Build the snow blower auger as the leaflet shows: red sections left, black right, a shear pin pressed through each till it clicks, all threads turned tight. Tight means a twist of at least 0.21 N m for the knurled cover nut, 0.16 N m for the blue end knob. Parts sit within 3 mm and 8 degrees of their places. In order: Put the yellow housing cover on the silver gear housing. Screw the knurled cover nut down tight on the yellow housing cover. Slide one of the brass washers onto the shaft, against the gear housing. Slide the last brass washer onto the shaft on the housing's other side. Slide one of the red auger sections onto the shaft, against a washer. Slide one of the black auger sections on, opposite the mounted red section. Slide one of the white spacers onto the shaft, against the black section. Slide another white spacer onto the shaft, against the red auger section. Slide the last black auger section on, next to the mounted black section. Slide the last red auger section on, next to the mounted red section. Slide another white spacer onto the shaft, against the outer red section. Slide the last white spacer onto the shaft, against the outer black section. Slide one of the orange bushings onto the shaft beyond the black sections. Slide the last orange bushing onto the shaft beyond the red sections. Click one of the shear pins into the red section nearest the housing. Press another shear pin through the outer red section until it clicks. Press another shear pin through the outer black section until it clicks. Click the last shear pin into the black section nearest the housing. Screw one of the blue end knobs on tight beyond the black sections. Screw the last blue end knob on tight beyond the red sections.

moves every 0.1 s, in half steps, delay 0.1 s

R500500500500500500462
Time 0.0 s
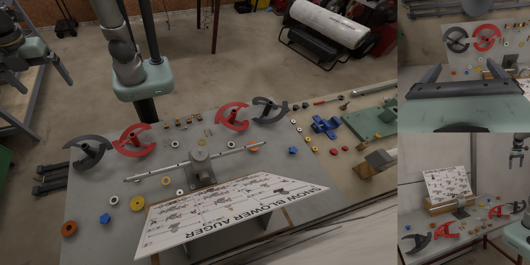C556 R393591350500600500595500531110e410526439

R511500486
R529502467
R552504441
R568504418
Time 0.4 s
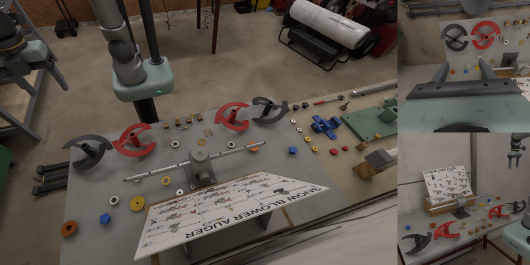C556 R397592345500600500595500531072e410526436

R581508406
R584510403
R582520407
R578536408
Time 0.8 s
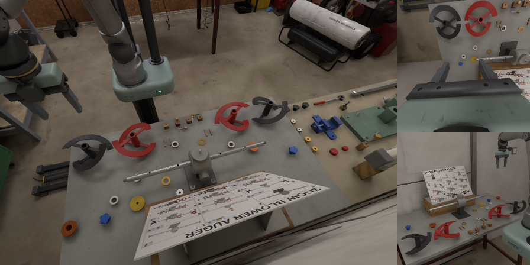C556 R417594322500600500595500530072e414532412

R571556416
R564576426
R552596441
R539610454
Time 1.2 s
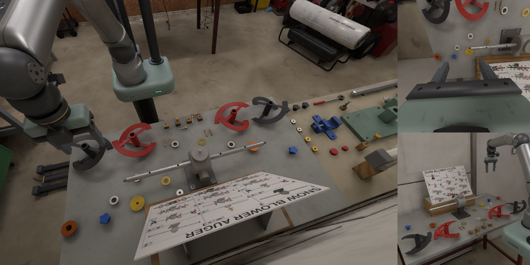C556 R431610306500600501595500530072e419542394

R528618466
R519622474
R518624479
R517624480
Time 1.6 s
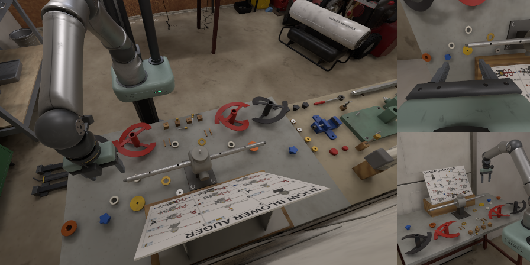C556 R436637299500600500595500530072e422551384

R517624480
R517622480
R517618480
R515606481
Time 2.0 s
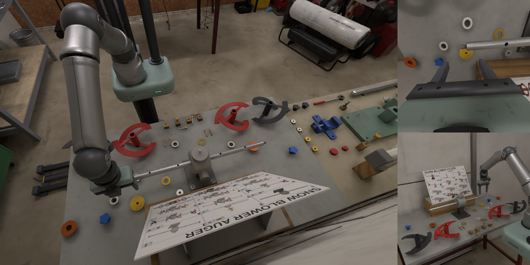C556 R440664295500600500595500530072e425563373

R511582486
R508556491
R504530496
hold
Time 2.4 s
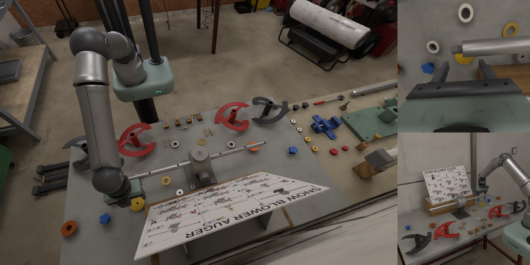C556 R442677292500600500595500531072e427571368

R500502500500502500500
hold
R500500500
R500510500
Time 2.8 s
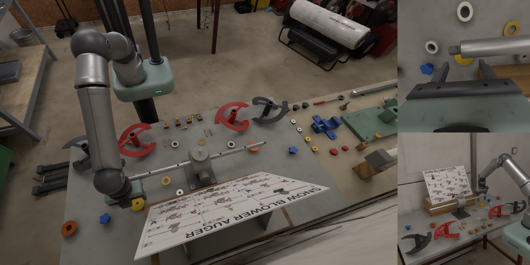C556 R442678292500600500595500530072e427571368

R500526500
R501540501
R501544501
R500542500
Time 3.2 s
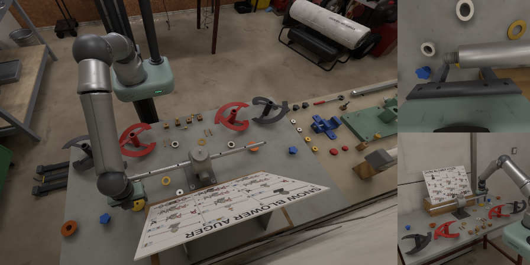C556 R442684292500600500595500530072e428574366

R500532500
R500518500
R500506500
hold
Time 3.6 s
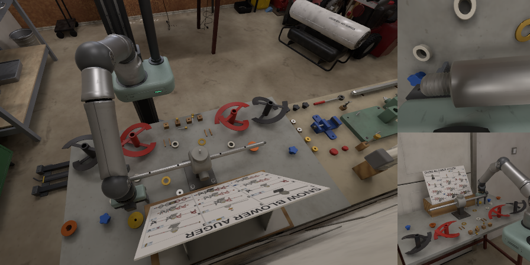C556 R442690292500600500595500530072e428578364

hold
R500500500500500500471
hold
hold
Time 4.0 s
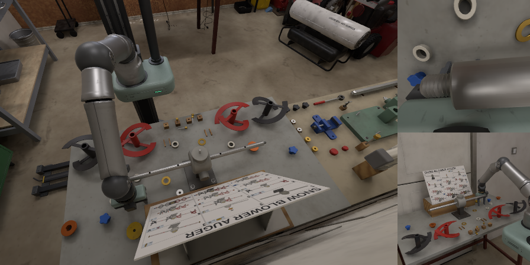C556 R442690292500600500595500530044e428578364

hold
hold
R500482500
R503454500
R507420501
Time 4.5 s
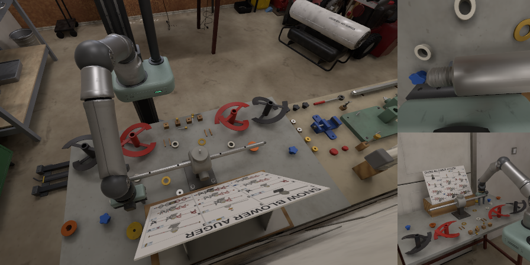C556 R443685292500600500595500530043e428575366

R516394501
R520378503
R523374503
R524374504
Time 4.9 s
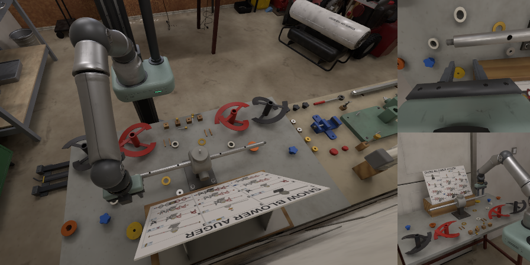C556 R446660293500600500595500530043e428564373

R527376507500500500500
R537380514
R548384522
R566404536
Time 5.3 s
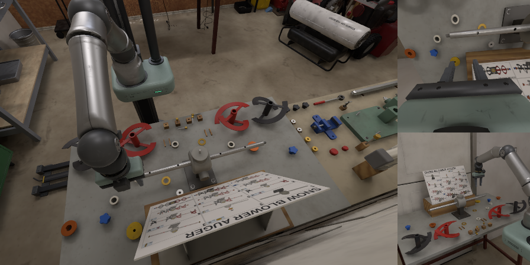C556 R455633296500600500596500530043e431555381

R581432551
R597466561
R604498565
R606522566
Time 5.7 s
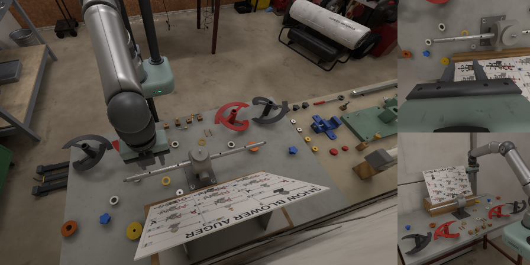C556 R472623307500600500596500530043e436550388

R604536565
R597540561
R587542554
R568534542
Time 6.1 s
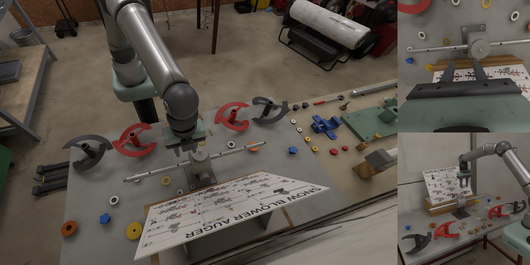C556 R497632322500600500596500530043e447550394

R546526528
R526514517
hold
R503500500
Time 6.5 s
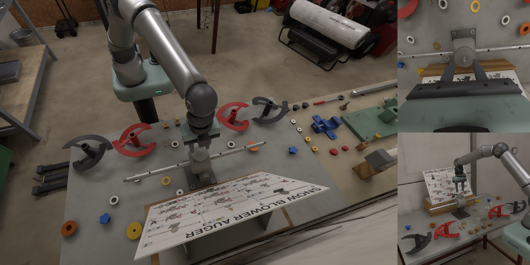C556 R503636326500600500596500530043e450551395

hold
R500500500500498500529
R494492497503502491500
R487482493508510477500
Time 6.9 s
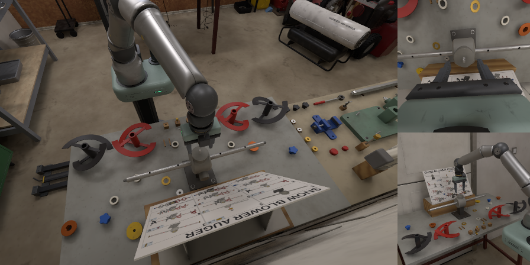C556 R503636326501600500595499530072e450551395

R464468476517514466500
R441460457525518460500
R420462436522514469500
R407476423
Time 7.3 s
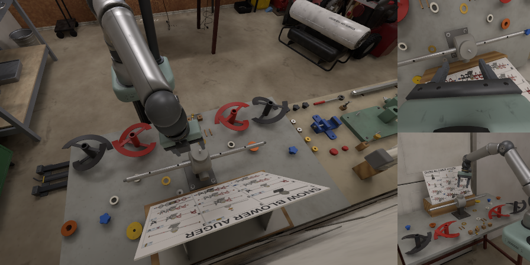C556 R494629319526596512595472517072e438549390

R401490415504498504500
R398500409497492517500
R397510408493488524500
R398514409492488528500
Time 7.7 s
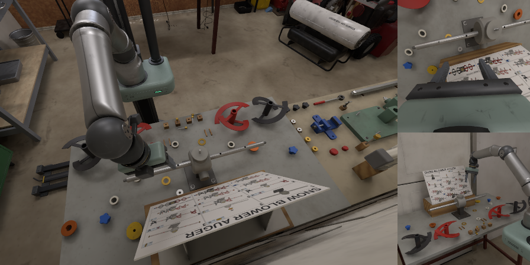C556 R469627298518597513596479521072e431561376

R401528409492488528500
R410548412492488526500
R424572420492490520500
R441596431490494516500
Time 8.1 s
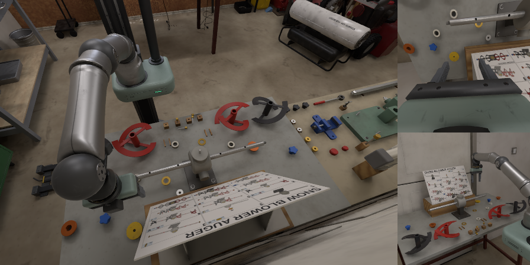C556 R451634281501600509596497529072e431577365

R464614448492496509500
R484622462492498500500
R495624473491500497500
R501614482491502494500
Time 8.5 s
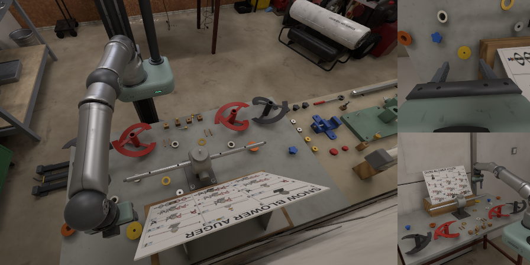C556 R444662270497600503595502531072e429597357

R505592486494502494500
R504562490496500496500
R504534496497500497500
hold
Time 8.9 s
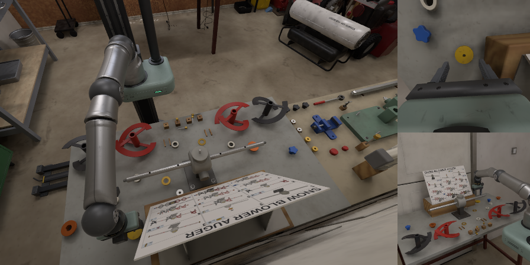C556 R444677268500600500595500531072e428603356

hold
hold
hold
R500518500
R501536501
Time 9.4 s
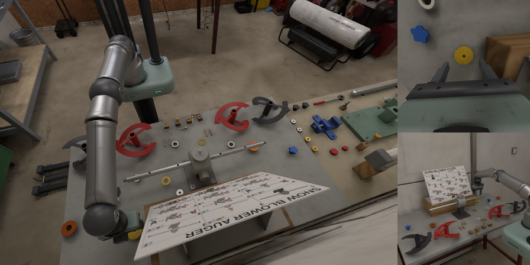C556 R444677268500600500595500530072e428603356

R500546503
R500544503499502501500
R500538500
R501526499500500500500
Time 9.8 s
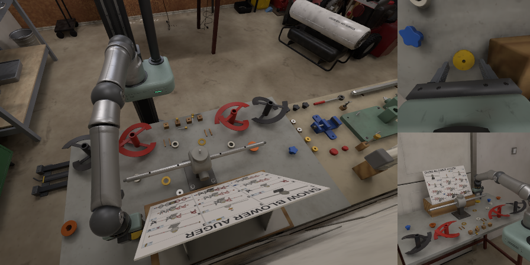C556 R444686269500600500595500530072e429606355

R500514500
hold
R500500500
hold
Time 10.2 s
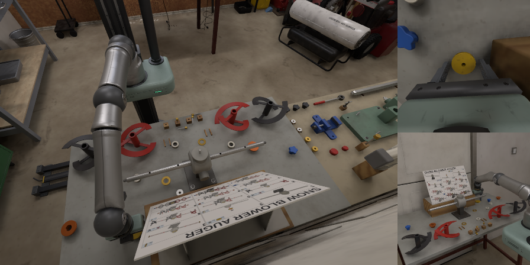C556 R445690268500600500595500530072e429609355

R500500500500500500471
hold
hold
hold
R499494501
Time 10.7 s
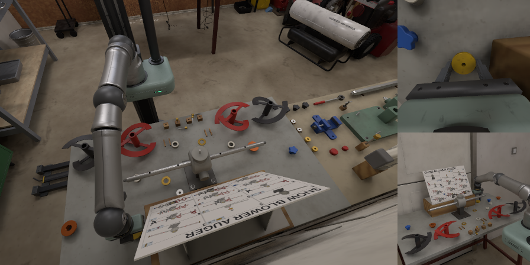C556 R445690268500600500595500530057e429609355

R499470501
R497438506
R493404518497502503500
R489382531496504504500
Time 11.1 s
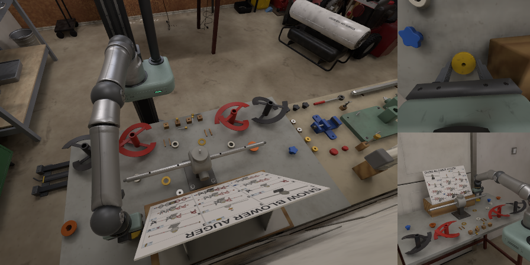C556 R444683269500600500595500530057e429603356

R489370540496504504500
R494374544496504504500
R512380551496502501500
R535390559497502500500
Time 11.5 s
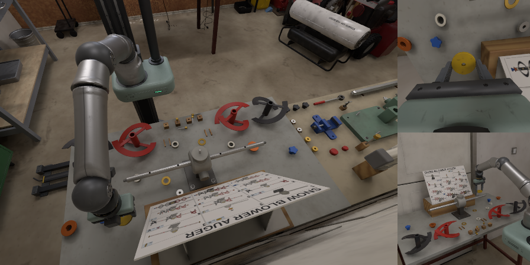C556 R442657277497600495596504527057e428575366

R565412566500500497500
R587434571500496494500
R603456572501496493500
R613472571503496491500
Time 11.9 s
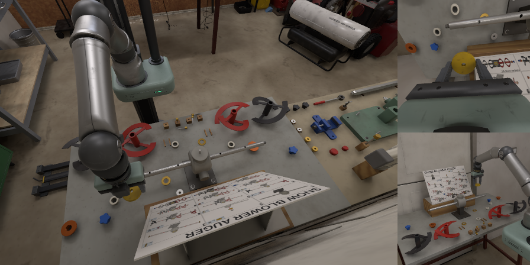C556 R455637291499600493596503527057e432557380

R618484568504494490500
R618488571503494489500
R618490571504494490500
R614492569504494493500
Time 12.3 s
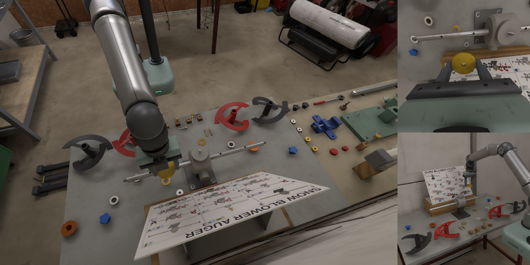C556 R481632307507600495595495531057e439551389

R601502571504498499500
R582510568504502504500
R542520549504504513500
R505526527504504515500
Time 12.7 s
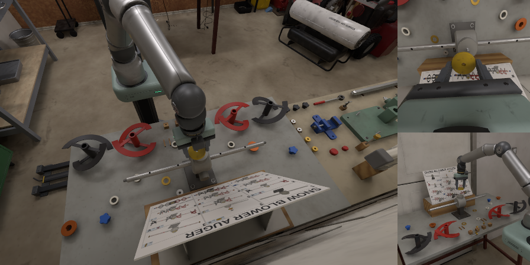C556 R503632322508600498594493532057e447550394

R493516513502504510500
hold
hold
hold
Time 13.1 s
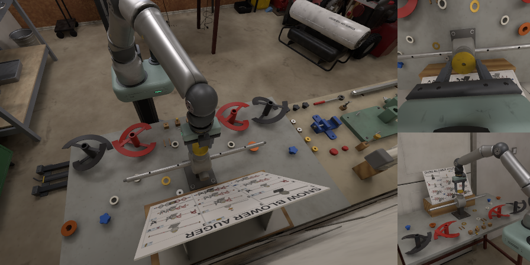C556 R503636326500600500595500530057e451551395

R499500499
R499506499501500501500
R501510499
R503512497
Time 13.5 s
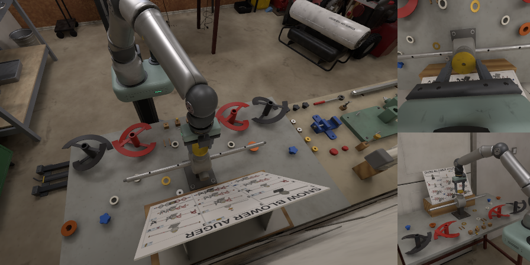C556 R503637326500600500595500530057e451552395

R501510499
R500510500
R500512500
R500512500
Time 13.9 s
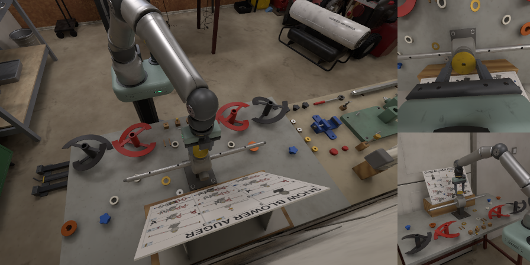C556 R504639326500600500595500530057e452553394

R499512499
R500510500
R500510500
R500510500
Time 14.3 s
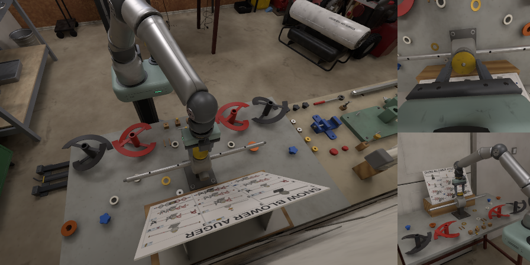C556 R504642326500600500595500530057e452553393

R500510500
R500512500
R500508500
hold
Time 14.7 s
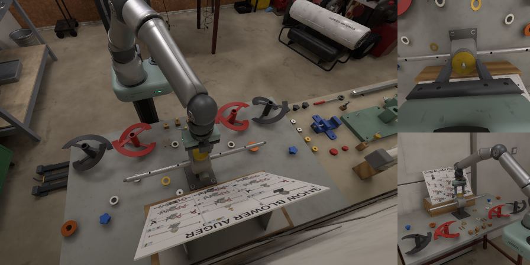C556 R504644326500600500595500530057e452554393

hold
R500502500500500500515
hold
hold
hold
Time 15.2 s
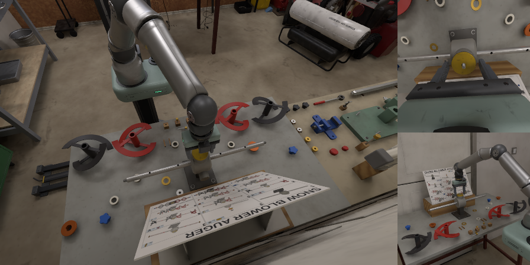C556 R504644326500600500595500530072e452554393

R500496500
R500482500
R500466500
R500454500
R501452499
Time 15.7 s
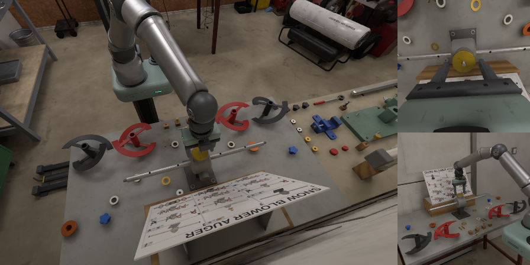C556 R504639326500600500595500530072e451552394

R500462500
R500476500
hold
R500498500
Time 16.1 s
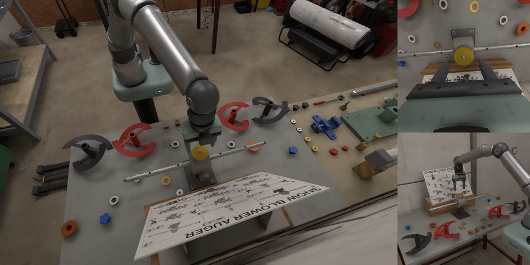C556 R504632326500600500595500530072e451551395

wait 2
B500499500
B500491500
B500478500
B500464500
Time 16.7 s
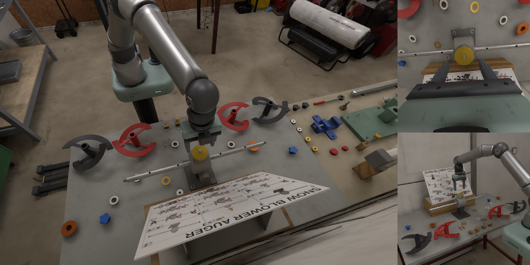C556 R503632325499600500595500530072e449551395

B499453500
B499445500
B500442500
B500442500
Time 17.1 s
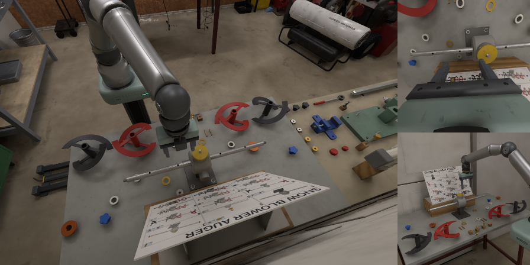C556 R481632319500600500595500530072e424551387

B500446501
B499453501
B499464500
B500478500
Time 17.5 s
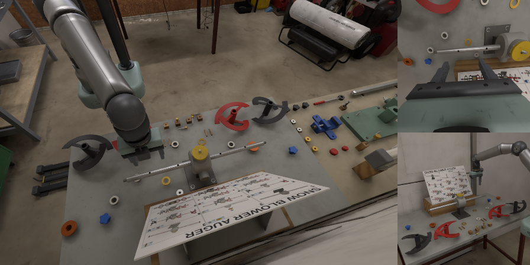C556 R459632312500600500595500530072e404551381

B500491500
hold
hold
hold
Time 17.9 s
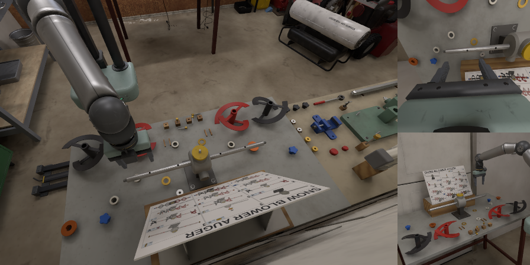C556 R455632311500600500595500530072e402551380

hold
hold
R496512510490478502471
R493526521479454505500
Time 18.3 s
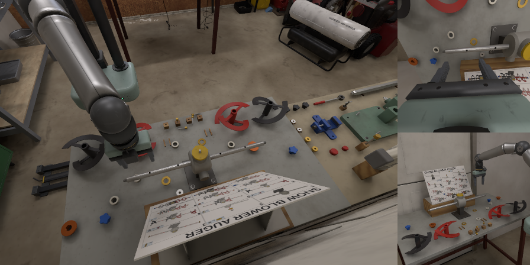C556 R455632311499600499595501532072e402551380

R496540538470432510500
R505552549465416519500
R508554558464410526500
R508552558464412532500
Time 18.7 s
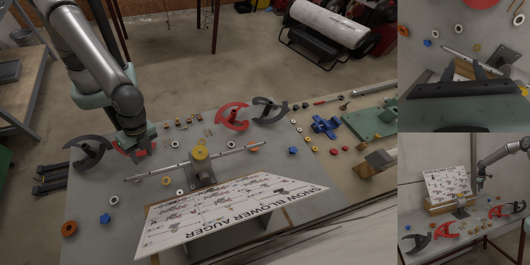C556 R455642320496597475563522575043e401544390

R509552556462414539500
R511552555464416546500
R513552549467418551500
R515552539468420556500
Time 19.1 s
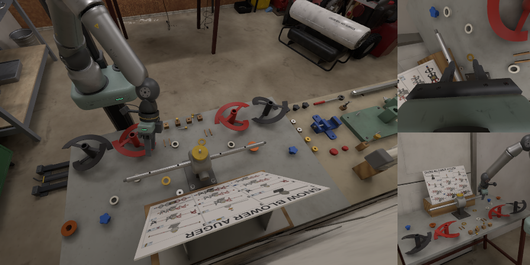C556 R457654332494584446494554584043e407541403

R522550527471424558500
R526550514473426560500
R532550492475426563500
R541550475480428561500
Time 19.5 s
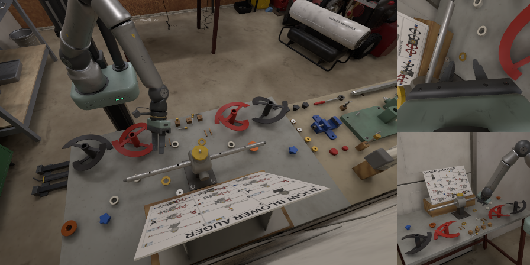C556 R462665337498568427428550549043e422549411

R549550447482430555500
R556546423485430550500
R558540409491436541500
R553532409493446533500
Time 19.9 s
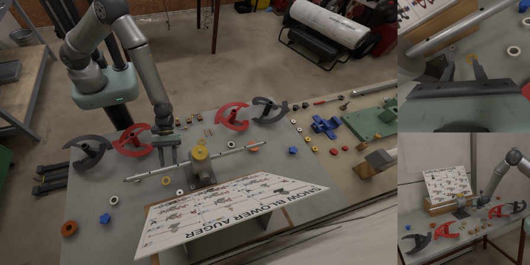C556 R473676324512560421401515497043e434562407

R539522429493460521500
R525512454494474511500
R514502477499488504500
R503500491500496500500
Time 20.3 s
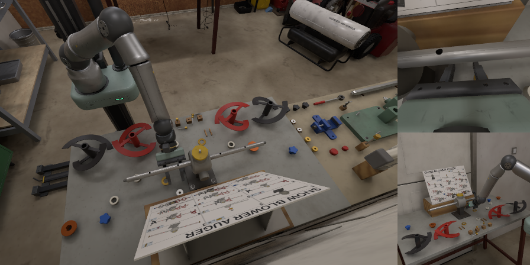C556 R481680311524560424405500470043e437570398

hold
hold
hold
hold
R503500500
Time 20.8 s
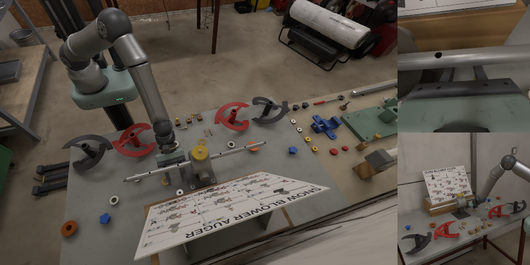C556 R481680311525560424405500469043e436571397

hold
hold
hold
R504510487
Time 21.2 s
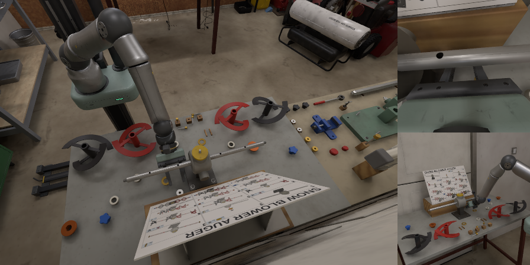C556 R481680311525560424405500469043e436571397

R507520473
R509528465501502501500
R511526466
R510522473
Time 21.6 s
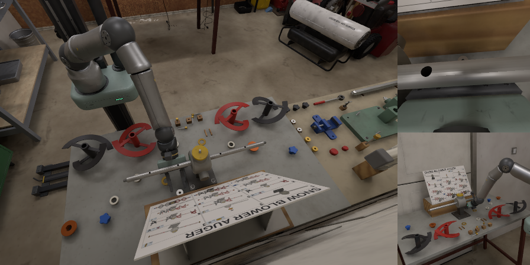C556 R483685305524561424405500470043e438576394

R504516479
R503508489
hold
hold
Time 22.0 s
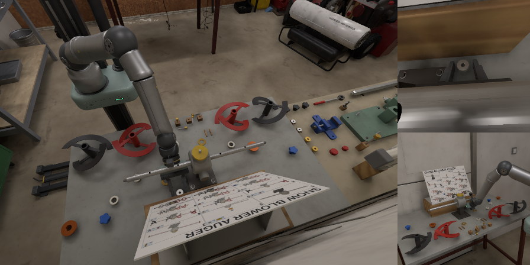C556 R484688301523561424405500470043e439580391

hold
R500500500500500500471
hold
hold
hold
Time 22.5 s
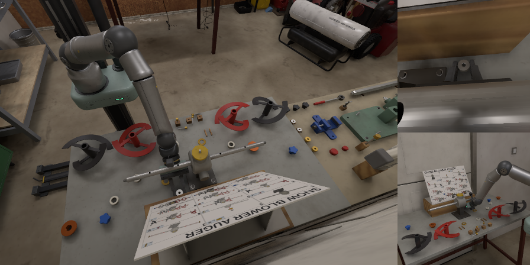C556 R484688301524561424405500470028e439580391

R499496504
R495480520
R486464543
R471474578e488448538
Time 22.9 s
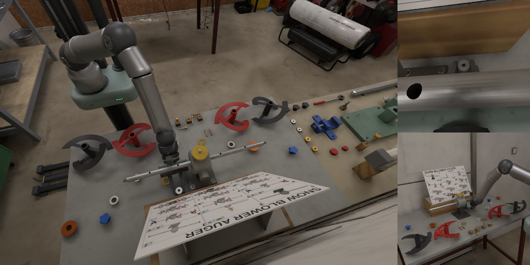C556 R483685304524561424405500470028e439578392

R460496607e489452543
R458508615500498500500e493462541
R460508601
R474508567
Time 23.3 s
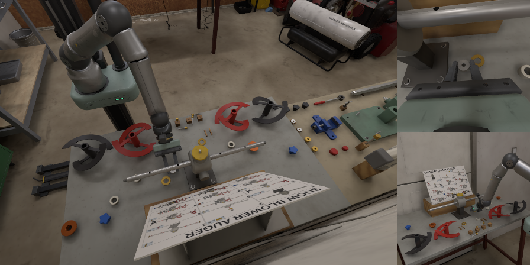C556 R474684329525560424405500469028e436566402

R486510531
R493518507500502500500
R497520500
R501514499
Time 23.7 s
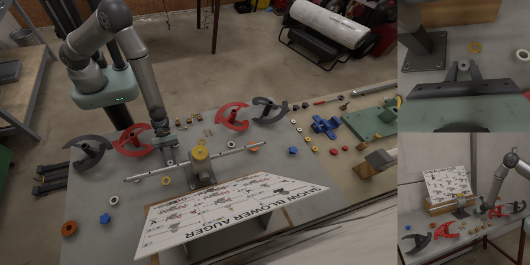C556 R472686333524560424405500470028e436566403

R501506499
hold
hold
hold
R500500500500500500517
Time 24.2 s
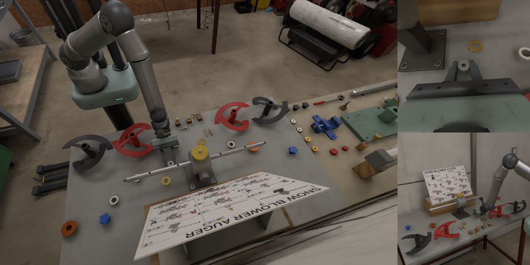C556 R472688333524560424405500470028e437568403

hold
hold
hold
R496490513
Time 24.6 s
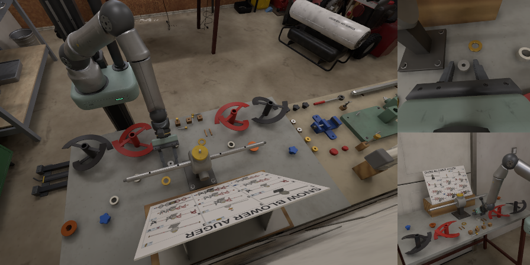C556 R472688333524560424405500470045e437568403

R488474533499500501500
R489458523489498520500
R497450486474496550500
R504452462475496560500e531516575
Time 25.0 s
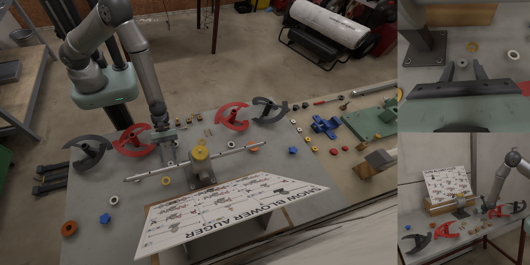C556 R470681336518558421406487469045e436564409

R505472466510504538500
R504492476541512512500e461468448
R504502487555518495500e434458402
R504506501559522488500e418466381
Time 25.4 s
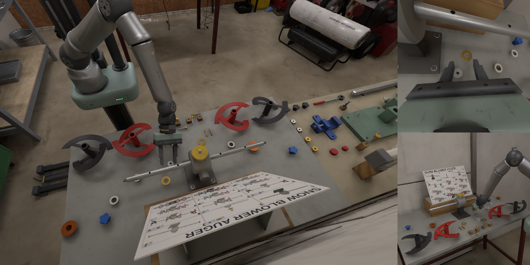C556 R471676330500574433409473470045e432560406

R503506508561526486500
R502504513563528486500
R503502514562530488500
R502502516559530491500
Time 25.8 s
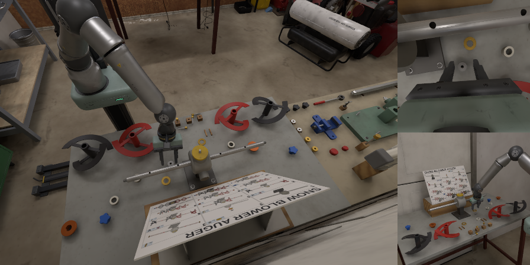C556 R472677332499595467402492480045e418558386

R502502516549524495500
R500502511534516497500
R499502507520510500500
hold
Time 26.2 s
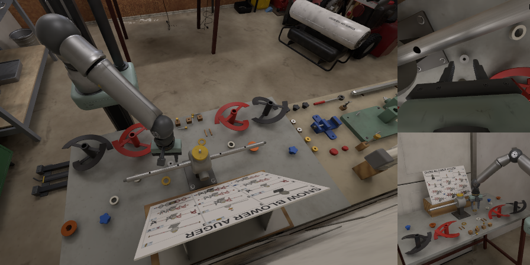C556 R472677334500600498400500495045e408564371

hold
hold
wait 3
R499502501
hold
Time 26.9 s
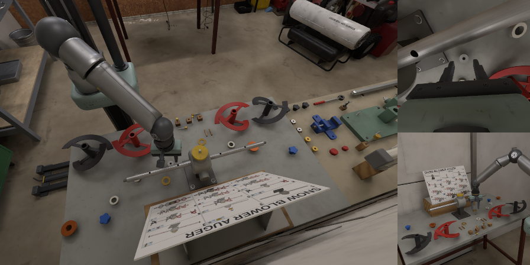C556 R472677334500600500400500496045e408565369

hold
R500502500
R500516500
R501534501
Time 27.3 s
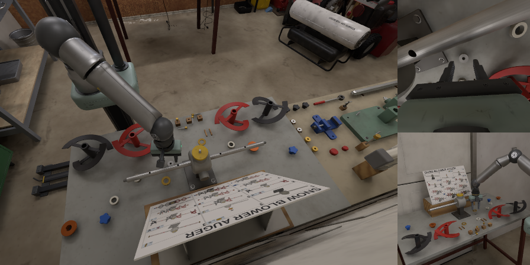C556 R472679335500600500400500496045e408566369

R501544501
R501542499
R500536500
R500526500
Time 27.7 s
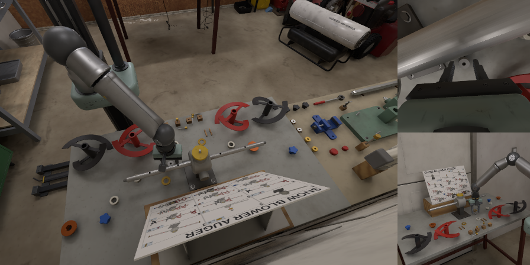C556 R472688334499600500400499496045e411571367

R499514501
hold
hold
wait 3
R501498499
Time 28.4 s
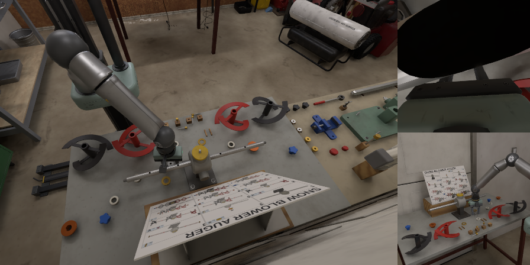C556 R472690335500600500400500496045e411572367

hold
hold
hold
R500500500500500500469
hold
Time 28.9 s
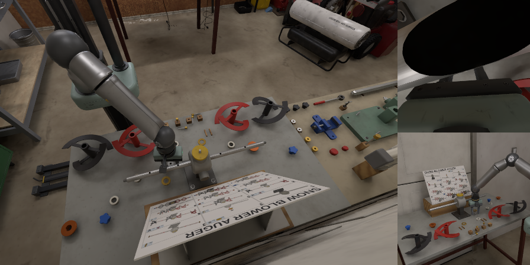C556 R472689334500600500400500496037e411572367

hold
hold
R500486500
R501460501
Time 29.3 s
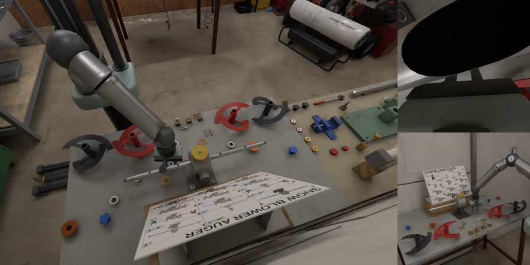C556 R472688334500600500400500496028e411571367

R509430508497500500500
R520404517492502503500
R527388521489504503500
R531384522489504503500
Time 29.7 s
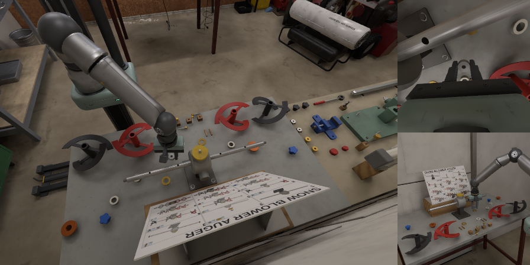C556 R475672337499600496400499497028e410564372

R534386519489506503500
R541386515490508502500
R554396499494512500500
R569412475501516499500
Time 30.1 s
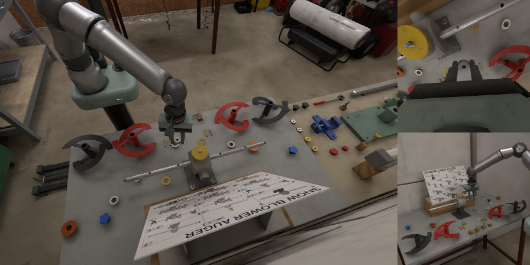C556 R483646340497599488400498503028e409554383

R576440457508520497500
R573474445514520494500
R560498447514518494500
R540508458511512497500
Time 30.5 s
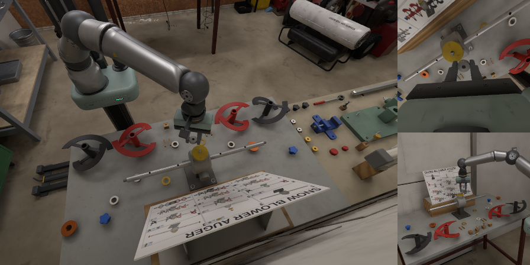C556 R499635331499600496401499517028e420566379

R522508474507506498500
hold
R503502497
R500500500499502499500
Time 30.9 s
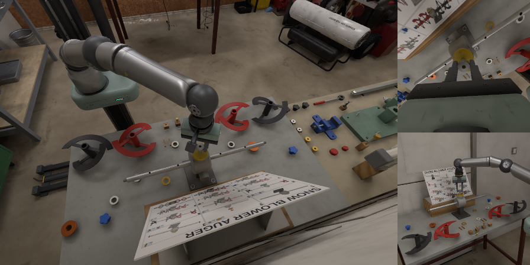C556 R503636327500600500402500521028e428580375

hold
R499500499
R500502497
R500506497
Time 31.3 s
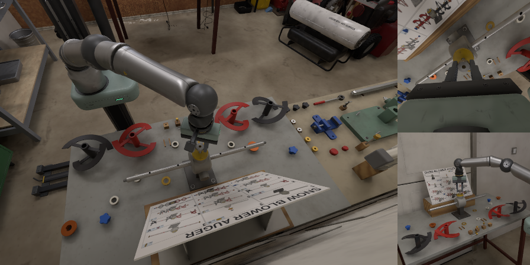C556 R503636326500600500402500522028e427579375

R500510497
R500510497
R499510499
R500512500
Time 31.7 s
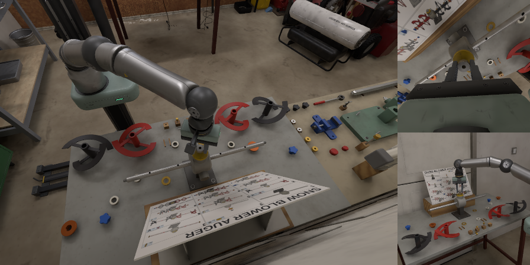C556 R503638326500600500402500522028e427580375

R499514499
R499506499
hold
hold
R499504499500526500500
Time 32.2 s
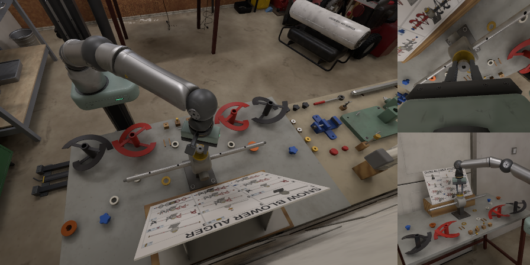C556 R503640326500600500402500522028e427580375

R499504499500558500500
R499506499500582500500
R499506499500600500500
R499506499500608500500
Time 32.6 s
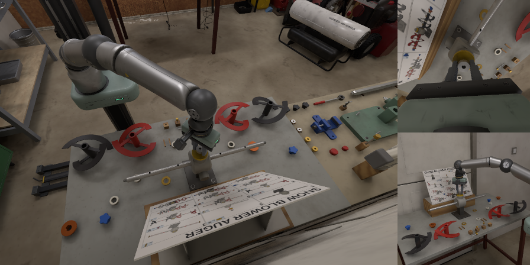C556 R503640326500600500430500572028e428579376

R497506500500610500500
R497506500500608500500
R497506500500608503500
R497506500500608503500
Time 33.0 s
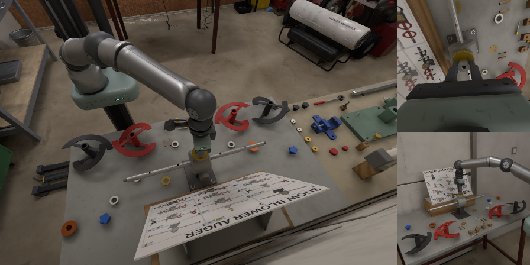C556 R503640326500600500505500600028e429579378

R497506500500610500500
R499506501500610500500
R499506501500610503500
R499506501501608501500
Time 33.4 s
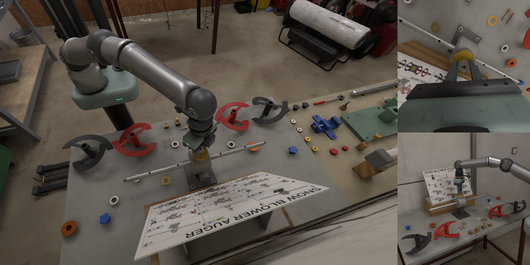C556 R503640326500600500577500563028e431578381

R499506501501608501500
R499506501500610503500
R500506500501610501500
R500504500500608500500
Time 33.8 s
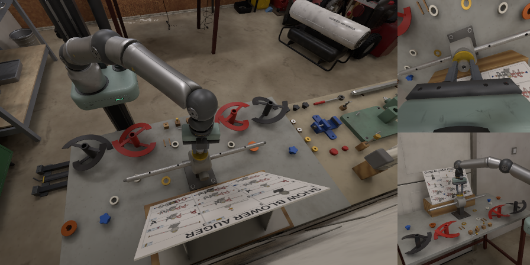C556 R503640326500600500600500497028e432579382

R500504500499608501500
R500506500501608501500
R500506500500608500500
R501504499499608501500
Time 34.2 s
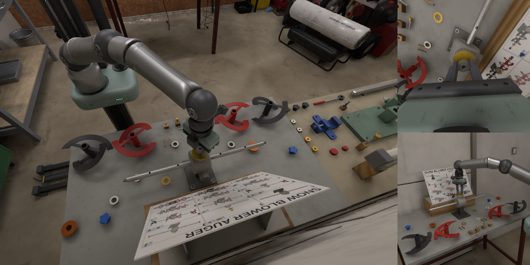C556 R504640326500600500558500418028e434579384

R501506499500610503500
R501504499500610500500
R501504499500600500500
R501504499500562500500
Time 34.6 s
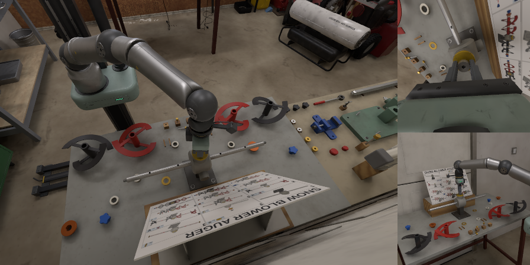C556 R504640326500600501490501401028e435580385

R501504499500522500500
hold
hold
R500500500
hold
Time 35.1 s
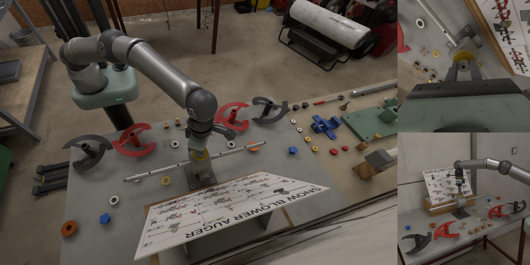C556 R504640326500600501472501404028e436580386

hold
hold
R500500500500500500511
hold
hold
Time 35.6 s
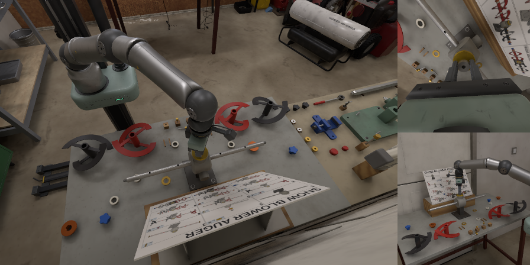C556 R504640326500600501472501404039e436580386

hold
R501502499500490500500
R503504500500464500500
R501504501500436500500
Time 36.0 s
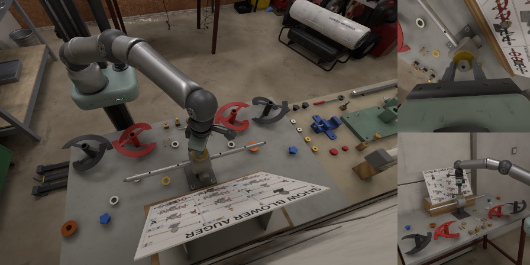C556 R504640326500600501475501403039e436581385

R500502500500414500500
R500500500500398500500
R499500501500392500500
R500500503500392500500
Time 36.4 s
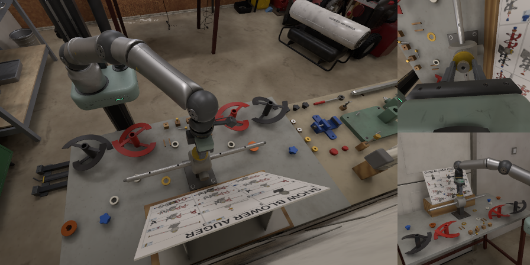C556 R504641326499600500546501411039e434580384

R500500500500392500500
R499500499501392501500
R499500501501392501500
R499500501501392499500
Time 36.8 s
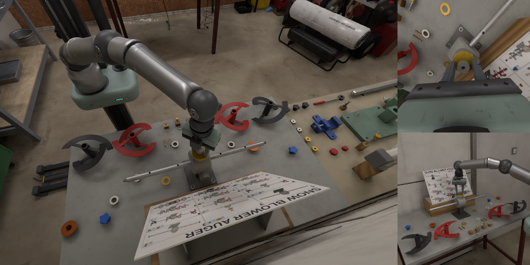C556 R504641326499600500593501464039e433580383

R497500500501392499500
R499500499500392500500
R500502500500392500500
R499500499500392500500
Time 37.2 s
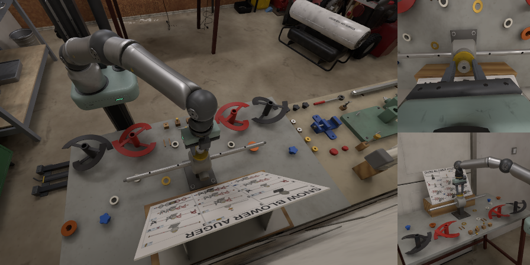C556 R504641326500600500585500553039e431579380

R499500499500392500500
R500500500500392500500
R500500500500392500500
R501500499500392500500
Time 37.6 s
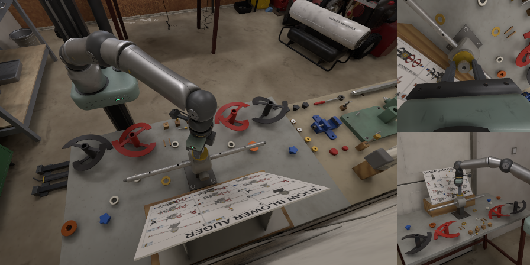C556 R503641326500600500518500598039e429578378

R501500499500392500500
R500500500500392500500
R500500500500392500500
R500500497500392500500
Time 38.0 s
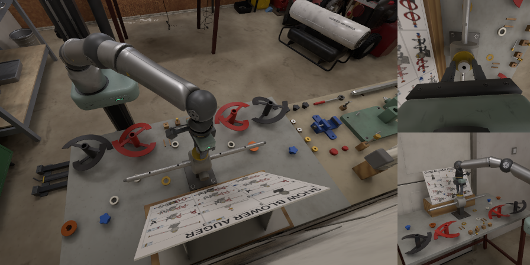C556 R503641326500600500448500585039e428579377

R501500499500390500500
R501500501500408500500
R500500500500452500500
hold
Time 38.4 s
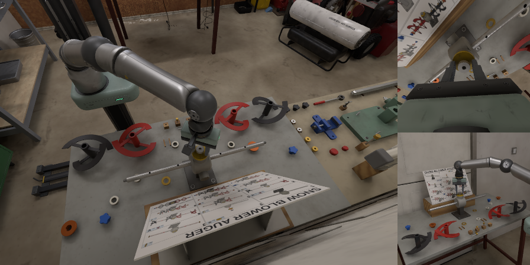C556 R504641326500600500403500524039e427580375

hold
R500500500500500500477
hold
hold
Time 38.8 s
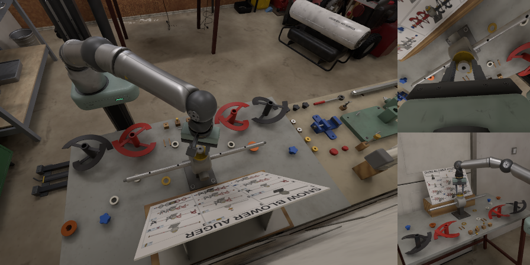C556 R503641326500600500402500518028e427580374

hold
R500500500500502500500
R500500500500524500500
R500500500500550500500
R500500500500576500500
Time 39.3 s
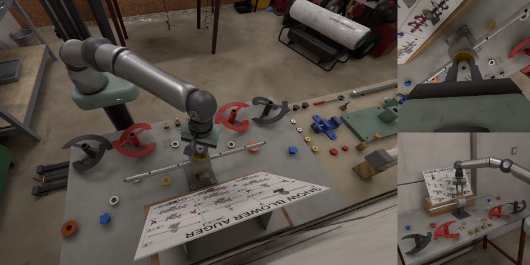C556 R503641326500600500407500536028e427580375

R500500500500598500500
R500500500500606500500
R500500500500608500500
R501500501500608500500
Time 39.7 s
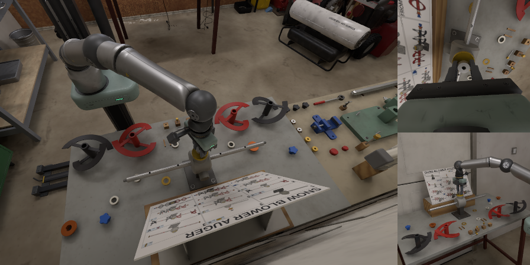C556 R503641326500600500450500586028e428579376

R501500501500608500500
R501500501500610500500
R501500501499610501500
R501500501499608501500
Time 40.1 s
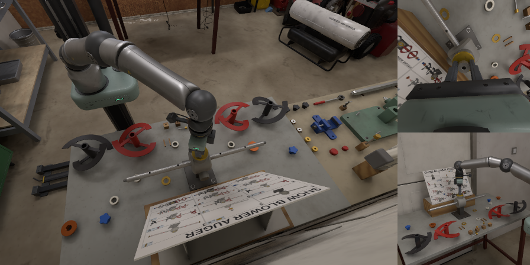C556 R503641326500600500530500595028e429578379

R501500501500608500500
R503500500500608500500
R503500500500608500500
R503500500500610500500
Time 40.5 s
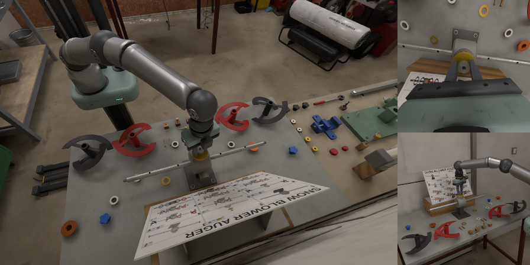C556 R503641327499600500591500542028e431579381

R501500499499608501500
R501500499499608501500
R501500499499608501500
R501500499500608500500
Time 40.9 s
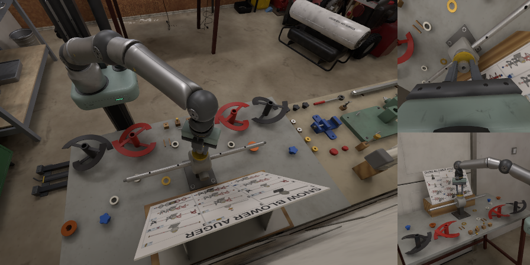C556 R504641327499600501588501452028e434580383

R501500499500610500500
R501500499499608501500
R501500499499608501500
R501500499500610500500
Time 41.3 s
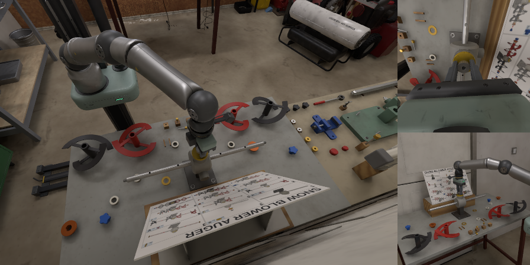C556 R504641326499600501534501406028e435580384

R501500499500606500500
R500500500500570500500
R500500500500528500500
hold
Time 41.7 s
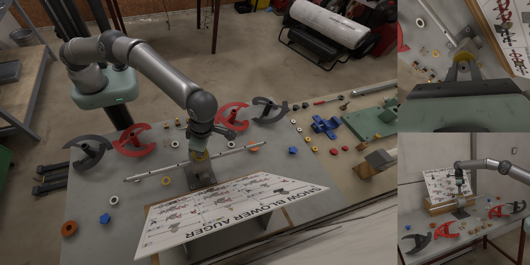C556 R504641326500600501471501404028e436581385

hold
R500500500500500500511
hold
R500500500500498500500
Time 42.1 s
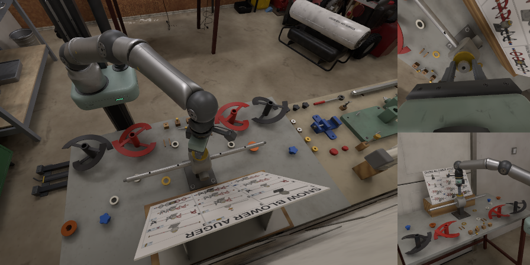C556 R504641326500600501471501404039e436581385

R500500500500476500500
R500500500500450500500
R500500500500424500500
R500500500500404500500
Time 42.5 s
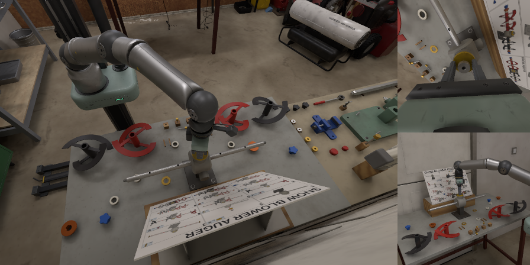C556 R504641326500600501497501400039e436581385

R499500501500394500500
R499500501500392500500
R499500501500392500500
R499500499500392500500
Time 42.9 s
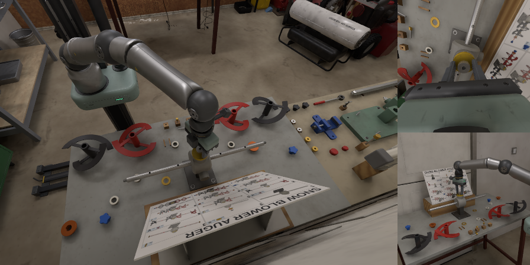C556 R504641327499600500577501436039e434580383

R500500500500392500500
R499500501500392500500
R497500500501392501500
R499500499501392501500
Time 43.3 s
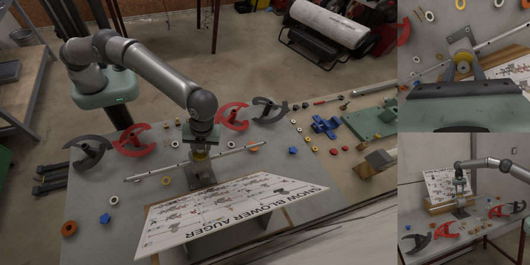C556 R503641327499600500599501514039e432579382

R500502500500392500500
R497500500501392499500
R499500499500394500500
R501500499500394500500
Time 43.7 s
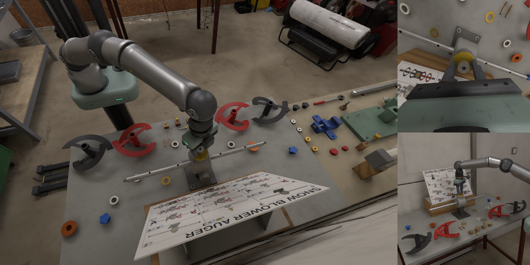C556 R503641326500600500557501582039e430578380

R500500500500392500500
R499500499500392500500
R500500497500392500500
R501500499500392500500
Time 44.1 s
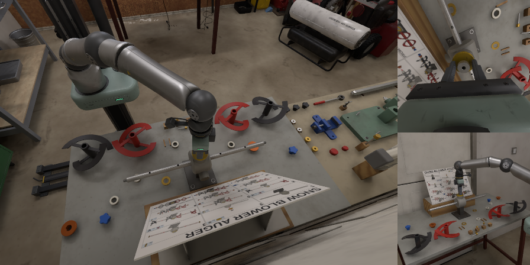C556 R503641326500600500488500599039e429578378

R500500500500392500500
R500500500500392500500
R501500499500392500500
R503500500500396500500
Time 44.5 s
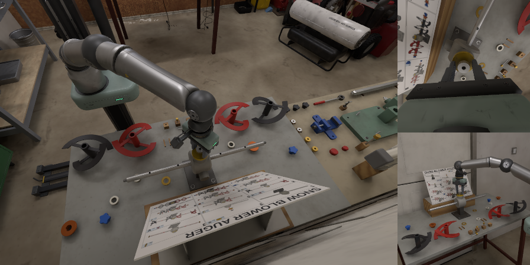C556 R503641326500600500419500559039e428579376

R500500500500430500500
R500500500500472500500
hold
hold
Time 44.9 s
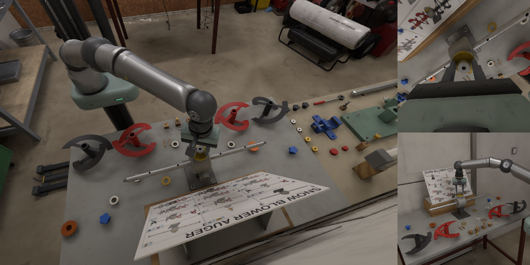C556 R504641326500600500402500520039e427580374

R500500500500500500472
hold
R500500500
hold
R500500500500502500500
R500500500500524500500
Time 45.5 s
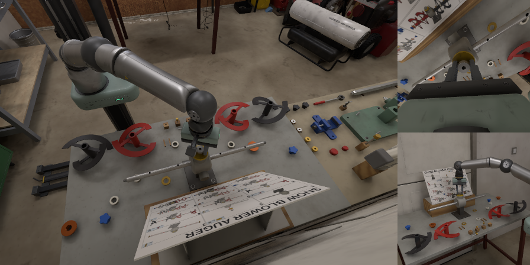C556 R503641326500600500402500520028e427580374

R500500500500550500500
R500500500500576500500
R500500500500596500500
R500500500500606500500
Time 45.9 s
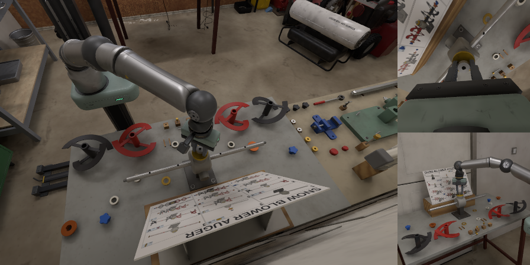C556 R503641326500600500421500561028e428580376

R500500500500608500500
R500500500500608500500
R500500500500608500500
R501500501500608500500
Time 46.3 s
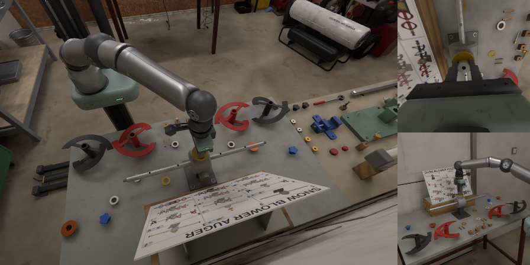C556 R503641326500600500491500600028e429579378

R501500501500608500500
R501500501500608500500
R501500501499608501500
R501500501500608500500
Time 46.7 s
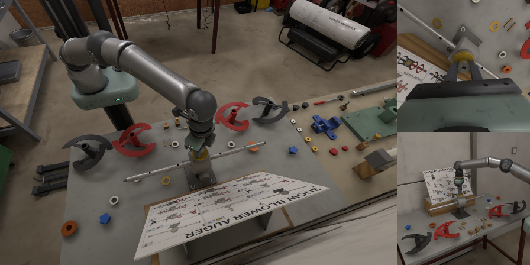C556 R503641326500600500567500574028e431579380

R501500501500608500500
R501500501500606500500
R501500501500606500500
R503500500500608500500
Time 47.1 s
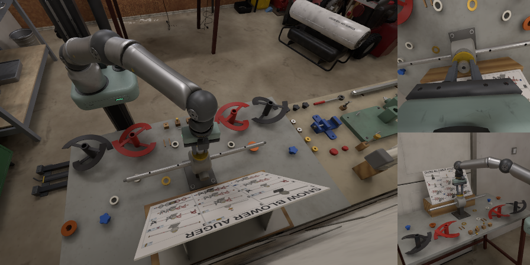C556 R503641327500600500600500501028e433579382

R503500500500608500500
R501500499499608501500
R501500499499608501500
R501500499500608500500
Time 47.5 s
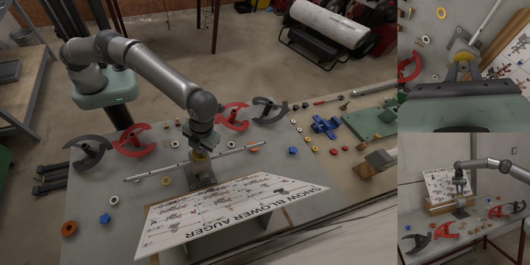C556 R504641326499600500576501435028e434580383

R501500499500608500500
R501500499500608500500
R501500499500606500500
R501500499500572500500
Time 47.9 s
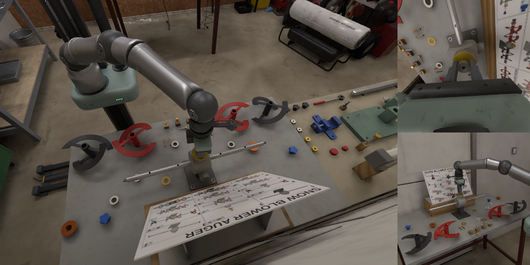C556 R504641326500600501503501400028e435581385

R501500499500528500500
hold
hold
R500500500500500500500
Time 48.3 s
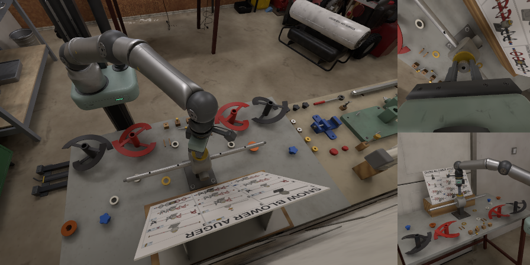C556 R504641326500600501471501404028e436581385

hold
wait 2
R500500500500500500511
hold
hold
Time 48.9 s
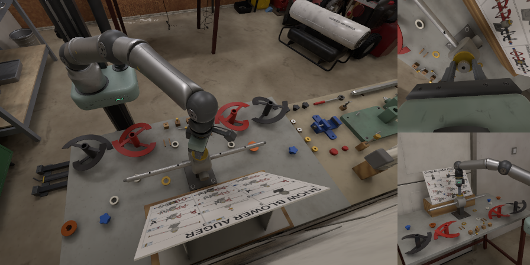C556 R504641326500600501470501404039e436581386

hold
R500500500500492500500
R500500500500468500500
R500500500500442500500
R500500500500418500500
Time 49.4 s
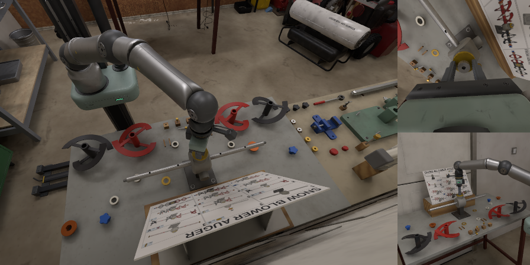C556 R504641326500600501481501402039e436581385

R500500500500400500500
R500500500500392500500
R499500501501392499500
R499500501501392499500
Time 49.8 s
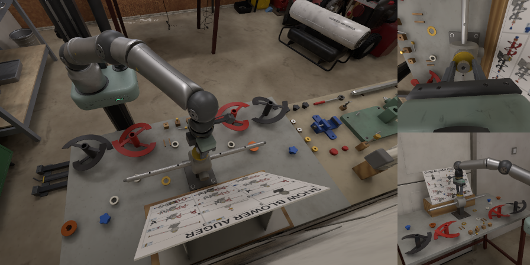C556 R504641326499600500559501419039e434580384

R500498500500392500500
R501500501500392500500
R499502501500392500500
R496500499500392500500
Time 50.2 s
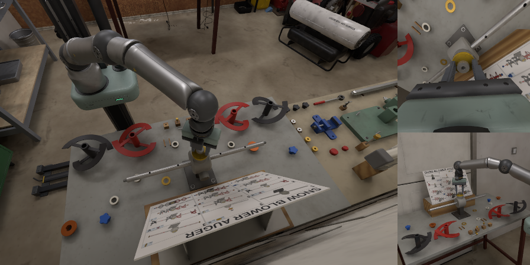C556 R504641327500600500599500489039e432579382

R497500500500392500500
R500500500500392500500
R500500500500392500500
R500500500500392500500
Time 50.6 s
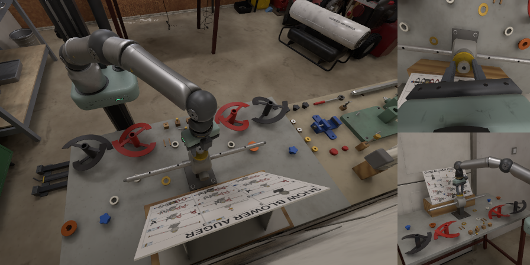C556 R503641327500600500575500566039e430578380

R499500499500394500500
R499498499500392500500
R501500499500392500500
R501500499500392500500
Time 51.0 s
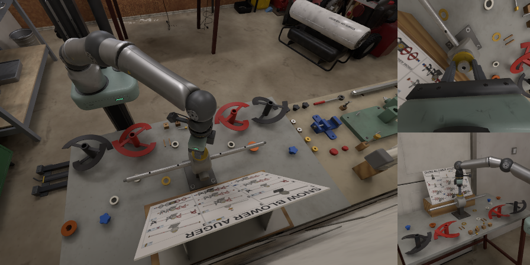C556 R503641326500600500502500600039e429579378

R501500499500392500500
R500500500500392500500
R499502499500392500500
R500502500500392500500
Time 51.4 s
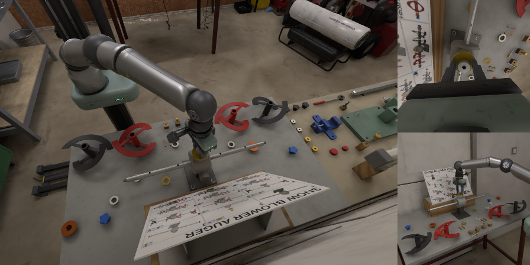C556 R503641326500600500436500577039e428579376

R501500499500404500500
R501498499500444500500
R500500500500482500500
hold
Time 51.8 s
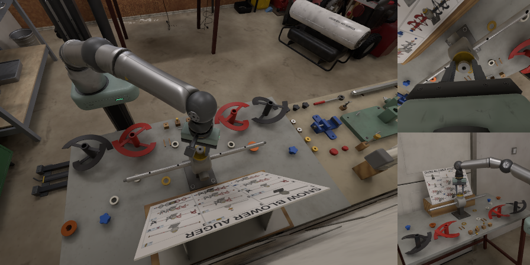C556 R503641326500600500402500522039e427581374

R500500500500500500500
hold
R501500501500500500468
hold
R500500500
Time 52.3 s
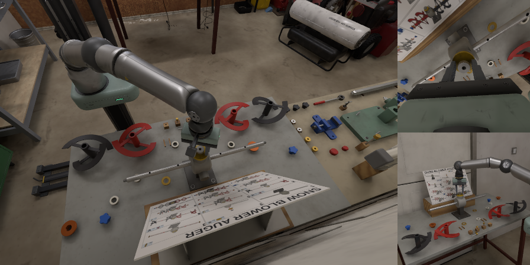C556 R503641326500600500402500520028e427581374

hold
R500500500500506500500
R500500500500530500500
R500500500500558500500
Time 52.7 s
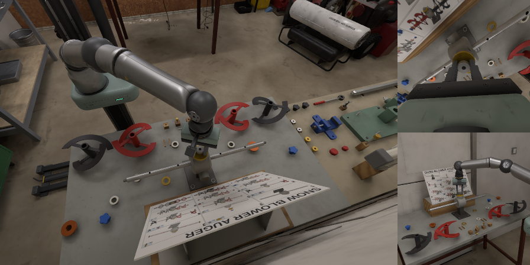C556 R503641326500600500404500530028e427580375

R500500500500584500500
R500500500500600500500
R500500500500608500500
R500500500499608501500
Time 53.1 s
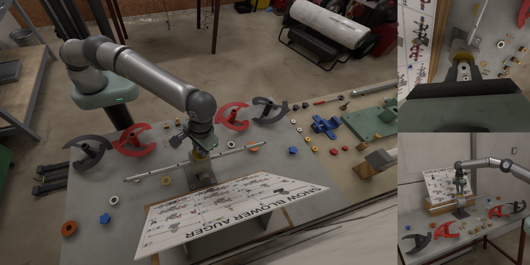C556 R503641326500600500439500579028e428580376

R500500500499608501500
R501500501500608500500
R501500501500608500500
R501500501500608500500
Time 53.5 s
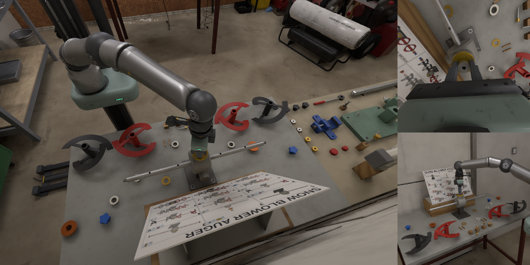C556 R503641326500600500517500598028e429579378

R501500501499608501500
R501500501499608501500
R501500501499608501500
R501500501500608500500
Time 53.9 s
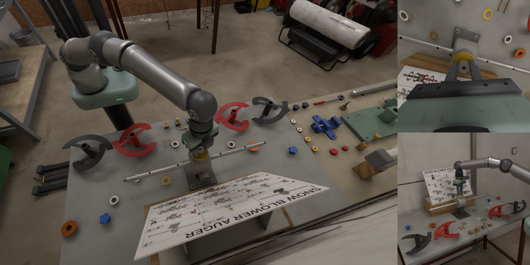C556 R503641327499600500584500554028e431579380

R503500500500608500500
R503500500499608501500
R503500500499608501500
R503500500499608501500
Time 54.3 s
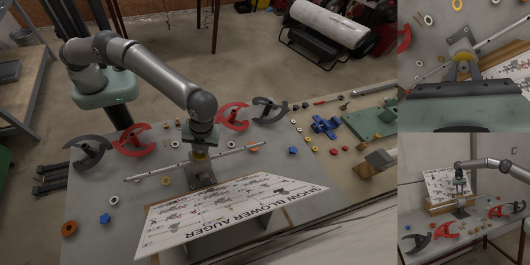C556 R504641327499600500597501474028e433580382

R501500499500608500500
R501500499500608500500
R501500499499608501500
R501500499499608501500
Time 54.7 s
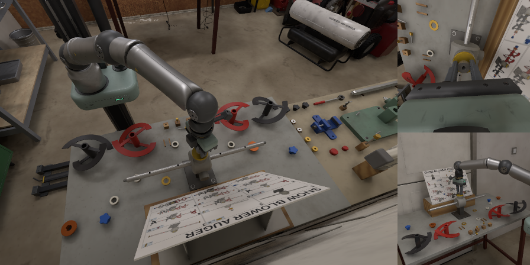C556 R504641326499600501537501407028e435581384

R501500499500608500500
R501500499500598500500
R501500499500558500500
hold
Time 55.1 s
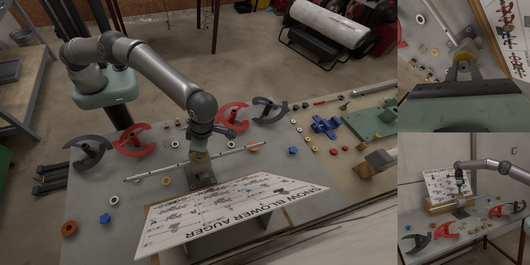C556 R504641326500600501474501403028e436581385

hold
R500500500500500500500
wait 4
R500500500500500500511
hold
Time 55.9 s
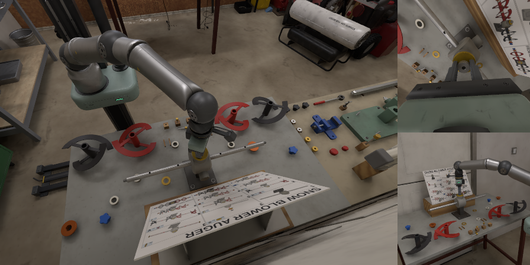C556 R504641326500600501471501404038e436581385

hold
hold
R500500500500486500500
R500500500500460500500
R500500500500434500500
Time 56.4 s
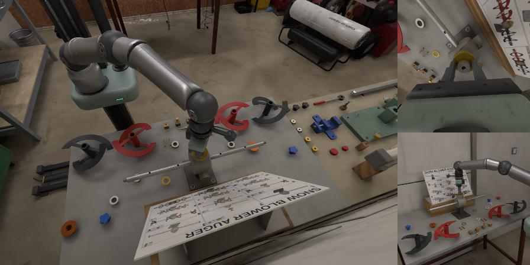C556 R504641326500600501479501402039e436581385

R500500500500412500500
R500500500500398500500
R500500500500392500500
R499500501501392499500
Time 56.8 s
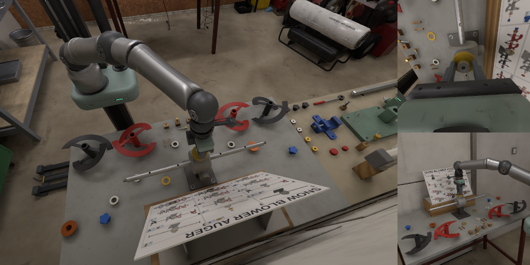C556 R504641326499600500546501411039e435581384

R499500501501392499500
R499500501500392500500
R501500501500392500500
R500500500500392500500
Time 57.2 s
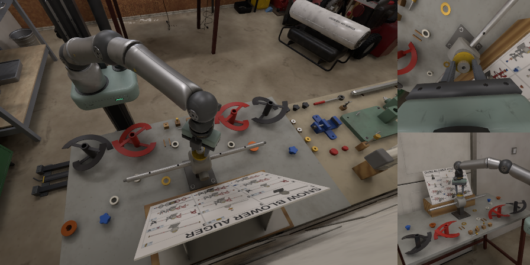C556 R504642327499600500597501475039e433580382

R497500500500392500500
R499500501500392500500
R499500499500392500500
R500500497500392500500
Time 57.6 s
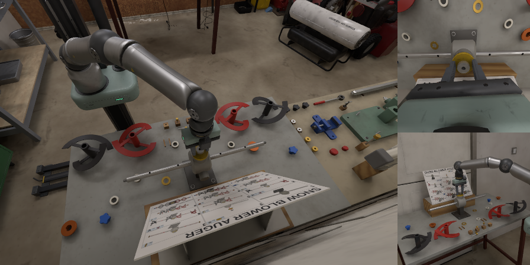C556 R503642327499600500584501554039e431578380

R500500500501392501500
R499500499501392501500
R499500499500392500500
R499500499500394500500
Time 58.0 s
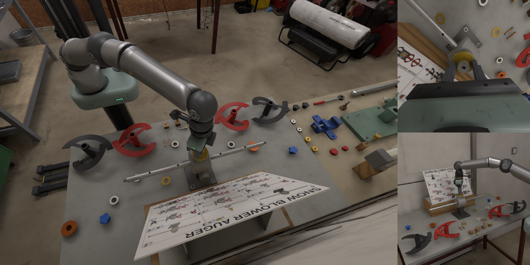C556 R503641326499600500527500596039e430579379

R501500499500392500500
R501502499501392499500
R500500500501392499500
R500500500500392500500
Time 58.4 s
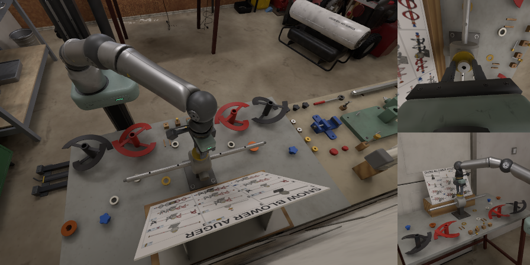C556 R503642326500600500447500585039e428579376

R503500500500392500500
R501500499500414500500
R499500499500456500500
hold
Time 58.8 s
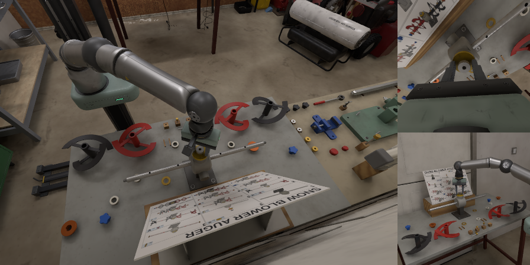C556 R504642326500600500403500525039e427581374

hold
hold
R500500500500500500461
hold
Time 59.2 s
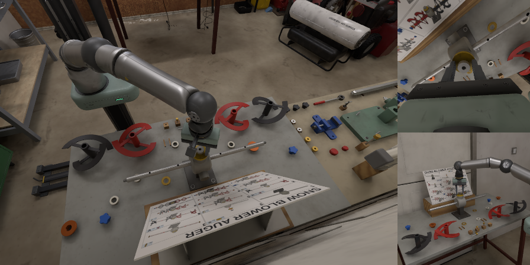C556 R503642326500600500402500520028e427581374

hold
hold
R500500500500514500500
R500500500500540500500
R500500500500566500500
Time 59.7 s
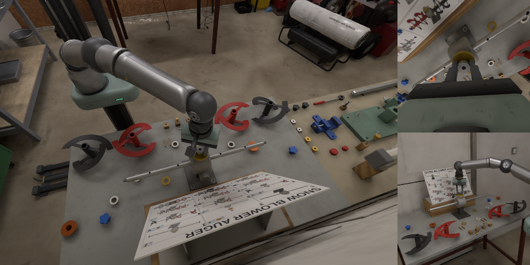C556 R503642326500600500404500528028e427580375

R500500500500588500500
R500500500500602500500
R500500500499608501500
R500500500499610501500
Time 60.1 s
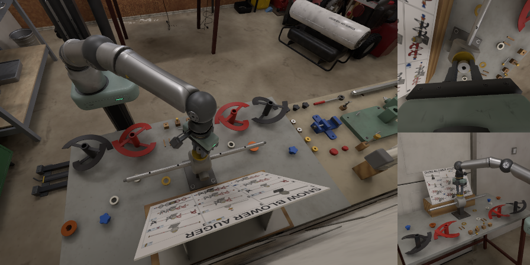C556 R503642326500600500436500577028e428580376

R500500500500608500500
R501500501500608500500
R501500501500608500500
R501500501500608500500
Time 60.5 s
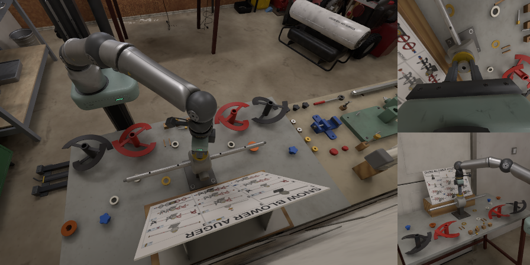C556 R503642326500600500524500597028e430579379

R501500501499608501500
R501500501499608501500
R501500501499608501500
R501500501500608500500
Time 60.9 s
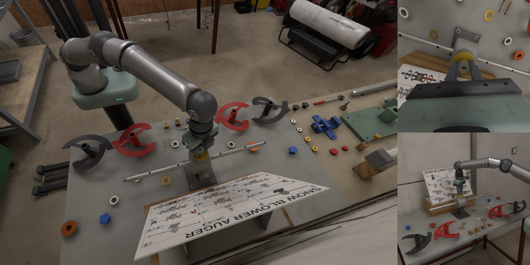C556 R503642327499600500582500557028e431579380

R503500500500608500500
R503500500499608501500
R503500500499608501500
R503500500500608500500
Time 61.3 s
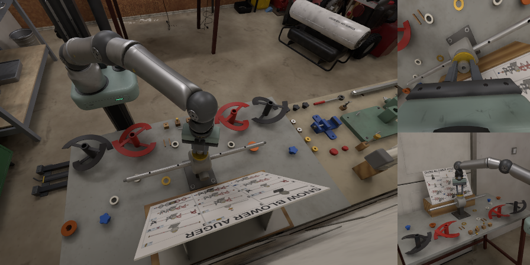C556 R504642327499600501598501478028e433580382

R501500499500608500500
R501500499499608501500
R501500499499608501500
R501500499500608500500
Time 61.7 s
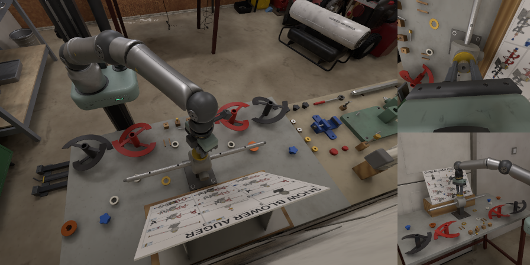C556 R504642326499600501550501413028e435580384

R501500499500606500500
R501500499500586500500
R501500499500544500500
hold
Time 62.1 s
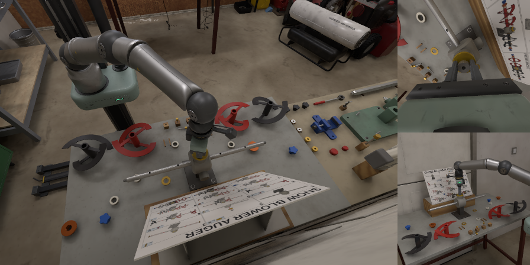C556 R504642326500600501473501404028e436581385

hold
R500500500500500500500
hold
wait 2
R500500500500500500511
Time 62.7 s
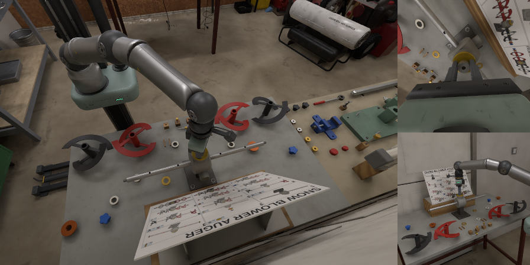C556 R504642326500600501471501404028e436581385

hold
R500500500500498500500
R500500500500480500500
R500500500500452500500
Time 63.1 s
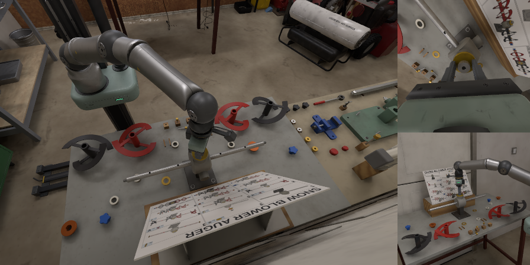C556 R504642326500600501473501404039e436581385

R500500500500426500500
R500500500500406500500
R500500500500394500500
R499500501500392500500
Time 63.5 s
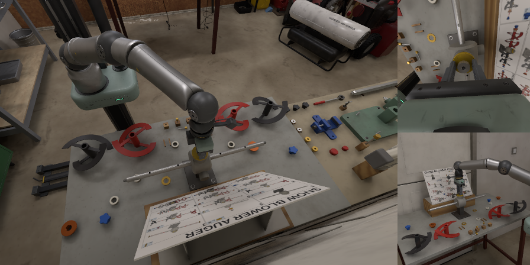C556 R504642326499600501543501410039e435581384

R499500501500392500500
R499500501501392499500
R500500500501392499500
R500500500500392500500
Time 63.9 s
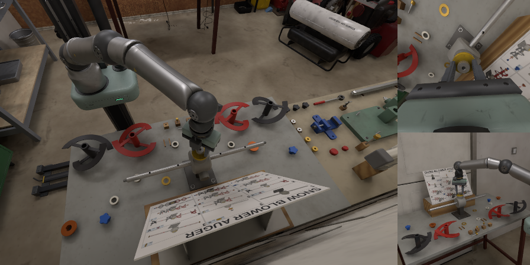C556 R504642327500600500592501461039e433580383

R497500500500392500500
R497500500500392500500
R499500499500392500500
R500500500500394500500
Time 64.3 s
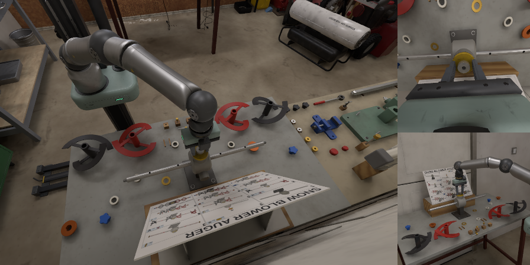C556 R503642326500600500586500551039e431579381

R500500500500392500500
R500500500500392500500
R500502497500392500500
R499500499500392500500
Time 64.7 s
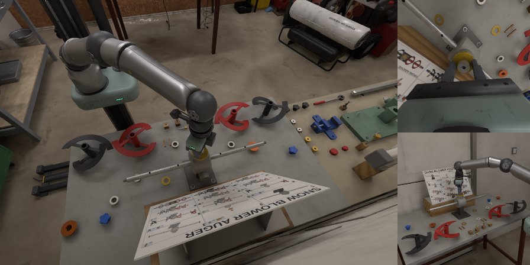C556 R503642326500600500521500598039e429579378

R499500499500392500500
R501500499500392500500
R501500499500394500500
R500500500500394500500
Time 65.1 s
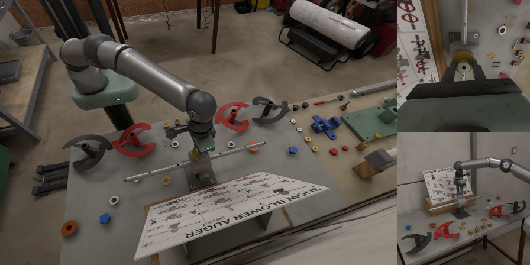C556 R503642326500600500443500582039e428579376

R500500500500392500500
R503500500500392500500
R501500499500424500500
R500500500500470500500
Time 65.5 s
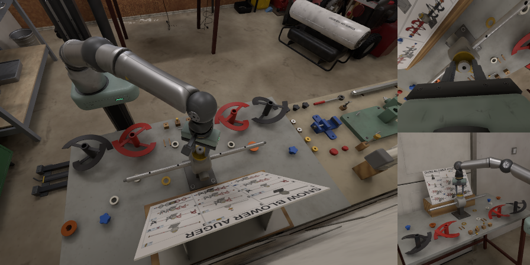C556 R504642326500600500404500527039e427580375

hold
R500500500500500500500
hold
R500500500500500500461
hold
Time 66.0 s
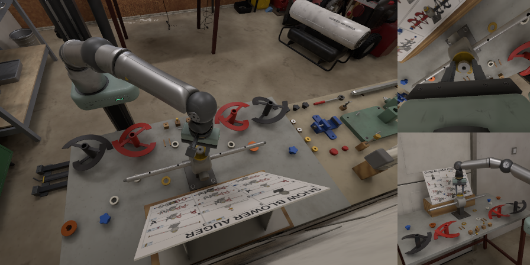C556 R504642326500600500402500520037e427581374

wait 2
R500500500500502500500
R500500500500520500500
R500500500500546500500
R500500500500574500500
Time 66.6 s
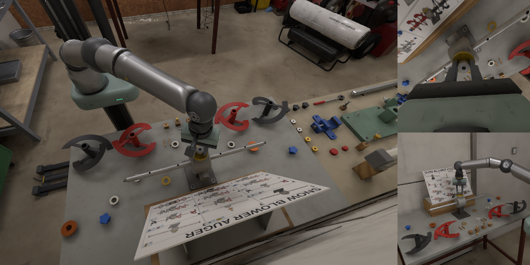C556 R503642326500600500403500526028e427580374

R500500500500596500500
R501500501500604500500
R501500501500608500500
R501500501500608500500
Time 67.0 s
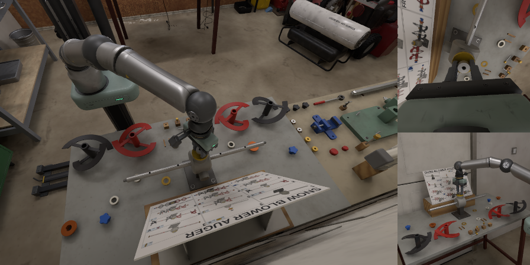C556 R503642326500600500441500581028e428579376

R501500501500608500500
R501500501500608500500
R500500500499608501500
R499500501500610500500
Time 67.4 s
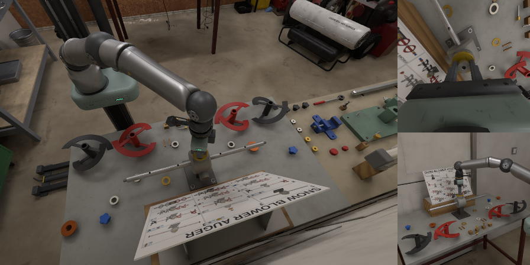C556 R503642326500600500529500596029e430579379

R501500501500610500500
R501500501500608500500
R501500501499608501500
R501500501500610500500
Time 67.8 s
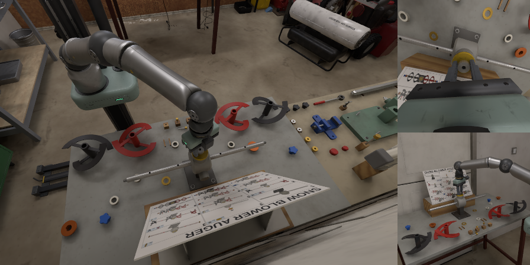C556 R503642326500600500585500553029e431579381

R503500500500610500500
R503500500500610500500
R501502501499608501500
R503500500499608501500
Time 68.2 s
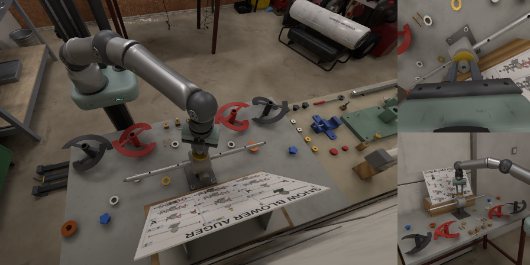C556 R504642326500600500596501473029e433580382

R501500499500610500500
R501500499500610500500
R501500499500608500500
R501500499500608500500
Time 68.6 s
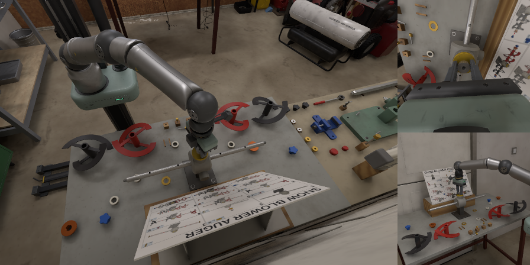C556 R504642326499600501545501411029e435580384

R499500499500608500500
R499500499500576500500
R500500500500532500500
R500500500500508500500
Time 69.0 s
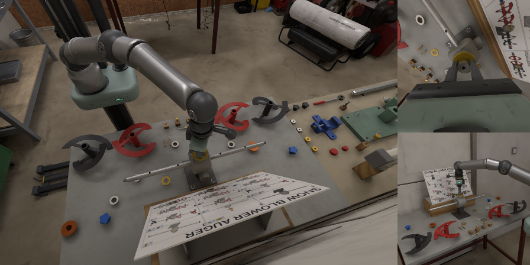C556 R504642326500600501473501404028e436581386

hold
hold
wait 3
R497502500
hold
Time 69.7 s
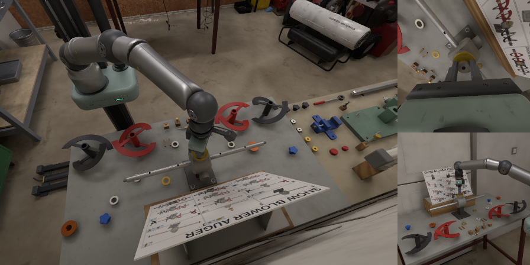C556 R504642326500600500472500404028e436580386

hold
R500500500500500500500
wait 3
R500500500500500500511
hold
hold
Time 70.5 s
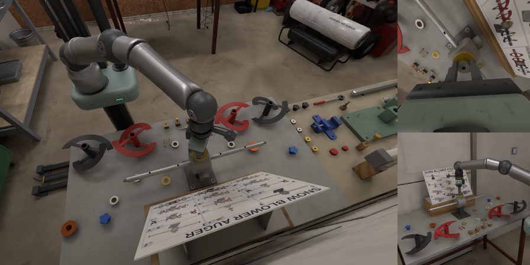C556 R504642326500600500472500404039e436580386

hold
R500500500500496500500
R499500501501478501500
R499502501501456501500
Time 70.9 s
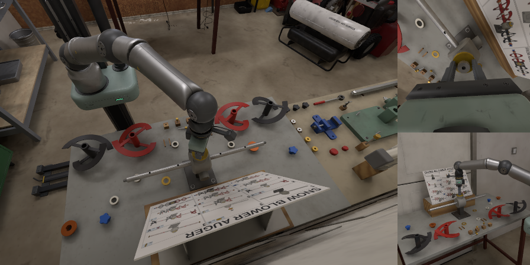C556 R504642326500600501479501402039e436581385

R499502499500434500500
R500502500500420500500
R500502500500414500500
R501502501500418500500
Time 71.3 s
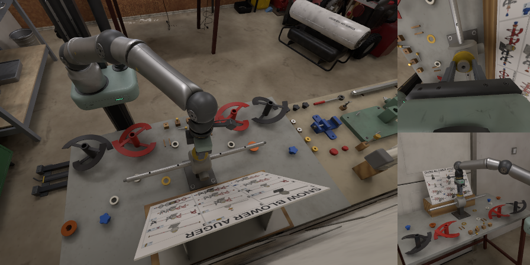C556 R503642326499600500527501404039e435580385

R501500501500450500500
hold
R500500500500498500500
hold
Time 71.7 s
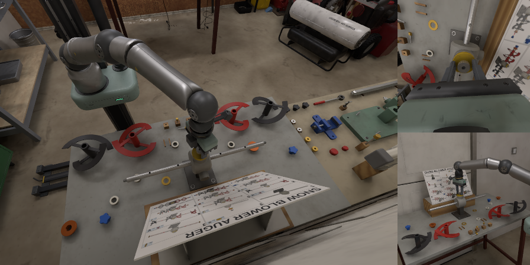C556 R504642326499600500555500417039e434580384

R500500500500500500461
hold
hold
hold
R500500500500504500500
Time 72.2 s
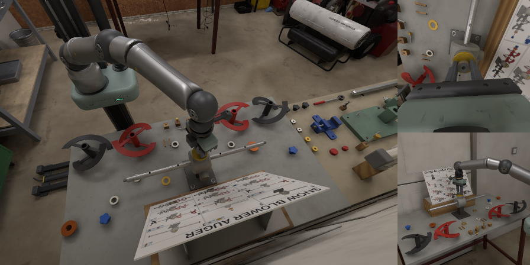C556 R504642326499600500555500417028e434580384

R500500500500522500500
R500500500500546500500
R500500500500568500500
R500500500500582500500
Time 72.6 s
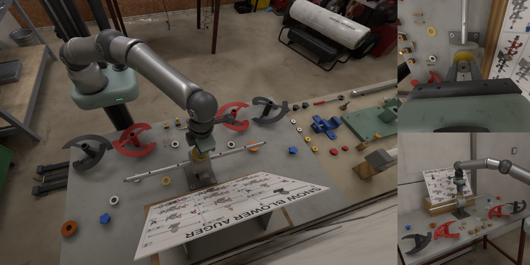C556 R504642326500600500534500406029e435580384

R500500500500586500500
R500500500500582500500
R500502500500552500500
hold
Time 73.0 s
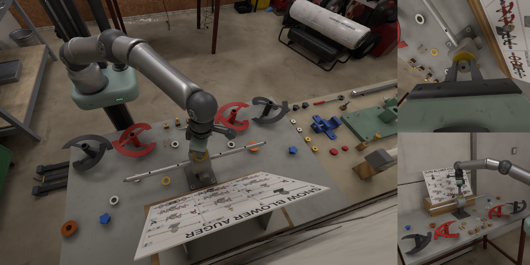C556 R504642326500600500475500403029e436580386

hold
hold
R500500500500502500511
hold
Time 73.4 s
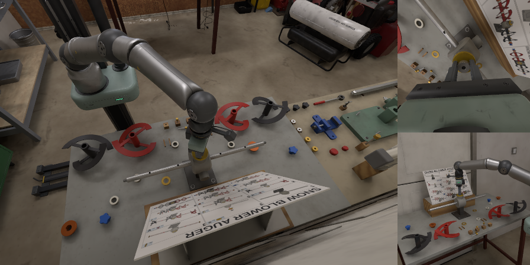C556 R504642326500600500472500404039e436580386

hold
hold
R500500500500486500500
R500500500500462500500
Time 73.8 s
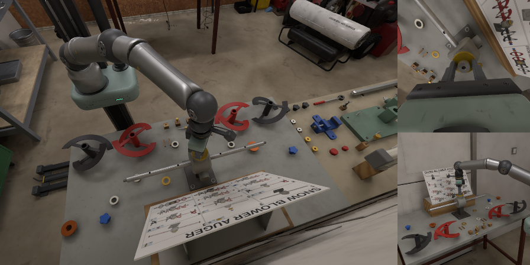C556 R504642326500600500473500404039e436580386

R500500500501436499500
R500500500503416500500
R500502500501404501500
R500502500500402500500
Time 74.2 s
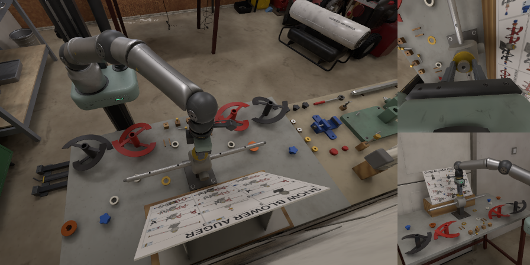C556 R503642326499600501525501403039e435580384

R500502503500402500500
R500502503500400500500
R500502503501400499500
R501502501501402499500
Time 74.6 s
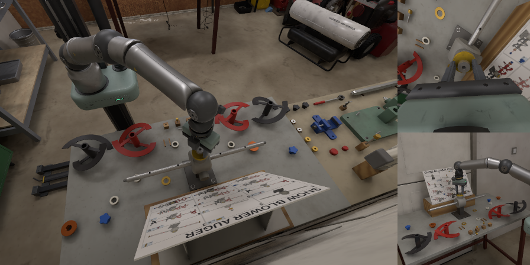C556 R503642326499600500585501447039e434579383

R500502500500424500500
R500500500501464501500
hold
R500502500500500500500
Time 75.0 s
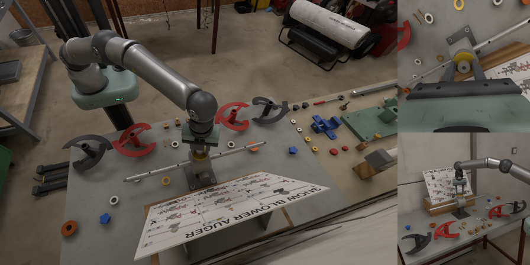C556 R504642327499600501599501489039e433579382

hold
hold
R500500500500500500461
hold
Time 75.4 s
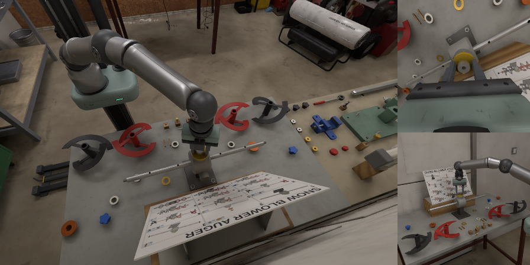C556 R503642327500600500599500489039e432579382

hold
hold
R499500499500514500500
R499500499499538501500
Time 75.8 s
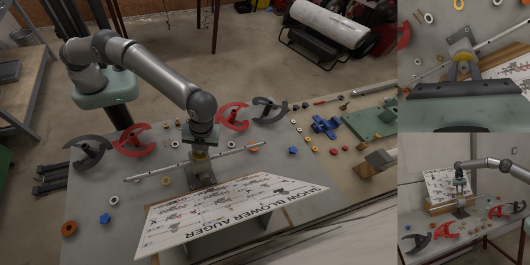C556 R504642327500600500599500485028e432579382

R500500500499564501500
R500500500500586500500
R499502499500596500500
R500502500500600500500
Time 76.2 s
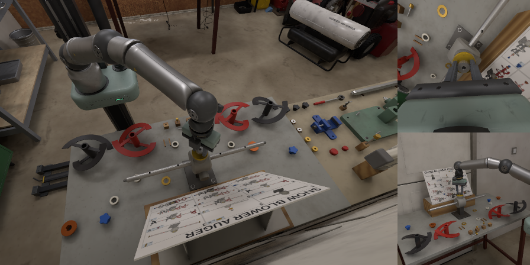C556 R504642326500600500579500439029e433579383

R500500500501600501500
R499500499501600501500
R499502499500600500500
R501502499500600500500
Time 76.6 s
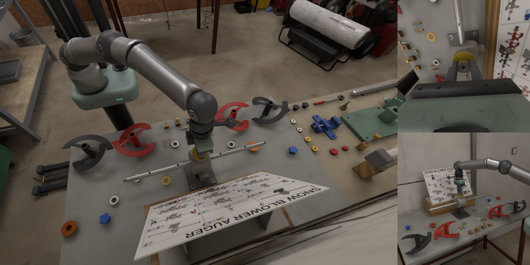C556 R504642326500600500507500400029e435580385

R500500500500578500500
R499500499500538500500
hold
hold
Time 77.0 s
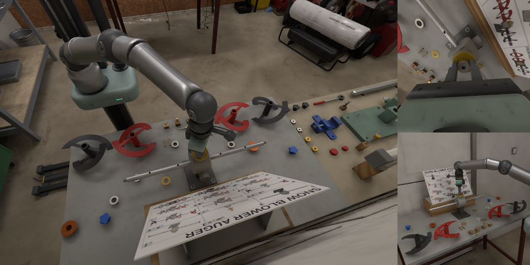C556 R504642326500600501472501404028e436580386

R500500500500502500511
hold
hold
hold
R500500500500494500500
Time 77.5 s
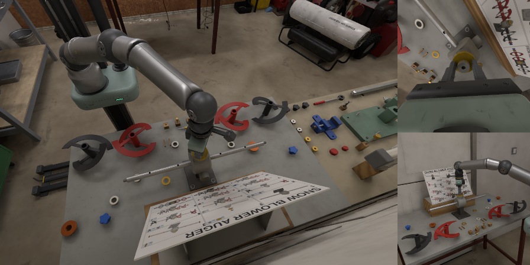C556 R504642326500600500471500404039e436580386

R500500500500472500500
R500500500500448500500
R500500500500422500500
R500500500500404500500
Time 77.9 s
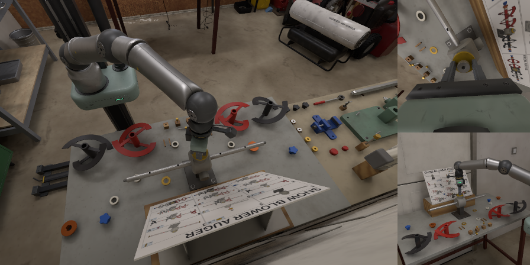C556 R504642326500600500492500400039e435580385

R499500501500398500500
R500502503501398501500
R501502501501398501500
R500502500500396500500
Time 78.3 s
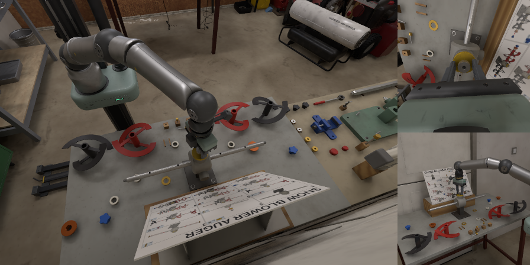C556 R504642327499600500563501422039e434580384

R500502503501396499500
R500502503500396500500
R499502499500396500500
R499500501501398501500
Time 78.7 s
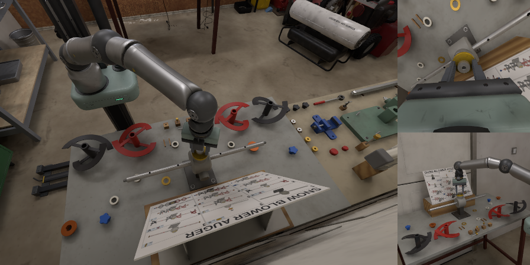C556 R503642326500600500600500500039e432579382

R497500500501398501500
R499502499500404500500
R500502500500440500500
R501500501500478500500
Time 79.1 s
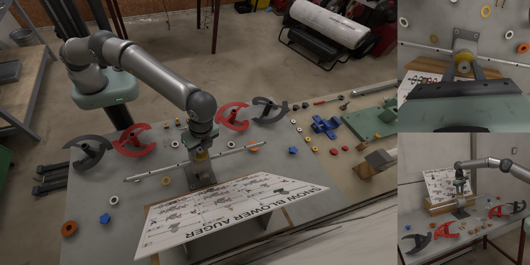C556 R503642326500600500579500562039e431579380

hold
hold
R499500499500502500461
hold
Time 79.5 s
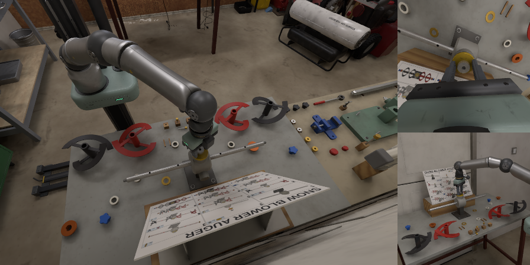C556 R503642327500600500572500569039e430578380

hold
hold
R500500500500504500500
R500500500500526500500
R500500500500554500500
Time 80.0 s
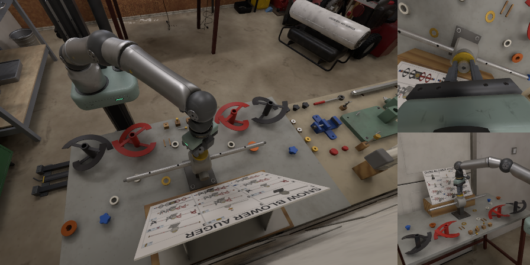C556 R503642327500600500573500568028e430578380

R500500500500580500500
R500500500499596501500
R500500500499604501500
R501502499500606500500
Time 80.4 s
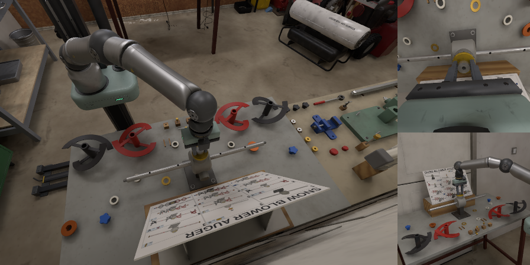C556 R503642327499600500599501510029e432579382

R500502500501604501500
R500500500500604500500
R500502500499604501500
R500502500500604503500
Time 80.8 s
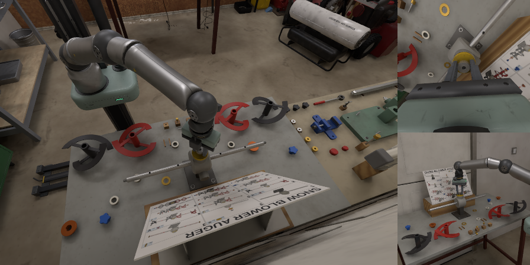C556 R504642326500600500583500444029e433579383

R500502500501606501500
R499502499500606500500
R499502499500604500500
R500502500500598500500
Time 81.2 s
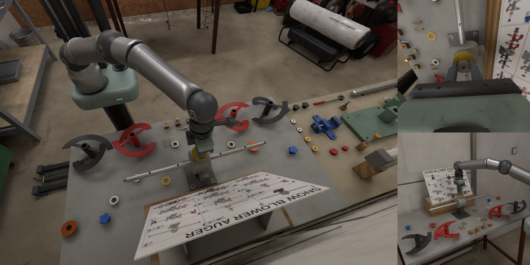C556 R504642326500600501518501402029e435580385

R500500500501562501500
hold
R499502499500504500500
hold
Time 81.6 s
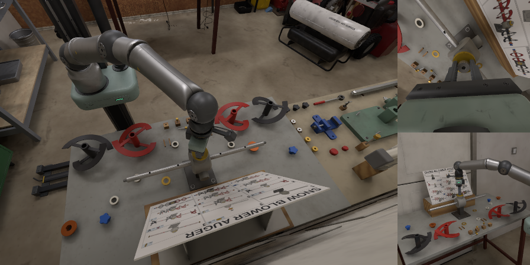C556 R504642326500600501472501404028e436581385

hold
R500502500500500500511
hold
hold
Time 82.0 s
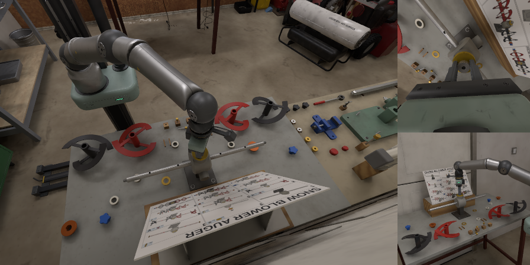C556 R504642326500600501472501404032e436581385

hold
R499502499500496500500
R499502499500474500500
R500502500500446500500
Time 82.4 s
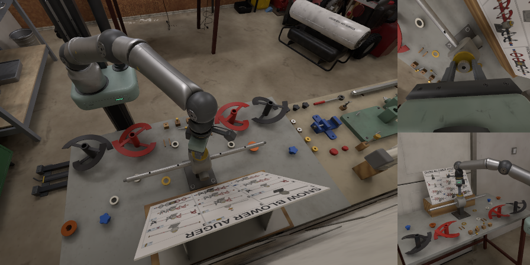C556 R504642326500600501475501403039e436580386

R501502501500420500500
R501500501500402500500
R501500501501394501500
R501500501501394501500
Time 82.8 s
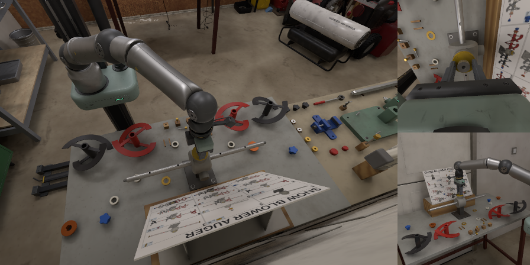C556 R503642326499600500538500408039e435580385

R499502501501394499500
R499502501501394499500
R500502503500394500500
R501502501500394500500
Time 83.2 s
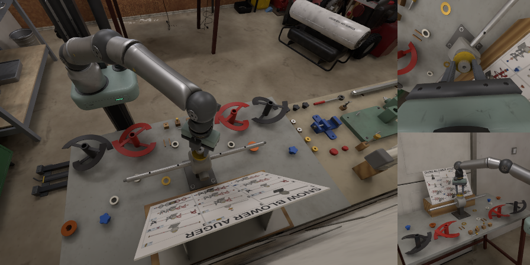C556 R503642326500600500593500464039e433579383

R500500500501394501500
R500500500501394501500
R499502499500394500500
R497502500500394500500
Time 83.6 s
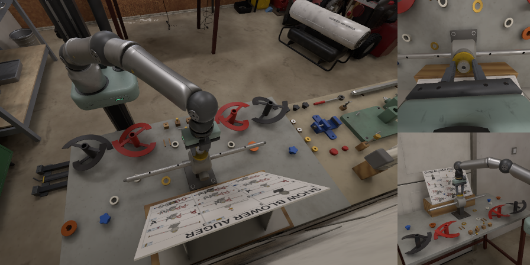C556 R503642326499600500590501543039e432579381

R499502501500394500500
R500502500500394500500
R499500499500394500500
R499502499501402501500
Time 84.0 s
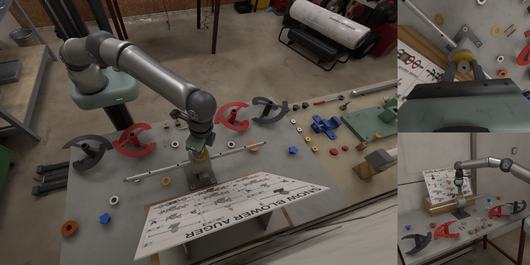C556 R503642326500600500521500598039e429578378

R499500499500440500500
R500502500500480500500
hold
hold
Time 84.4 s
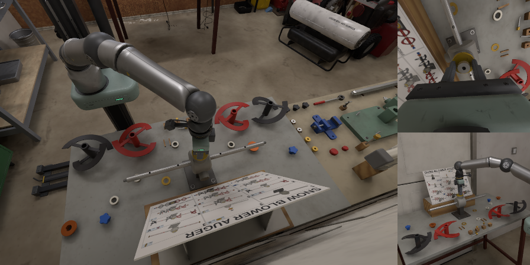C556 R503642326500600500494500600039e429579377

R500500500500500500461
hold
hold
hold
R500500500500504500500
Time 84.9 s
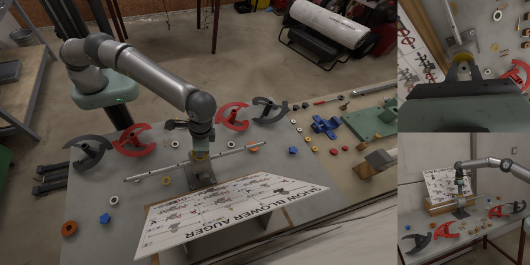C556 R503642326500600500494500600028e429579377

R500500500500528500500
R500500500500556500500
R500500500500580500500
R500500500499598501500
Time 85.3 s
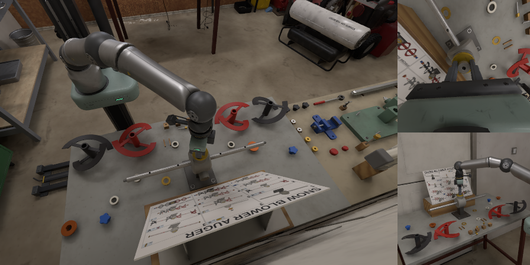C556 R503642326500600500522500598029e429579378

R500500500499606501500
R503502500500608500500
R501502499499608499500
R500500500499608501500
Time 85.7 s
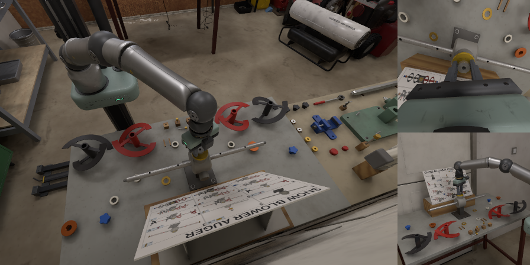C556 R503642326500600500585500552029e431579380

R500500500499608501500
R501502499500608500500
R500502500500606500500
R500500500499606501500
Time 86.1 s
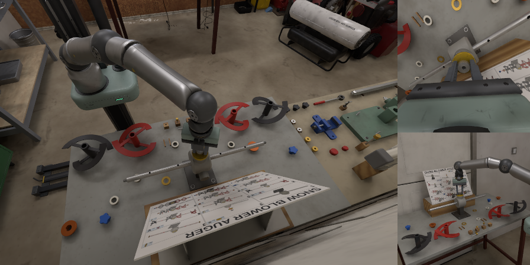C556 R504642327500600500597500474029e432579382

R500500500499608501500
R500500500500608500500
R500502500501608501500
R500502500501608501500
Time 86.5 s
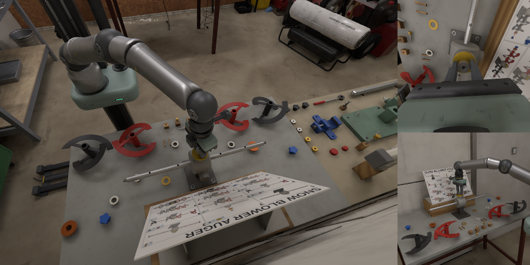C556 R504642326500600500548500412029e434579384

R500502500500606500500
R499502499500600500500
R499500499500562500500
R500500500500522500500
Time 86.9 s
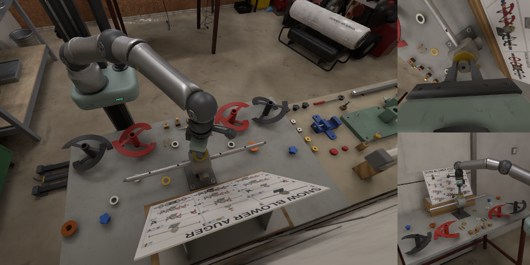C556 R504642326500600501476501403029e436580385

hold
hold
R500500500500500500511
hold
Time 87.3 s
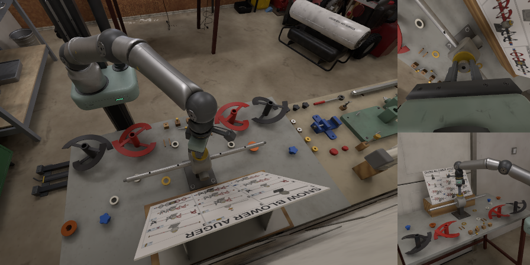C556 R504642326500600501472501404039e436580386

hold
hold
R500500500500496500500
R500500500500474500500
R500500500500446500500
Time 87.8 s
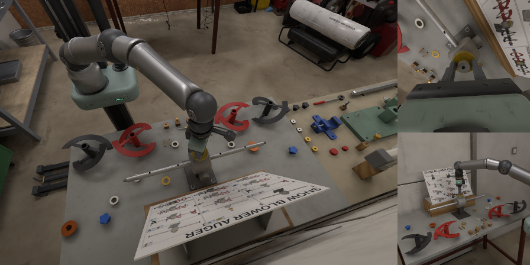C556 R504642326500600501473501404039e436580386

R500500500500418500500
R500502500500402500500
R500500500500396500500
R500500503501392501500
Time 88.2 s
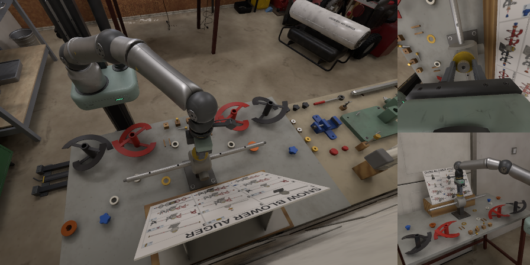C556 R504642326500600500529500404039e435580384

R499502501501392501500
R499502501500392500500
R500502503501392499500
R500502503500392500500
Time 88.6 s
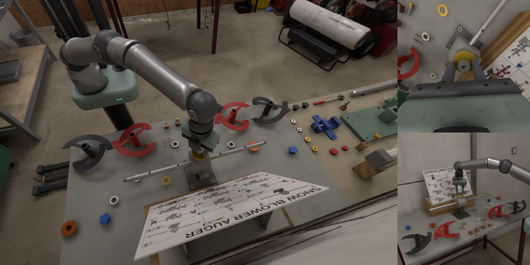C556 R503642327499600500594501466039e433579382

R499502499500392500500
R500500500501392501500
R500500500501394501500
R499502499500394500500
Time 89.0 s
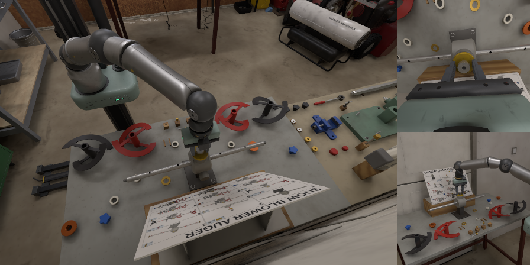C556 R503642327499600500593501537039e431579381

R497502500500392500500
R497502500501392501500
R499502499501392501500
R499500499500392500500
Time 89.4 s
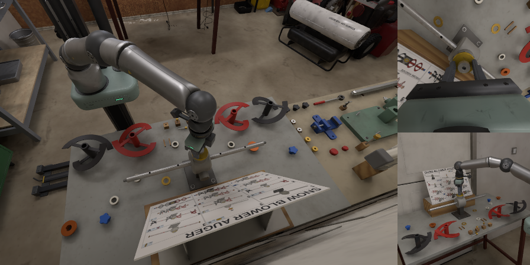C556 R503642326500600500526500596039e429579378

R500500497500392500500
R503502500500394500500
R501502499500394500500
R500502500500400500500
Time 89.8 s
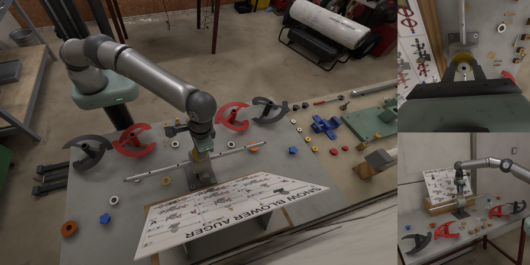C556 R503642326500600500456500590039e428579376

R501500499500438500500
R500502500500478500500
hold
hold
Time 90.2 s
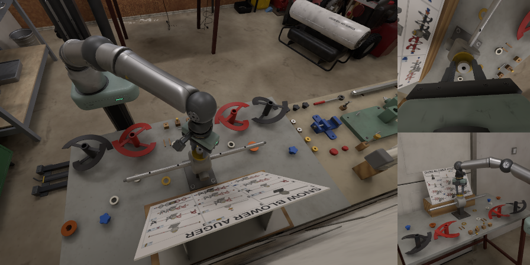C556 R503642326500600500419500559039e427580375

R500500500500502500461
hold
hold
hold
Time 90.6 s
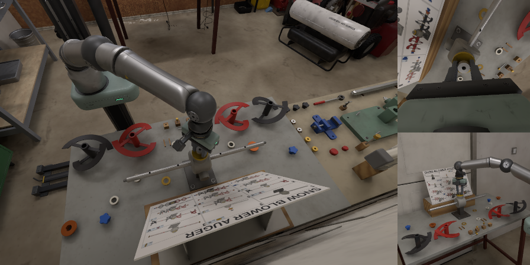C556 R503642326500600500420500559028e427580375

R500502500500504500500
R499502501500528500500
R499502501500556500500
R499502501500582500500
R499500501500602500500
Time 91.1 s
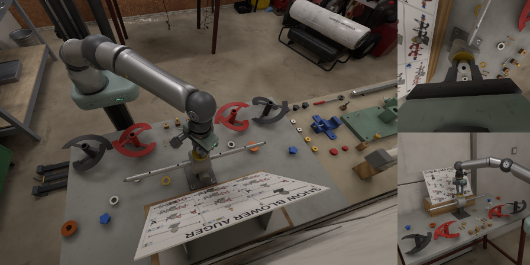C556 R503642326500600500439500579029e428579376

R500500503500608500500
R501500501500610500500
R500500500500610500500
R500500500500608500500
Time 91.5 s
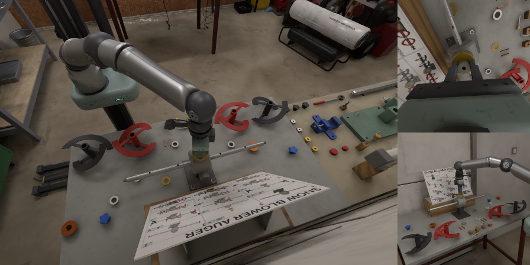C556 R503642326500600500506500600029e429579378

R500500500500608500500
R500500500499608501500
R500500500499610501500
R501500499499610501500
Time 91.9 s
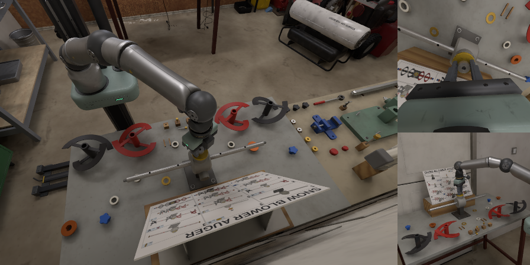C556 R503642327500600500577500564029e431578380

R501502499500608500500
R500502500500608500500
R500500500499610501500
R500502500500610503500
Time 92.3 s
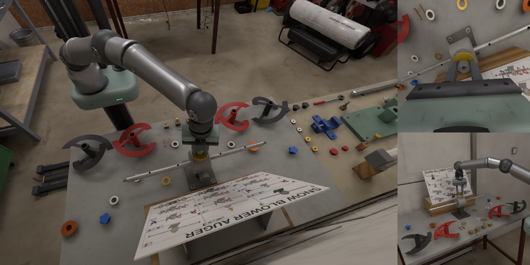C556 R504642327500600501599500487029e432579382

R500502500500608500500
R499502499499608501500
R500500500500608503500
R500500500501608501500
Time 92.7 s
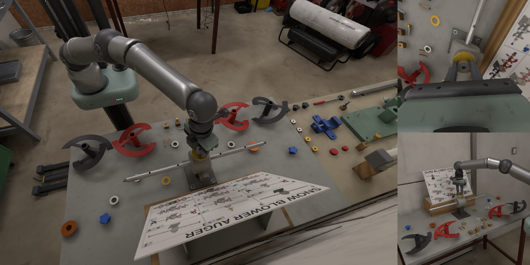C556 R504642326500600500557500418029e434579384

R499502499500610500500
R500502500500602500500
R501500499500564500500
R500500500500522500500
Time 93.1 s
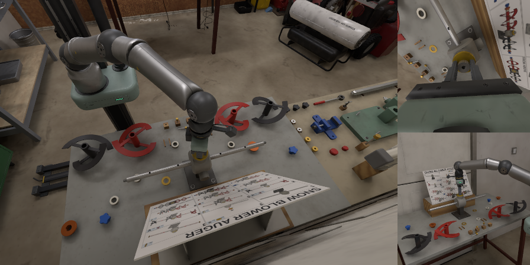C556 R504642326500600501481500402029e436581385

hold
hold
R500500500500500500517
hold
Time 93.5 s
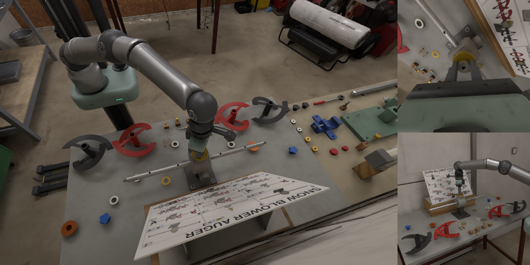C556 R504642326500600501472501404039e436581386

hold
hold
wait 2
R499470501501500499509
R496444504504498496500
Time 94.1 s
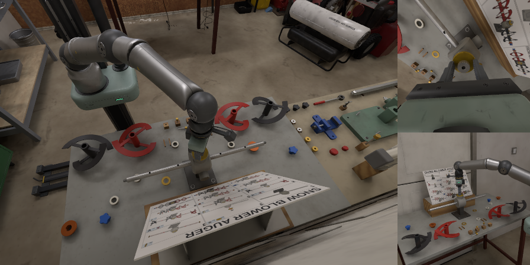C556 R504641326500600501472501404045e436581386

R483450520517494483500
R471472539531490468500
R461486551536486457500
R457504559538486450500
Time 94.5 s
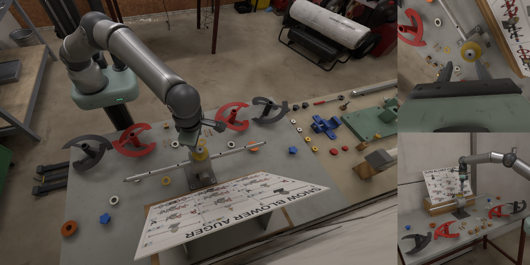C556 R498632334521596520482524405054e423563386

R451520559533492446500
R444532552526500444500
R437546545518508445500
R430566535505520446500
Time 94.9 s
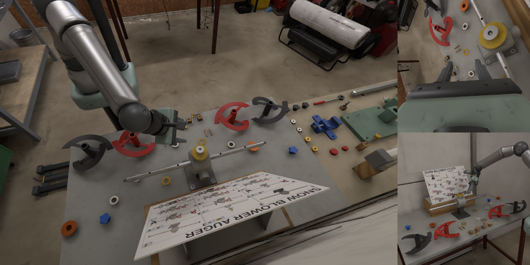C556 R486639345556574537498546411054e403550383

R424582518492532453500e425480477
R425594488480538466500e444500465
R433602457471540481500e465520455
R442602430465542496500
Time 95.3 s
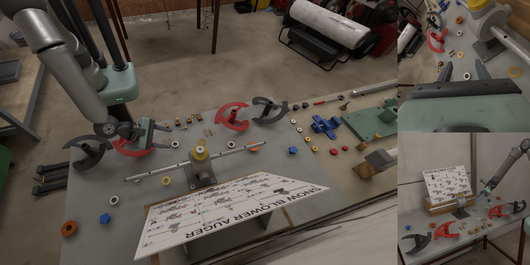C556 R472656345580559514488538408054e391548378

R452596414461540509500
R462586410461534515500
R471568418466528515500
R484544439475522512500
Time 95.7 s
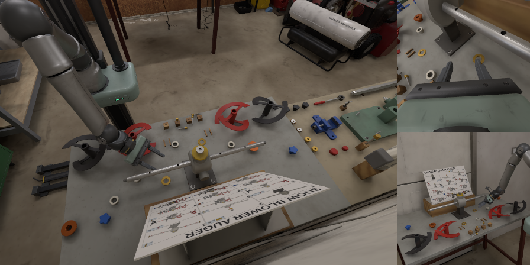C556 R461678325573562473459508409054e396558369

R492524462483514506500
R498508482492506503500
hold
hold
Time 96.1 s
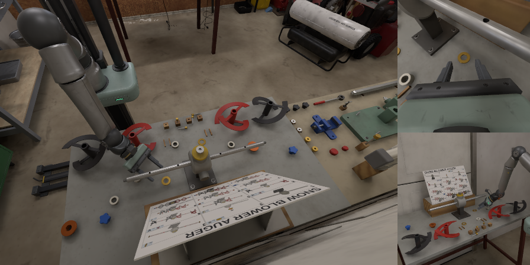C556 R460681320569562464454500411054e401560369

hold
R501500499
hold
R501500499
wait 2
R514510494
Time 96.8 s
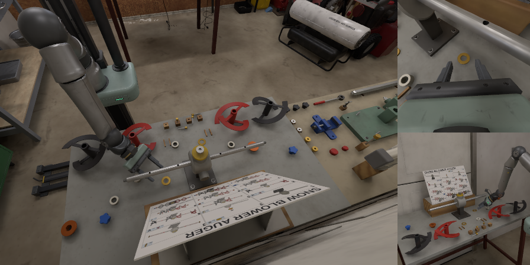C556 R460681320569562464454500411054e401560370

R528522488499500499500
R534528485
R531526485
R527520487
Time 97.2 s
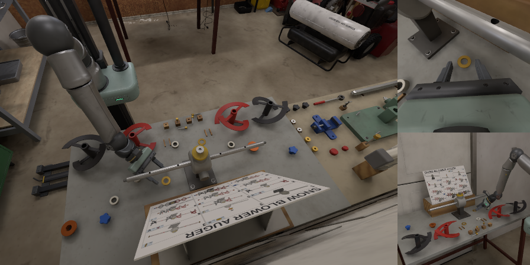C556 R465685318570562463454500411054e405565368

R521516490
R511508494
R501506499
hold
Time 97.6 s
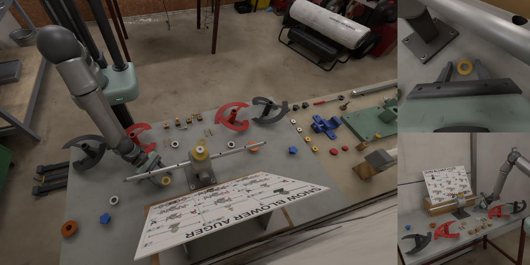C556 R470688316570561463454500411054e408569366

hold
R500502500500500500471
hold
hold
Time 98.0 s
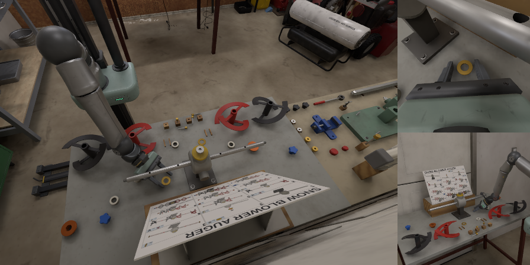C556 R470688316570561463454500411039e408569366

hold
R493488504497496503500
R480464514493490507500
R469448526480474514500
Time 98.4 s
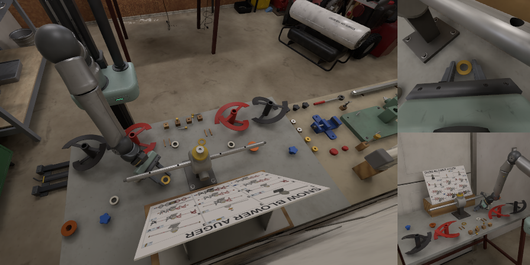C556 R469686317570562464456498410039e407568366

R461448540462448527500
R458452549452432535500
R458454551451424533500
R457456550451422530500
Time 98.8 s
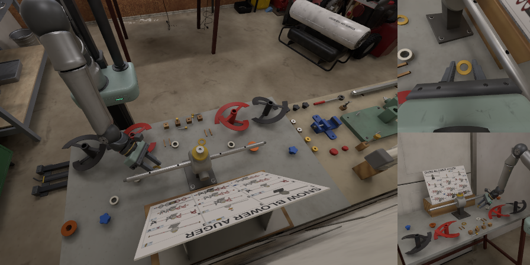C556 R459674327569568475506461408039e402553378

R457456550449420526500
R457456550451420522500
R457458547451418519500
R458458540449416515500
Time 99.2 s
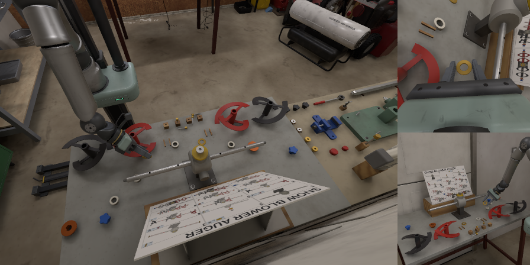C556 R449664338567573490560438449039e395543387

R457460533449416509500
R456464522449416504500
R458470512448416499500
R458476498445418496500
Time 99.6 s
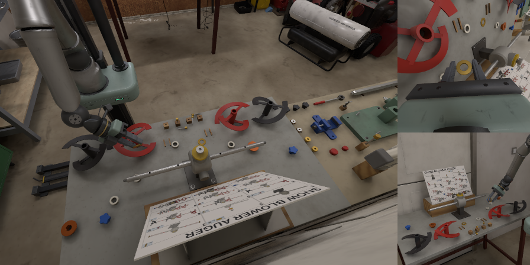C556 R441657343567574501574434512039e390539391

R457480481443418492500
R457488458440420487500
R458498434436422482500e488528446
R462508410433424480500
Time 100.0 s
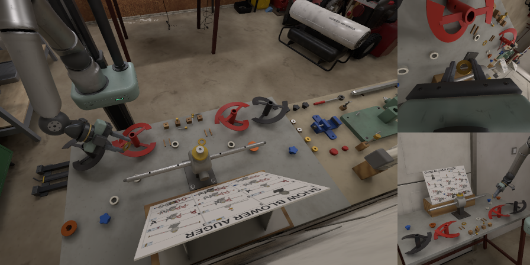C556 R430653334569571511534455582039e384541384

R466518389432426481500
R481526384438432490500
R508528394449440501500
R529524419466456512500
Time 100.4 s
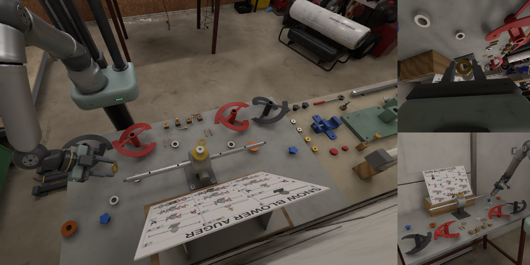C556 R425658313569571515487492599039e382551371

R535518453486476517500
R527510481496492516500
R515504496499498507500
hold
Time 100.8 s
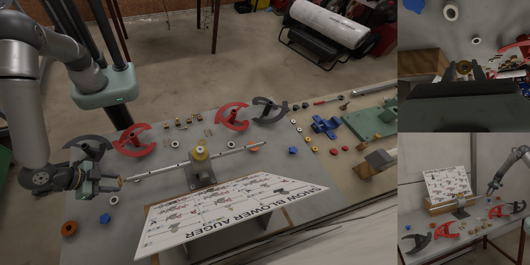C556 R431661304559579518470500596039e388560364

hold
hold
R500498500
Re507500501
R499498501
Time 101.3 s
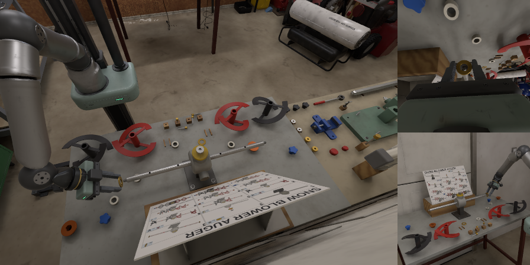C556 R431661304559579518470500596039e389560364

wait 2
R499500499
hold
R503500500
R507500501
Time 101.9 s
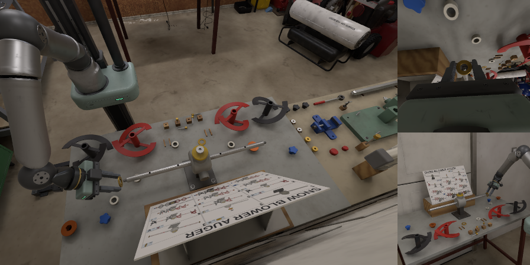C556 R431661304559579518470500596039e389559365

R510500504
R510500504
R511500503
R511502503
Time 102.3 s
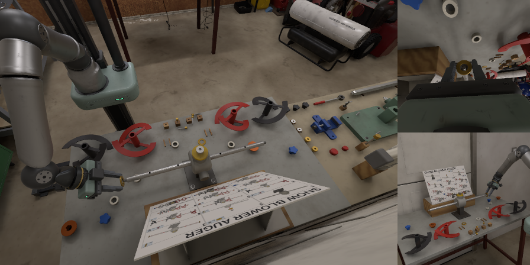C556 R433661304559579518470500596039e390559365

R511502503
R513500504
R513500504
R510500504
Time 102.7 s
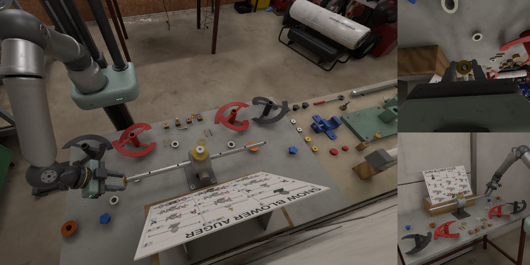C556 R436661305559579518470500595039e391559365

R509500503
R510500504
R510500504
hold
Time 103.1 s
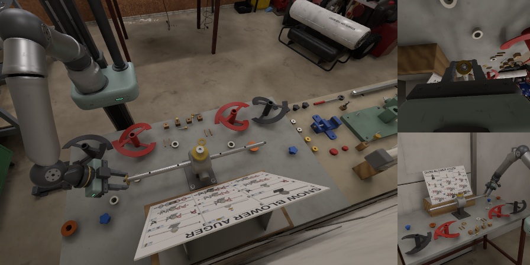C556 R438661306559579518470500595039e392559366

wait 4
R501502499
hold
R500502500
hold
hold
R526502508
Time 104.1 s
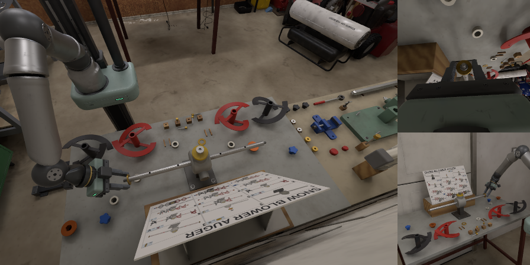C556 R439661306559579518470500595039e392559366

R554502516
R575502523
R582502524e541504518
R587502526
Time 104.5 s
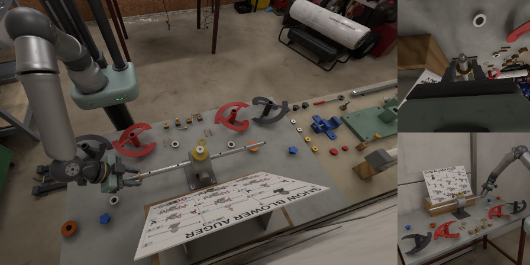C556 R450661310559579518470500595039e396559367

R588502527
R587502526
R588502527
R587502526
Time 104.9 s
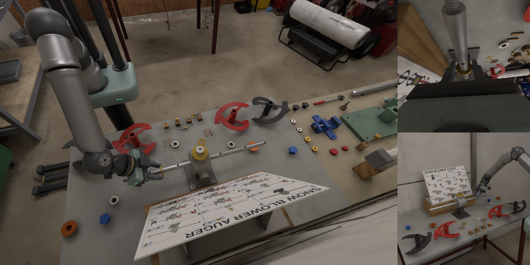C556 R470661316559579518470500595039e404561371

R584502526e544518518
R580502524
R574502522
R553502515
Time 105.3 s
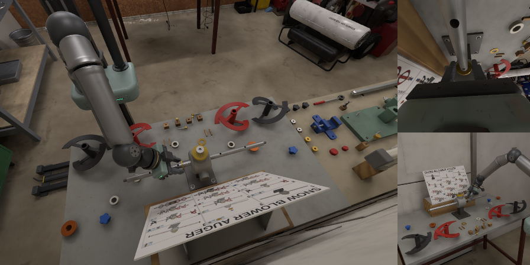C556 R488661321559579518470500595039e413564374

R533502509
R516502504
hold
hold
R500500500
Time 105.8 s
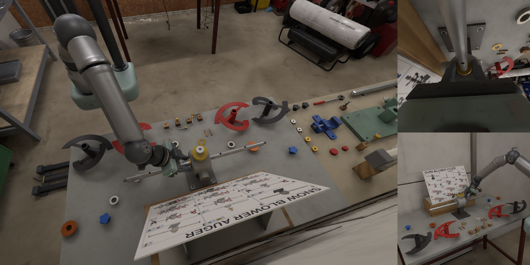C556 R493661323559579518470500595039e416566376

hold
hold
hold
R500500500
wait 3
R500500500500500500515
hold
hold
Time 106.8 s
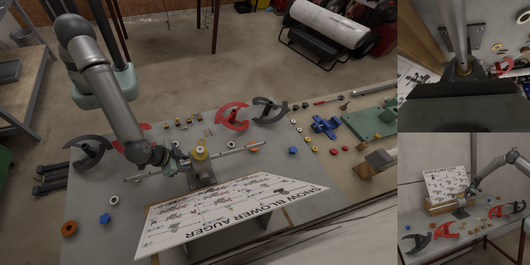C556 R493661323559579518470500595054e416566376

hold
R496498499
R477492492501502501500
R457480492507506501500
R449456515527526501500
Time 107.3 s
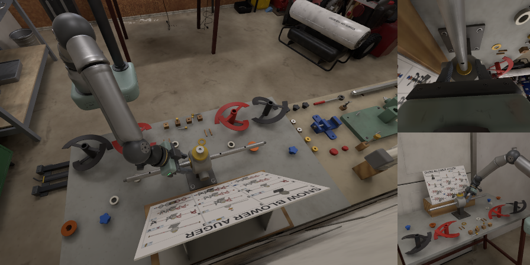C556 R491660322558579518471499596054e415565375

R455438546548546502500
R474434567564558506500
R493444576571564510500
R505462578571566516500e494464547
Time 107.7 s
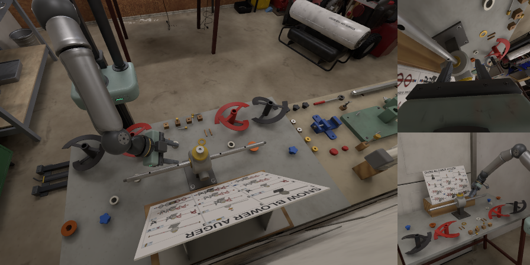C556 R482647333564572525508461592054e406552383

R509480571570564520500e503474542
R515502565567564523500
R516518558564566526500
R522534555561566529500
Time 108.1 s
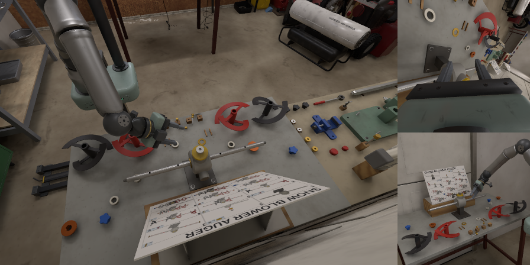C556 R484644346567569528548431553054e407548390

R526546548560568530500
R532558542561568532500
R536564538564566532500
R540572531565564533500e557544499
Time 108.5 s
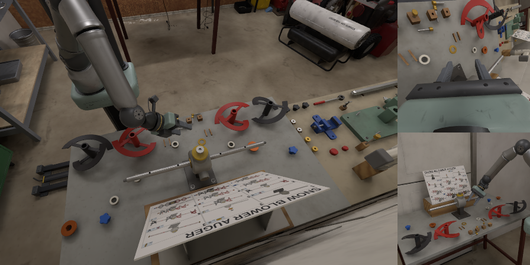C556 R490653357565571527575436487054e413549394

R544574526565562533500e562556494
R546572519563556530500e556564485
R544566512557548528500
R533550507541534521500
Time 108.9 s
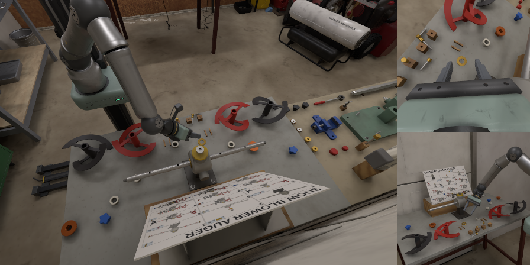C556 R499669363561572533567476429054e425561392

R521532504526522514500
R508514500513510507500
hold
hold
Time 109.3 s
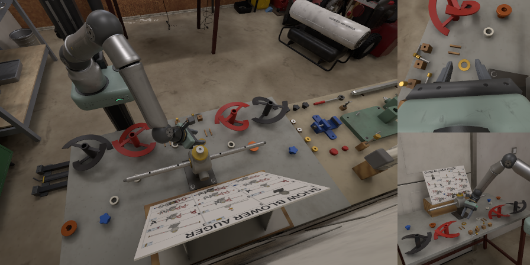C556 R504677364559571538554501416054e431570389

hold
R504516504499502499500
R510530510
R513538510
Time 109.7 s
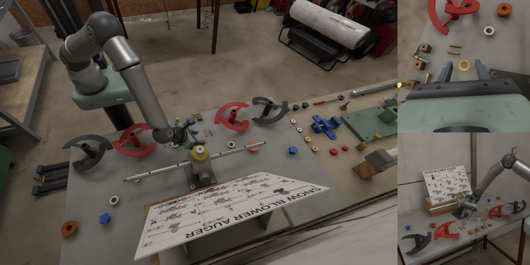C556 R505680365560571538553500415054e431570389

R514538508
R511532508
R509524506
R504514501499500499500
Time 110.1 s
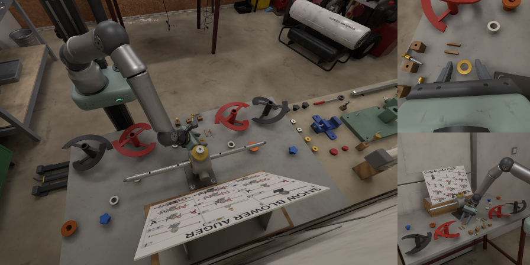C556 R508688367560571538553500415054e435576388

R501508501
hold
hold
R500500500500500500471
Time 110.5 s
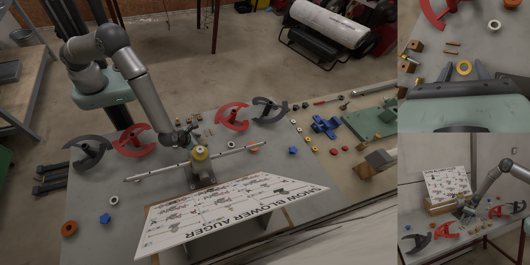C556 R508688367560571537553499415054e435577387

hold
hold
hold
R499496499
R491474497500500503500
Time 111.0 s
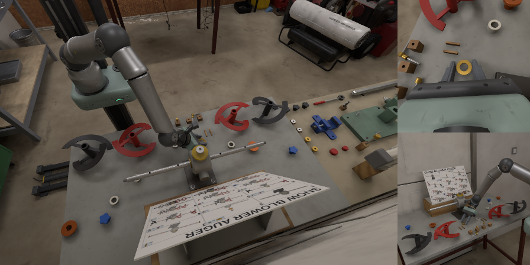C556 R508688367560571537553500415039e435577387

R480450492497500509500e489458526
R450430485492502523500e482434547
R423420478488502536500e475422563
R406418470485504544500e477428570
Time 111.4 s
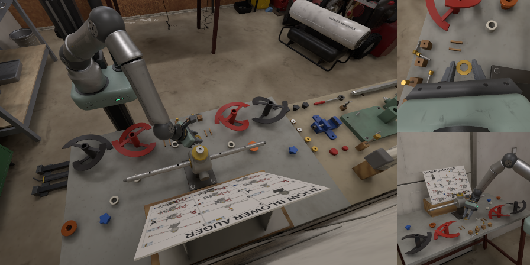C556 R500677364552579534552502415039e432568393

R400422462482504550500
R398432450481504554500
R392442439478506557500
R389450428475506557500
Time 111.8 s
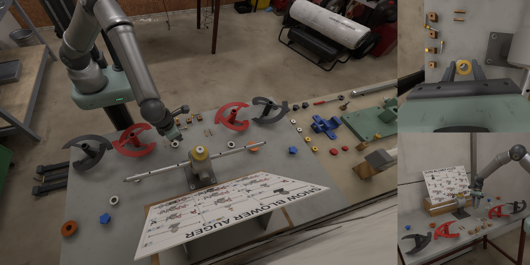C556 R478660355520596521547509412039e427555406

R390456424475506557500e523514528
R399464424475506554500
R413472429477506547500
R434480447482504536500
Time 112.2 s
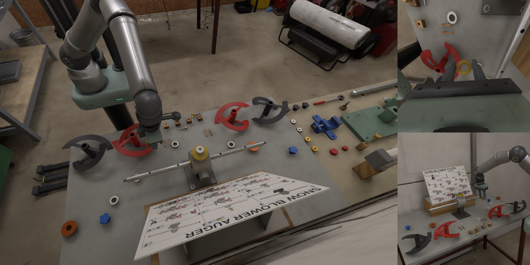C556 R455651339482598503539510408039e431556412

R459488465489502523500
R480494483494500511500
hold
hold
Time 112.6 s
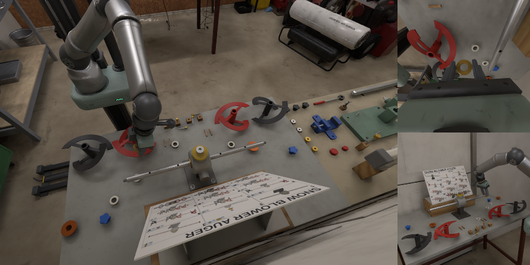C556 R447649332468595496536509407039e434560412

hold
hold
hold
B500504500
B500510500
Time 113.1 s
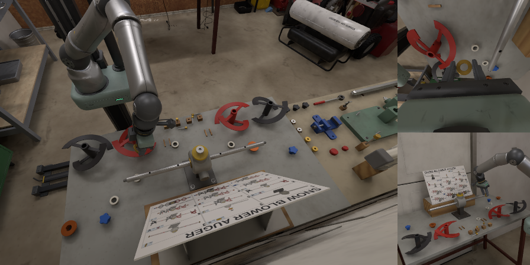C556 R448649333468595496536509407039e435560412

B501517500
B501524500
B500530500
B500536500
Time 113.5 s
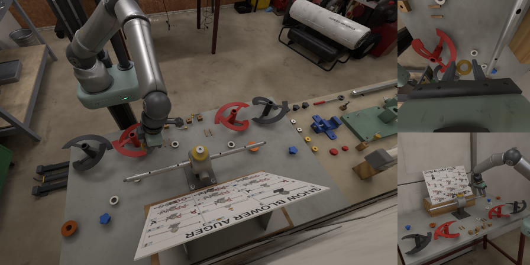C556 R457649336468595496536509407039e444560415

B500542500
B500548500
B501553501
B501557501
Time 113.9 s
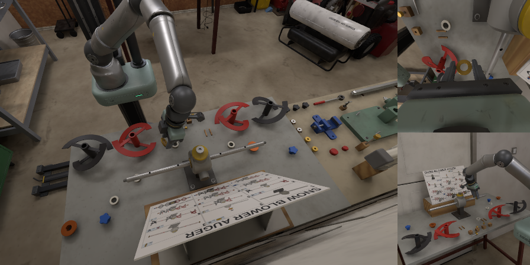C556 R477649342468595496536509407039e464560422

B500561500
B501564500
B501567500
B500569500
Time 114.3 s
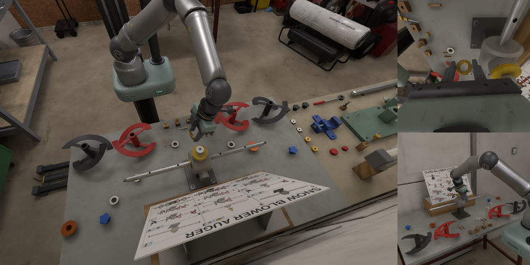C556 R501649349468595496536509407039e484560428

B501570500
B501570501
B500571501
B501570500
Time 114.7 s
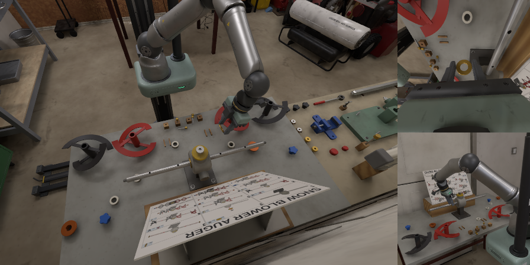C556 R531649359468595496536509407039e513560437

B501569500
B501567500
B501564500
B500561500
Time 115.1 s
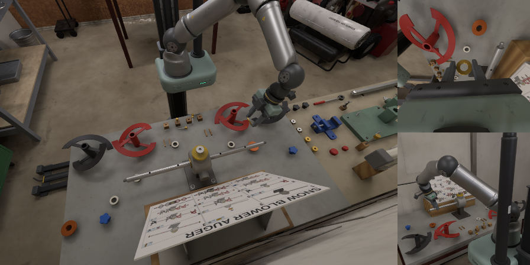C556 R563649369468595496536509407039e550560449

B501557501
B501552501
B500547500
B500542500
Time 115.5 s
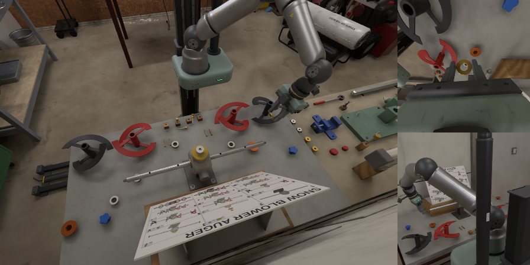C556 R586649376468595496536509407039e572560456

B501536500
B501529500
B500523500
B500516500
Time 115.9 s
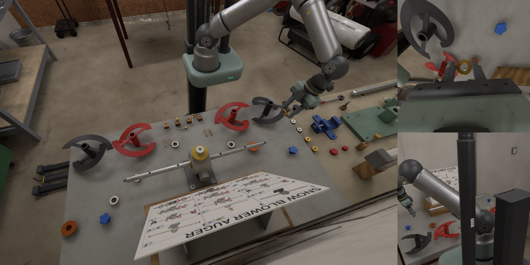C556 R599649380468595496536509407039e585560460

B500510500
hold
hold
hold
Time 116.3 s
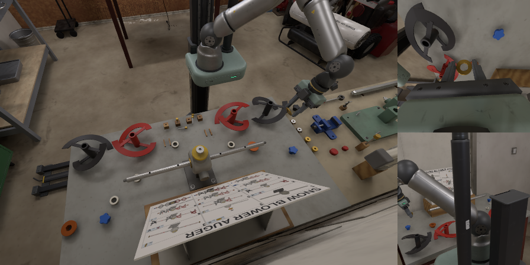C556 R601649381468595496536509407039e588560461

hold
hold
R464510474494502509500
R430522443489504520500
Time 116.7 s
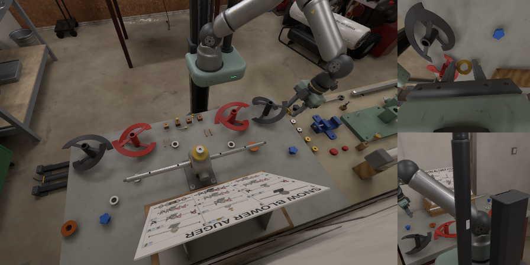C556 R600649380467594496536508407039e587560460

R421532415485504530500
R429536401479504536500
R438538403478504537500
R445532413479502536500
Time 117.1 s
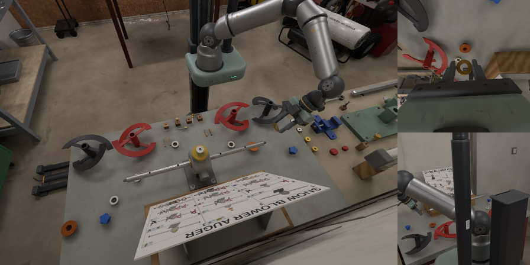C556 R584656361446583486531505405039e593572452

R460524435483500526500
R474514458489500514500
R488506480496500507500
hold
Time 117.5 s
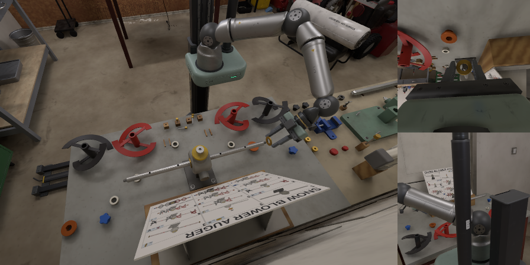C556 R576661349433571479530500405039e598587445

R500500500499500501500
hold
hold
hold
R496498499
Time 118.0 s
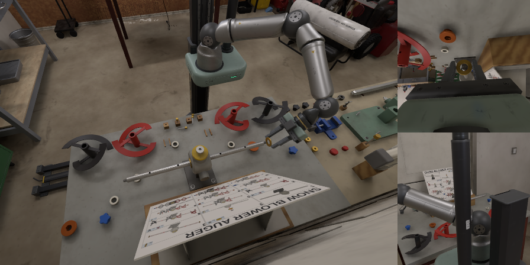C556 R576661349432570479530500405039e599588444

R491498497
R489500497
R490500496
R490498496
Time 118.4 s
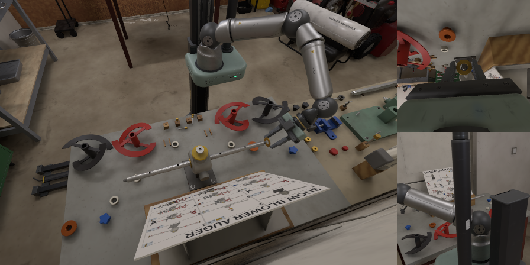C556 R574661348432570479530500405039e598588444

R489498497
R489500497
R489500497
R489500497
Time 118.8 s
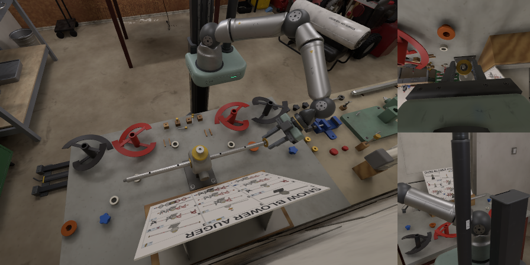C556 R571661347432570479530500405039e598587443

R490498496
R490500496
R491500497
R491498497
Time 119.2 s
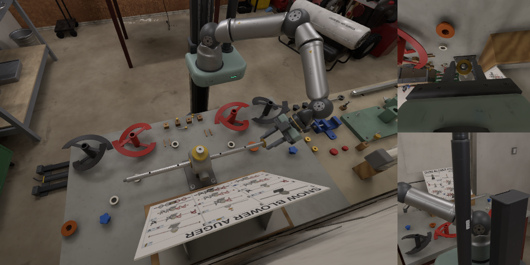C556 R570661347433571479530500405039e597587443

hold
hold
R473498490
R445500482
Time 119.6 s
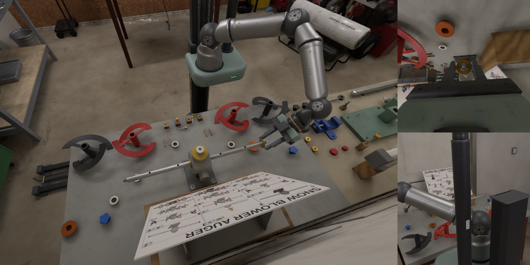C556 R569661347432571479530500405039e597587443

R426500476
R420498476
R416498474
R415500473
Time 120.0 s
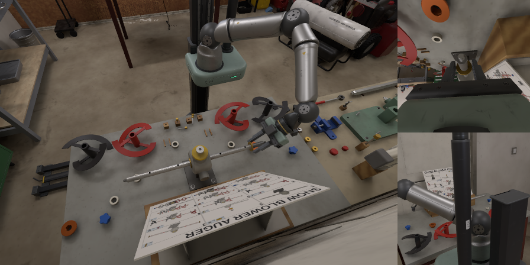C556 R552661341432571479530500405039e592584436

R415500473
R416500474
R416500474
R418500473
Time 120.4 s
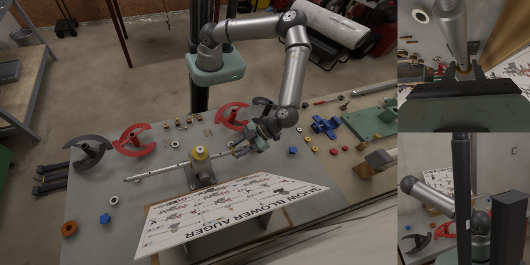C556 R533661335432571479530500405039e586582428

R422500474
R429498478
R447498485
R467500491
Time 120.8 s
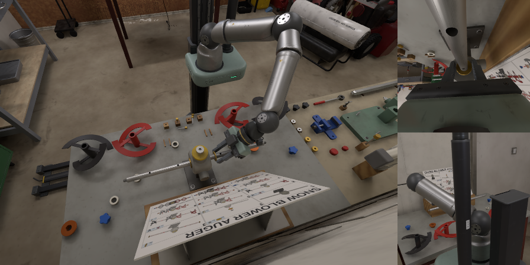C556 R516661330432571479530500405039e579581421

R487500496
hold
hold
R499500499500500500515
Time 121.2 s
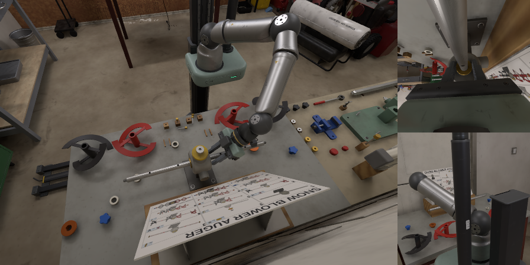C556 R514661329432571479530500405039e579581420

hold
hold
hold
R511494506
R538484515501500499500
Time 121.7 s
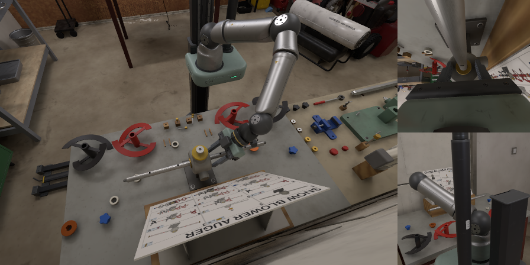C556 R514661329432571479530500405054e579581420

R554466530507500487500e503456537
R547446549515500467500
R535448567525500452500
R529472584532496444500
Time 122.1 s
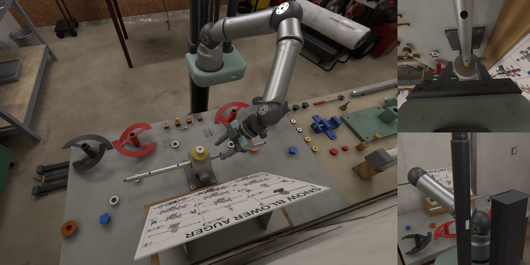C556 R523654336441579483530502405054e577571426

R534496594535492439500
R540504600535490436500
R541508604535488436500
R542510606532488436500
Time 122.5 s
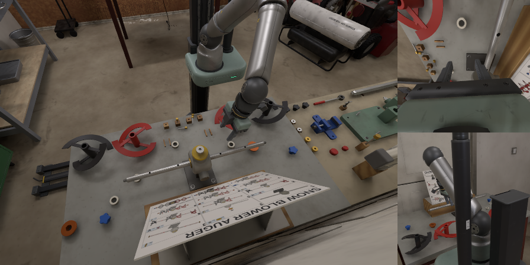C556 R531651358487599506540510409054e550546432

R542512606530488435500
R542516606529486433500
R537522600527486435500e452504472
R528530592526488439500
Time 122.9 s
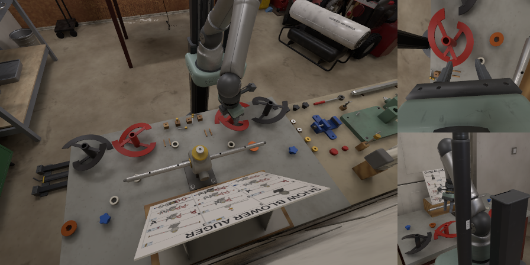C556 R539654379527593525552508415054e538542432

R519536572522490452500
R506536545515492467500
R502526524508496480500
hold
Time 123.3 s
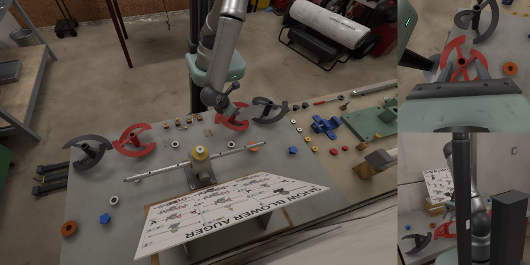C556 R544662395555572542560500420054e531548421

R500502503
hold
hold
R501516504501498501492
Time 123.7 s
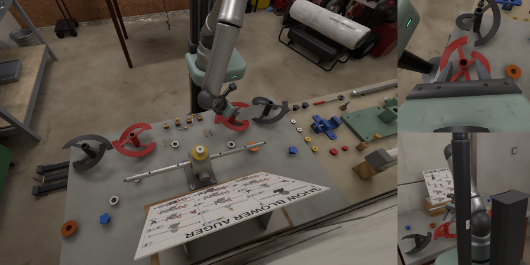C556 R544662395557570542560500420054e531548420

R506534508
R510542510
R511542511
R510536510
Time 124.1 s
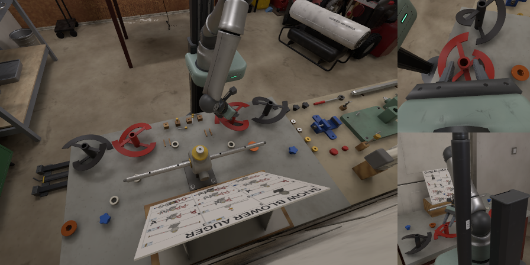C556 R545670397556570543561500421046e532552417

R507526507
R503512503
hold
hold
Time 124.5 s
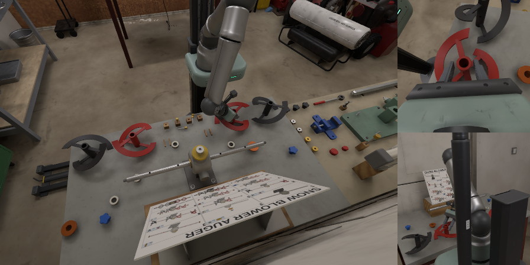C556 R546674398556571543561500421046e533555414

hold
R500500500499500501471
hold
hold
hold
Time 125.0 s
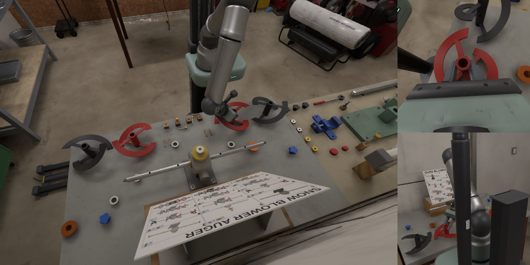C556 R547674398556571543561500421032e533554414

R501486501
R501458501
R508434494499498501500
R521424481493496504500
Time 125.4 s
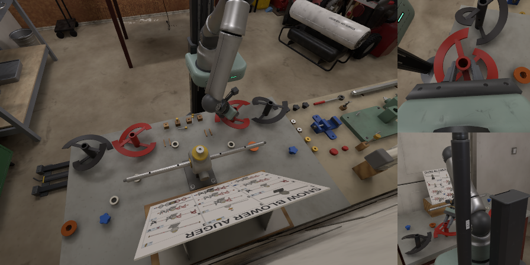C556 R547669398555572543561500421032e533552417

R548434457486492512500
R578458431476488519500
R584474437491492535500
R567476462521504553500e588530502
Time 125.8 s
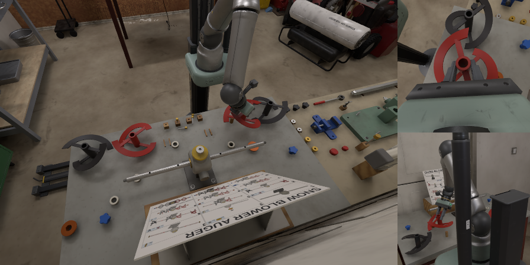C556 R559658388542583538566501425032e538544428

R548474488535512565500
R538474501529512570500
R538474501511502569500
R549480489489486560500
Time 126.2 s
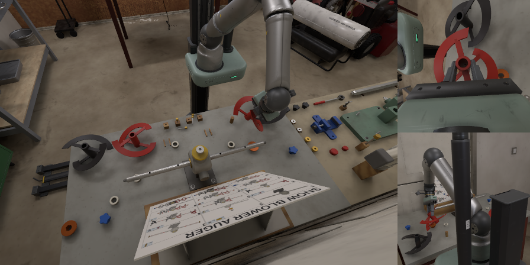C556 R569652385502584554549546426032e557552428

R558486478477476553500
R558490467471470547500
R554500450468472547500
R547514429464478551500
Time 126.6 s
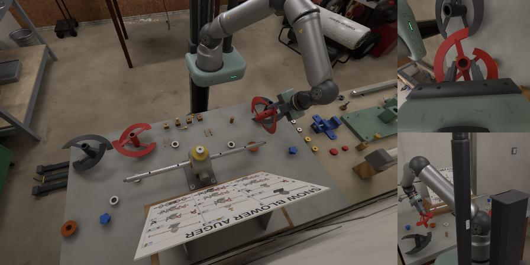C556 R583650377455584530542550424032e579564436

R537530413461488551500
R526544405460496544500
R513542415465500533500
R503532439475502520500
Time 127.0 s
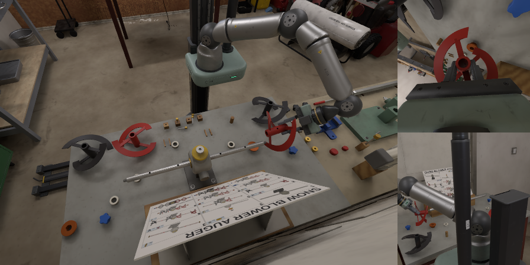C556 R590657360430571507532540414032e590583433

R498518465485502510500
R496506485494502506500
hold
R497496500500500503500
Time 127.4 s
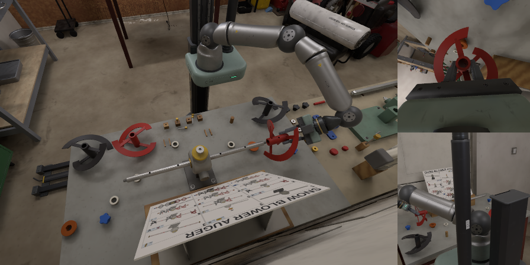C556 R590661354425567502528534410032e592595428

hold
R497496497499500504500
R493494496
R490494496499500504500
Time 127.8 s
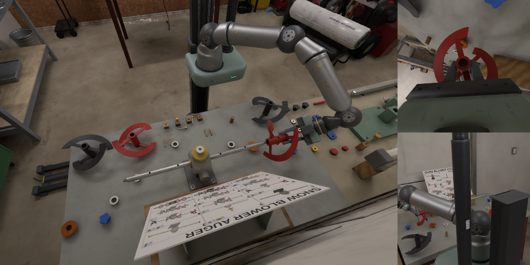C556 R589661353425566502528534410032e592595428

R489492497
R489494497499498504500
R489494497
R490494496497500503500
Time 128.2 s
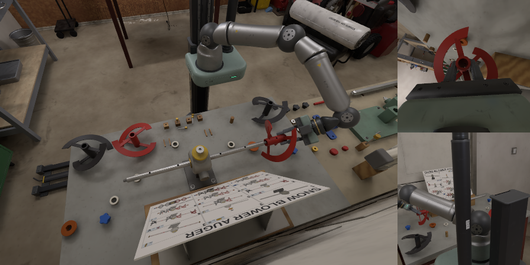C556 R587661353424565501528534410032e592595429

R490492496497500503500
R489494497
R490496499
R490496496499500504500
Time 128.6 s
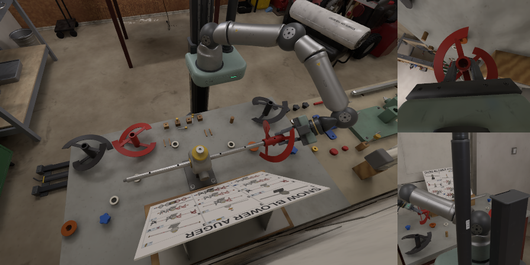C556 R584660352423564500528533410032e592593429

R490494496
R489496497
R490496499
hold
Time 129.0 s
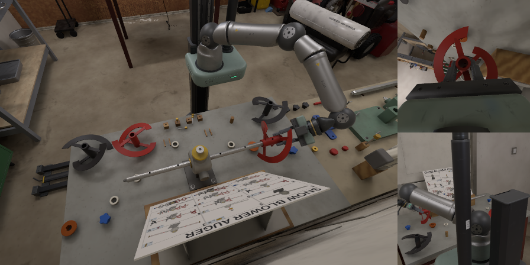C556 R582660351423563500528533410032e592593429

hold
R482496493
R457496486
R443494481
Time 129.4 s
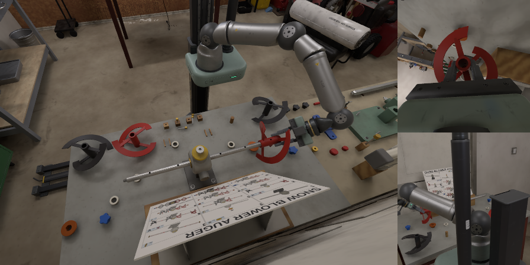C556 R579660350423563500528533410032e591592429

R442494482e490486493
R440496481e490488496
R439496480e487488490
R439494480e484488487
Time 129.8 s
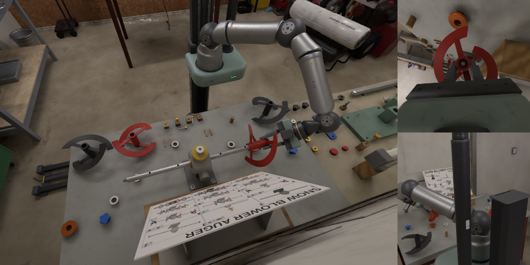C556 R564660346423563499528533410032e588588427

R439494480e483490486
R439492480e484492485
R440492478e483492483
R440492478e481492482
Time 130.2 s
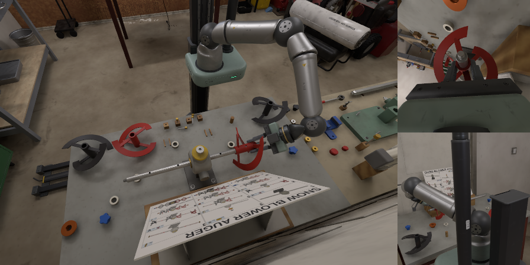C556 R552660342423563500528534410032e585586424

R440490478e481494482
R440490478e481496482
R440490478e480496480
R442490480e480496480
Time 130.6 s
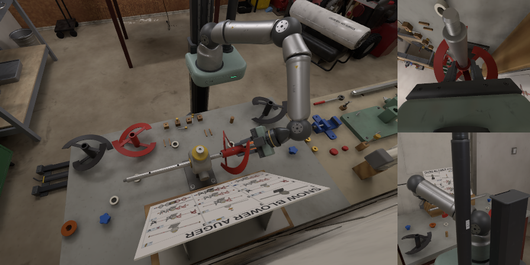C556 R537660337423564500528534410032e580585419

R446488481e481498482
R459488485e484500485
R474488489e490500490
R489488494e496498496
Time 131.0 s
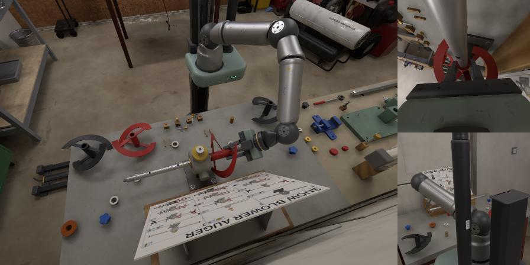C556 R529660334423564500528534410032e577584417

R496488496e499498499
Re501502499
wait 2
R501492501500500503500
hold
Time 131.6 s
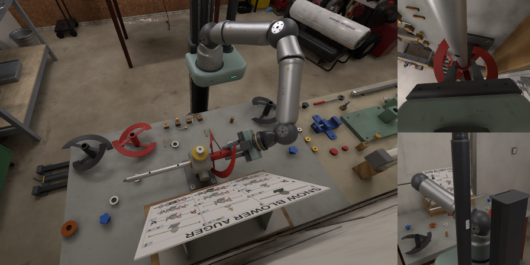C556 R528660334423564500528534410032e576584416

hold
hold
R501492501
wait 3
R501492501499500501514
R500500500500500500500
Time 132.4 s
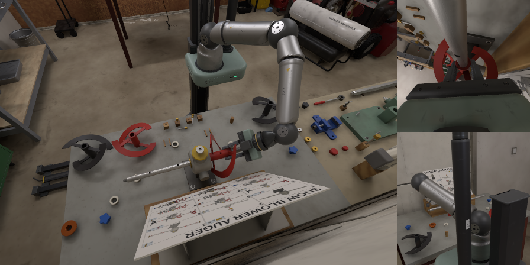C556 R528660334423563500528534410036e577584416

R501508501
R513494498
R530468498
R547440498508492500500
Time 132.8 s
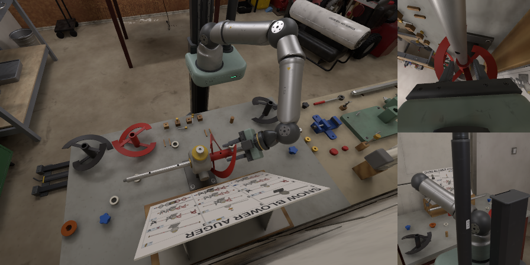C556 R530658334423564500528534410046e577584416

R555414501521482498500
R548394511533474498500
R533386521541468498500
R495410545531476500500
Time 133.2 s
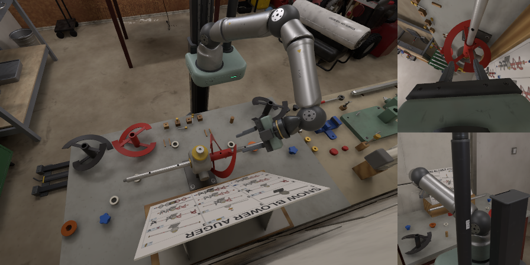C556 R541634336424565500544552427046e574572422

R451452576510492501500
R425492592493506502500
R414520592483514500500
R411534589
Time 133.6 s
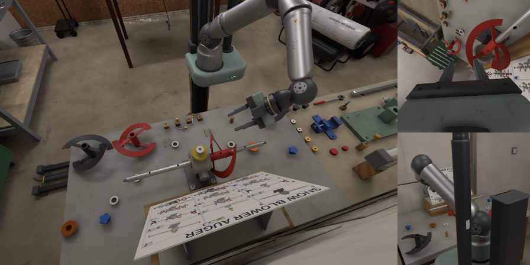C556 R530629352424564500545553428046e572559434

R412540587503500500500
R415540582528478500500
R420540576555456498500
R432536565569442498500
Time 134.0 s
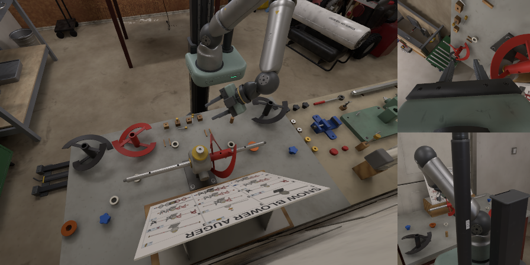C556 R508639372424565500555564446046e563546444

R447530549573438496500
R461524537576436496500
R468522530576434496500
R472520526576434496500
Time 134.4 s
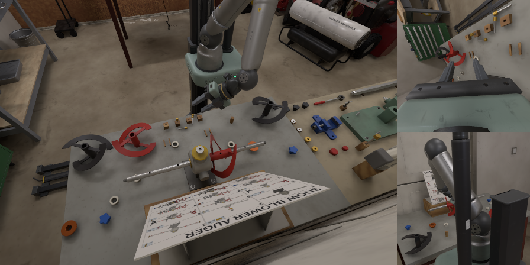C556 R498645382426567501566573519046e552541443

R475516523575434495500
R476516522575434495500
R476516522573432496500
R478516520569436495500
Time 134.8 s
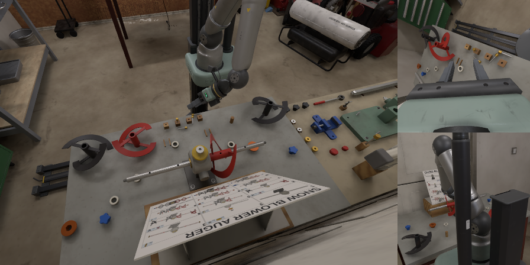C556 R494648386427568502545546576046e546539442

R480514517564440495500
R486510514551452496500
R490508510535468498500
R494504506518482498500
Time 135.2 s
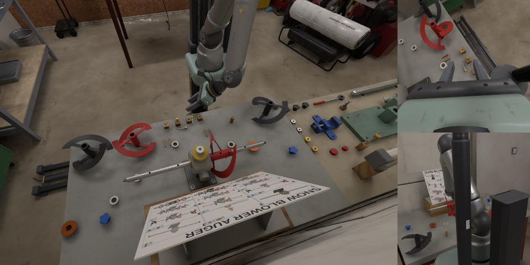C556 R490651390428570503507503600046e539537441

hold
hold
hold
B500499500
B500495500
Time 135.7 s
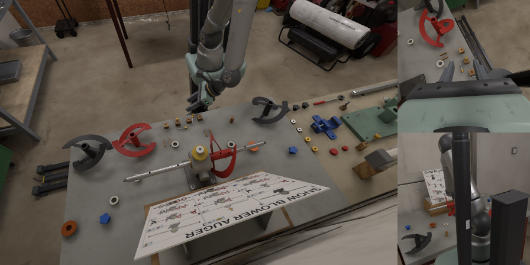C556 R489651390429570502504501600046e539537441

B500487500
B500477500
B500468500
B499461500
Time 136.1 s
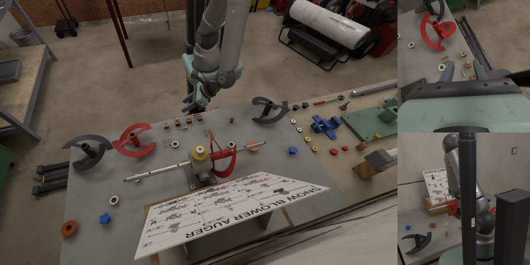C556 R483651388429570502504501600046e534537439

B499454500
B500447500
B499442501
B499438501
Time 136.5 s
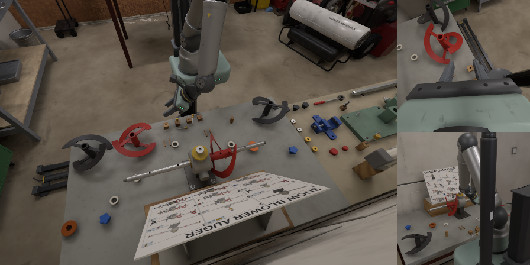C556 R462652381429570502504501600046e515537433

B499435500
B499433500
B499432500
B499432501
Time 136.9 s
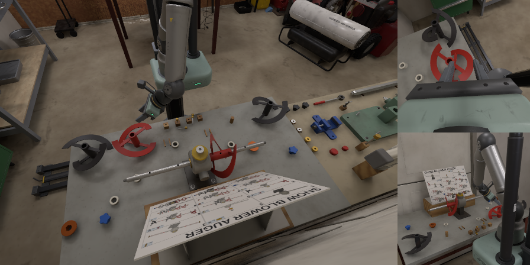C556 R434651373429570502504501600046e487537425

B499433501
B499436500
B499440500
B499445500
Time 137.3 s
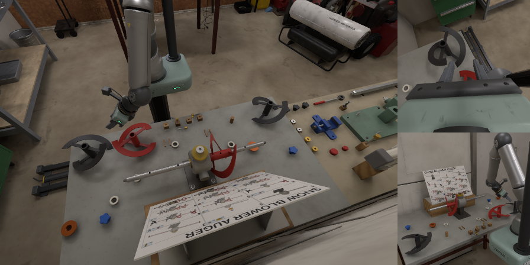C556 R406651364429570502504501600046e459537416

B499451500
B499457500
B500464501
B500473501
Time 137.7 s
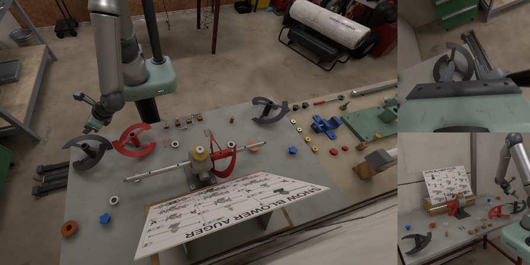C556 R386651358429570502504501600046e438537409

B499482500
B499491500
hold
hold
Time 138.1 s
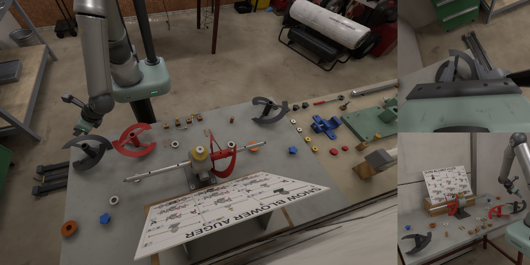C556 R380651356429570502504501600046e429537407

hold
hold
hold
R505518486501502499500
R511536472
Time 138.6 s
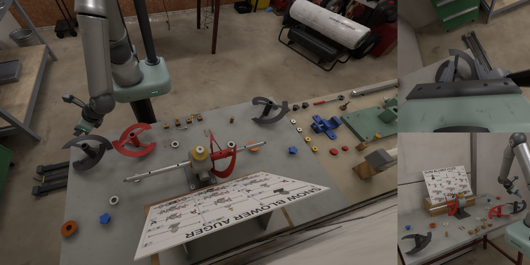C556 R380651356429570502504501600046e430537407

R514544463
R512540462
R508530469
R507522479
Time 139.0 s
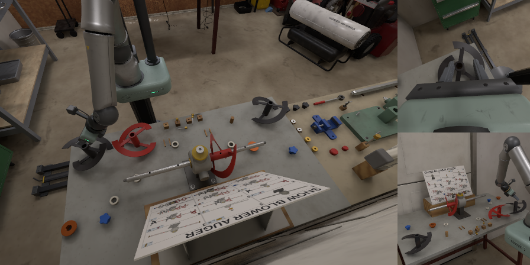C556 R383661347429570503505500600046e435545395

hold
hold
R500500500
hold
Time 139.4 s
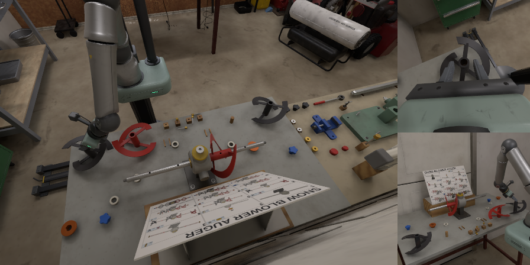C556 R384663346429570503505500600046e436547394

R499502499
R494514500501500499500
R490530499
R486540497
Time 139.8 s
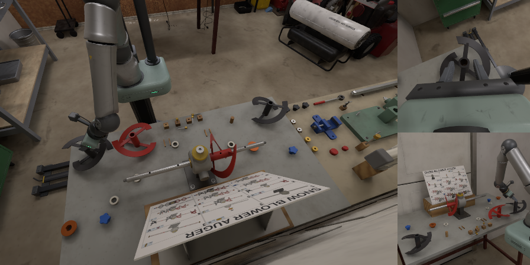C556 R383664345429571503505500600046e436547393

R484542499
R487534502
R490524502
R494512500
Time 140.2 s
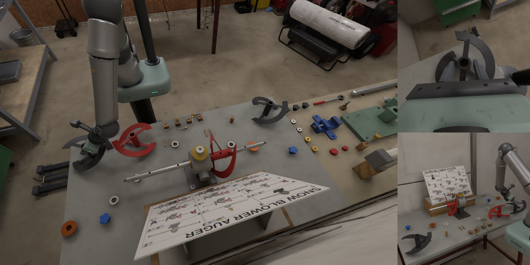C556 R380673345429571504505500600046e438554386

hold
R500500500
hold
R500500500500500500471
hold
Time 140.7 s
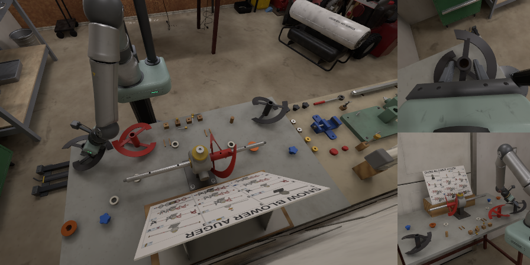C556 R379674345430571504505500600046e438554385

hold
hold
R500496500
R501474499
R500446500
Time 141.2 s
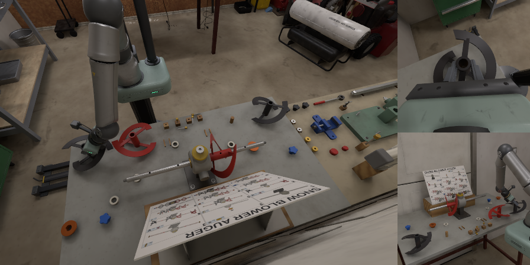C556 R379674345430571504505499600032e438554386

R504422501503504497500
R510414501510510493500
R524430493519516477500
R537454480526520461500
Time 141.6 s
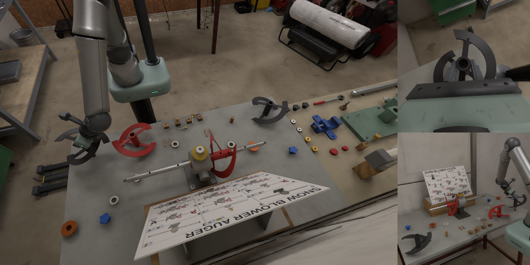C556 R382656345437576515511490599032e427543395

R548480457526514450500
R556500440523508442500
R557512430519504438500
R557516424515500433500
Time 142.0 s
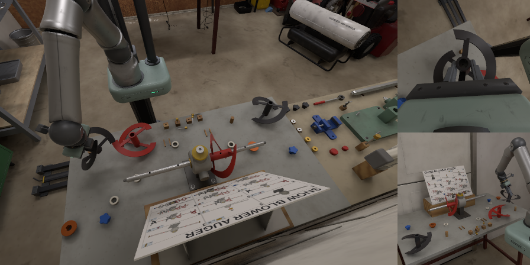C556 R394655334475591534509467594032e414548386

R558516423510500432500
R560516419510500432500
R560516419509500431500
R560514419508500432500
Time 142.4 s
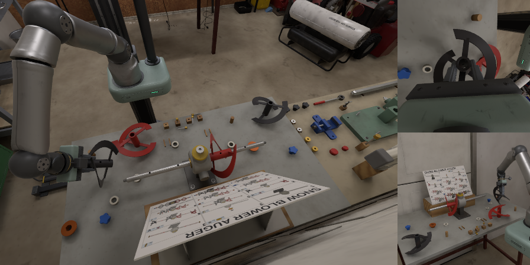C556 R405659319516590541492459591032e403558375

R554510424505500435500
R549508433503502442500
R533504451502502458500
R522500469502500472500
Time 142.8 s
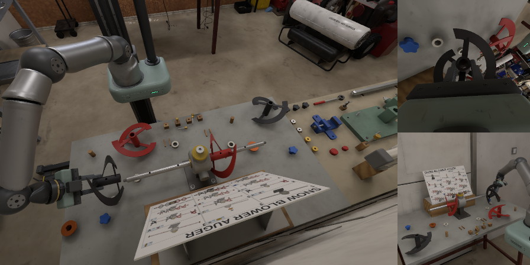C556 R416661303553572544475464590032e391581361

R513496484501500484500
hold
hold
hold
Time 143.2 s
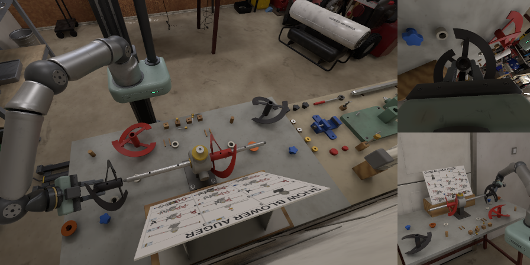C556 R418661300559567544472466590032e389589358

hold
R500496500501500496500
R501496501
R506494503501502496500
R513492504503502494500
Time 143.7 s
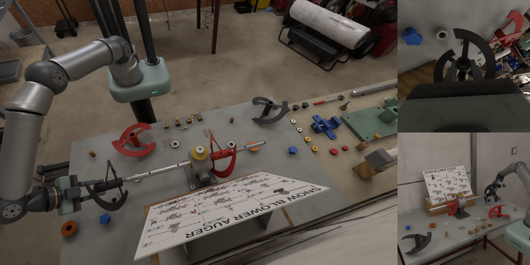C556 R418661300560567545472466589032e388590358

R513494504503502494500
R511496503503502494500
R510494504
R510494504501500496500
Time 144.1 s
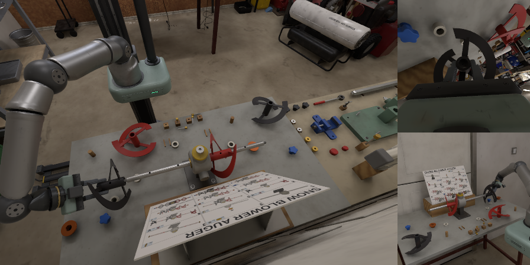C556 R421661301562564544472465589032e388589359

R511494503501500493500
R510494504
R510496504
R510494504
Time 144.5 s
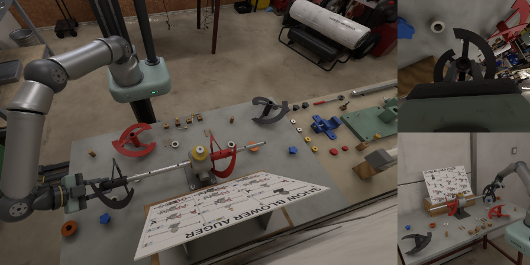C556 R423661302564562545471465589032e388588359

R497496500
hold
hold
hold
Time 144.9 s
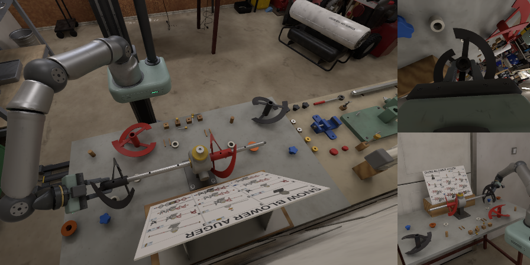C556 R423660302564562545471465589032e389588359

hold
hold
R494498497
R490498496500502500500
R491498497
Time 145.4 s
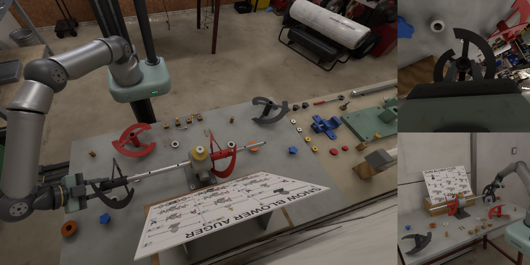C556 R422661301564563545472465589032e388589359

hold
hold
hold
R504494501
R509494503501498496500
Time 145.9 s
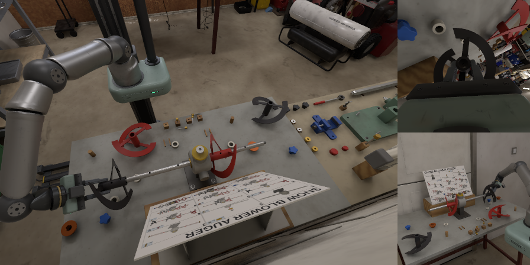C556 R422661301564563544473465590032e388589359

R511496506
R510496504
R497496500
hold
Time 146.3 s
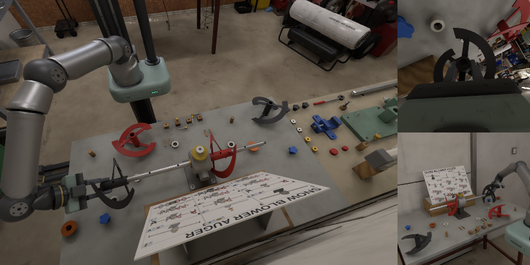C556 R424660302565562544472466589032e388588359

hold
hold
hold
hold
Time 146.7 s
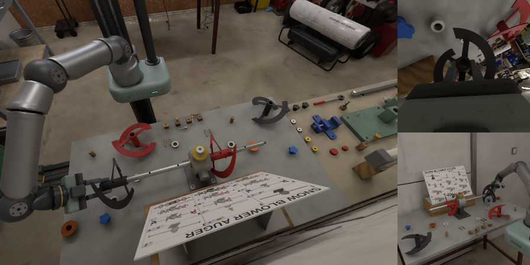C556 R423660302564562545471466589032e388589359

R496496499500502497500
R490498496
hold
R497496500
hold
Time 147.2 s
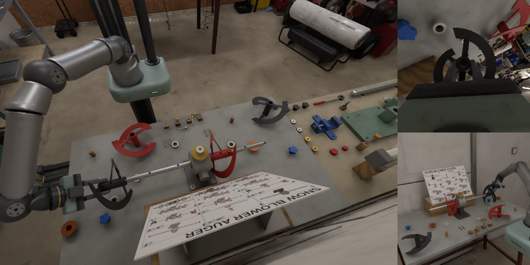C556 R422661301565562544472466590032e388589359

hold
hold
R503496503
R509496506501502496500
R511494506
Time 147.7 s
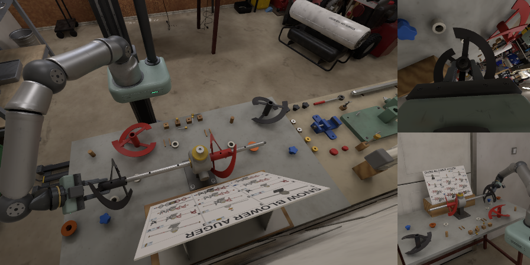C556 R422661301565562544472466590032e388589359

R510494504
R510496504
R509496503
hold
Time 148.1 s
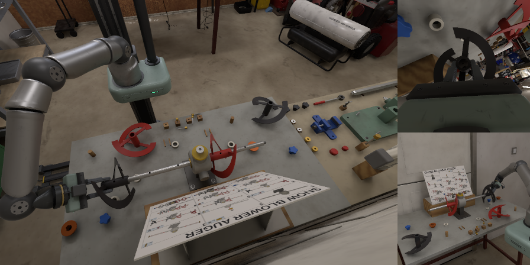C556 R424660302566561543473466590032e388587359

hold
R501496501
R521498507
R543498514
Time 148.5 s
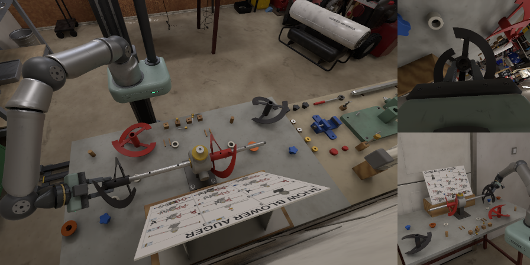C556 R427660303566561543473466590032e389586360

R555496518
R557496519
R560496519
R560496519
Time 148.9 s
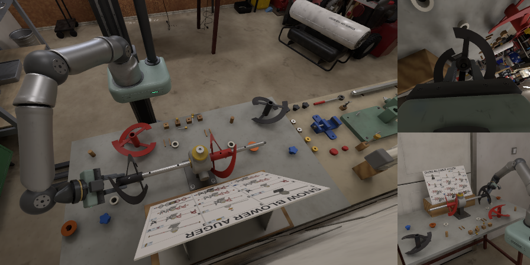C556 R439660307566561543472466590032e393582361

R560496519
R560496519
R560498519
R560496519
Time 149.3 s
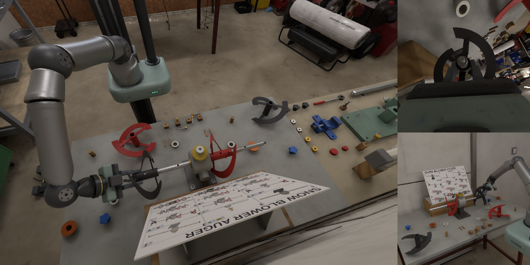C556 R451660310566561543472466590032e397579362

R557496519
R560496519
R560498519
R560498519
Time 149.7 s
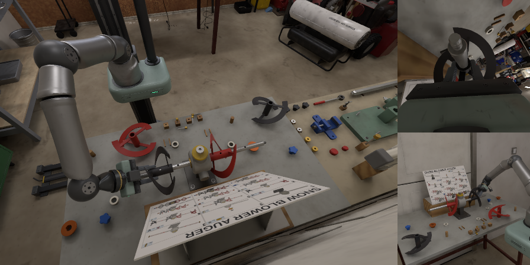C556 R465660314566561543472466590032e403576362

R557498519e534490505
R555496518e534492505
R543498514e520496503
R526498508e510498501
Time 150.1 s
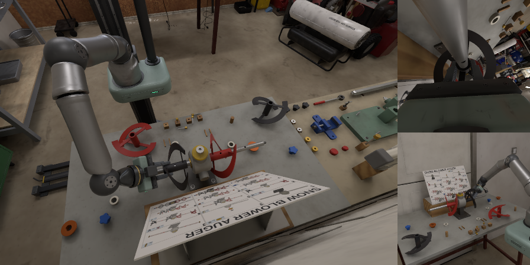C556 R478660319566561543472466590032e410575363

Re504500501
R504498501500500500500
hold
hold
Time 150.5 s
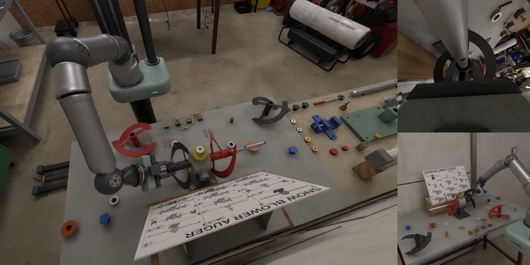C556 R479660319566561544472466590032e411575363

R500498500501500499500
hold
hold
hold
R500498500
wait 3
R500500500500500500516
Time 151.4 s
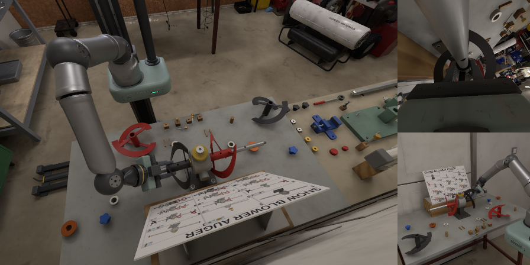C556 R479660319566561544472466590032e411575363

hold
hold
hold
R494496497
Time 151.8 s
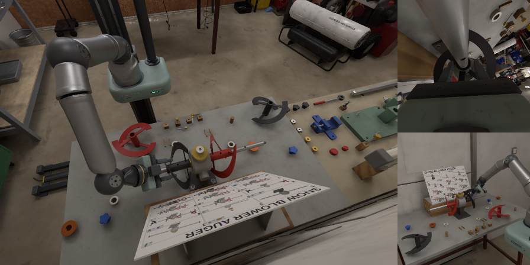C556 R479660319566561544472466590048e411575363

R480480489499500501500
R463464481492498506500
R447458485473494519500
R439458497457488533500
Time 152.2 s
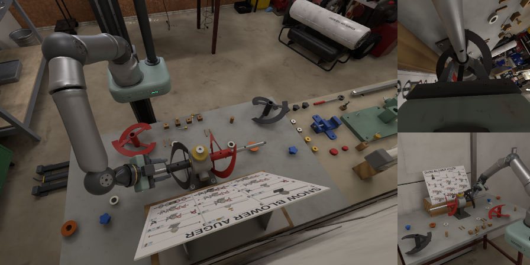C556 R473655316563566541472469591048e410572365

R442464511448484542500
R451474516448482545500
R452476518450480549500
R452474518451478550500
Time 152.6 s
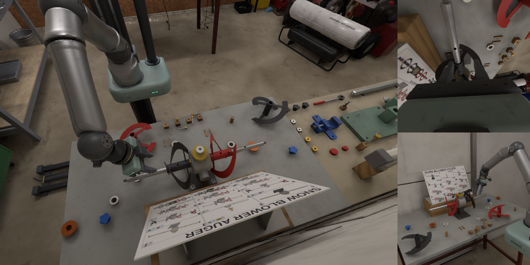C556 R461648318535592517466496594048e414552381

R452472518453476552500
R452470518455476554500
R452468518458478557500
R452468518460478559500
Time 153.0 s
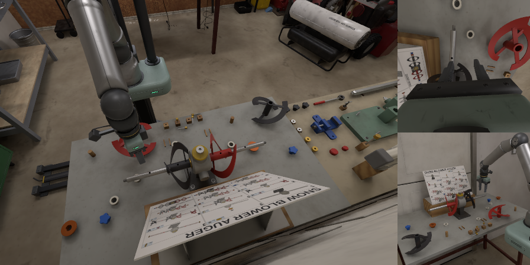C556 R450641322496599485449511585048e422539401

R452468515461476560500
R452470515463476561500
R449476512465476564500
R445488505467476565500
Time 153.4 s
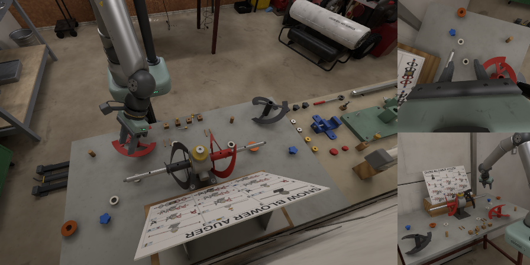C556 R438634326457576452428503570048e430533417

R442514491470472563500
R443546475475468554500
R456582460489466528500
R471608447503468503500
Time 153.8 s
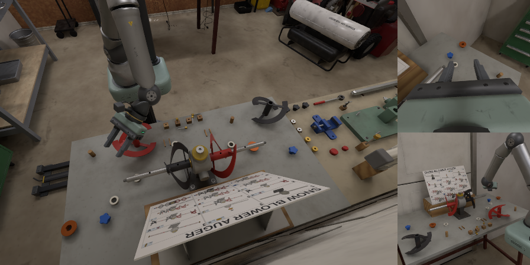C556 R427641322446549431417487555048e439537414

R478620442508470489500
R485622444510470481500
R487616451510472479500
R487600456508476480500
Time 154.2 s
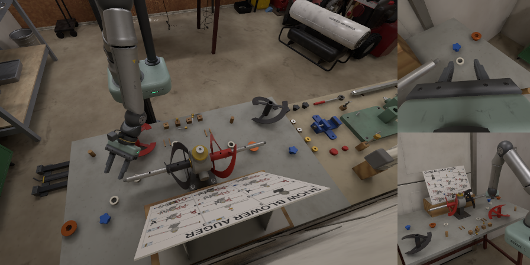C556 R422666310467557424406492534048e443549395

R492574468505480486500
R495546479503486491500
R498522490
hold
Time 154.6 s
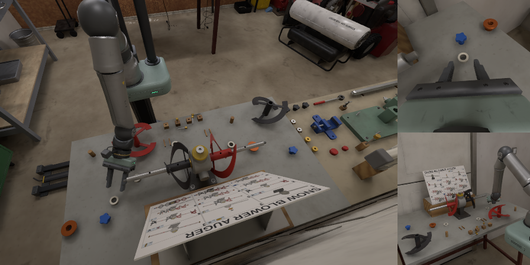C556 R421680304482561423403499523048e434558380

hold
hold
R497512486
R497522472
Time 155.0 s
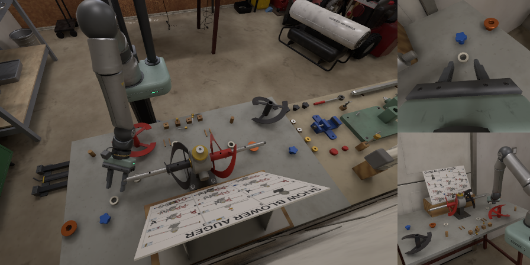C556 R421680303482561423402500522048e434559379

R494528463501500499500
R494528466
R494524472
R495516479
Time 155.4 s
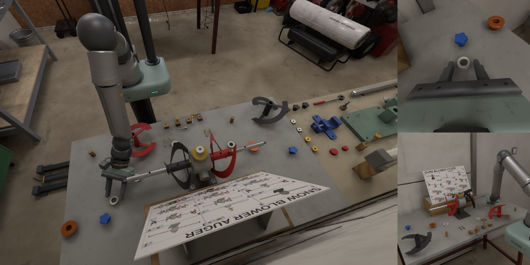C556 R419686296483562424403500522048e433565374

R497508489
hold
hold
hold
R500500500500500500471
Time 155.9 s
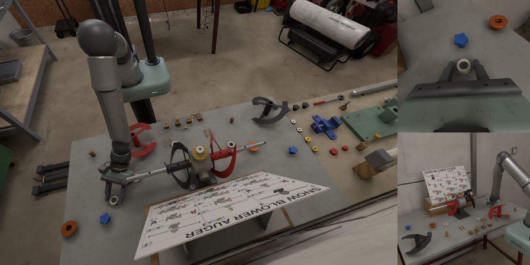C556 R419688293483562423402500522048e432567372

hold
hold
hold
R500484508499502501500
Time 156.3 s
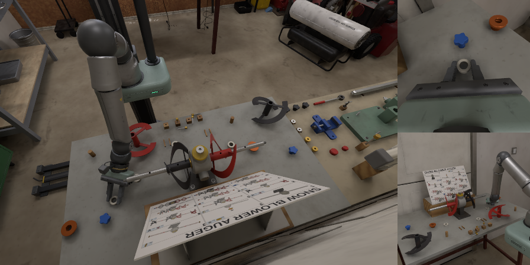C556 R419688293483562423402500522033e432567372

R500458523500504503500
R491432544497516509500
R471412567493536518500
R463400581488550524500
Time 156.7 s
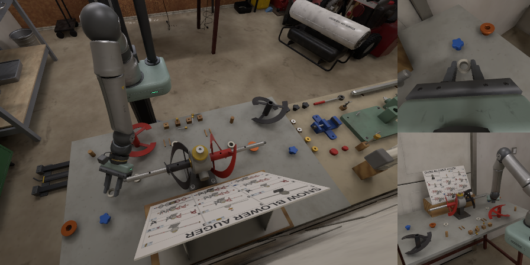C556 R417677301473560424405496531033e436561379

R460394587482554527500
R464400580487554513500
R478416565497554486500
R495448540511546460500
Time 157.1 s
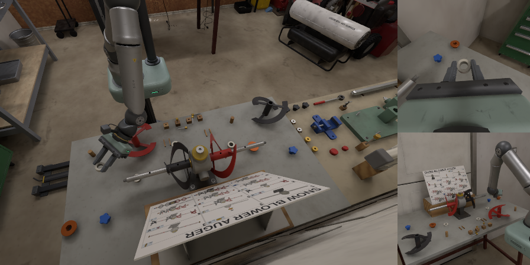C556 R409653320438551440428493569033e445546402

R513484507522530443500
R524508484527520435500
R529516476527516435500
R531518471526512436500
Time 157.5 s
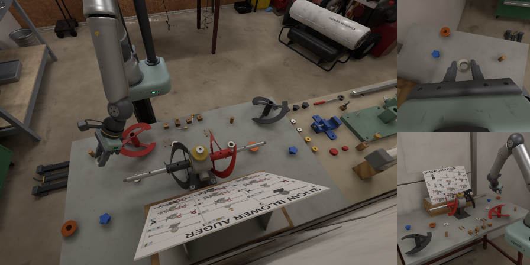C556 R413652320455580460441507581033e431539404

R532520470527510437500
R534520468530510437500
R535520467532510436500
R536518468533510435500
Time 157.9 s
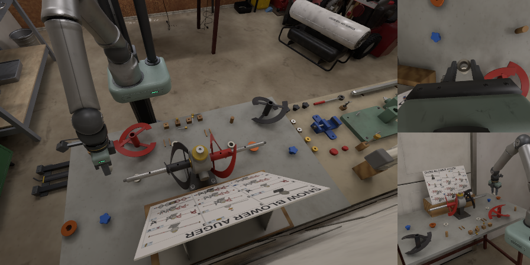C556 R421657313500599486455513588033e407543391

R535516470536510434500
R534514468536510437500
R529510470535510444500
R525508474530508452500
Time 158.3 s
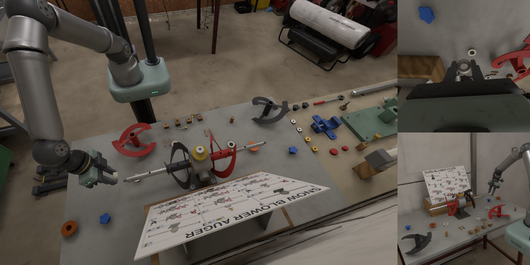C556 R428660306543590510467506594033e388559376

R517506483522506466500
R510504490514504480500
R504500496507502490500
hold
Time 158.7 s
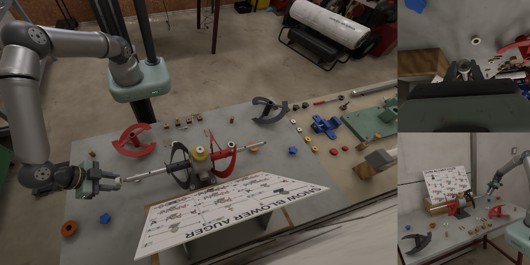C556 R431661304558579519470500595033e383569370

hold
hold
R503500500
R507502501
R510502504
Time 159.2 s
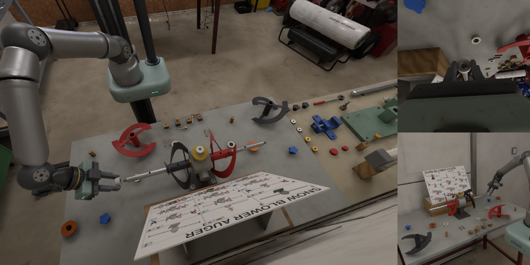C556 R431660304559579519470500595033e383569370

R510500504
R511500503
R511500503
R510500504500502500500
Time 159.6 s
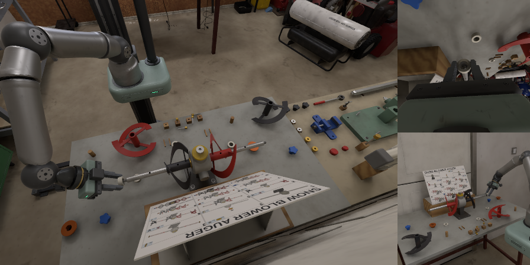C556 R433661304559579519470500595033e383569370

R510500504
R511500503
R511500503
R510500504
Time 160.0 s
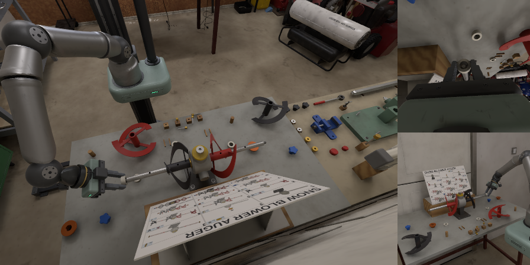C556 R436661305559579518471500596033e385568371

R510500504
R513502504
R513502504
R499500499
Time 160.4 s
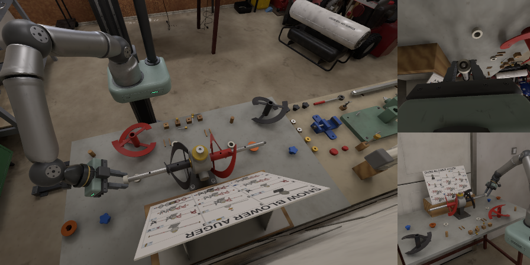C556 R438661306559579518471500596033e385568371

hold
R497500500
hold
hold
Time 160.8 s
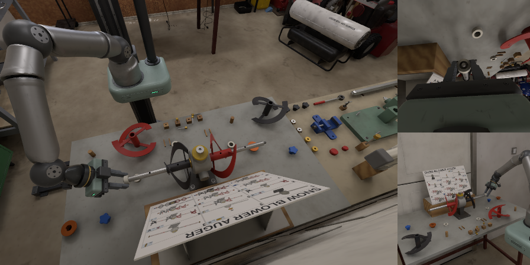C556 R438661306559579518471500596033e385568371

hold
R524502507
R550502515
R568502522
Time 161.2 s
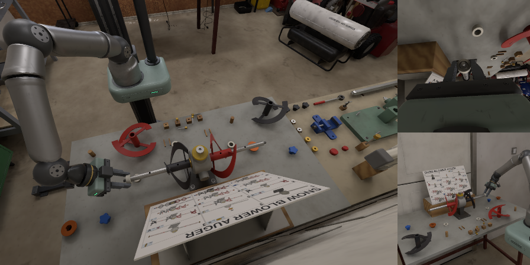C556 R443661307559579518471500596033e387567371

R577502524
R581502526
R581502526
R575502523
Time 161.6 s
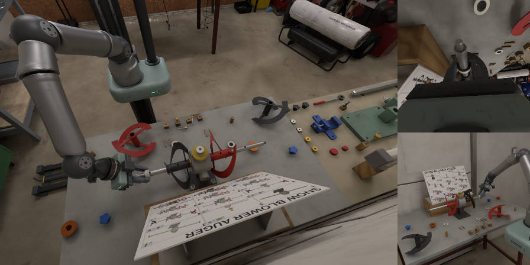C556 R458661312559579518471500596033e392565371

R565502522
R547502515
R528502508
R513502504
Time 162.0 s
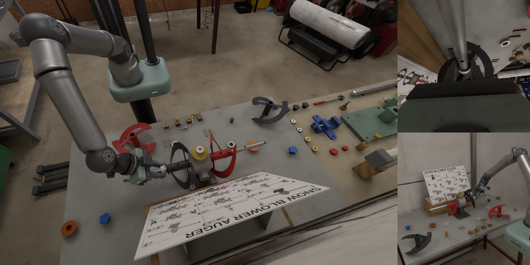C556 R470661316559579518471500596033e398564371

hold
R504502501
hold
R500500500500500500500
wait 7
R500500500500500500515
hold
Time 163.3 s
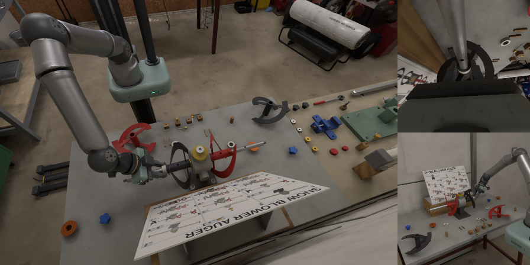C556 R470661316558579518471500596033e399564371

hold
hold
hold
R494484497
R489458497
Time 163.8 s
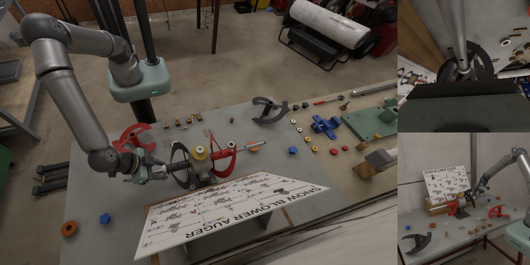C556 R470660316558579518471500596048e399563371

R471444516496500513500
R450446546489500531500
R439458574484498548500
R433476589482500558500
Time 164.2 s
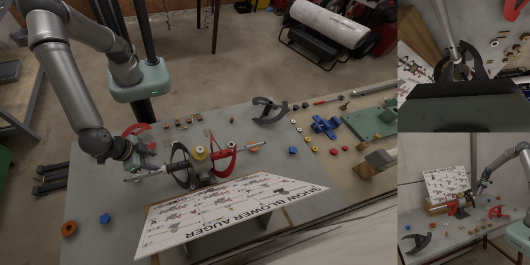C556 R460649325540591512470501596048e403547387

R436484589484500560500
R439486583484500557500
R451488564486500545500
R468492544492500531500
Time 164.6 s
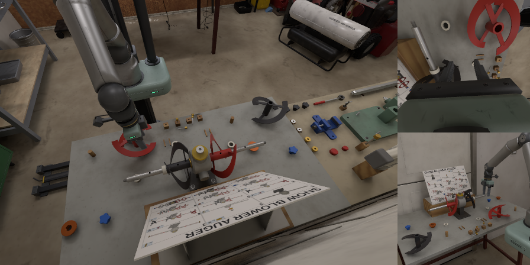C556 R449646341505600501471501596048e412536404

R482496524496500518500
hold
hold
hold
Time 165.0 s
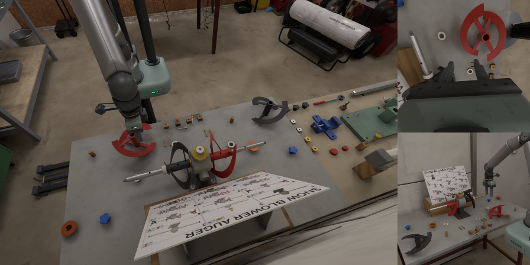C556 R446645345494600498471501596048e415533411

B501501500
B501505500
B500513500
B500523500
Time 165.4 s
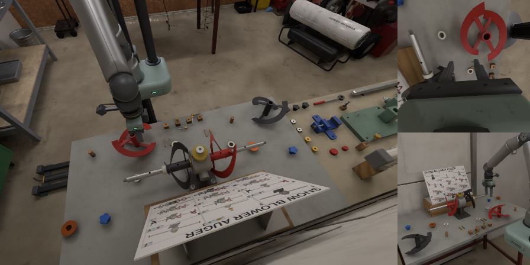C556 R447645345494600498471500596048e416533411

B500532500
B501540500
B501547500
B501553500
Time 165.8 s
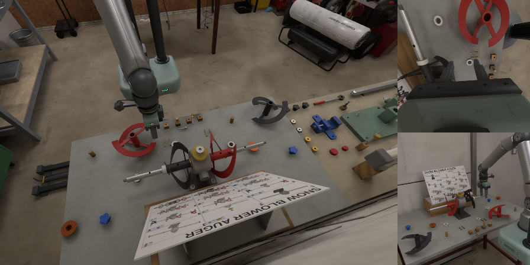C556 R462645350494600498471500596048e428533415

B501559500
B501563499
B502566499
B501567500
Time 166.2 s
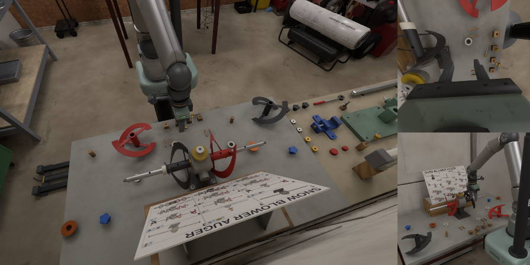C556 R487645358494600498471500596048e453533423

B501568500
R499500501 B501568500
B501566500
B501563500
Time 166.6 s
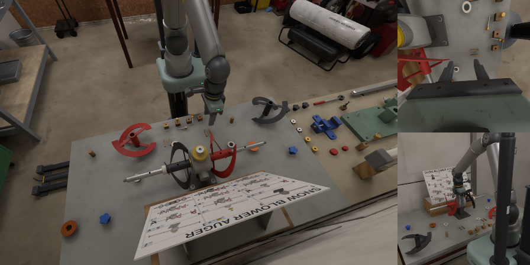C556 R516645367494600498471500596048e482533432

B501558499
B501553499
B501547500
B501540500
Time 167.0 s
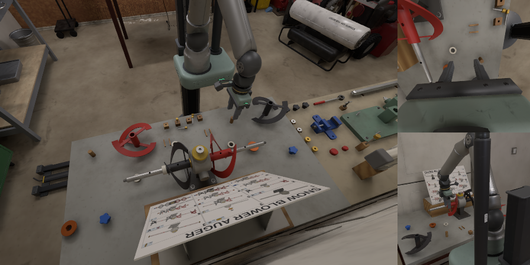C556 R540645374494600498471500596048e507533439

B500531500
B500523500
B500514500
B500506500
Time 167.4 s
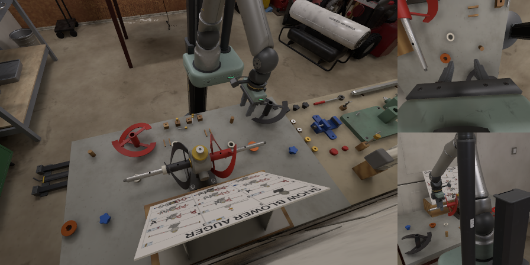C556 R552645378494600498471500596048e521533444

hold
hold
hold
hold
hold
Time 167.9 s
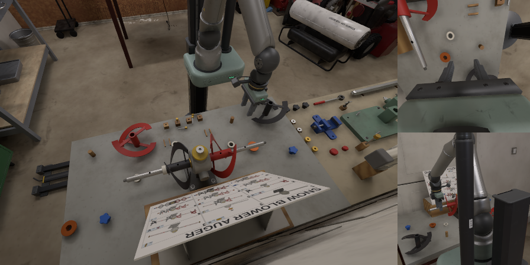C556 R552645378494600498471500596048e522533444

R491516492496500510500
R483536483493498521500
R483558472491498535500
R483574461485500547500
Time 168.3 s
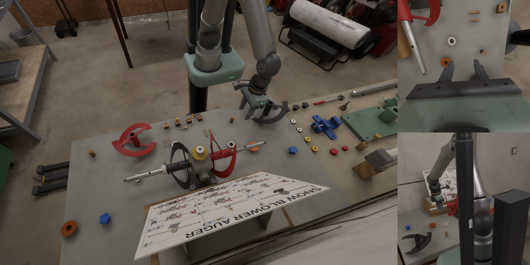C556 R549652375479598494470500595048e527536438

R485584455482500553500
R485582455482500553500
R488572461484500548500
R491560466486500540500
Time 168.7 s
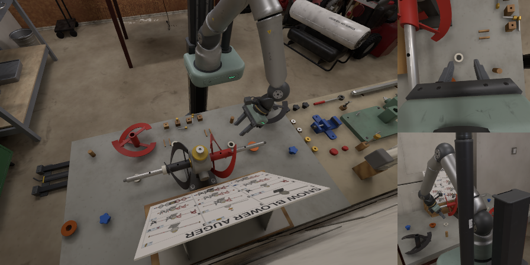C556 R546670366444581483470499596048e548552423

R493542476489500528500
R496526485493498518500
R498512493496498510500
hold
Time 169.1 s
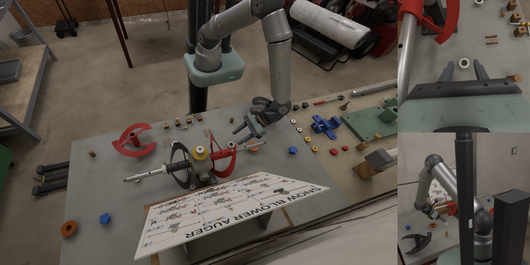C556 R545676362433571479470500595048e557561419

hold
hold
R491516497
R483532495
R480542495
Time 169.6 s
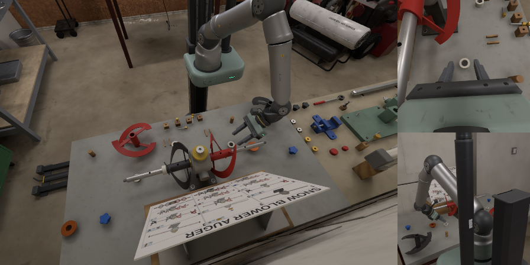C556 R544678362433571478470500595048e557562419

R482542496501502499500
R486534497
R490526496500500500500
hold
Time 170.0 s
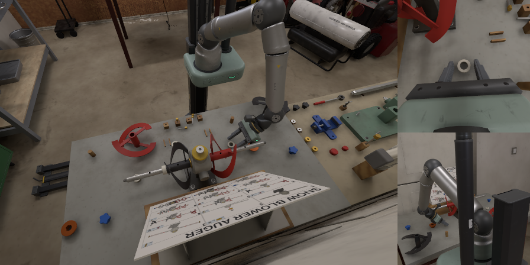C556 R540686361433571480471500596048e558567414

R499504499
hold
hold
R500500500500500500471
hold
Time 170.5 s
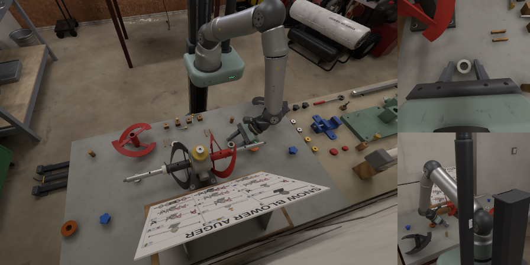C556 R540688360432571479470500596048e559569414

hold
hold
R501496501499502499500
R506474503491508497500
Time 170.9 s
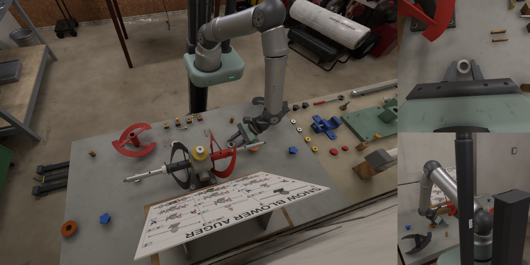C556 R540688360432571479471500596033e559569414

R510454504477518495500
R509458506452538486500
R506474506429556478500
R503482506420564476500
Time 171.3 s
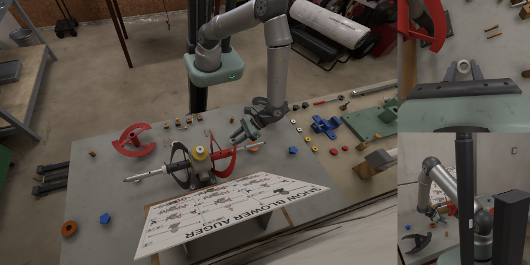C556 R541680361433570475493528596033e560563419

R503482506419566471500
R504482507418564467500
R506480506418564467500
R506480506419562463500
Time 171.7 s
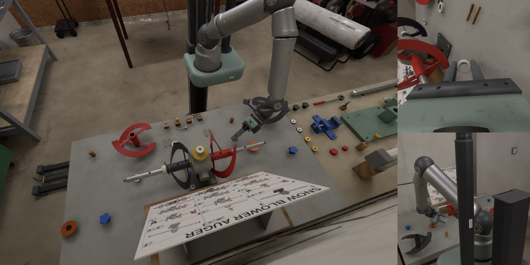C556 R542676363434566465544572553033e569561429

R506482506419560460500
R507480507420560459500
R513480507422560457500
R518478507420560456500
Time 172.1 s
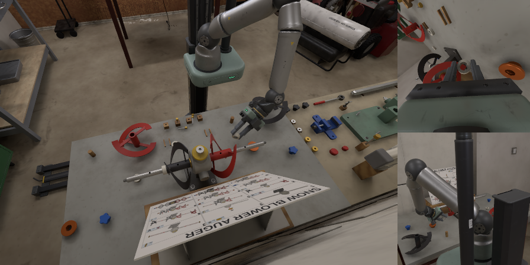C556 R544672364435562456574563479033e579562441

R530474507424560457500
R557468505437556461500
R582466502457550469500
R603470492494534486500
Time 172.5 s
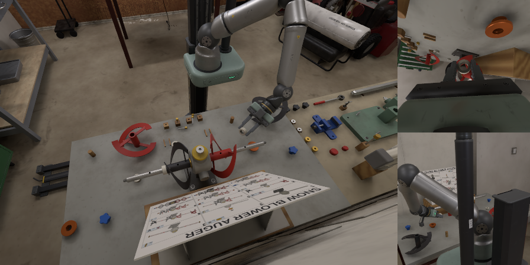C556 R554665365433558454565515425033e587565453

R610476476523522497500
R586486447514530488500
R556494426491542477500
R523498433483540478500
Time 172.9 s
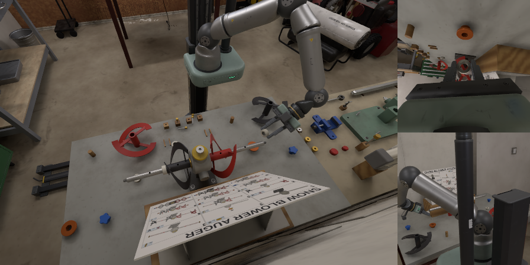C556 R574661357430566473546513412033e586569444

R506500456484528485500
R500502477490512493500
R497502492496504499500
hold
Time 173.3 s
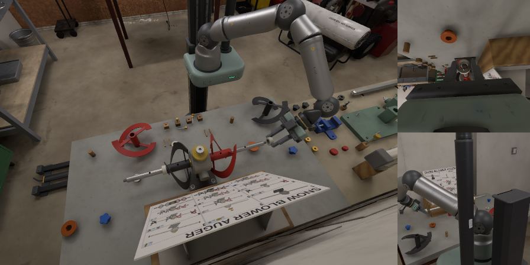C556 R576661349432571479530500405033e585576434

hold
R500500500
hold
R499500499
R494500497
R489500497
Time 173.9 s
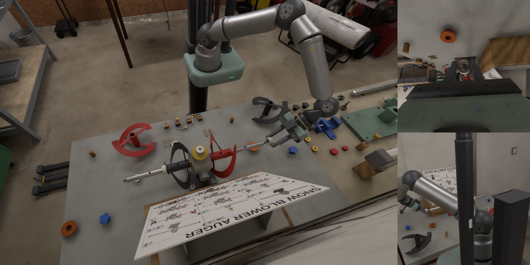C556 R576661349432571479530500405033e585576434

R487500496
R489500494
R490500496
R489500497
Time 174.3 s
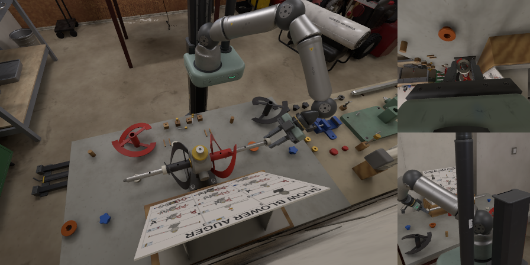C556 R573661348432571479530500404033e584576434

R489500497
R490500496
R490500496
R489500497
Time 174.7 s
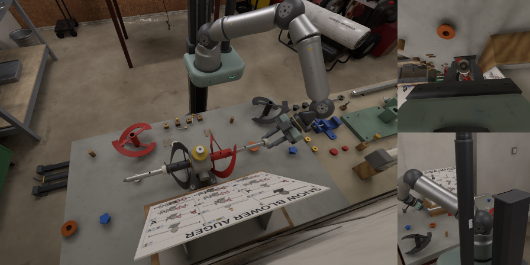C556 R571661347432571479530500405033e583575433

R489500497
hold
R499500499
hold
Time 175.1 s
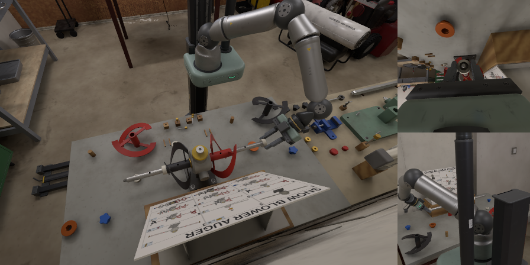C556 R569661347432571479530500405033e583574433

hold
R476500493
R450500485
R432500478
R426498476
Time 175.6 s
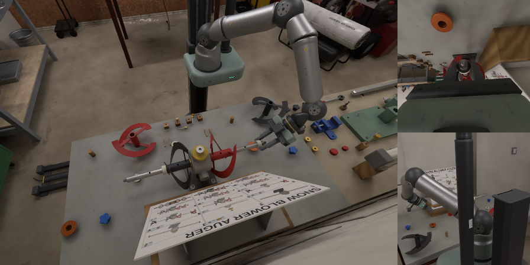C556 R562661344432571479530500405033e581573432

R423498476e471484478
R422500474e470486476
R428500477e474490481
R438500481
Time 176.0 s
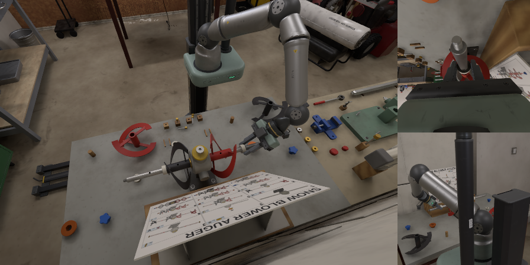C556 R545661339432571479530500405033e576570427

R456500485
R473500490
R490500496
hold
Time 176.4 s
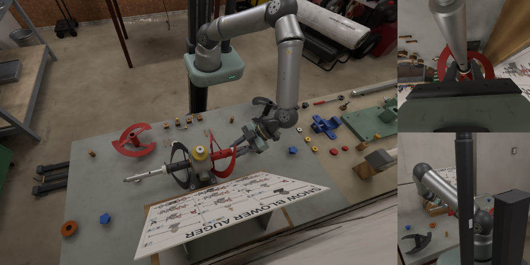C556 R537661336433571479530500405033e572569424

R497500500499500501500
hold
hold
R496500499500500500515
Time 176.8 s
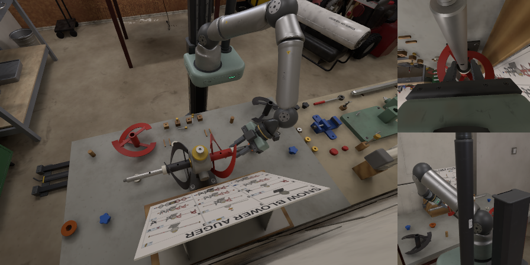C556 R537661336432570478530500405033e572569424

hold
R499500499
hold
R504496501
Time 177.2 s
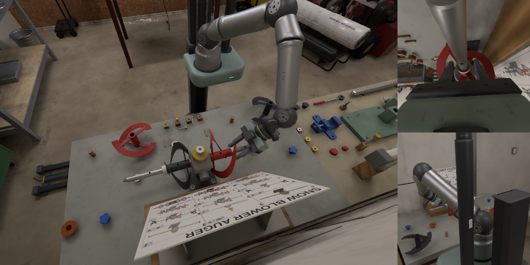C556 R536661336432571478530500405048e572569424

R510474504
R521450510504498501500
R541432523517486503500
R559430540535472507500
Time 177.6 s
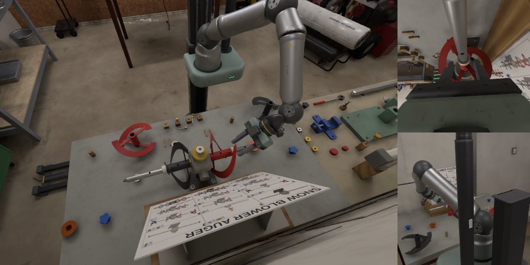C556 R541651339433571479535506406048e570564428

R566454561552454512500
R569484578567440515500
R570502588574436516500
R569510590575436515500
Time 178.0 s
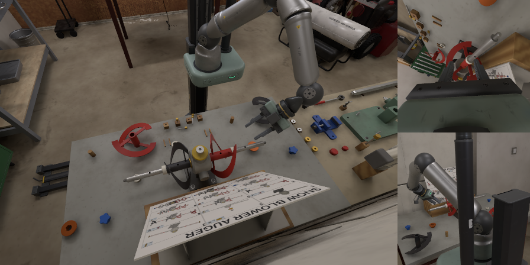C556 R556645355433573485565548441048e568556436

R568514588574434513500
R566514590574434510500
R568518591575434512500
R568518591575434509500
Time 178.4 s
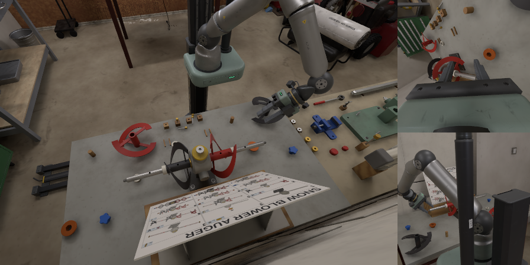C556 R571648375432573492572568512048e568553439

R566518590575436506500
R563520590575436506500
R563526590574434505500
R562530588574436502500
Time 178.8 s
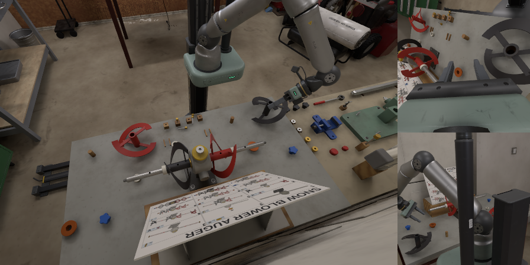C556 R584652392431572498550550571048e569554440

R553536583568442502500
R545540572558448503500
R529536553542462502500
R515526531525478500500
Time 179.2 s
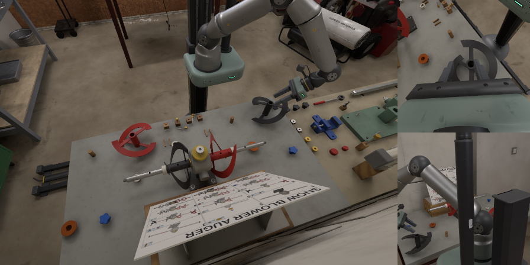C556 R596661410429571502509505599048e575561438

R506514514511490500500
hold
hold
hold
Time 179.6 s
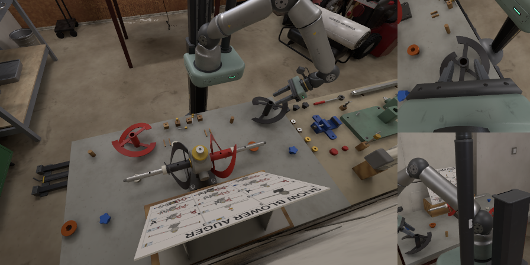C556 R597663412429570503504500600048e576562437

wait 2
R493516499
R486532497
R483542497
R483542500501502499500
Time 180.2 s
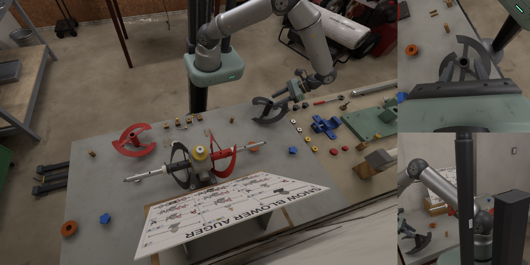C556 R595666412429570503504500600048e576563437

R486534500
R489524500
R494514500
hold
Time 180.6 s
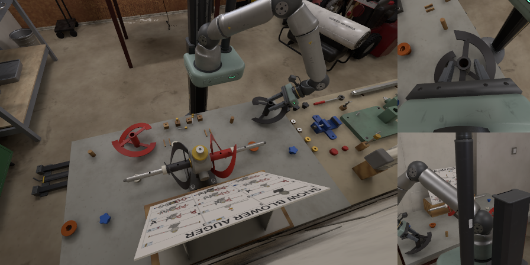C556 R592674412429571504505500600048e577566434

hold
hold
R500500500500500500469
hold
hold
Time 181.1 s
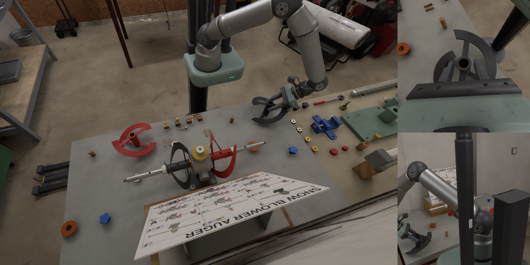C556 R592674412429571504505500600040e577566434

hold
R500486500
R500462500
R496436499500500497500
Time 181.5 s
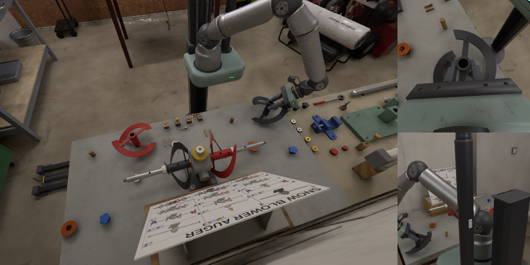C556 R592671412430571504505500600032e576564435

R489418497503500491500
R465428493508500477500
R428452488515500459500
R406470484522500446500
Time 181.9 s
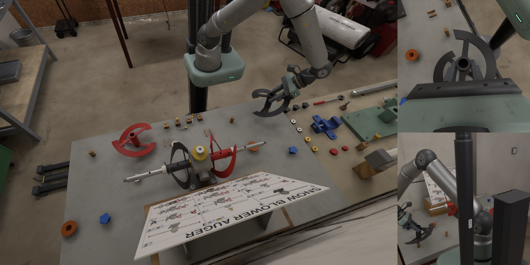C556 R586658411440580507504494600032e566553438

R404472484522502440500
R404470484519502440500
R404468484519500440500
R404466481520500439500
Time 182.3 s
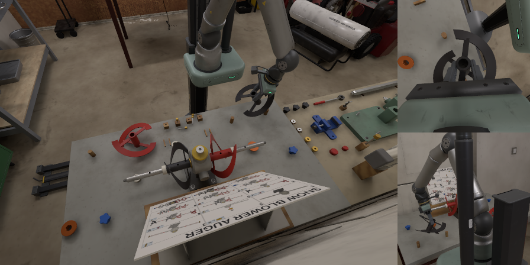C556 R564653408481596522498478597032e535535443

R405466480520500439500
R402464480519502440500
R402464480518502439500
R408464480516502440500
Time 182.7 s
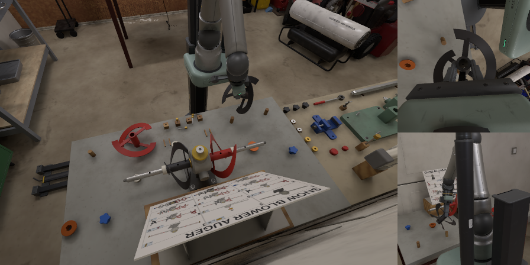C556 R540645403531587537483466593032e512531447

R415466481515502445500
R433472485512500456500
R453482491507500470500
R474490495505502483500
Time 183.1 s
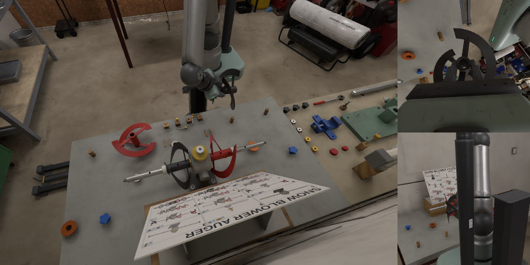C556 R526639400556570543473466590032e502535440

R490494499
hold
hold
hold
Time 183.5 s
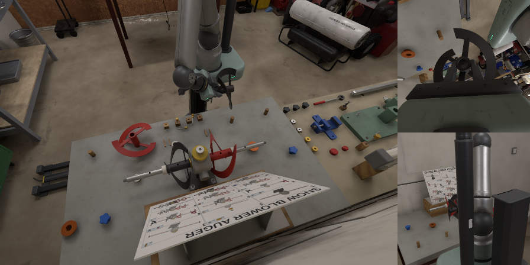C556 R524639400560567544472466590032e499536438

B500497500
B500491500
R497496500500500497500 B500483500
B500474500
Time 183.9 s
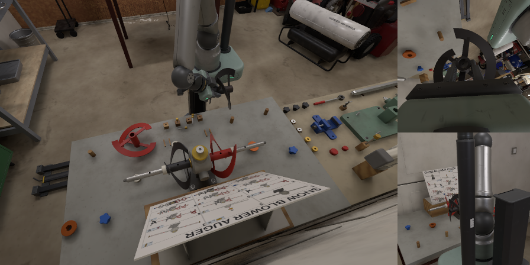C556 R521639399560567544472466590032e496536437

B499465500
B499458500
B500451500
B499445501
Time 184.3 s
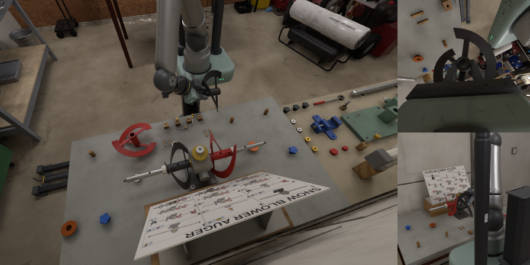C556 R504639393560567544472466590032e478536432

R497496500501500496500 B499440501
B499436500
R500498497 B499434500
B499432500
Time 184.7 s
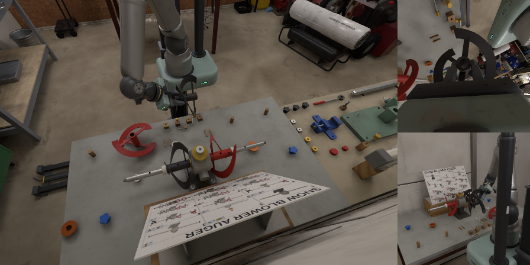C556 R480639386560567544472466590032e458536426

B498432501
B499432501
B499434500
B499438500
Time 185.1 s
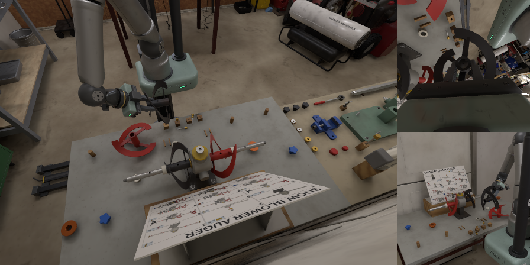C556 R448639376560567544472466590032e423536414

B499443500
B499448500
B499453500
B499460501
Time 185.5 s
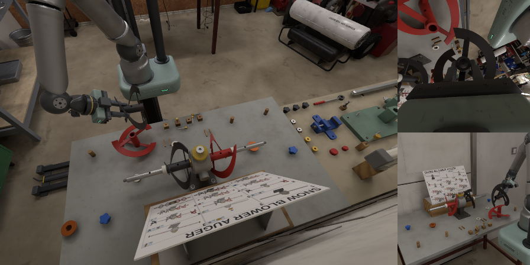C556 R428639370560567544472466590032e405536409

B500469501
B500478500
B499486500
hold
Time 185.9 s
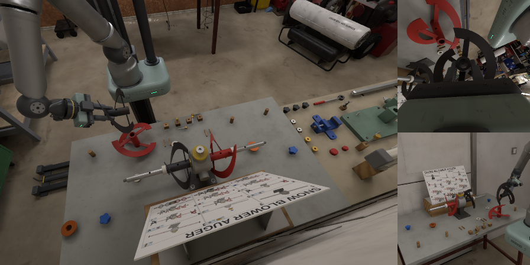C556 R416639366560567544472466590032e391536404

hold
hold
hold
hold
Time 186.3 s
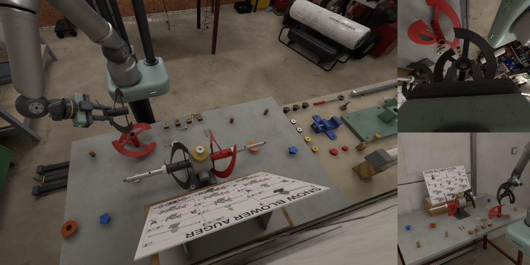C556 R416639366560567544472466590032e390536404

hold
R494502472
R485508438
R469512406
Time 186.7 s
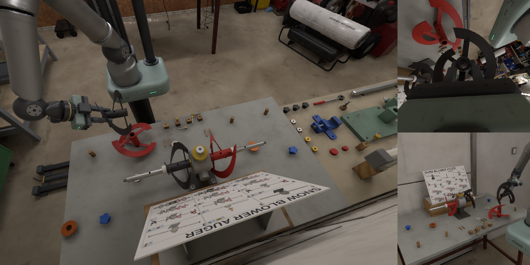C556 R414640359560567544472466590032e388539399

R455514389501502499500
R447516379
R447518376
R449516378
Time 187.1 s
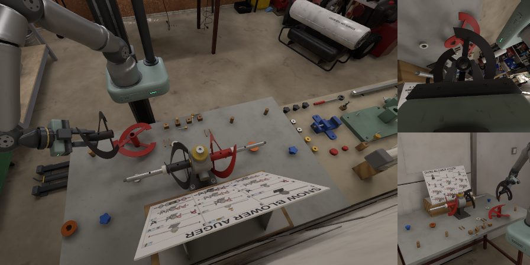C556 R404643337560566544472465590032e383550386

R450518379
R459518385
R469520392
R504530407
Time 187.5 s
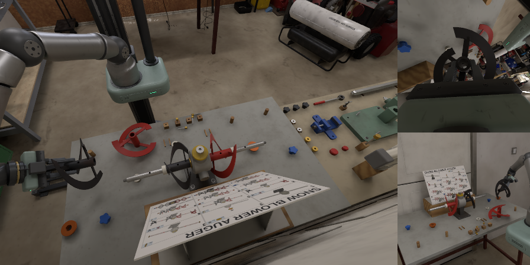C556 R394648308560566544472465590032e377579365

R550544423
R589546455
R602538493
R586522514
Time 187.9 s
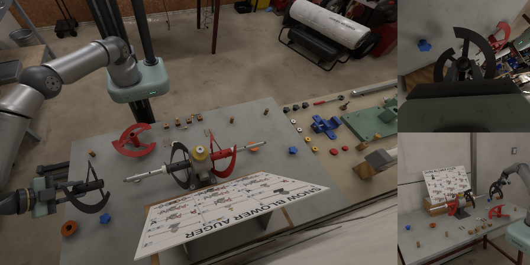C556 R406658297560567544472465590032e382593358

R561512515
R533504509
R514498505
hold
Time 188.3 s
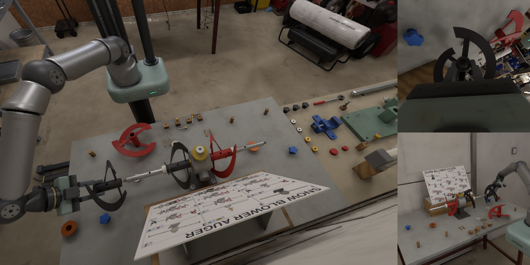C556 R418661300560567544472466590032e387589358

R500494500
hold
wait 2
R501496501
hold
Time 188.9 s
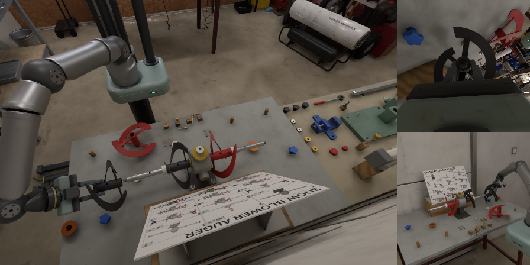C556 R418661300560567544472466590032e387588358

hold
hold
R501494501
R506494503503500494500
R510494504503502491500
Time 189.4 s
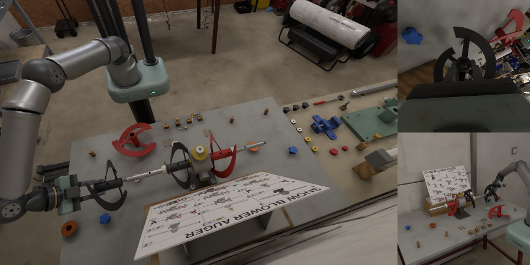C556 R418661300561566544472466590032e387588358

R510496504501502490500
R510494504501502490500
R510494504503502491500
R510496504501502493500
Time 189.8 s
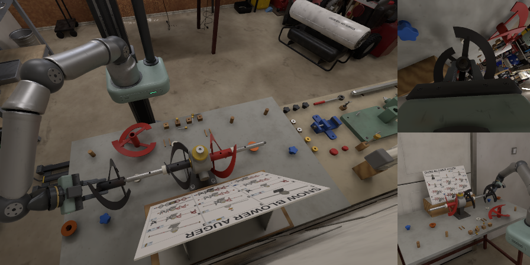C556 R421660301565562544472467590032e386588358

R513494504501502493500
R511494503
R510496504
R510498504
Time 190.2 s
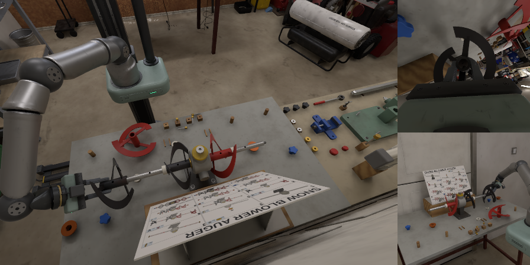C556 R423660302567560543472467590032e386588359

R510498504e511496500
hold
hold
hold
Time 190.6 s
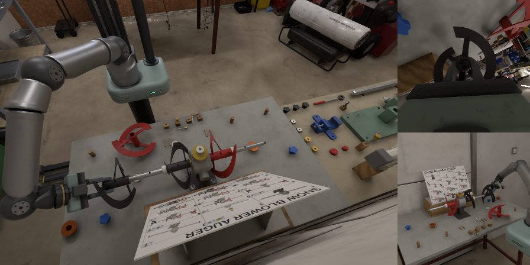C556 R425660302568560543472467590032e388586359

R521498510
R545498516
R560496522
R563496522
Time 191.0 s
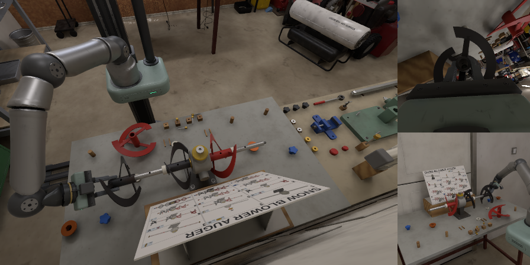C556 R433660305568560543472467590032e391583360

R563496522
R564498523
R560498522
R558496520501498499500
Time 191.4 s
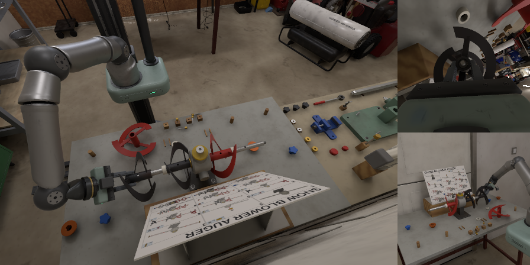C556 R445660309568560543472467590032e395579361

R545496516
R528496511
R511498506
hold
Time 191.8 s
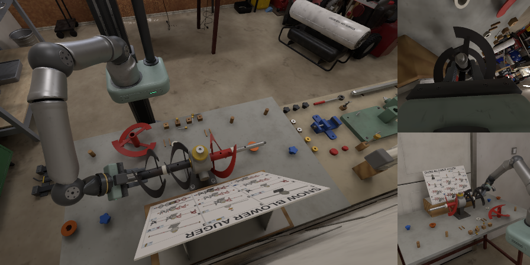C556 R454660311568560543472467590032e399577361

hold
R500498500
hold
hold
hold
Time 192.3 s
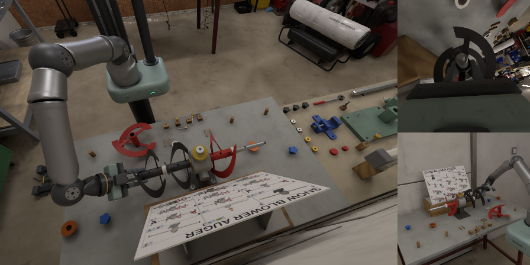C556 R454660311568559544471467590032e399578361

R500498500
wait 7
R500500500500500500514
hold
hold
hold
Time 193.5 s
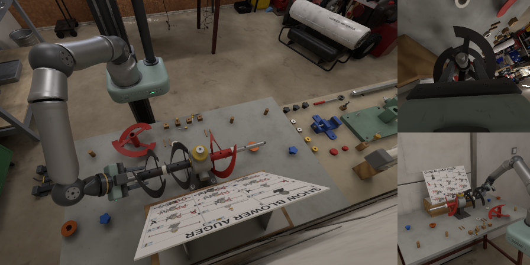C556 R454660311568559543471467590046e399578361

R497498500
R483484492
R463466484
R438444495
R424430518501502501500
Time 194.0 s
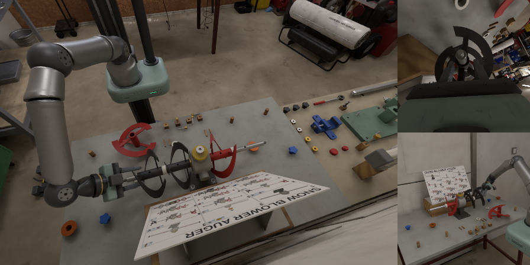C556 R450656309568559543472467590046e397577362

R440430536513512510500
R467442546527524521500
R485474553547540535500
R489506557561554546500
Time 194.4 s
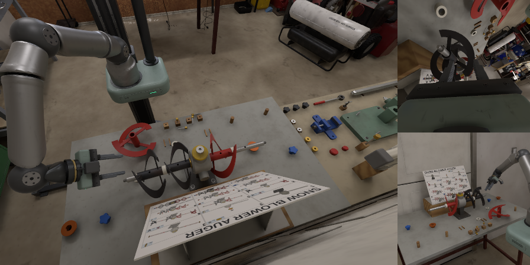C556 R437642316567561543483456588046e393564370

R491526558566560550500
R488530561566562550500
R484532562564564551500
R482534561564566551500
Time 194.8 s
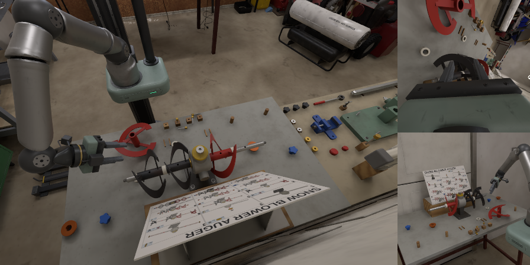C556 R435646329564563543539425553046e398556377

R482532561563566550500
R481532562561566552500e534482519
R482534564561566552500
R484534562560566550500
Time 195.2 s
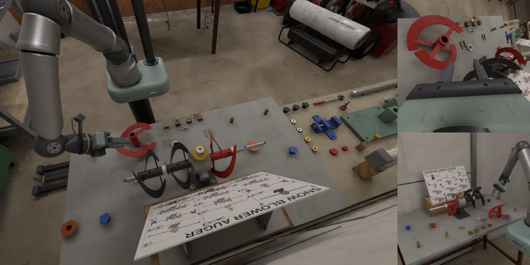C556 R430654344560567543579444477046e406550382

R481532557556564549500
R484526551549558545500
R489520540536544532500
R492514526524530521500
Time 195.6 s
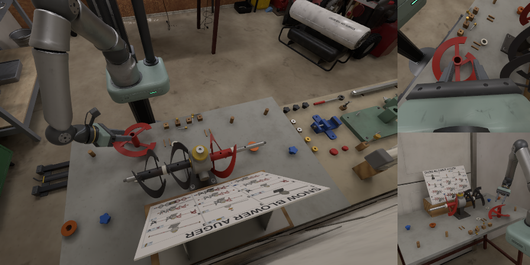C556 R427660355557570543571485431046e410548384

R496508513511514511500
R499502504504504504500
hold
hold
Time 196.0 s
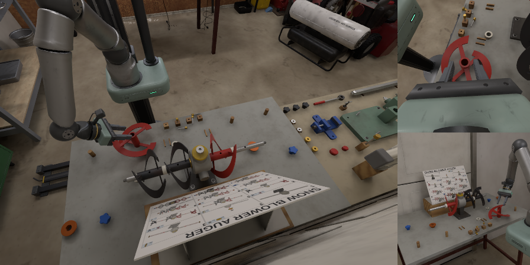C556 R426662359556571543561501421046e411548385

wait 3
R500502500
hold
R499500499
hold
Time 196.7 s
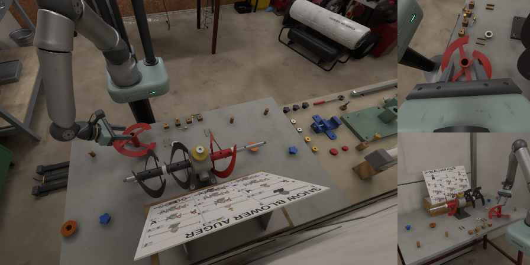C556 R426662359556571544561501421046e411548384

R500500500
R503508503
R509522506
R513536507499500499500
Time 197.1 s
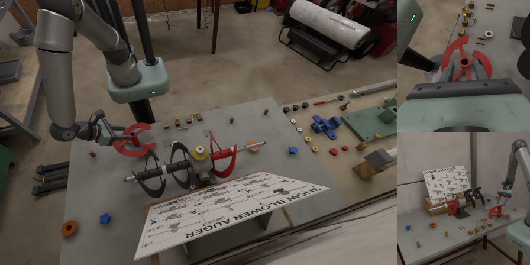C556 R426664359556571544561501421046e412549383

R514542508
R513540510
R510532507
R507520504
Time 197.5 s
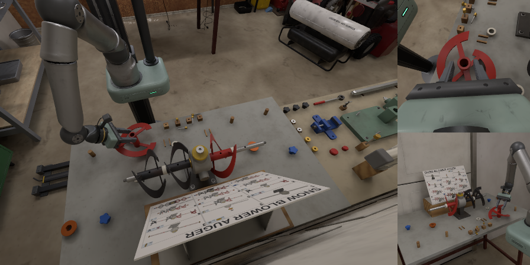C556 R429671361556570543561500421046e412553380

R503508503
hold
hold
hold
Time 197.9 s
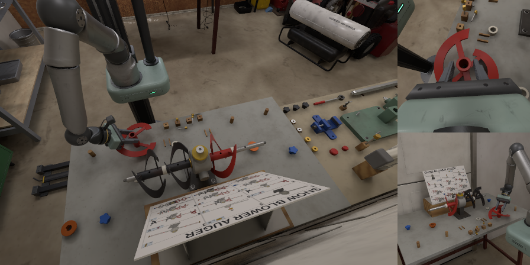C556 R430674362556571543561500421046e413554378

R500500500500500500471
hold
hold
hold
R500488500
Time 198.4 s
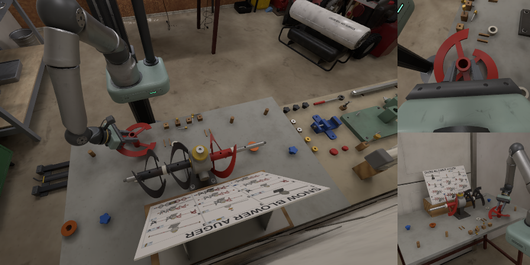C556 R430674362556571543561500421032e413554378

R500462500
R499432501
R496408504500500500500
R489394509
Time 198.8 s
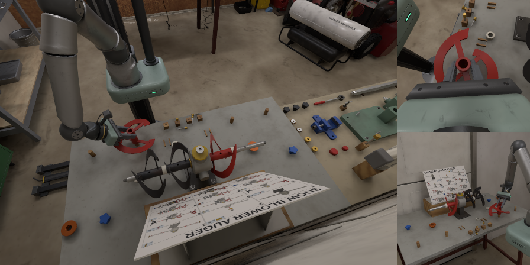C556 R430664362556571543561500421032e412549384

R478382520
R478378529500498503500
R485376533502496513500
R503394528503490525500
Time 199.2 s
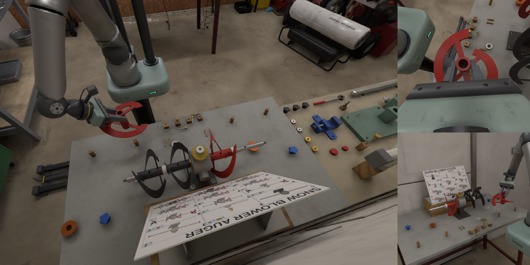C556 R426639367553573543561502421032e410536403

R531432519506482542500
R555470509508478552500
R567494503511476555500
R566506501511476555500
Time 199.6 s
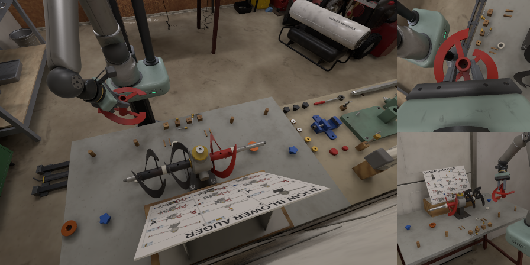C556 R433626371520583552566528431032e413530417

R564514498511478549500
R552514498510482541500
R535510498509488528500
R521504498504494515500
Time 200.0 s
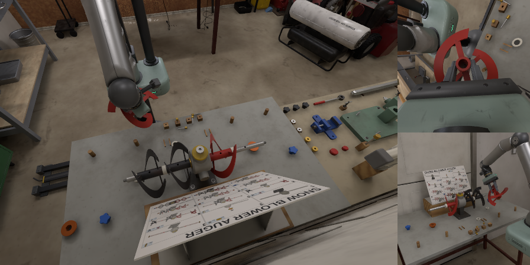C556 R446630370480578559561557445032e429537408

R508500500502498507500
hold
hold
hold
B500504500
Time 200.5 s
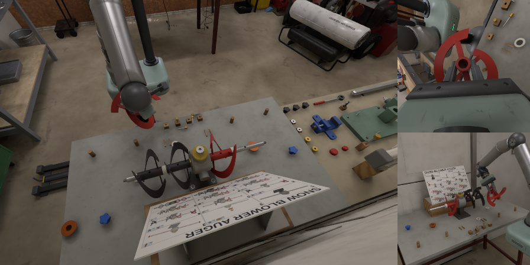C556 R447630370478577559560559446032e431538407

B501512500
B501521500
B500530500
B501539500
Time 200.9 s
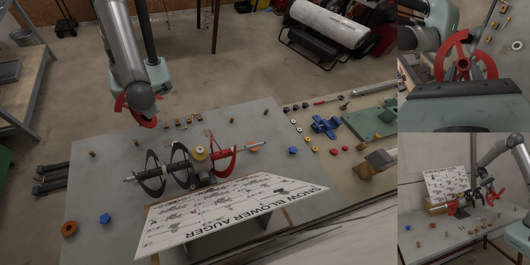C556 R452630371478577560560559446032e436538408

B501546500
B501552500
B501557500
B501562500
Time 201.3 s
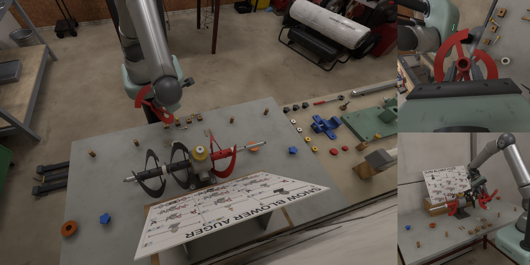C556 R471630378478577559560559446032e454538414

B502565500
B501567500
B501568500
B502568500
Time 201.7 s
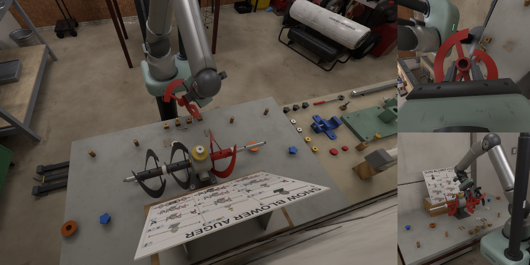C556 R498630386478577560560559446032e481538423

B501566500
B501562500
B502558500
R500496497501500501500 B501553500
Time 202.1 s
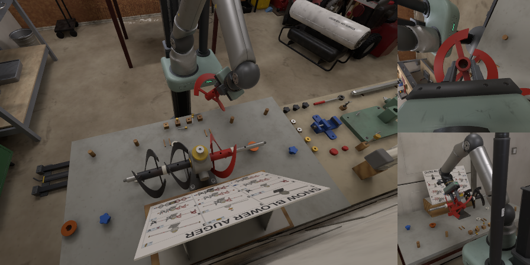C556 R526630395478577559560559446032e510538431

B500547500
B501540500
B501532500
B500523500
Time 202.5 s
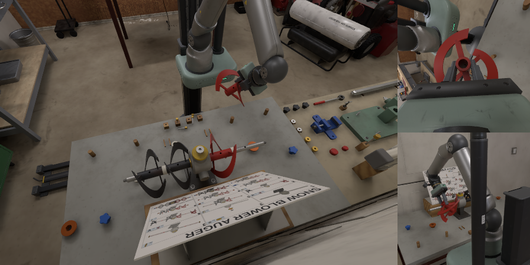C556 R547630401477577560560559446032e530538438

B500514500
B501506500
hold
hold
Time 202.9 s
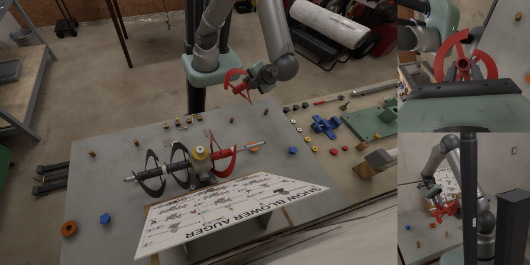C556 R553630403478577560560559446032e537538440

hold
hold
R523508491494498509500
R545520482486496517500
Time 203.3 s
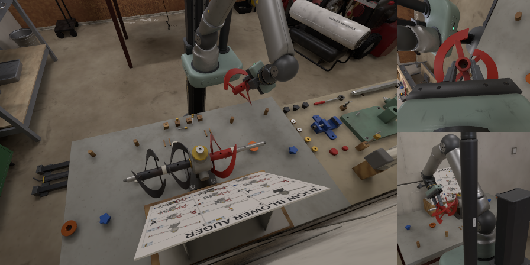C556 R553630403478577560560559446032e537538440

R565536462479496527500
R573546445472496534500
R580550435468496536500
R578550434467496534500
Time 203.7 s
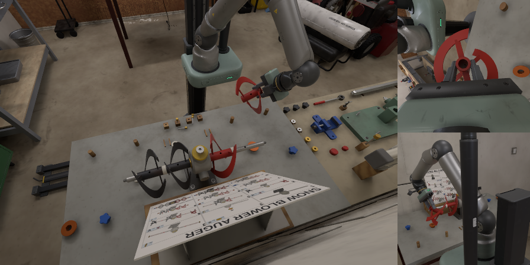C556 R568640393458579544548561436032e555549434

R571550427465496536500
R565550419464496534500
R557550410464498532500
R545546405464498529500
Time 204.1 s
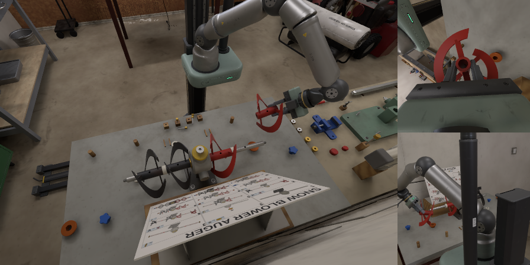C556 R582650379439576525536554424032e570564430

R530540406466498523500
R514530416471500516500
R503518436479500510500
R499510458487500507500
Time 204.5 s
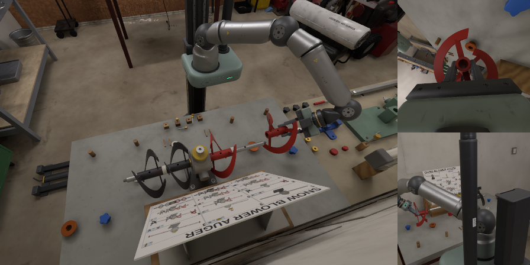C556 R590660357427568505528538412032e581591422

R498502479493500504500
hold
R499494499
hold
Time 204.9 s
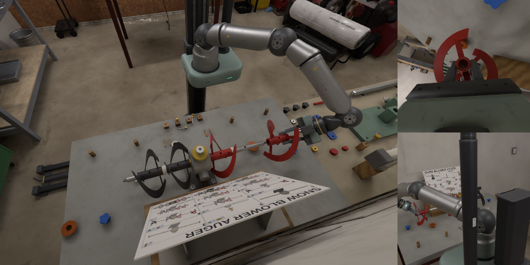C556 R590661354426567503528535410032e581594420

hold
R494494500497500503500
R490494499
R489494497
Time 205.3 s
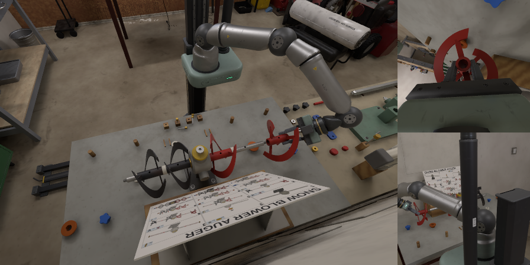C556 R589661353425566502528534410032e581593421

R490496496
R489496497499500504500
R490496499
R490494499
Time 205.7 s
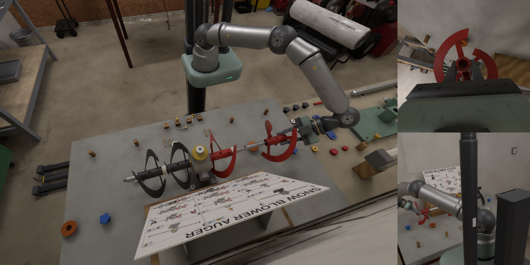C556 R586661352425566502528534410032e580592421

R489494497499498501500
R489496497
R491496497
R490496496
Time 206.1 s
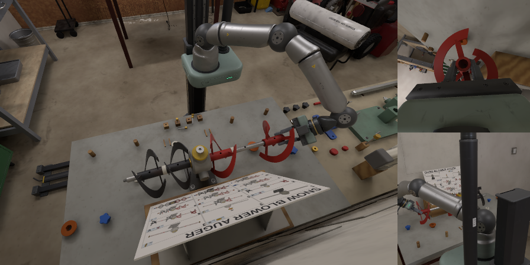C556 R584661352425566501528533410032e580590421

R487496496
R490496496
hold
hold
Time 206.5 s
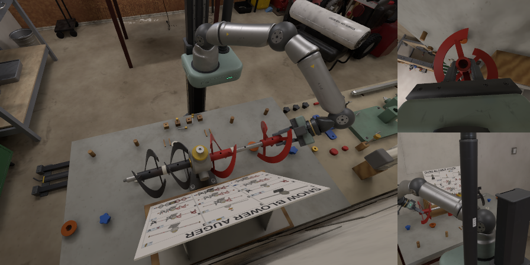C556 R582661351425566501528533410032e579589421

R479496493
R455494486
R440494481
R439496480
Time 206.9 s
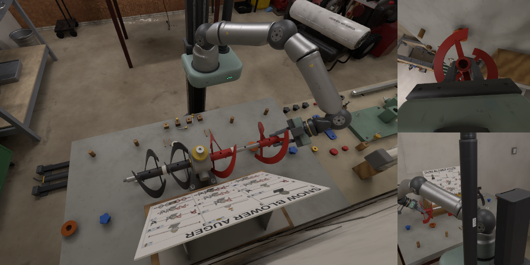C556 R577661350425566501528533410032e578586420

R439496480
R437494478
R437494478
R442494480
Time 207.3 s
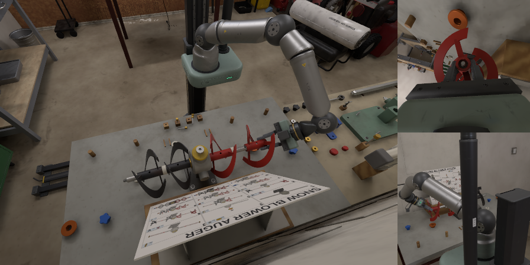C556 R562661345425566501528534410032e572581418

R455494484
R473494490
R489492494
hold
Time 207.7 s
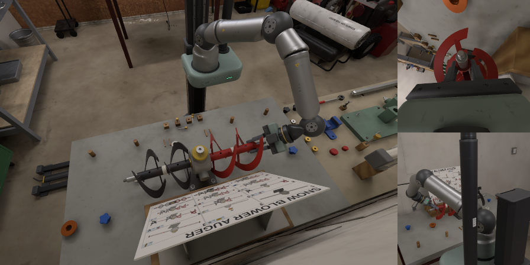C556 R553661342425566501528533410032e570579417

hold
hold
R500496500
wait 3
R501496501
hold
hold
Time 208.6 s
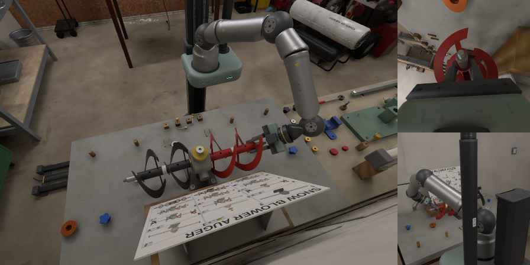C556 R553661342425566501528533410032e570579417

hold
R500500500500500500516
hold
hold
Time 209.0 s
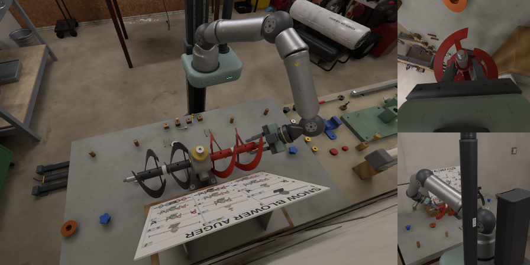C556 R553660342425566501529533410048e570579417

hold
R504496501
R521478498
R541456501501502496500
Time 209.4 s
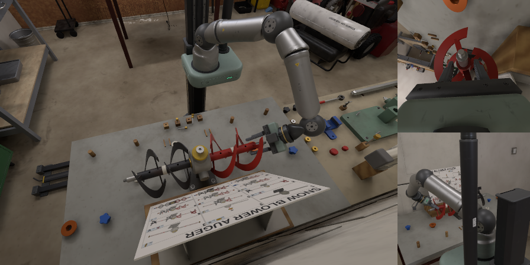C556 R554660342425566501528533410048e570579417

R557438513508508477500
R561428526516514460500
R551430533522518449500
R533438541525520443500
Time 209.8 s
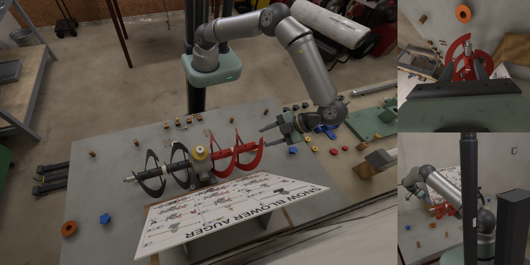C556 R567644347445582514529535411048e563570417

R495444548523524445500
R455454554522526452500
R416474552516522463500
R390494547510520476500
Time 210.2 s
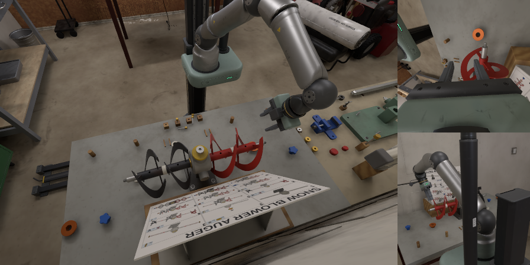C556 R559635358480592533527538412048e545553421

R379506541504518487500
R375512537501514493500
R375514534501514496500
R375512534501514496500
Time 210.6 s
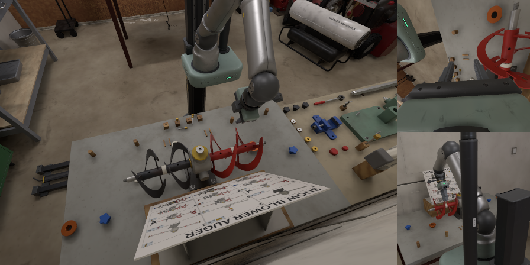C556 R535637366491593536520538410048e534545425

R375512534500512497500
R375514534500512497500
R376514533503514497500
R376514533501512496500
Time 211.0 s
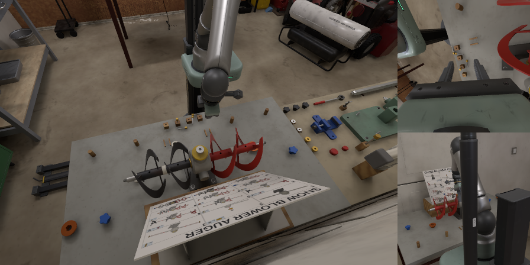C556 R508640373497593538512538408048e523541429

R376518530501512493500
R380528523500510489500
R391548503497506475500
R408568483492502459500
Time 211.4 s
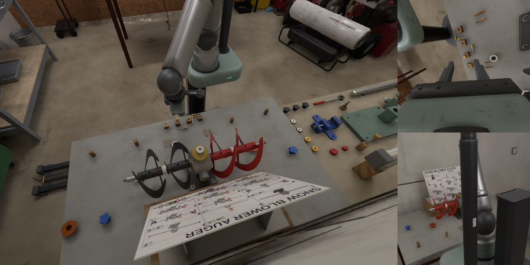C556 R481645379508592538508537407048e512541426

R439588457485498444500
R471596438479494435500
R495592431477490435500
R509580433477490444500
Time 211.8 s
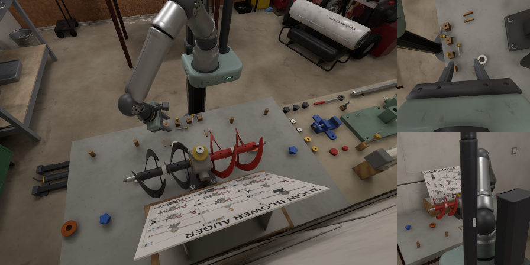C556 R469667367551582527526516405048e483564408

R512556450481494459500
R509534467486498475500
R508516483493500487500
hold
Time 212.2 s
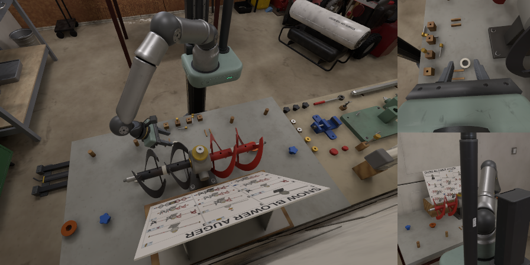C556 R471675359567571521530500405048e473576403

hold
hold
R507516501
R514536505
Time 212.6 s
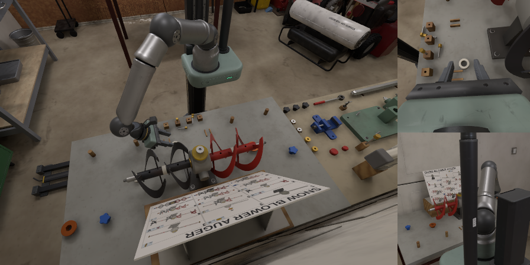C556 R471676359567571521530500405048e473576403

R518546507
R518544507
R514536505
R510526504
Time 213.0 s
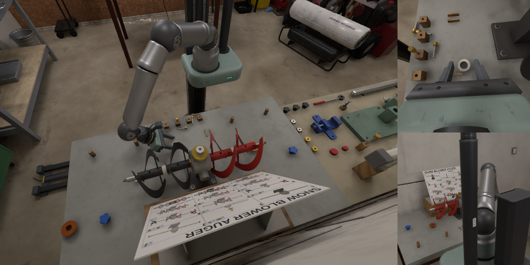C556 R475685360567571521530500405048e473580401

R506514503
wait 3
R500500500500500500471
hold
hold
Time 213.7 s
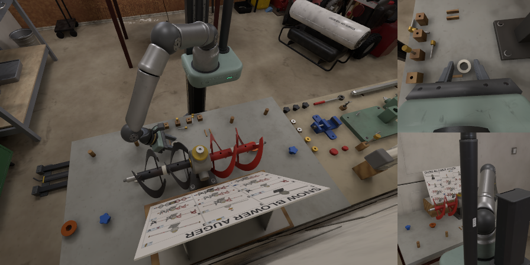C556 R476688361567571521530500405048e473582400

hold
hold
hold
R501488501500500503500
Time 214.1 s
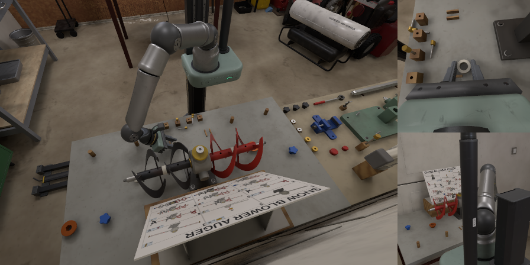C556 R476688361567571521530500405033e473582400

R503464506500498506500
R524458527500494517500
R559474557502490535500
R583486575501488548500
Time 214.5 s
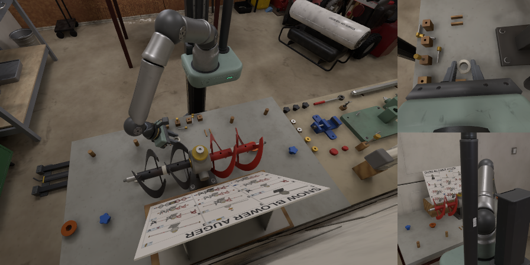C556 R480682365559577523532503405033e478573403

R587488582502486552500
R587482577502484549500
R593470565503484545500
R595452548502484538500
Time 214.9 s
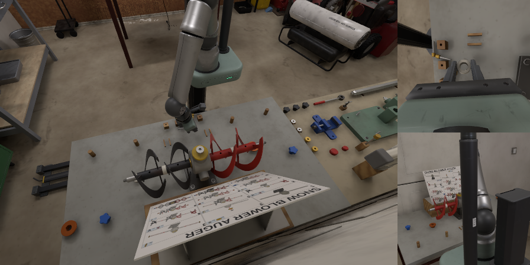C556 R500678382524593528539517409033e505552413

R596434524500484528500
R592422500497486517500
R585414479496486504500
R580410464496488499500
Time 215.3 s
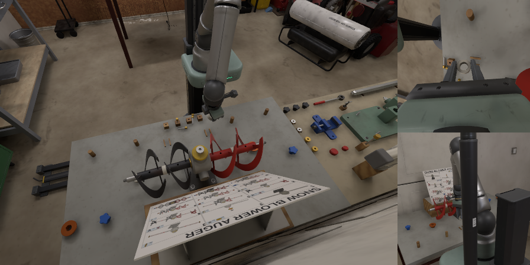C556 R522660384504596527546523414033e525539432

R579412454493490499500
R586420449489490503500
R594434452486488514500
R601456456482490530500
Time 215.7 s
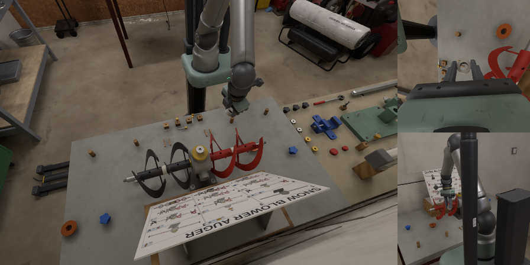C556 R538644375500598521552518416033e528537437

R607478462478492543500
R606498469475494551500
R599516473472498557500
R589534466470502557500
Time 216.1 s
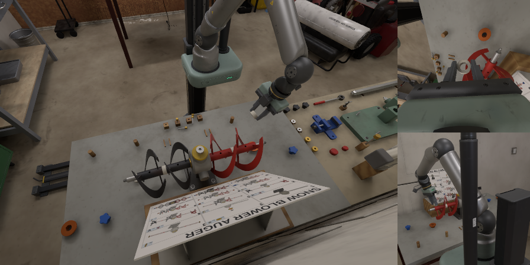C556 R561640367466594505549522416033e545542438

R579552454464506554500
R559566443461512543500
R529574436459514525500
R503568442466512509500
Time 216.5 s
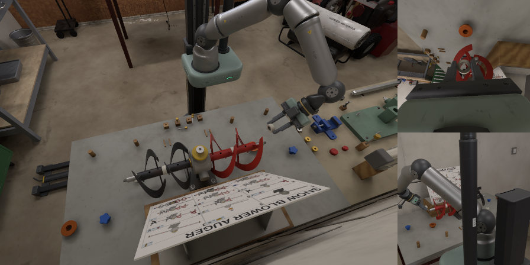C556 R577652357434574486536514408033e573563435

R494548458477508500500
R491528475489506497500
R493512490
hold
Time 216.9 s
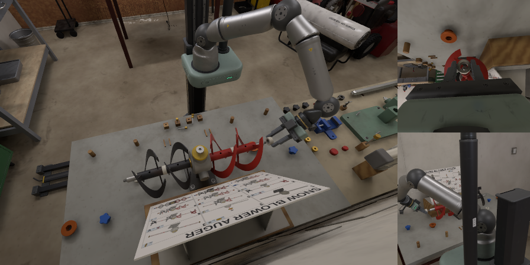C556 R576661349432570479530500405033e580575431

hold
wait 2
R499500499
R494500497
R489500497
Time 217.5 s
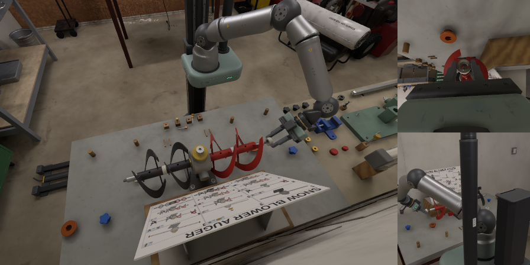C556 R576661349432571479530500405033e579575431

R487498496
R490498496
R490498496
R489498497
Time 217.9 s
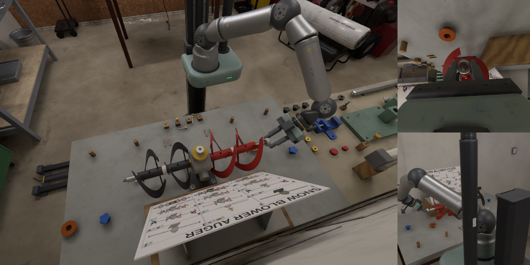C556 R573661348432571479530500405033e579574431

R489500497
R490500496
R490500496
R489500497
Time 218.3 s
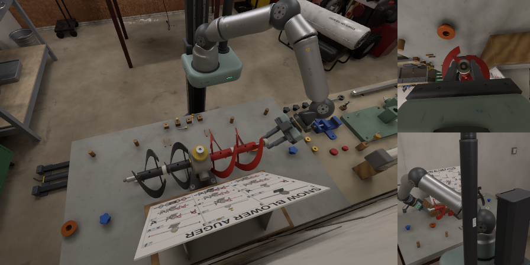C556 R571661347432571479530500405033e578574430

R489500497
hold
R499500499
hold
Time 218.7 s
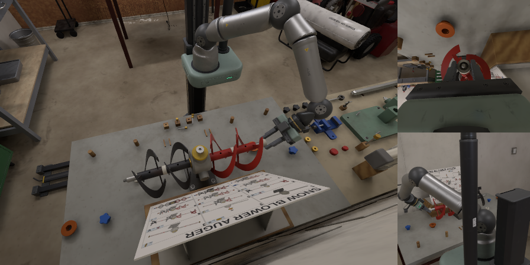C556 R569661347432571479530500405033e577573430

hold
R479500493
R462500488
R462500488
R474500492
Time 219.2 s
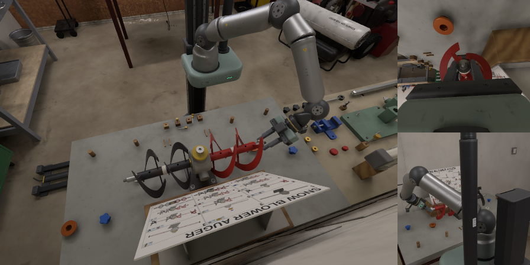C556 R564661345432571479530500405033e575572429

hold
R496500499
hold
hold
R497500500499500501515
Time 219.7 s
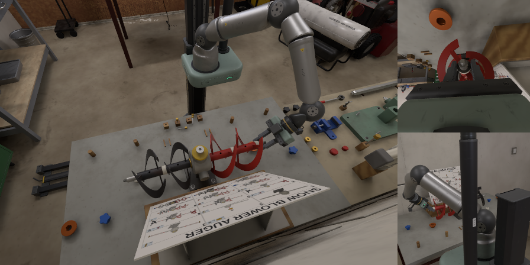C556 R562661344433571479530500405033e575571429

hold
hold
hold
R507484501
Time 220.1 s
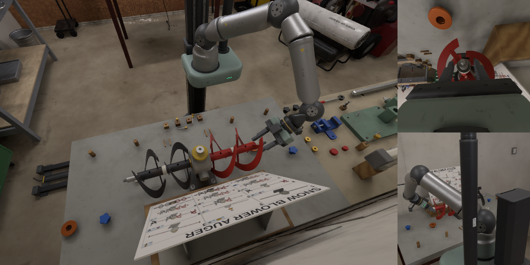C556 R561661344432570479530500405048e575572429

R516460504501500499500
R509448528510498490500
R488456564527494473500
R464470588538490458500
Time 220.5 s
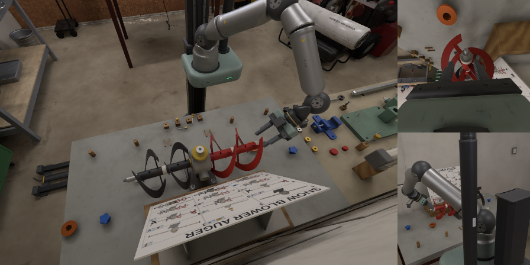C556 R562652351440578484532506406048e568560433

R448488600543488450500
R443500607545488446500
R443500607543486444500
R448498603539486446500
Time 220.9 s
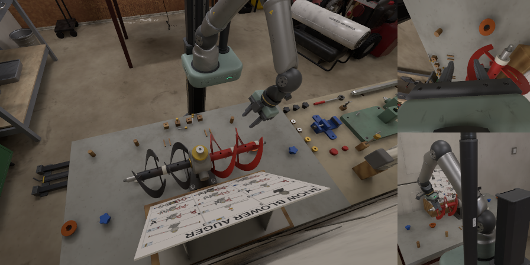C556 R552650371470595505545518412048e548544437

R450498594535488447500
R459498577528490457500
R471498553519494469500
R488498530512496481500
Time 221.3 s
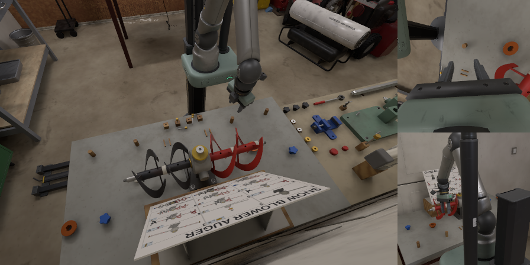C556 R542650390503597525559519422048e528535442

R494500511
hold
hold
hold
hold
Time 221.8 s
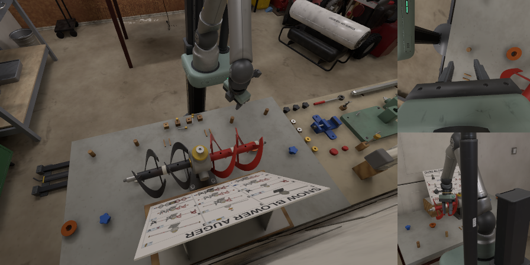C556 R541650392508595529561518423048e525534442

hold
B499495500
B499487500
B500477500
B500467499
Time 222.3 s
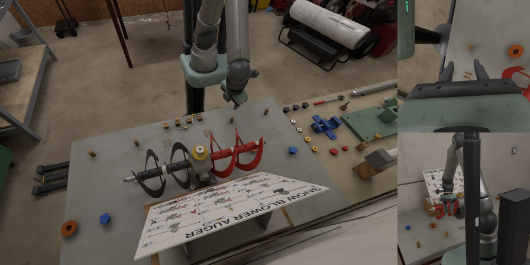C556 R536650391508595529561518423048e520534441

B499459499
B499452500
B499446500
B499441500
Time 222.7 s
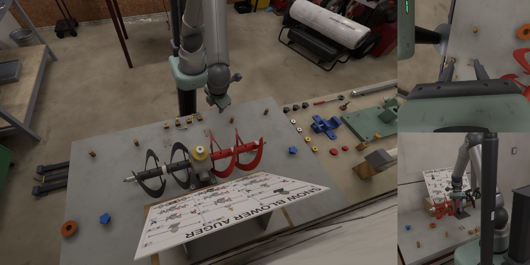C556 R519650385508595529561518423048e506534436

B499437499
B498434499
B499433499
B499432500
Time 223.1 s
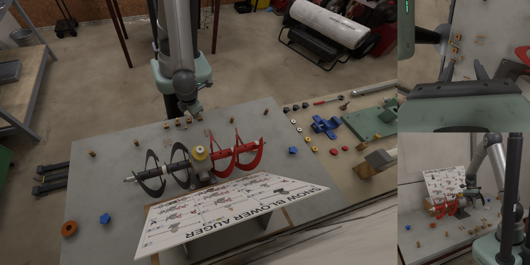C556 R492650377508595529561518423048e480534428

B499433500
R499498501 B499436499
B499441499
B499446500
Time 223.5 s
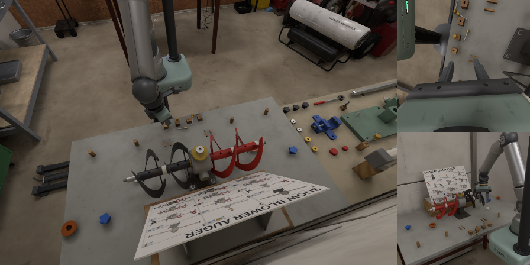C556 R460649367508595529561518423048e445534417

B499452500
B500459499
B500467499
B499476500
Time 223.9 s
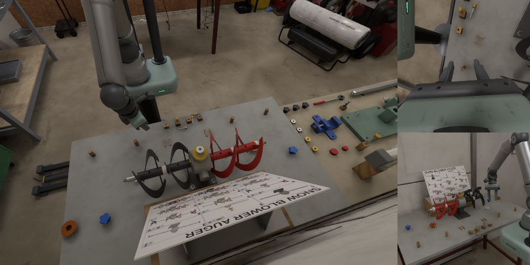C556 R442650361508595529560518423048e427534412

B499485500
hold
hold
hold
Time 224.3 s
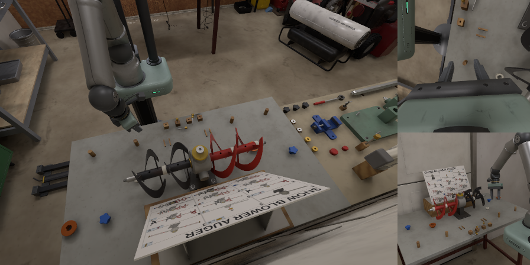C556 R439650360508595529560518423048e424534411

hold
hold
hold
R486512475504498493500
R472526448508496483500
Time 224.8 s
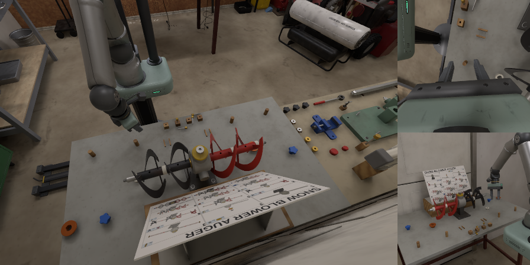C556 R439650360509595529561518423048e424535408

R468542424512494476500
R468550416515492470500
R468556407517494466500
R469556406515494464500
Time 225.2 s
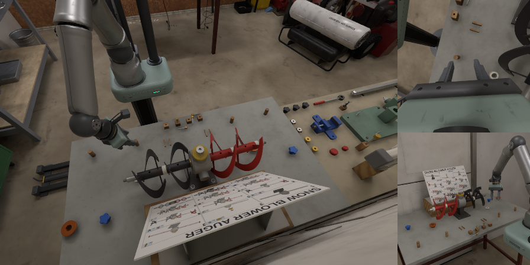C556 R433658345522590538567514427048e421545391

R478558406514494466500
R487560407512496467500
R503558417508496474500
R520550430505498483500
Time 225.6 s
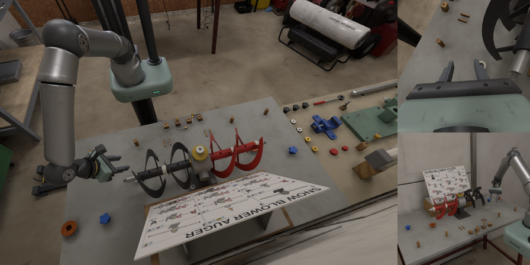C556 R427670325542576549572504431048e410570367

R528536454504500490500
R524522473501500496500
R515510487
hold
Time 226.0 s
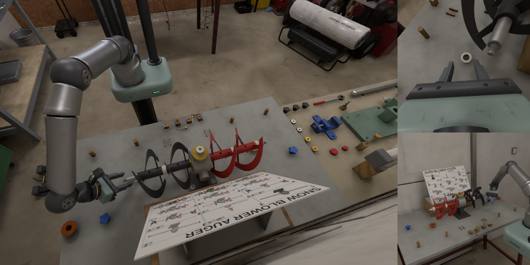C556 R432679313548570552574500432048e409588358

hold
R501498501
R503500503
R510512510
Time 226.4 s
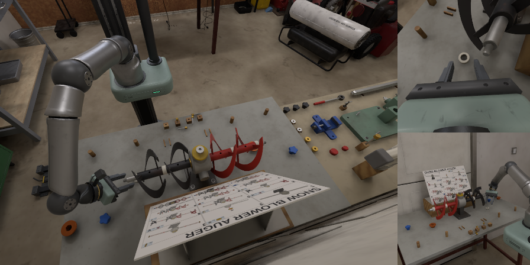C556 R432679313548571552574500432048e409588358

R516524518
R520530522
R522530524499500501500
R519526521
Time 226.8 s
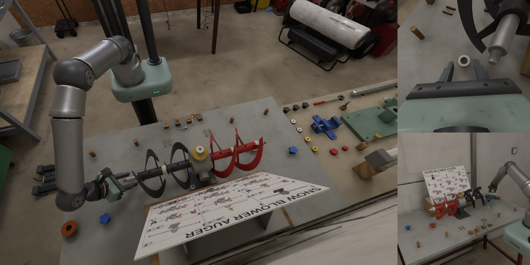C556 R435683316548571552574500432048e410588358

R512518514
R506510506
hold
hold
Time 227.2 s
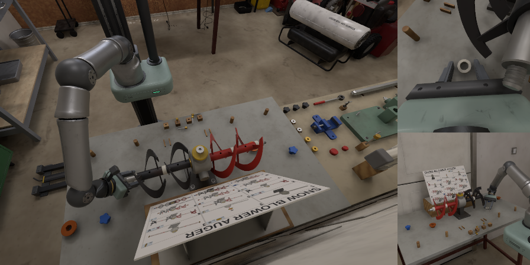C556 R438688320548571552574500432048e412587358

hold
R500500500500500500471
hold
hold
hold
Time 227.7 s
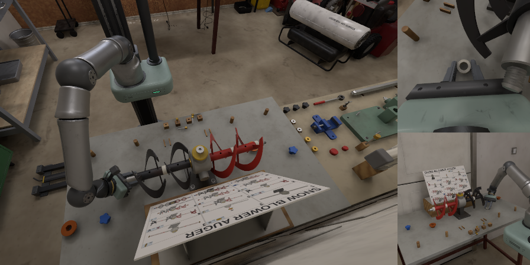C556 R438688320548571552574500432033e412587358

R493486499
R480462492499500499500
R453444494491502494500
R419438502480504489500
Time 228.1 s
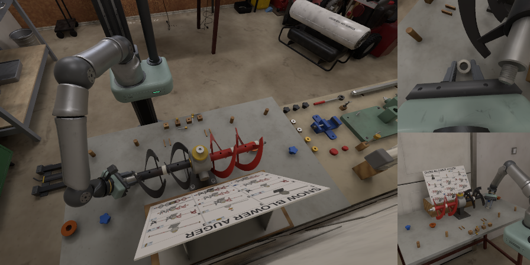C556 R435682319548571551574498432033e409582360

R403432514466494478500
R408424522454476464500
R432422526443458455500
R458424526436444451500
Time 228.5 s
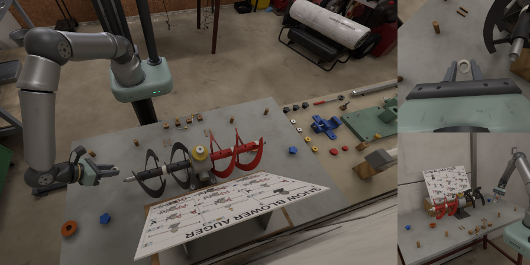C556 R416667322559572535576464446033e392565372

R479430524431438450500
R490436524430436451500
R499440524429438453500
R505444521427440454500
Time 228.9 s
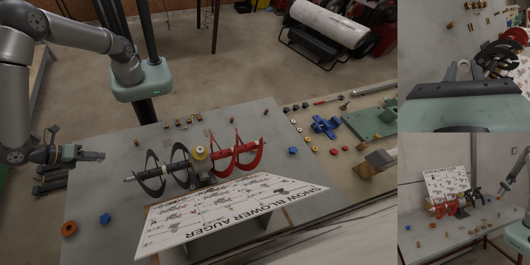C556 R412652328570565529565425512033e380557383

R509452514424440457500
R513460504423442461500
R521476490422444466500
R531496471419444471500
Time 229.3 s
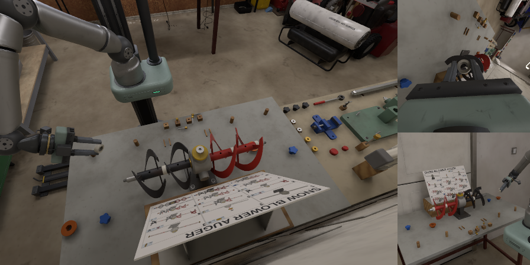C556 R414642330577559527527433569033e374555388

R540524447425448480500
R550552423436456491500
R553568414451466502500
R548572419463474509500
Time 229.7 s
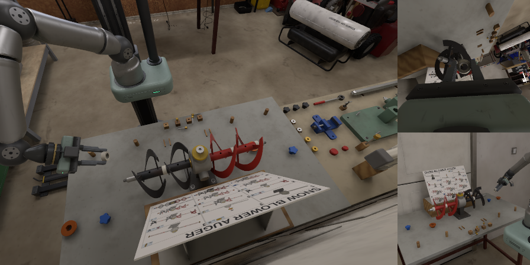C556 R424649317575562524482484597033e373567378

R537560436476484510500
R525542454485490507500
R514524474490494504500
R506510489
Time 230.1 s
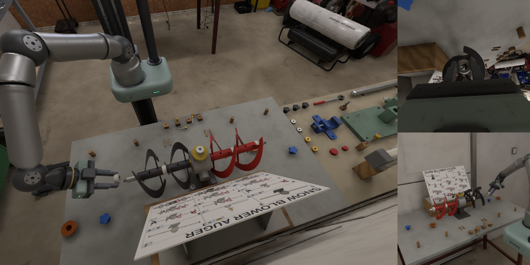C556 R430660305568569522471498596033e378575370

hold
hold
hold
R503500503
R509500506
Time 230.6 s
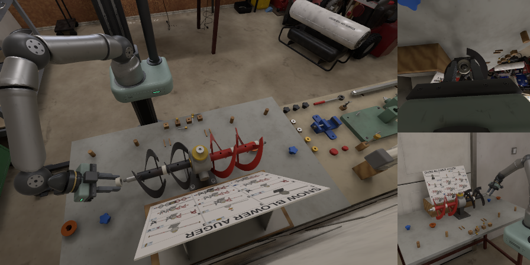C556 R431661303568570521470500595033e378576369

R511500506
R511502503
R510502501
R510500504
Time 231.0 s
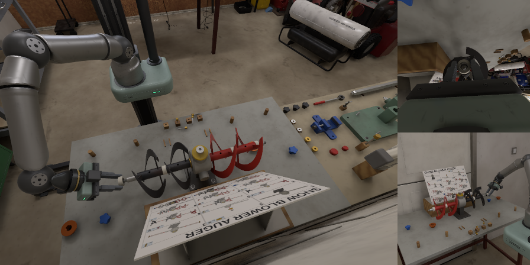C556 R434661304568570521470500595033e379575369

R510500504
R510500504
R511500503
R511500503499502501500
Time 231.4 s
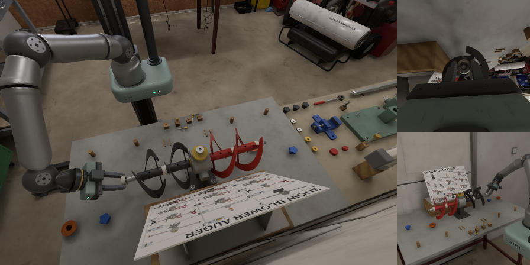C556 R436661305568570521470500595033e380574369

R511500503
R511500506
hold
R503502503
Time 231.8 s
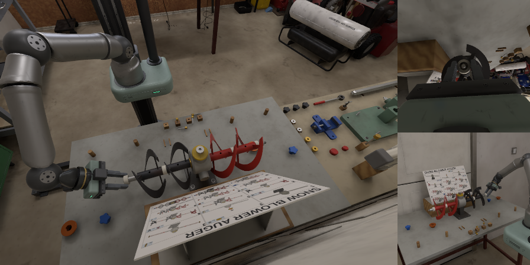C556 R438661306567571520471500596033e381573370

hold
hold
R521502507
R540502514
R540502514
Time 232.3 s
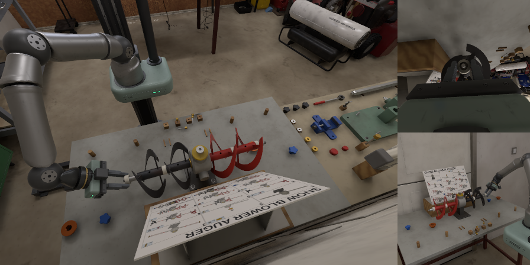C556 R440661306568571520471500596033e381573370

R527502510
R514502505
hold
hold
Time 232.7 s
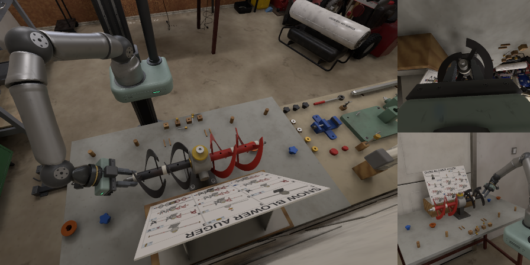C556 R445661308567571520471500596033e383572370

R500500500
hold
hold
hold
R500500500
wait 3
R500500500500500500533
hold
hold
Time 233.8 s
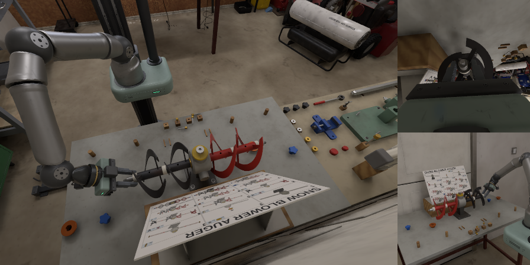C556 R445661308567571521471500596050e383572370

hold
R497494500
R489470497
R476452490499500507500
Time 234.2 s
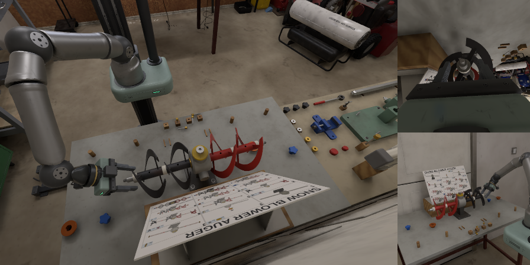C556 R444658308567571521471500596066e383571371

R450462474490498530500
R429482459484496551500
R422504452480496561500
R422518452480494564500
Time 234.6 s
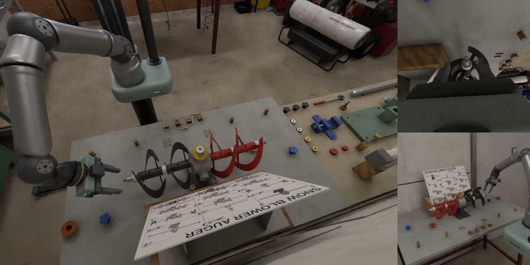C556 R430654300541590513469500595066e392563374

R422522452478494565500
R420522450477494567500
R420524447477494567500
R419530446475492565500
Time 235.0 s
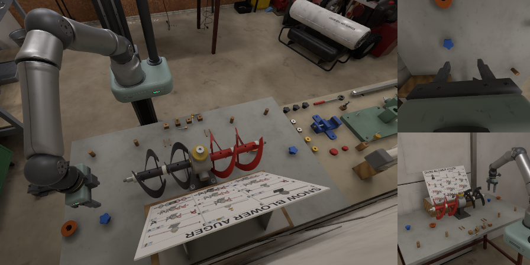C556 R415658291499600500465499594066e402562373

R417536445473488565500
R419542446471484564500
R424550446471480558500
R436552451474480550500
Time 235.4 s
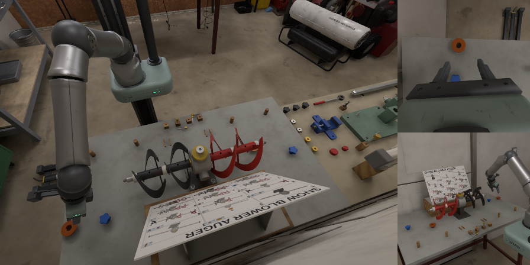C556 R397666279455587479457499590066e417567369

R454544464481482534500
R471532478488488521500
R484516490493494513500
hold
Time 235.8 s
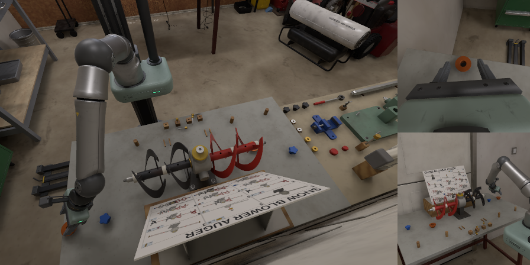C556 R388674272440571463447499585066e430577365

hold
R500502500
R501506499
R497520494
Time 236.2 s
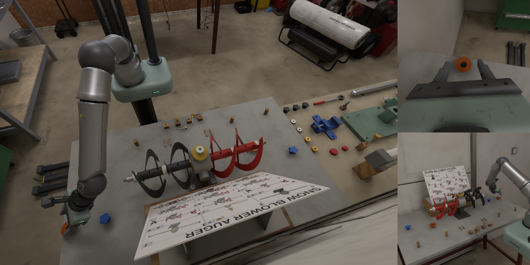C556 R388675272439570463447499585066e430578365

R491534492499498499500
R487542490
R487542490
R489536492501500499500
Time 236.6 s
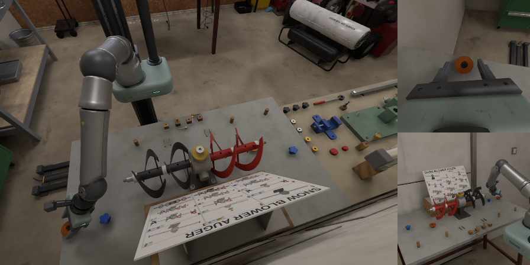C556 R386682270440570462446500584066e430582362

R491524492
R496512496
hold
hold
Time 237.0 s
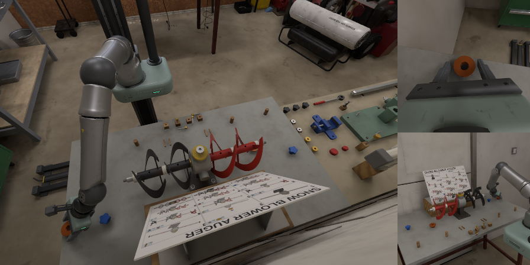C556 R384687269440571462446500584066e428587360

hold
R500500500500500500471
hold
hold
hold
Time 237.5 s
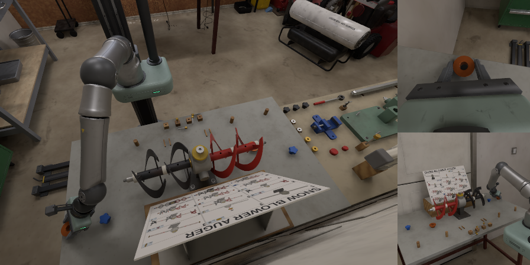C556 R384686269440571462446500584051e428587360

R503494503
R510470510506500497500
R520444520515498493500
R534430539538494481500
R549432559558490470500
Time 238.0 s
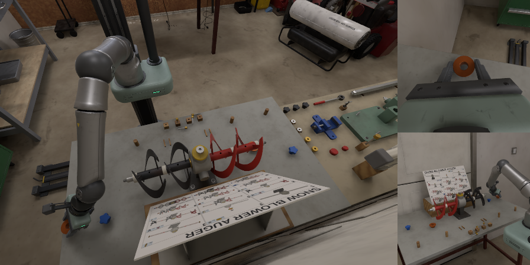C556 R387680271443574466446497584051e425581362

R555430564560488461500
R560438564555492453500
R564452560543502444500
R567468554532512439500
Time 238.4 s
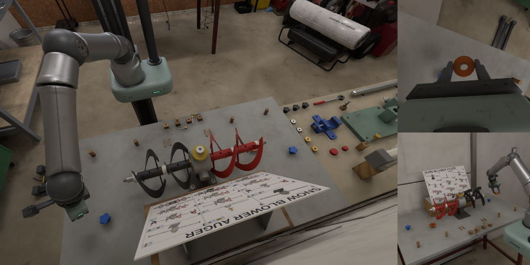C556 R400665286473596502435481574051e405570367

R569480550525520437500
R568486544520528436500
R568492539520534436500
R564496535520538439500
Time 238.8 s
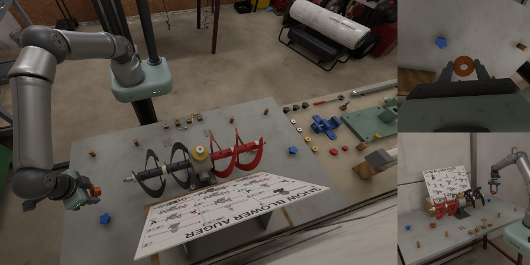C556 R414661295514597517441494580051e395570368

R560500530522536443500
R551502525521532450500
R537502516516524463500
R523500511512516476500
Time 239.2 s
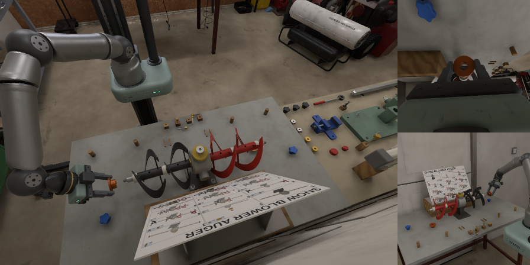C556 R427661302560577521465501594051e379575369

R511500506507508487500
hold
hold
hold
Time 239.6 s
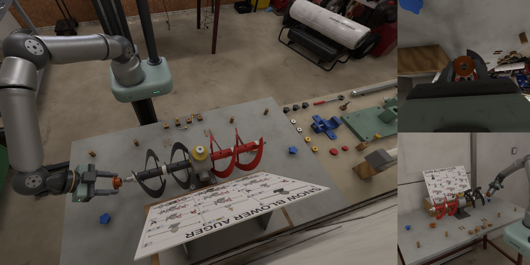C556 R430661303567571521470500595051e377576369

hold
R504500501
R509500503
R513500504
R511498506
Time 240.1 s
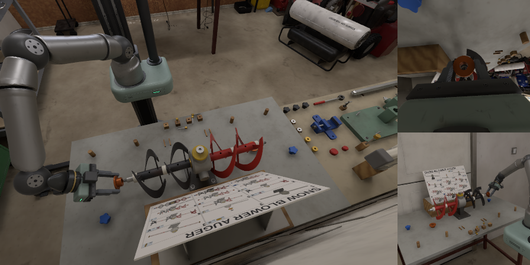C556 R431661304567571521470500595051e378576369

R510498504
R510498501
R511500503500500497500
R511500506
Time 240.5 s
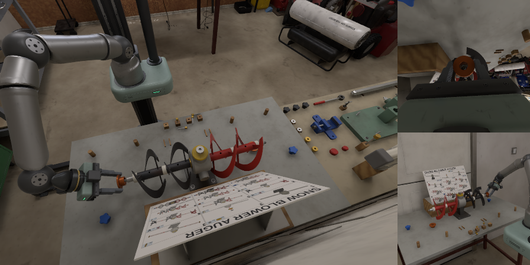C556 R433661304567571521470500595051e379575370

R510500504
R511498503
R511498503
R510500504
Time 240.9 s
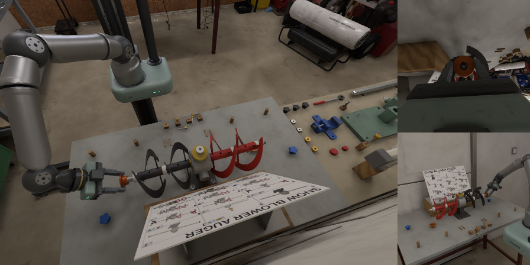C556 R436661305568570521470500595051e379575370

R506500503
hold
hold
R510500504
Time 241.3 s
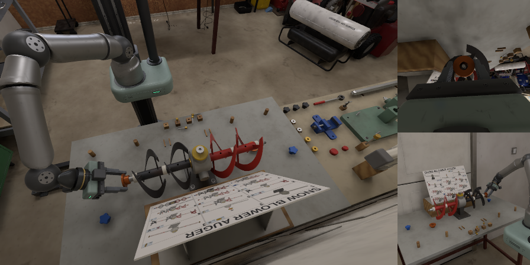C556 R437661305568570521470500596051e379575370

R518500507
R520500508
R514500505
hold
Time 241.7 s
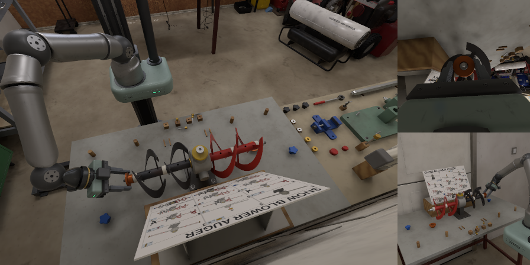C556 R440661307568570521471500596051e381574370

hold
R500500500
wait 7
R500500500500500500515
hold
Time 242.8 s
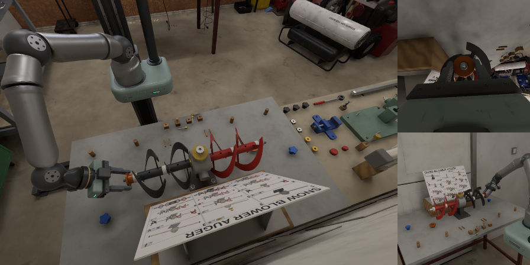C556 R440661307568570521470500595066e381574370

hold
hold
R497494500
R491474497
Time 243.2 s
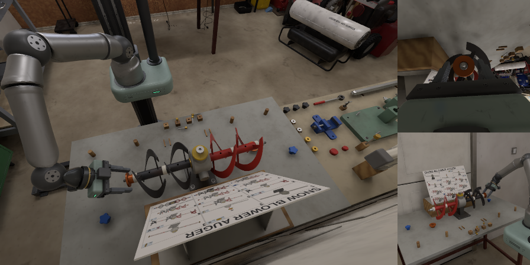C556 R440660307568570521470500595066e381573370

R487448499500500506500
R493422510503502520500
R503404525505506535500
R519400541505508549500
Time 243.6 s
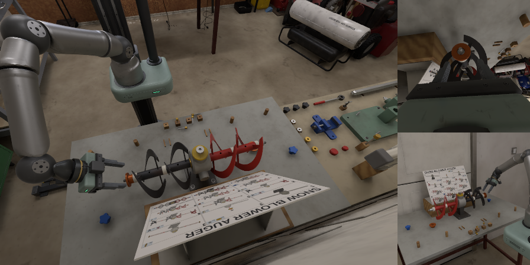C556 R439645309558579521473495596066e387561377

R528406549506510559500
R530414549505512558500
R525426544504510551500
R516444532502506538500
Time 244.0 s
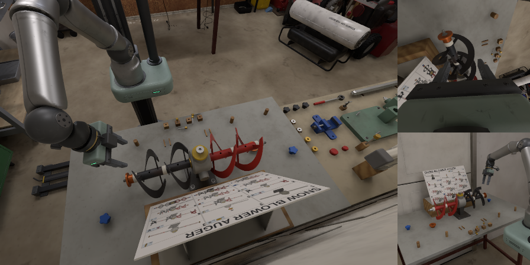C556 R444627318527594520484484597066e402547388

R512466520502504524500
R506484508
R501496501500500503500
hold
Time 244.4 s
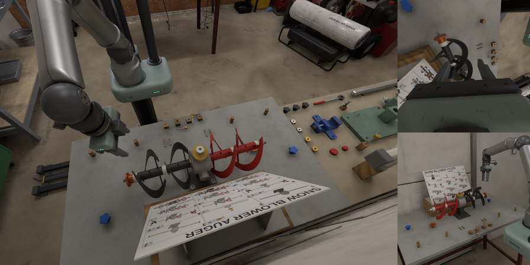C556 R446621322513597520490481598066e409543393

hold
B500501500
B500505500
B500514500
B501524500
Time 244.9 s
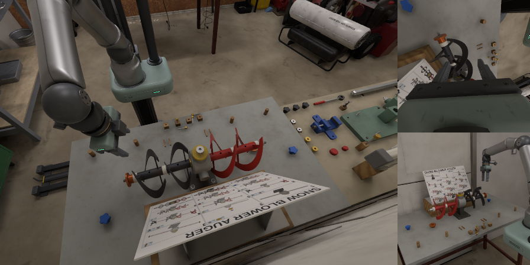C556 R447621322513597520490481598066e410543393

B501533500
B500541501
B500549501
B501555500
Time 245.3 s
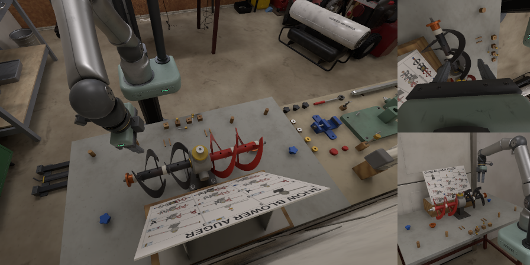C556 R462621327513597520490481598066e429543399

B501559500
B501563501
B501566501
B501568500
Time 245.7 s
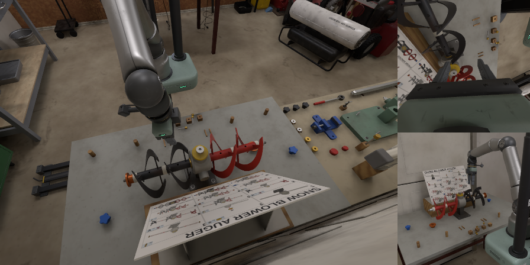C556 R485621334513597520489481598066e448543405

B501568500
B501566501
B501564501
B501560500
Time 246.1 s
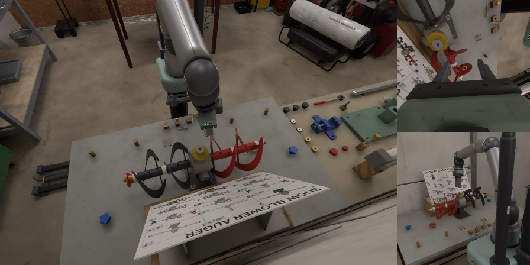C556 R514621343513597520489481598066e477543414

B501555500
B501548501
B501541501
B501534500
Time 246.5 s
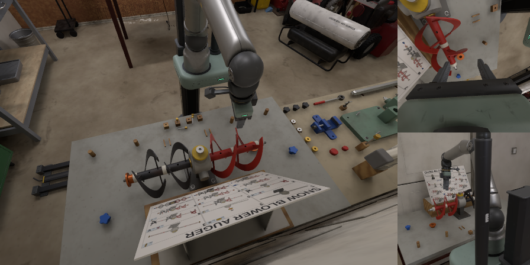C556 R540621351512597520489481598066e505543422

B501525500
B500516500
hold
hold
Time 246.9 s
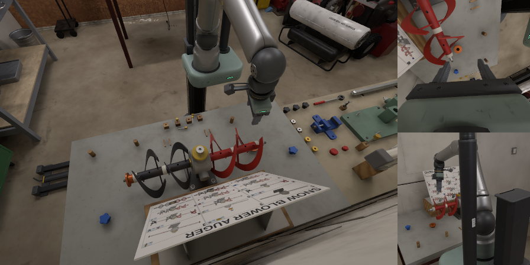C556 R549621354512597520489481598066e512543425

hold
hold
hold
hold
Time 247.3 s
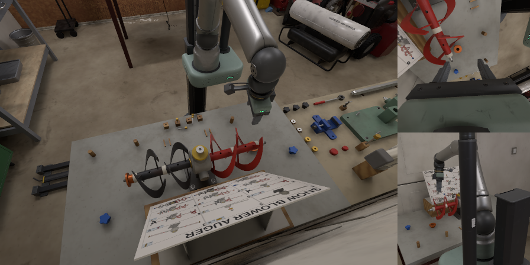C556 R549621354512597520489481598066e512543425

R521514507500504514500
R545532514500508528500
R574548519499510541500
R589558520496512552500
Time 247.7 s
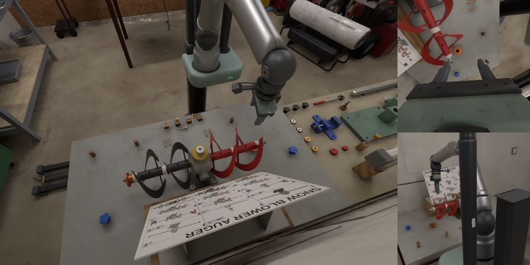C556 R556626356499598520496480598066e522545422

R599564521495514559500
R599566521491512561500
R585576519489510560500
R569590515491510558500
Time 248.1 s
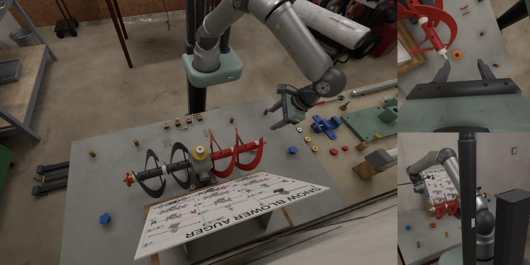C556 R574638360464591518512485598066e542556416

R530606501491508550500
R489614492492506537500
R455602486493504521500
R442586482497500509500
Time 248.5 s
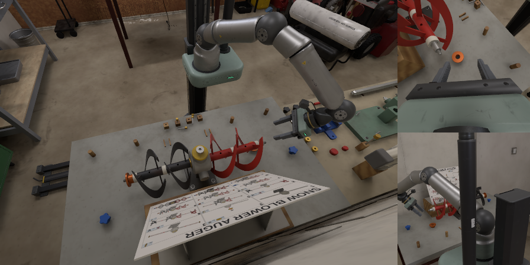C556 R582660360434573516521498598066e564580411

R447558485
R465538491
R484518496
hold
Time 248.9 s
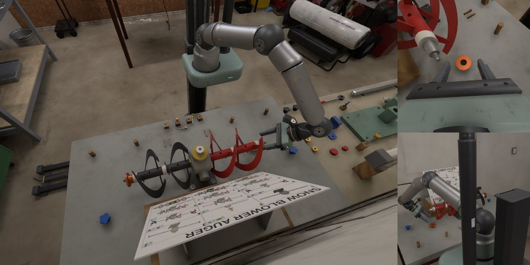C556 R571674357431571516522500598066e562585407

hold
hold
R493514502
R483530503499502501500
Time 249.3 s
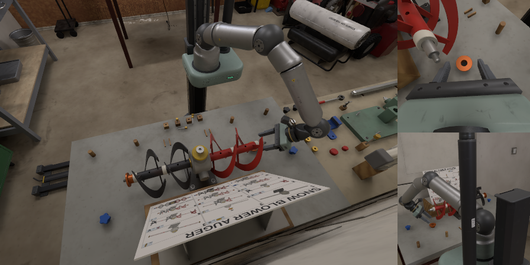C556 R570676357431571515521500598066e562585406

R479540505
R482540502
R484534502
R489526503
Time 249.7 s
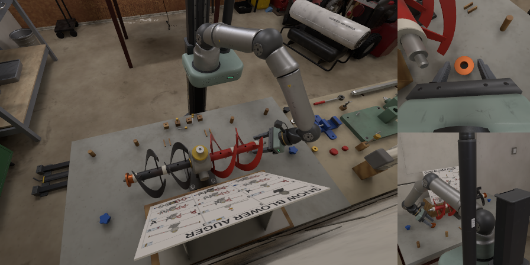C556 R566684358431570516522500597066e562588405

R494514503
hold
hold
hold
R501498499500500500471
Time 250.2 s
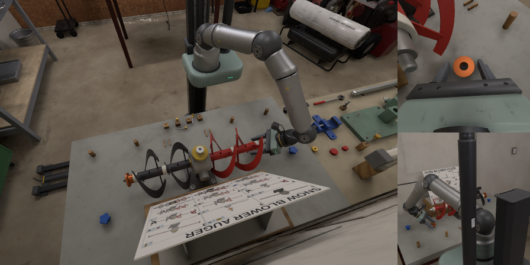C556 R565686358431570516522500597066e562589405

hold
R500500500
hold
R504486501499500499500
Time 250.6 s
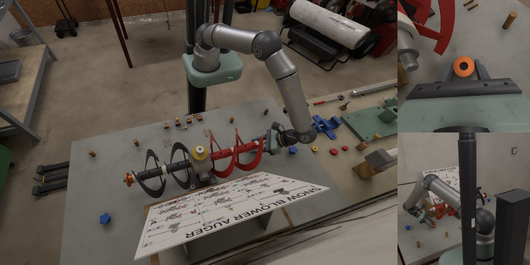C556 R565686358431570516522500597051e562589405

R514460503496500499500
R523438514482508493500
R523430531460522486500
R499434533445542482500
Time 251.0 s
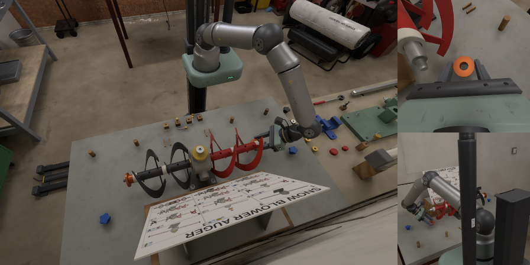C556 R568679359433573513525506597051e561581408

R459448522440564481500
R449456509439578482500
R479450510436582491500
R519438512432582498500
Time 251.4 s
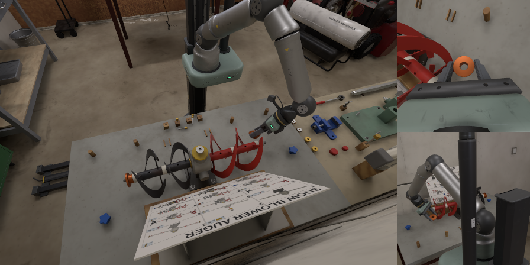C556 R562665365448585502570542557051e555556423

R548432514431582502500
R560438508429580501500
R558456495428578502500
R546478478426580501500
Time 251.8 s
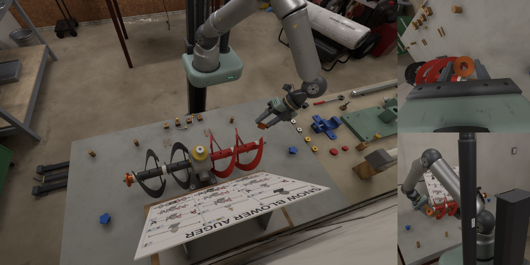C556 R572652367445583490583552481051e564554436

R533504460425578500500e559548505
R518526447429572498500
R506542439436566497500
R501544445446552498500
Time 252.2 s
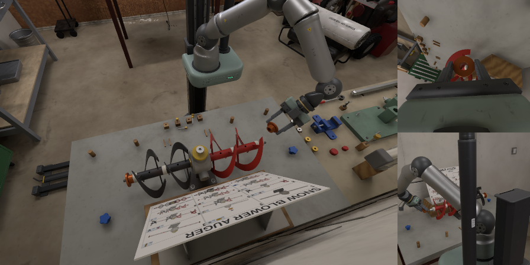C556 R578653359437576482557528423051e574562436

R497536458460536498500
R497522475477520497500
R497508489490508499500
hold
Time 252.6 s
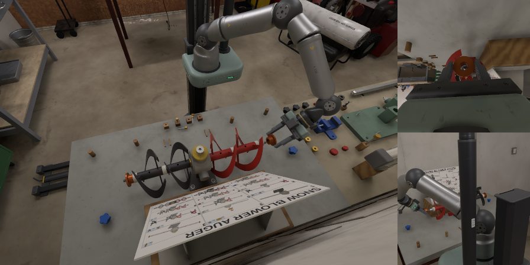C556 R578660350433571479531501405051e581575432

hold
R500500500
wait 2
R497500500
hold
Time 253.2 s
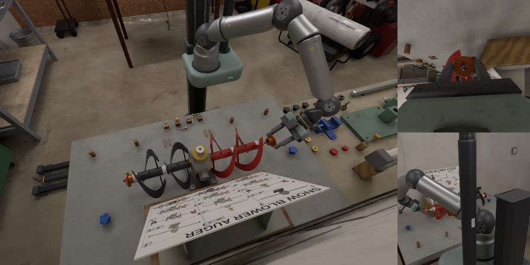C556 R578661349433571478530499405051e581575432

hold
hold
R499500499
R494500497
R489500497
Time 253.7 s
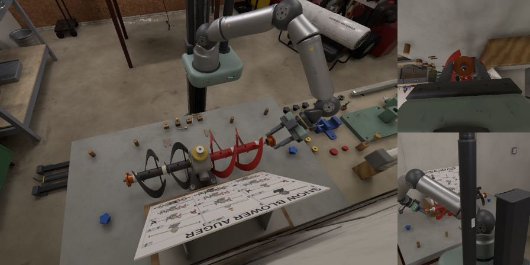C556 R577661349433571478530499405051e581575432

R489500497
R490498496
R490498496
R489500497
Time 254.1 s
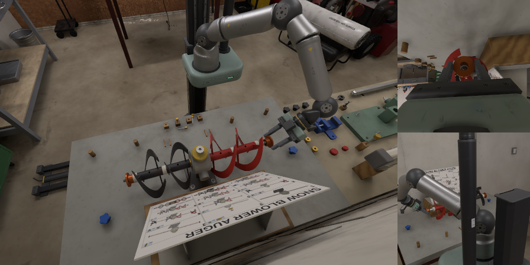C556 R574661348433571479530500405051e580574432

R490500499
R491500497
R490498496
R489500497
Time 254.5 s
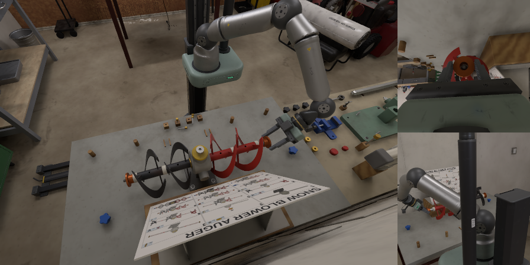C556 R572661348433571479530499405051e580574431

R489500497
hold
hold
R490498496
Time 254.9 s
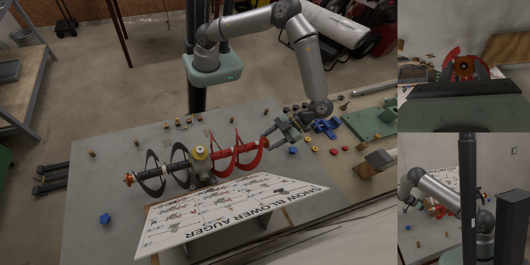C556 R571661347433571479530499405051e579573431

R482498493
R479500493
R484500496
hold
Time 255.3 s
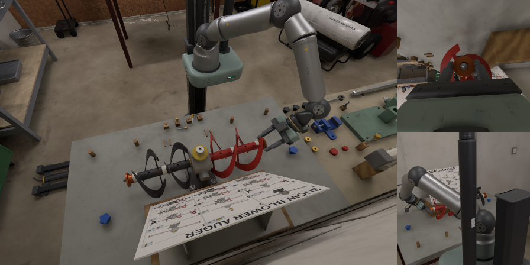C556 R567661346433571479530500405051e578573431

hold
R496500499501502501515
hold
hold
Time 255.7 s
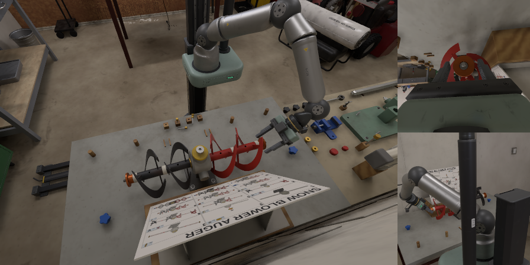C556 R566661346432571479529500404066e578573430

hold
R507486501
R516460504
R507434518503500497500
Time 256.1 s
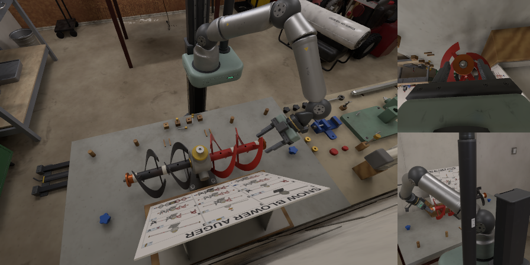C556 R568659346432571480529500404066e578572430

R484416537507502493500
R457412553514504488500
R437416562520504486500
R420428568520504483500
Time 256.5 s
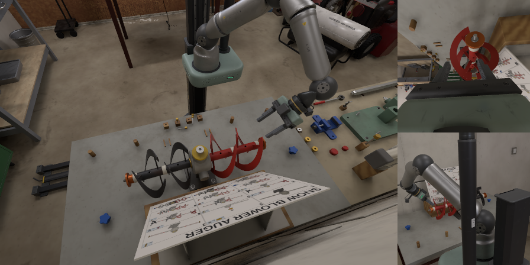C556 R560639357438578488528507404066e566553439

R409442568518504481500
R400464565518504479500
R395490559514504477500
R390516552510504476500
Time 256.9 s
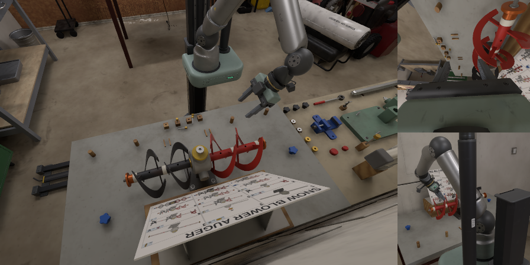C556 R539630371451587498528514405066e545537448

R390538547507502476500
R393552538504502476500
R397560534501502476500
R397566531500500477500
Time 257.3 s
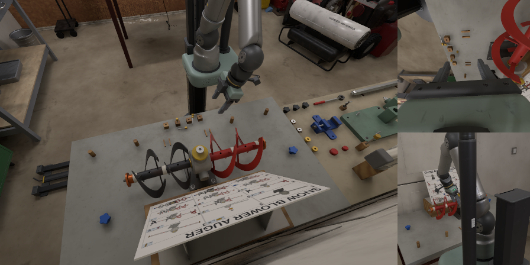C556 R518639379466594502528512405066e533532452

R399566530500500477500
R399566530498500476500
R399566530498502476500
R404562530498500479500
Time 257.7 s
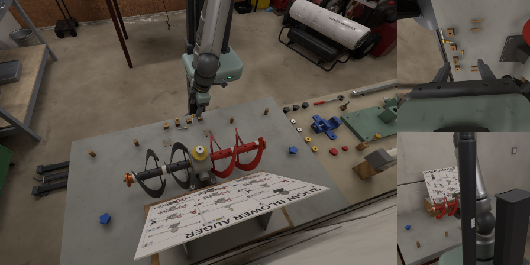C556 R495654386484599501530506405066e523532447

R411558525500500480500
R428546522500500483500
R449532515498500490500
R473518510498500493500
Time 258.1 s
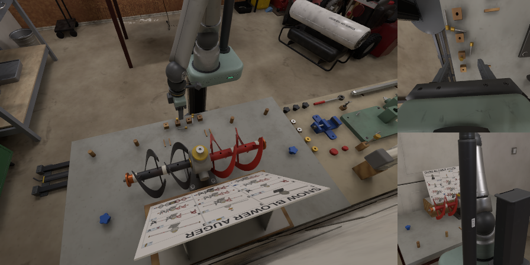C556 R477666391498600501530501405066e511535437

R492506503
R497500500
hold
hold
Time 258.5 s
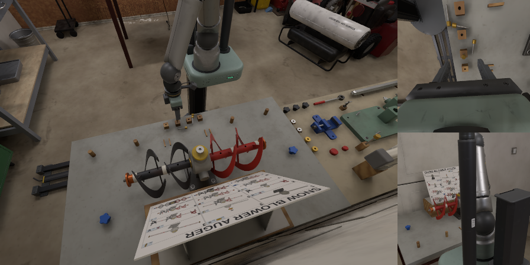C556 R475667392500600500530500405066e507536436

R500518500500500503460
R500538500500500503460
R500548500500500500466
R499546501
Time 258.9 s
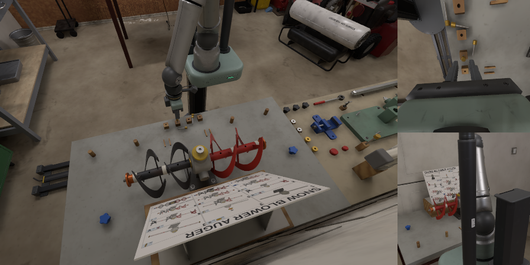C556 R475673392499600500530501405021e507538432

R500538500
R500528500
R500514500
hold
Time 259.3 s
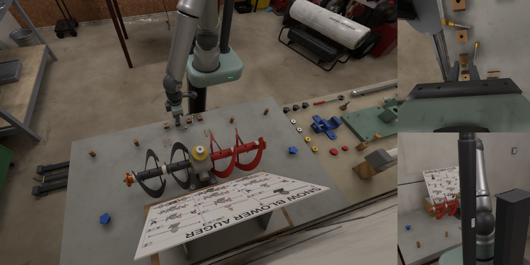C556 R475681392499600500530500405021e504542426

hold
R500500500
R500500500500500500479
hold
hold
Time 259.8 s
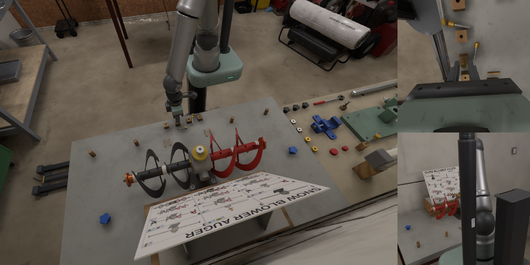C556 R475681392499600500530500405012e504543425

hold
R500496500
R500472500
R501446496499500499500
R511420480497504492500
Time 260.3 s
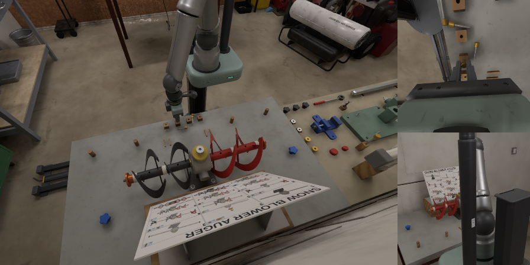C556 R475678392499600500530500405012e505541427

R526404459496508482500
R542400443493508479500
R554404430491506480500
R567416423491502489500
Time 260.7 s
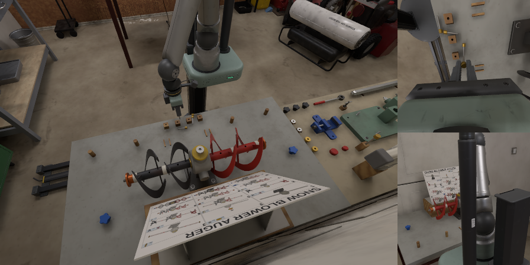C556 R482656382511599495524492403012e508533442

R574430418490496499500
R579440416490492507500
R582446415492490511500
R585452415493488513500
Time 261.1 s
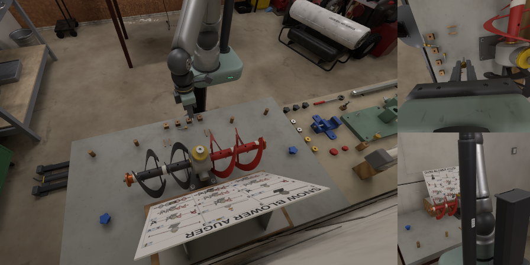C556 R496642366512599489527486405012e512533443

R584458414493488513500
R582468410497490514500
R578484408504496513500
R558522420514506505500
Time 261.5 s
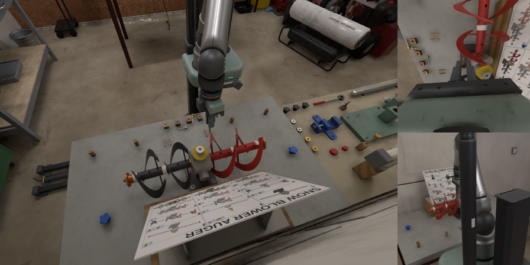C556 R517632344502599487537488408012e524539432

R533556437521512501500
R515560462516510498500
R505544483507506498500
R499520499
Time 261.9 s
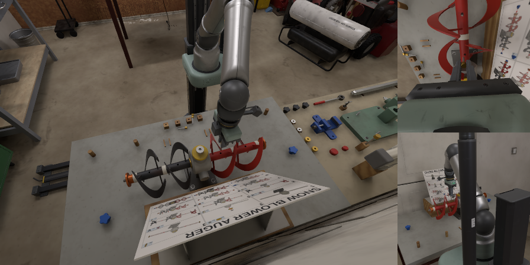C556 R524641333500600499531499405012e528550418

hold
hold
hold
hold
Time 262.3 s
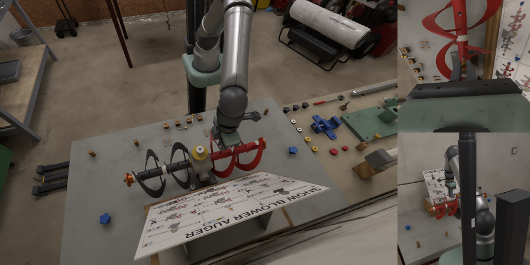C556 R524644333500600500530500405012e528551416

R500504500
R501510499
R501512499500500497500
R500510500
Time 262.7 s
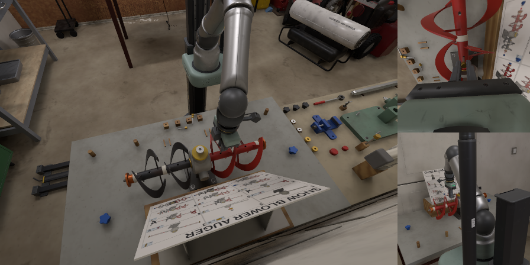C556 R524645332501600500530500405012e528552416

R497510500
R500512500
R500512500
R500510500
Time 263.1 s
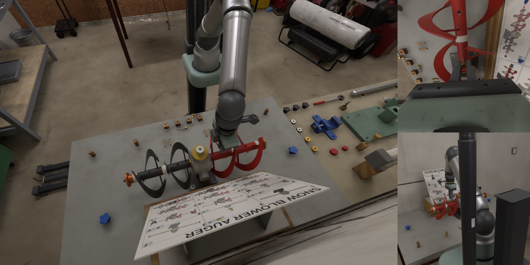C556 R524648332501600500530499405012e528552415

R500506500
hold
R500500500
hold
R500502500
R500514500
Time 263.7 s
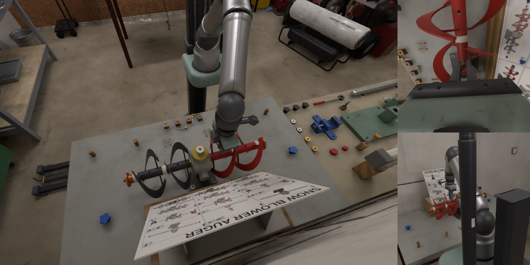C556 R524648332501600500530499405012e528552415

R500524500
R500530500
R500528500
R500530500
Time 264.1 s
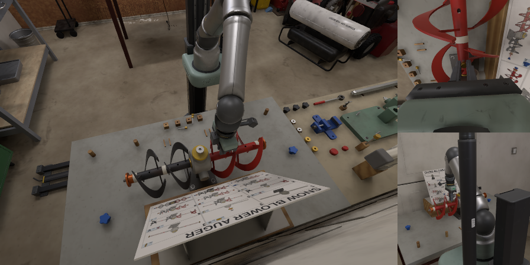C556 R524651332501600500530499405012e528553414

R500528500
hold
hold
R500504500
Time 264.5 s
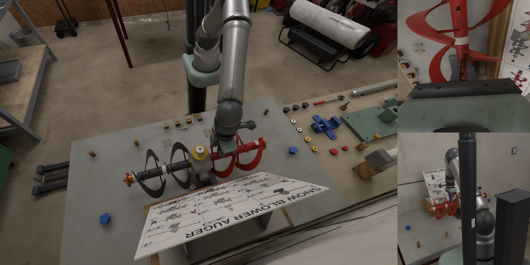C556 R524655332501600500530499405012e528555413

R500500500
hold
R500498500
hold
hold
R500498500500500500510
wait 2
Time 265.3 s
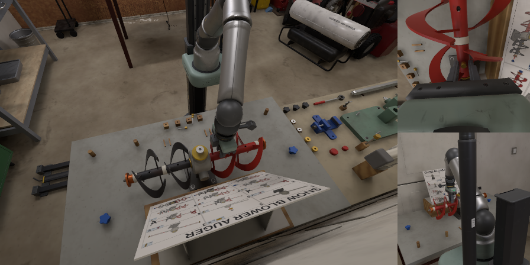C556 R524655332501600500530499405022e528554413

hold
R500484500
R500456500
R493424513503486506500
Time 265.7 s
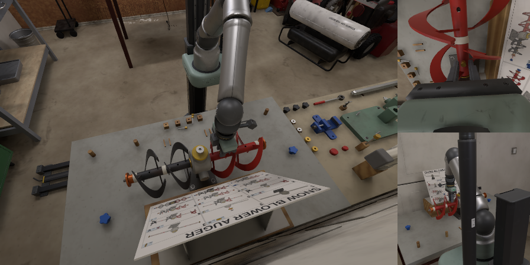C556 R524652332501600500530500405022e528554413

R482398530509464517500
R471398547514442525500
R460416561520422528500
R456452568523408528500
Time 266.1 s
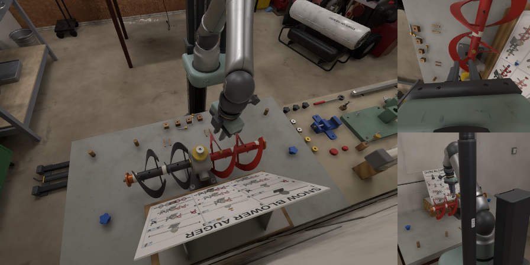C556 R518630342484598506565515426022e527544425

R457494567526402525500
R460532564529402519500
R461556563531402517500
R461568563531402517500
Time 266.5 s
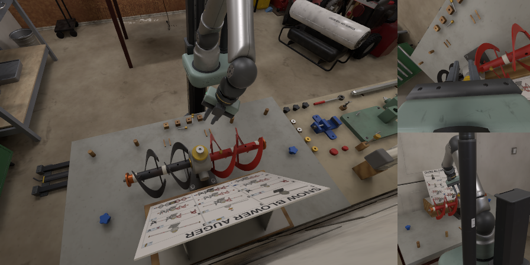C556 R510632355466594506592535483022e526539432

R464578560533404515500
R464582560537406516500
R464584560540408519500
R465586558543410519500
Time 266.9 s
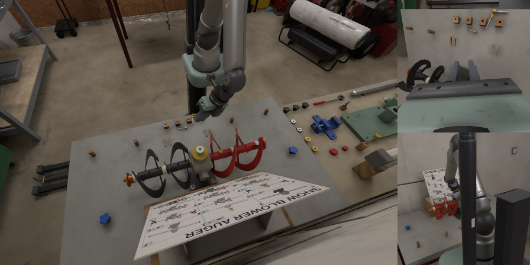C556 R501650368452588500571539558022e525537435

R465586558546412519500
R467582557546418522500
R468574553544424521500
R475562543538438518500
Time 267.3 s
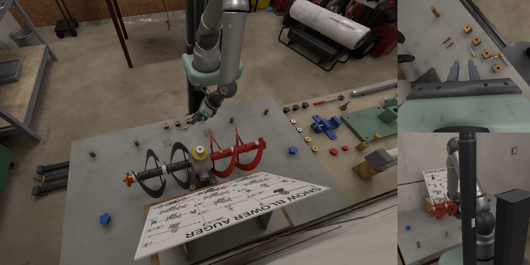C556 R494668381441580493513518598022e528541430

R482542530527460512500
R492522517514478508500
R496508507506492503500
hold
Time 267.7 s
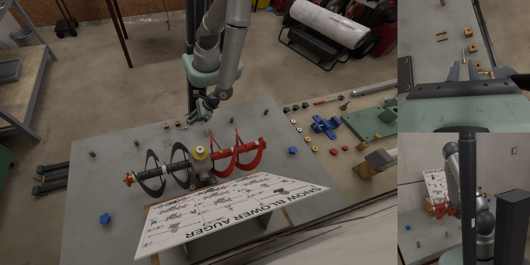C556 R491676387436577490485500599022e533546423

hold
hold
R494516497
R490532496497500500500
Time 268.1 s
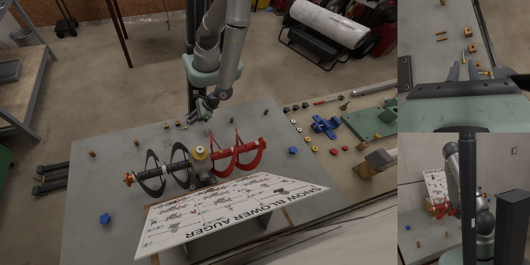C556 R490677387437577491485500599022e533547423

R487540496
R486540497500498500500
R486534497
R492524500
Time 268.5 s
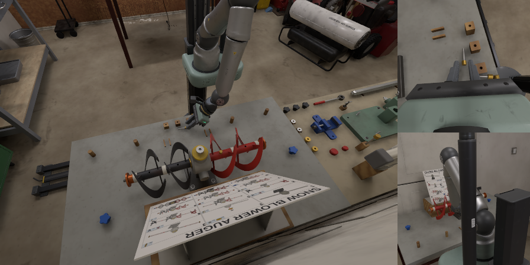C556 R487686386437577490484500599022e536553417

R497514500
R499508499
hold
hold
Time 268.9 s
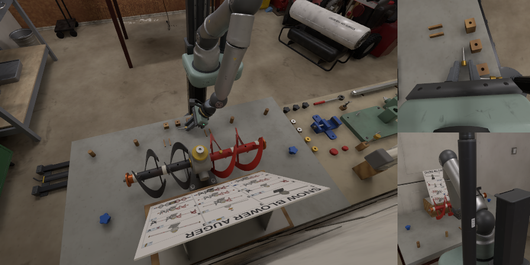C556 R486688386437577490484500599022e537557414

hold
R500500500500500500478
hold
hold
hold
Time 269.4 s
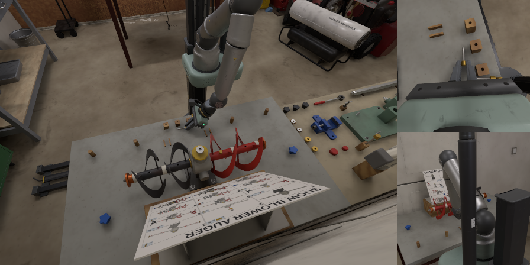C556 R486688386437577490484500599011e537557414

R503484500499502499500
R508456497497502497500
R517426488490506493500
R524400476480512483500
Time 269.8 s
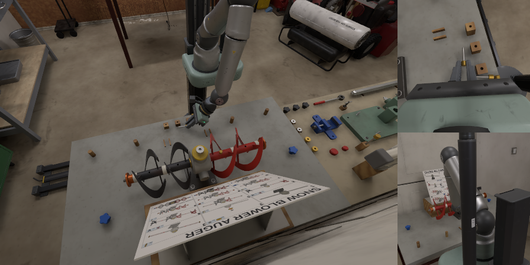C556 R488682385438578489485503599011e535552417

R532386464470520474500
R540384458464526471500
R553390454457534472500
R566398450449542470500
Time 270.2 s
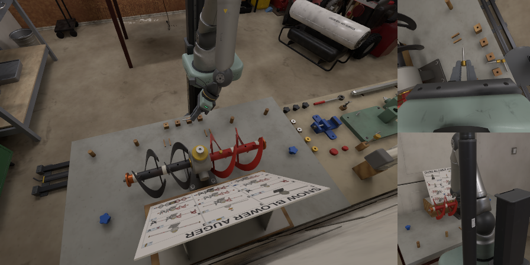C556 R496657377451584478505528596011e524535439

R578406445442550465500
R588412444436556463500
R595420445433558460500
R597428446434558456500
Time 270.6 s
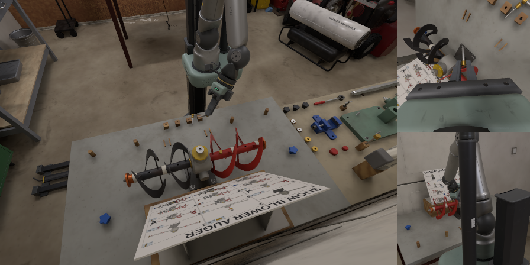C556 R517634364461580454556560557011e522529457

R598436445437558450500
R598444442437556444500
R595464442441556440500
R588502441451558433500
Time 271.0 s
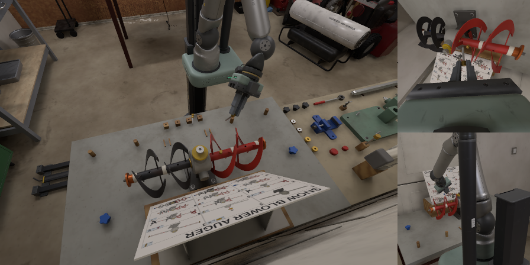C556 R536623353466569436588547505011e525529458

R570542442465552435500
R540578456484540451500
R518590470497526466500
R505572486501514482500
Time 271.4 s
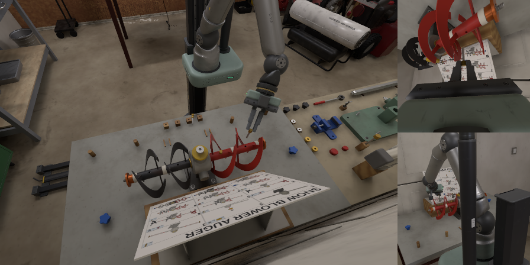C556 R549636341472569434593503464011e539537444

R500542497500506492500
R500518500
hold
hold
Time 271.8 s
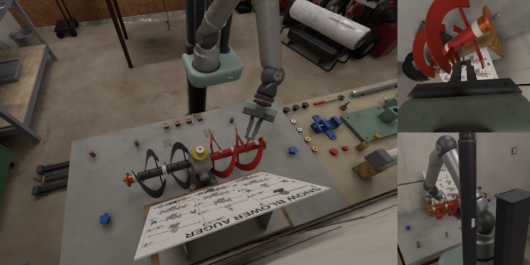C556 R549642340473570434592500461011e542539441

hold
R499502501
R497506500501500501500e494502492
R497510500503500503500
R499512499
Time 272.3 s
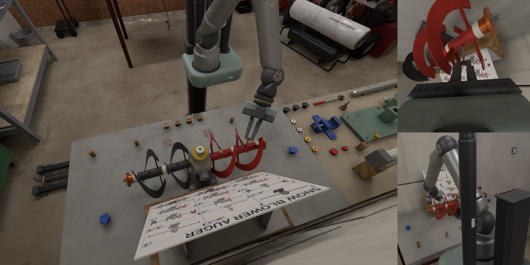C556 R548643340472571435592501461011e541539440

R501512501
R500512500
R500512500
R500512500
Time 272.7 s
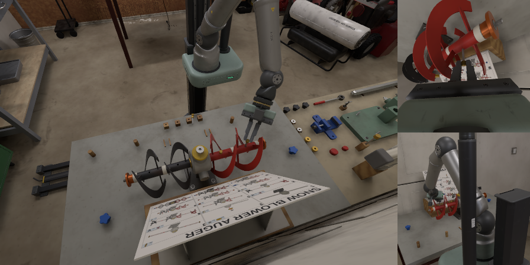C556 R549646340472571435592501461011e542540439

R500510500
R500504500
hold
hold
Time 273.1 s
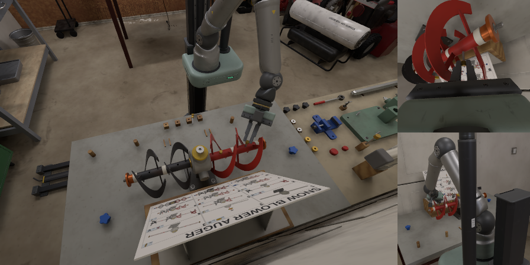C556 R549647340472571435592501461011e544541438

hold
R500514500
R500526500
R499530501
R499528501
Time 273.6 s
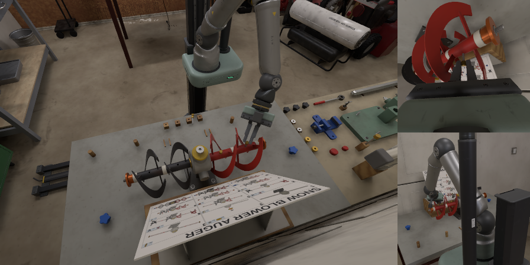C556 R549649340472570435592501461012e545542437

R499530501
R499528501
R499518501
hold
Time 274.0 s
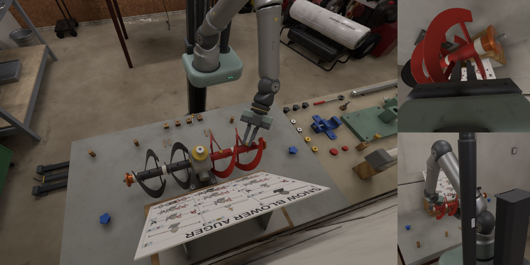C556 R549653340472570435592501461012e547544436

R497506500
R497502500
hold
hold
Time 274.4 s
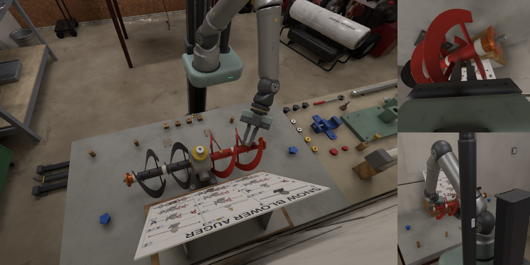C556 R549653340472570435592501462012e547544435

R499500501503500500510
R499500501503500500509
hold
hold
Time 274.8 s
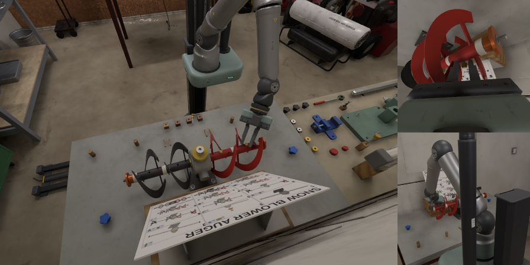C556 R549653341472571436592501462021e547544435

hold
R499488496
R497476494
R497470494
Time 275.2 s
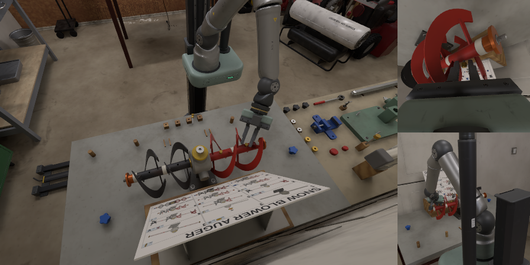C556 R549652340472571436592502462021e546543436

R497470494
R498472493
R499476496
R500486497
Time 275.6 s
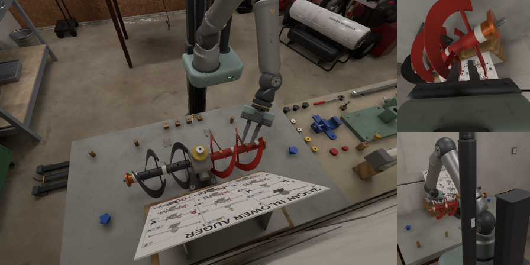C556 R548645339472571436592501462021e542540438

hold
hold
hold
R499500501500500500479
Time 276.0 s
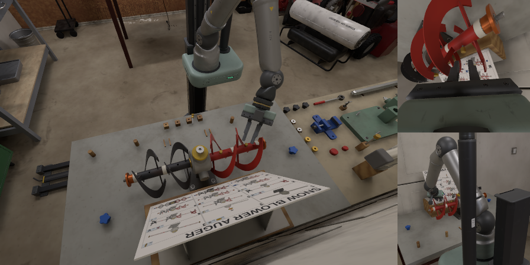C556 R548644339472571436592501462021e541540438

hold
R500500500
hold
R500504500
R500508500
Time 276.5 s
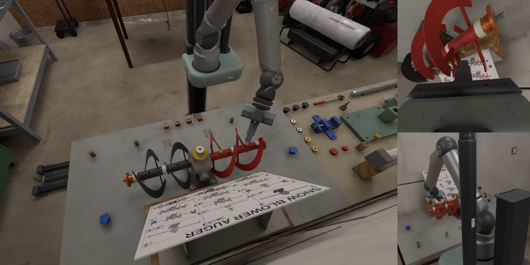C556 R548644339472571436592501462000e541540438

R500512500
R500512500
R500510500
R500510500
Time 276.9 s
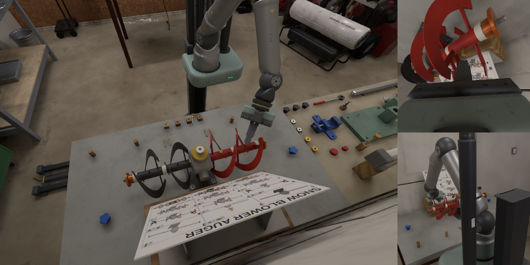C556 R548646339472571436592501462000e543541437

R500512500
R500512500
R500512500
R500510500
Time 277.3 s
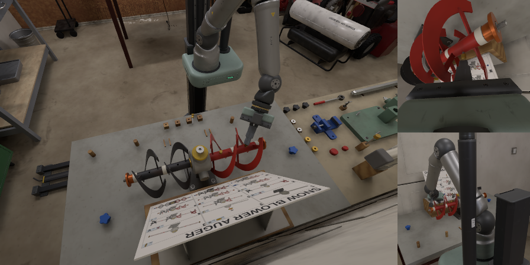C556 R548649339472571436592502462000e544542436

R500514500
R500518500500500500500
R500518500
R500518500
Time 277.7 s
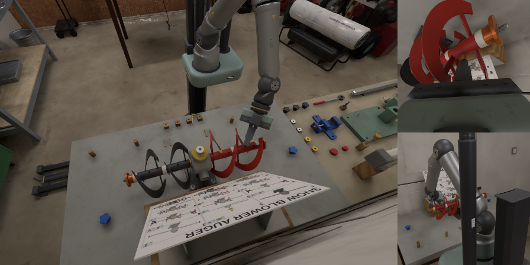C556 R548651339472571435592501461000e546543436

R500522500
R500502500
R500502500503500500500
R497502497
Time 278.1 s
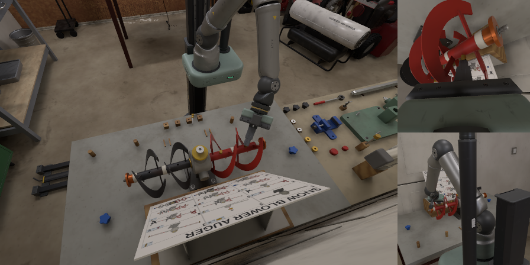C556 R548651339472571435592501462000e546543436

hold
hold
hold
R500486500
R500474500
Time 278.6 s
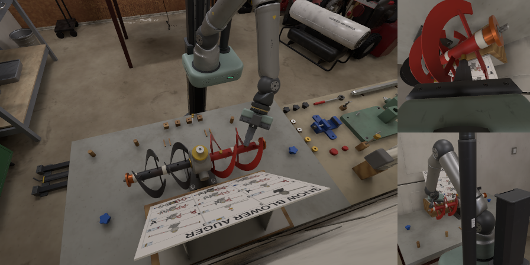C556 R548651339472571435592501462000e545543436

R500478500
hold
hold
hold
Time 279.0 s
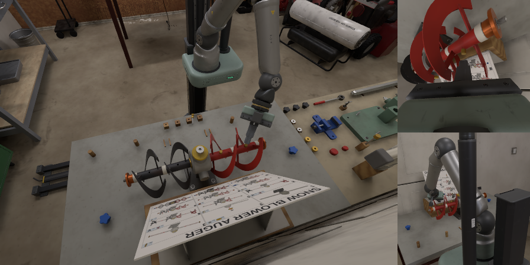C556 R548647339472571435592501461000e543541437

R504474513501500499520
R513450530503502497500
R531460560506506489500
R551492588511512480500
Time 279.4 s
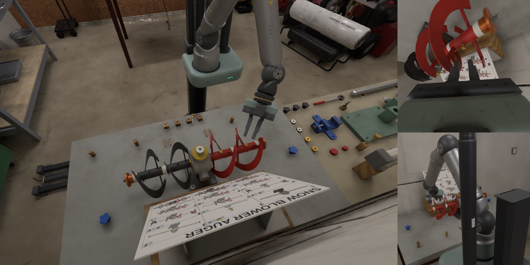C556 R551640346474573437592498460020e539536444

R561522607515516473500
R564542612518518470500
R564550612519522471500
R564550615521522473500
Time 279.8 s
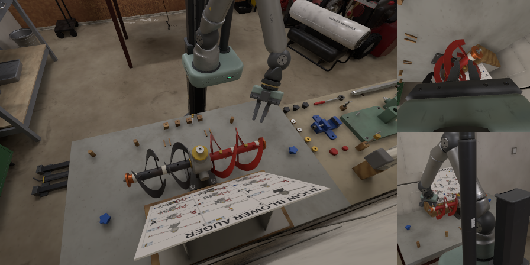C556 R565647370483585450583485447020e537533451

R565550617522522474500
R564550615522524477500
R567552615522526480500
R565550617524526481500
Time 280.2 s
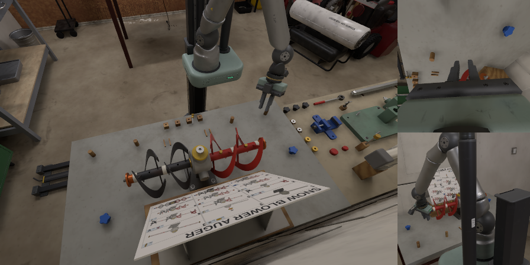C556 R577656392490593464571482432020e539533453

R564548615524526484500
R562550617522528486500
R564550615524528487500
R562548614524528490500
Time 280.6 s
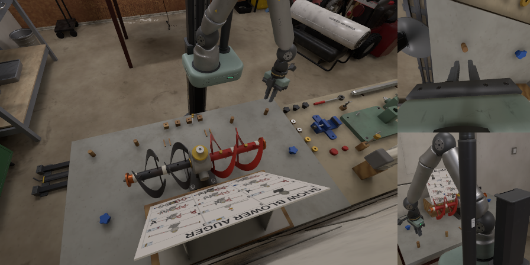C556 R591667417496598482554487417020e546535454

R557542605521526493500e541522490
R551538594520524494500
R539528569515518496500
R526518545508510497500
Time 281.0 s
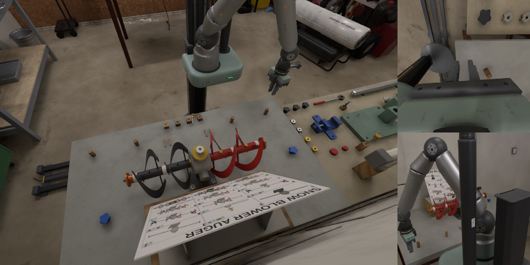C556 R603676439499600498536498407020e556540453

R512508522504506499500
hold
hold
hold
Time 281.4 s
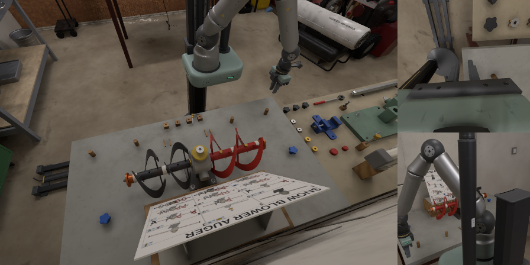C556 R606677443500600500532500405020e559542453

hold
B500495500
B500487500
B499478500
B499469500
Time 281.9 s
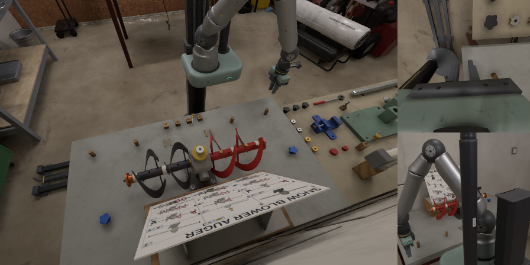C556 R602677442500600500533500405020e554542451

B500461500
B499454500
B499448500
B499442500
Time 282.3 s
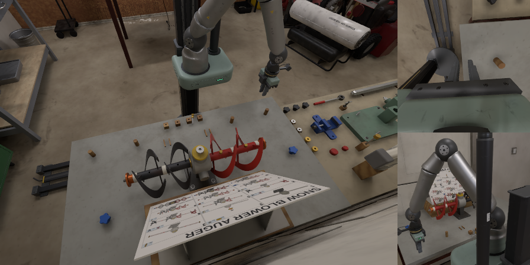C556 R588677438500600500533500405020e541542447

B498438500
B499435500
B499432500
B498431500
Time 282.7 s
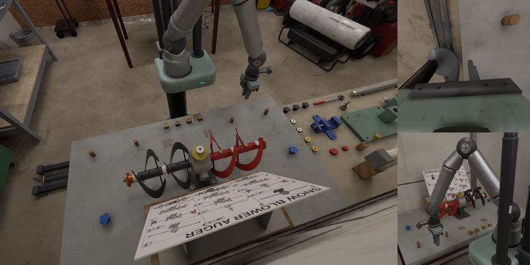C556 R558677428500600500533500405020e507542437

B499432500
B499434500
B499437500
B499441500
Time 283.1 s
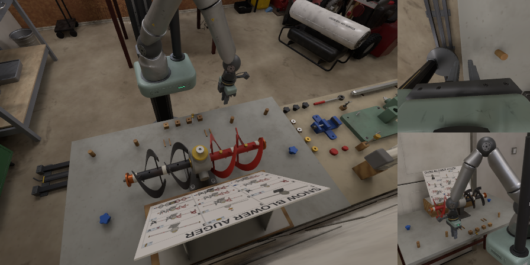C556 R529677419500600500533500405020e479542428

R501502499 B498446500
B499452500
B500459500
B499467500
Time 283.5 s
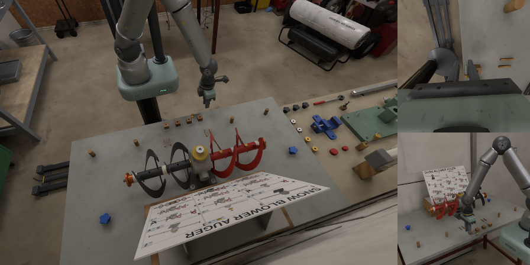C556 R507677412500600500533500405020e458542421

B499475500
B500484500
B500493500
hold
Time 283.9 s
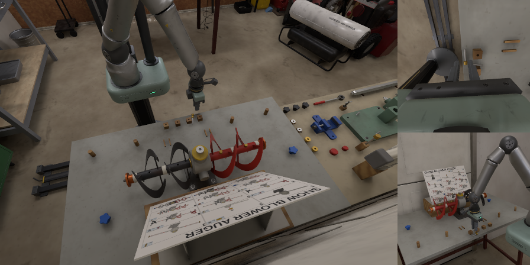C556 R498677409500600500533500405020e451542419

hold
hold
hold
R506516500500502500500
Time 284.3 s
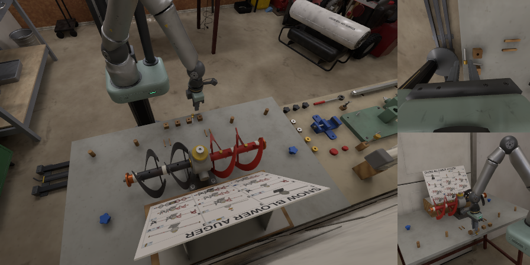C556 R498677410500600500533500405020e451542419

R511534500
R511544500500502500500
R508544500
R506538500499502499500
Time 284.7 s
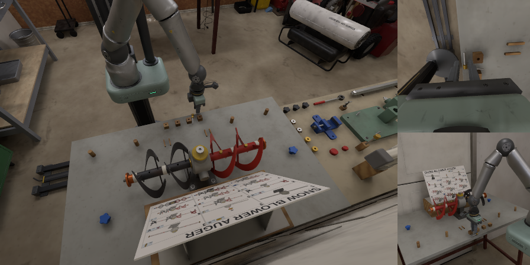C556 R500685410500600500531501405020e458547418

R503528500e526516508
R500516500e517510508
R500508500500500500500
hold
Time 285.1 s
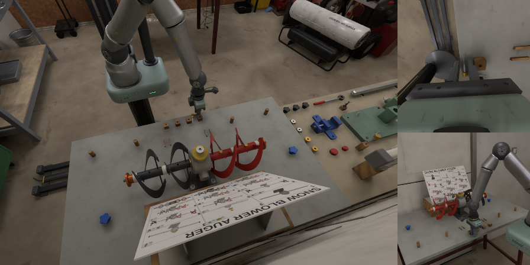C556 R501690410500600500530500405020e462550418

hold
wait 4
R501500501
hold
hold
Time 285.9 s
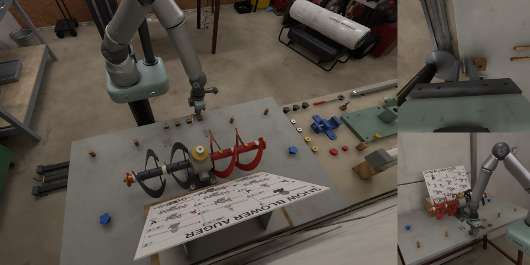C556 R501690410500600500530500405020e462550419

hold
R500500500500500500480
hold
hold
R500500500
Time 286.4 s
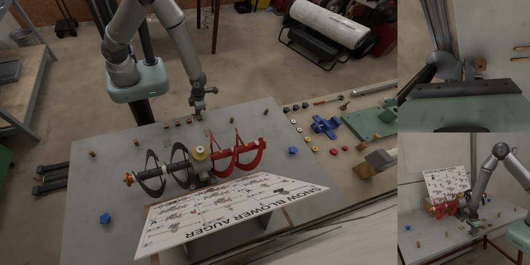C556 R501690410500600500530500405005e462550419

R500486497
R498464493
R493446470
R482442435
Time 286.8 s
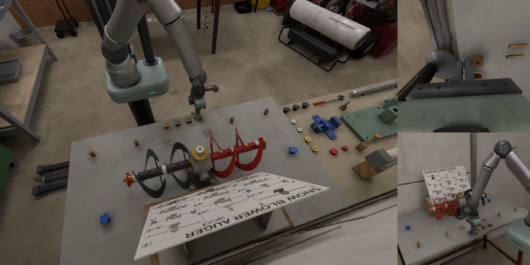C556 R500683407500600500531500405005e457546419

R473456407501498501500
R467484393501496501500
R465514399500496500500
R468536416
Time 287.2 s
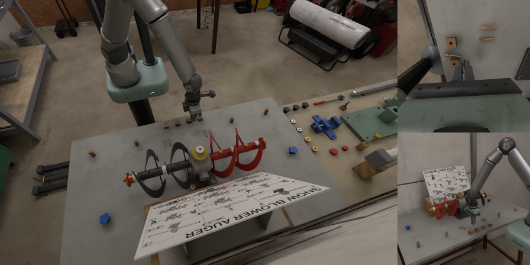C556 R494678388500600501532501405005e449544411

R477542441
R488538469
R496530490
R499526499
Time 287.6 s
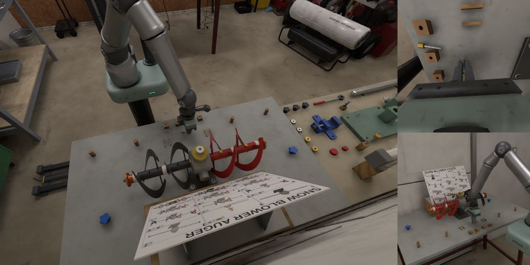C556 R490687377500600500533500406005e451551401

R499520499
R500510500
hold
hold
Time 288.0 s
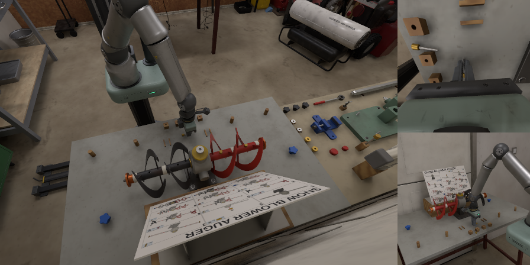C556 R490690377500600500533500406005e452552400

hold
R500502500500500500516
hold
R500500500
hold
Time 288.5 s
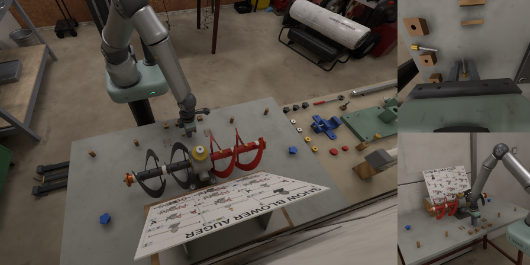C556 R490690377500600500533500406021e453552400

R500484500
R500454500e468474510
R492430500511500491500e434462499
R479420499529498481500e402462480
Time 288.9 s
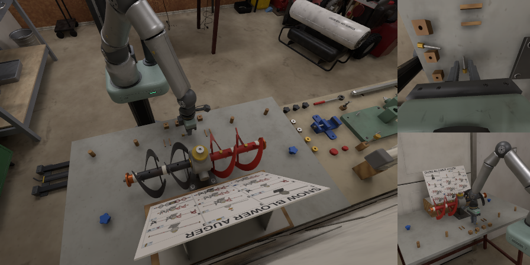C556 R489681377502600503533502406021e445547401

R470432496538496467500e392472465
R469464492533498451500e389490451
R470494490522504443500e390510438
R473516485509508442500e384530427
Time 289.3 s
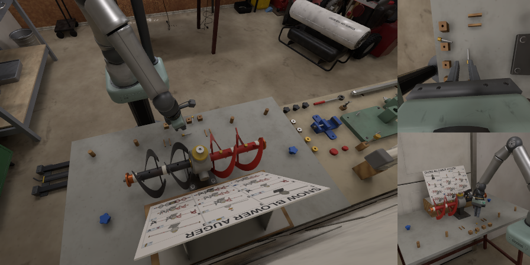C556 R483672376534591525536512408021e421544391

R479524485499510449500e382548421
R484524487497508463500e392552434
R490514493497506477500e419544454
R496506499e457524478
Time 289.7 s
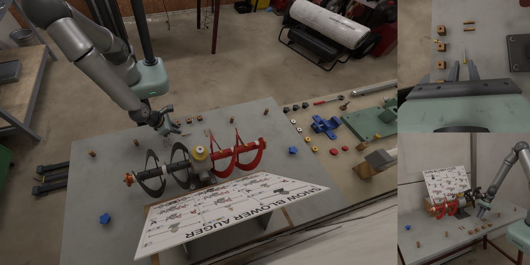C556 R479677373558579522533501406021e404552380

R499502499500500497500e486508492
Re499502499
hold
R501506501
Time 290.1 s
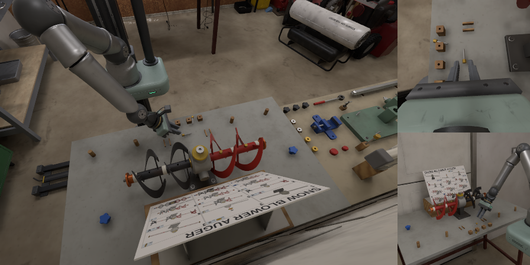C556 R479677373560577521533500406021e398555377

R506520503
R510534504
R513540504
R514538505
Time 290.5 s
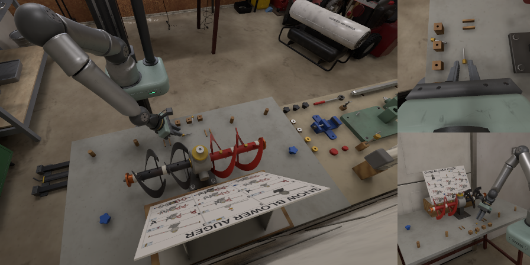C556 R481682374560577521533500406021e398559373

R511530506
R506520503
R503512500
R501506499
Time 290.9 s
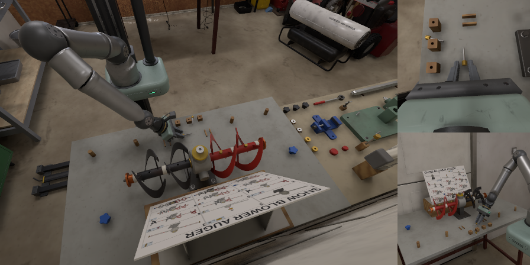C556 R483688375560577521533500406021e398568367

hold
hold
R500500500499500499479
hold
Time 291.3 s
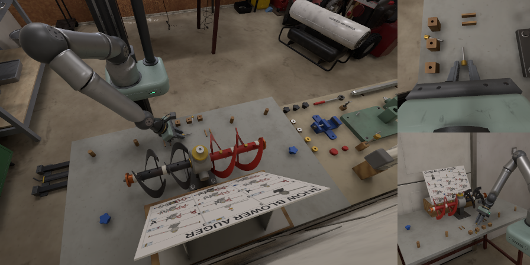C556 R483689374560577521533500406013e397568367

hold
hold
R500498500
R494478497497498500500
R487452493492494500500
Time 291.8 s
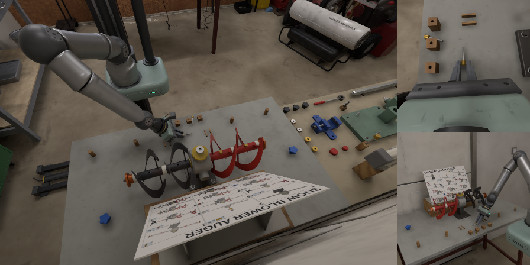C556 R483688374561577521533499406012e397568366

R471428475469474503500
R457414452442448508500
R448406444428434514500
R445404438425430517500
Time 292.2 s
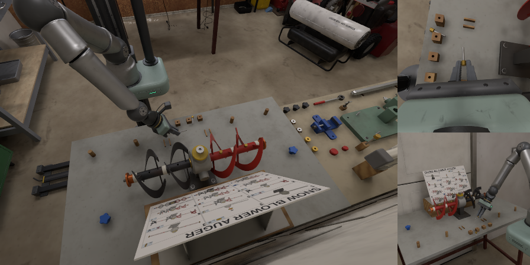C556 R475671367553584511557474422012e401544389

R444402437430426521500
R444402437432424526500
R445404436435422532500
R448408433440422533500
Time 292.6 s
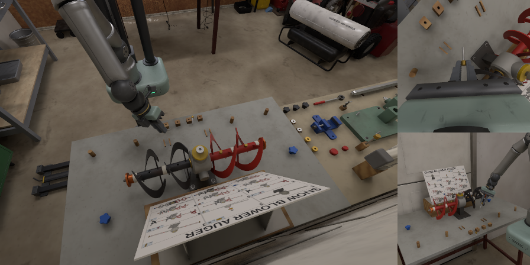C556 R464652355540591491588459477012e403533409

R452416423441420532500
R461428414442420528500
R482460401446426512500
R501496390452430495500
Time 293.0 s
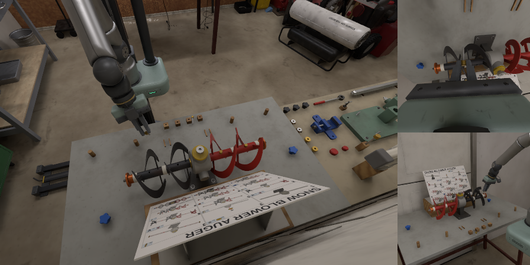C556 R454632336531589468584490553012e401529419

R516524392462444482500
R523536408470460474500
R520538439480474478500
R511536469488488486500
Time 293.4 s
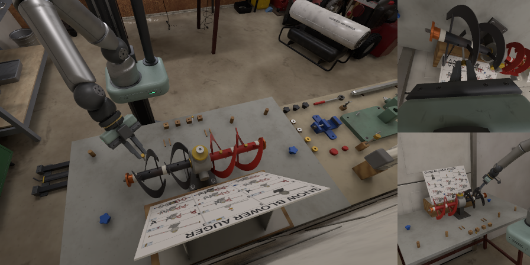C556 R457638315555574462557499582012e378545395

R506524491
R501512499
hold
hold
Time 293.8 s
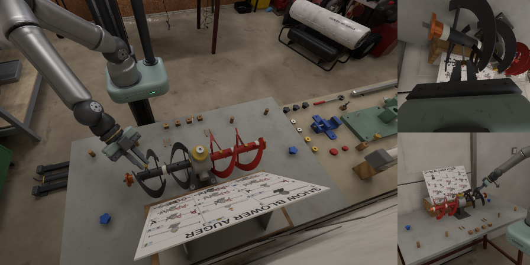C556 R458642312559571461554500584012e374549391

hold
R503504500
R506508500497500500500
R506510500
R503510500
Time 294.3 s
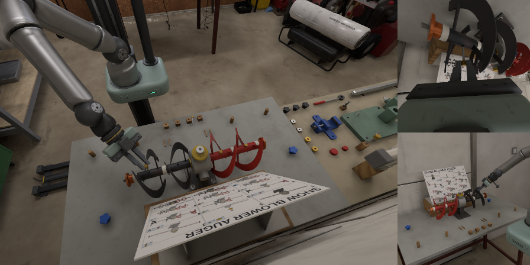C556 R458643312559570461554501584012e374550390

R501510499
R500510497
R500512500
R500512500
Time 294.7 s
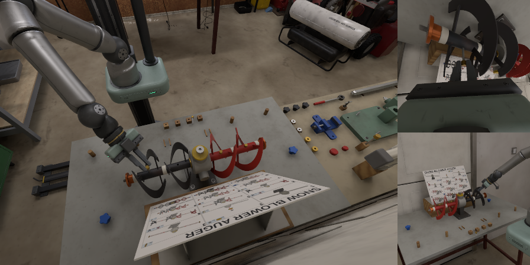C556 R459645312559570461554501584012e374550389

R500510500
hold
hold
R500514500
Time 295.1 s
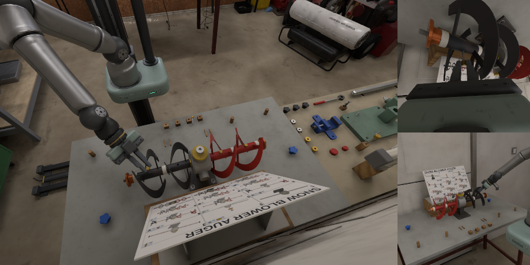C556 R459647312559570461554501584012e374552388

R500526500
R499532501
R500528503
R500524503
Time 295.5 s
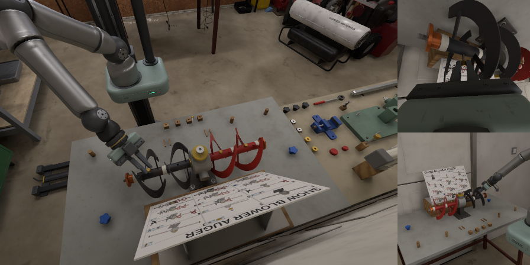C556 R459651312560569460554502584013e372555385

hold
R501508501
hold
R500500500500500500500
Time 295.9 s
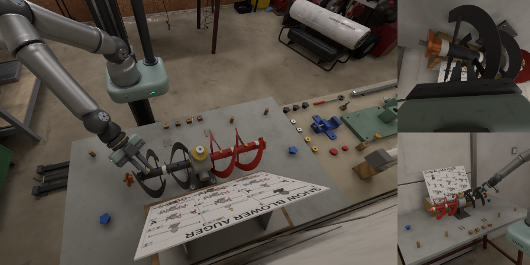C556 R459652312560570460555502584012e372555384

hold
hold
hold
R500500500500500500510
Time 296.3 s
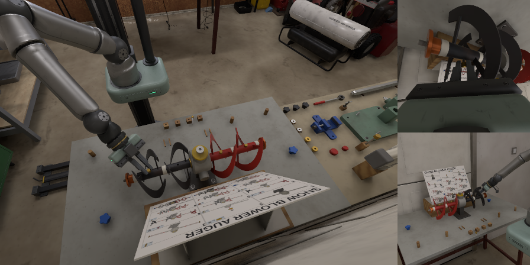C556 R459652312560570460555501584012e372555384

hold
hold
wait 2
R503492500
R506484500501498501500
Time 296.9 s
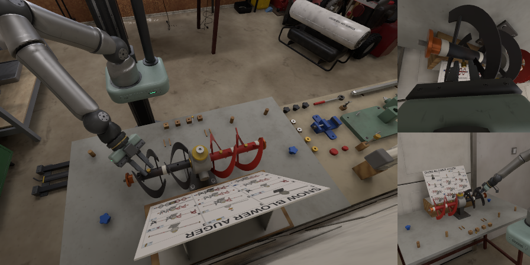C556 R459652312560570460555501584022e372555384

R507476498
R506472494
R504472496
R504476499
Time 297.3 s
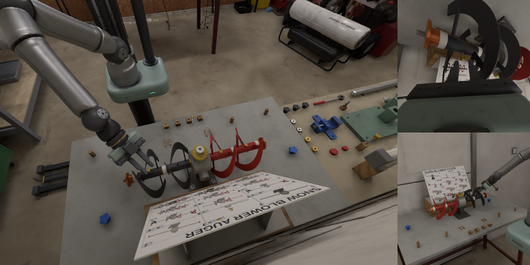C556 R460647311560570461554501584022e375551387

R503486500
hold
hold
R500500500500500500478
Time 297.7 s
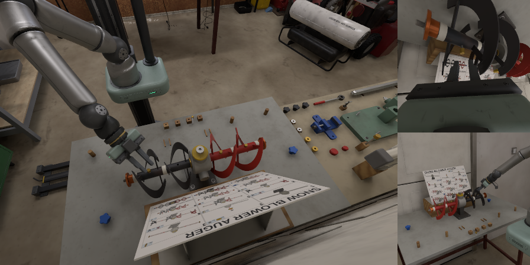C556 R460644311560570461554501584022e376550388

hold
hold
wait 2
R500506500
R500510500
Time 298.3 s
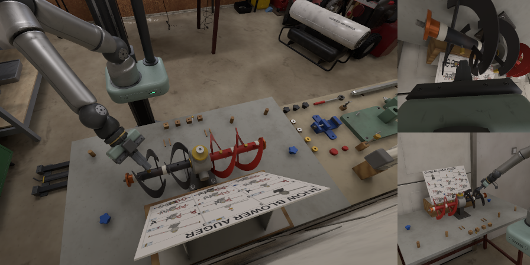C556 R460644311560570461554501584000e375551388

R500512500
R500510500
R500510500
R500512500
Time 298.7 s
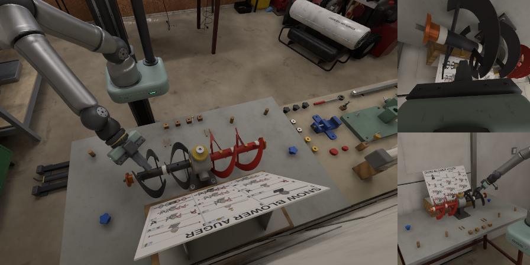C556 R460647311560570461554501584000e375552387

R500512500
R500512500
R500512500
R499516499
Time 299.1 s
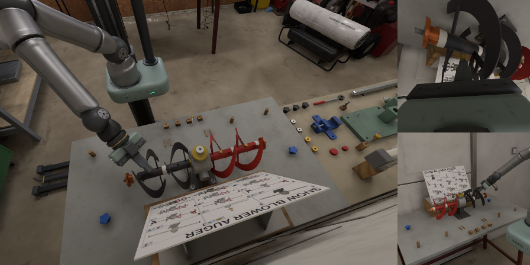C556 R461648311560570461554501584000e375553386

R499518499
R499518501
R500518503
R499520501
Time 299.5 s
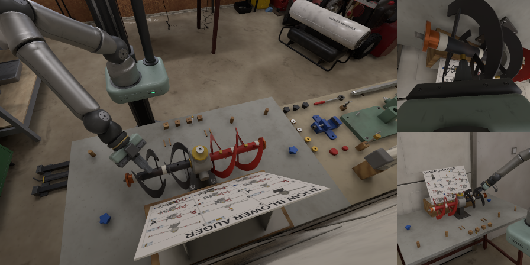C556 R460651311560570460554502584000e374555384

R499500499501500501500
R500500500
hold
R500502500
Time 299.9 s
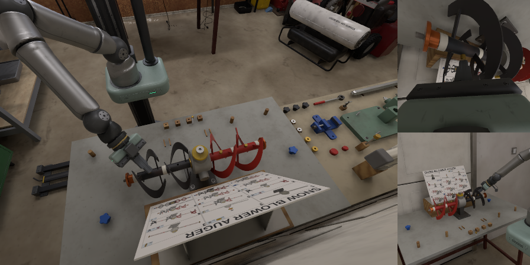C556 R461650311560570461554502584000e374554384

hold
hold
R500486500
R500474500
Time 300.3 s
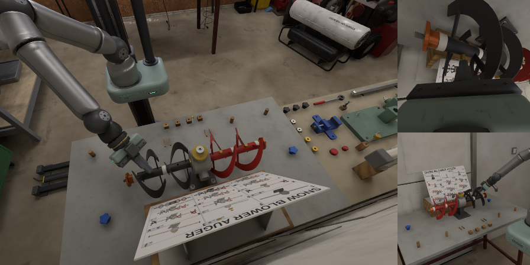C556 R460650311560570461554501584000e374554384

R499478501
hold
hold
hold
R493476507500500500518
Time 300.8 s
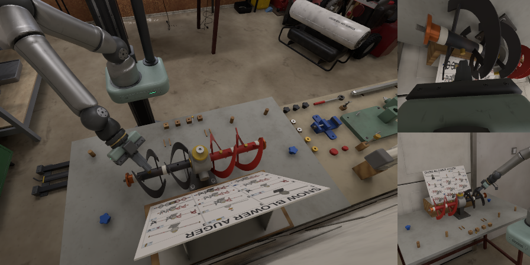C556 R460647311560570461554502584000e375552387

R483450517504500501500
R481438548514502505500
R487440579527506507500
R499456608538508512500
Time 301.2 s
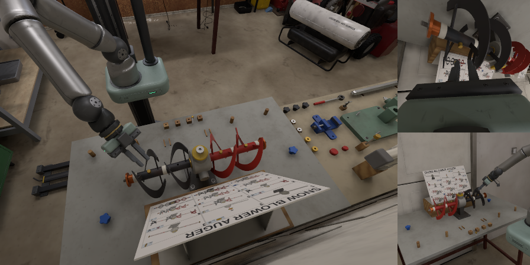C556 R457638316558573464555498584018e376544396

R510476621547512521500
R530496624546520531500
R540508620539526538500
R547518607529528542500
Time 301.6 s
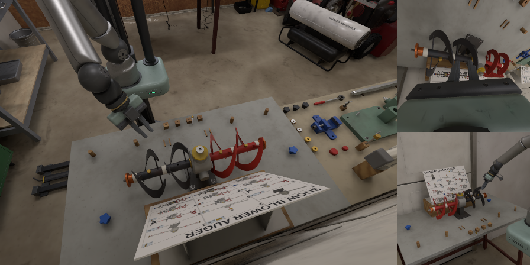C556 R460632341543589484565482574018e395531416

R549524593520530545500
R554532588510532544500
R558542590503532542500
R556552591495534534500
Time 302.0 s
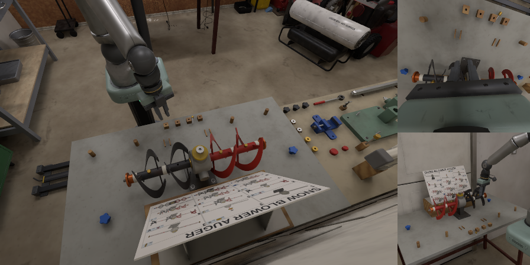C556 R471637363510599492584496555018e410529420

R552560587486534523500
R546566587480530509500
R545574583475528498500
R539578577472524489500e572518506
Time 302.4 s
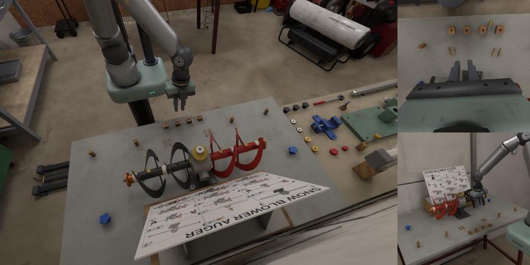C556 R483652385489598482594516530018e429534416

R536578572470522482500e578520515
R532574567471520478500e584524529
R529570565471516478500e588530536
R525558552477512481500e578532534
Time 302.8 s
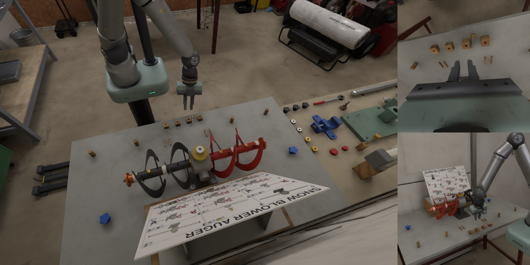C556 R491669400497592462599509512018e447539420

R519540535484510485500
R509520520491506492500
R503508508
hold
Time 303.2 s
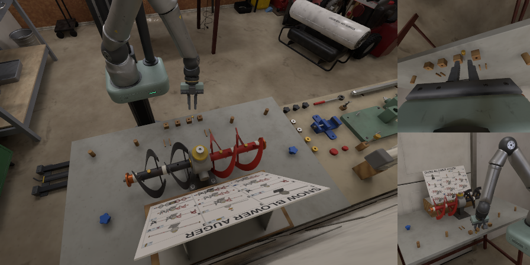C556 R494677407502588452600501506018e456543424

hold
hold
R500514494499502499500
R500532489
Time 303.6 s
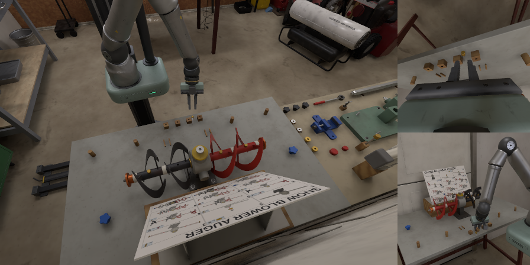C556 R494677407502588452600500505018e456543424

R500542486501502499500
R498540487501502499500
R498534490
R501526493
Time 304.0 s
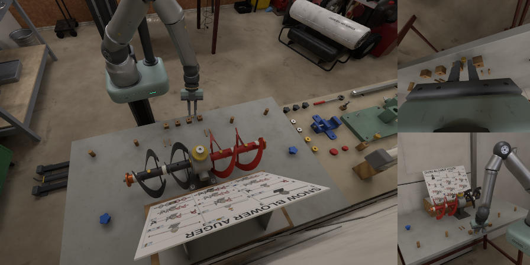C556 R494686404502588452600500504018e462549422

R501514496
R499506499
R500502500
hold
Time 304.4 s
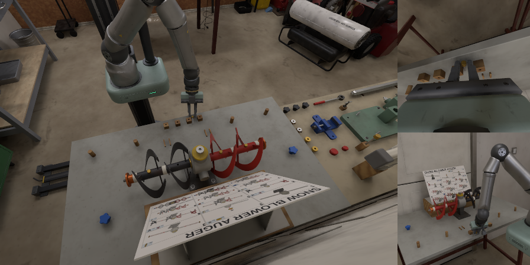C556 R494689403502588452600500504018e465552421

hold
hold
R500500500500500500482
hold
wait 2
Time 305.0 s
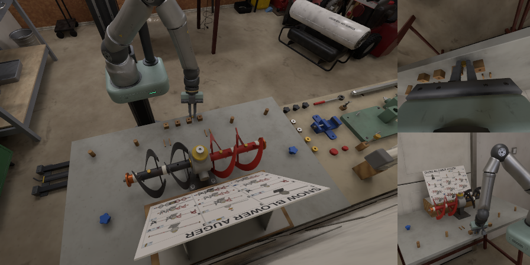C556 R494689403502588452600500504012e465552421

R499484501500502500500
R497454503
R493422499503506503500
R486394489506514506500
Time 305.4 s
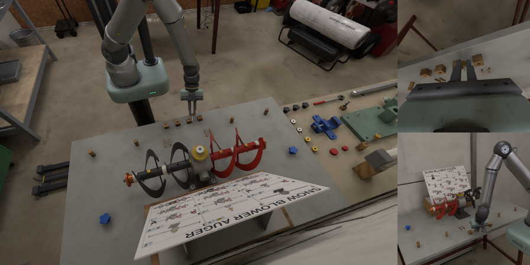C556 R494682404501588452600500502012e461548422

R480376480509518506500
R477372481510520507500
R474374472509524503500
R471378461504530496500
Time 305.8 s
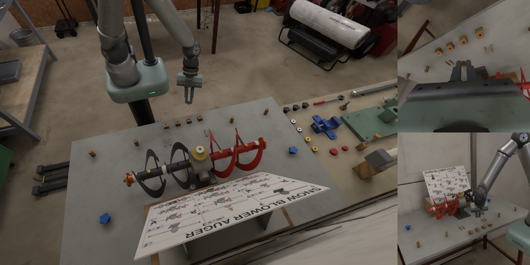C556 R488652399491591459599503486012e433531428

R463386447501540484500
R455400431498548476500
R449412417495554465500
R442426407494560455500
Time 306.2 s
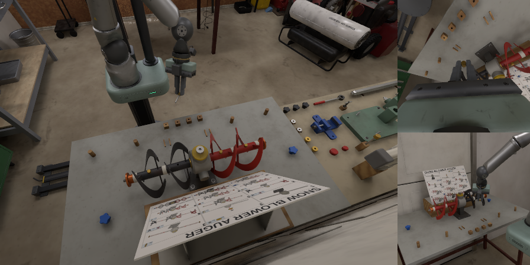C556 R479629384495592461587485453012e414526441

R439440402495564448500
R439450396496566443500
R436452393501566439500
R436452393502564438500
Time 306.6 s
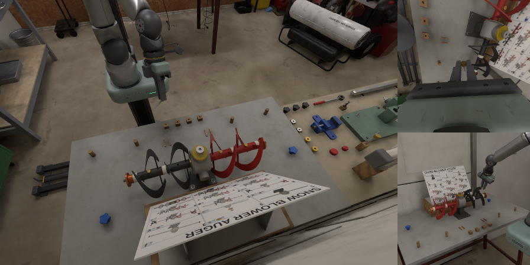C556 R467618365511590459548459423012e406525448

R438452395506564436500
R438454395512562436500
R436454393516560435500
R436452393519558435500
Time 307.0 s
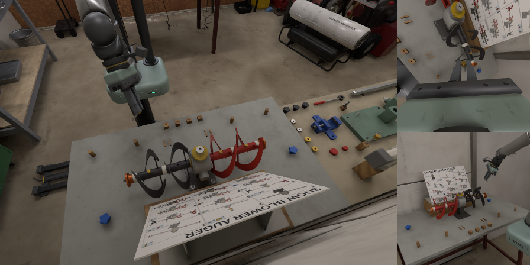C556 R453608341533583454484457411012e403525447

R439454399522554437500
R445458407522548440500
R455464423521538450500
R470474448515526464500
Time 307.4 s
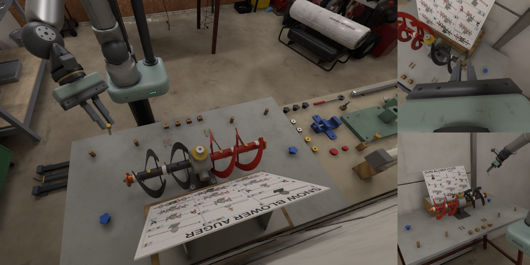C556 R440598320550571451438490422012e405526435

R484486471508514480500
R494494489503506491500
hold
hold
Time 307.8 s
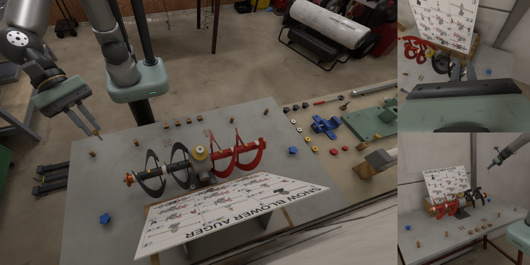C556 R437595314555567450430504429012e407527429

B500501500
B500507500
B501519499
B501533499
B500545499
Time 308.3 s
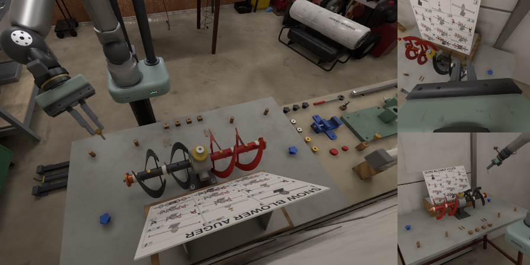C556 R439595315555567450430504429012e410527430

B501553499
B501559498
B501561498
B501560499
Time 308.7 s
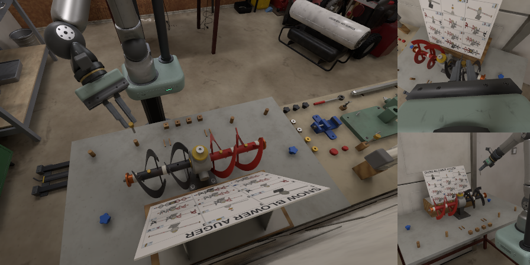C556 R464595323554567450430504429012e438527439

B501555499
B501547499
B500536499
B500524499
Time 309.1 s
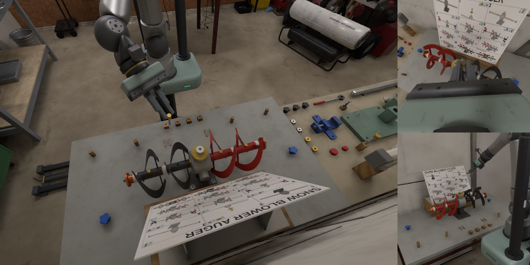C556 R484595329554567449429503429012e455527444

B500511499
hold
hold
hold
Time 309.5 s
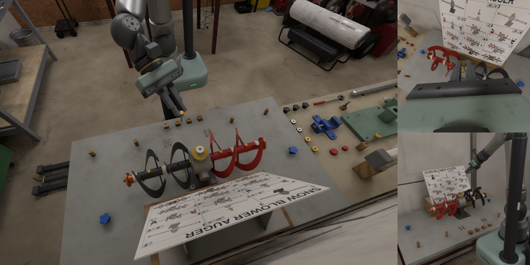C556 R490595331554567449429503429012e461527446

hold
hold
R504526496497504500500
R506556489496510499500
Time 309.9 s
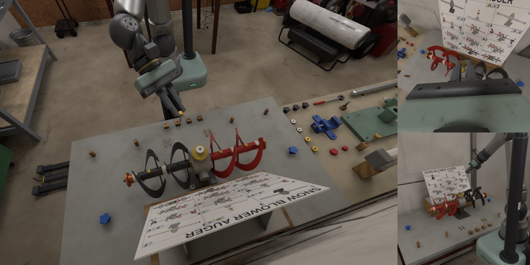C556 R489595331554567449429504429012e461527446

R497586477493516499500
R484604471491522497500
R478610471490524496500
R478608471490524496500
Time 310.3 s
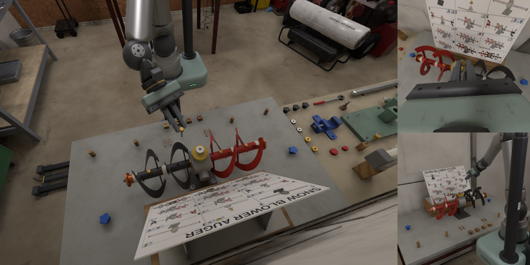C556 R489613326549564440422502438012e463529439

R480602475490524496500
R481594476490520496500
R486570483491514497500
R493546493
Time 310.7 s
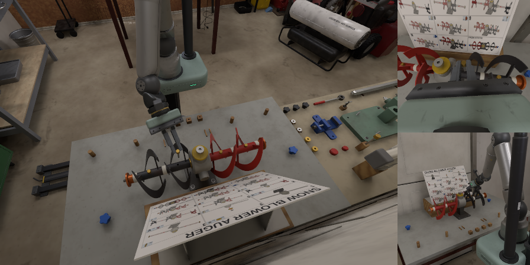C556 R485635321540557429413501451012e467535423

R499524499
hold
hold
hold
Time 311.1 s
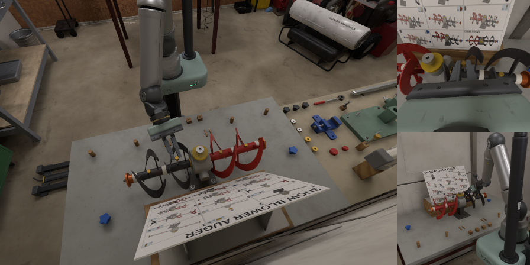C556 R484642320538556426411500454012e470538418

hold
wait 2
R499500499
hold
hold
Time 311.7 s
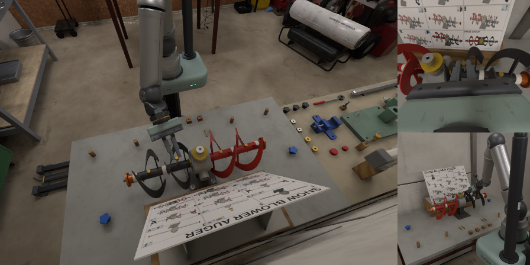C556 R484642319538556426411500454012e470538418

hold
R499502501
R500506503
R500510503
R500512503499500501500
R500512500
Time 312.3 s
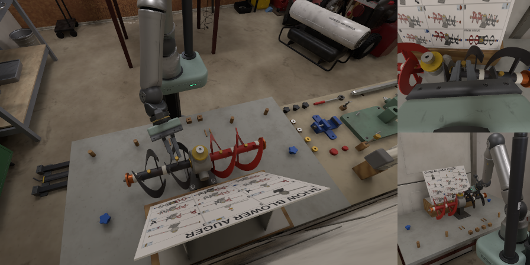C556 R483643320538556426411500454012e470538417

R500510500
R500510500
R500510500
R500512500
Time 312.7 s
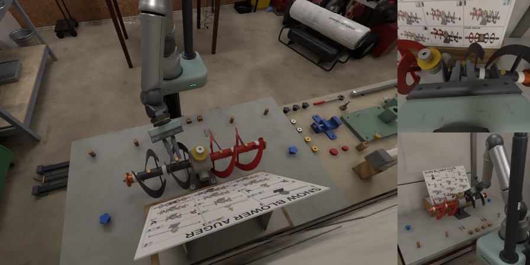C556 R483646320538556426411499454012e471539415

R500510500
hold
hold
R500512500
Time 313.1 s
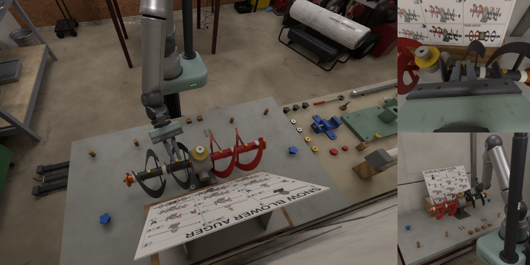C556 R483647320538556426411499454012e471540414

R500526500
R500532500
R500530500
hold
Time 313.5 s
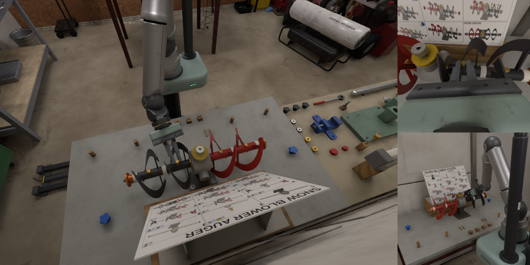C556 R483650320538555425411499454012e472542411

R500518500
hold
hold
R500500500500500500500
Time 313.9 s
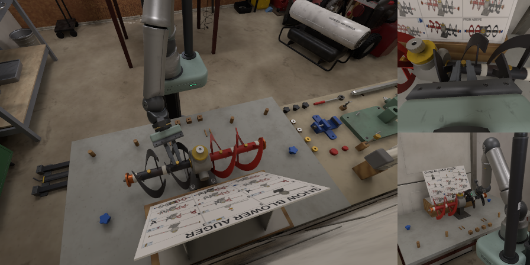C556 R483653320538555426411499454012e473543409

hold
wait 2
R500500500500500500510
hold
hold
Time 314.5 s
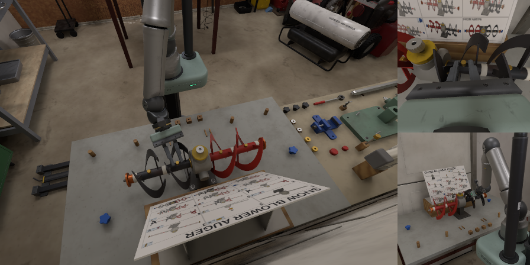C556 R483653320538555426411499454022e473543409

R501492499503500500500
R501482496
R503476494501500501500
R504478496
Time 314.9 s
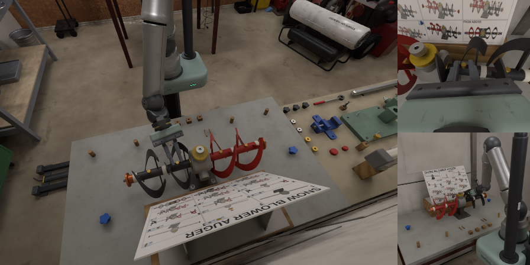C556 R484650319538556426411499454022e472541412

R503484497
hold
hold
hold
R500500500500500500478
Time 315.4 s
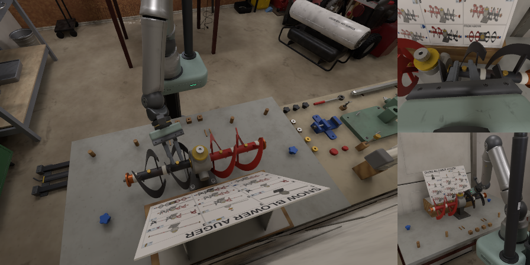C556 R484648319538556426411499454022e472541413

hold
hold
hold
R500502500
R500506500
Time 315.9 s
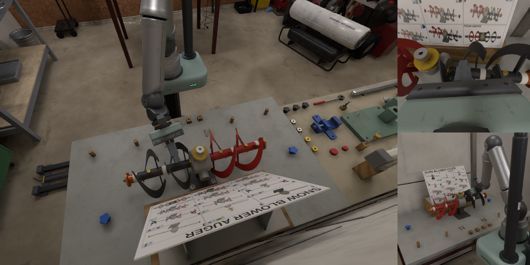C556 R484648319538556426411499454000e472541413

R500510500
R500512500
R499514501
R500518500
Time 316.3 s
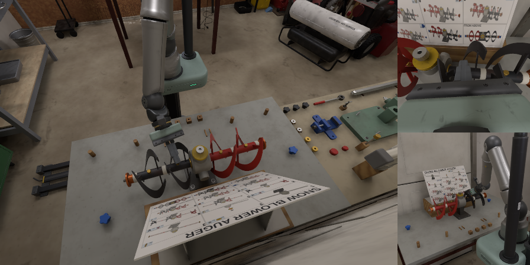C556 R484649319538556426411499454000e472541412

R500520500
R500518500
R500520503
R500524503
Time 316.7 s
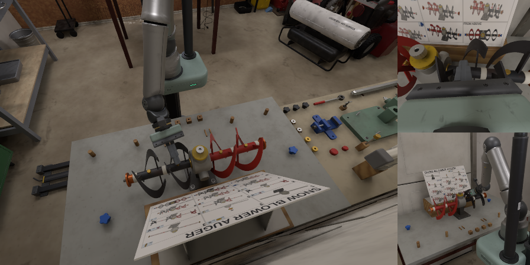C556 R484650318538555426411499454000e473542410

R500502500501500501500
R500502500504500501500
hold
hold
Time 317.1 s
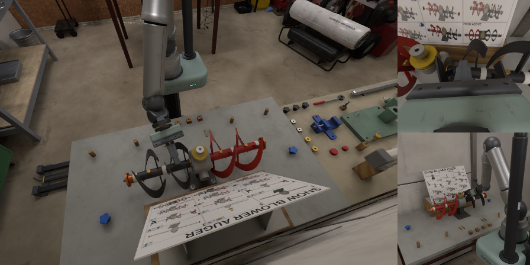C556 R484650318538555426411499454000e472542410

hold
hold
R500486503
R500474503
R499478501
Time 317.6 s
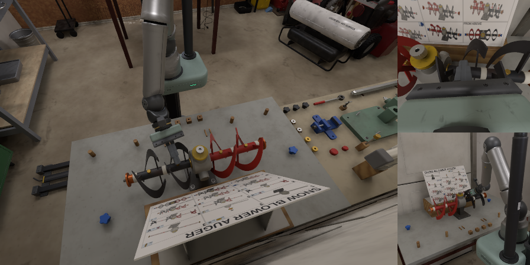C556 R484649318538556426411499454000e472542412

R500494500501500501500
hold
hold
R493474513
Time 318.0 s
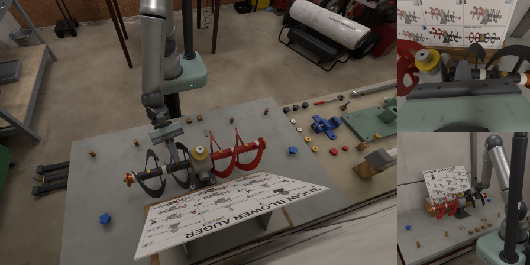C556 R484646319538556426411499454000e471540414

R489446528500498500500
R492432554500486503500
R502434566502474507500
R508450561500472508500
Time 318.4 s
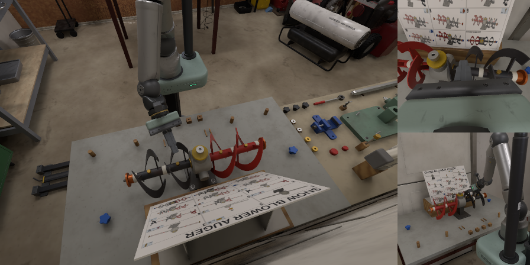C556 R483635327542557429415498448000e465532429

R509470545499476504500
R506490523501486501500
R502498507
R501500499500498500500
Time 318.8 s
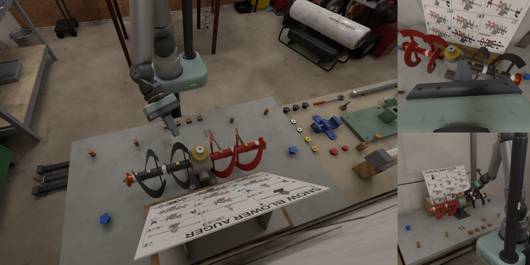C556 R484629335549558435423495437000e463530435

hold
hold
hold
B500496500
B500488500
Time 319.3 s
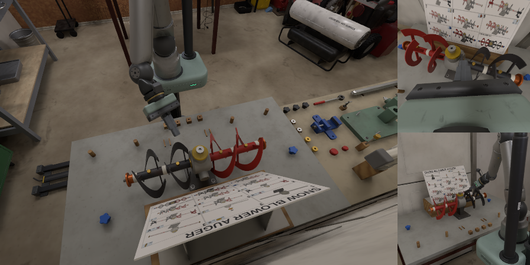C556 R484629335550558436423495436000e462530435

B500479500
B500471501
B500463501
B499456501
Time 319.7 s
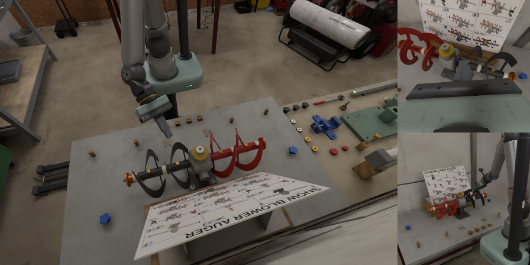C556 R475629332550558436423495436000e451530431

B499450501
R499500501 B500445501
B500440501
B499436501
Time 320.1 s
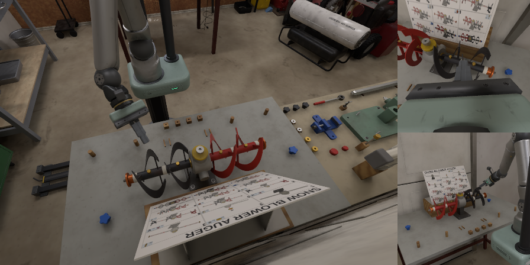C556 R456629326550558436424495436000e434530426

R500500500 B499434501
B499432501
B499431501
B499431501
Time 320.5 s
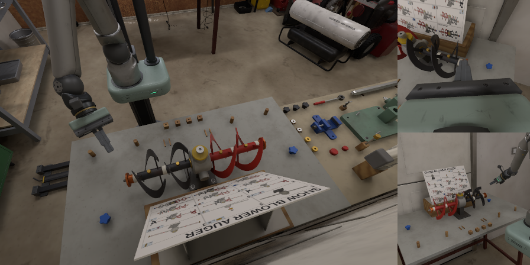C556 R429629317550558436424495436000e406530417

B499433501
B499435501
B499439501
B499443501
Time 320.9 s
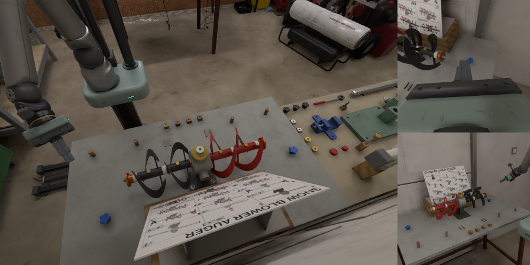C556 R397629308550558436424495435000e371530406

B499448501
B499454501
B499461501
B499468500
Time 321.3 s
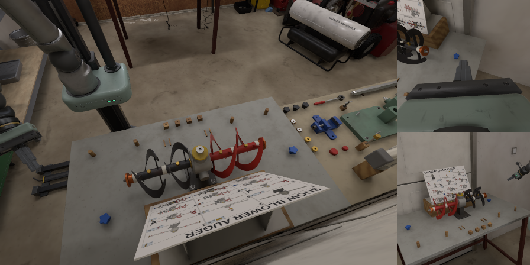C556 R378629302551558436424495435000e355530401

B499476500
B500484500
B500492500
hold
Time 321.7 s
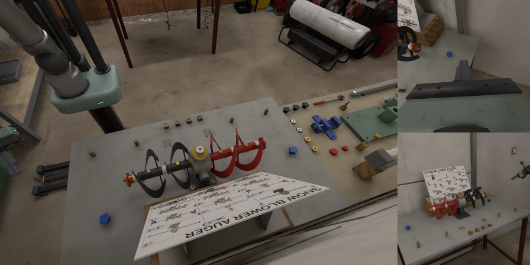C556 R367629298551558436424495435000e344530398

hold
hold
hold
R513514493500490517540
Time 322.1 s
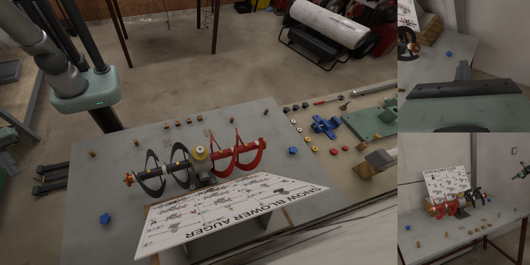C556 R367629298551558436424495435000e344530398

R531532485502476535540
R554546485506462548540
R568554488508452555521
R576558488511444555500
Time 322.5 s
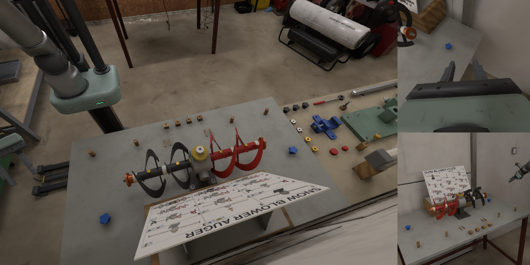C556 R376637296545574449444478420054e351533390

R579560488513436552500
R582564488515430551500
R586570483518426548500e608574432
R587574473520428545500e605594426
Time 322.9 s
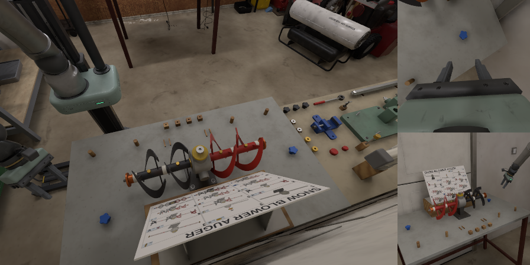C556 R394651293530592477500476403054e370545376

R584576465519432538500e591608424
R572574458515444531500e575612428
R560568453509460525500
R546554456502474518500
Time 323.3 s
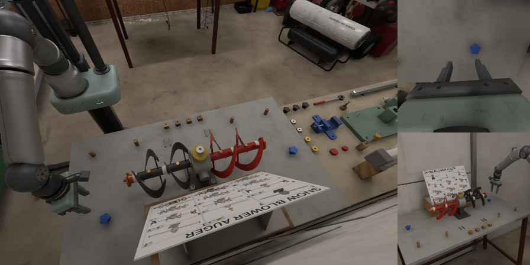C556 R409665286511599499545494411054e385563364

R529538464497486511500
R515520479497496506500
hold
hold
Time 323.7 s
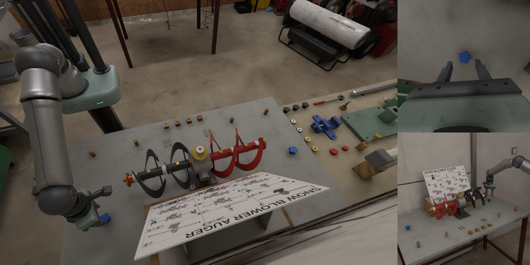C556 R417675278500600500557500418054e391579357

hold
hold
hold
R501500499
hold
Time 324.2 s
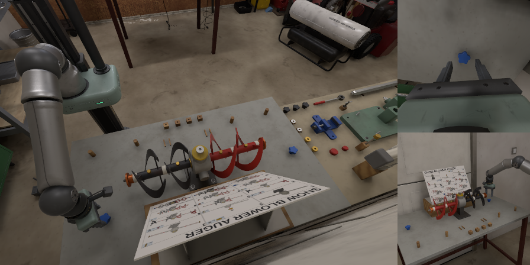C556 R417674278500600500557500418054e391579357

hold
hold
R497516500500498500500
R497534500
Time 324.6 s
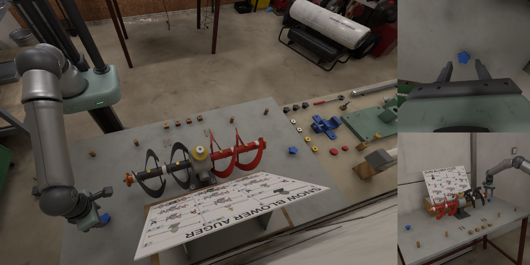C556 R417675278500600500557500418054e391579357

R497546500
R497544500
R499538499
R500526500
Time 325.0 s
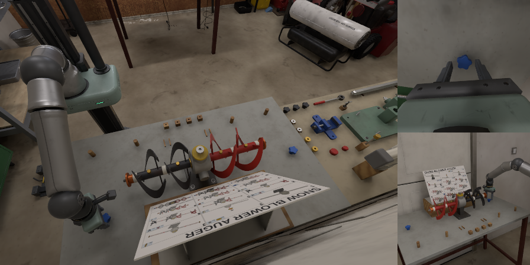C556 R416684278500600500557500418054e392583355

R501514501
R500504500500498500500
hold
hold
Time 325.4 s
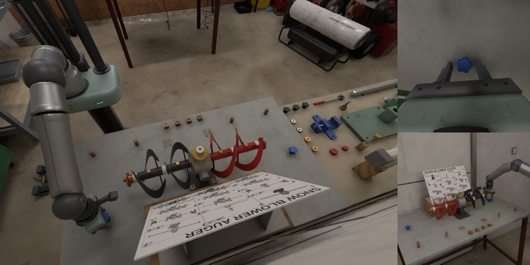C556 R416687278500600500558500418054e392585354

R500498500500500500468
hold
R500500500
hold
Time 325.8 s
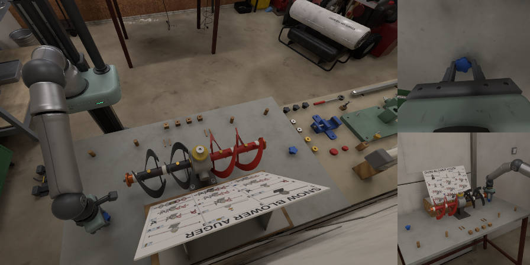C556 R416687278500600500558500418036e392585354

R501496501
R503474506506492497500
R504448513513480490500
R507442530525456474500
R512450545533432460500
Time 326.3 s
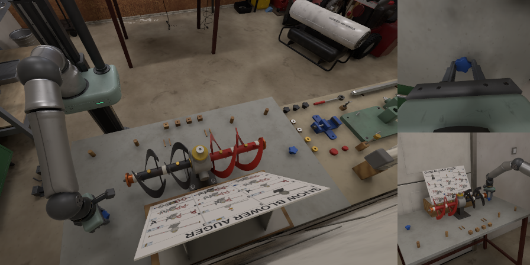C556 R417681279503600504564501423036e390582354

R515460548526420447500
R518466542513420435500
R519472535496422427500
R517478528483428422500
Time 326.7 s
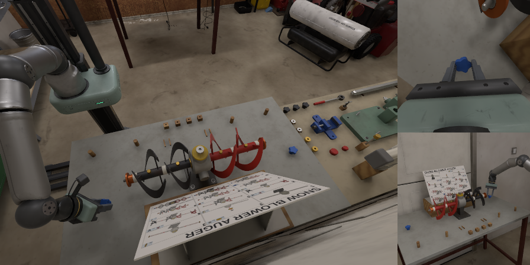C556 R420671289529591530593481468036e374579347

R519480527472434420500
R517482522462438418500
R517482522454444419500
R516484521447452417500
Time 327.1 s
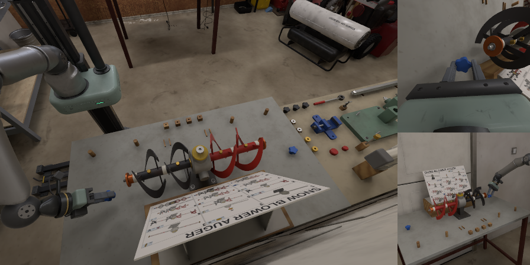C556 R424666295564567538561426530036e350579341

R516484518441460417500e412536479
R514484517435466417500
R514486517428472419500
R512484517427482420500
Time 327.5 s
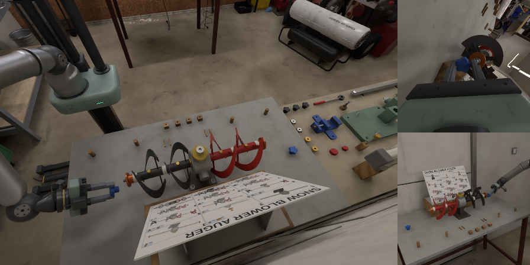C556 R428663299584542536505429570036e336585337

R510484515431490427500
R507486513437496436500
R506490508451500453500
R503492506468502469500
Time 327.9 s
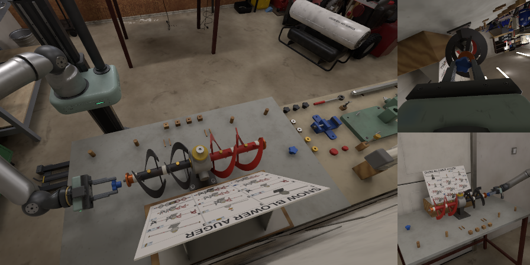C556 R430660302595510531471482594036e319604334

R501496504484500485500
hold
hold
hold
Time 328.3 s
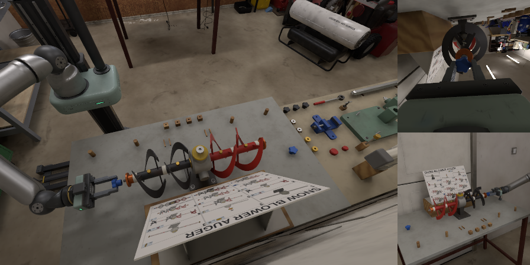C556 R430659303596500530470500596036e315611334

Re513484498
Re530462498
R501502501e547450498
Re554448499
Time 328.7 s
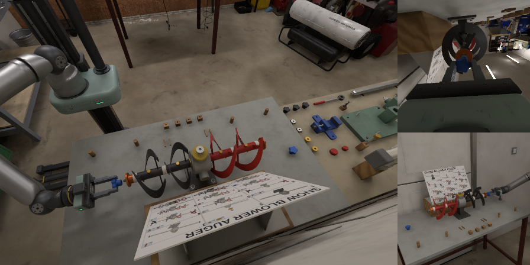C556 R430659303595500530470500595036e318607334

Re558452501
Re561456503
Re562462505
Re567466506
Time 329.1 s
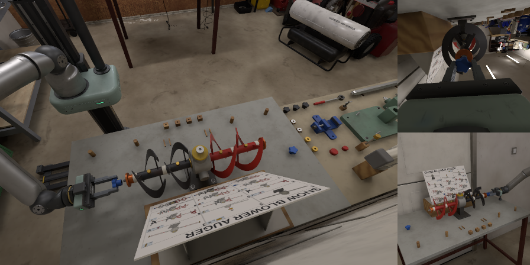C556 R430659303596500530470500596036e331596334

Re568470508
Re569476509
Re565482510
R501500499
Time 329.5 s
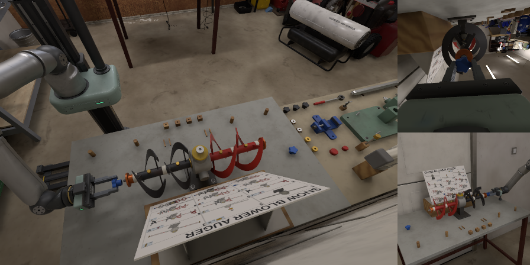C556 R430659303595500530470500595036e346589336

Re514498503
hold
hold
hold
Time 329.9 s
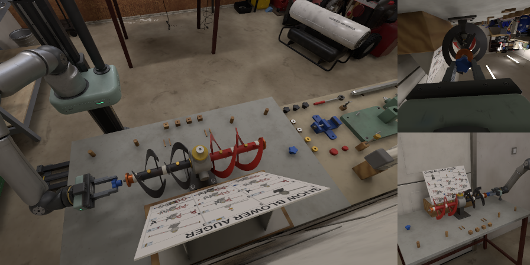C556 R430659303596500530470500596036e351588337

R501500501
R504500504
R507498507
R509498508
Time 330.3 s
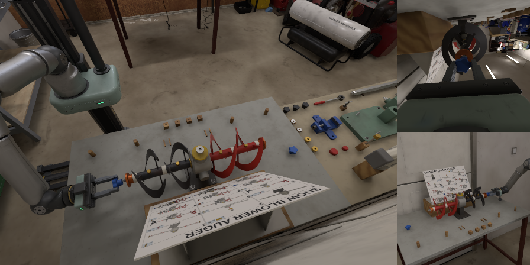C556 R431659304595500530470500595036e351588337

R510498507
R510500504
R513500504
R510500504
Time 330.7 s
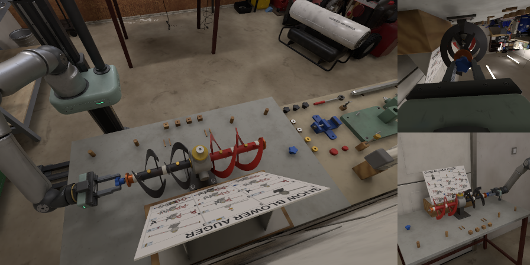C556 R433659305596500529471500596036e352587337

R500500500
hold
hold
hold
hold
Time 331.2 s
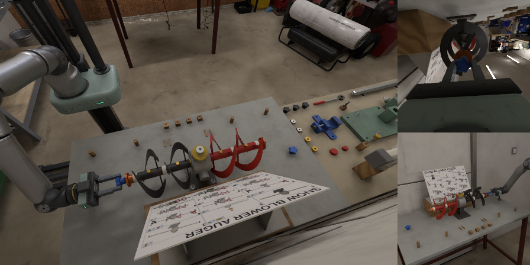C556 R433659305596500530470500596036e352587337

hold
R501500501528498508500
R501500501558498518500
R501500501584498526500
R503500500601498531500
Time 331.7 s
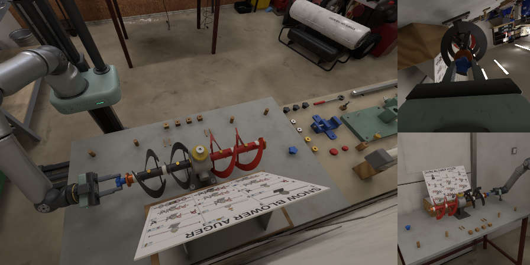C556 R433659305596500530473460587036e353587337

R503500500607498534500e514500503
R503500500607498534500
R503500500609498534500
R503500500609498534500
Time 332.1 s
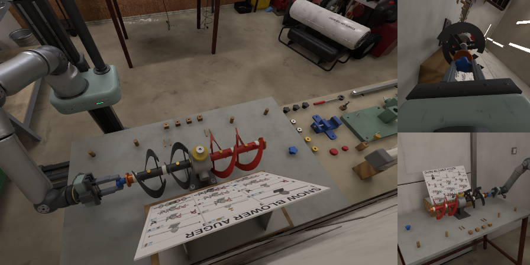C556 R434659304595500530488408538036e354587338

R503500500609498534500e514502503
R503500500609498534500
R503502500608498535500
R503502500607498534500
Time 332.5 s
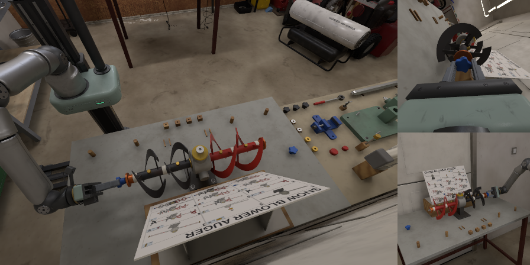C556 R434659304595500531514411457036e356588338

R503502500608500535500
R503502500608500535500e513502501
R503502500608500535500
R503502500608498535500
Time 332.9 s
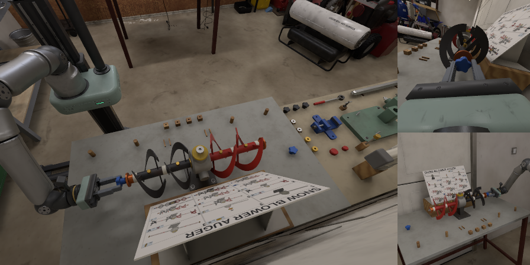C556 R434659304595500531530477407036e358588338

R503502500609498534500
R503502500608498535500e510500501
R501502501608498535500
R501502501608498535500
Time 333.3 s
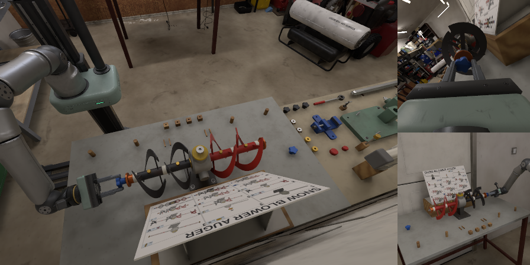C556 R434659304595499530525559423036e359588338

R501502501608498535500
R501502501608498535500e509500503
R501502501611498535500
R503502503608498535500
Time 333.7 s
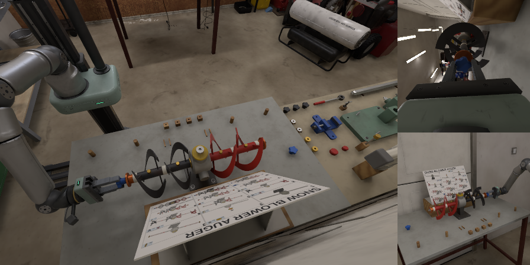C556 R434659305595499530500600505036e360588339

R503500503608500535500
R501500501602500533500e509498503
R501502501564498520500
hold
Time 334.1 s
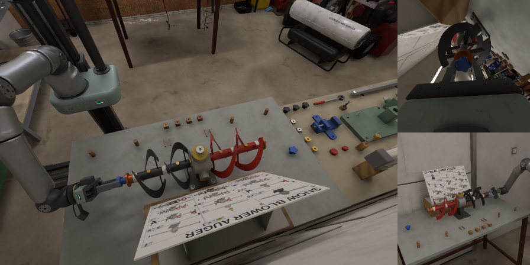C556 R434659305596499530481574564036e361587339

hold
hold
R500500500500500500500
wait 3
R500500500500500500511
hold
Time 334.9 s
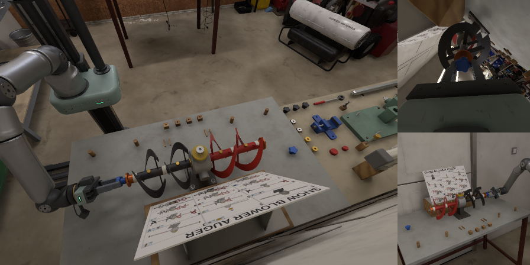C556 R434659305596499530480571567036e361587339

hold
hold
R500500500489500497500
R501502501463500489500
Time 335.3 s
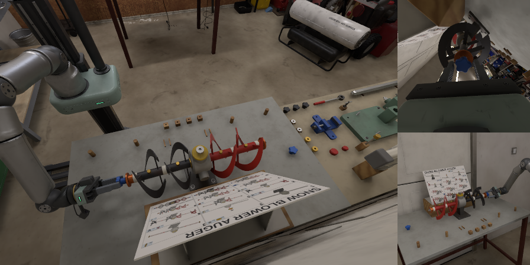C556 R434659305595499530480572566047e361587339

R501504501436500480500
R501504499413500471500
R500502497398500467500e501504499
R501500499393500466500
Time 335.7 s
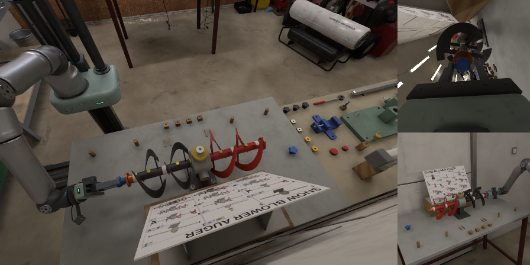C556 R434660305595499530498600509047e360588339

R501500499392500465500
R500502497392502465500
R500500497393502466500e499502499
R500498497392500465500
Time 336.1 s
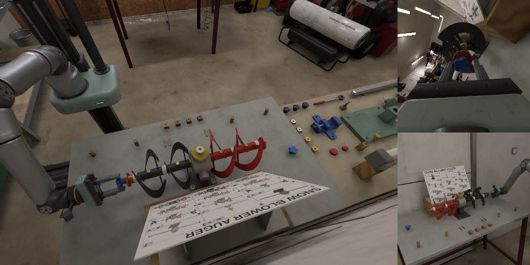C556 R434660304595499530522571434047e360588338

R501498499392500465500
R499500499392502465500
R500498500393500466500e499496501
R501496499392500467500
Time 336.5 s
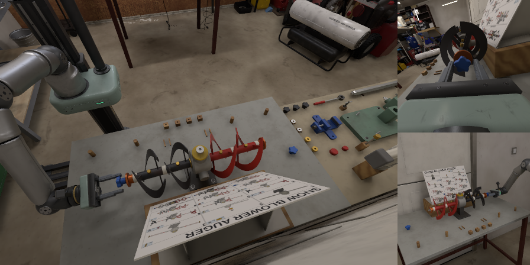C556 R434659304595499531531493405047e358589338

R501496499392500465500
R499498501392500465500
R499500501393502466500e499496501
R500498500392500465500
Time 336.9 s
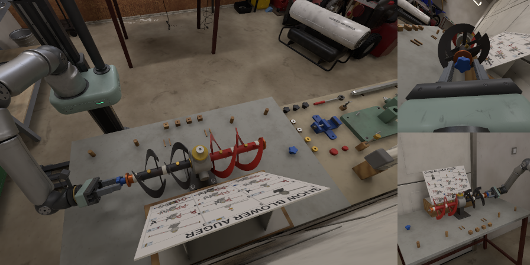C556 R434659304595500531520426436047e357588338

R501498501392500465500
R499498501393502466500
R497498503392500467500
R500500503392500467500e497498500
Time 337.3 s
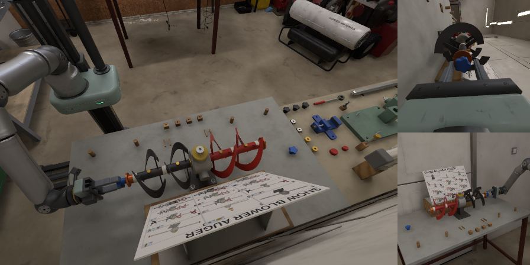C556 R434658304595500530496401512047e356588338

R500500503392500465500
R500502503392500465500
R497502500411500471500
R499500501453500485500
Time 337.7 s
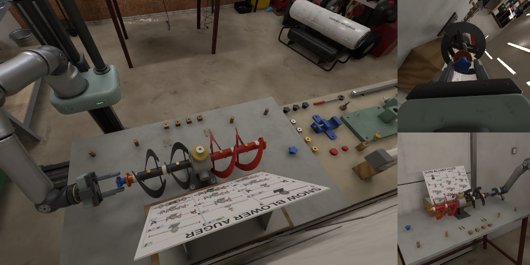C556 R434659305595500530474450582047e353588337

R501500501486500495500
hold
hold
R499500499501500501483
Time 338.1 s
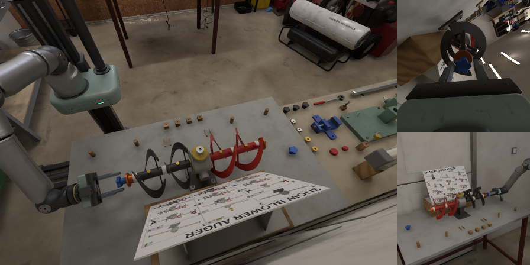C556 R434659305595499530473456585047e353588337

hold
hold
hold
R500500500510500504493e509496503
R500498500536500512500
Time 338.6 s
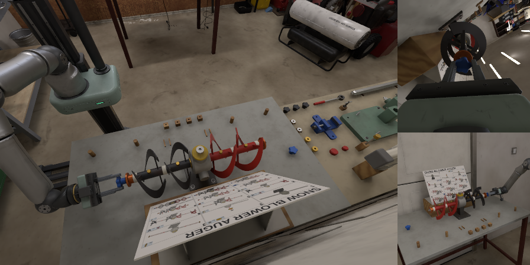C556 R434659305595500530473455585036e353588337

R500498500563500522504
R501498499587500529500
R501498499602500533500
R500500497607500534500e511500503
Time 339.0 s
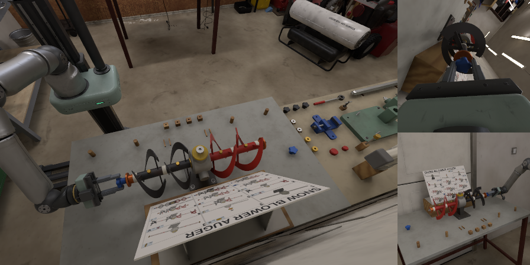C556 R434659305595500531482420557036e354588338

R500500497607500534500
R500500497608500535500
R500502497608500535500
R500502497607500534500e513502501
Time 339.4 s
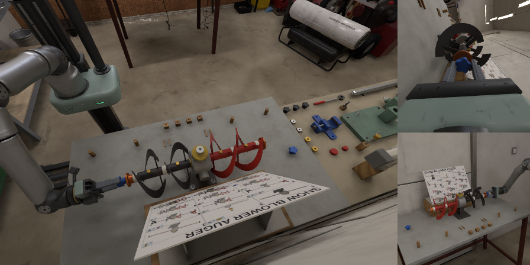C556 R434659304595500531510406469036e356588338

R500502497608500535500
R501502499608498535500
R501504499608498535500
R501504499608498535500
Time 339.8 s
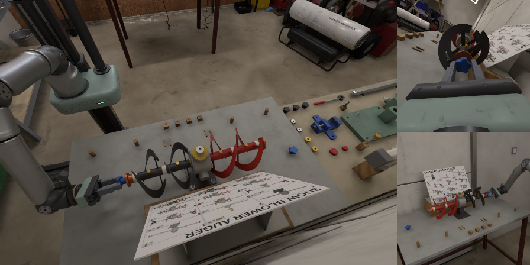C556 R434659304595499531527453416036e358588338

R500504500608500535500e510500501
R500504500608500535500
R500504500608498535500
R500504500608498535500
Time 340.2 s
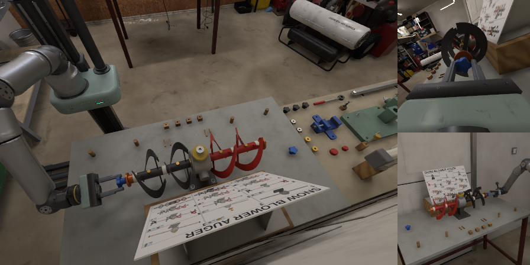C556 R434659304595499530527547416036e359588338

R499504501608498535500
R499504501608498535500e509500503
R499502501608498535500
R500502503608498535500
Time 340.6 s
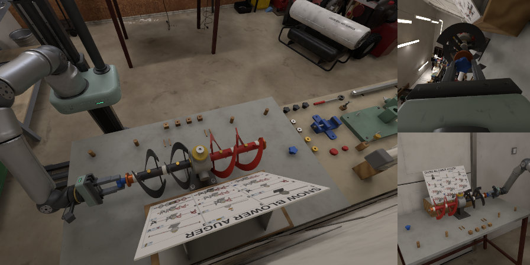C556 R434659305595499530511595471036e360588338

R500502503608498535500
R499500501608498535500e509498503
R499500501591498530500
R499502501548498516500
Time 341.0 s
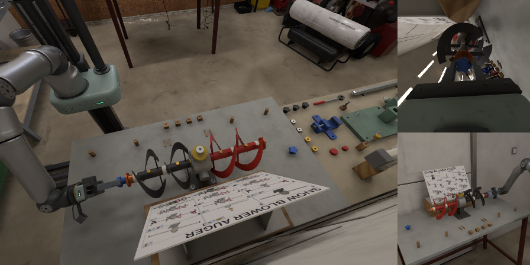C556 R434659305596499530483580557036e361587339

hold
R499502501
hold
R499502501499500501511
hold
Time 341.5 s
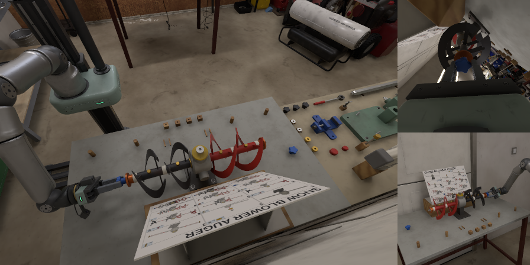C556 R434659305596499530480571567036e361587339

hold
R500500500500498500500
R500500500490498496500
R500500500464500488500
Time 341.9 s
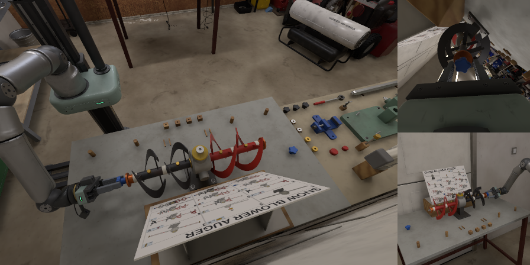C556 R434659305595500530479571567047e361587339

R501500499436500480500
R501502499412500473500
R501502499398502467500e501502499
R500502500393502466500
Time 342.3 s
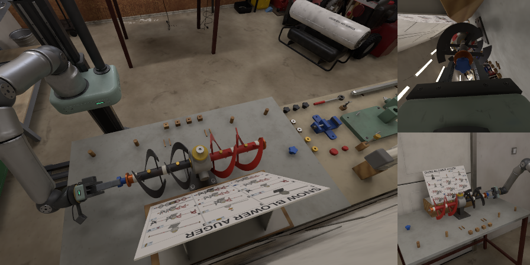C556 R434660305595499530492596528047e360588339

R501502499393500466500
R500500497392500465500
R500498497392500465500e500502500
R500498497392500465500
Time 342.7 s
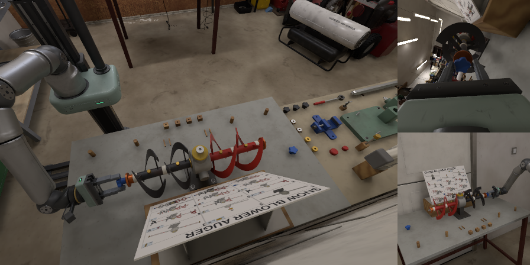C556 R434660305595499530517585450047e360588338

R501500499392500465500
R500498497393500466500
R500498497393502466500
R500496500392500465500e499496501
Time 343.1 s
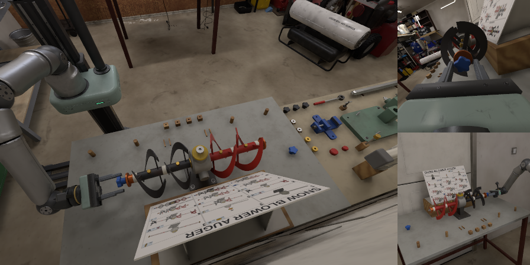C556 R434660304595499531531515406047e359589338

R500498500392500465500
R501498501392500465500
R499498501391500466500
R499498501392502467500e499494501
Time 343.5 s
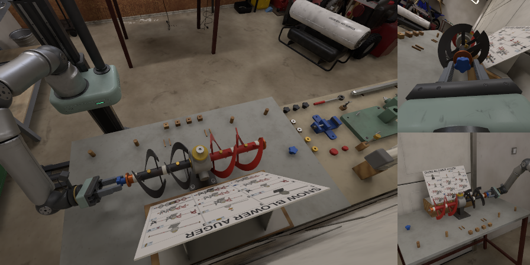C556 R435659304595499531523434429047e358588338

R500498500393500466500
R501498501392500465500
R499500501392500465500
R499500504393500466500e494498500
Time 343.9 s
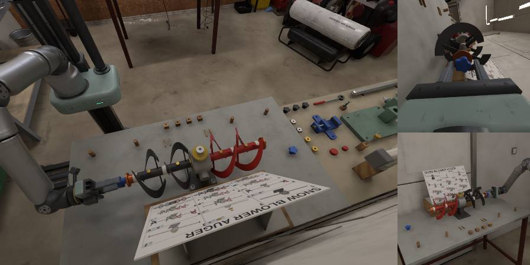C556 R435658304595500530499400502047e356588338

R500500503393500466500
R500500503392500465500
R499502501409500470500
R499502501450502485500
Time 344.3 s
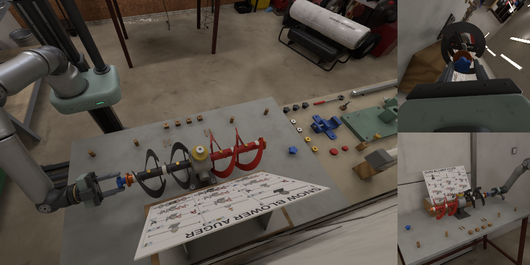C556 R434659305595500530475444579047e354588337

hold
hold
hold
R500500500500500500481
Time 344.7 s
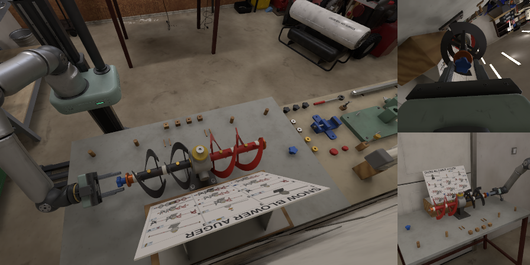C556 R434659305596500530473456586047e353587337

hold
hold
hold
R500498500511498503500
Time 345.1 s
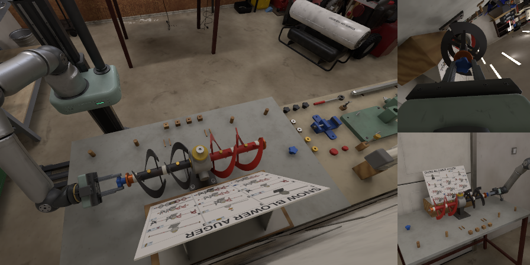C556 R434659305596500529474456586036e353587337

R500498500537498511500e510500501
R500498500564500520490
R501498499588500527500
R501498499602498533500
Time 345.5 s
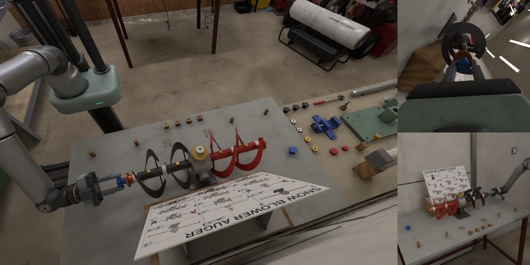C556 R434659305595500530482420557036e355587338

R500498497607498534500e513502501
R500500497607500534500
R501500496607500534500
R501500496609500534500
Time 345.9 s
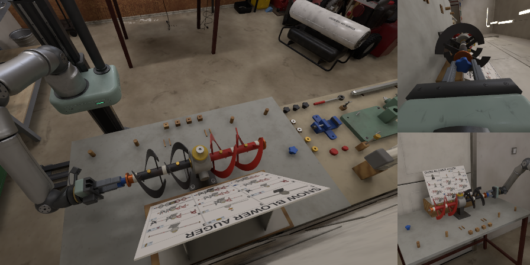C556 R434659305595500531507402479036e357588338

R501502496608500535500e508504500
R500502497608500535500
R500504497608500535500
R500504497608500535500e508504500
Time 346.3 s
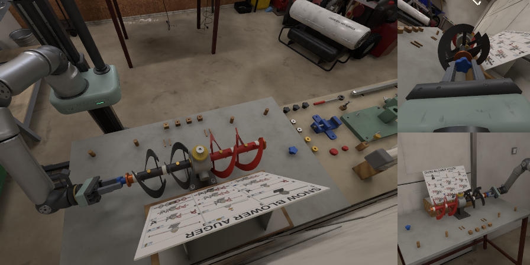C556 R435659304595500531525445421036e358588338

R501504499608498535500
R500504500608498535500
R500504500608498535500e510502501
R500504500608498535500
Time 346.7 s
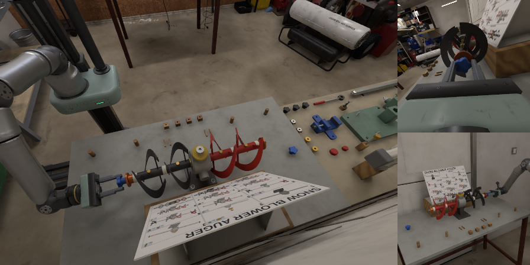C556 R435659304595499530528538412036e359588338

R499504501608498535500
R499504501608498535500
R499504501608498535500
R500502503608498535500e509500503
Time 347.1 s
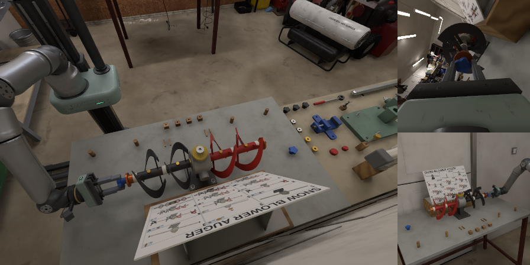C556 R435659305596499530510595471036e360588338

R500502503608498535500
R499502504609498534500
R499500504609498534500e507500501
R500500503592498528500
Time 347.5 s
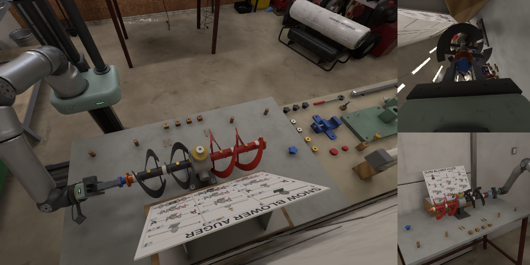C556 R435659305596499529488590541036e360587339

R500500503550498515500
hold
hold
R499500501500498500511
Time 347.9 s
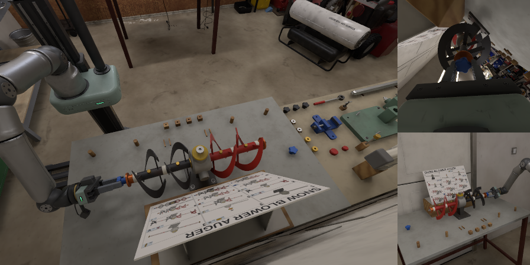C556 R435659305596500529480571567036e361587339

hold
hold
R500500500499500499500
R500500500497500497500
R500502500477500492500
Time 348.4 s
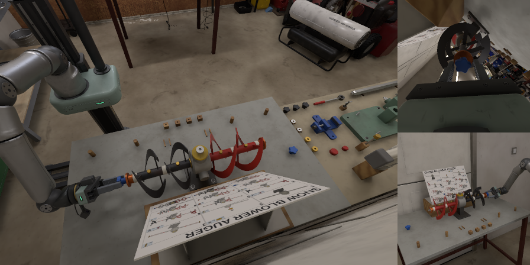C556 R434659305595499530479571567047e361587339

R500502500450500485500
R500502500423500476500
R501502499405500469500e503502500
R500502497396500466500
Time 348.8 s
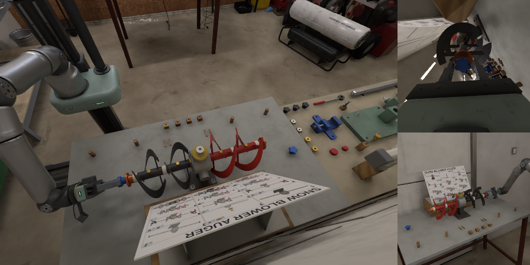C556 R434659305595499530489592538047e361588339

R501500499392500465500
R500500497392502465500
R501500499392502465500
R501500499392500465500e501500501
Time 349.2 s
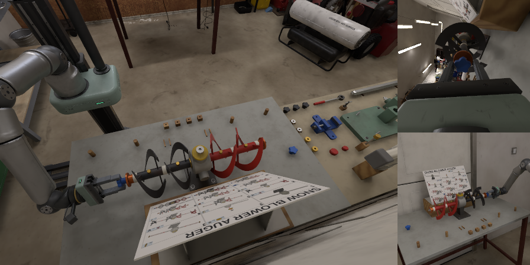C556 R435660305595499530514590459047e360588338

R500500497391500466500
R501498499392500465500
R499496499392500465500
R499498499393502466500e497498500
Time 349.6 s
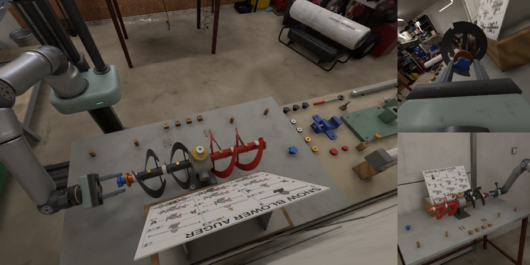C556 R435660304595499531530525408047e359589338

R500498500393502466500
R503498500392500465500
R500498500392500465500
R499498501392500467500e497496500
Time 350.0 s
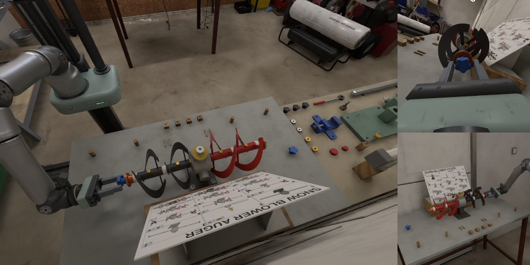C556 R435659304595499531525443422047e358588338

R499498501393500466500
R501498501392500465500
R499500501392500465500e494498500
R497498503393500466500
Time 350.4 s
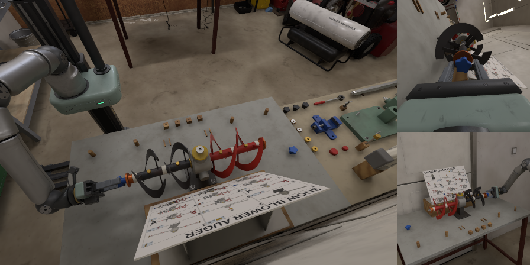C556 R435659304595500531503400491047e356588338

R500500503393500466500
R499502501391502466500
R500502503393502466500e497498500
R499500501429500478500
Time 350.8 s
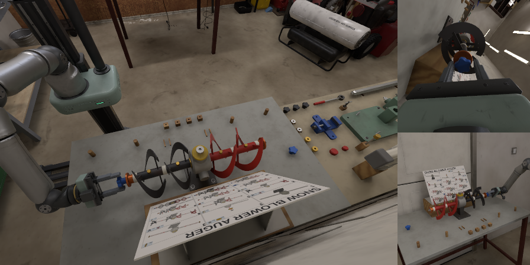C556 R434659305595500530477436574047e355587338

R500500500474500492500
R499500499496500499500
hold
R500500500500500500479
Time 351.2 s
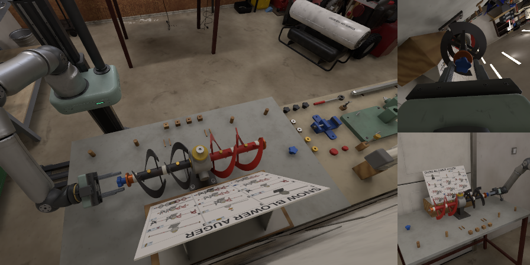C556 R434659305595500530473455585047e355587338

hold
hold
hold
R501498501503500500500
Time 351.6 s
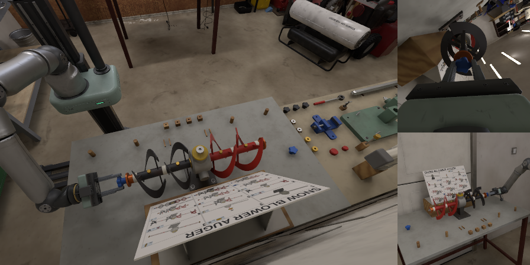C556 R434659305595500530473455585036e355587338

R500498500523500508500
R500498500550500515500
R501498499575500523500
R501498499595500531500
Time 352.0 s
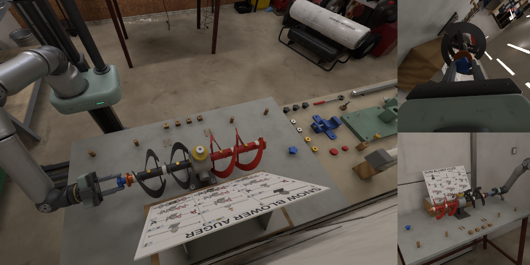C556 R434659305595500530478433570036e355587338

R501498499607500534500
R501500499608500535500e513502501
R503500497608500535500
R503500497607500534500
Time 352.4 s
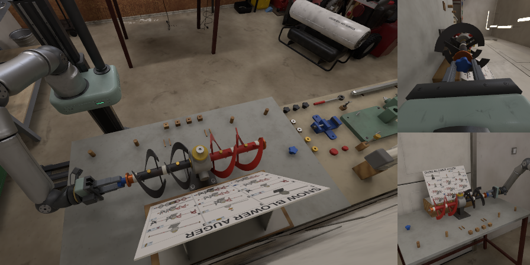C556 R435659305595500530504401489036e357588338

R503502497607500534500
R503502497608498535500e511504500
R501502499609498534500
R501504499608500535500
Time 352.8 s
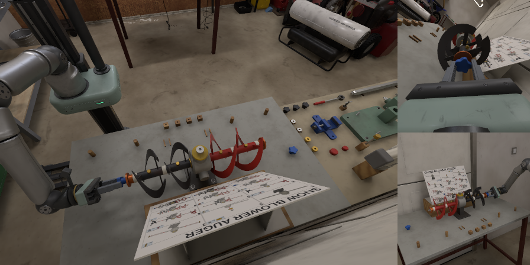C556 R435659304595499531525445421036e358588338

R501504499608500535500e510502501
R501504499608498535500
R501504499608498535500
R500504500608498535500
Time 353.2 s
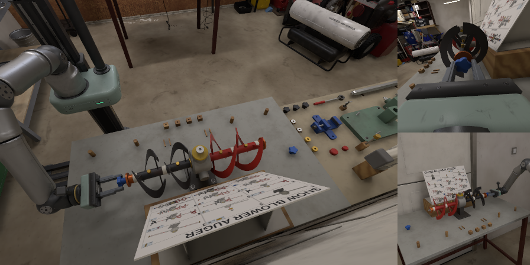C556 R435659304595499530530517406036e359588338

R501504501608498535500e509500503
R501504501608498535500
R500504503608498535500
R500504503608498535500
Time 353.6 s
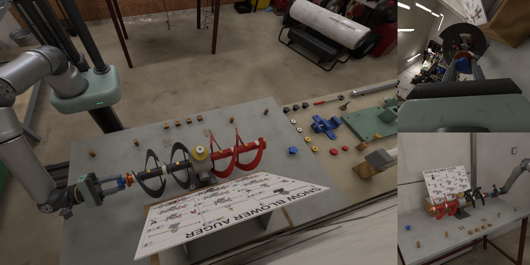C556 R435659305596499530516586452036e360588338

R500502503608498535500e509498503
R500502503608498535500
R500502503607498534500
R500500503605498533500
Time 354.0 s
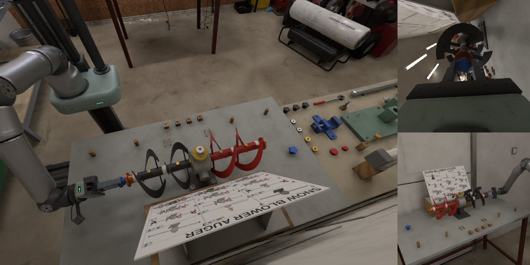C556 R435659305596499529488591541036e361587339

R500500503572498523500
R500500503528498508500
hold
hold
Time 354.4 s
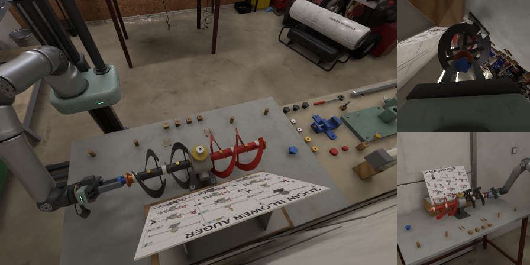C556 R435659305596500529480571567036e361587339

R500502503500498500511
Re508504500
hold
hold
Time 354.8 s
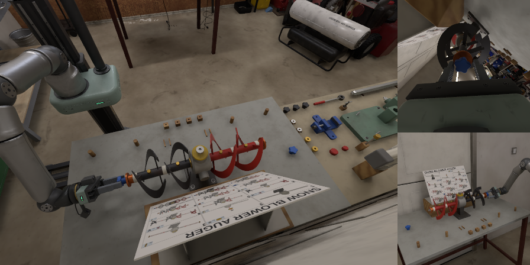C556 R435659305595500530479571567047e361587339

R499498499490500496500
R499500499464500488500
R500502500436500480500
R501502499413500471500
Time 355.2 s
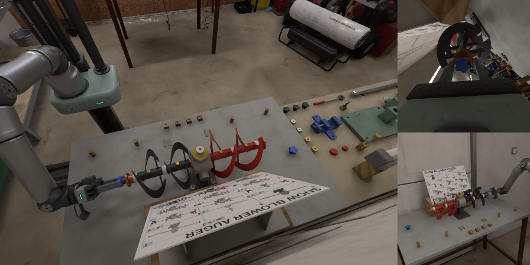C556 R435660305595499530486588546047e361587339

R501502499398500467500e501504499
R500502497392500465500
R501500499392500465500
R500500497393502466500
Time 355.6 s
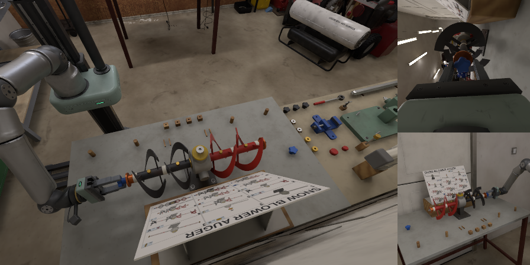C556 R435660305595499531508597478047e361588339

R501498499393502466500e500500500
R500498497392500465500
R501500499392500465500
R499500499392500465500
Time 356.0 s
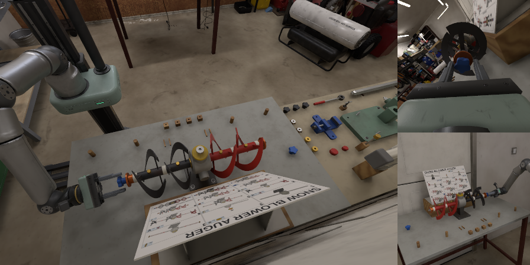C556 R435660304595499531528546415047e360588338

R499498499392500465500e501498501
R501496499393500466500
R503496500393500466500
R499498499392502465500
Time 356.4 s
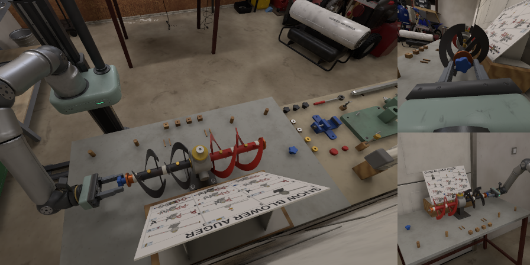C556 R435659304595500531529462412047e359588338

R499498501392502465500
R500498503392500467500e497496500
R499498501392500467500
R500500503392500465500
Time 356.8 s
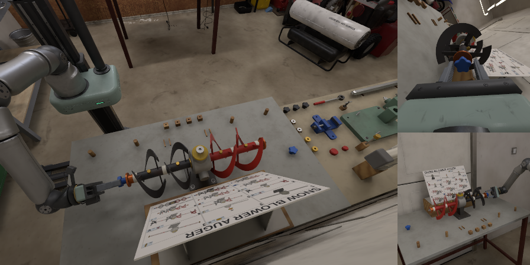C556 R435659304595500531510405471047e357588338

R499500501392500465500e496500499
R499500501393500466500
R500500503393500466500
R499502501392500465500
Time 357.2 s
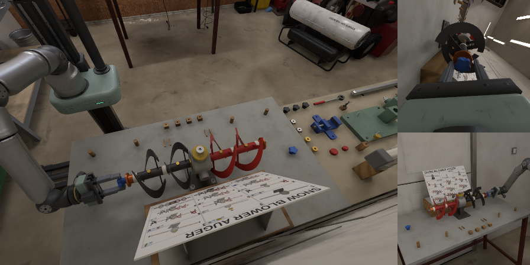C556 R435659305595500530481421558047e355587338

R500500503408500472500e497498500
R499500501450502485500
hold
hold
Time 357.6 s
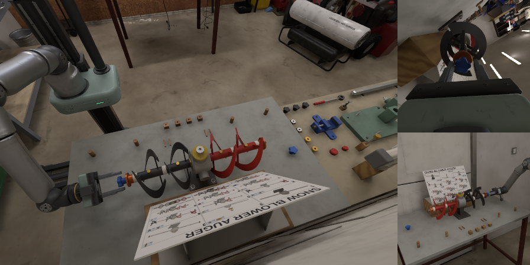C556 R435659305595500530473456586047e355587338

hold
R500500500500500500476
hold
hold
hold
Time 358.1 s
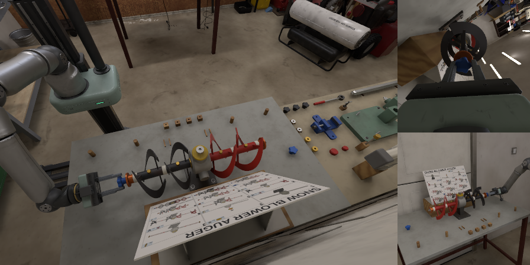C556 R435659305596500530473456586036e355587338

R500498500511498503500
R500498500534498511500
R500498500560500519500
R501498499584500526500
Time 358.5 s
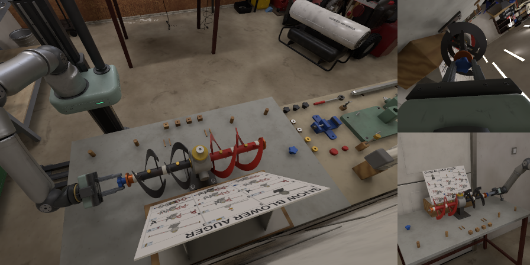C556 R435659305595500530476439576036e355587338

R501498499598498531500
R501500499602500533500e514500503
R503500497602500533500
R503500497604500534500
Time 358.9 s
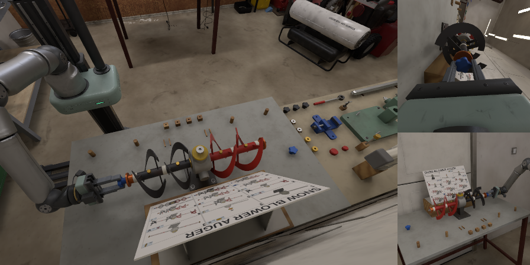C556 R435659305595500530493403523036e356587338

R503500497604500534500
R503502497602500533500
R503502497604500534500e511504500
R501502499604498534500
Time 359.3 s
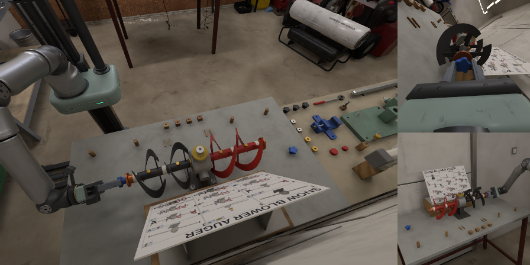C556 R435659305595500530517416448036e357588338

R501504499604498534500
R501504499602500533500
R501504499604500534500e510502501
R501504499604498534500
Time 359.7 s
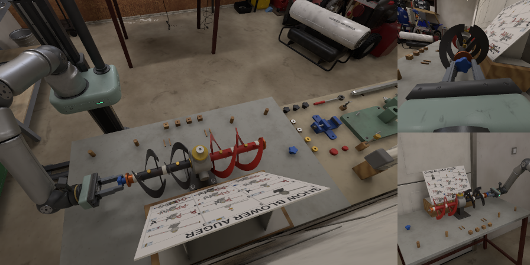C556 R435659304595499530530484406036e358588338

R501504501604498534500
R501504501602498533500
R501504501604498534500e507502501
R500504503604498534500
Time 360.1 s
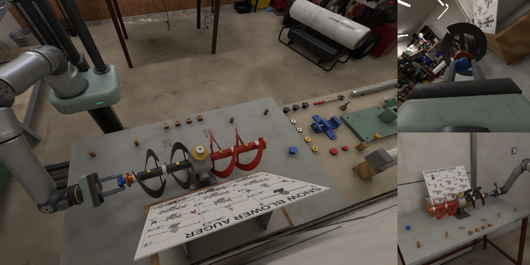C556 R435659305595499530522570432036e360588338

R500504503604498534500
R500502503604498534500e507500501
R500502503602498533500
R500502503602498533500
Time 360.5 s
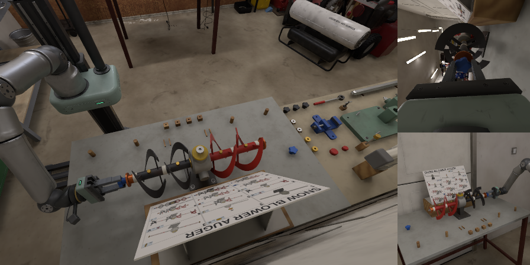C556 R435659305596499529500600503036e361587339

R500502503588498527500
R500502503550498515500
hold
R500504500506500503500
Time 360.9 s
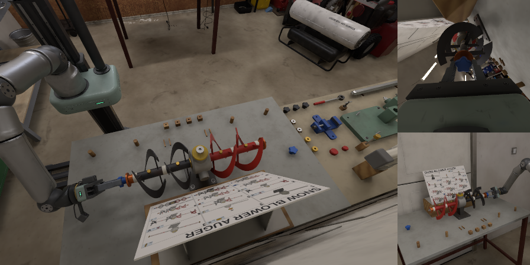C556 R435659305595499530486586550037e361587339

hold
hold
R500500500500500500500
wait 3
R500500500500500500517
hold
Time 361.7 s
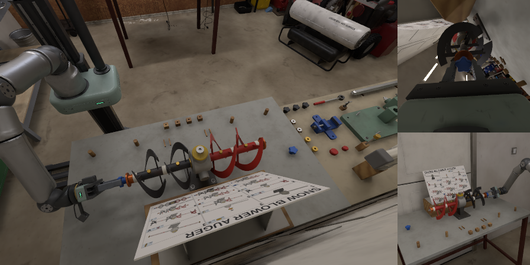C556 R435659305595499530485585550037e361587339

hold
hold
R494500497
R469502492501500501500
R440504487492498503500
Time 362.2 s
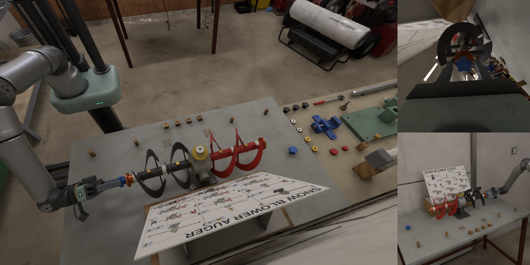C556 R435659305595499530485585550054e360587339

R424500495456496505500
R419496508424490507500
R430494521410484507500
R441496523407476507500
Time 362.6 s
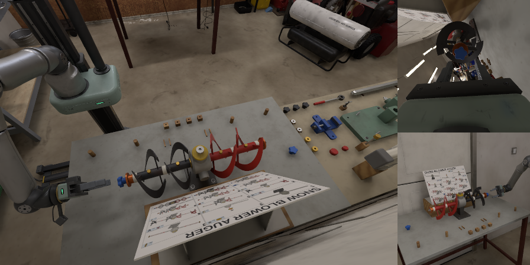C556 R419659305594512531481596521054e355580341

R448494528405468508500e503432542
R449494526408462508500e506434545
R448492525414454508500
R445492525417448508500
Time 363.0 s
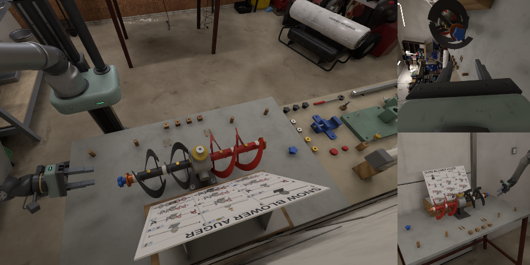C556 R406657311584544533481579442054e354562352

R445492528419442508500
R445492528424438507500
R445492525429432507500
R444492523436426508500
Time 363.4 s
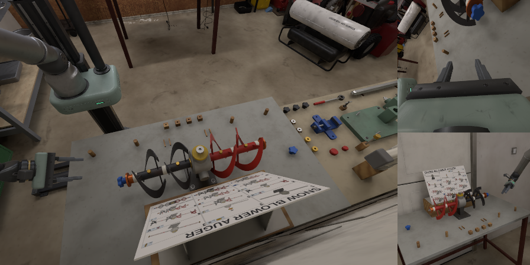C556 R395656316568566532509537407054e353553360

R442490525441422509500
R442490525448420511500
R448488525458420509500
R455490520466428509500
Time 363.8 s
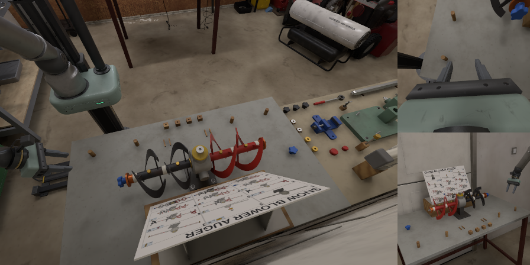C556 R380654322541586530566495425054e351542373

R468494513477446506500
R480496509487466504500
R489498503496484504500
hold
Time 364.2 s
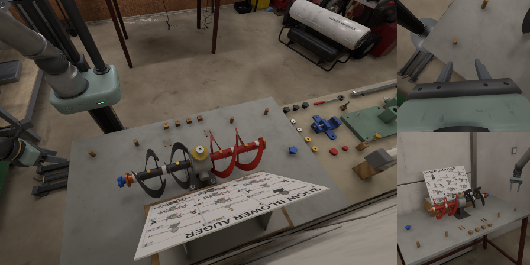C556 R374652325527592529588488455054e351540377

hold
hold
hold
B500503500
B500507500
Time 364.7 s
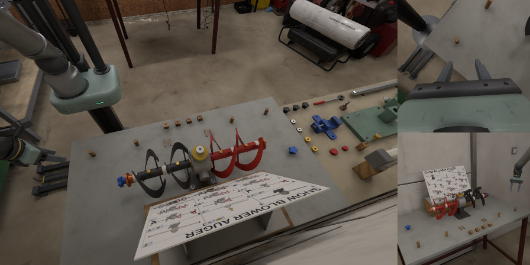C556 R374652325526592529589489455054e352540377

B501512500
B501517500
B500522499
R501500501 B500527499
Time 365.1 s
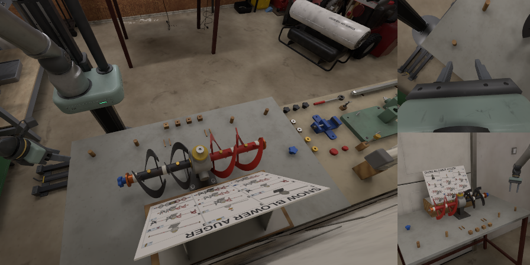C556 R378652326526592529589489455054e356540378

B501531499
B501535500
B500539500
B501543499
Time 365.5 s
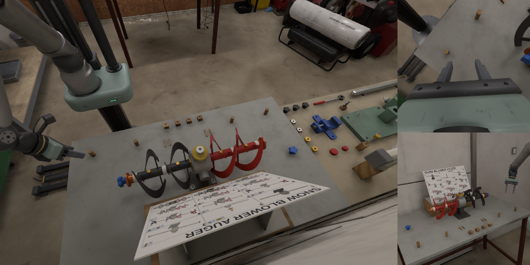C556 R391652330526592529589489455054e369540382

B502547499
B501550499
B500553499
B501557499
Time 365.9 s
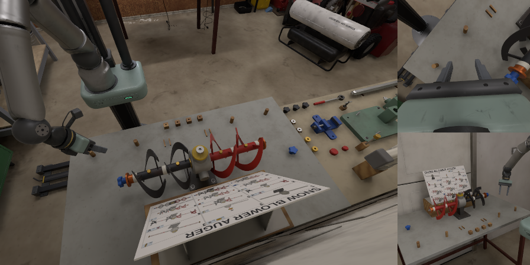C556 R410652336526592529589489455054e388540388

B501560499
B501563499
B501565499
B501567499
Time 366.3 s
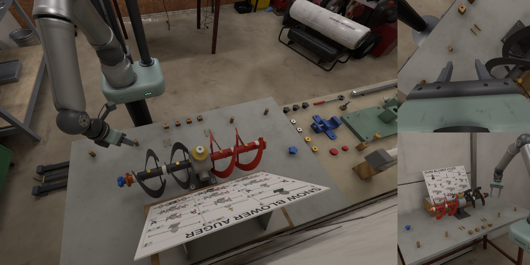C556 R439652345526592529588489454054e420540398

B501569498
B501571498
B501572499
B500573499
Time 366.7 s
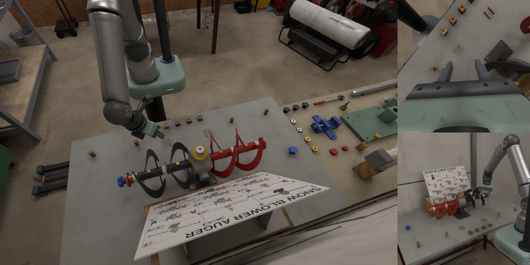C556 R464652353526592529588489454054e442540405

B500573499
B501573499
B501574498
B500573498
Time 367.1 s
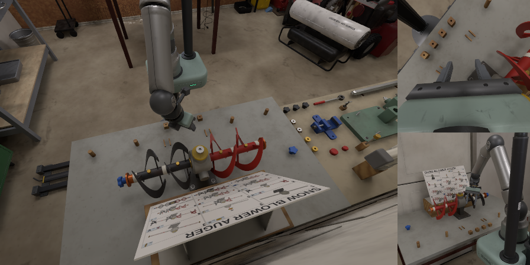C556 R495652362527592529588489454054e473540414

B500572499
B501571499
B500571499
B499569499
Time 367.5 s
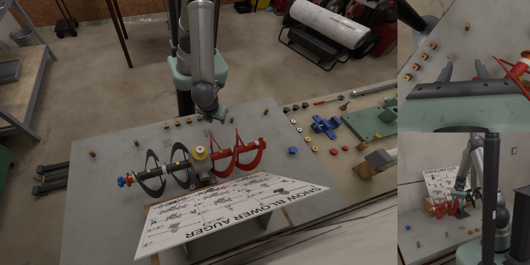C556 R525652372527592529588489453054e503540424

B500567499
B501564498
B500562498
B499559499
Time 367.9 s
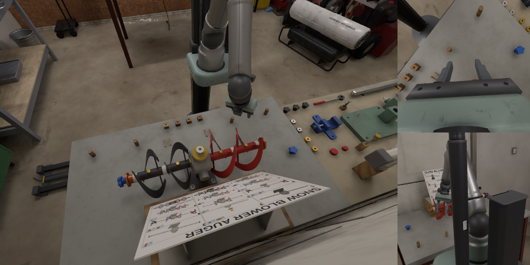C556 R556652381527592529588489453054e538540435

B500557499
B500554499
B500550499
B500546499
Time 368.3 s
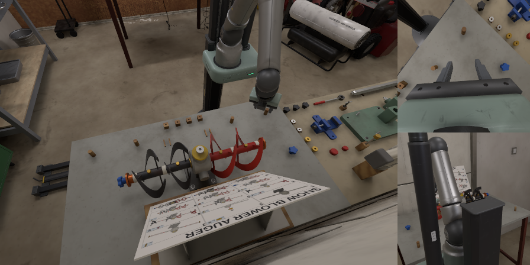C556 R577652388527592529587489453054e556540440

B499542499
B500538500
B500534500
B499530499
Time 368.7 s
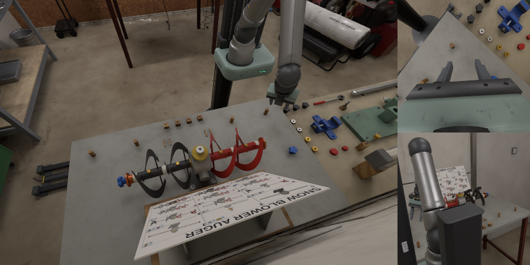C556 R597652394527592529587489453054e577540447

B500526499
B500521500
B500516500
B500511500
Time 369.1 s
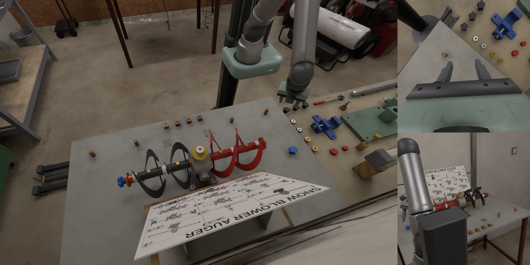C556 R606652397527592529587489452054e585540450

B500507500
hold
hold
hold
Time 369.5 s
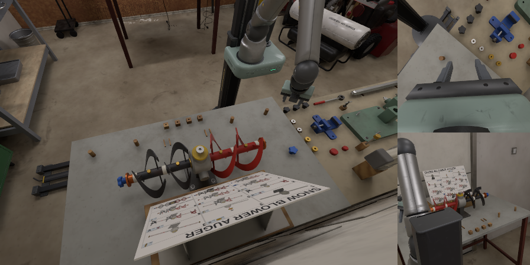C556 R609652398527592529587489452054e588540450

hold
R514512486492482500500
R526526467480464500500
R522540429473450502500
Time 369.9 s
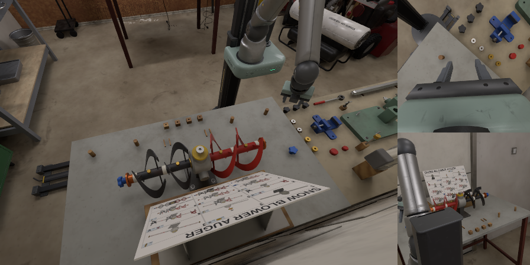C556 R611654396524593527591487461054e590542448

R509550397468438505500
R503556380468432508500
R503556383470432510500
R503552388473436510500
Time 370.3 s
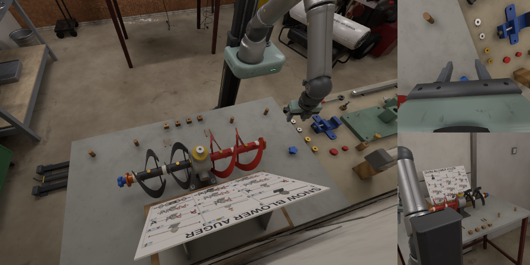C556 R613665373511599513599488510054e594554434

R502544401478444512500
R500532428485458510500
R501520453489474506500
R500510477494488503500
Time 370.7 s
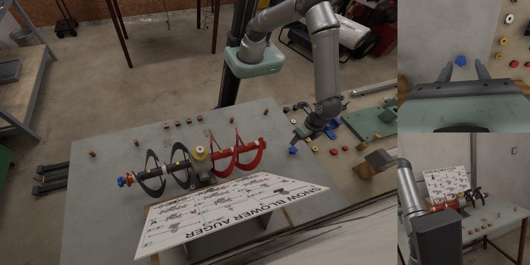C556 R613673356501600503589498545054e596563427

R498502493
hold
hold
hold
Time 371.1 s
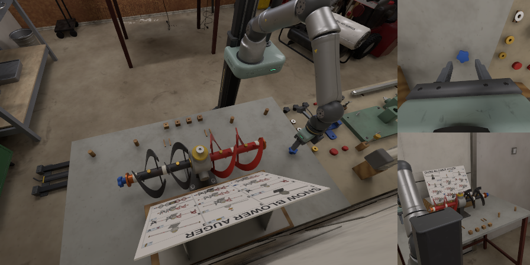C556 R613674353500600500587500550054e597565425

hold
R499518501
R497536503499498501500
R497546500
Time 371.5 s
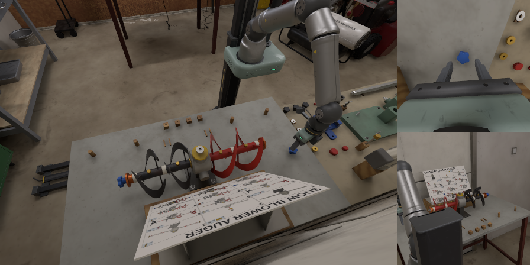C556 R613678353500600500586500550054e597566424

R499544501
R499538501
R499526501
R500514500
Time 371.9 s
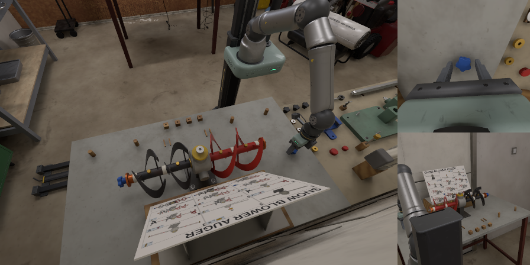C556 R613686353499600500586501550054e598570422

hold
hold
hold
R500500500500500500468
hold
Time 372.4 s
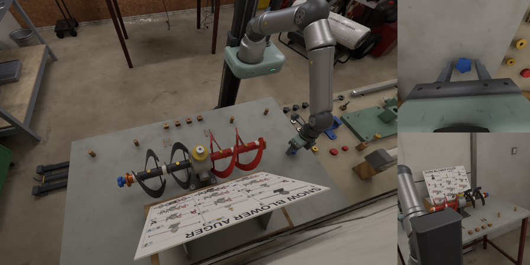C556 R613687353499600500586501550054e598571421

hold
hold
R497488500501496501500
R494464500501486504500
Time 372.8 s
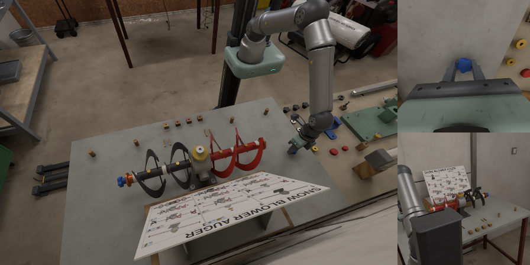C556 R613686353499600500586501552036e598570422

R486456500506466514500
R476470502514438525500
R469482500523420534500
R465484502529414534500
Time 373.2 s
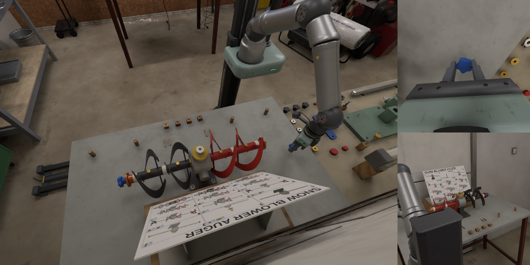C556 R608679353481598506556506583036e600570422

R463484500533416532500
R463486498536418532500
R466484498537418533500
R467482499540420533500
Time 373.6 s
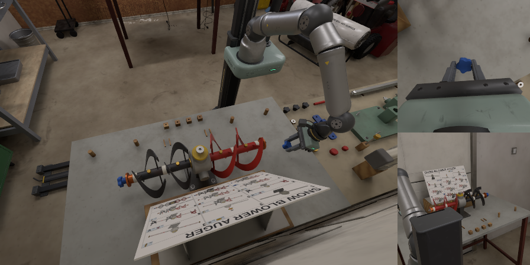C556 R600675353452587510496486599036e604576420

R466482498544424535500
R467482496547430535500
R467480496549434536500
R466480495553436537500
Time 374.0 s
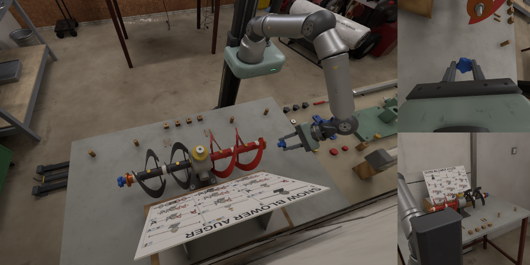C556 R592671353427569505455448572036e609579420

R469480495554438539500
R470480493553444540500
R472478495554448542500
R472480495556452543500
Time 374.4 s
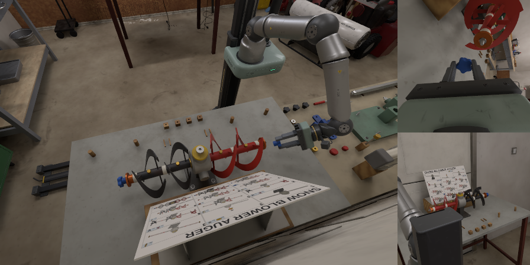C556 R585666351410544492456413521036e613582420

R473480493556458546500
R476480493556462549500
R476480493553468549500
R479480496547476546500
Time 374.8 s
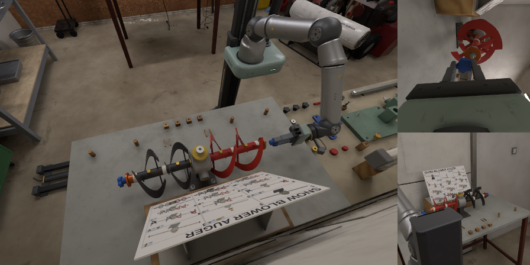C556 R580662350404516477491404472036e618585421

R483484497537482539500
R490490496524490527500
R494494497513496515500
R497498500506498506500
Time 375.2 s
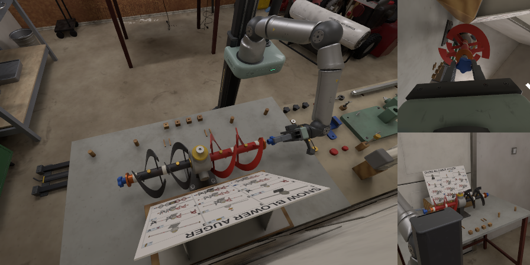C556 R577659349405500470514413453036e620588421

hold
hold
hold
hold
hold
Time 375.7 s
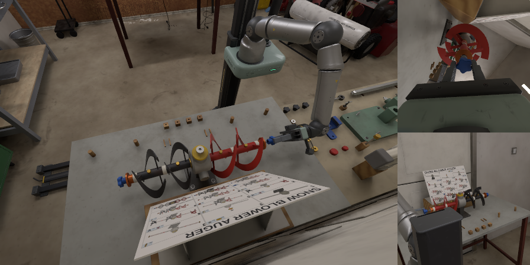C556 R577659349405500470515413452036e620588421

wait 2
R496500499
R491500497
R489500497
R489500497
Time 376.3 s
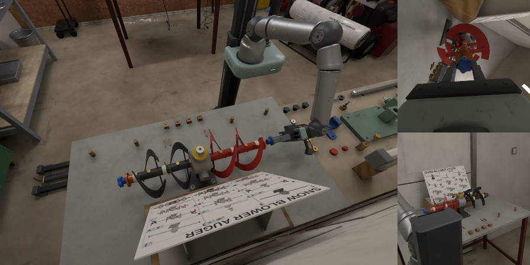C556 R576659349405501470515413452036e620588421

R489500497
R489500497
R489500497
R493500499499502501500
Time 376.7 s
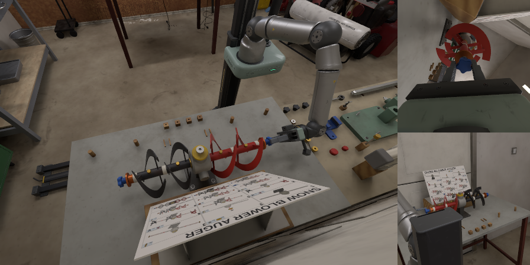C556 R573659348405501470514413452036e619587420

hold
hold
R493500499473500493500
R493500499442500482500
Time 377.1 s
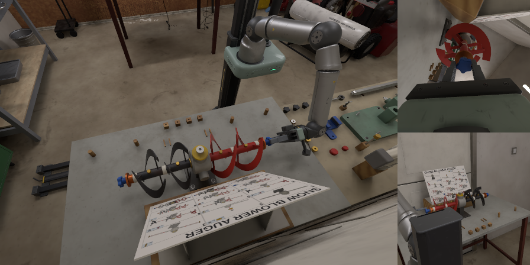C556 R573659348405500470512409460036e619588420

R493500499416500474500
R493500499399500469500
R493500499391500466500
R493500499388500466500
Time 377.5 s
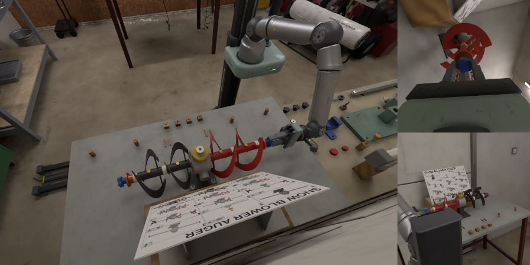C556 R573659348405500470493402520036e621588421

R493500499389500465500e504502501
R493500499389500465500
R492502500389500465500
R492502500389500465500
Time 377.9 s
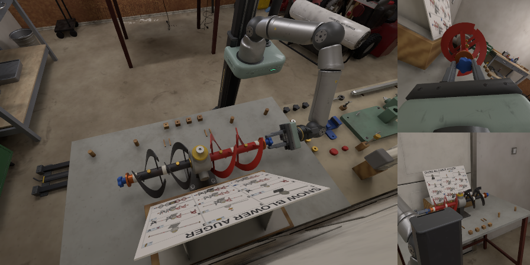C556 R573659348405500470472464589036e623589422

R493502499389500465500
R493502499389500465500
R493502499391500466500e509506503
R493502499389500465500
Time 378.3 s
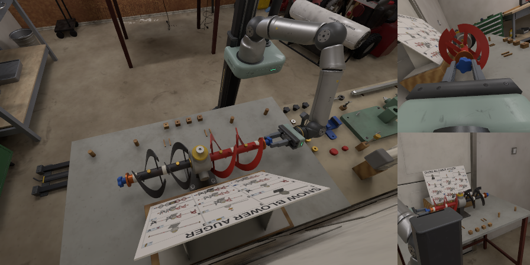C556 R573659348405500470472539588036e626590423

R491502497388498466500
R491502497391498466500
R491502497391500466500
R493502496389500465500
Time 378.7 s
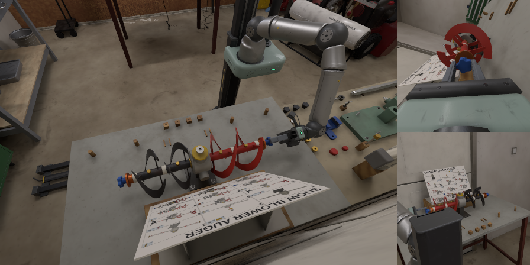C556 R573659348405499470494598517036e630592425

R493502496388498466500e510508504
R493502496388498466500
R493502496389498465500
R493502496391498466500
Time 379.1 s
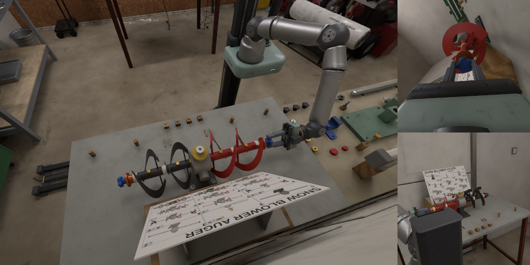C556 R573659348404499471518577438036e633593427

R493502496391498466500
R493502496389498465500
R493500496388498466500
R493500496396498469500
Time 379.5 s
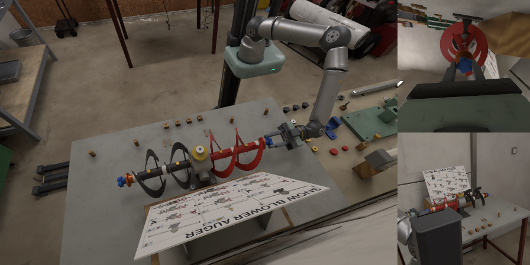C556 R573659348404500471529511405036e637596429

R493500496435498481500e507508504
R493500496476498493500e499502499
hold
hold
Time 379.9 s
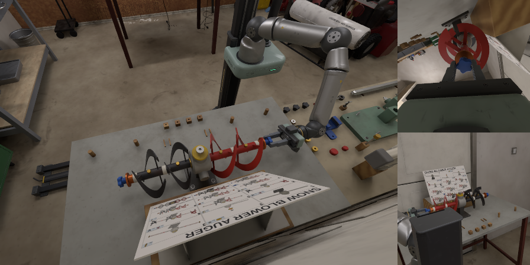C556 R573659348404500471528470409036e639597430

R500500500500500500500
hold
hold
hold
R499500499500500500511
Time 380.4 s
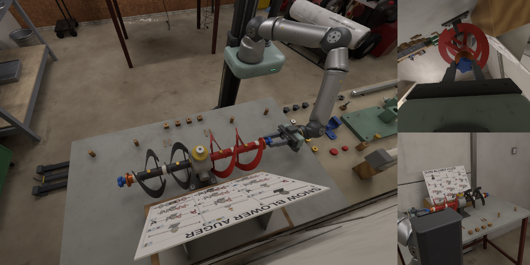C556 R573659348404500471528470409036e639597430

hold
hold
hold
R500500500501500501500
R497500500521500507500
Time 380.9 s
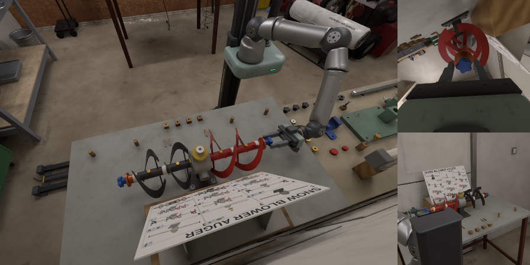C556 R573659348404500471528470409047e639597430

R496500499550500515500
R496498499577500524500
R499500499597500530500
R499500499605500533500
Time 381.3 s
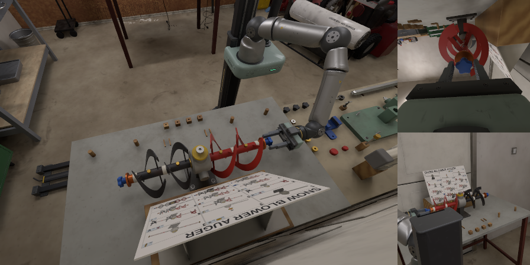C556 R572659348404499471529506405047e637596429

R500500497607500534500
R501500499608500535500
R500500500608500535500e476486488
R500500500609502534500
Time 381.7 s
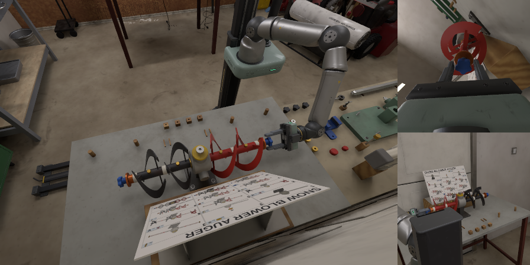C556 R572659348405499470517579442047e633594427

R499500499607502534500
R501502499607500534500
R500502500608500533500
R500500500609500534500
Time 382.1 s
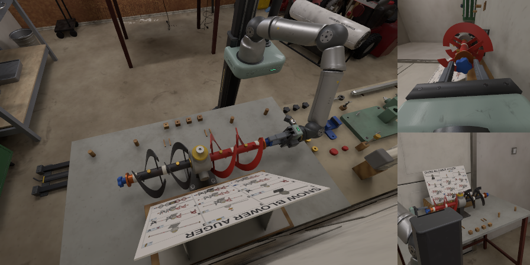C556 R572659347405499470493598520047e629592425

R500500500608500535500
R500500500608500535500
R500502500608502535500
R499500501607502534500
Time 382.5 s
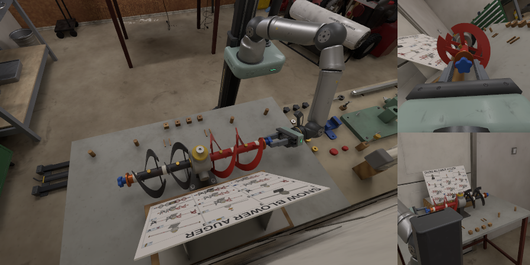C556 R572659348405500469472537588047e625590423

R499500501608500533500e482490493
R500500500608500533500
R500502500608500535500
R500500500608500535500
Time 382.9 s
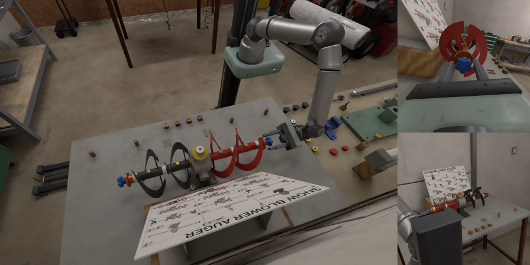C556 R572659348405500470472463589047e623589422

R500500500607500534500
R500500500607500534500
R499498501605500533500
R499498501571500522500
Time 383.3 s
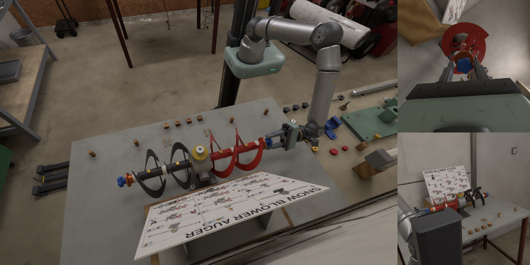C556 R572660348405500470491405531047e621589421

R500500500527500510500
hold
hold
R500500500499500499483
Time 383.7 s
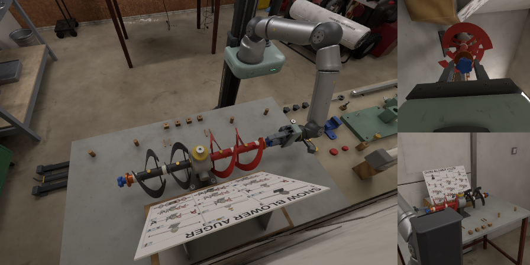C556 R572659348405500470501400499047e620589421

hold
hold
hold
hold
R500500500479500493493e494498497
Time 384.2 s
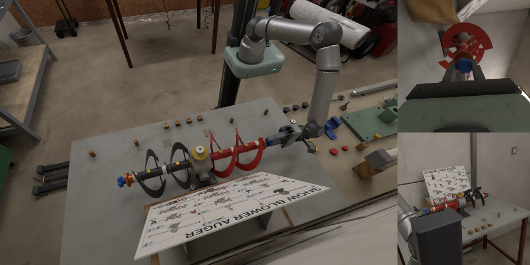C556 R572659348405500470500400500036e620588421

R500500500449500484500
R500500500423500476504
R500500500405500469500
R500500500393500466500
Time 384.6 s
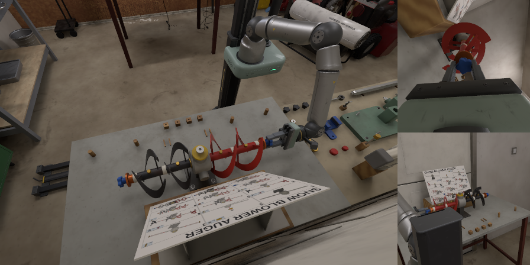C556 R572659348405500470490406534036e620588421

R500500500391500466500
R500500500392498465500
R500500500393498466500e507502504
R500500500392500467500
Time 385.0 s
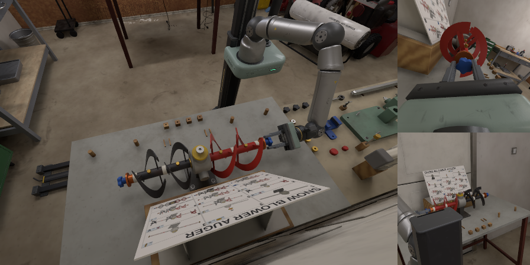C556 R572659347405500470472466590036e623589422

R499500501391500466500
R499500501391498466500
R499502501393498466500
R499502501392500467500
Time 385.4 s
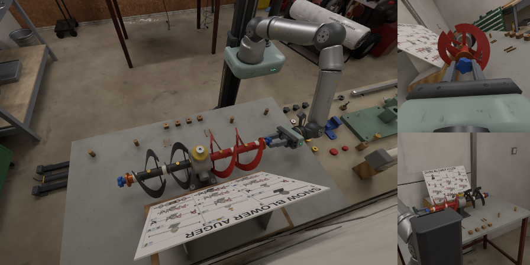C556 R572659347405499470475559577036e627590424

R499502501392500467500
R500502500392498465500e511504506
R500502500391498466500
R500502500392498467500
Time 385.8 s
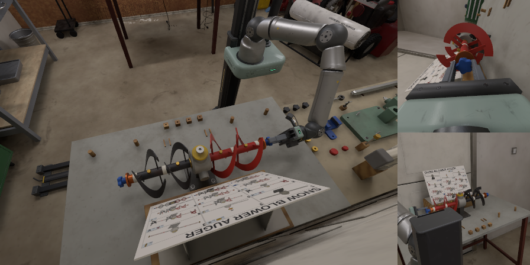C556 R572659347405499470497600507036e630592425

R500502500393498466500
R500502500392498465500
R500502500392498465500
R500502500391498466500e514508508
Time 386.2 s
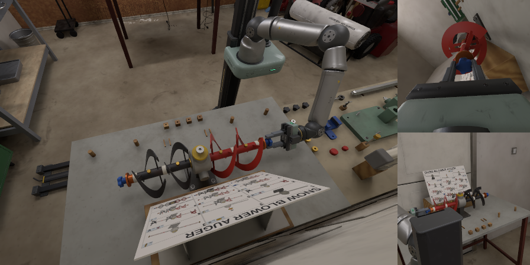C556 R572659348404499471518578439036e633594427

R500502500392498467500
R500502500393498466500
R500502500395498467500
R501502499429498478500
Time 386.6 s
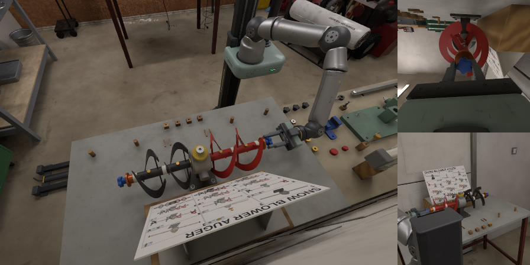C556 R572659348404499471529492405036e638597430

R501502499473498490500
hold
hold
R501500499500500500511
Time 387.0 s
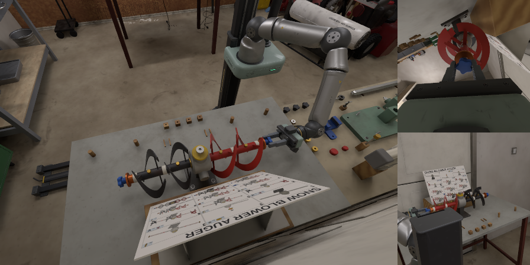C556 R572659348404499471528469409036e639597430

hold
hold
hold
R500500500511500503500
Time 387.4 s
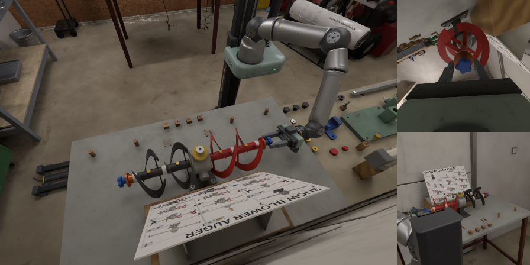C556 R572659348404500471528469409047e639598430

R500500500537500511500
R499500499564500520500
R499500499587500529500
R500500500601500531500
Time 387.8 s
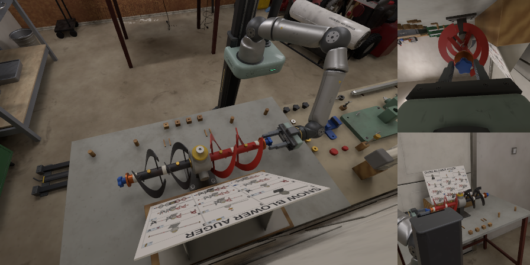C556 R572659348404499471529506405047e637597429

R500500500607500534500e476482488
R501500499608500535500
R499500499608502535500
R501500499607502534500
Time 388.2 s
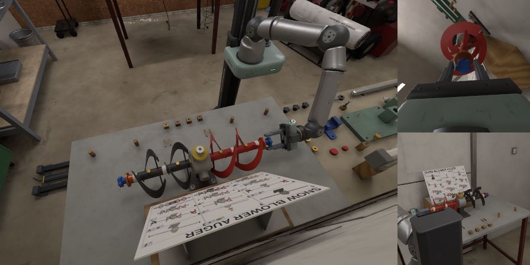C556 R572659348405499470517579441047e633594427

R500500500608502533500
R500500500608500533500
R499500499608500535500
R500502500608500535500
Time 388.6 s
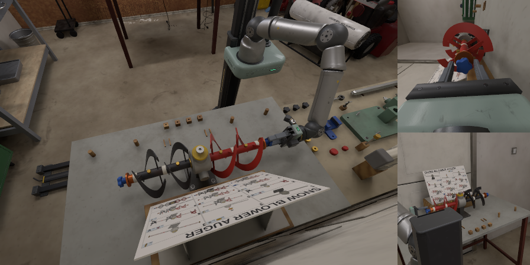C556 R572659348405499470493598519047e629592425

R500502500607502534500
R500500500607502534500e479492490
R500500500607500534500
R499500501609500534500
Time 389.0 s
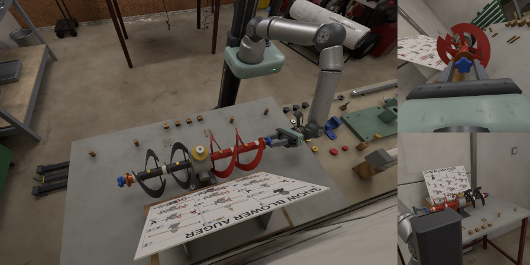C556 R572659347405499470473548584047e626590423

R500502500609500534500
R500502500607500534500
R500500500607500534500
R500498500608500535500
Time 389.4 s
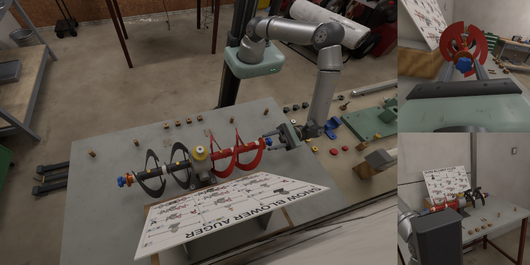C556 R572660348405500470473454585047e623589422

R500500500607500534500
R500500500608502533500
R499500501608502535500e483498492
R499500501591500530500
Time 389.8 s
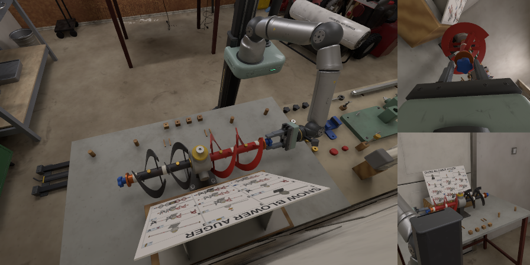C556 R572659348404500470494403522047e620589421

R500500500548500514500
R500500500514500503500
hold
hold
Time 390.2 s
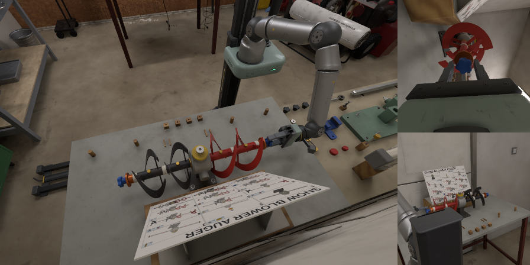C556 R572659348405500470500400500047e619588420

R500500500499500501481
hold
R500500500500500500500
hold
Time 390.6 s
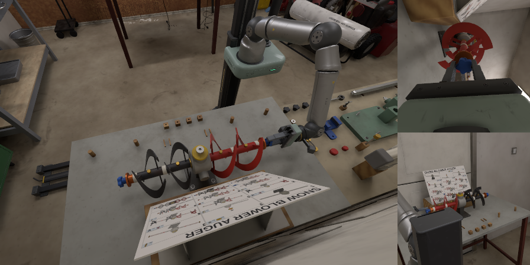C556 R572659348405500470500400500036e619588420

R500500500490500496500
R500500500464500488500
R501500499436500480490
R501500499412500473500
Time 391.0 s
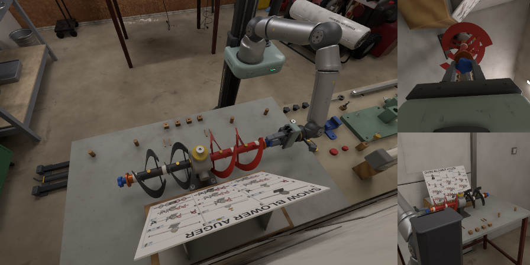C556 R572659348405500470494402519036e619588421

R500500500398498467500
R500500500393498466500
R500500500393500466500
R500500500393498466500e507500504
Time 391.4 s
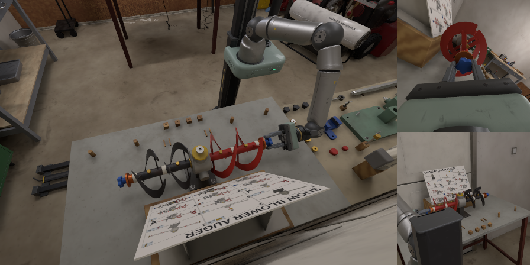C556 R572659347405500470475447581036e622589422

R500500500391498466500
R500500500391498466500
R500500500392498467500
R501500501392498467500
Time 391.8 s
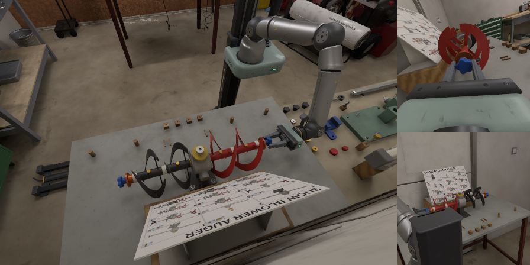C556 R572659347405499470472540587036e625590423

R501500501392498467500
R500502503392498467500e511504506
R499502501392498467500
R500502503392498467500
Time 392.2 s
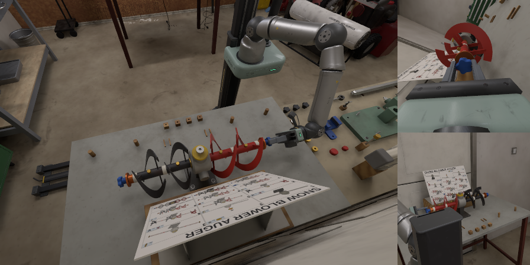C556 R572659347405499470491596527036e628591424

R501502501392498467500
R501502501392500467500
R500502500392500467500
R500502500392500467500
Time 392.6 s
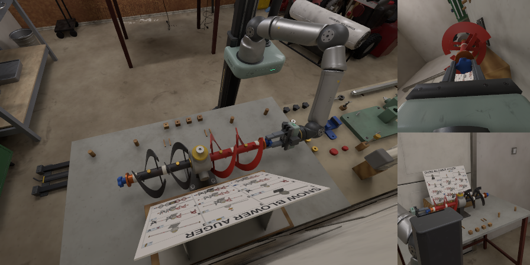C556 R571659347404499470513589457036e631592426

R500502500392500467500e516512507
R500502500392500467500
R500502500392500467500
R500502500391500466500
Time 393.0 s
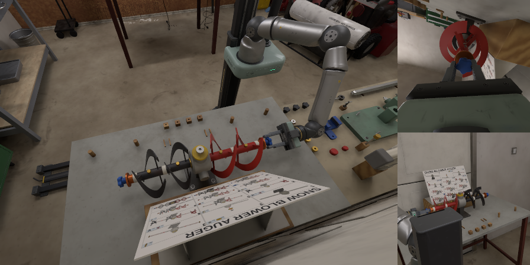C556 R571659348404500471529513405036e636595428

R501502499408500472500
R501502499452500486500
R501502499486500497500
hold
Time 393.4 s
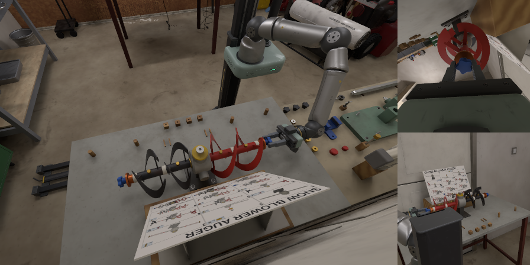C556 R571659348404500471528469409036e638597430

hold
R501502499501500501511
hold
hold
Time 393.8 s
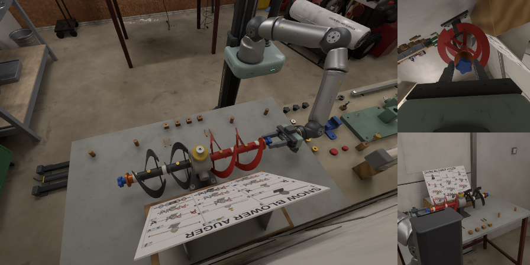C556 R571659348404500471528468409047e639597430

hold
R500498500511500503500e493494496
R500498500537500511500
R500498500564500520500
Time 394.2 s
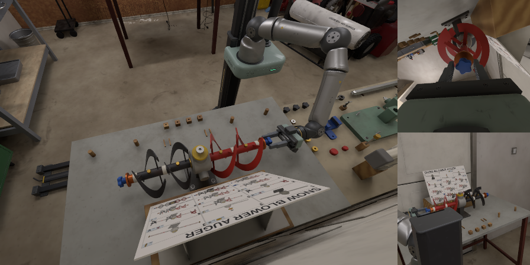C556 R571659348404500471529481406047e637596429

R500500500587500529500
R499500499602500533500
R499500499608500533500e477486486
R501500499607502534500
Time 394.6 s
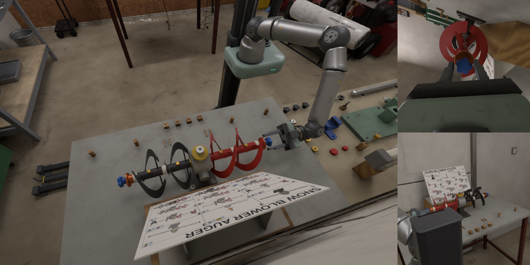C556 R571659347405499470524555420047e634594427

R500500500607502534500
R500502500607500534500
R499500499609500534500
R501500499609500534500
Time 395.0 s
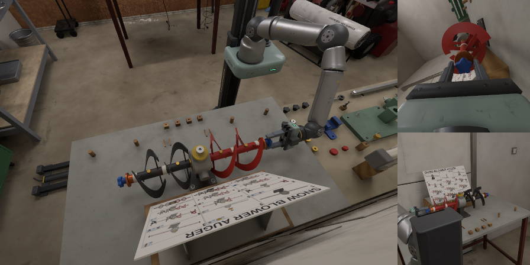C556 R571659347405499470506597478047e631593426

R500500500607500534500e481492490
R500502500608500535500
R499502499608502535500
R500500500607500534500
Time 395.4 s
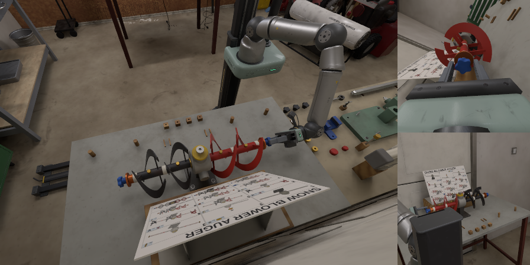C556 R572659347405499470481580557047e627591424

R500500500608500533500
R499500501608500535500
R500502500608500535500e483496492
R501502501607502534500
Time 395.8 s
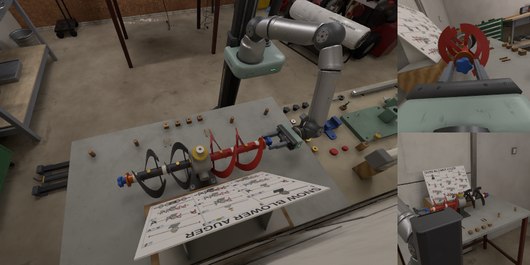C556 R571659347405499469469506595047e624590423

R500500500607502534500
R500500500609500534500
R500500500609500534500
R499500501607500534500
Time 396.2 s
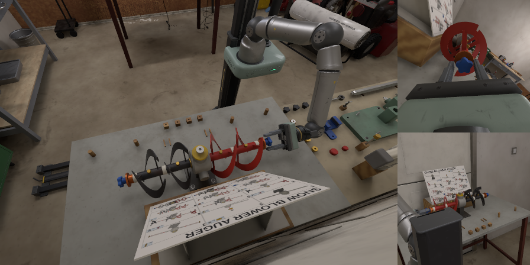C556 R572660348405500470482421558047e621589421

R499498501607500534500
R500498500591500527500
R500500500550500515500
hold
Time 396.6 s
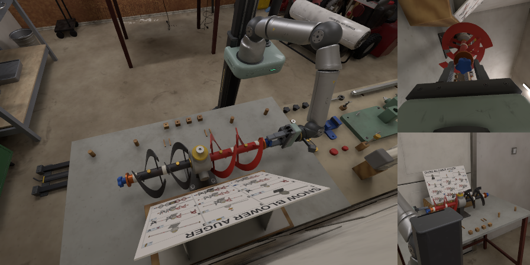C556 R571659348405500470499400501047e620588421

hold
hold
R500500500500500500479
hold
hold
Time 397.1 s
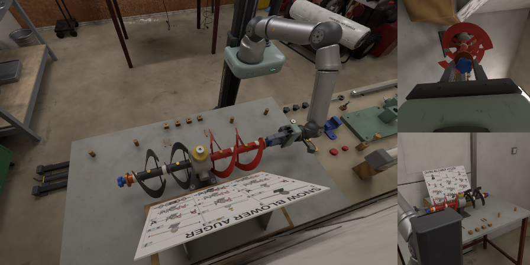C556 R571659348405500470500400500036e620588421

hold
R500500500489500497500e494500497
R500500500463500489500
R500500500436500480500
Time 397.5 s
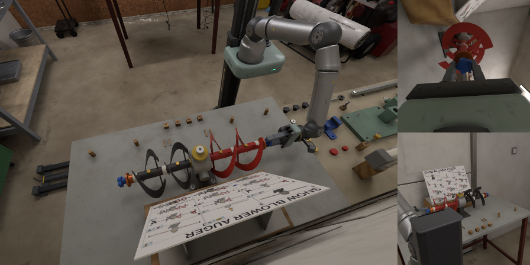C556 R571659348405500470498400507036e619588420

R500500500412500473500
R500500500399500469500
R500500500393500466500
R500500500391500466500
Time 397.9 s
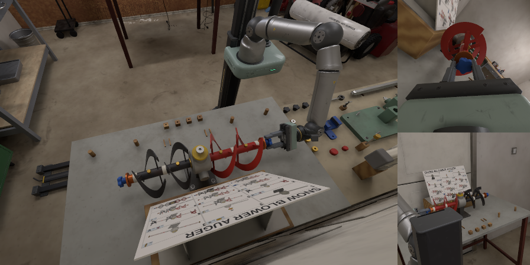C556 R571659347405500470476438575036e622589421

R500500500391500466500e509504503
R500500500393498466500
R500500500393498466500
R500500500392498467500
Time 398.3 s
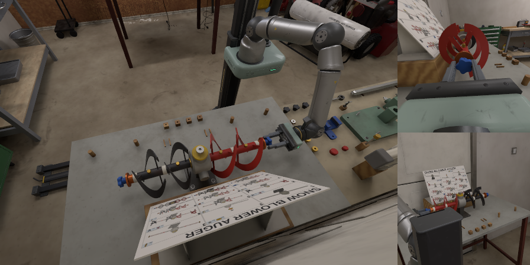C556 R571659347405500470470520593036e624590422

R499500501392498467500
R499500501392498467500e510504504
R499500501392498467500
R499502501392498467500
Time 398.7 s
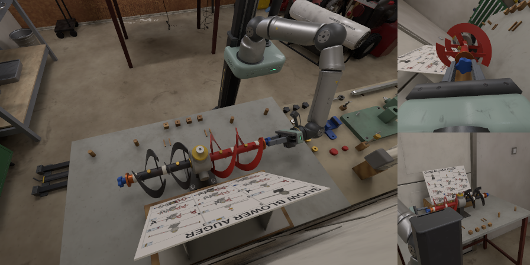C556 R571659347405499470482582555036e626590423

R499502501392498467500
R499502501391498466500
R500502500392498467500
R500502500392498467500
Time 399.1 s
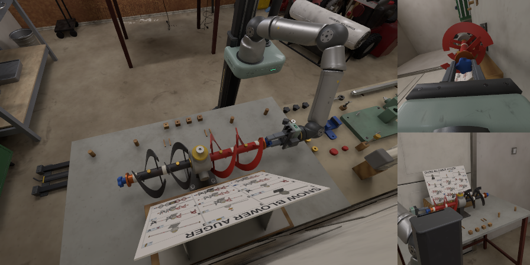C556 R571659347404499470507597476036e629592425

R500502500392498467500e513508507
R500502500392500467500
R500502500392500467500
R500502500392500467500
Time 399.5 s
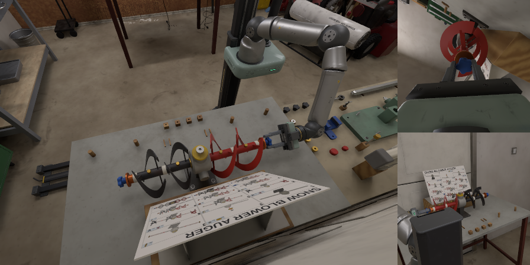C556 R571659348404500471527534410036e634594427

R500502500392500467500
R501502499409498473500
R501502499450500485500
hold
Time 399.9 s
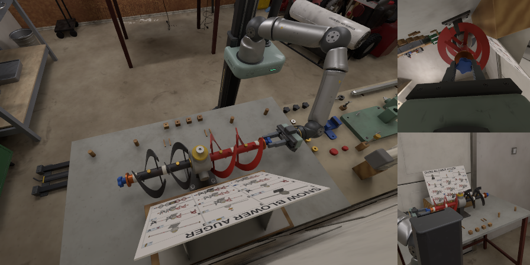C556 R571659348404500471528469409036e638597429

hold
R500500500500500500500
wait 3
R500500500500500500511
hold
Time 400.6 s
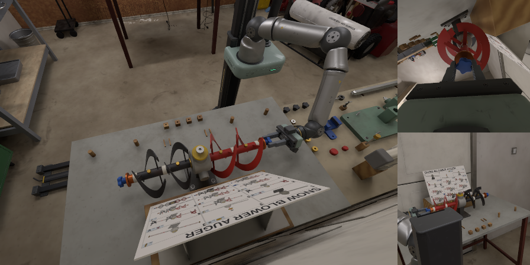C556 R571659348404500471528468409036e638597430

hold
R501500499518500507500
R501500499547500515500
R499500499572500523500
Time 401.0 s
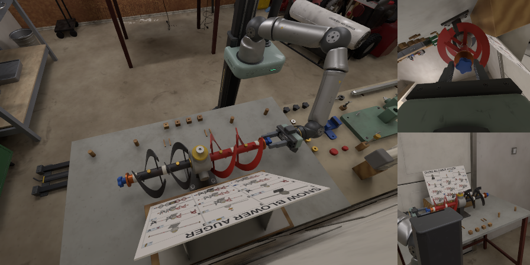C556 R571659348404499471528474408047e638597429

R499500499592500528500
R500500500604500531500
R501500499607500534500
R500500500608502535500
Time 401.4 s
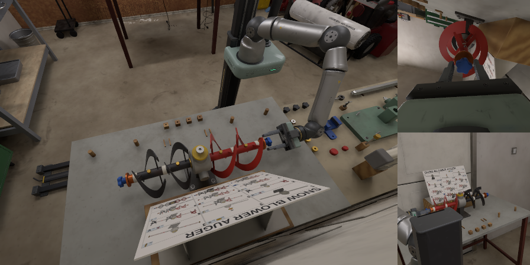C556 R571659347405500470527542413047e634594428

R499500499608502535500e477492486
R499500499609500534500
R500502500608500533500
R501502501607500534500
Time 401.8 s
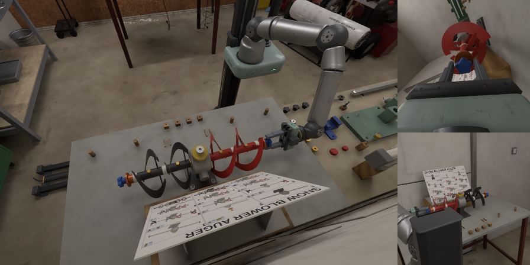C556 R571659347405499470504599485047e629592425

R501500499608500535500
R500500497608500535500
R499500499607502534500
R499500501607502534500e481494490
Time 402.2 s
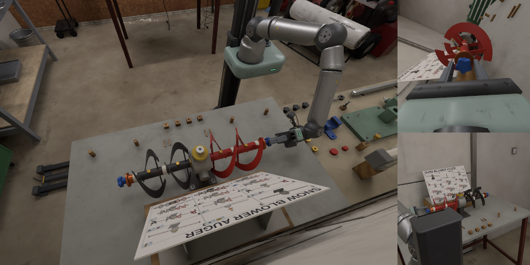C556 R571659347405499469482583553047e627591424

R500502500609500534500
R499502501609500534500
R501502501607500534500
R500500500607500534500
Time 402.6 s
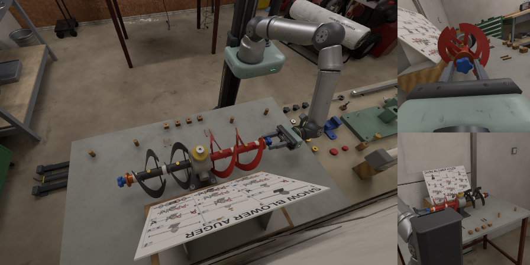C556 R571659347405500470470510595047e624590422

R500500500608500535500
R500500500608500535500
R499500501607500534500e484494493
R499500501608502533500
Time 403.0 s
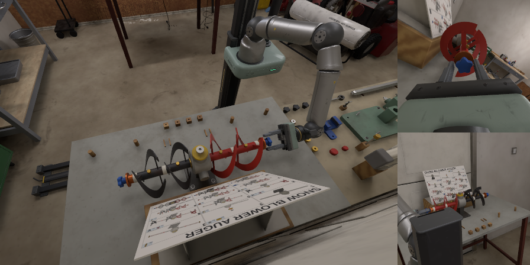C556 R571660347405500470481424562047e621589421

R499498501607502534500
R501500499580500524500
R500500500537500511500
hold
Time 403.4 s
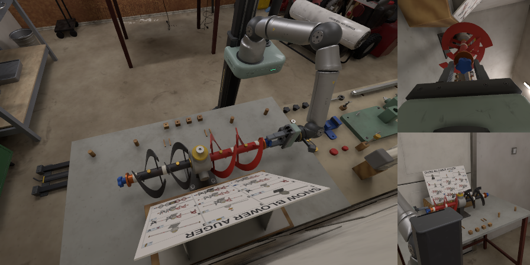C556 R571659347404500470500400501047e619588420

R500500500
R500500500499500499476
hold
hold
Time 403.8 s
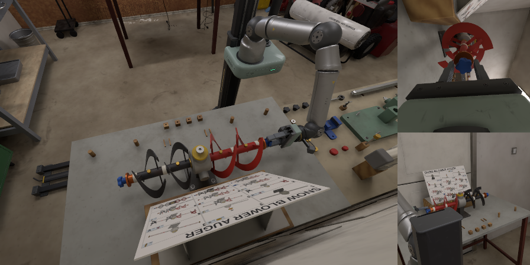C556 R571659348404500470500400500042e619588420

hold
hold
R500500500483500495500
R500500500459500488500
R500500500433500480500
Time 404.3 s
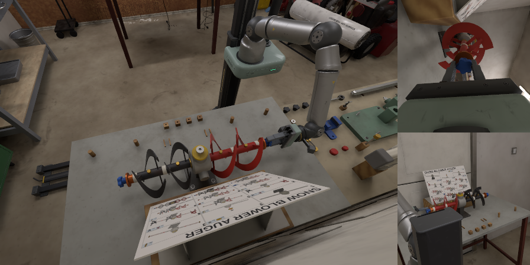C556 R571659347405500470497401510036e620588421

R500500500412500473500
R500500500401500470500e504504501
R500500500396500469500
R500500500396498469500
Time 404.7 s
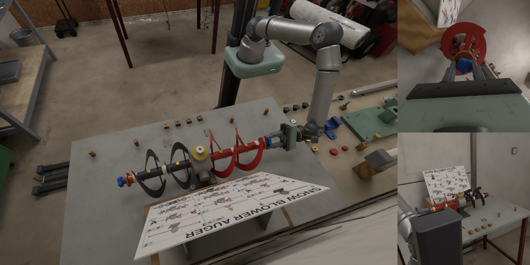C556 R571659347405500470478431569036e621589421

R500500500399500469500
R500500500399500469500
R500500500398500467500
R500500500398500467500
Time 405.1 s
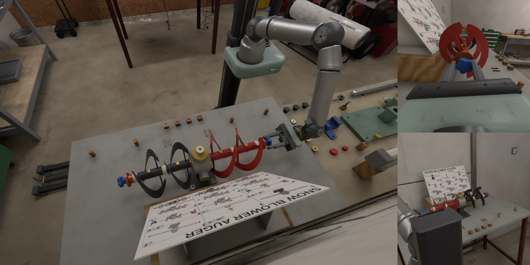C556 R571659347405500470470495595036e623589422

R499502501398500467500e509504503
R499502501398500467500
R500502500399500469500
R500502500399498469500
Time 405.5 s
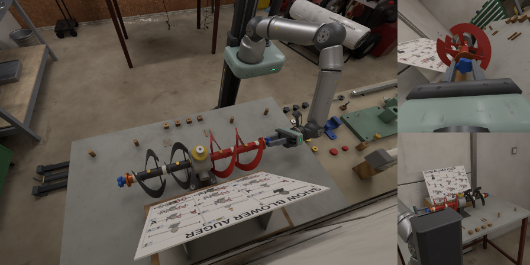C556 R571659347405499470478570568036e626590423

R500502500398498467500
R500502500396498469500e510504507
R500502500399498469500
R500502500399498469500
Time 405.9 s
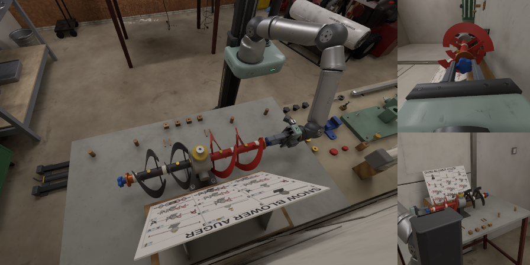C556 R571659347405499470503599488036e629592425

R500502500396500469500
R500502500396500469500
R500502500399498469500
R500502500399498469500
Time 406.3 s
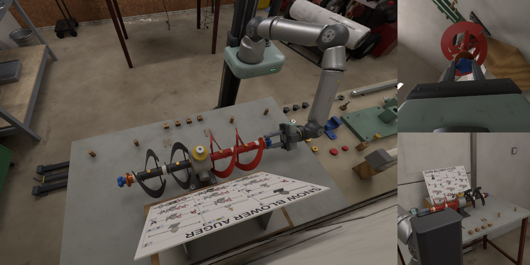C556 R571659348404500471523559422036e633594427

R500502500396500469500
R500502497423500476500e510510504
R501500499463500489500
hold
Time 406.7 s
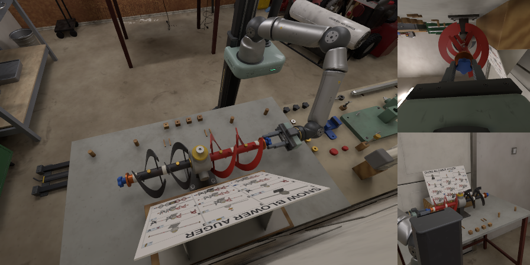C556 R571659347404500471529501404038e636596428

R500500500
R500500500499500499517
hold
hold
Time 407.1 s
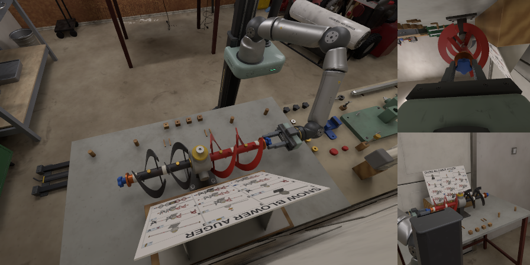C556 R571659347404500471529497404054e636596428

R517494505
R543482514
R551458522500498497500
R539426526500496489500
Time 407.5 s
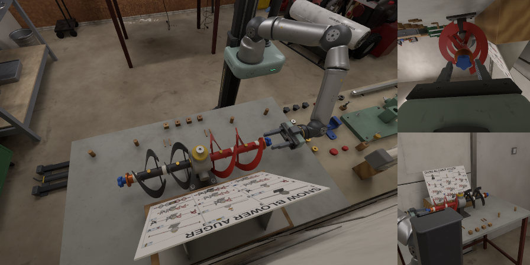C556 R575657349404500471529496404054e638594430

R524406532498496490500
R516402535499496499500e494412552
R510422530500500506500e493440538
R503448523500506508500
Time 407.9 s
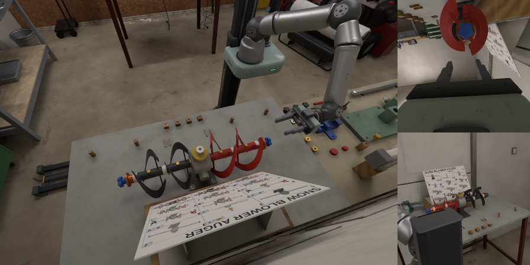C556 R582639356406504467532494406054e638575442

R500476511500508508500
R499492504500504506500
hold
hold
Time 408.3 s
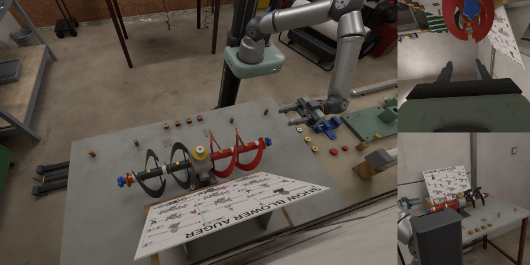C556 R582632359404500471529496404054e638572444

hold
hold
hold
hold
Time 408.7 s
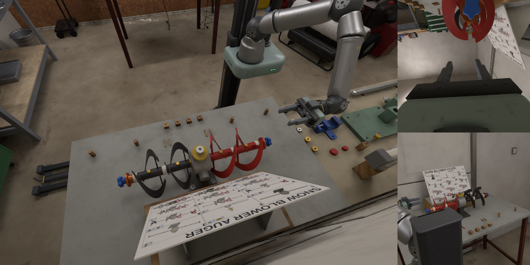C556 R582632359404499471529496404054e638572444

hold
hold
hold
hold
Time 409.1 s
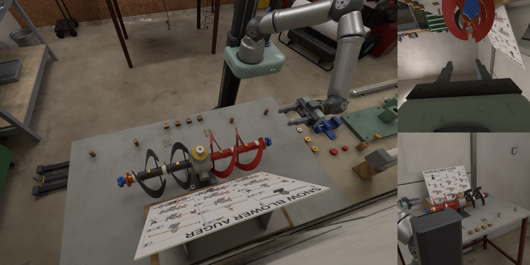C556 R582632359404499471529496404054e638572444

done
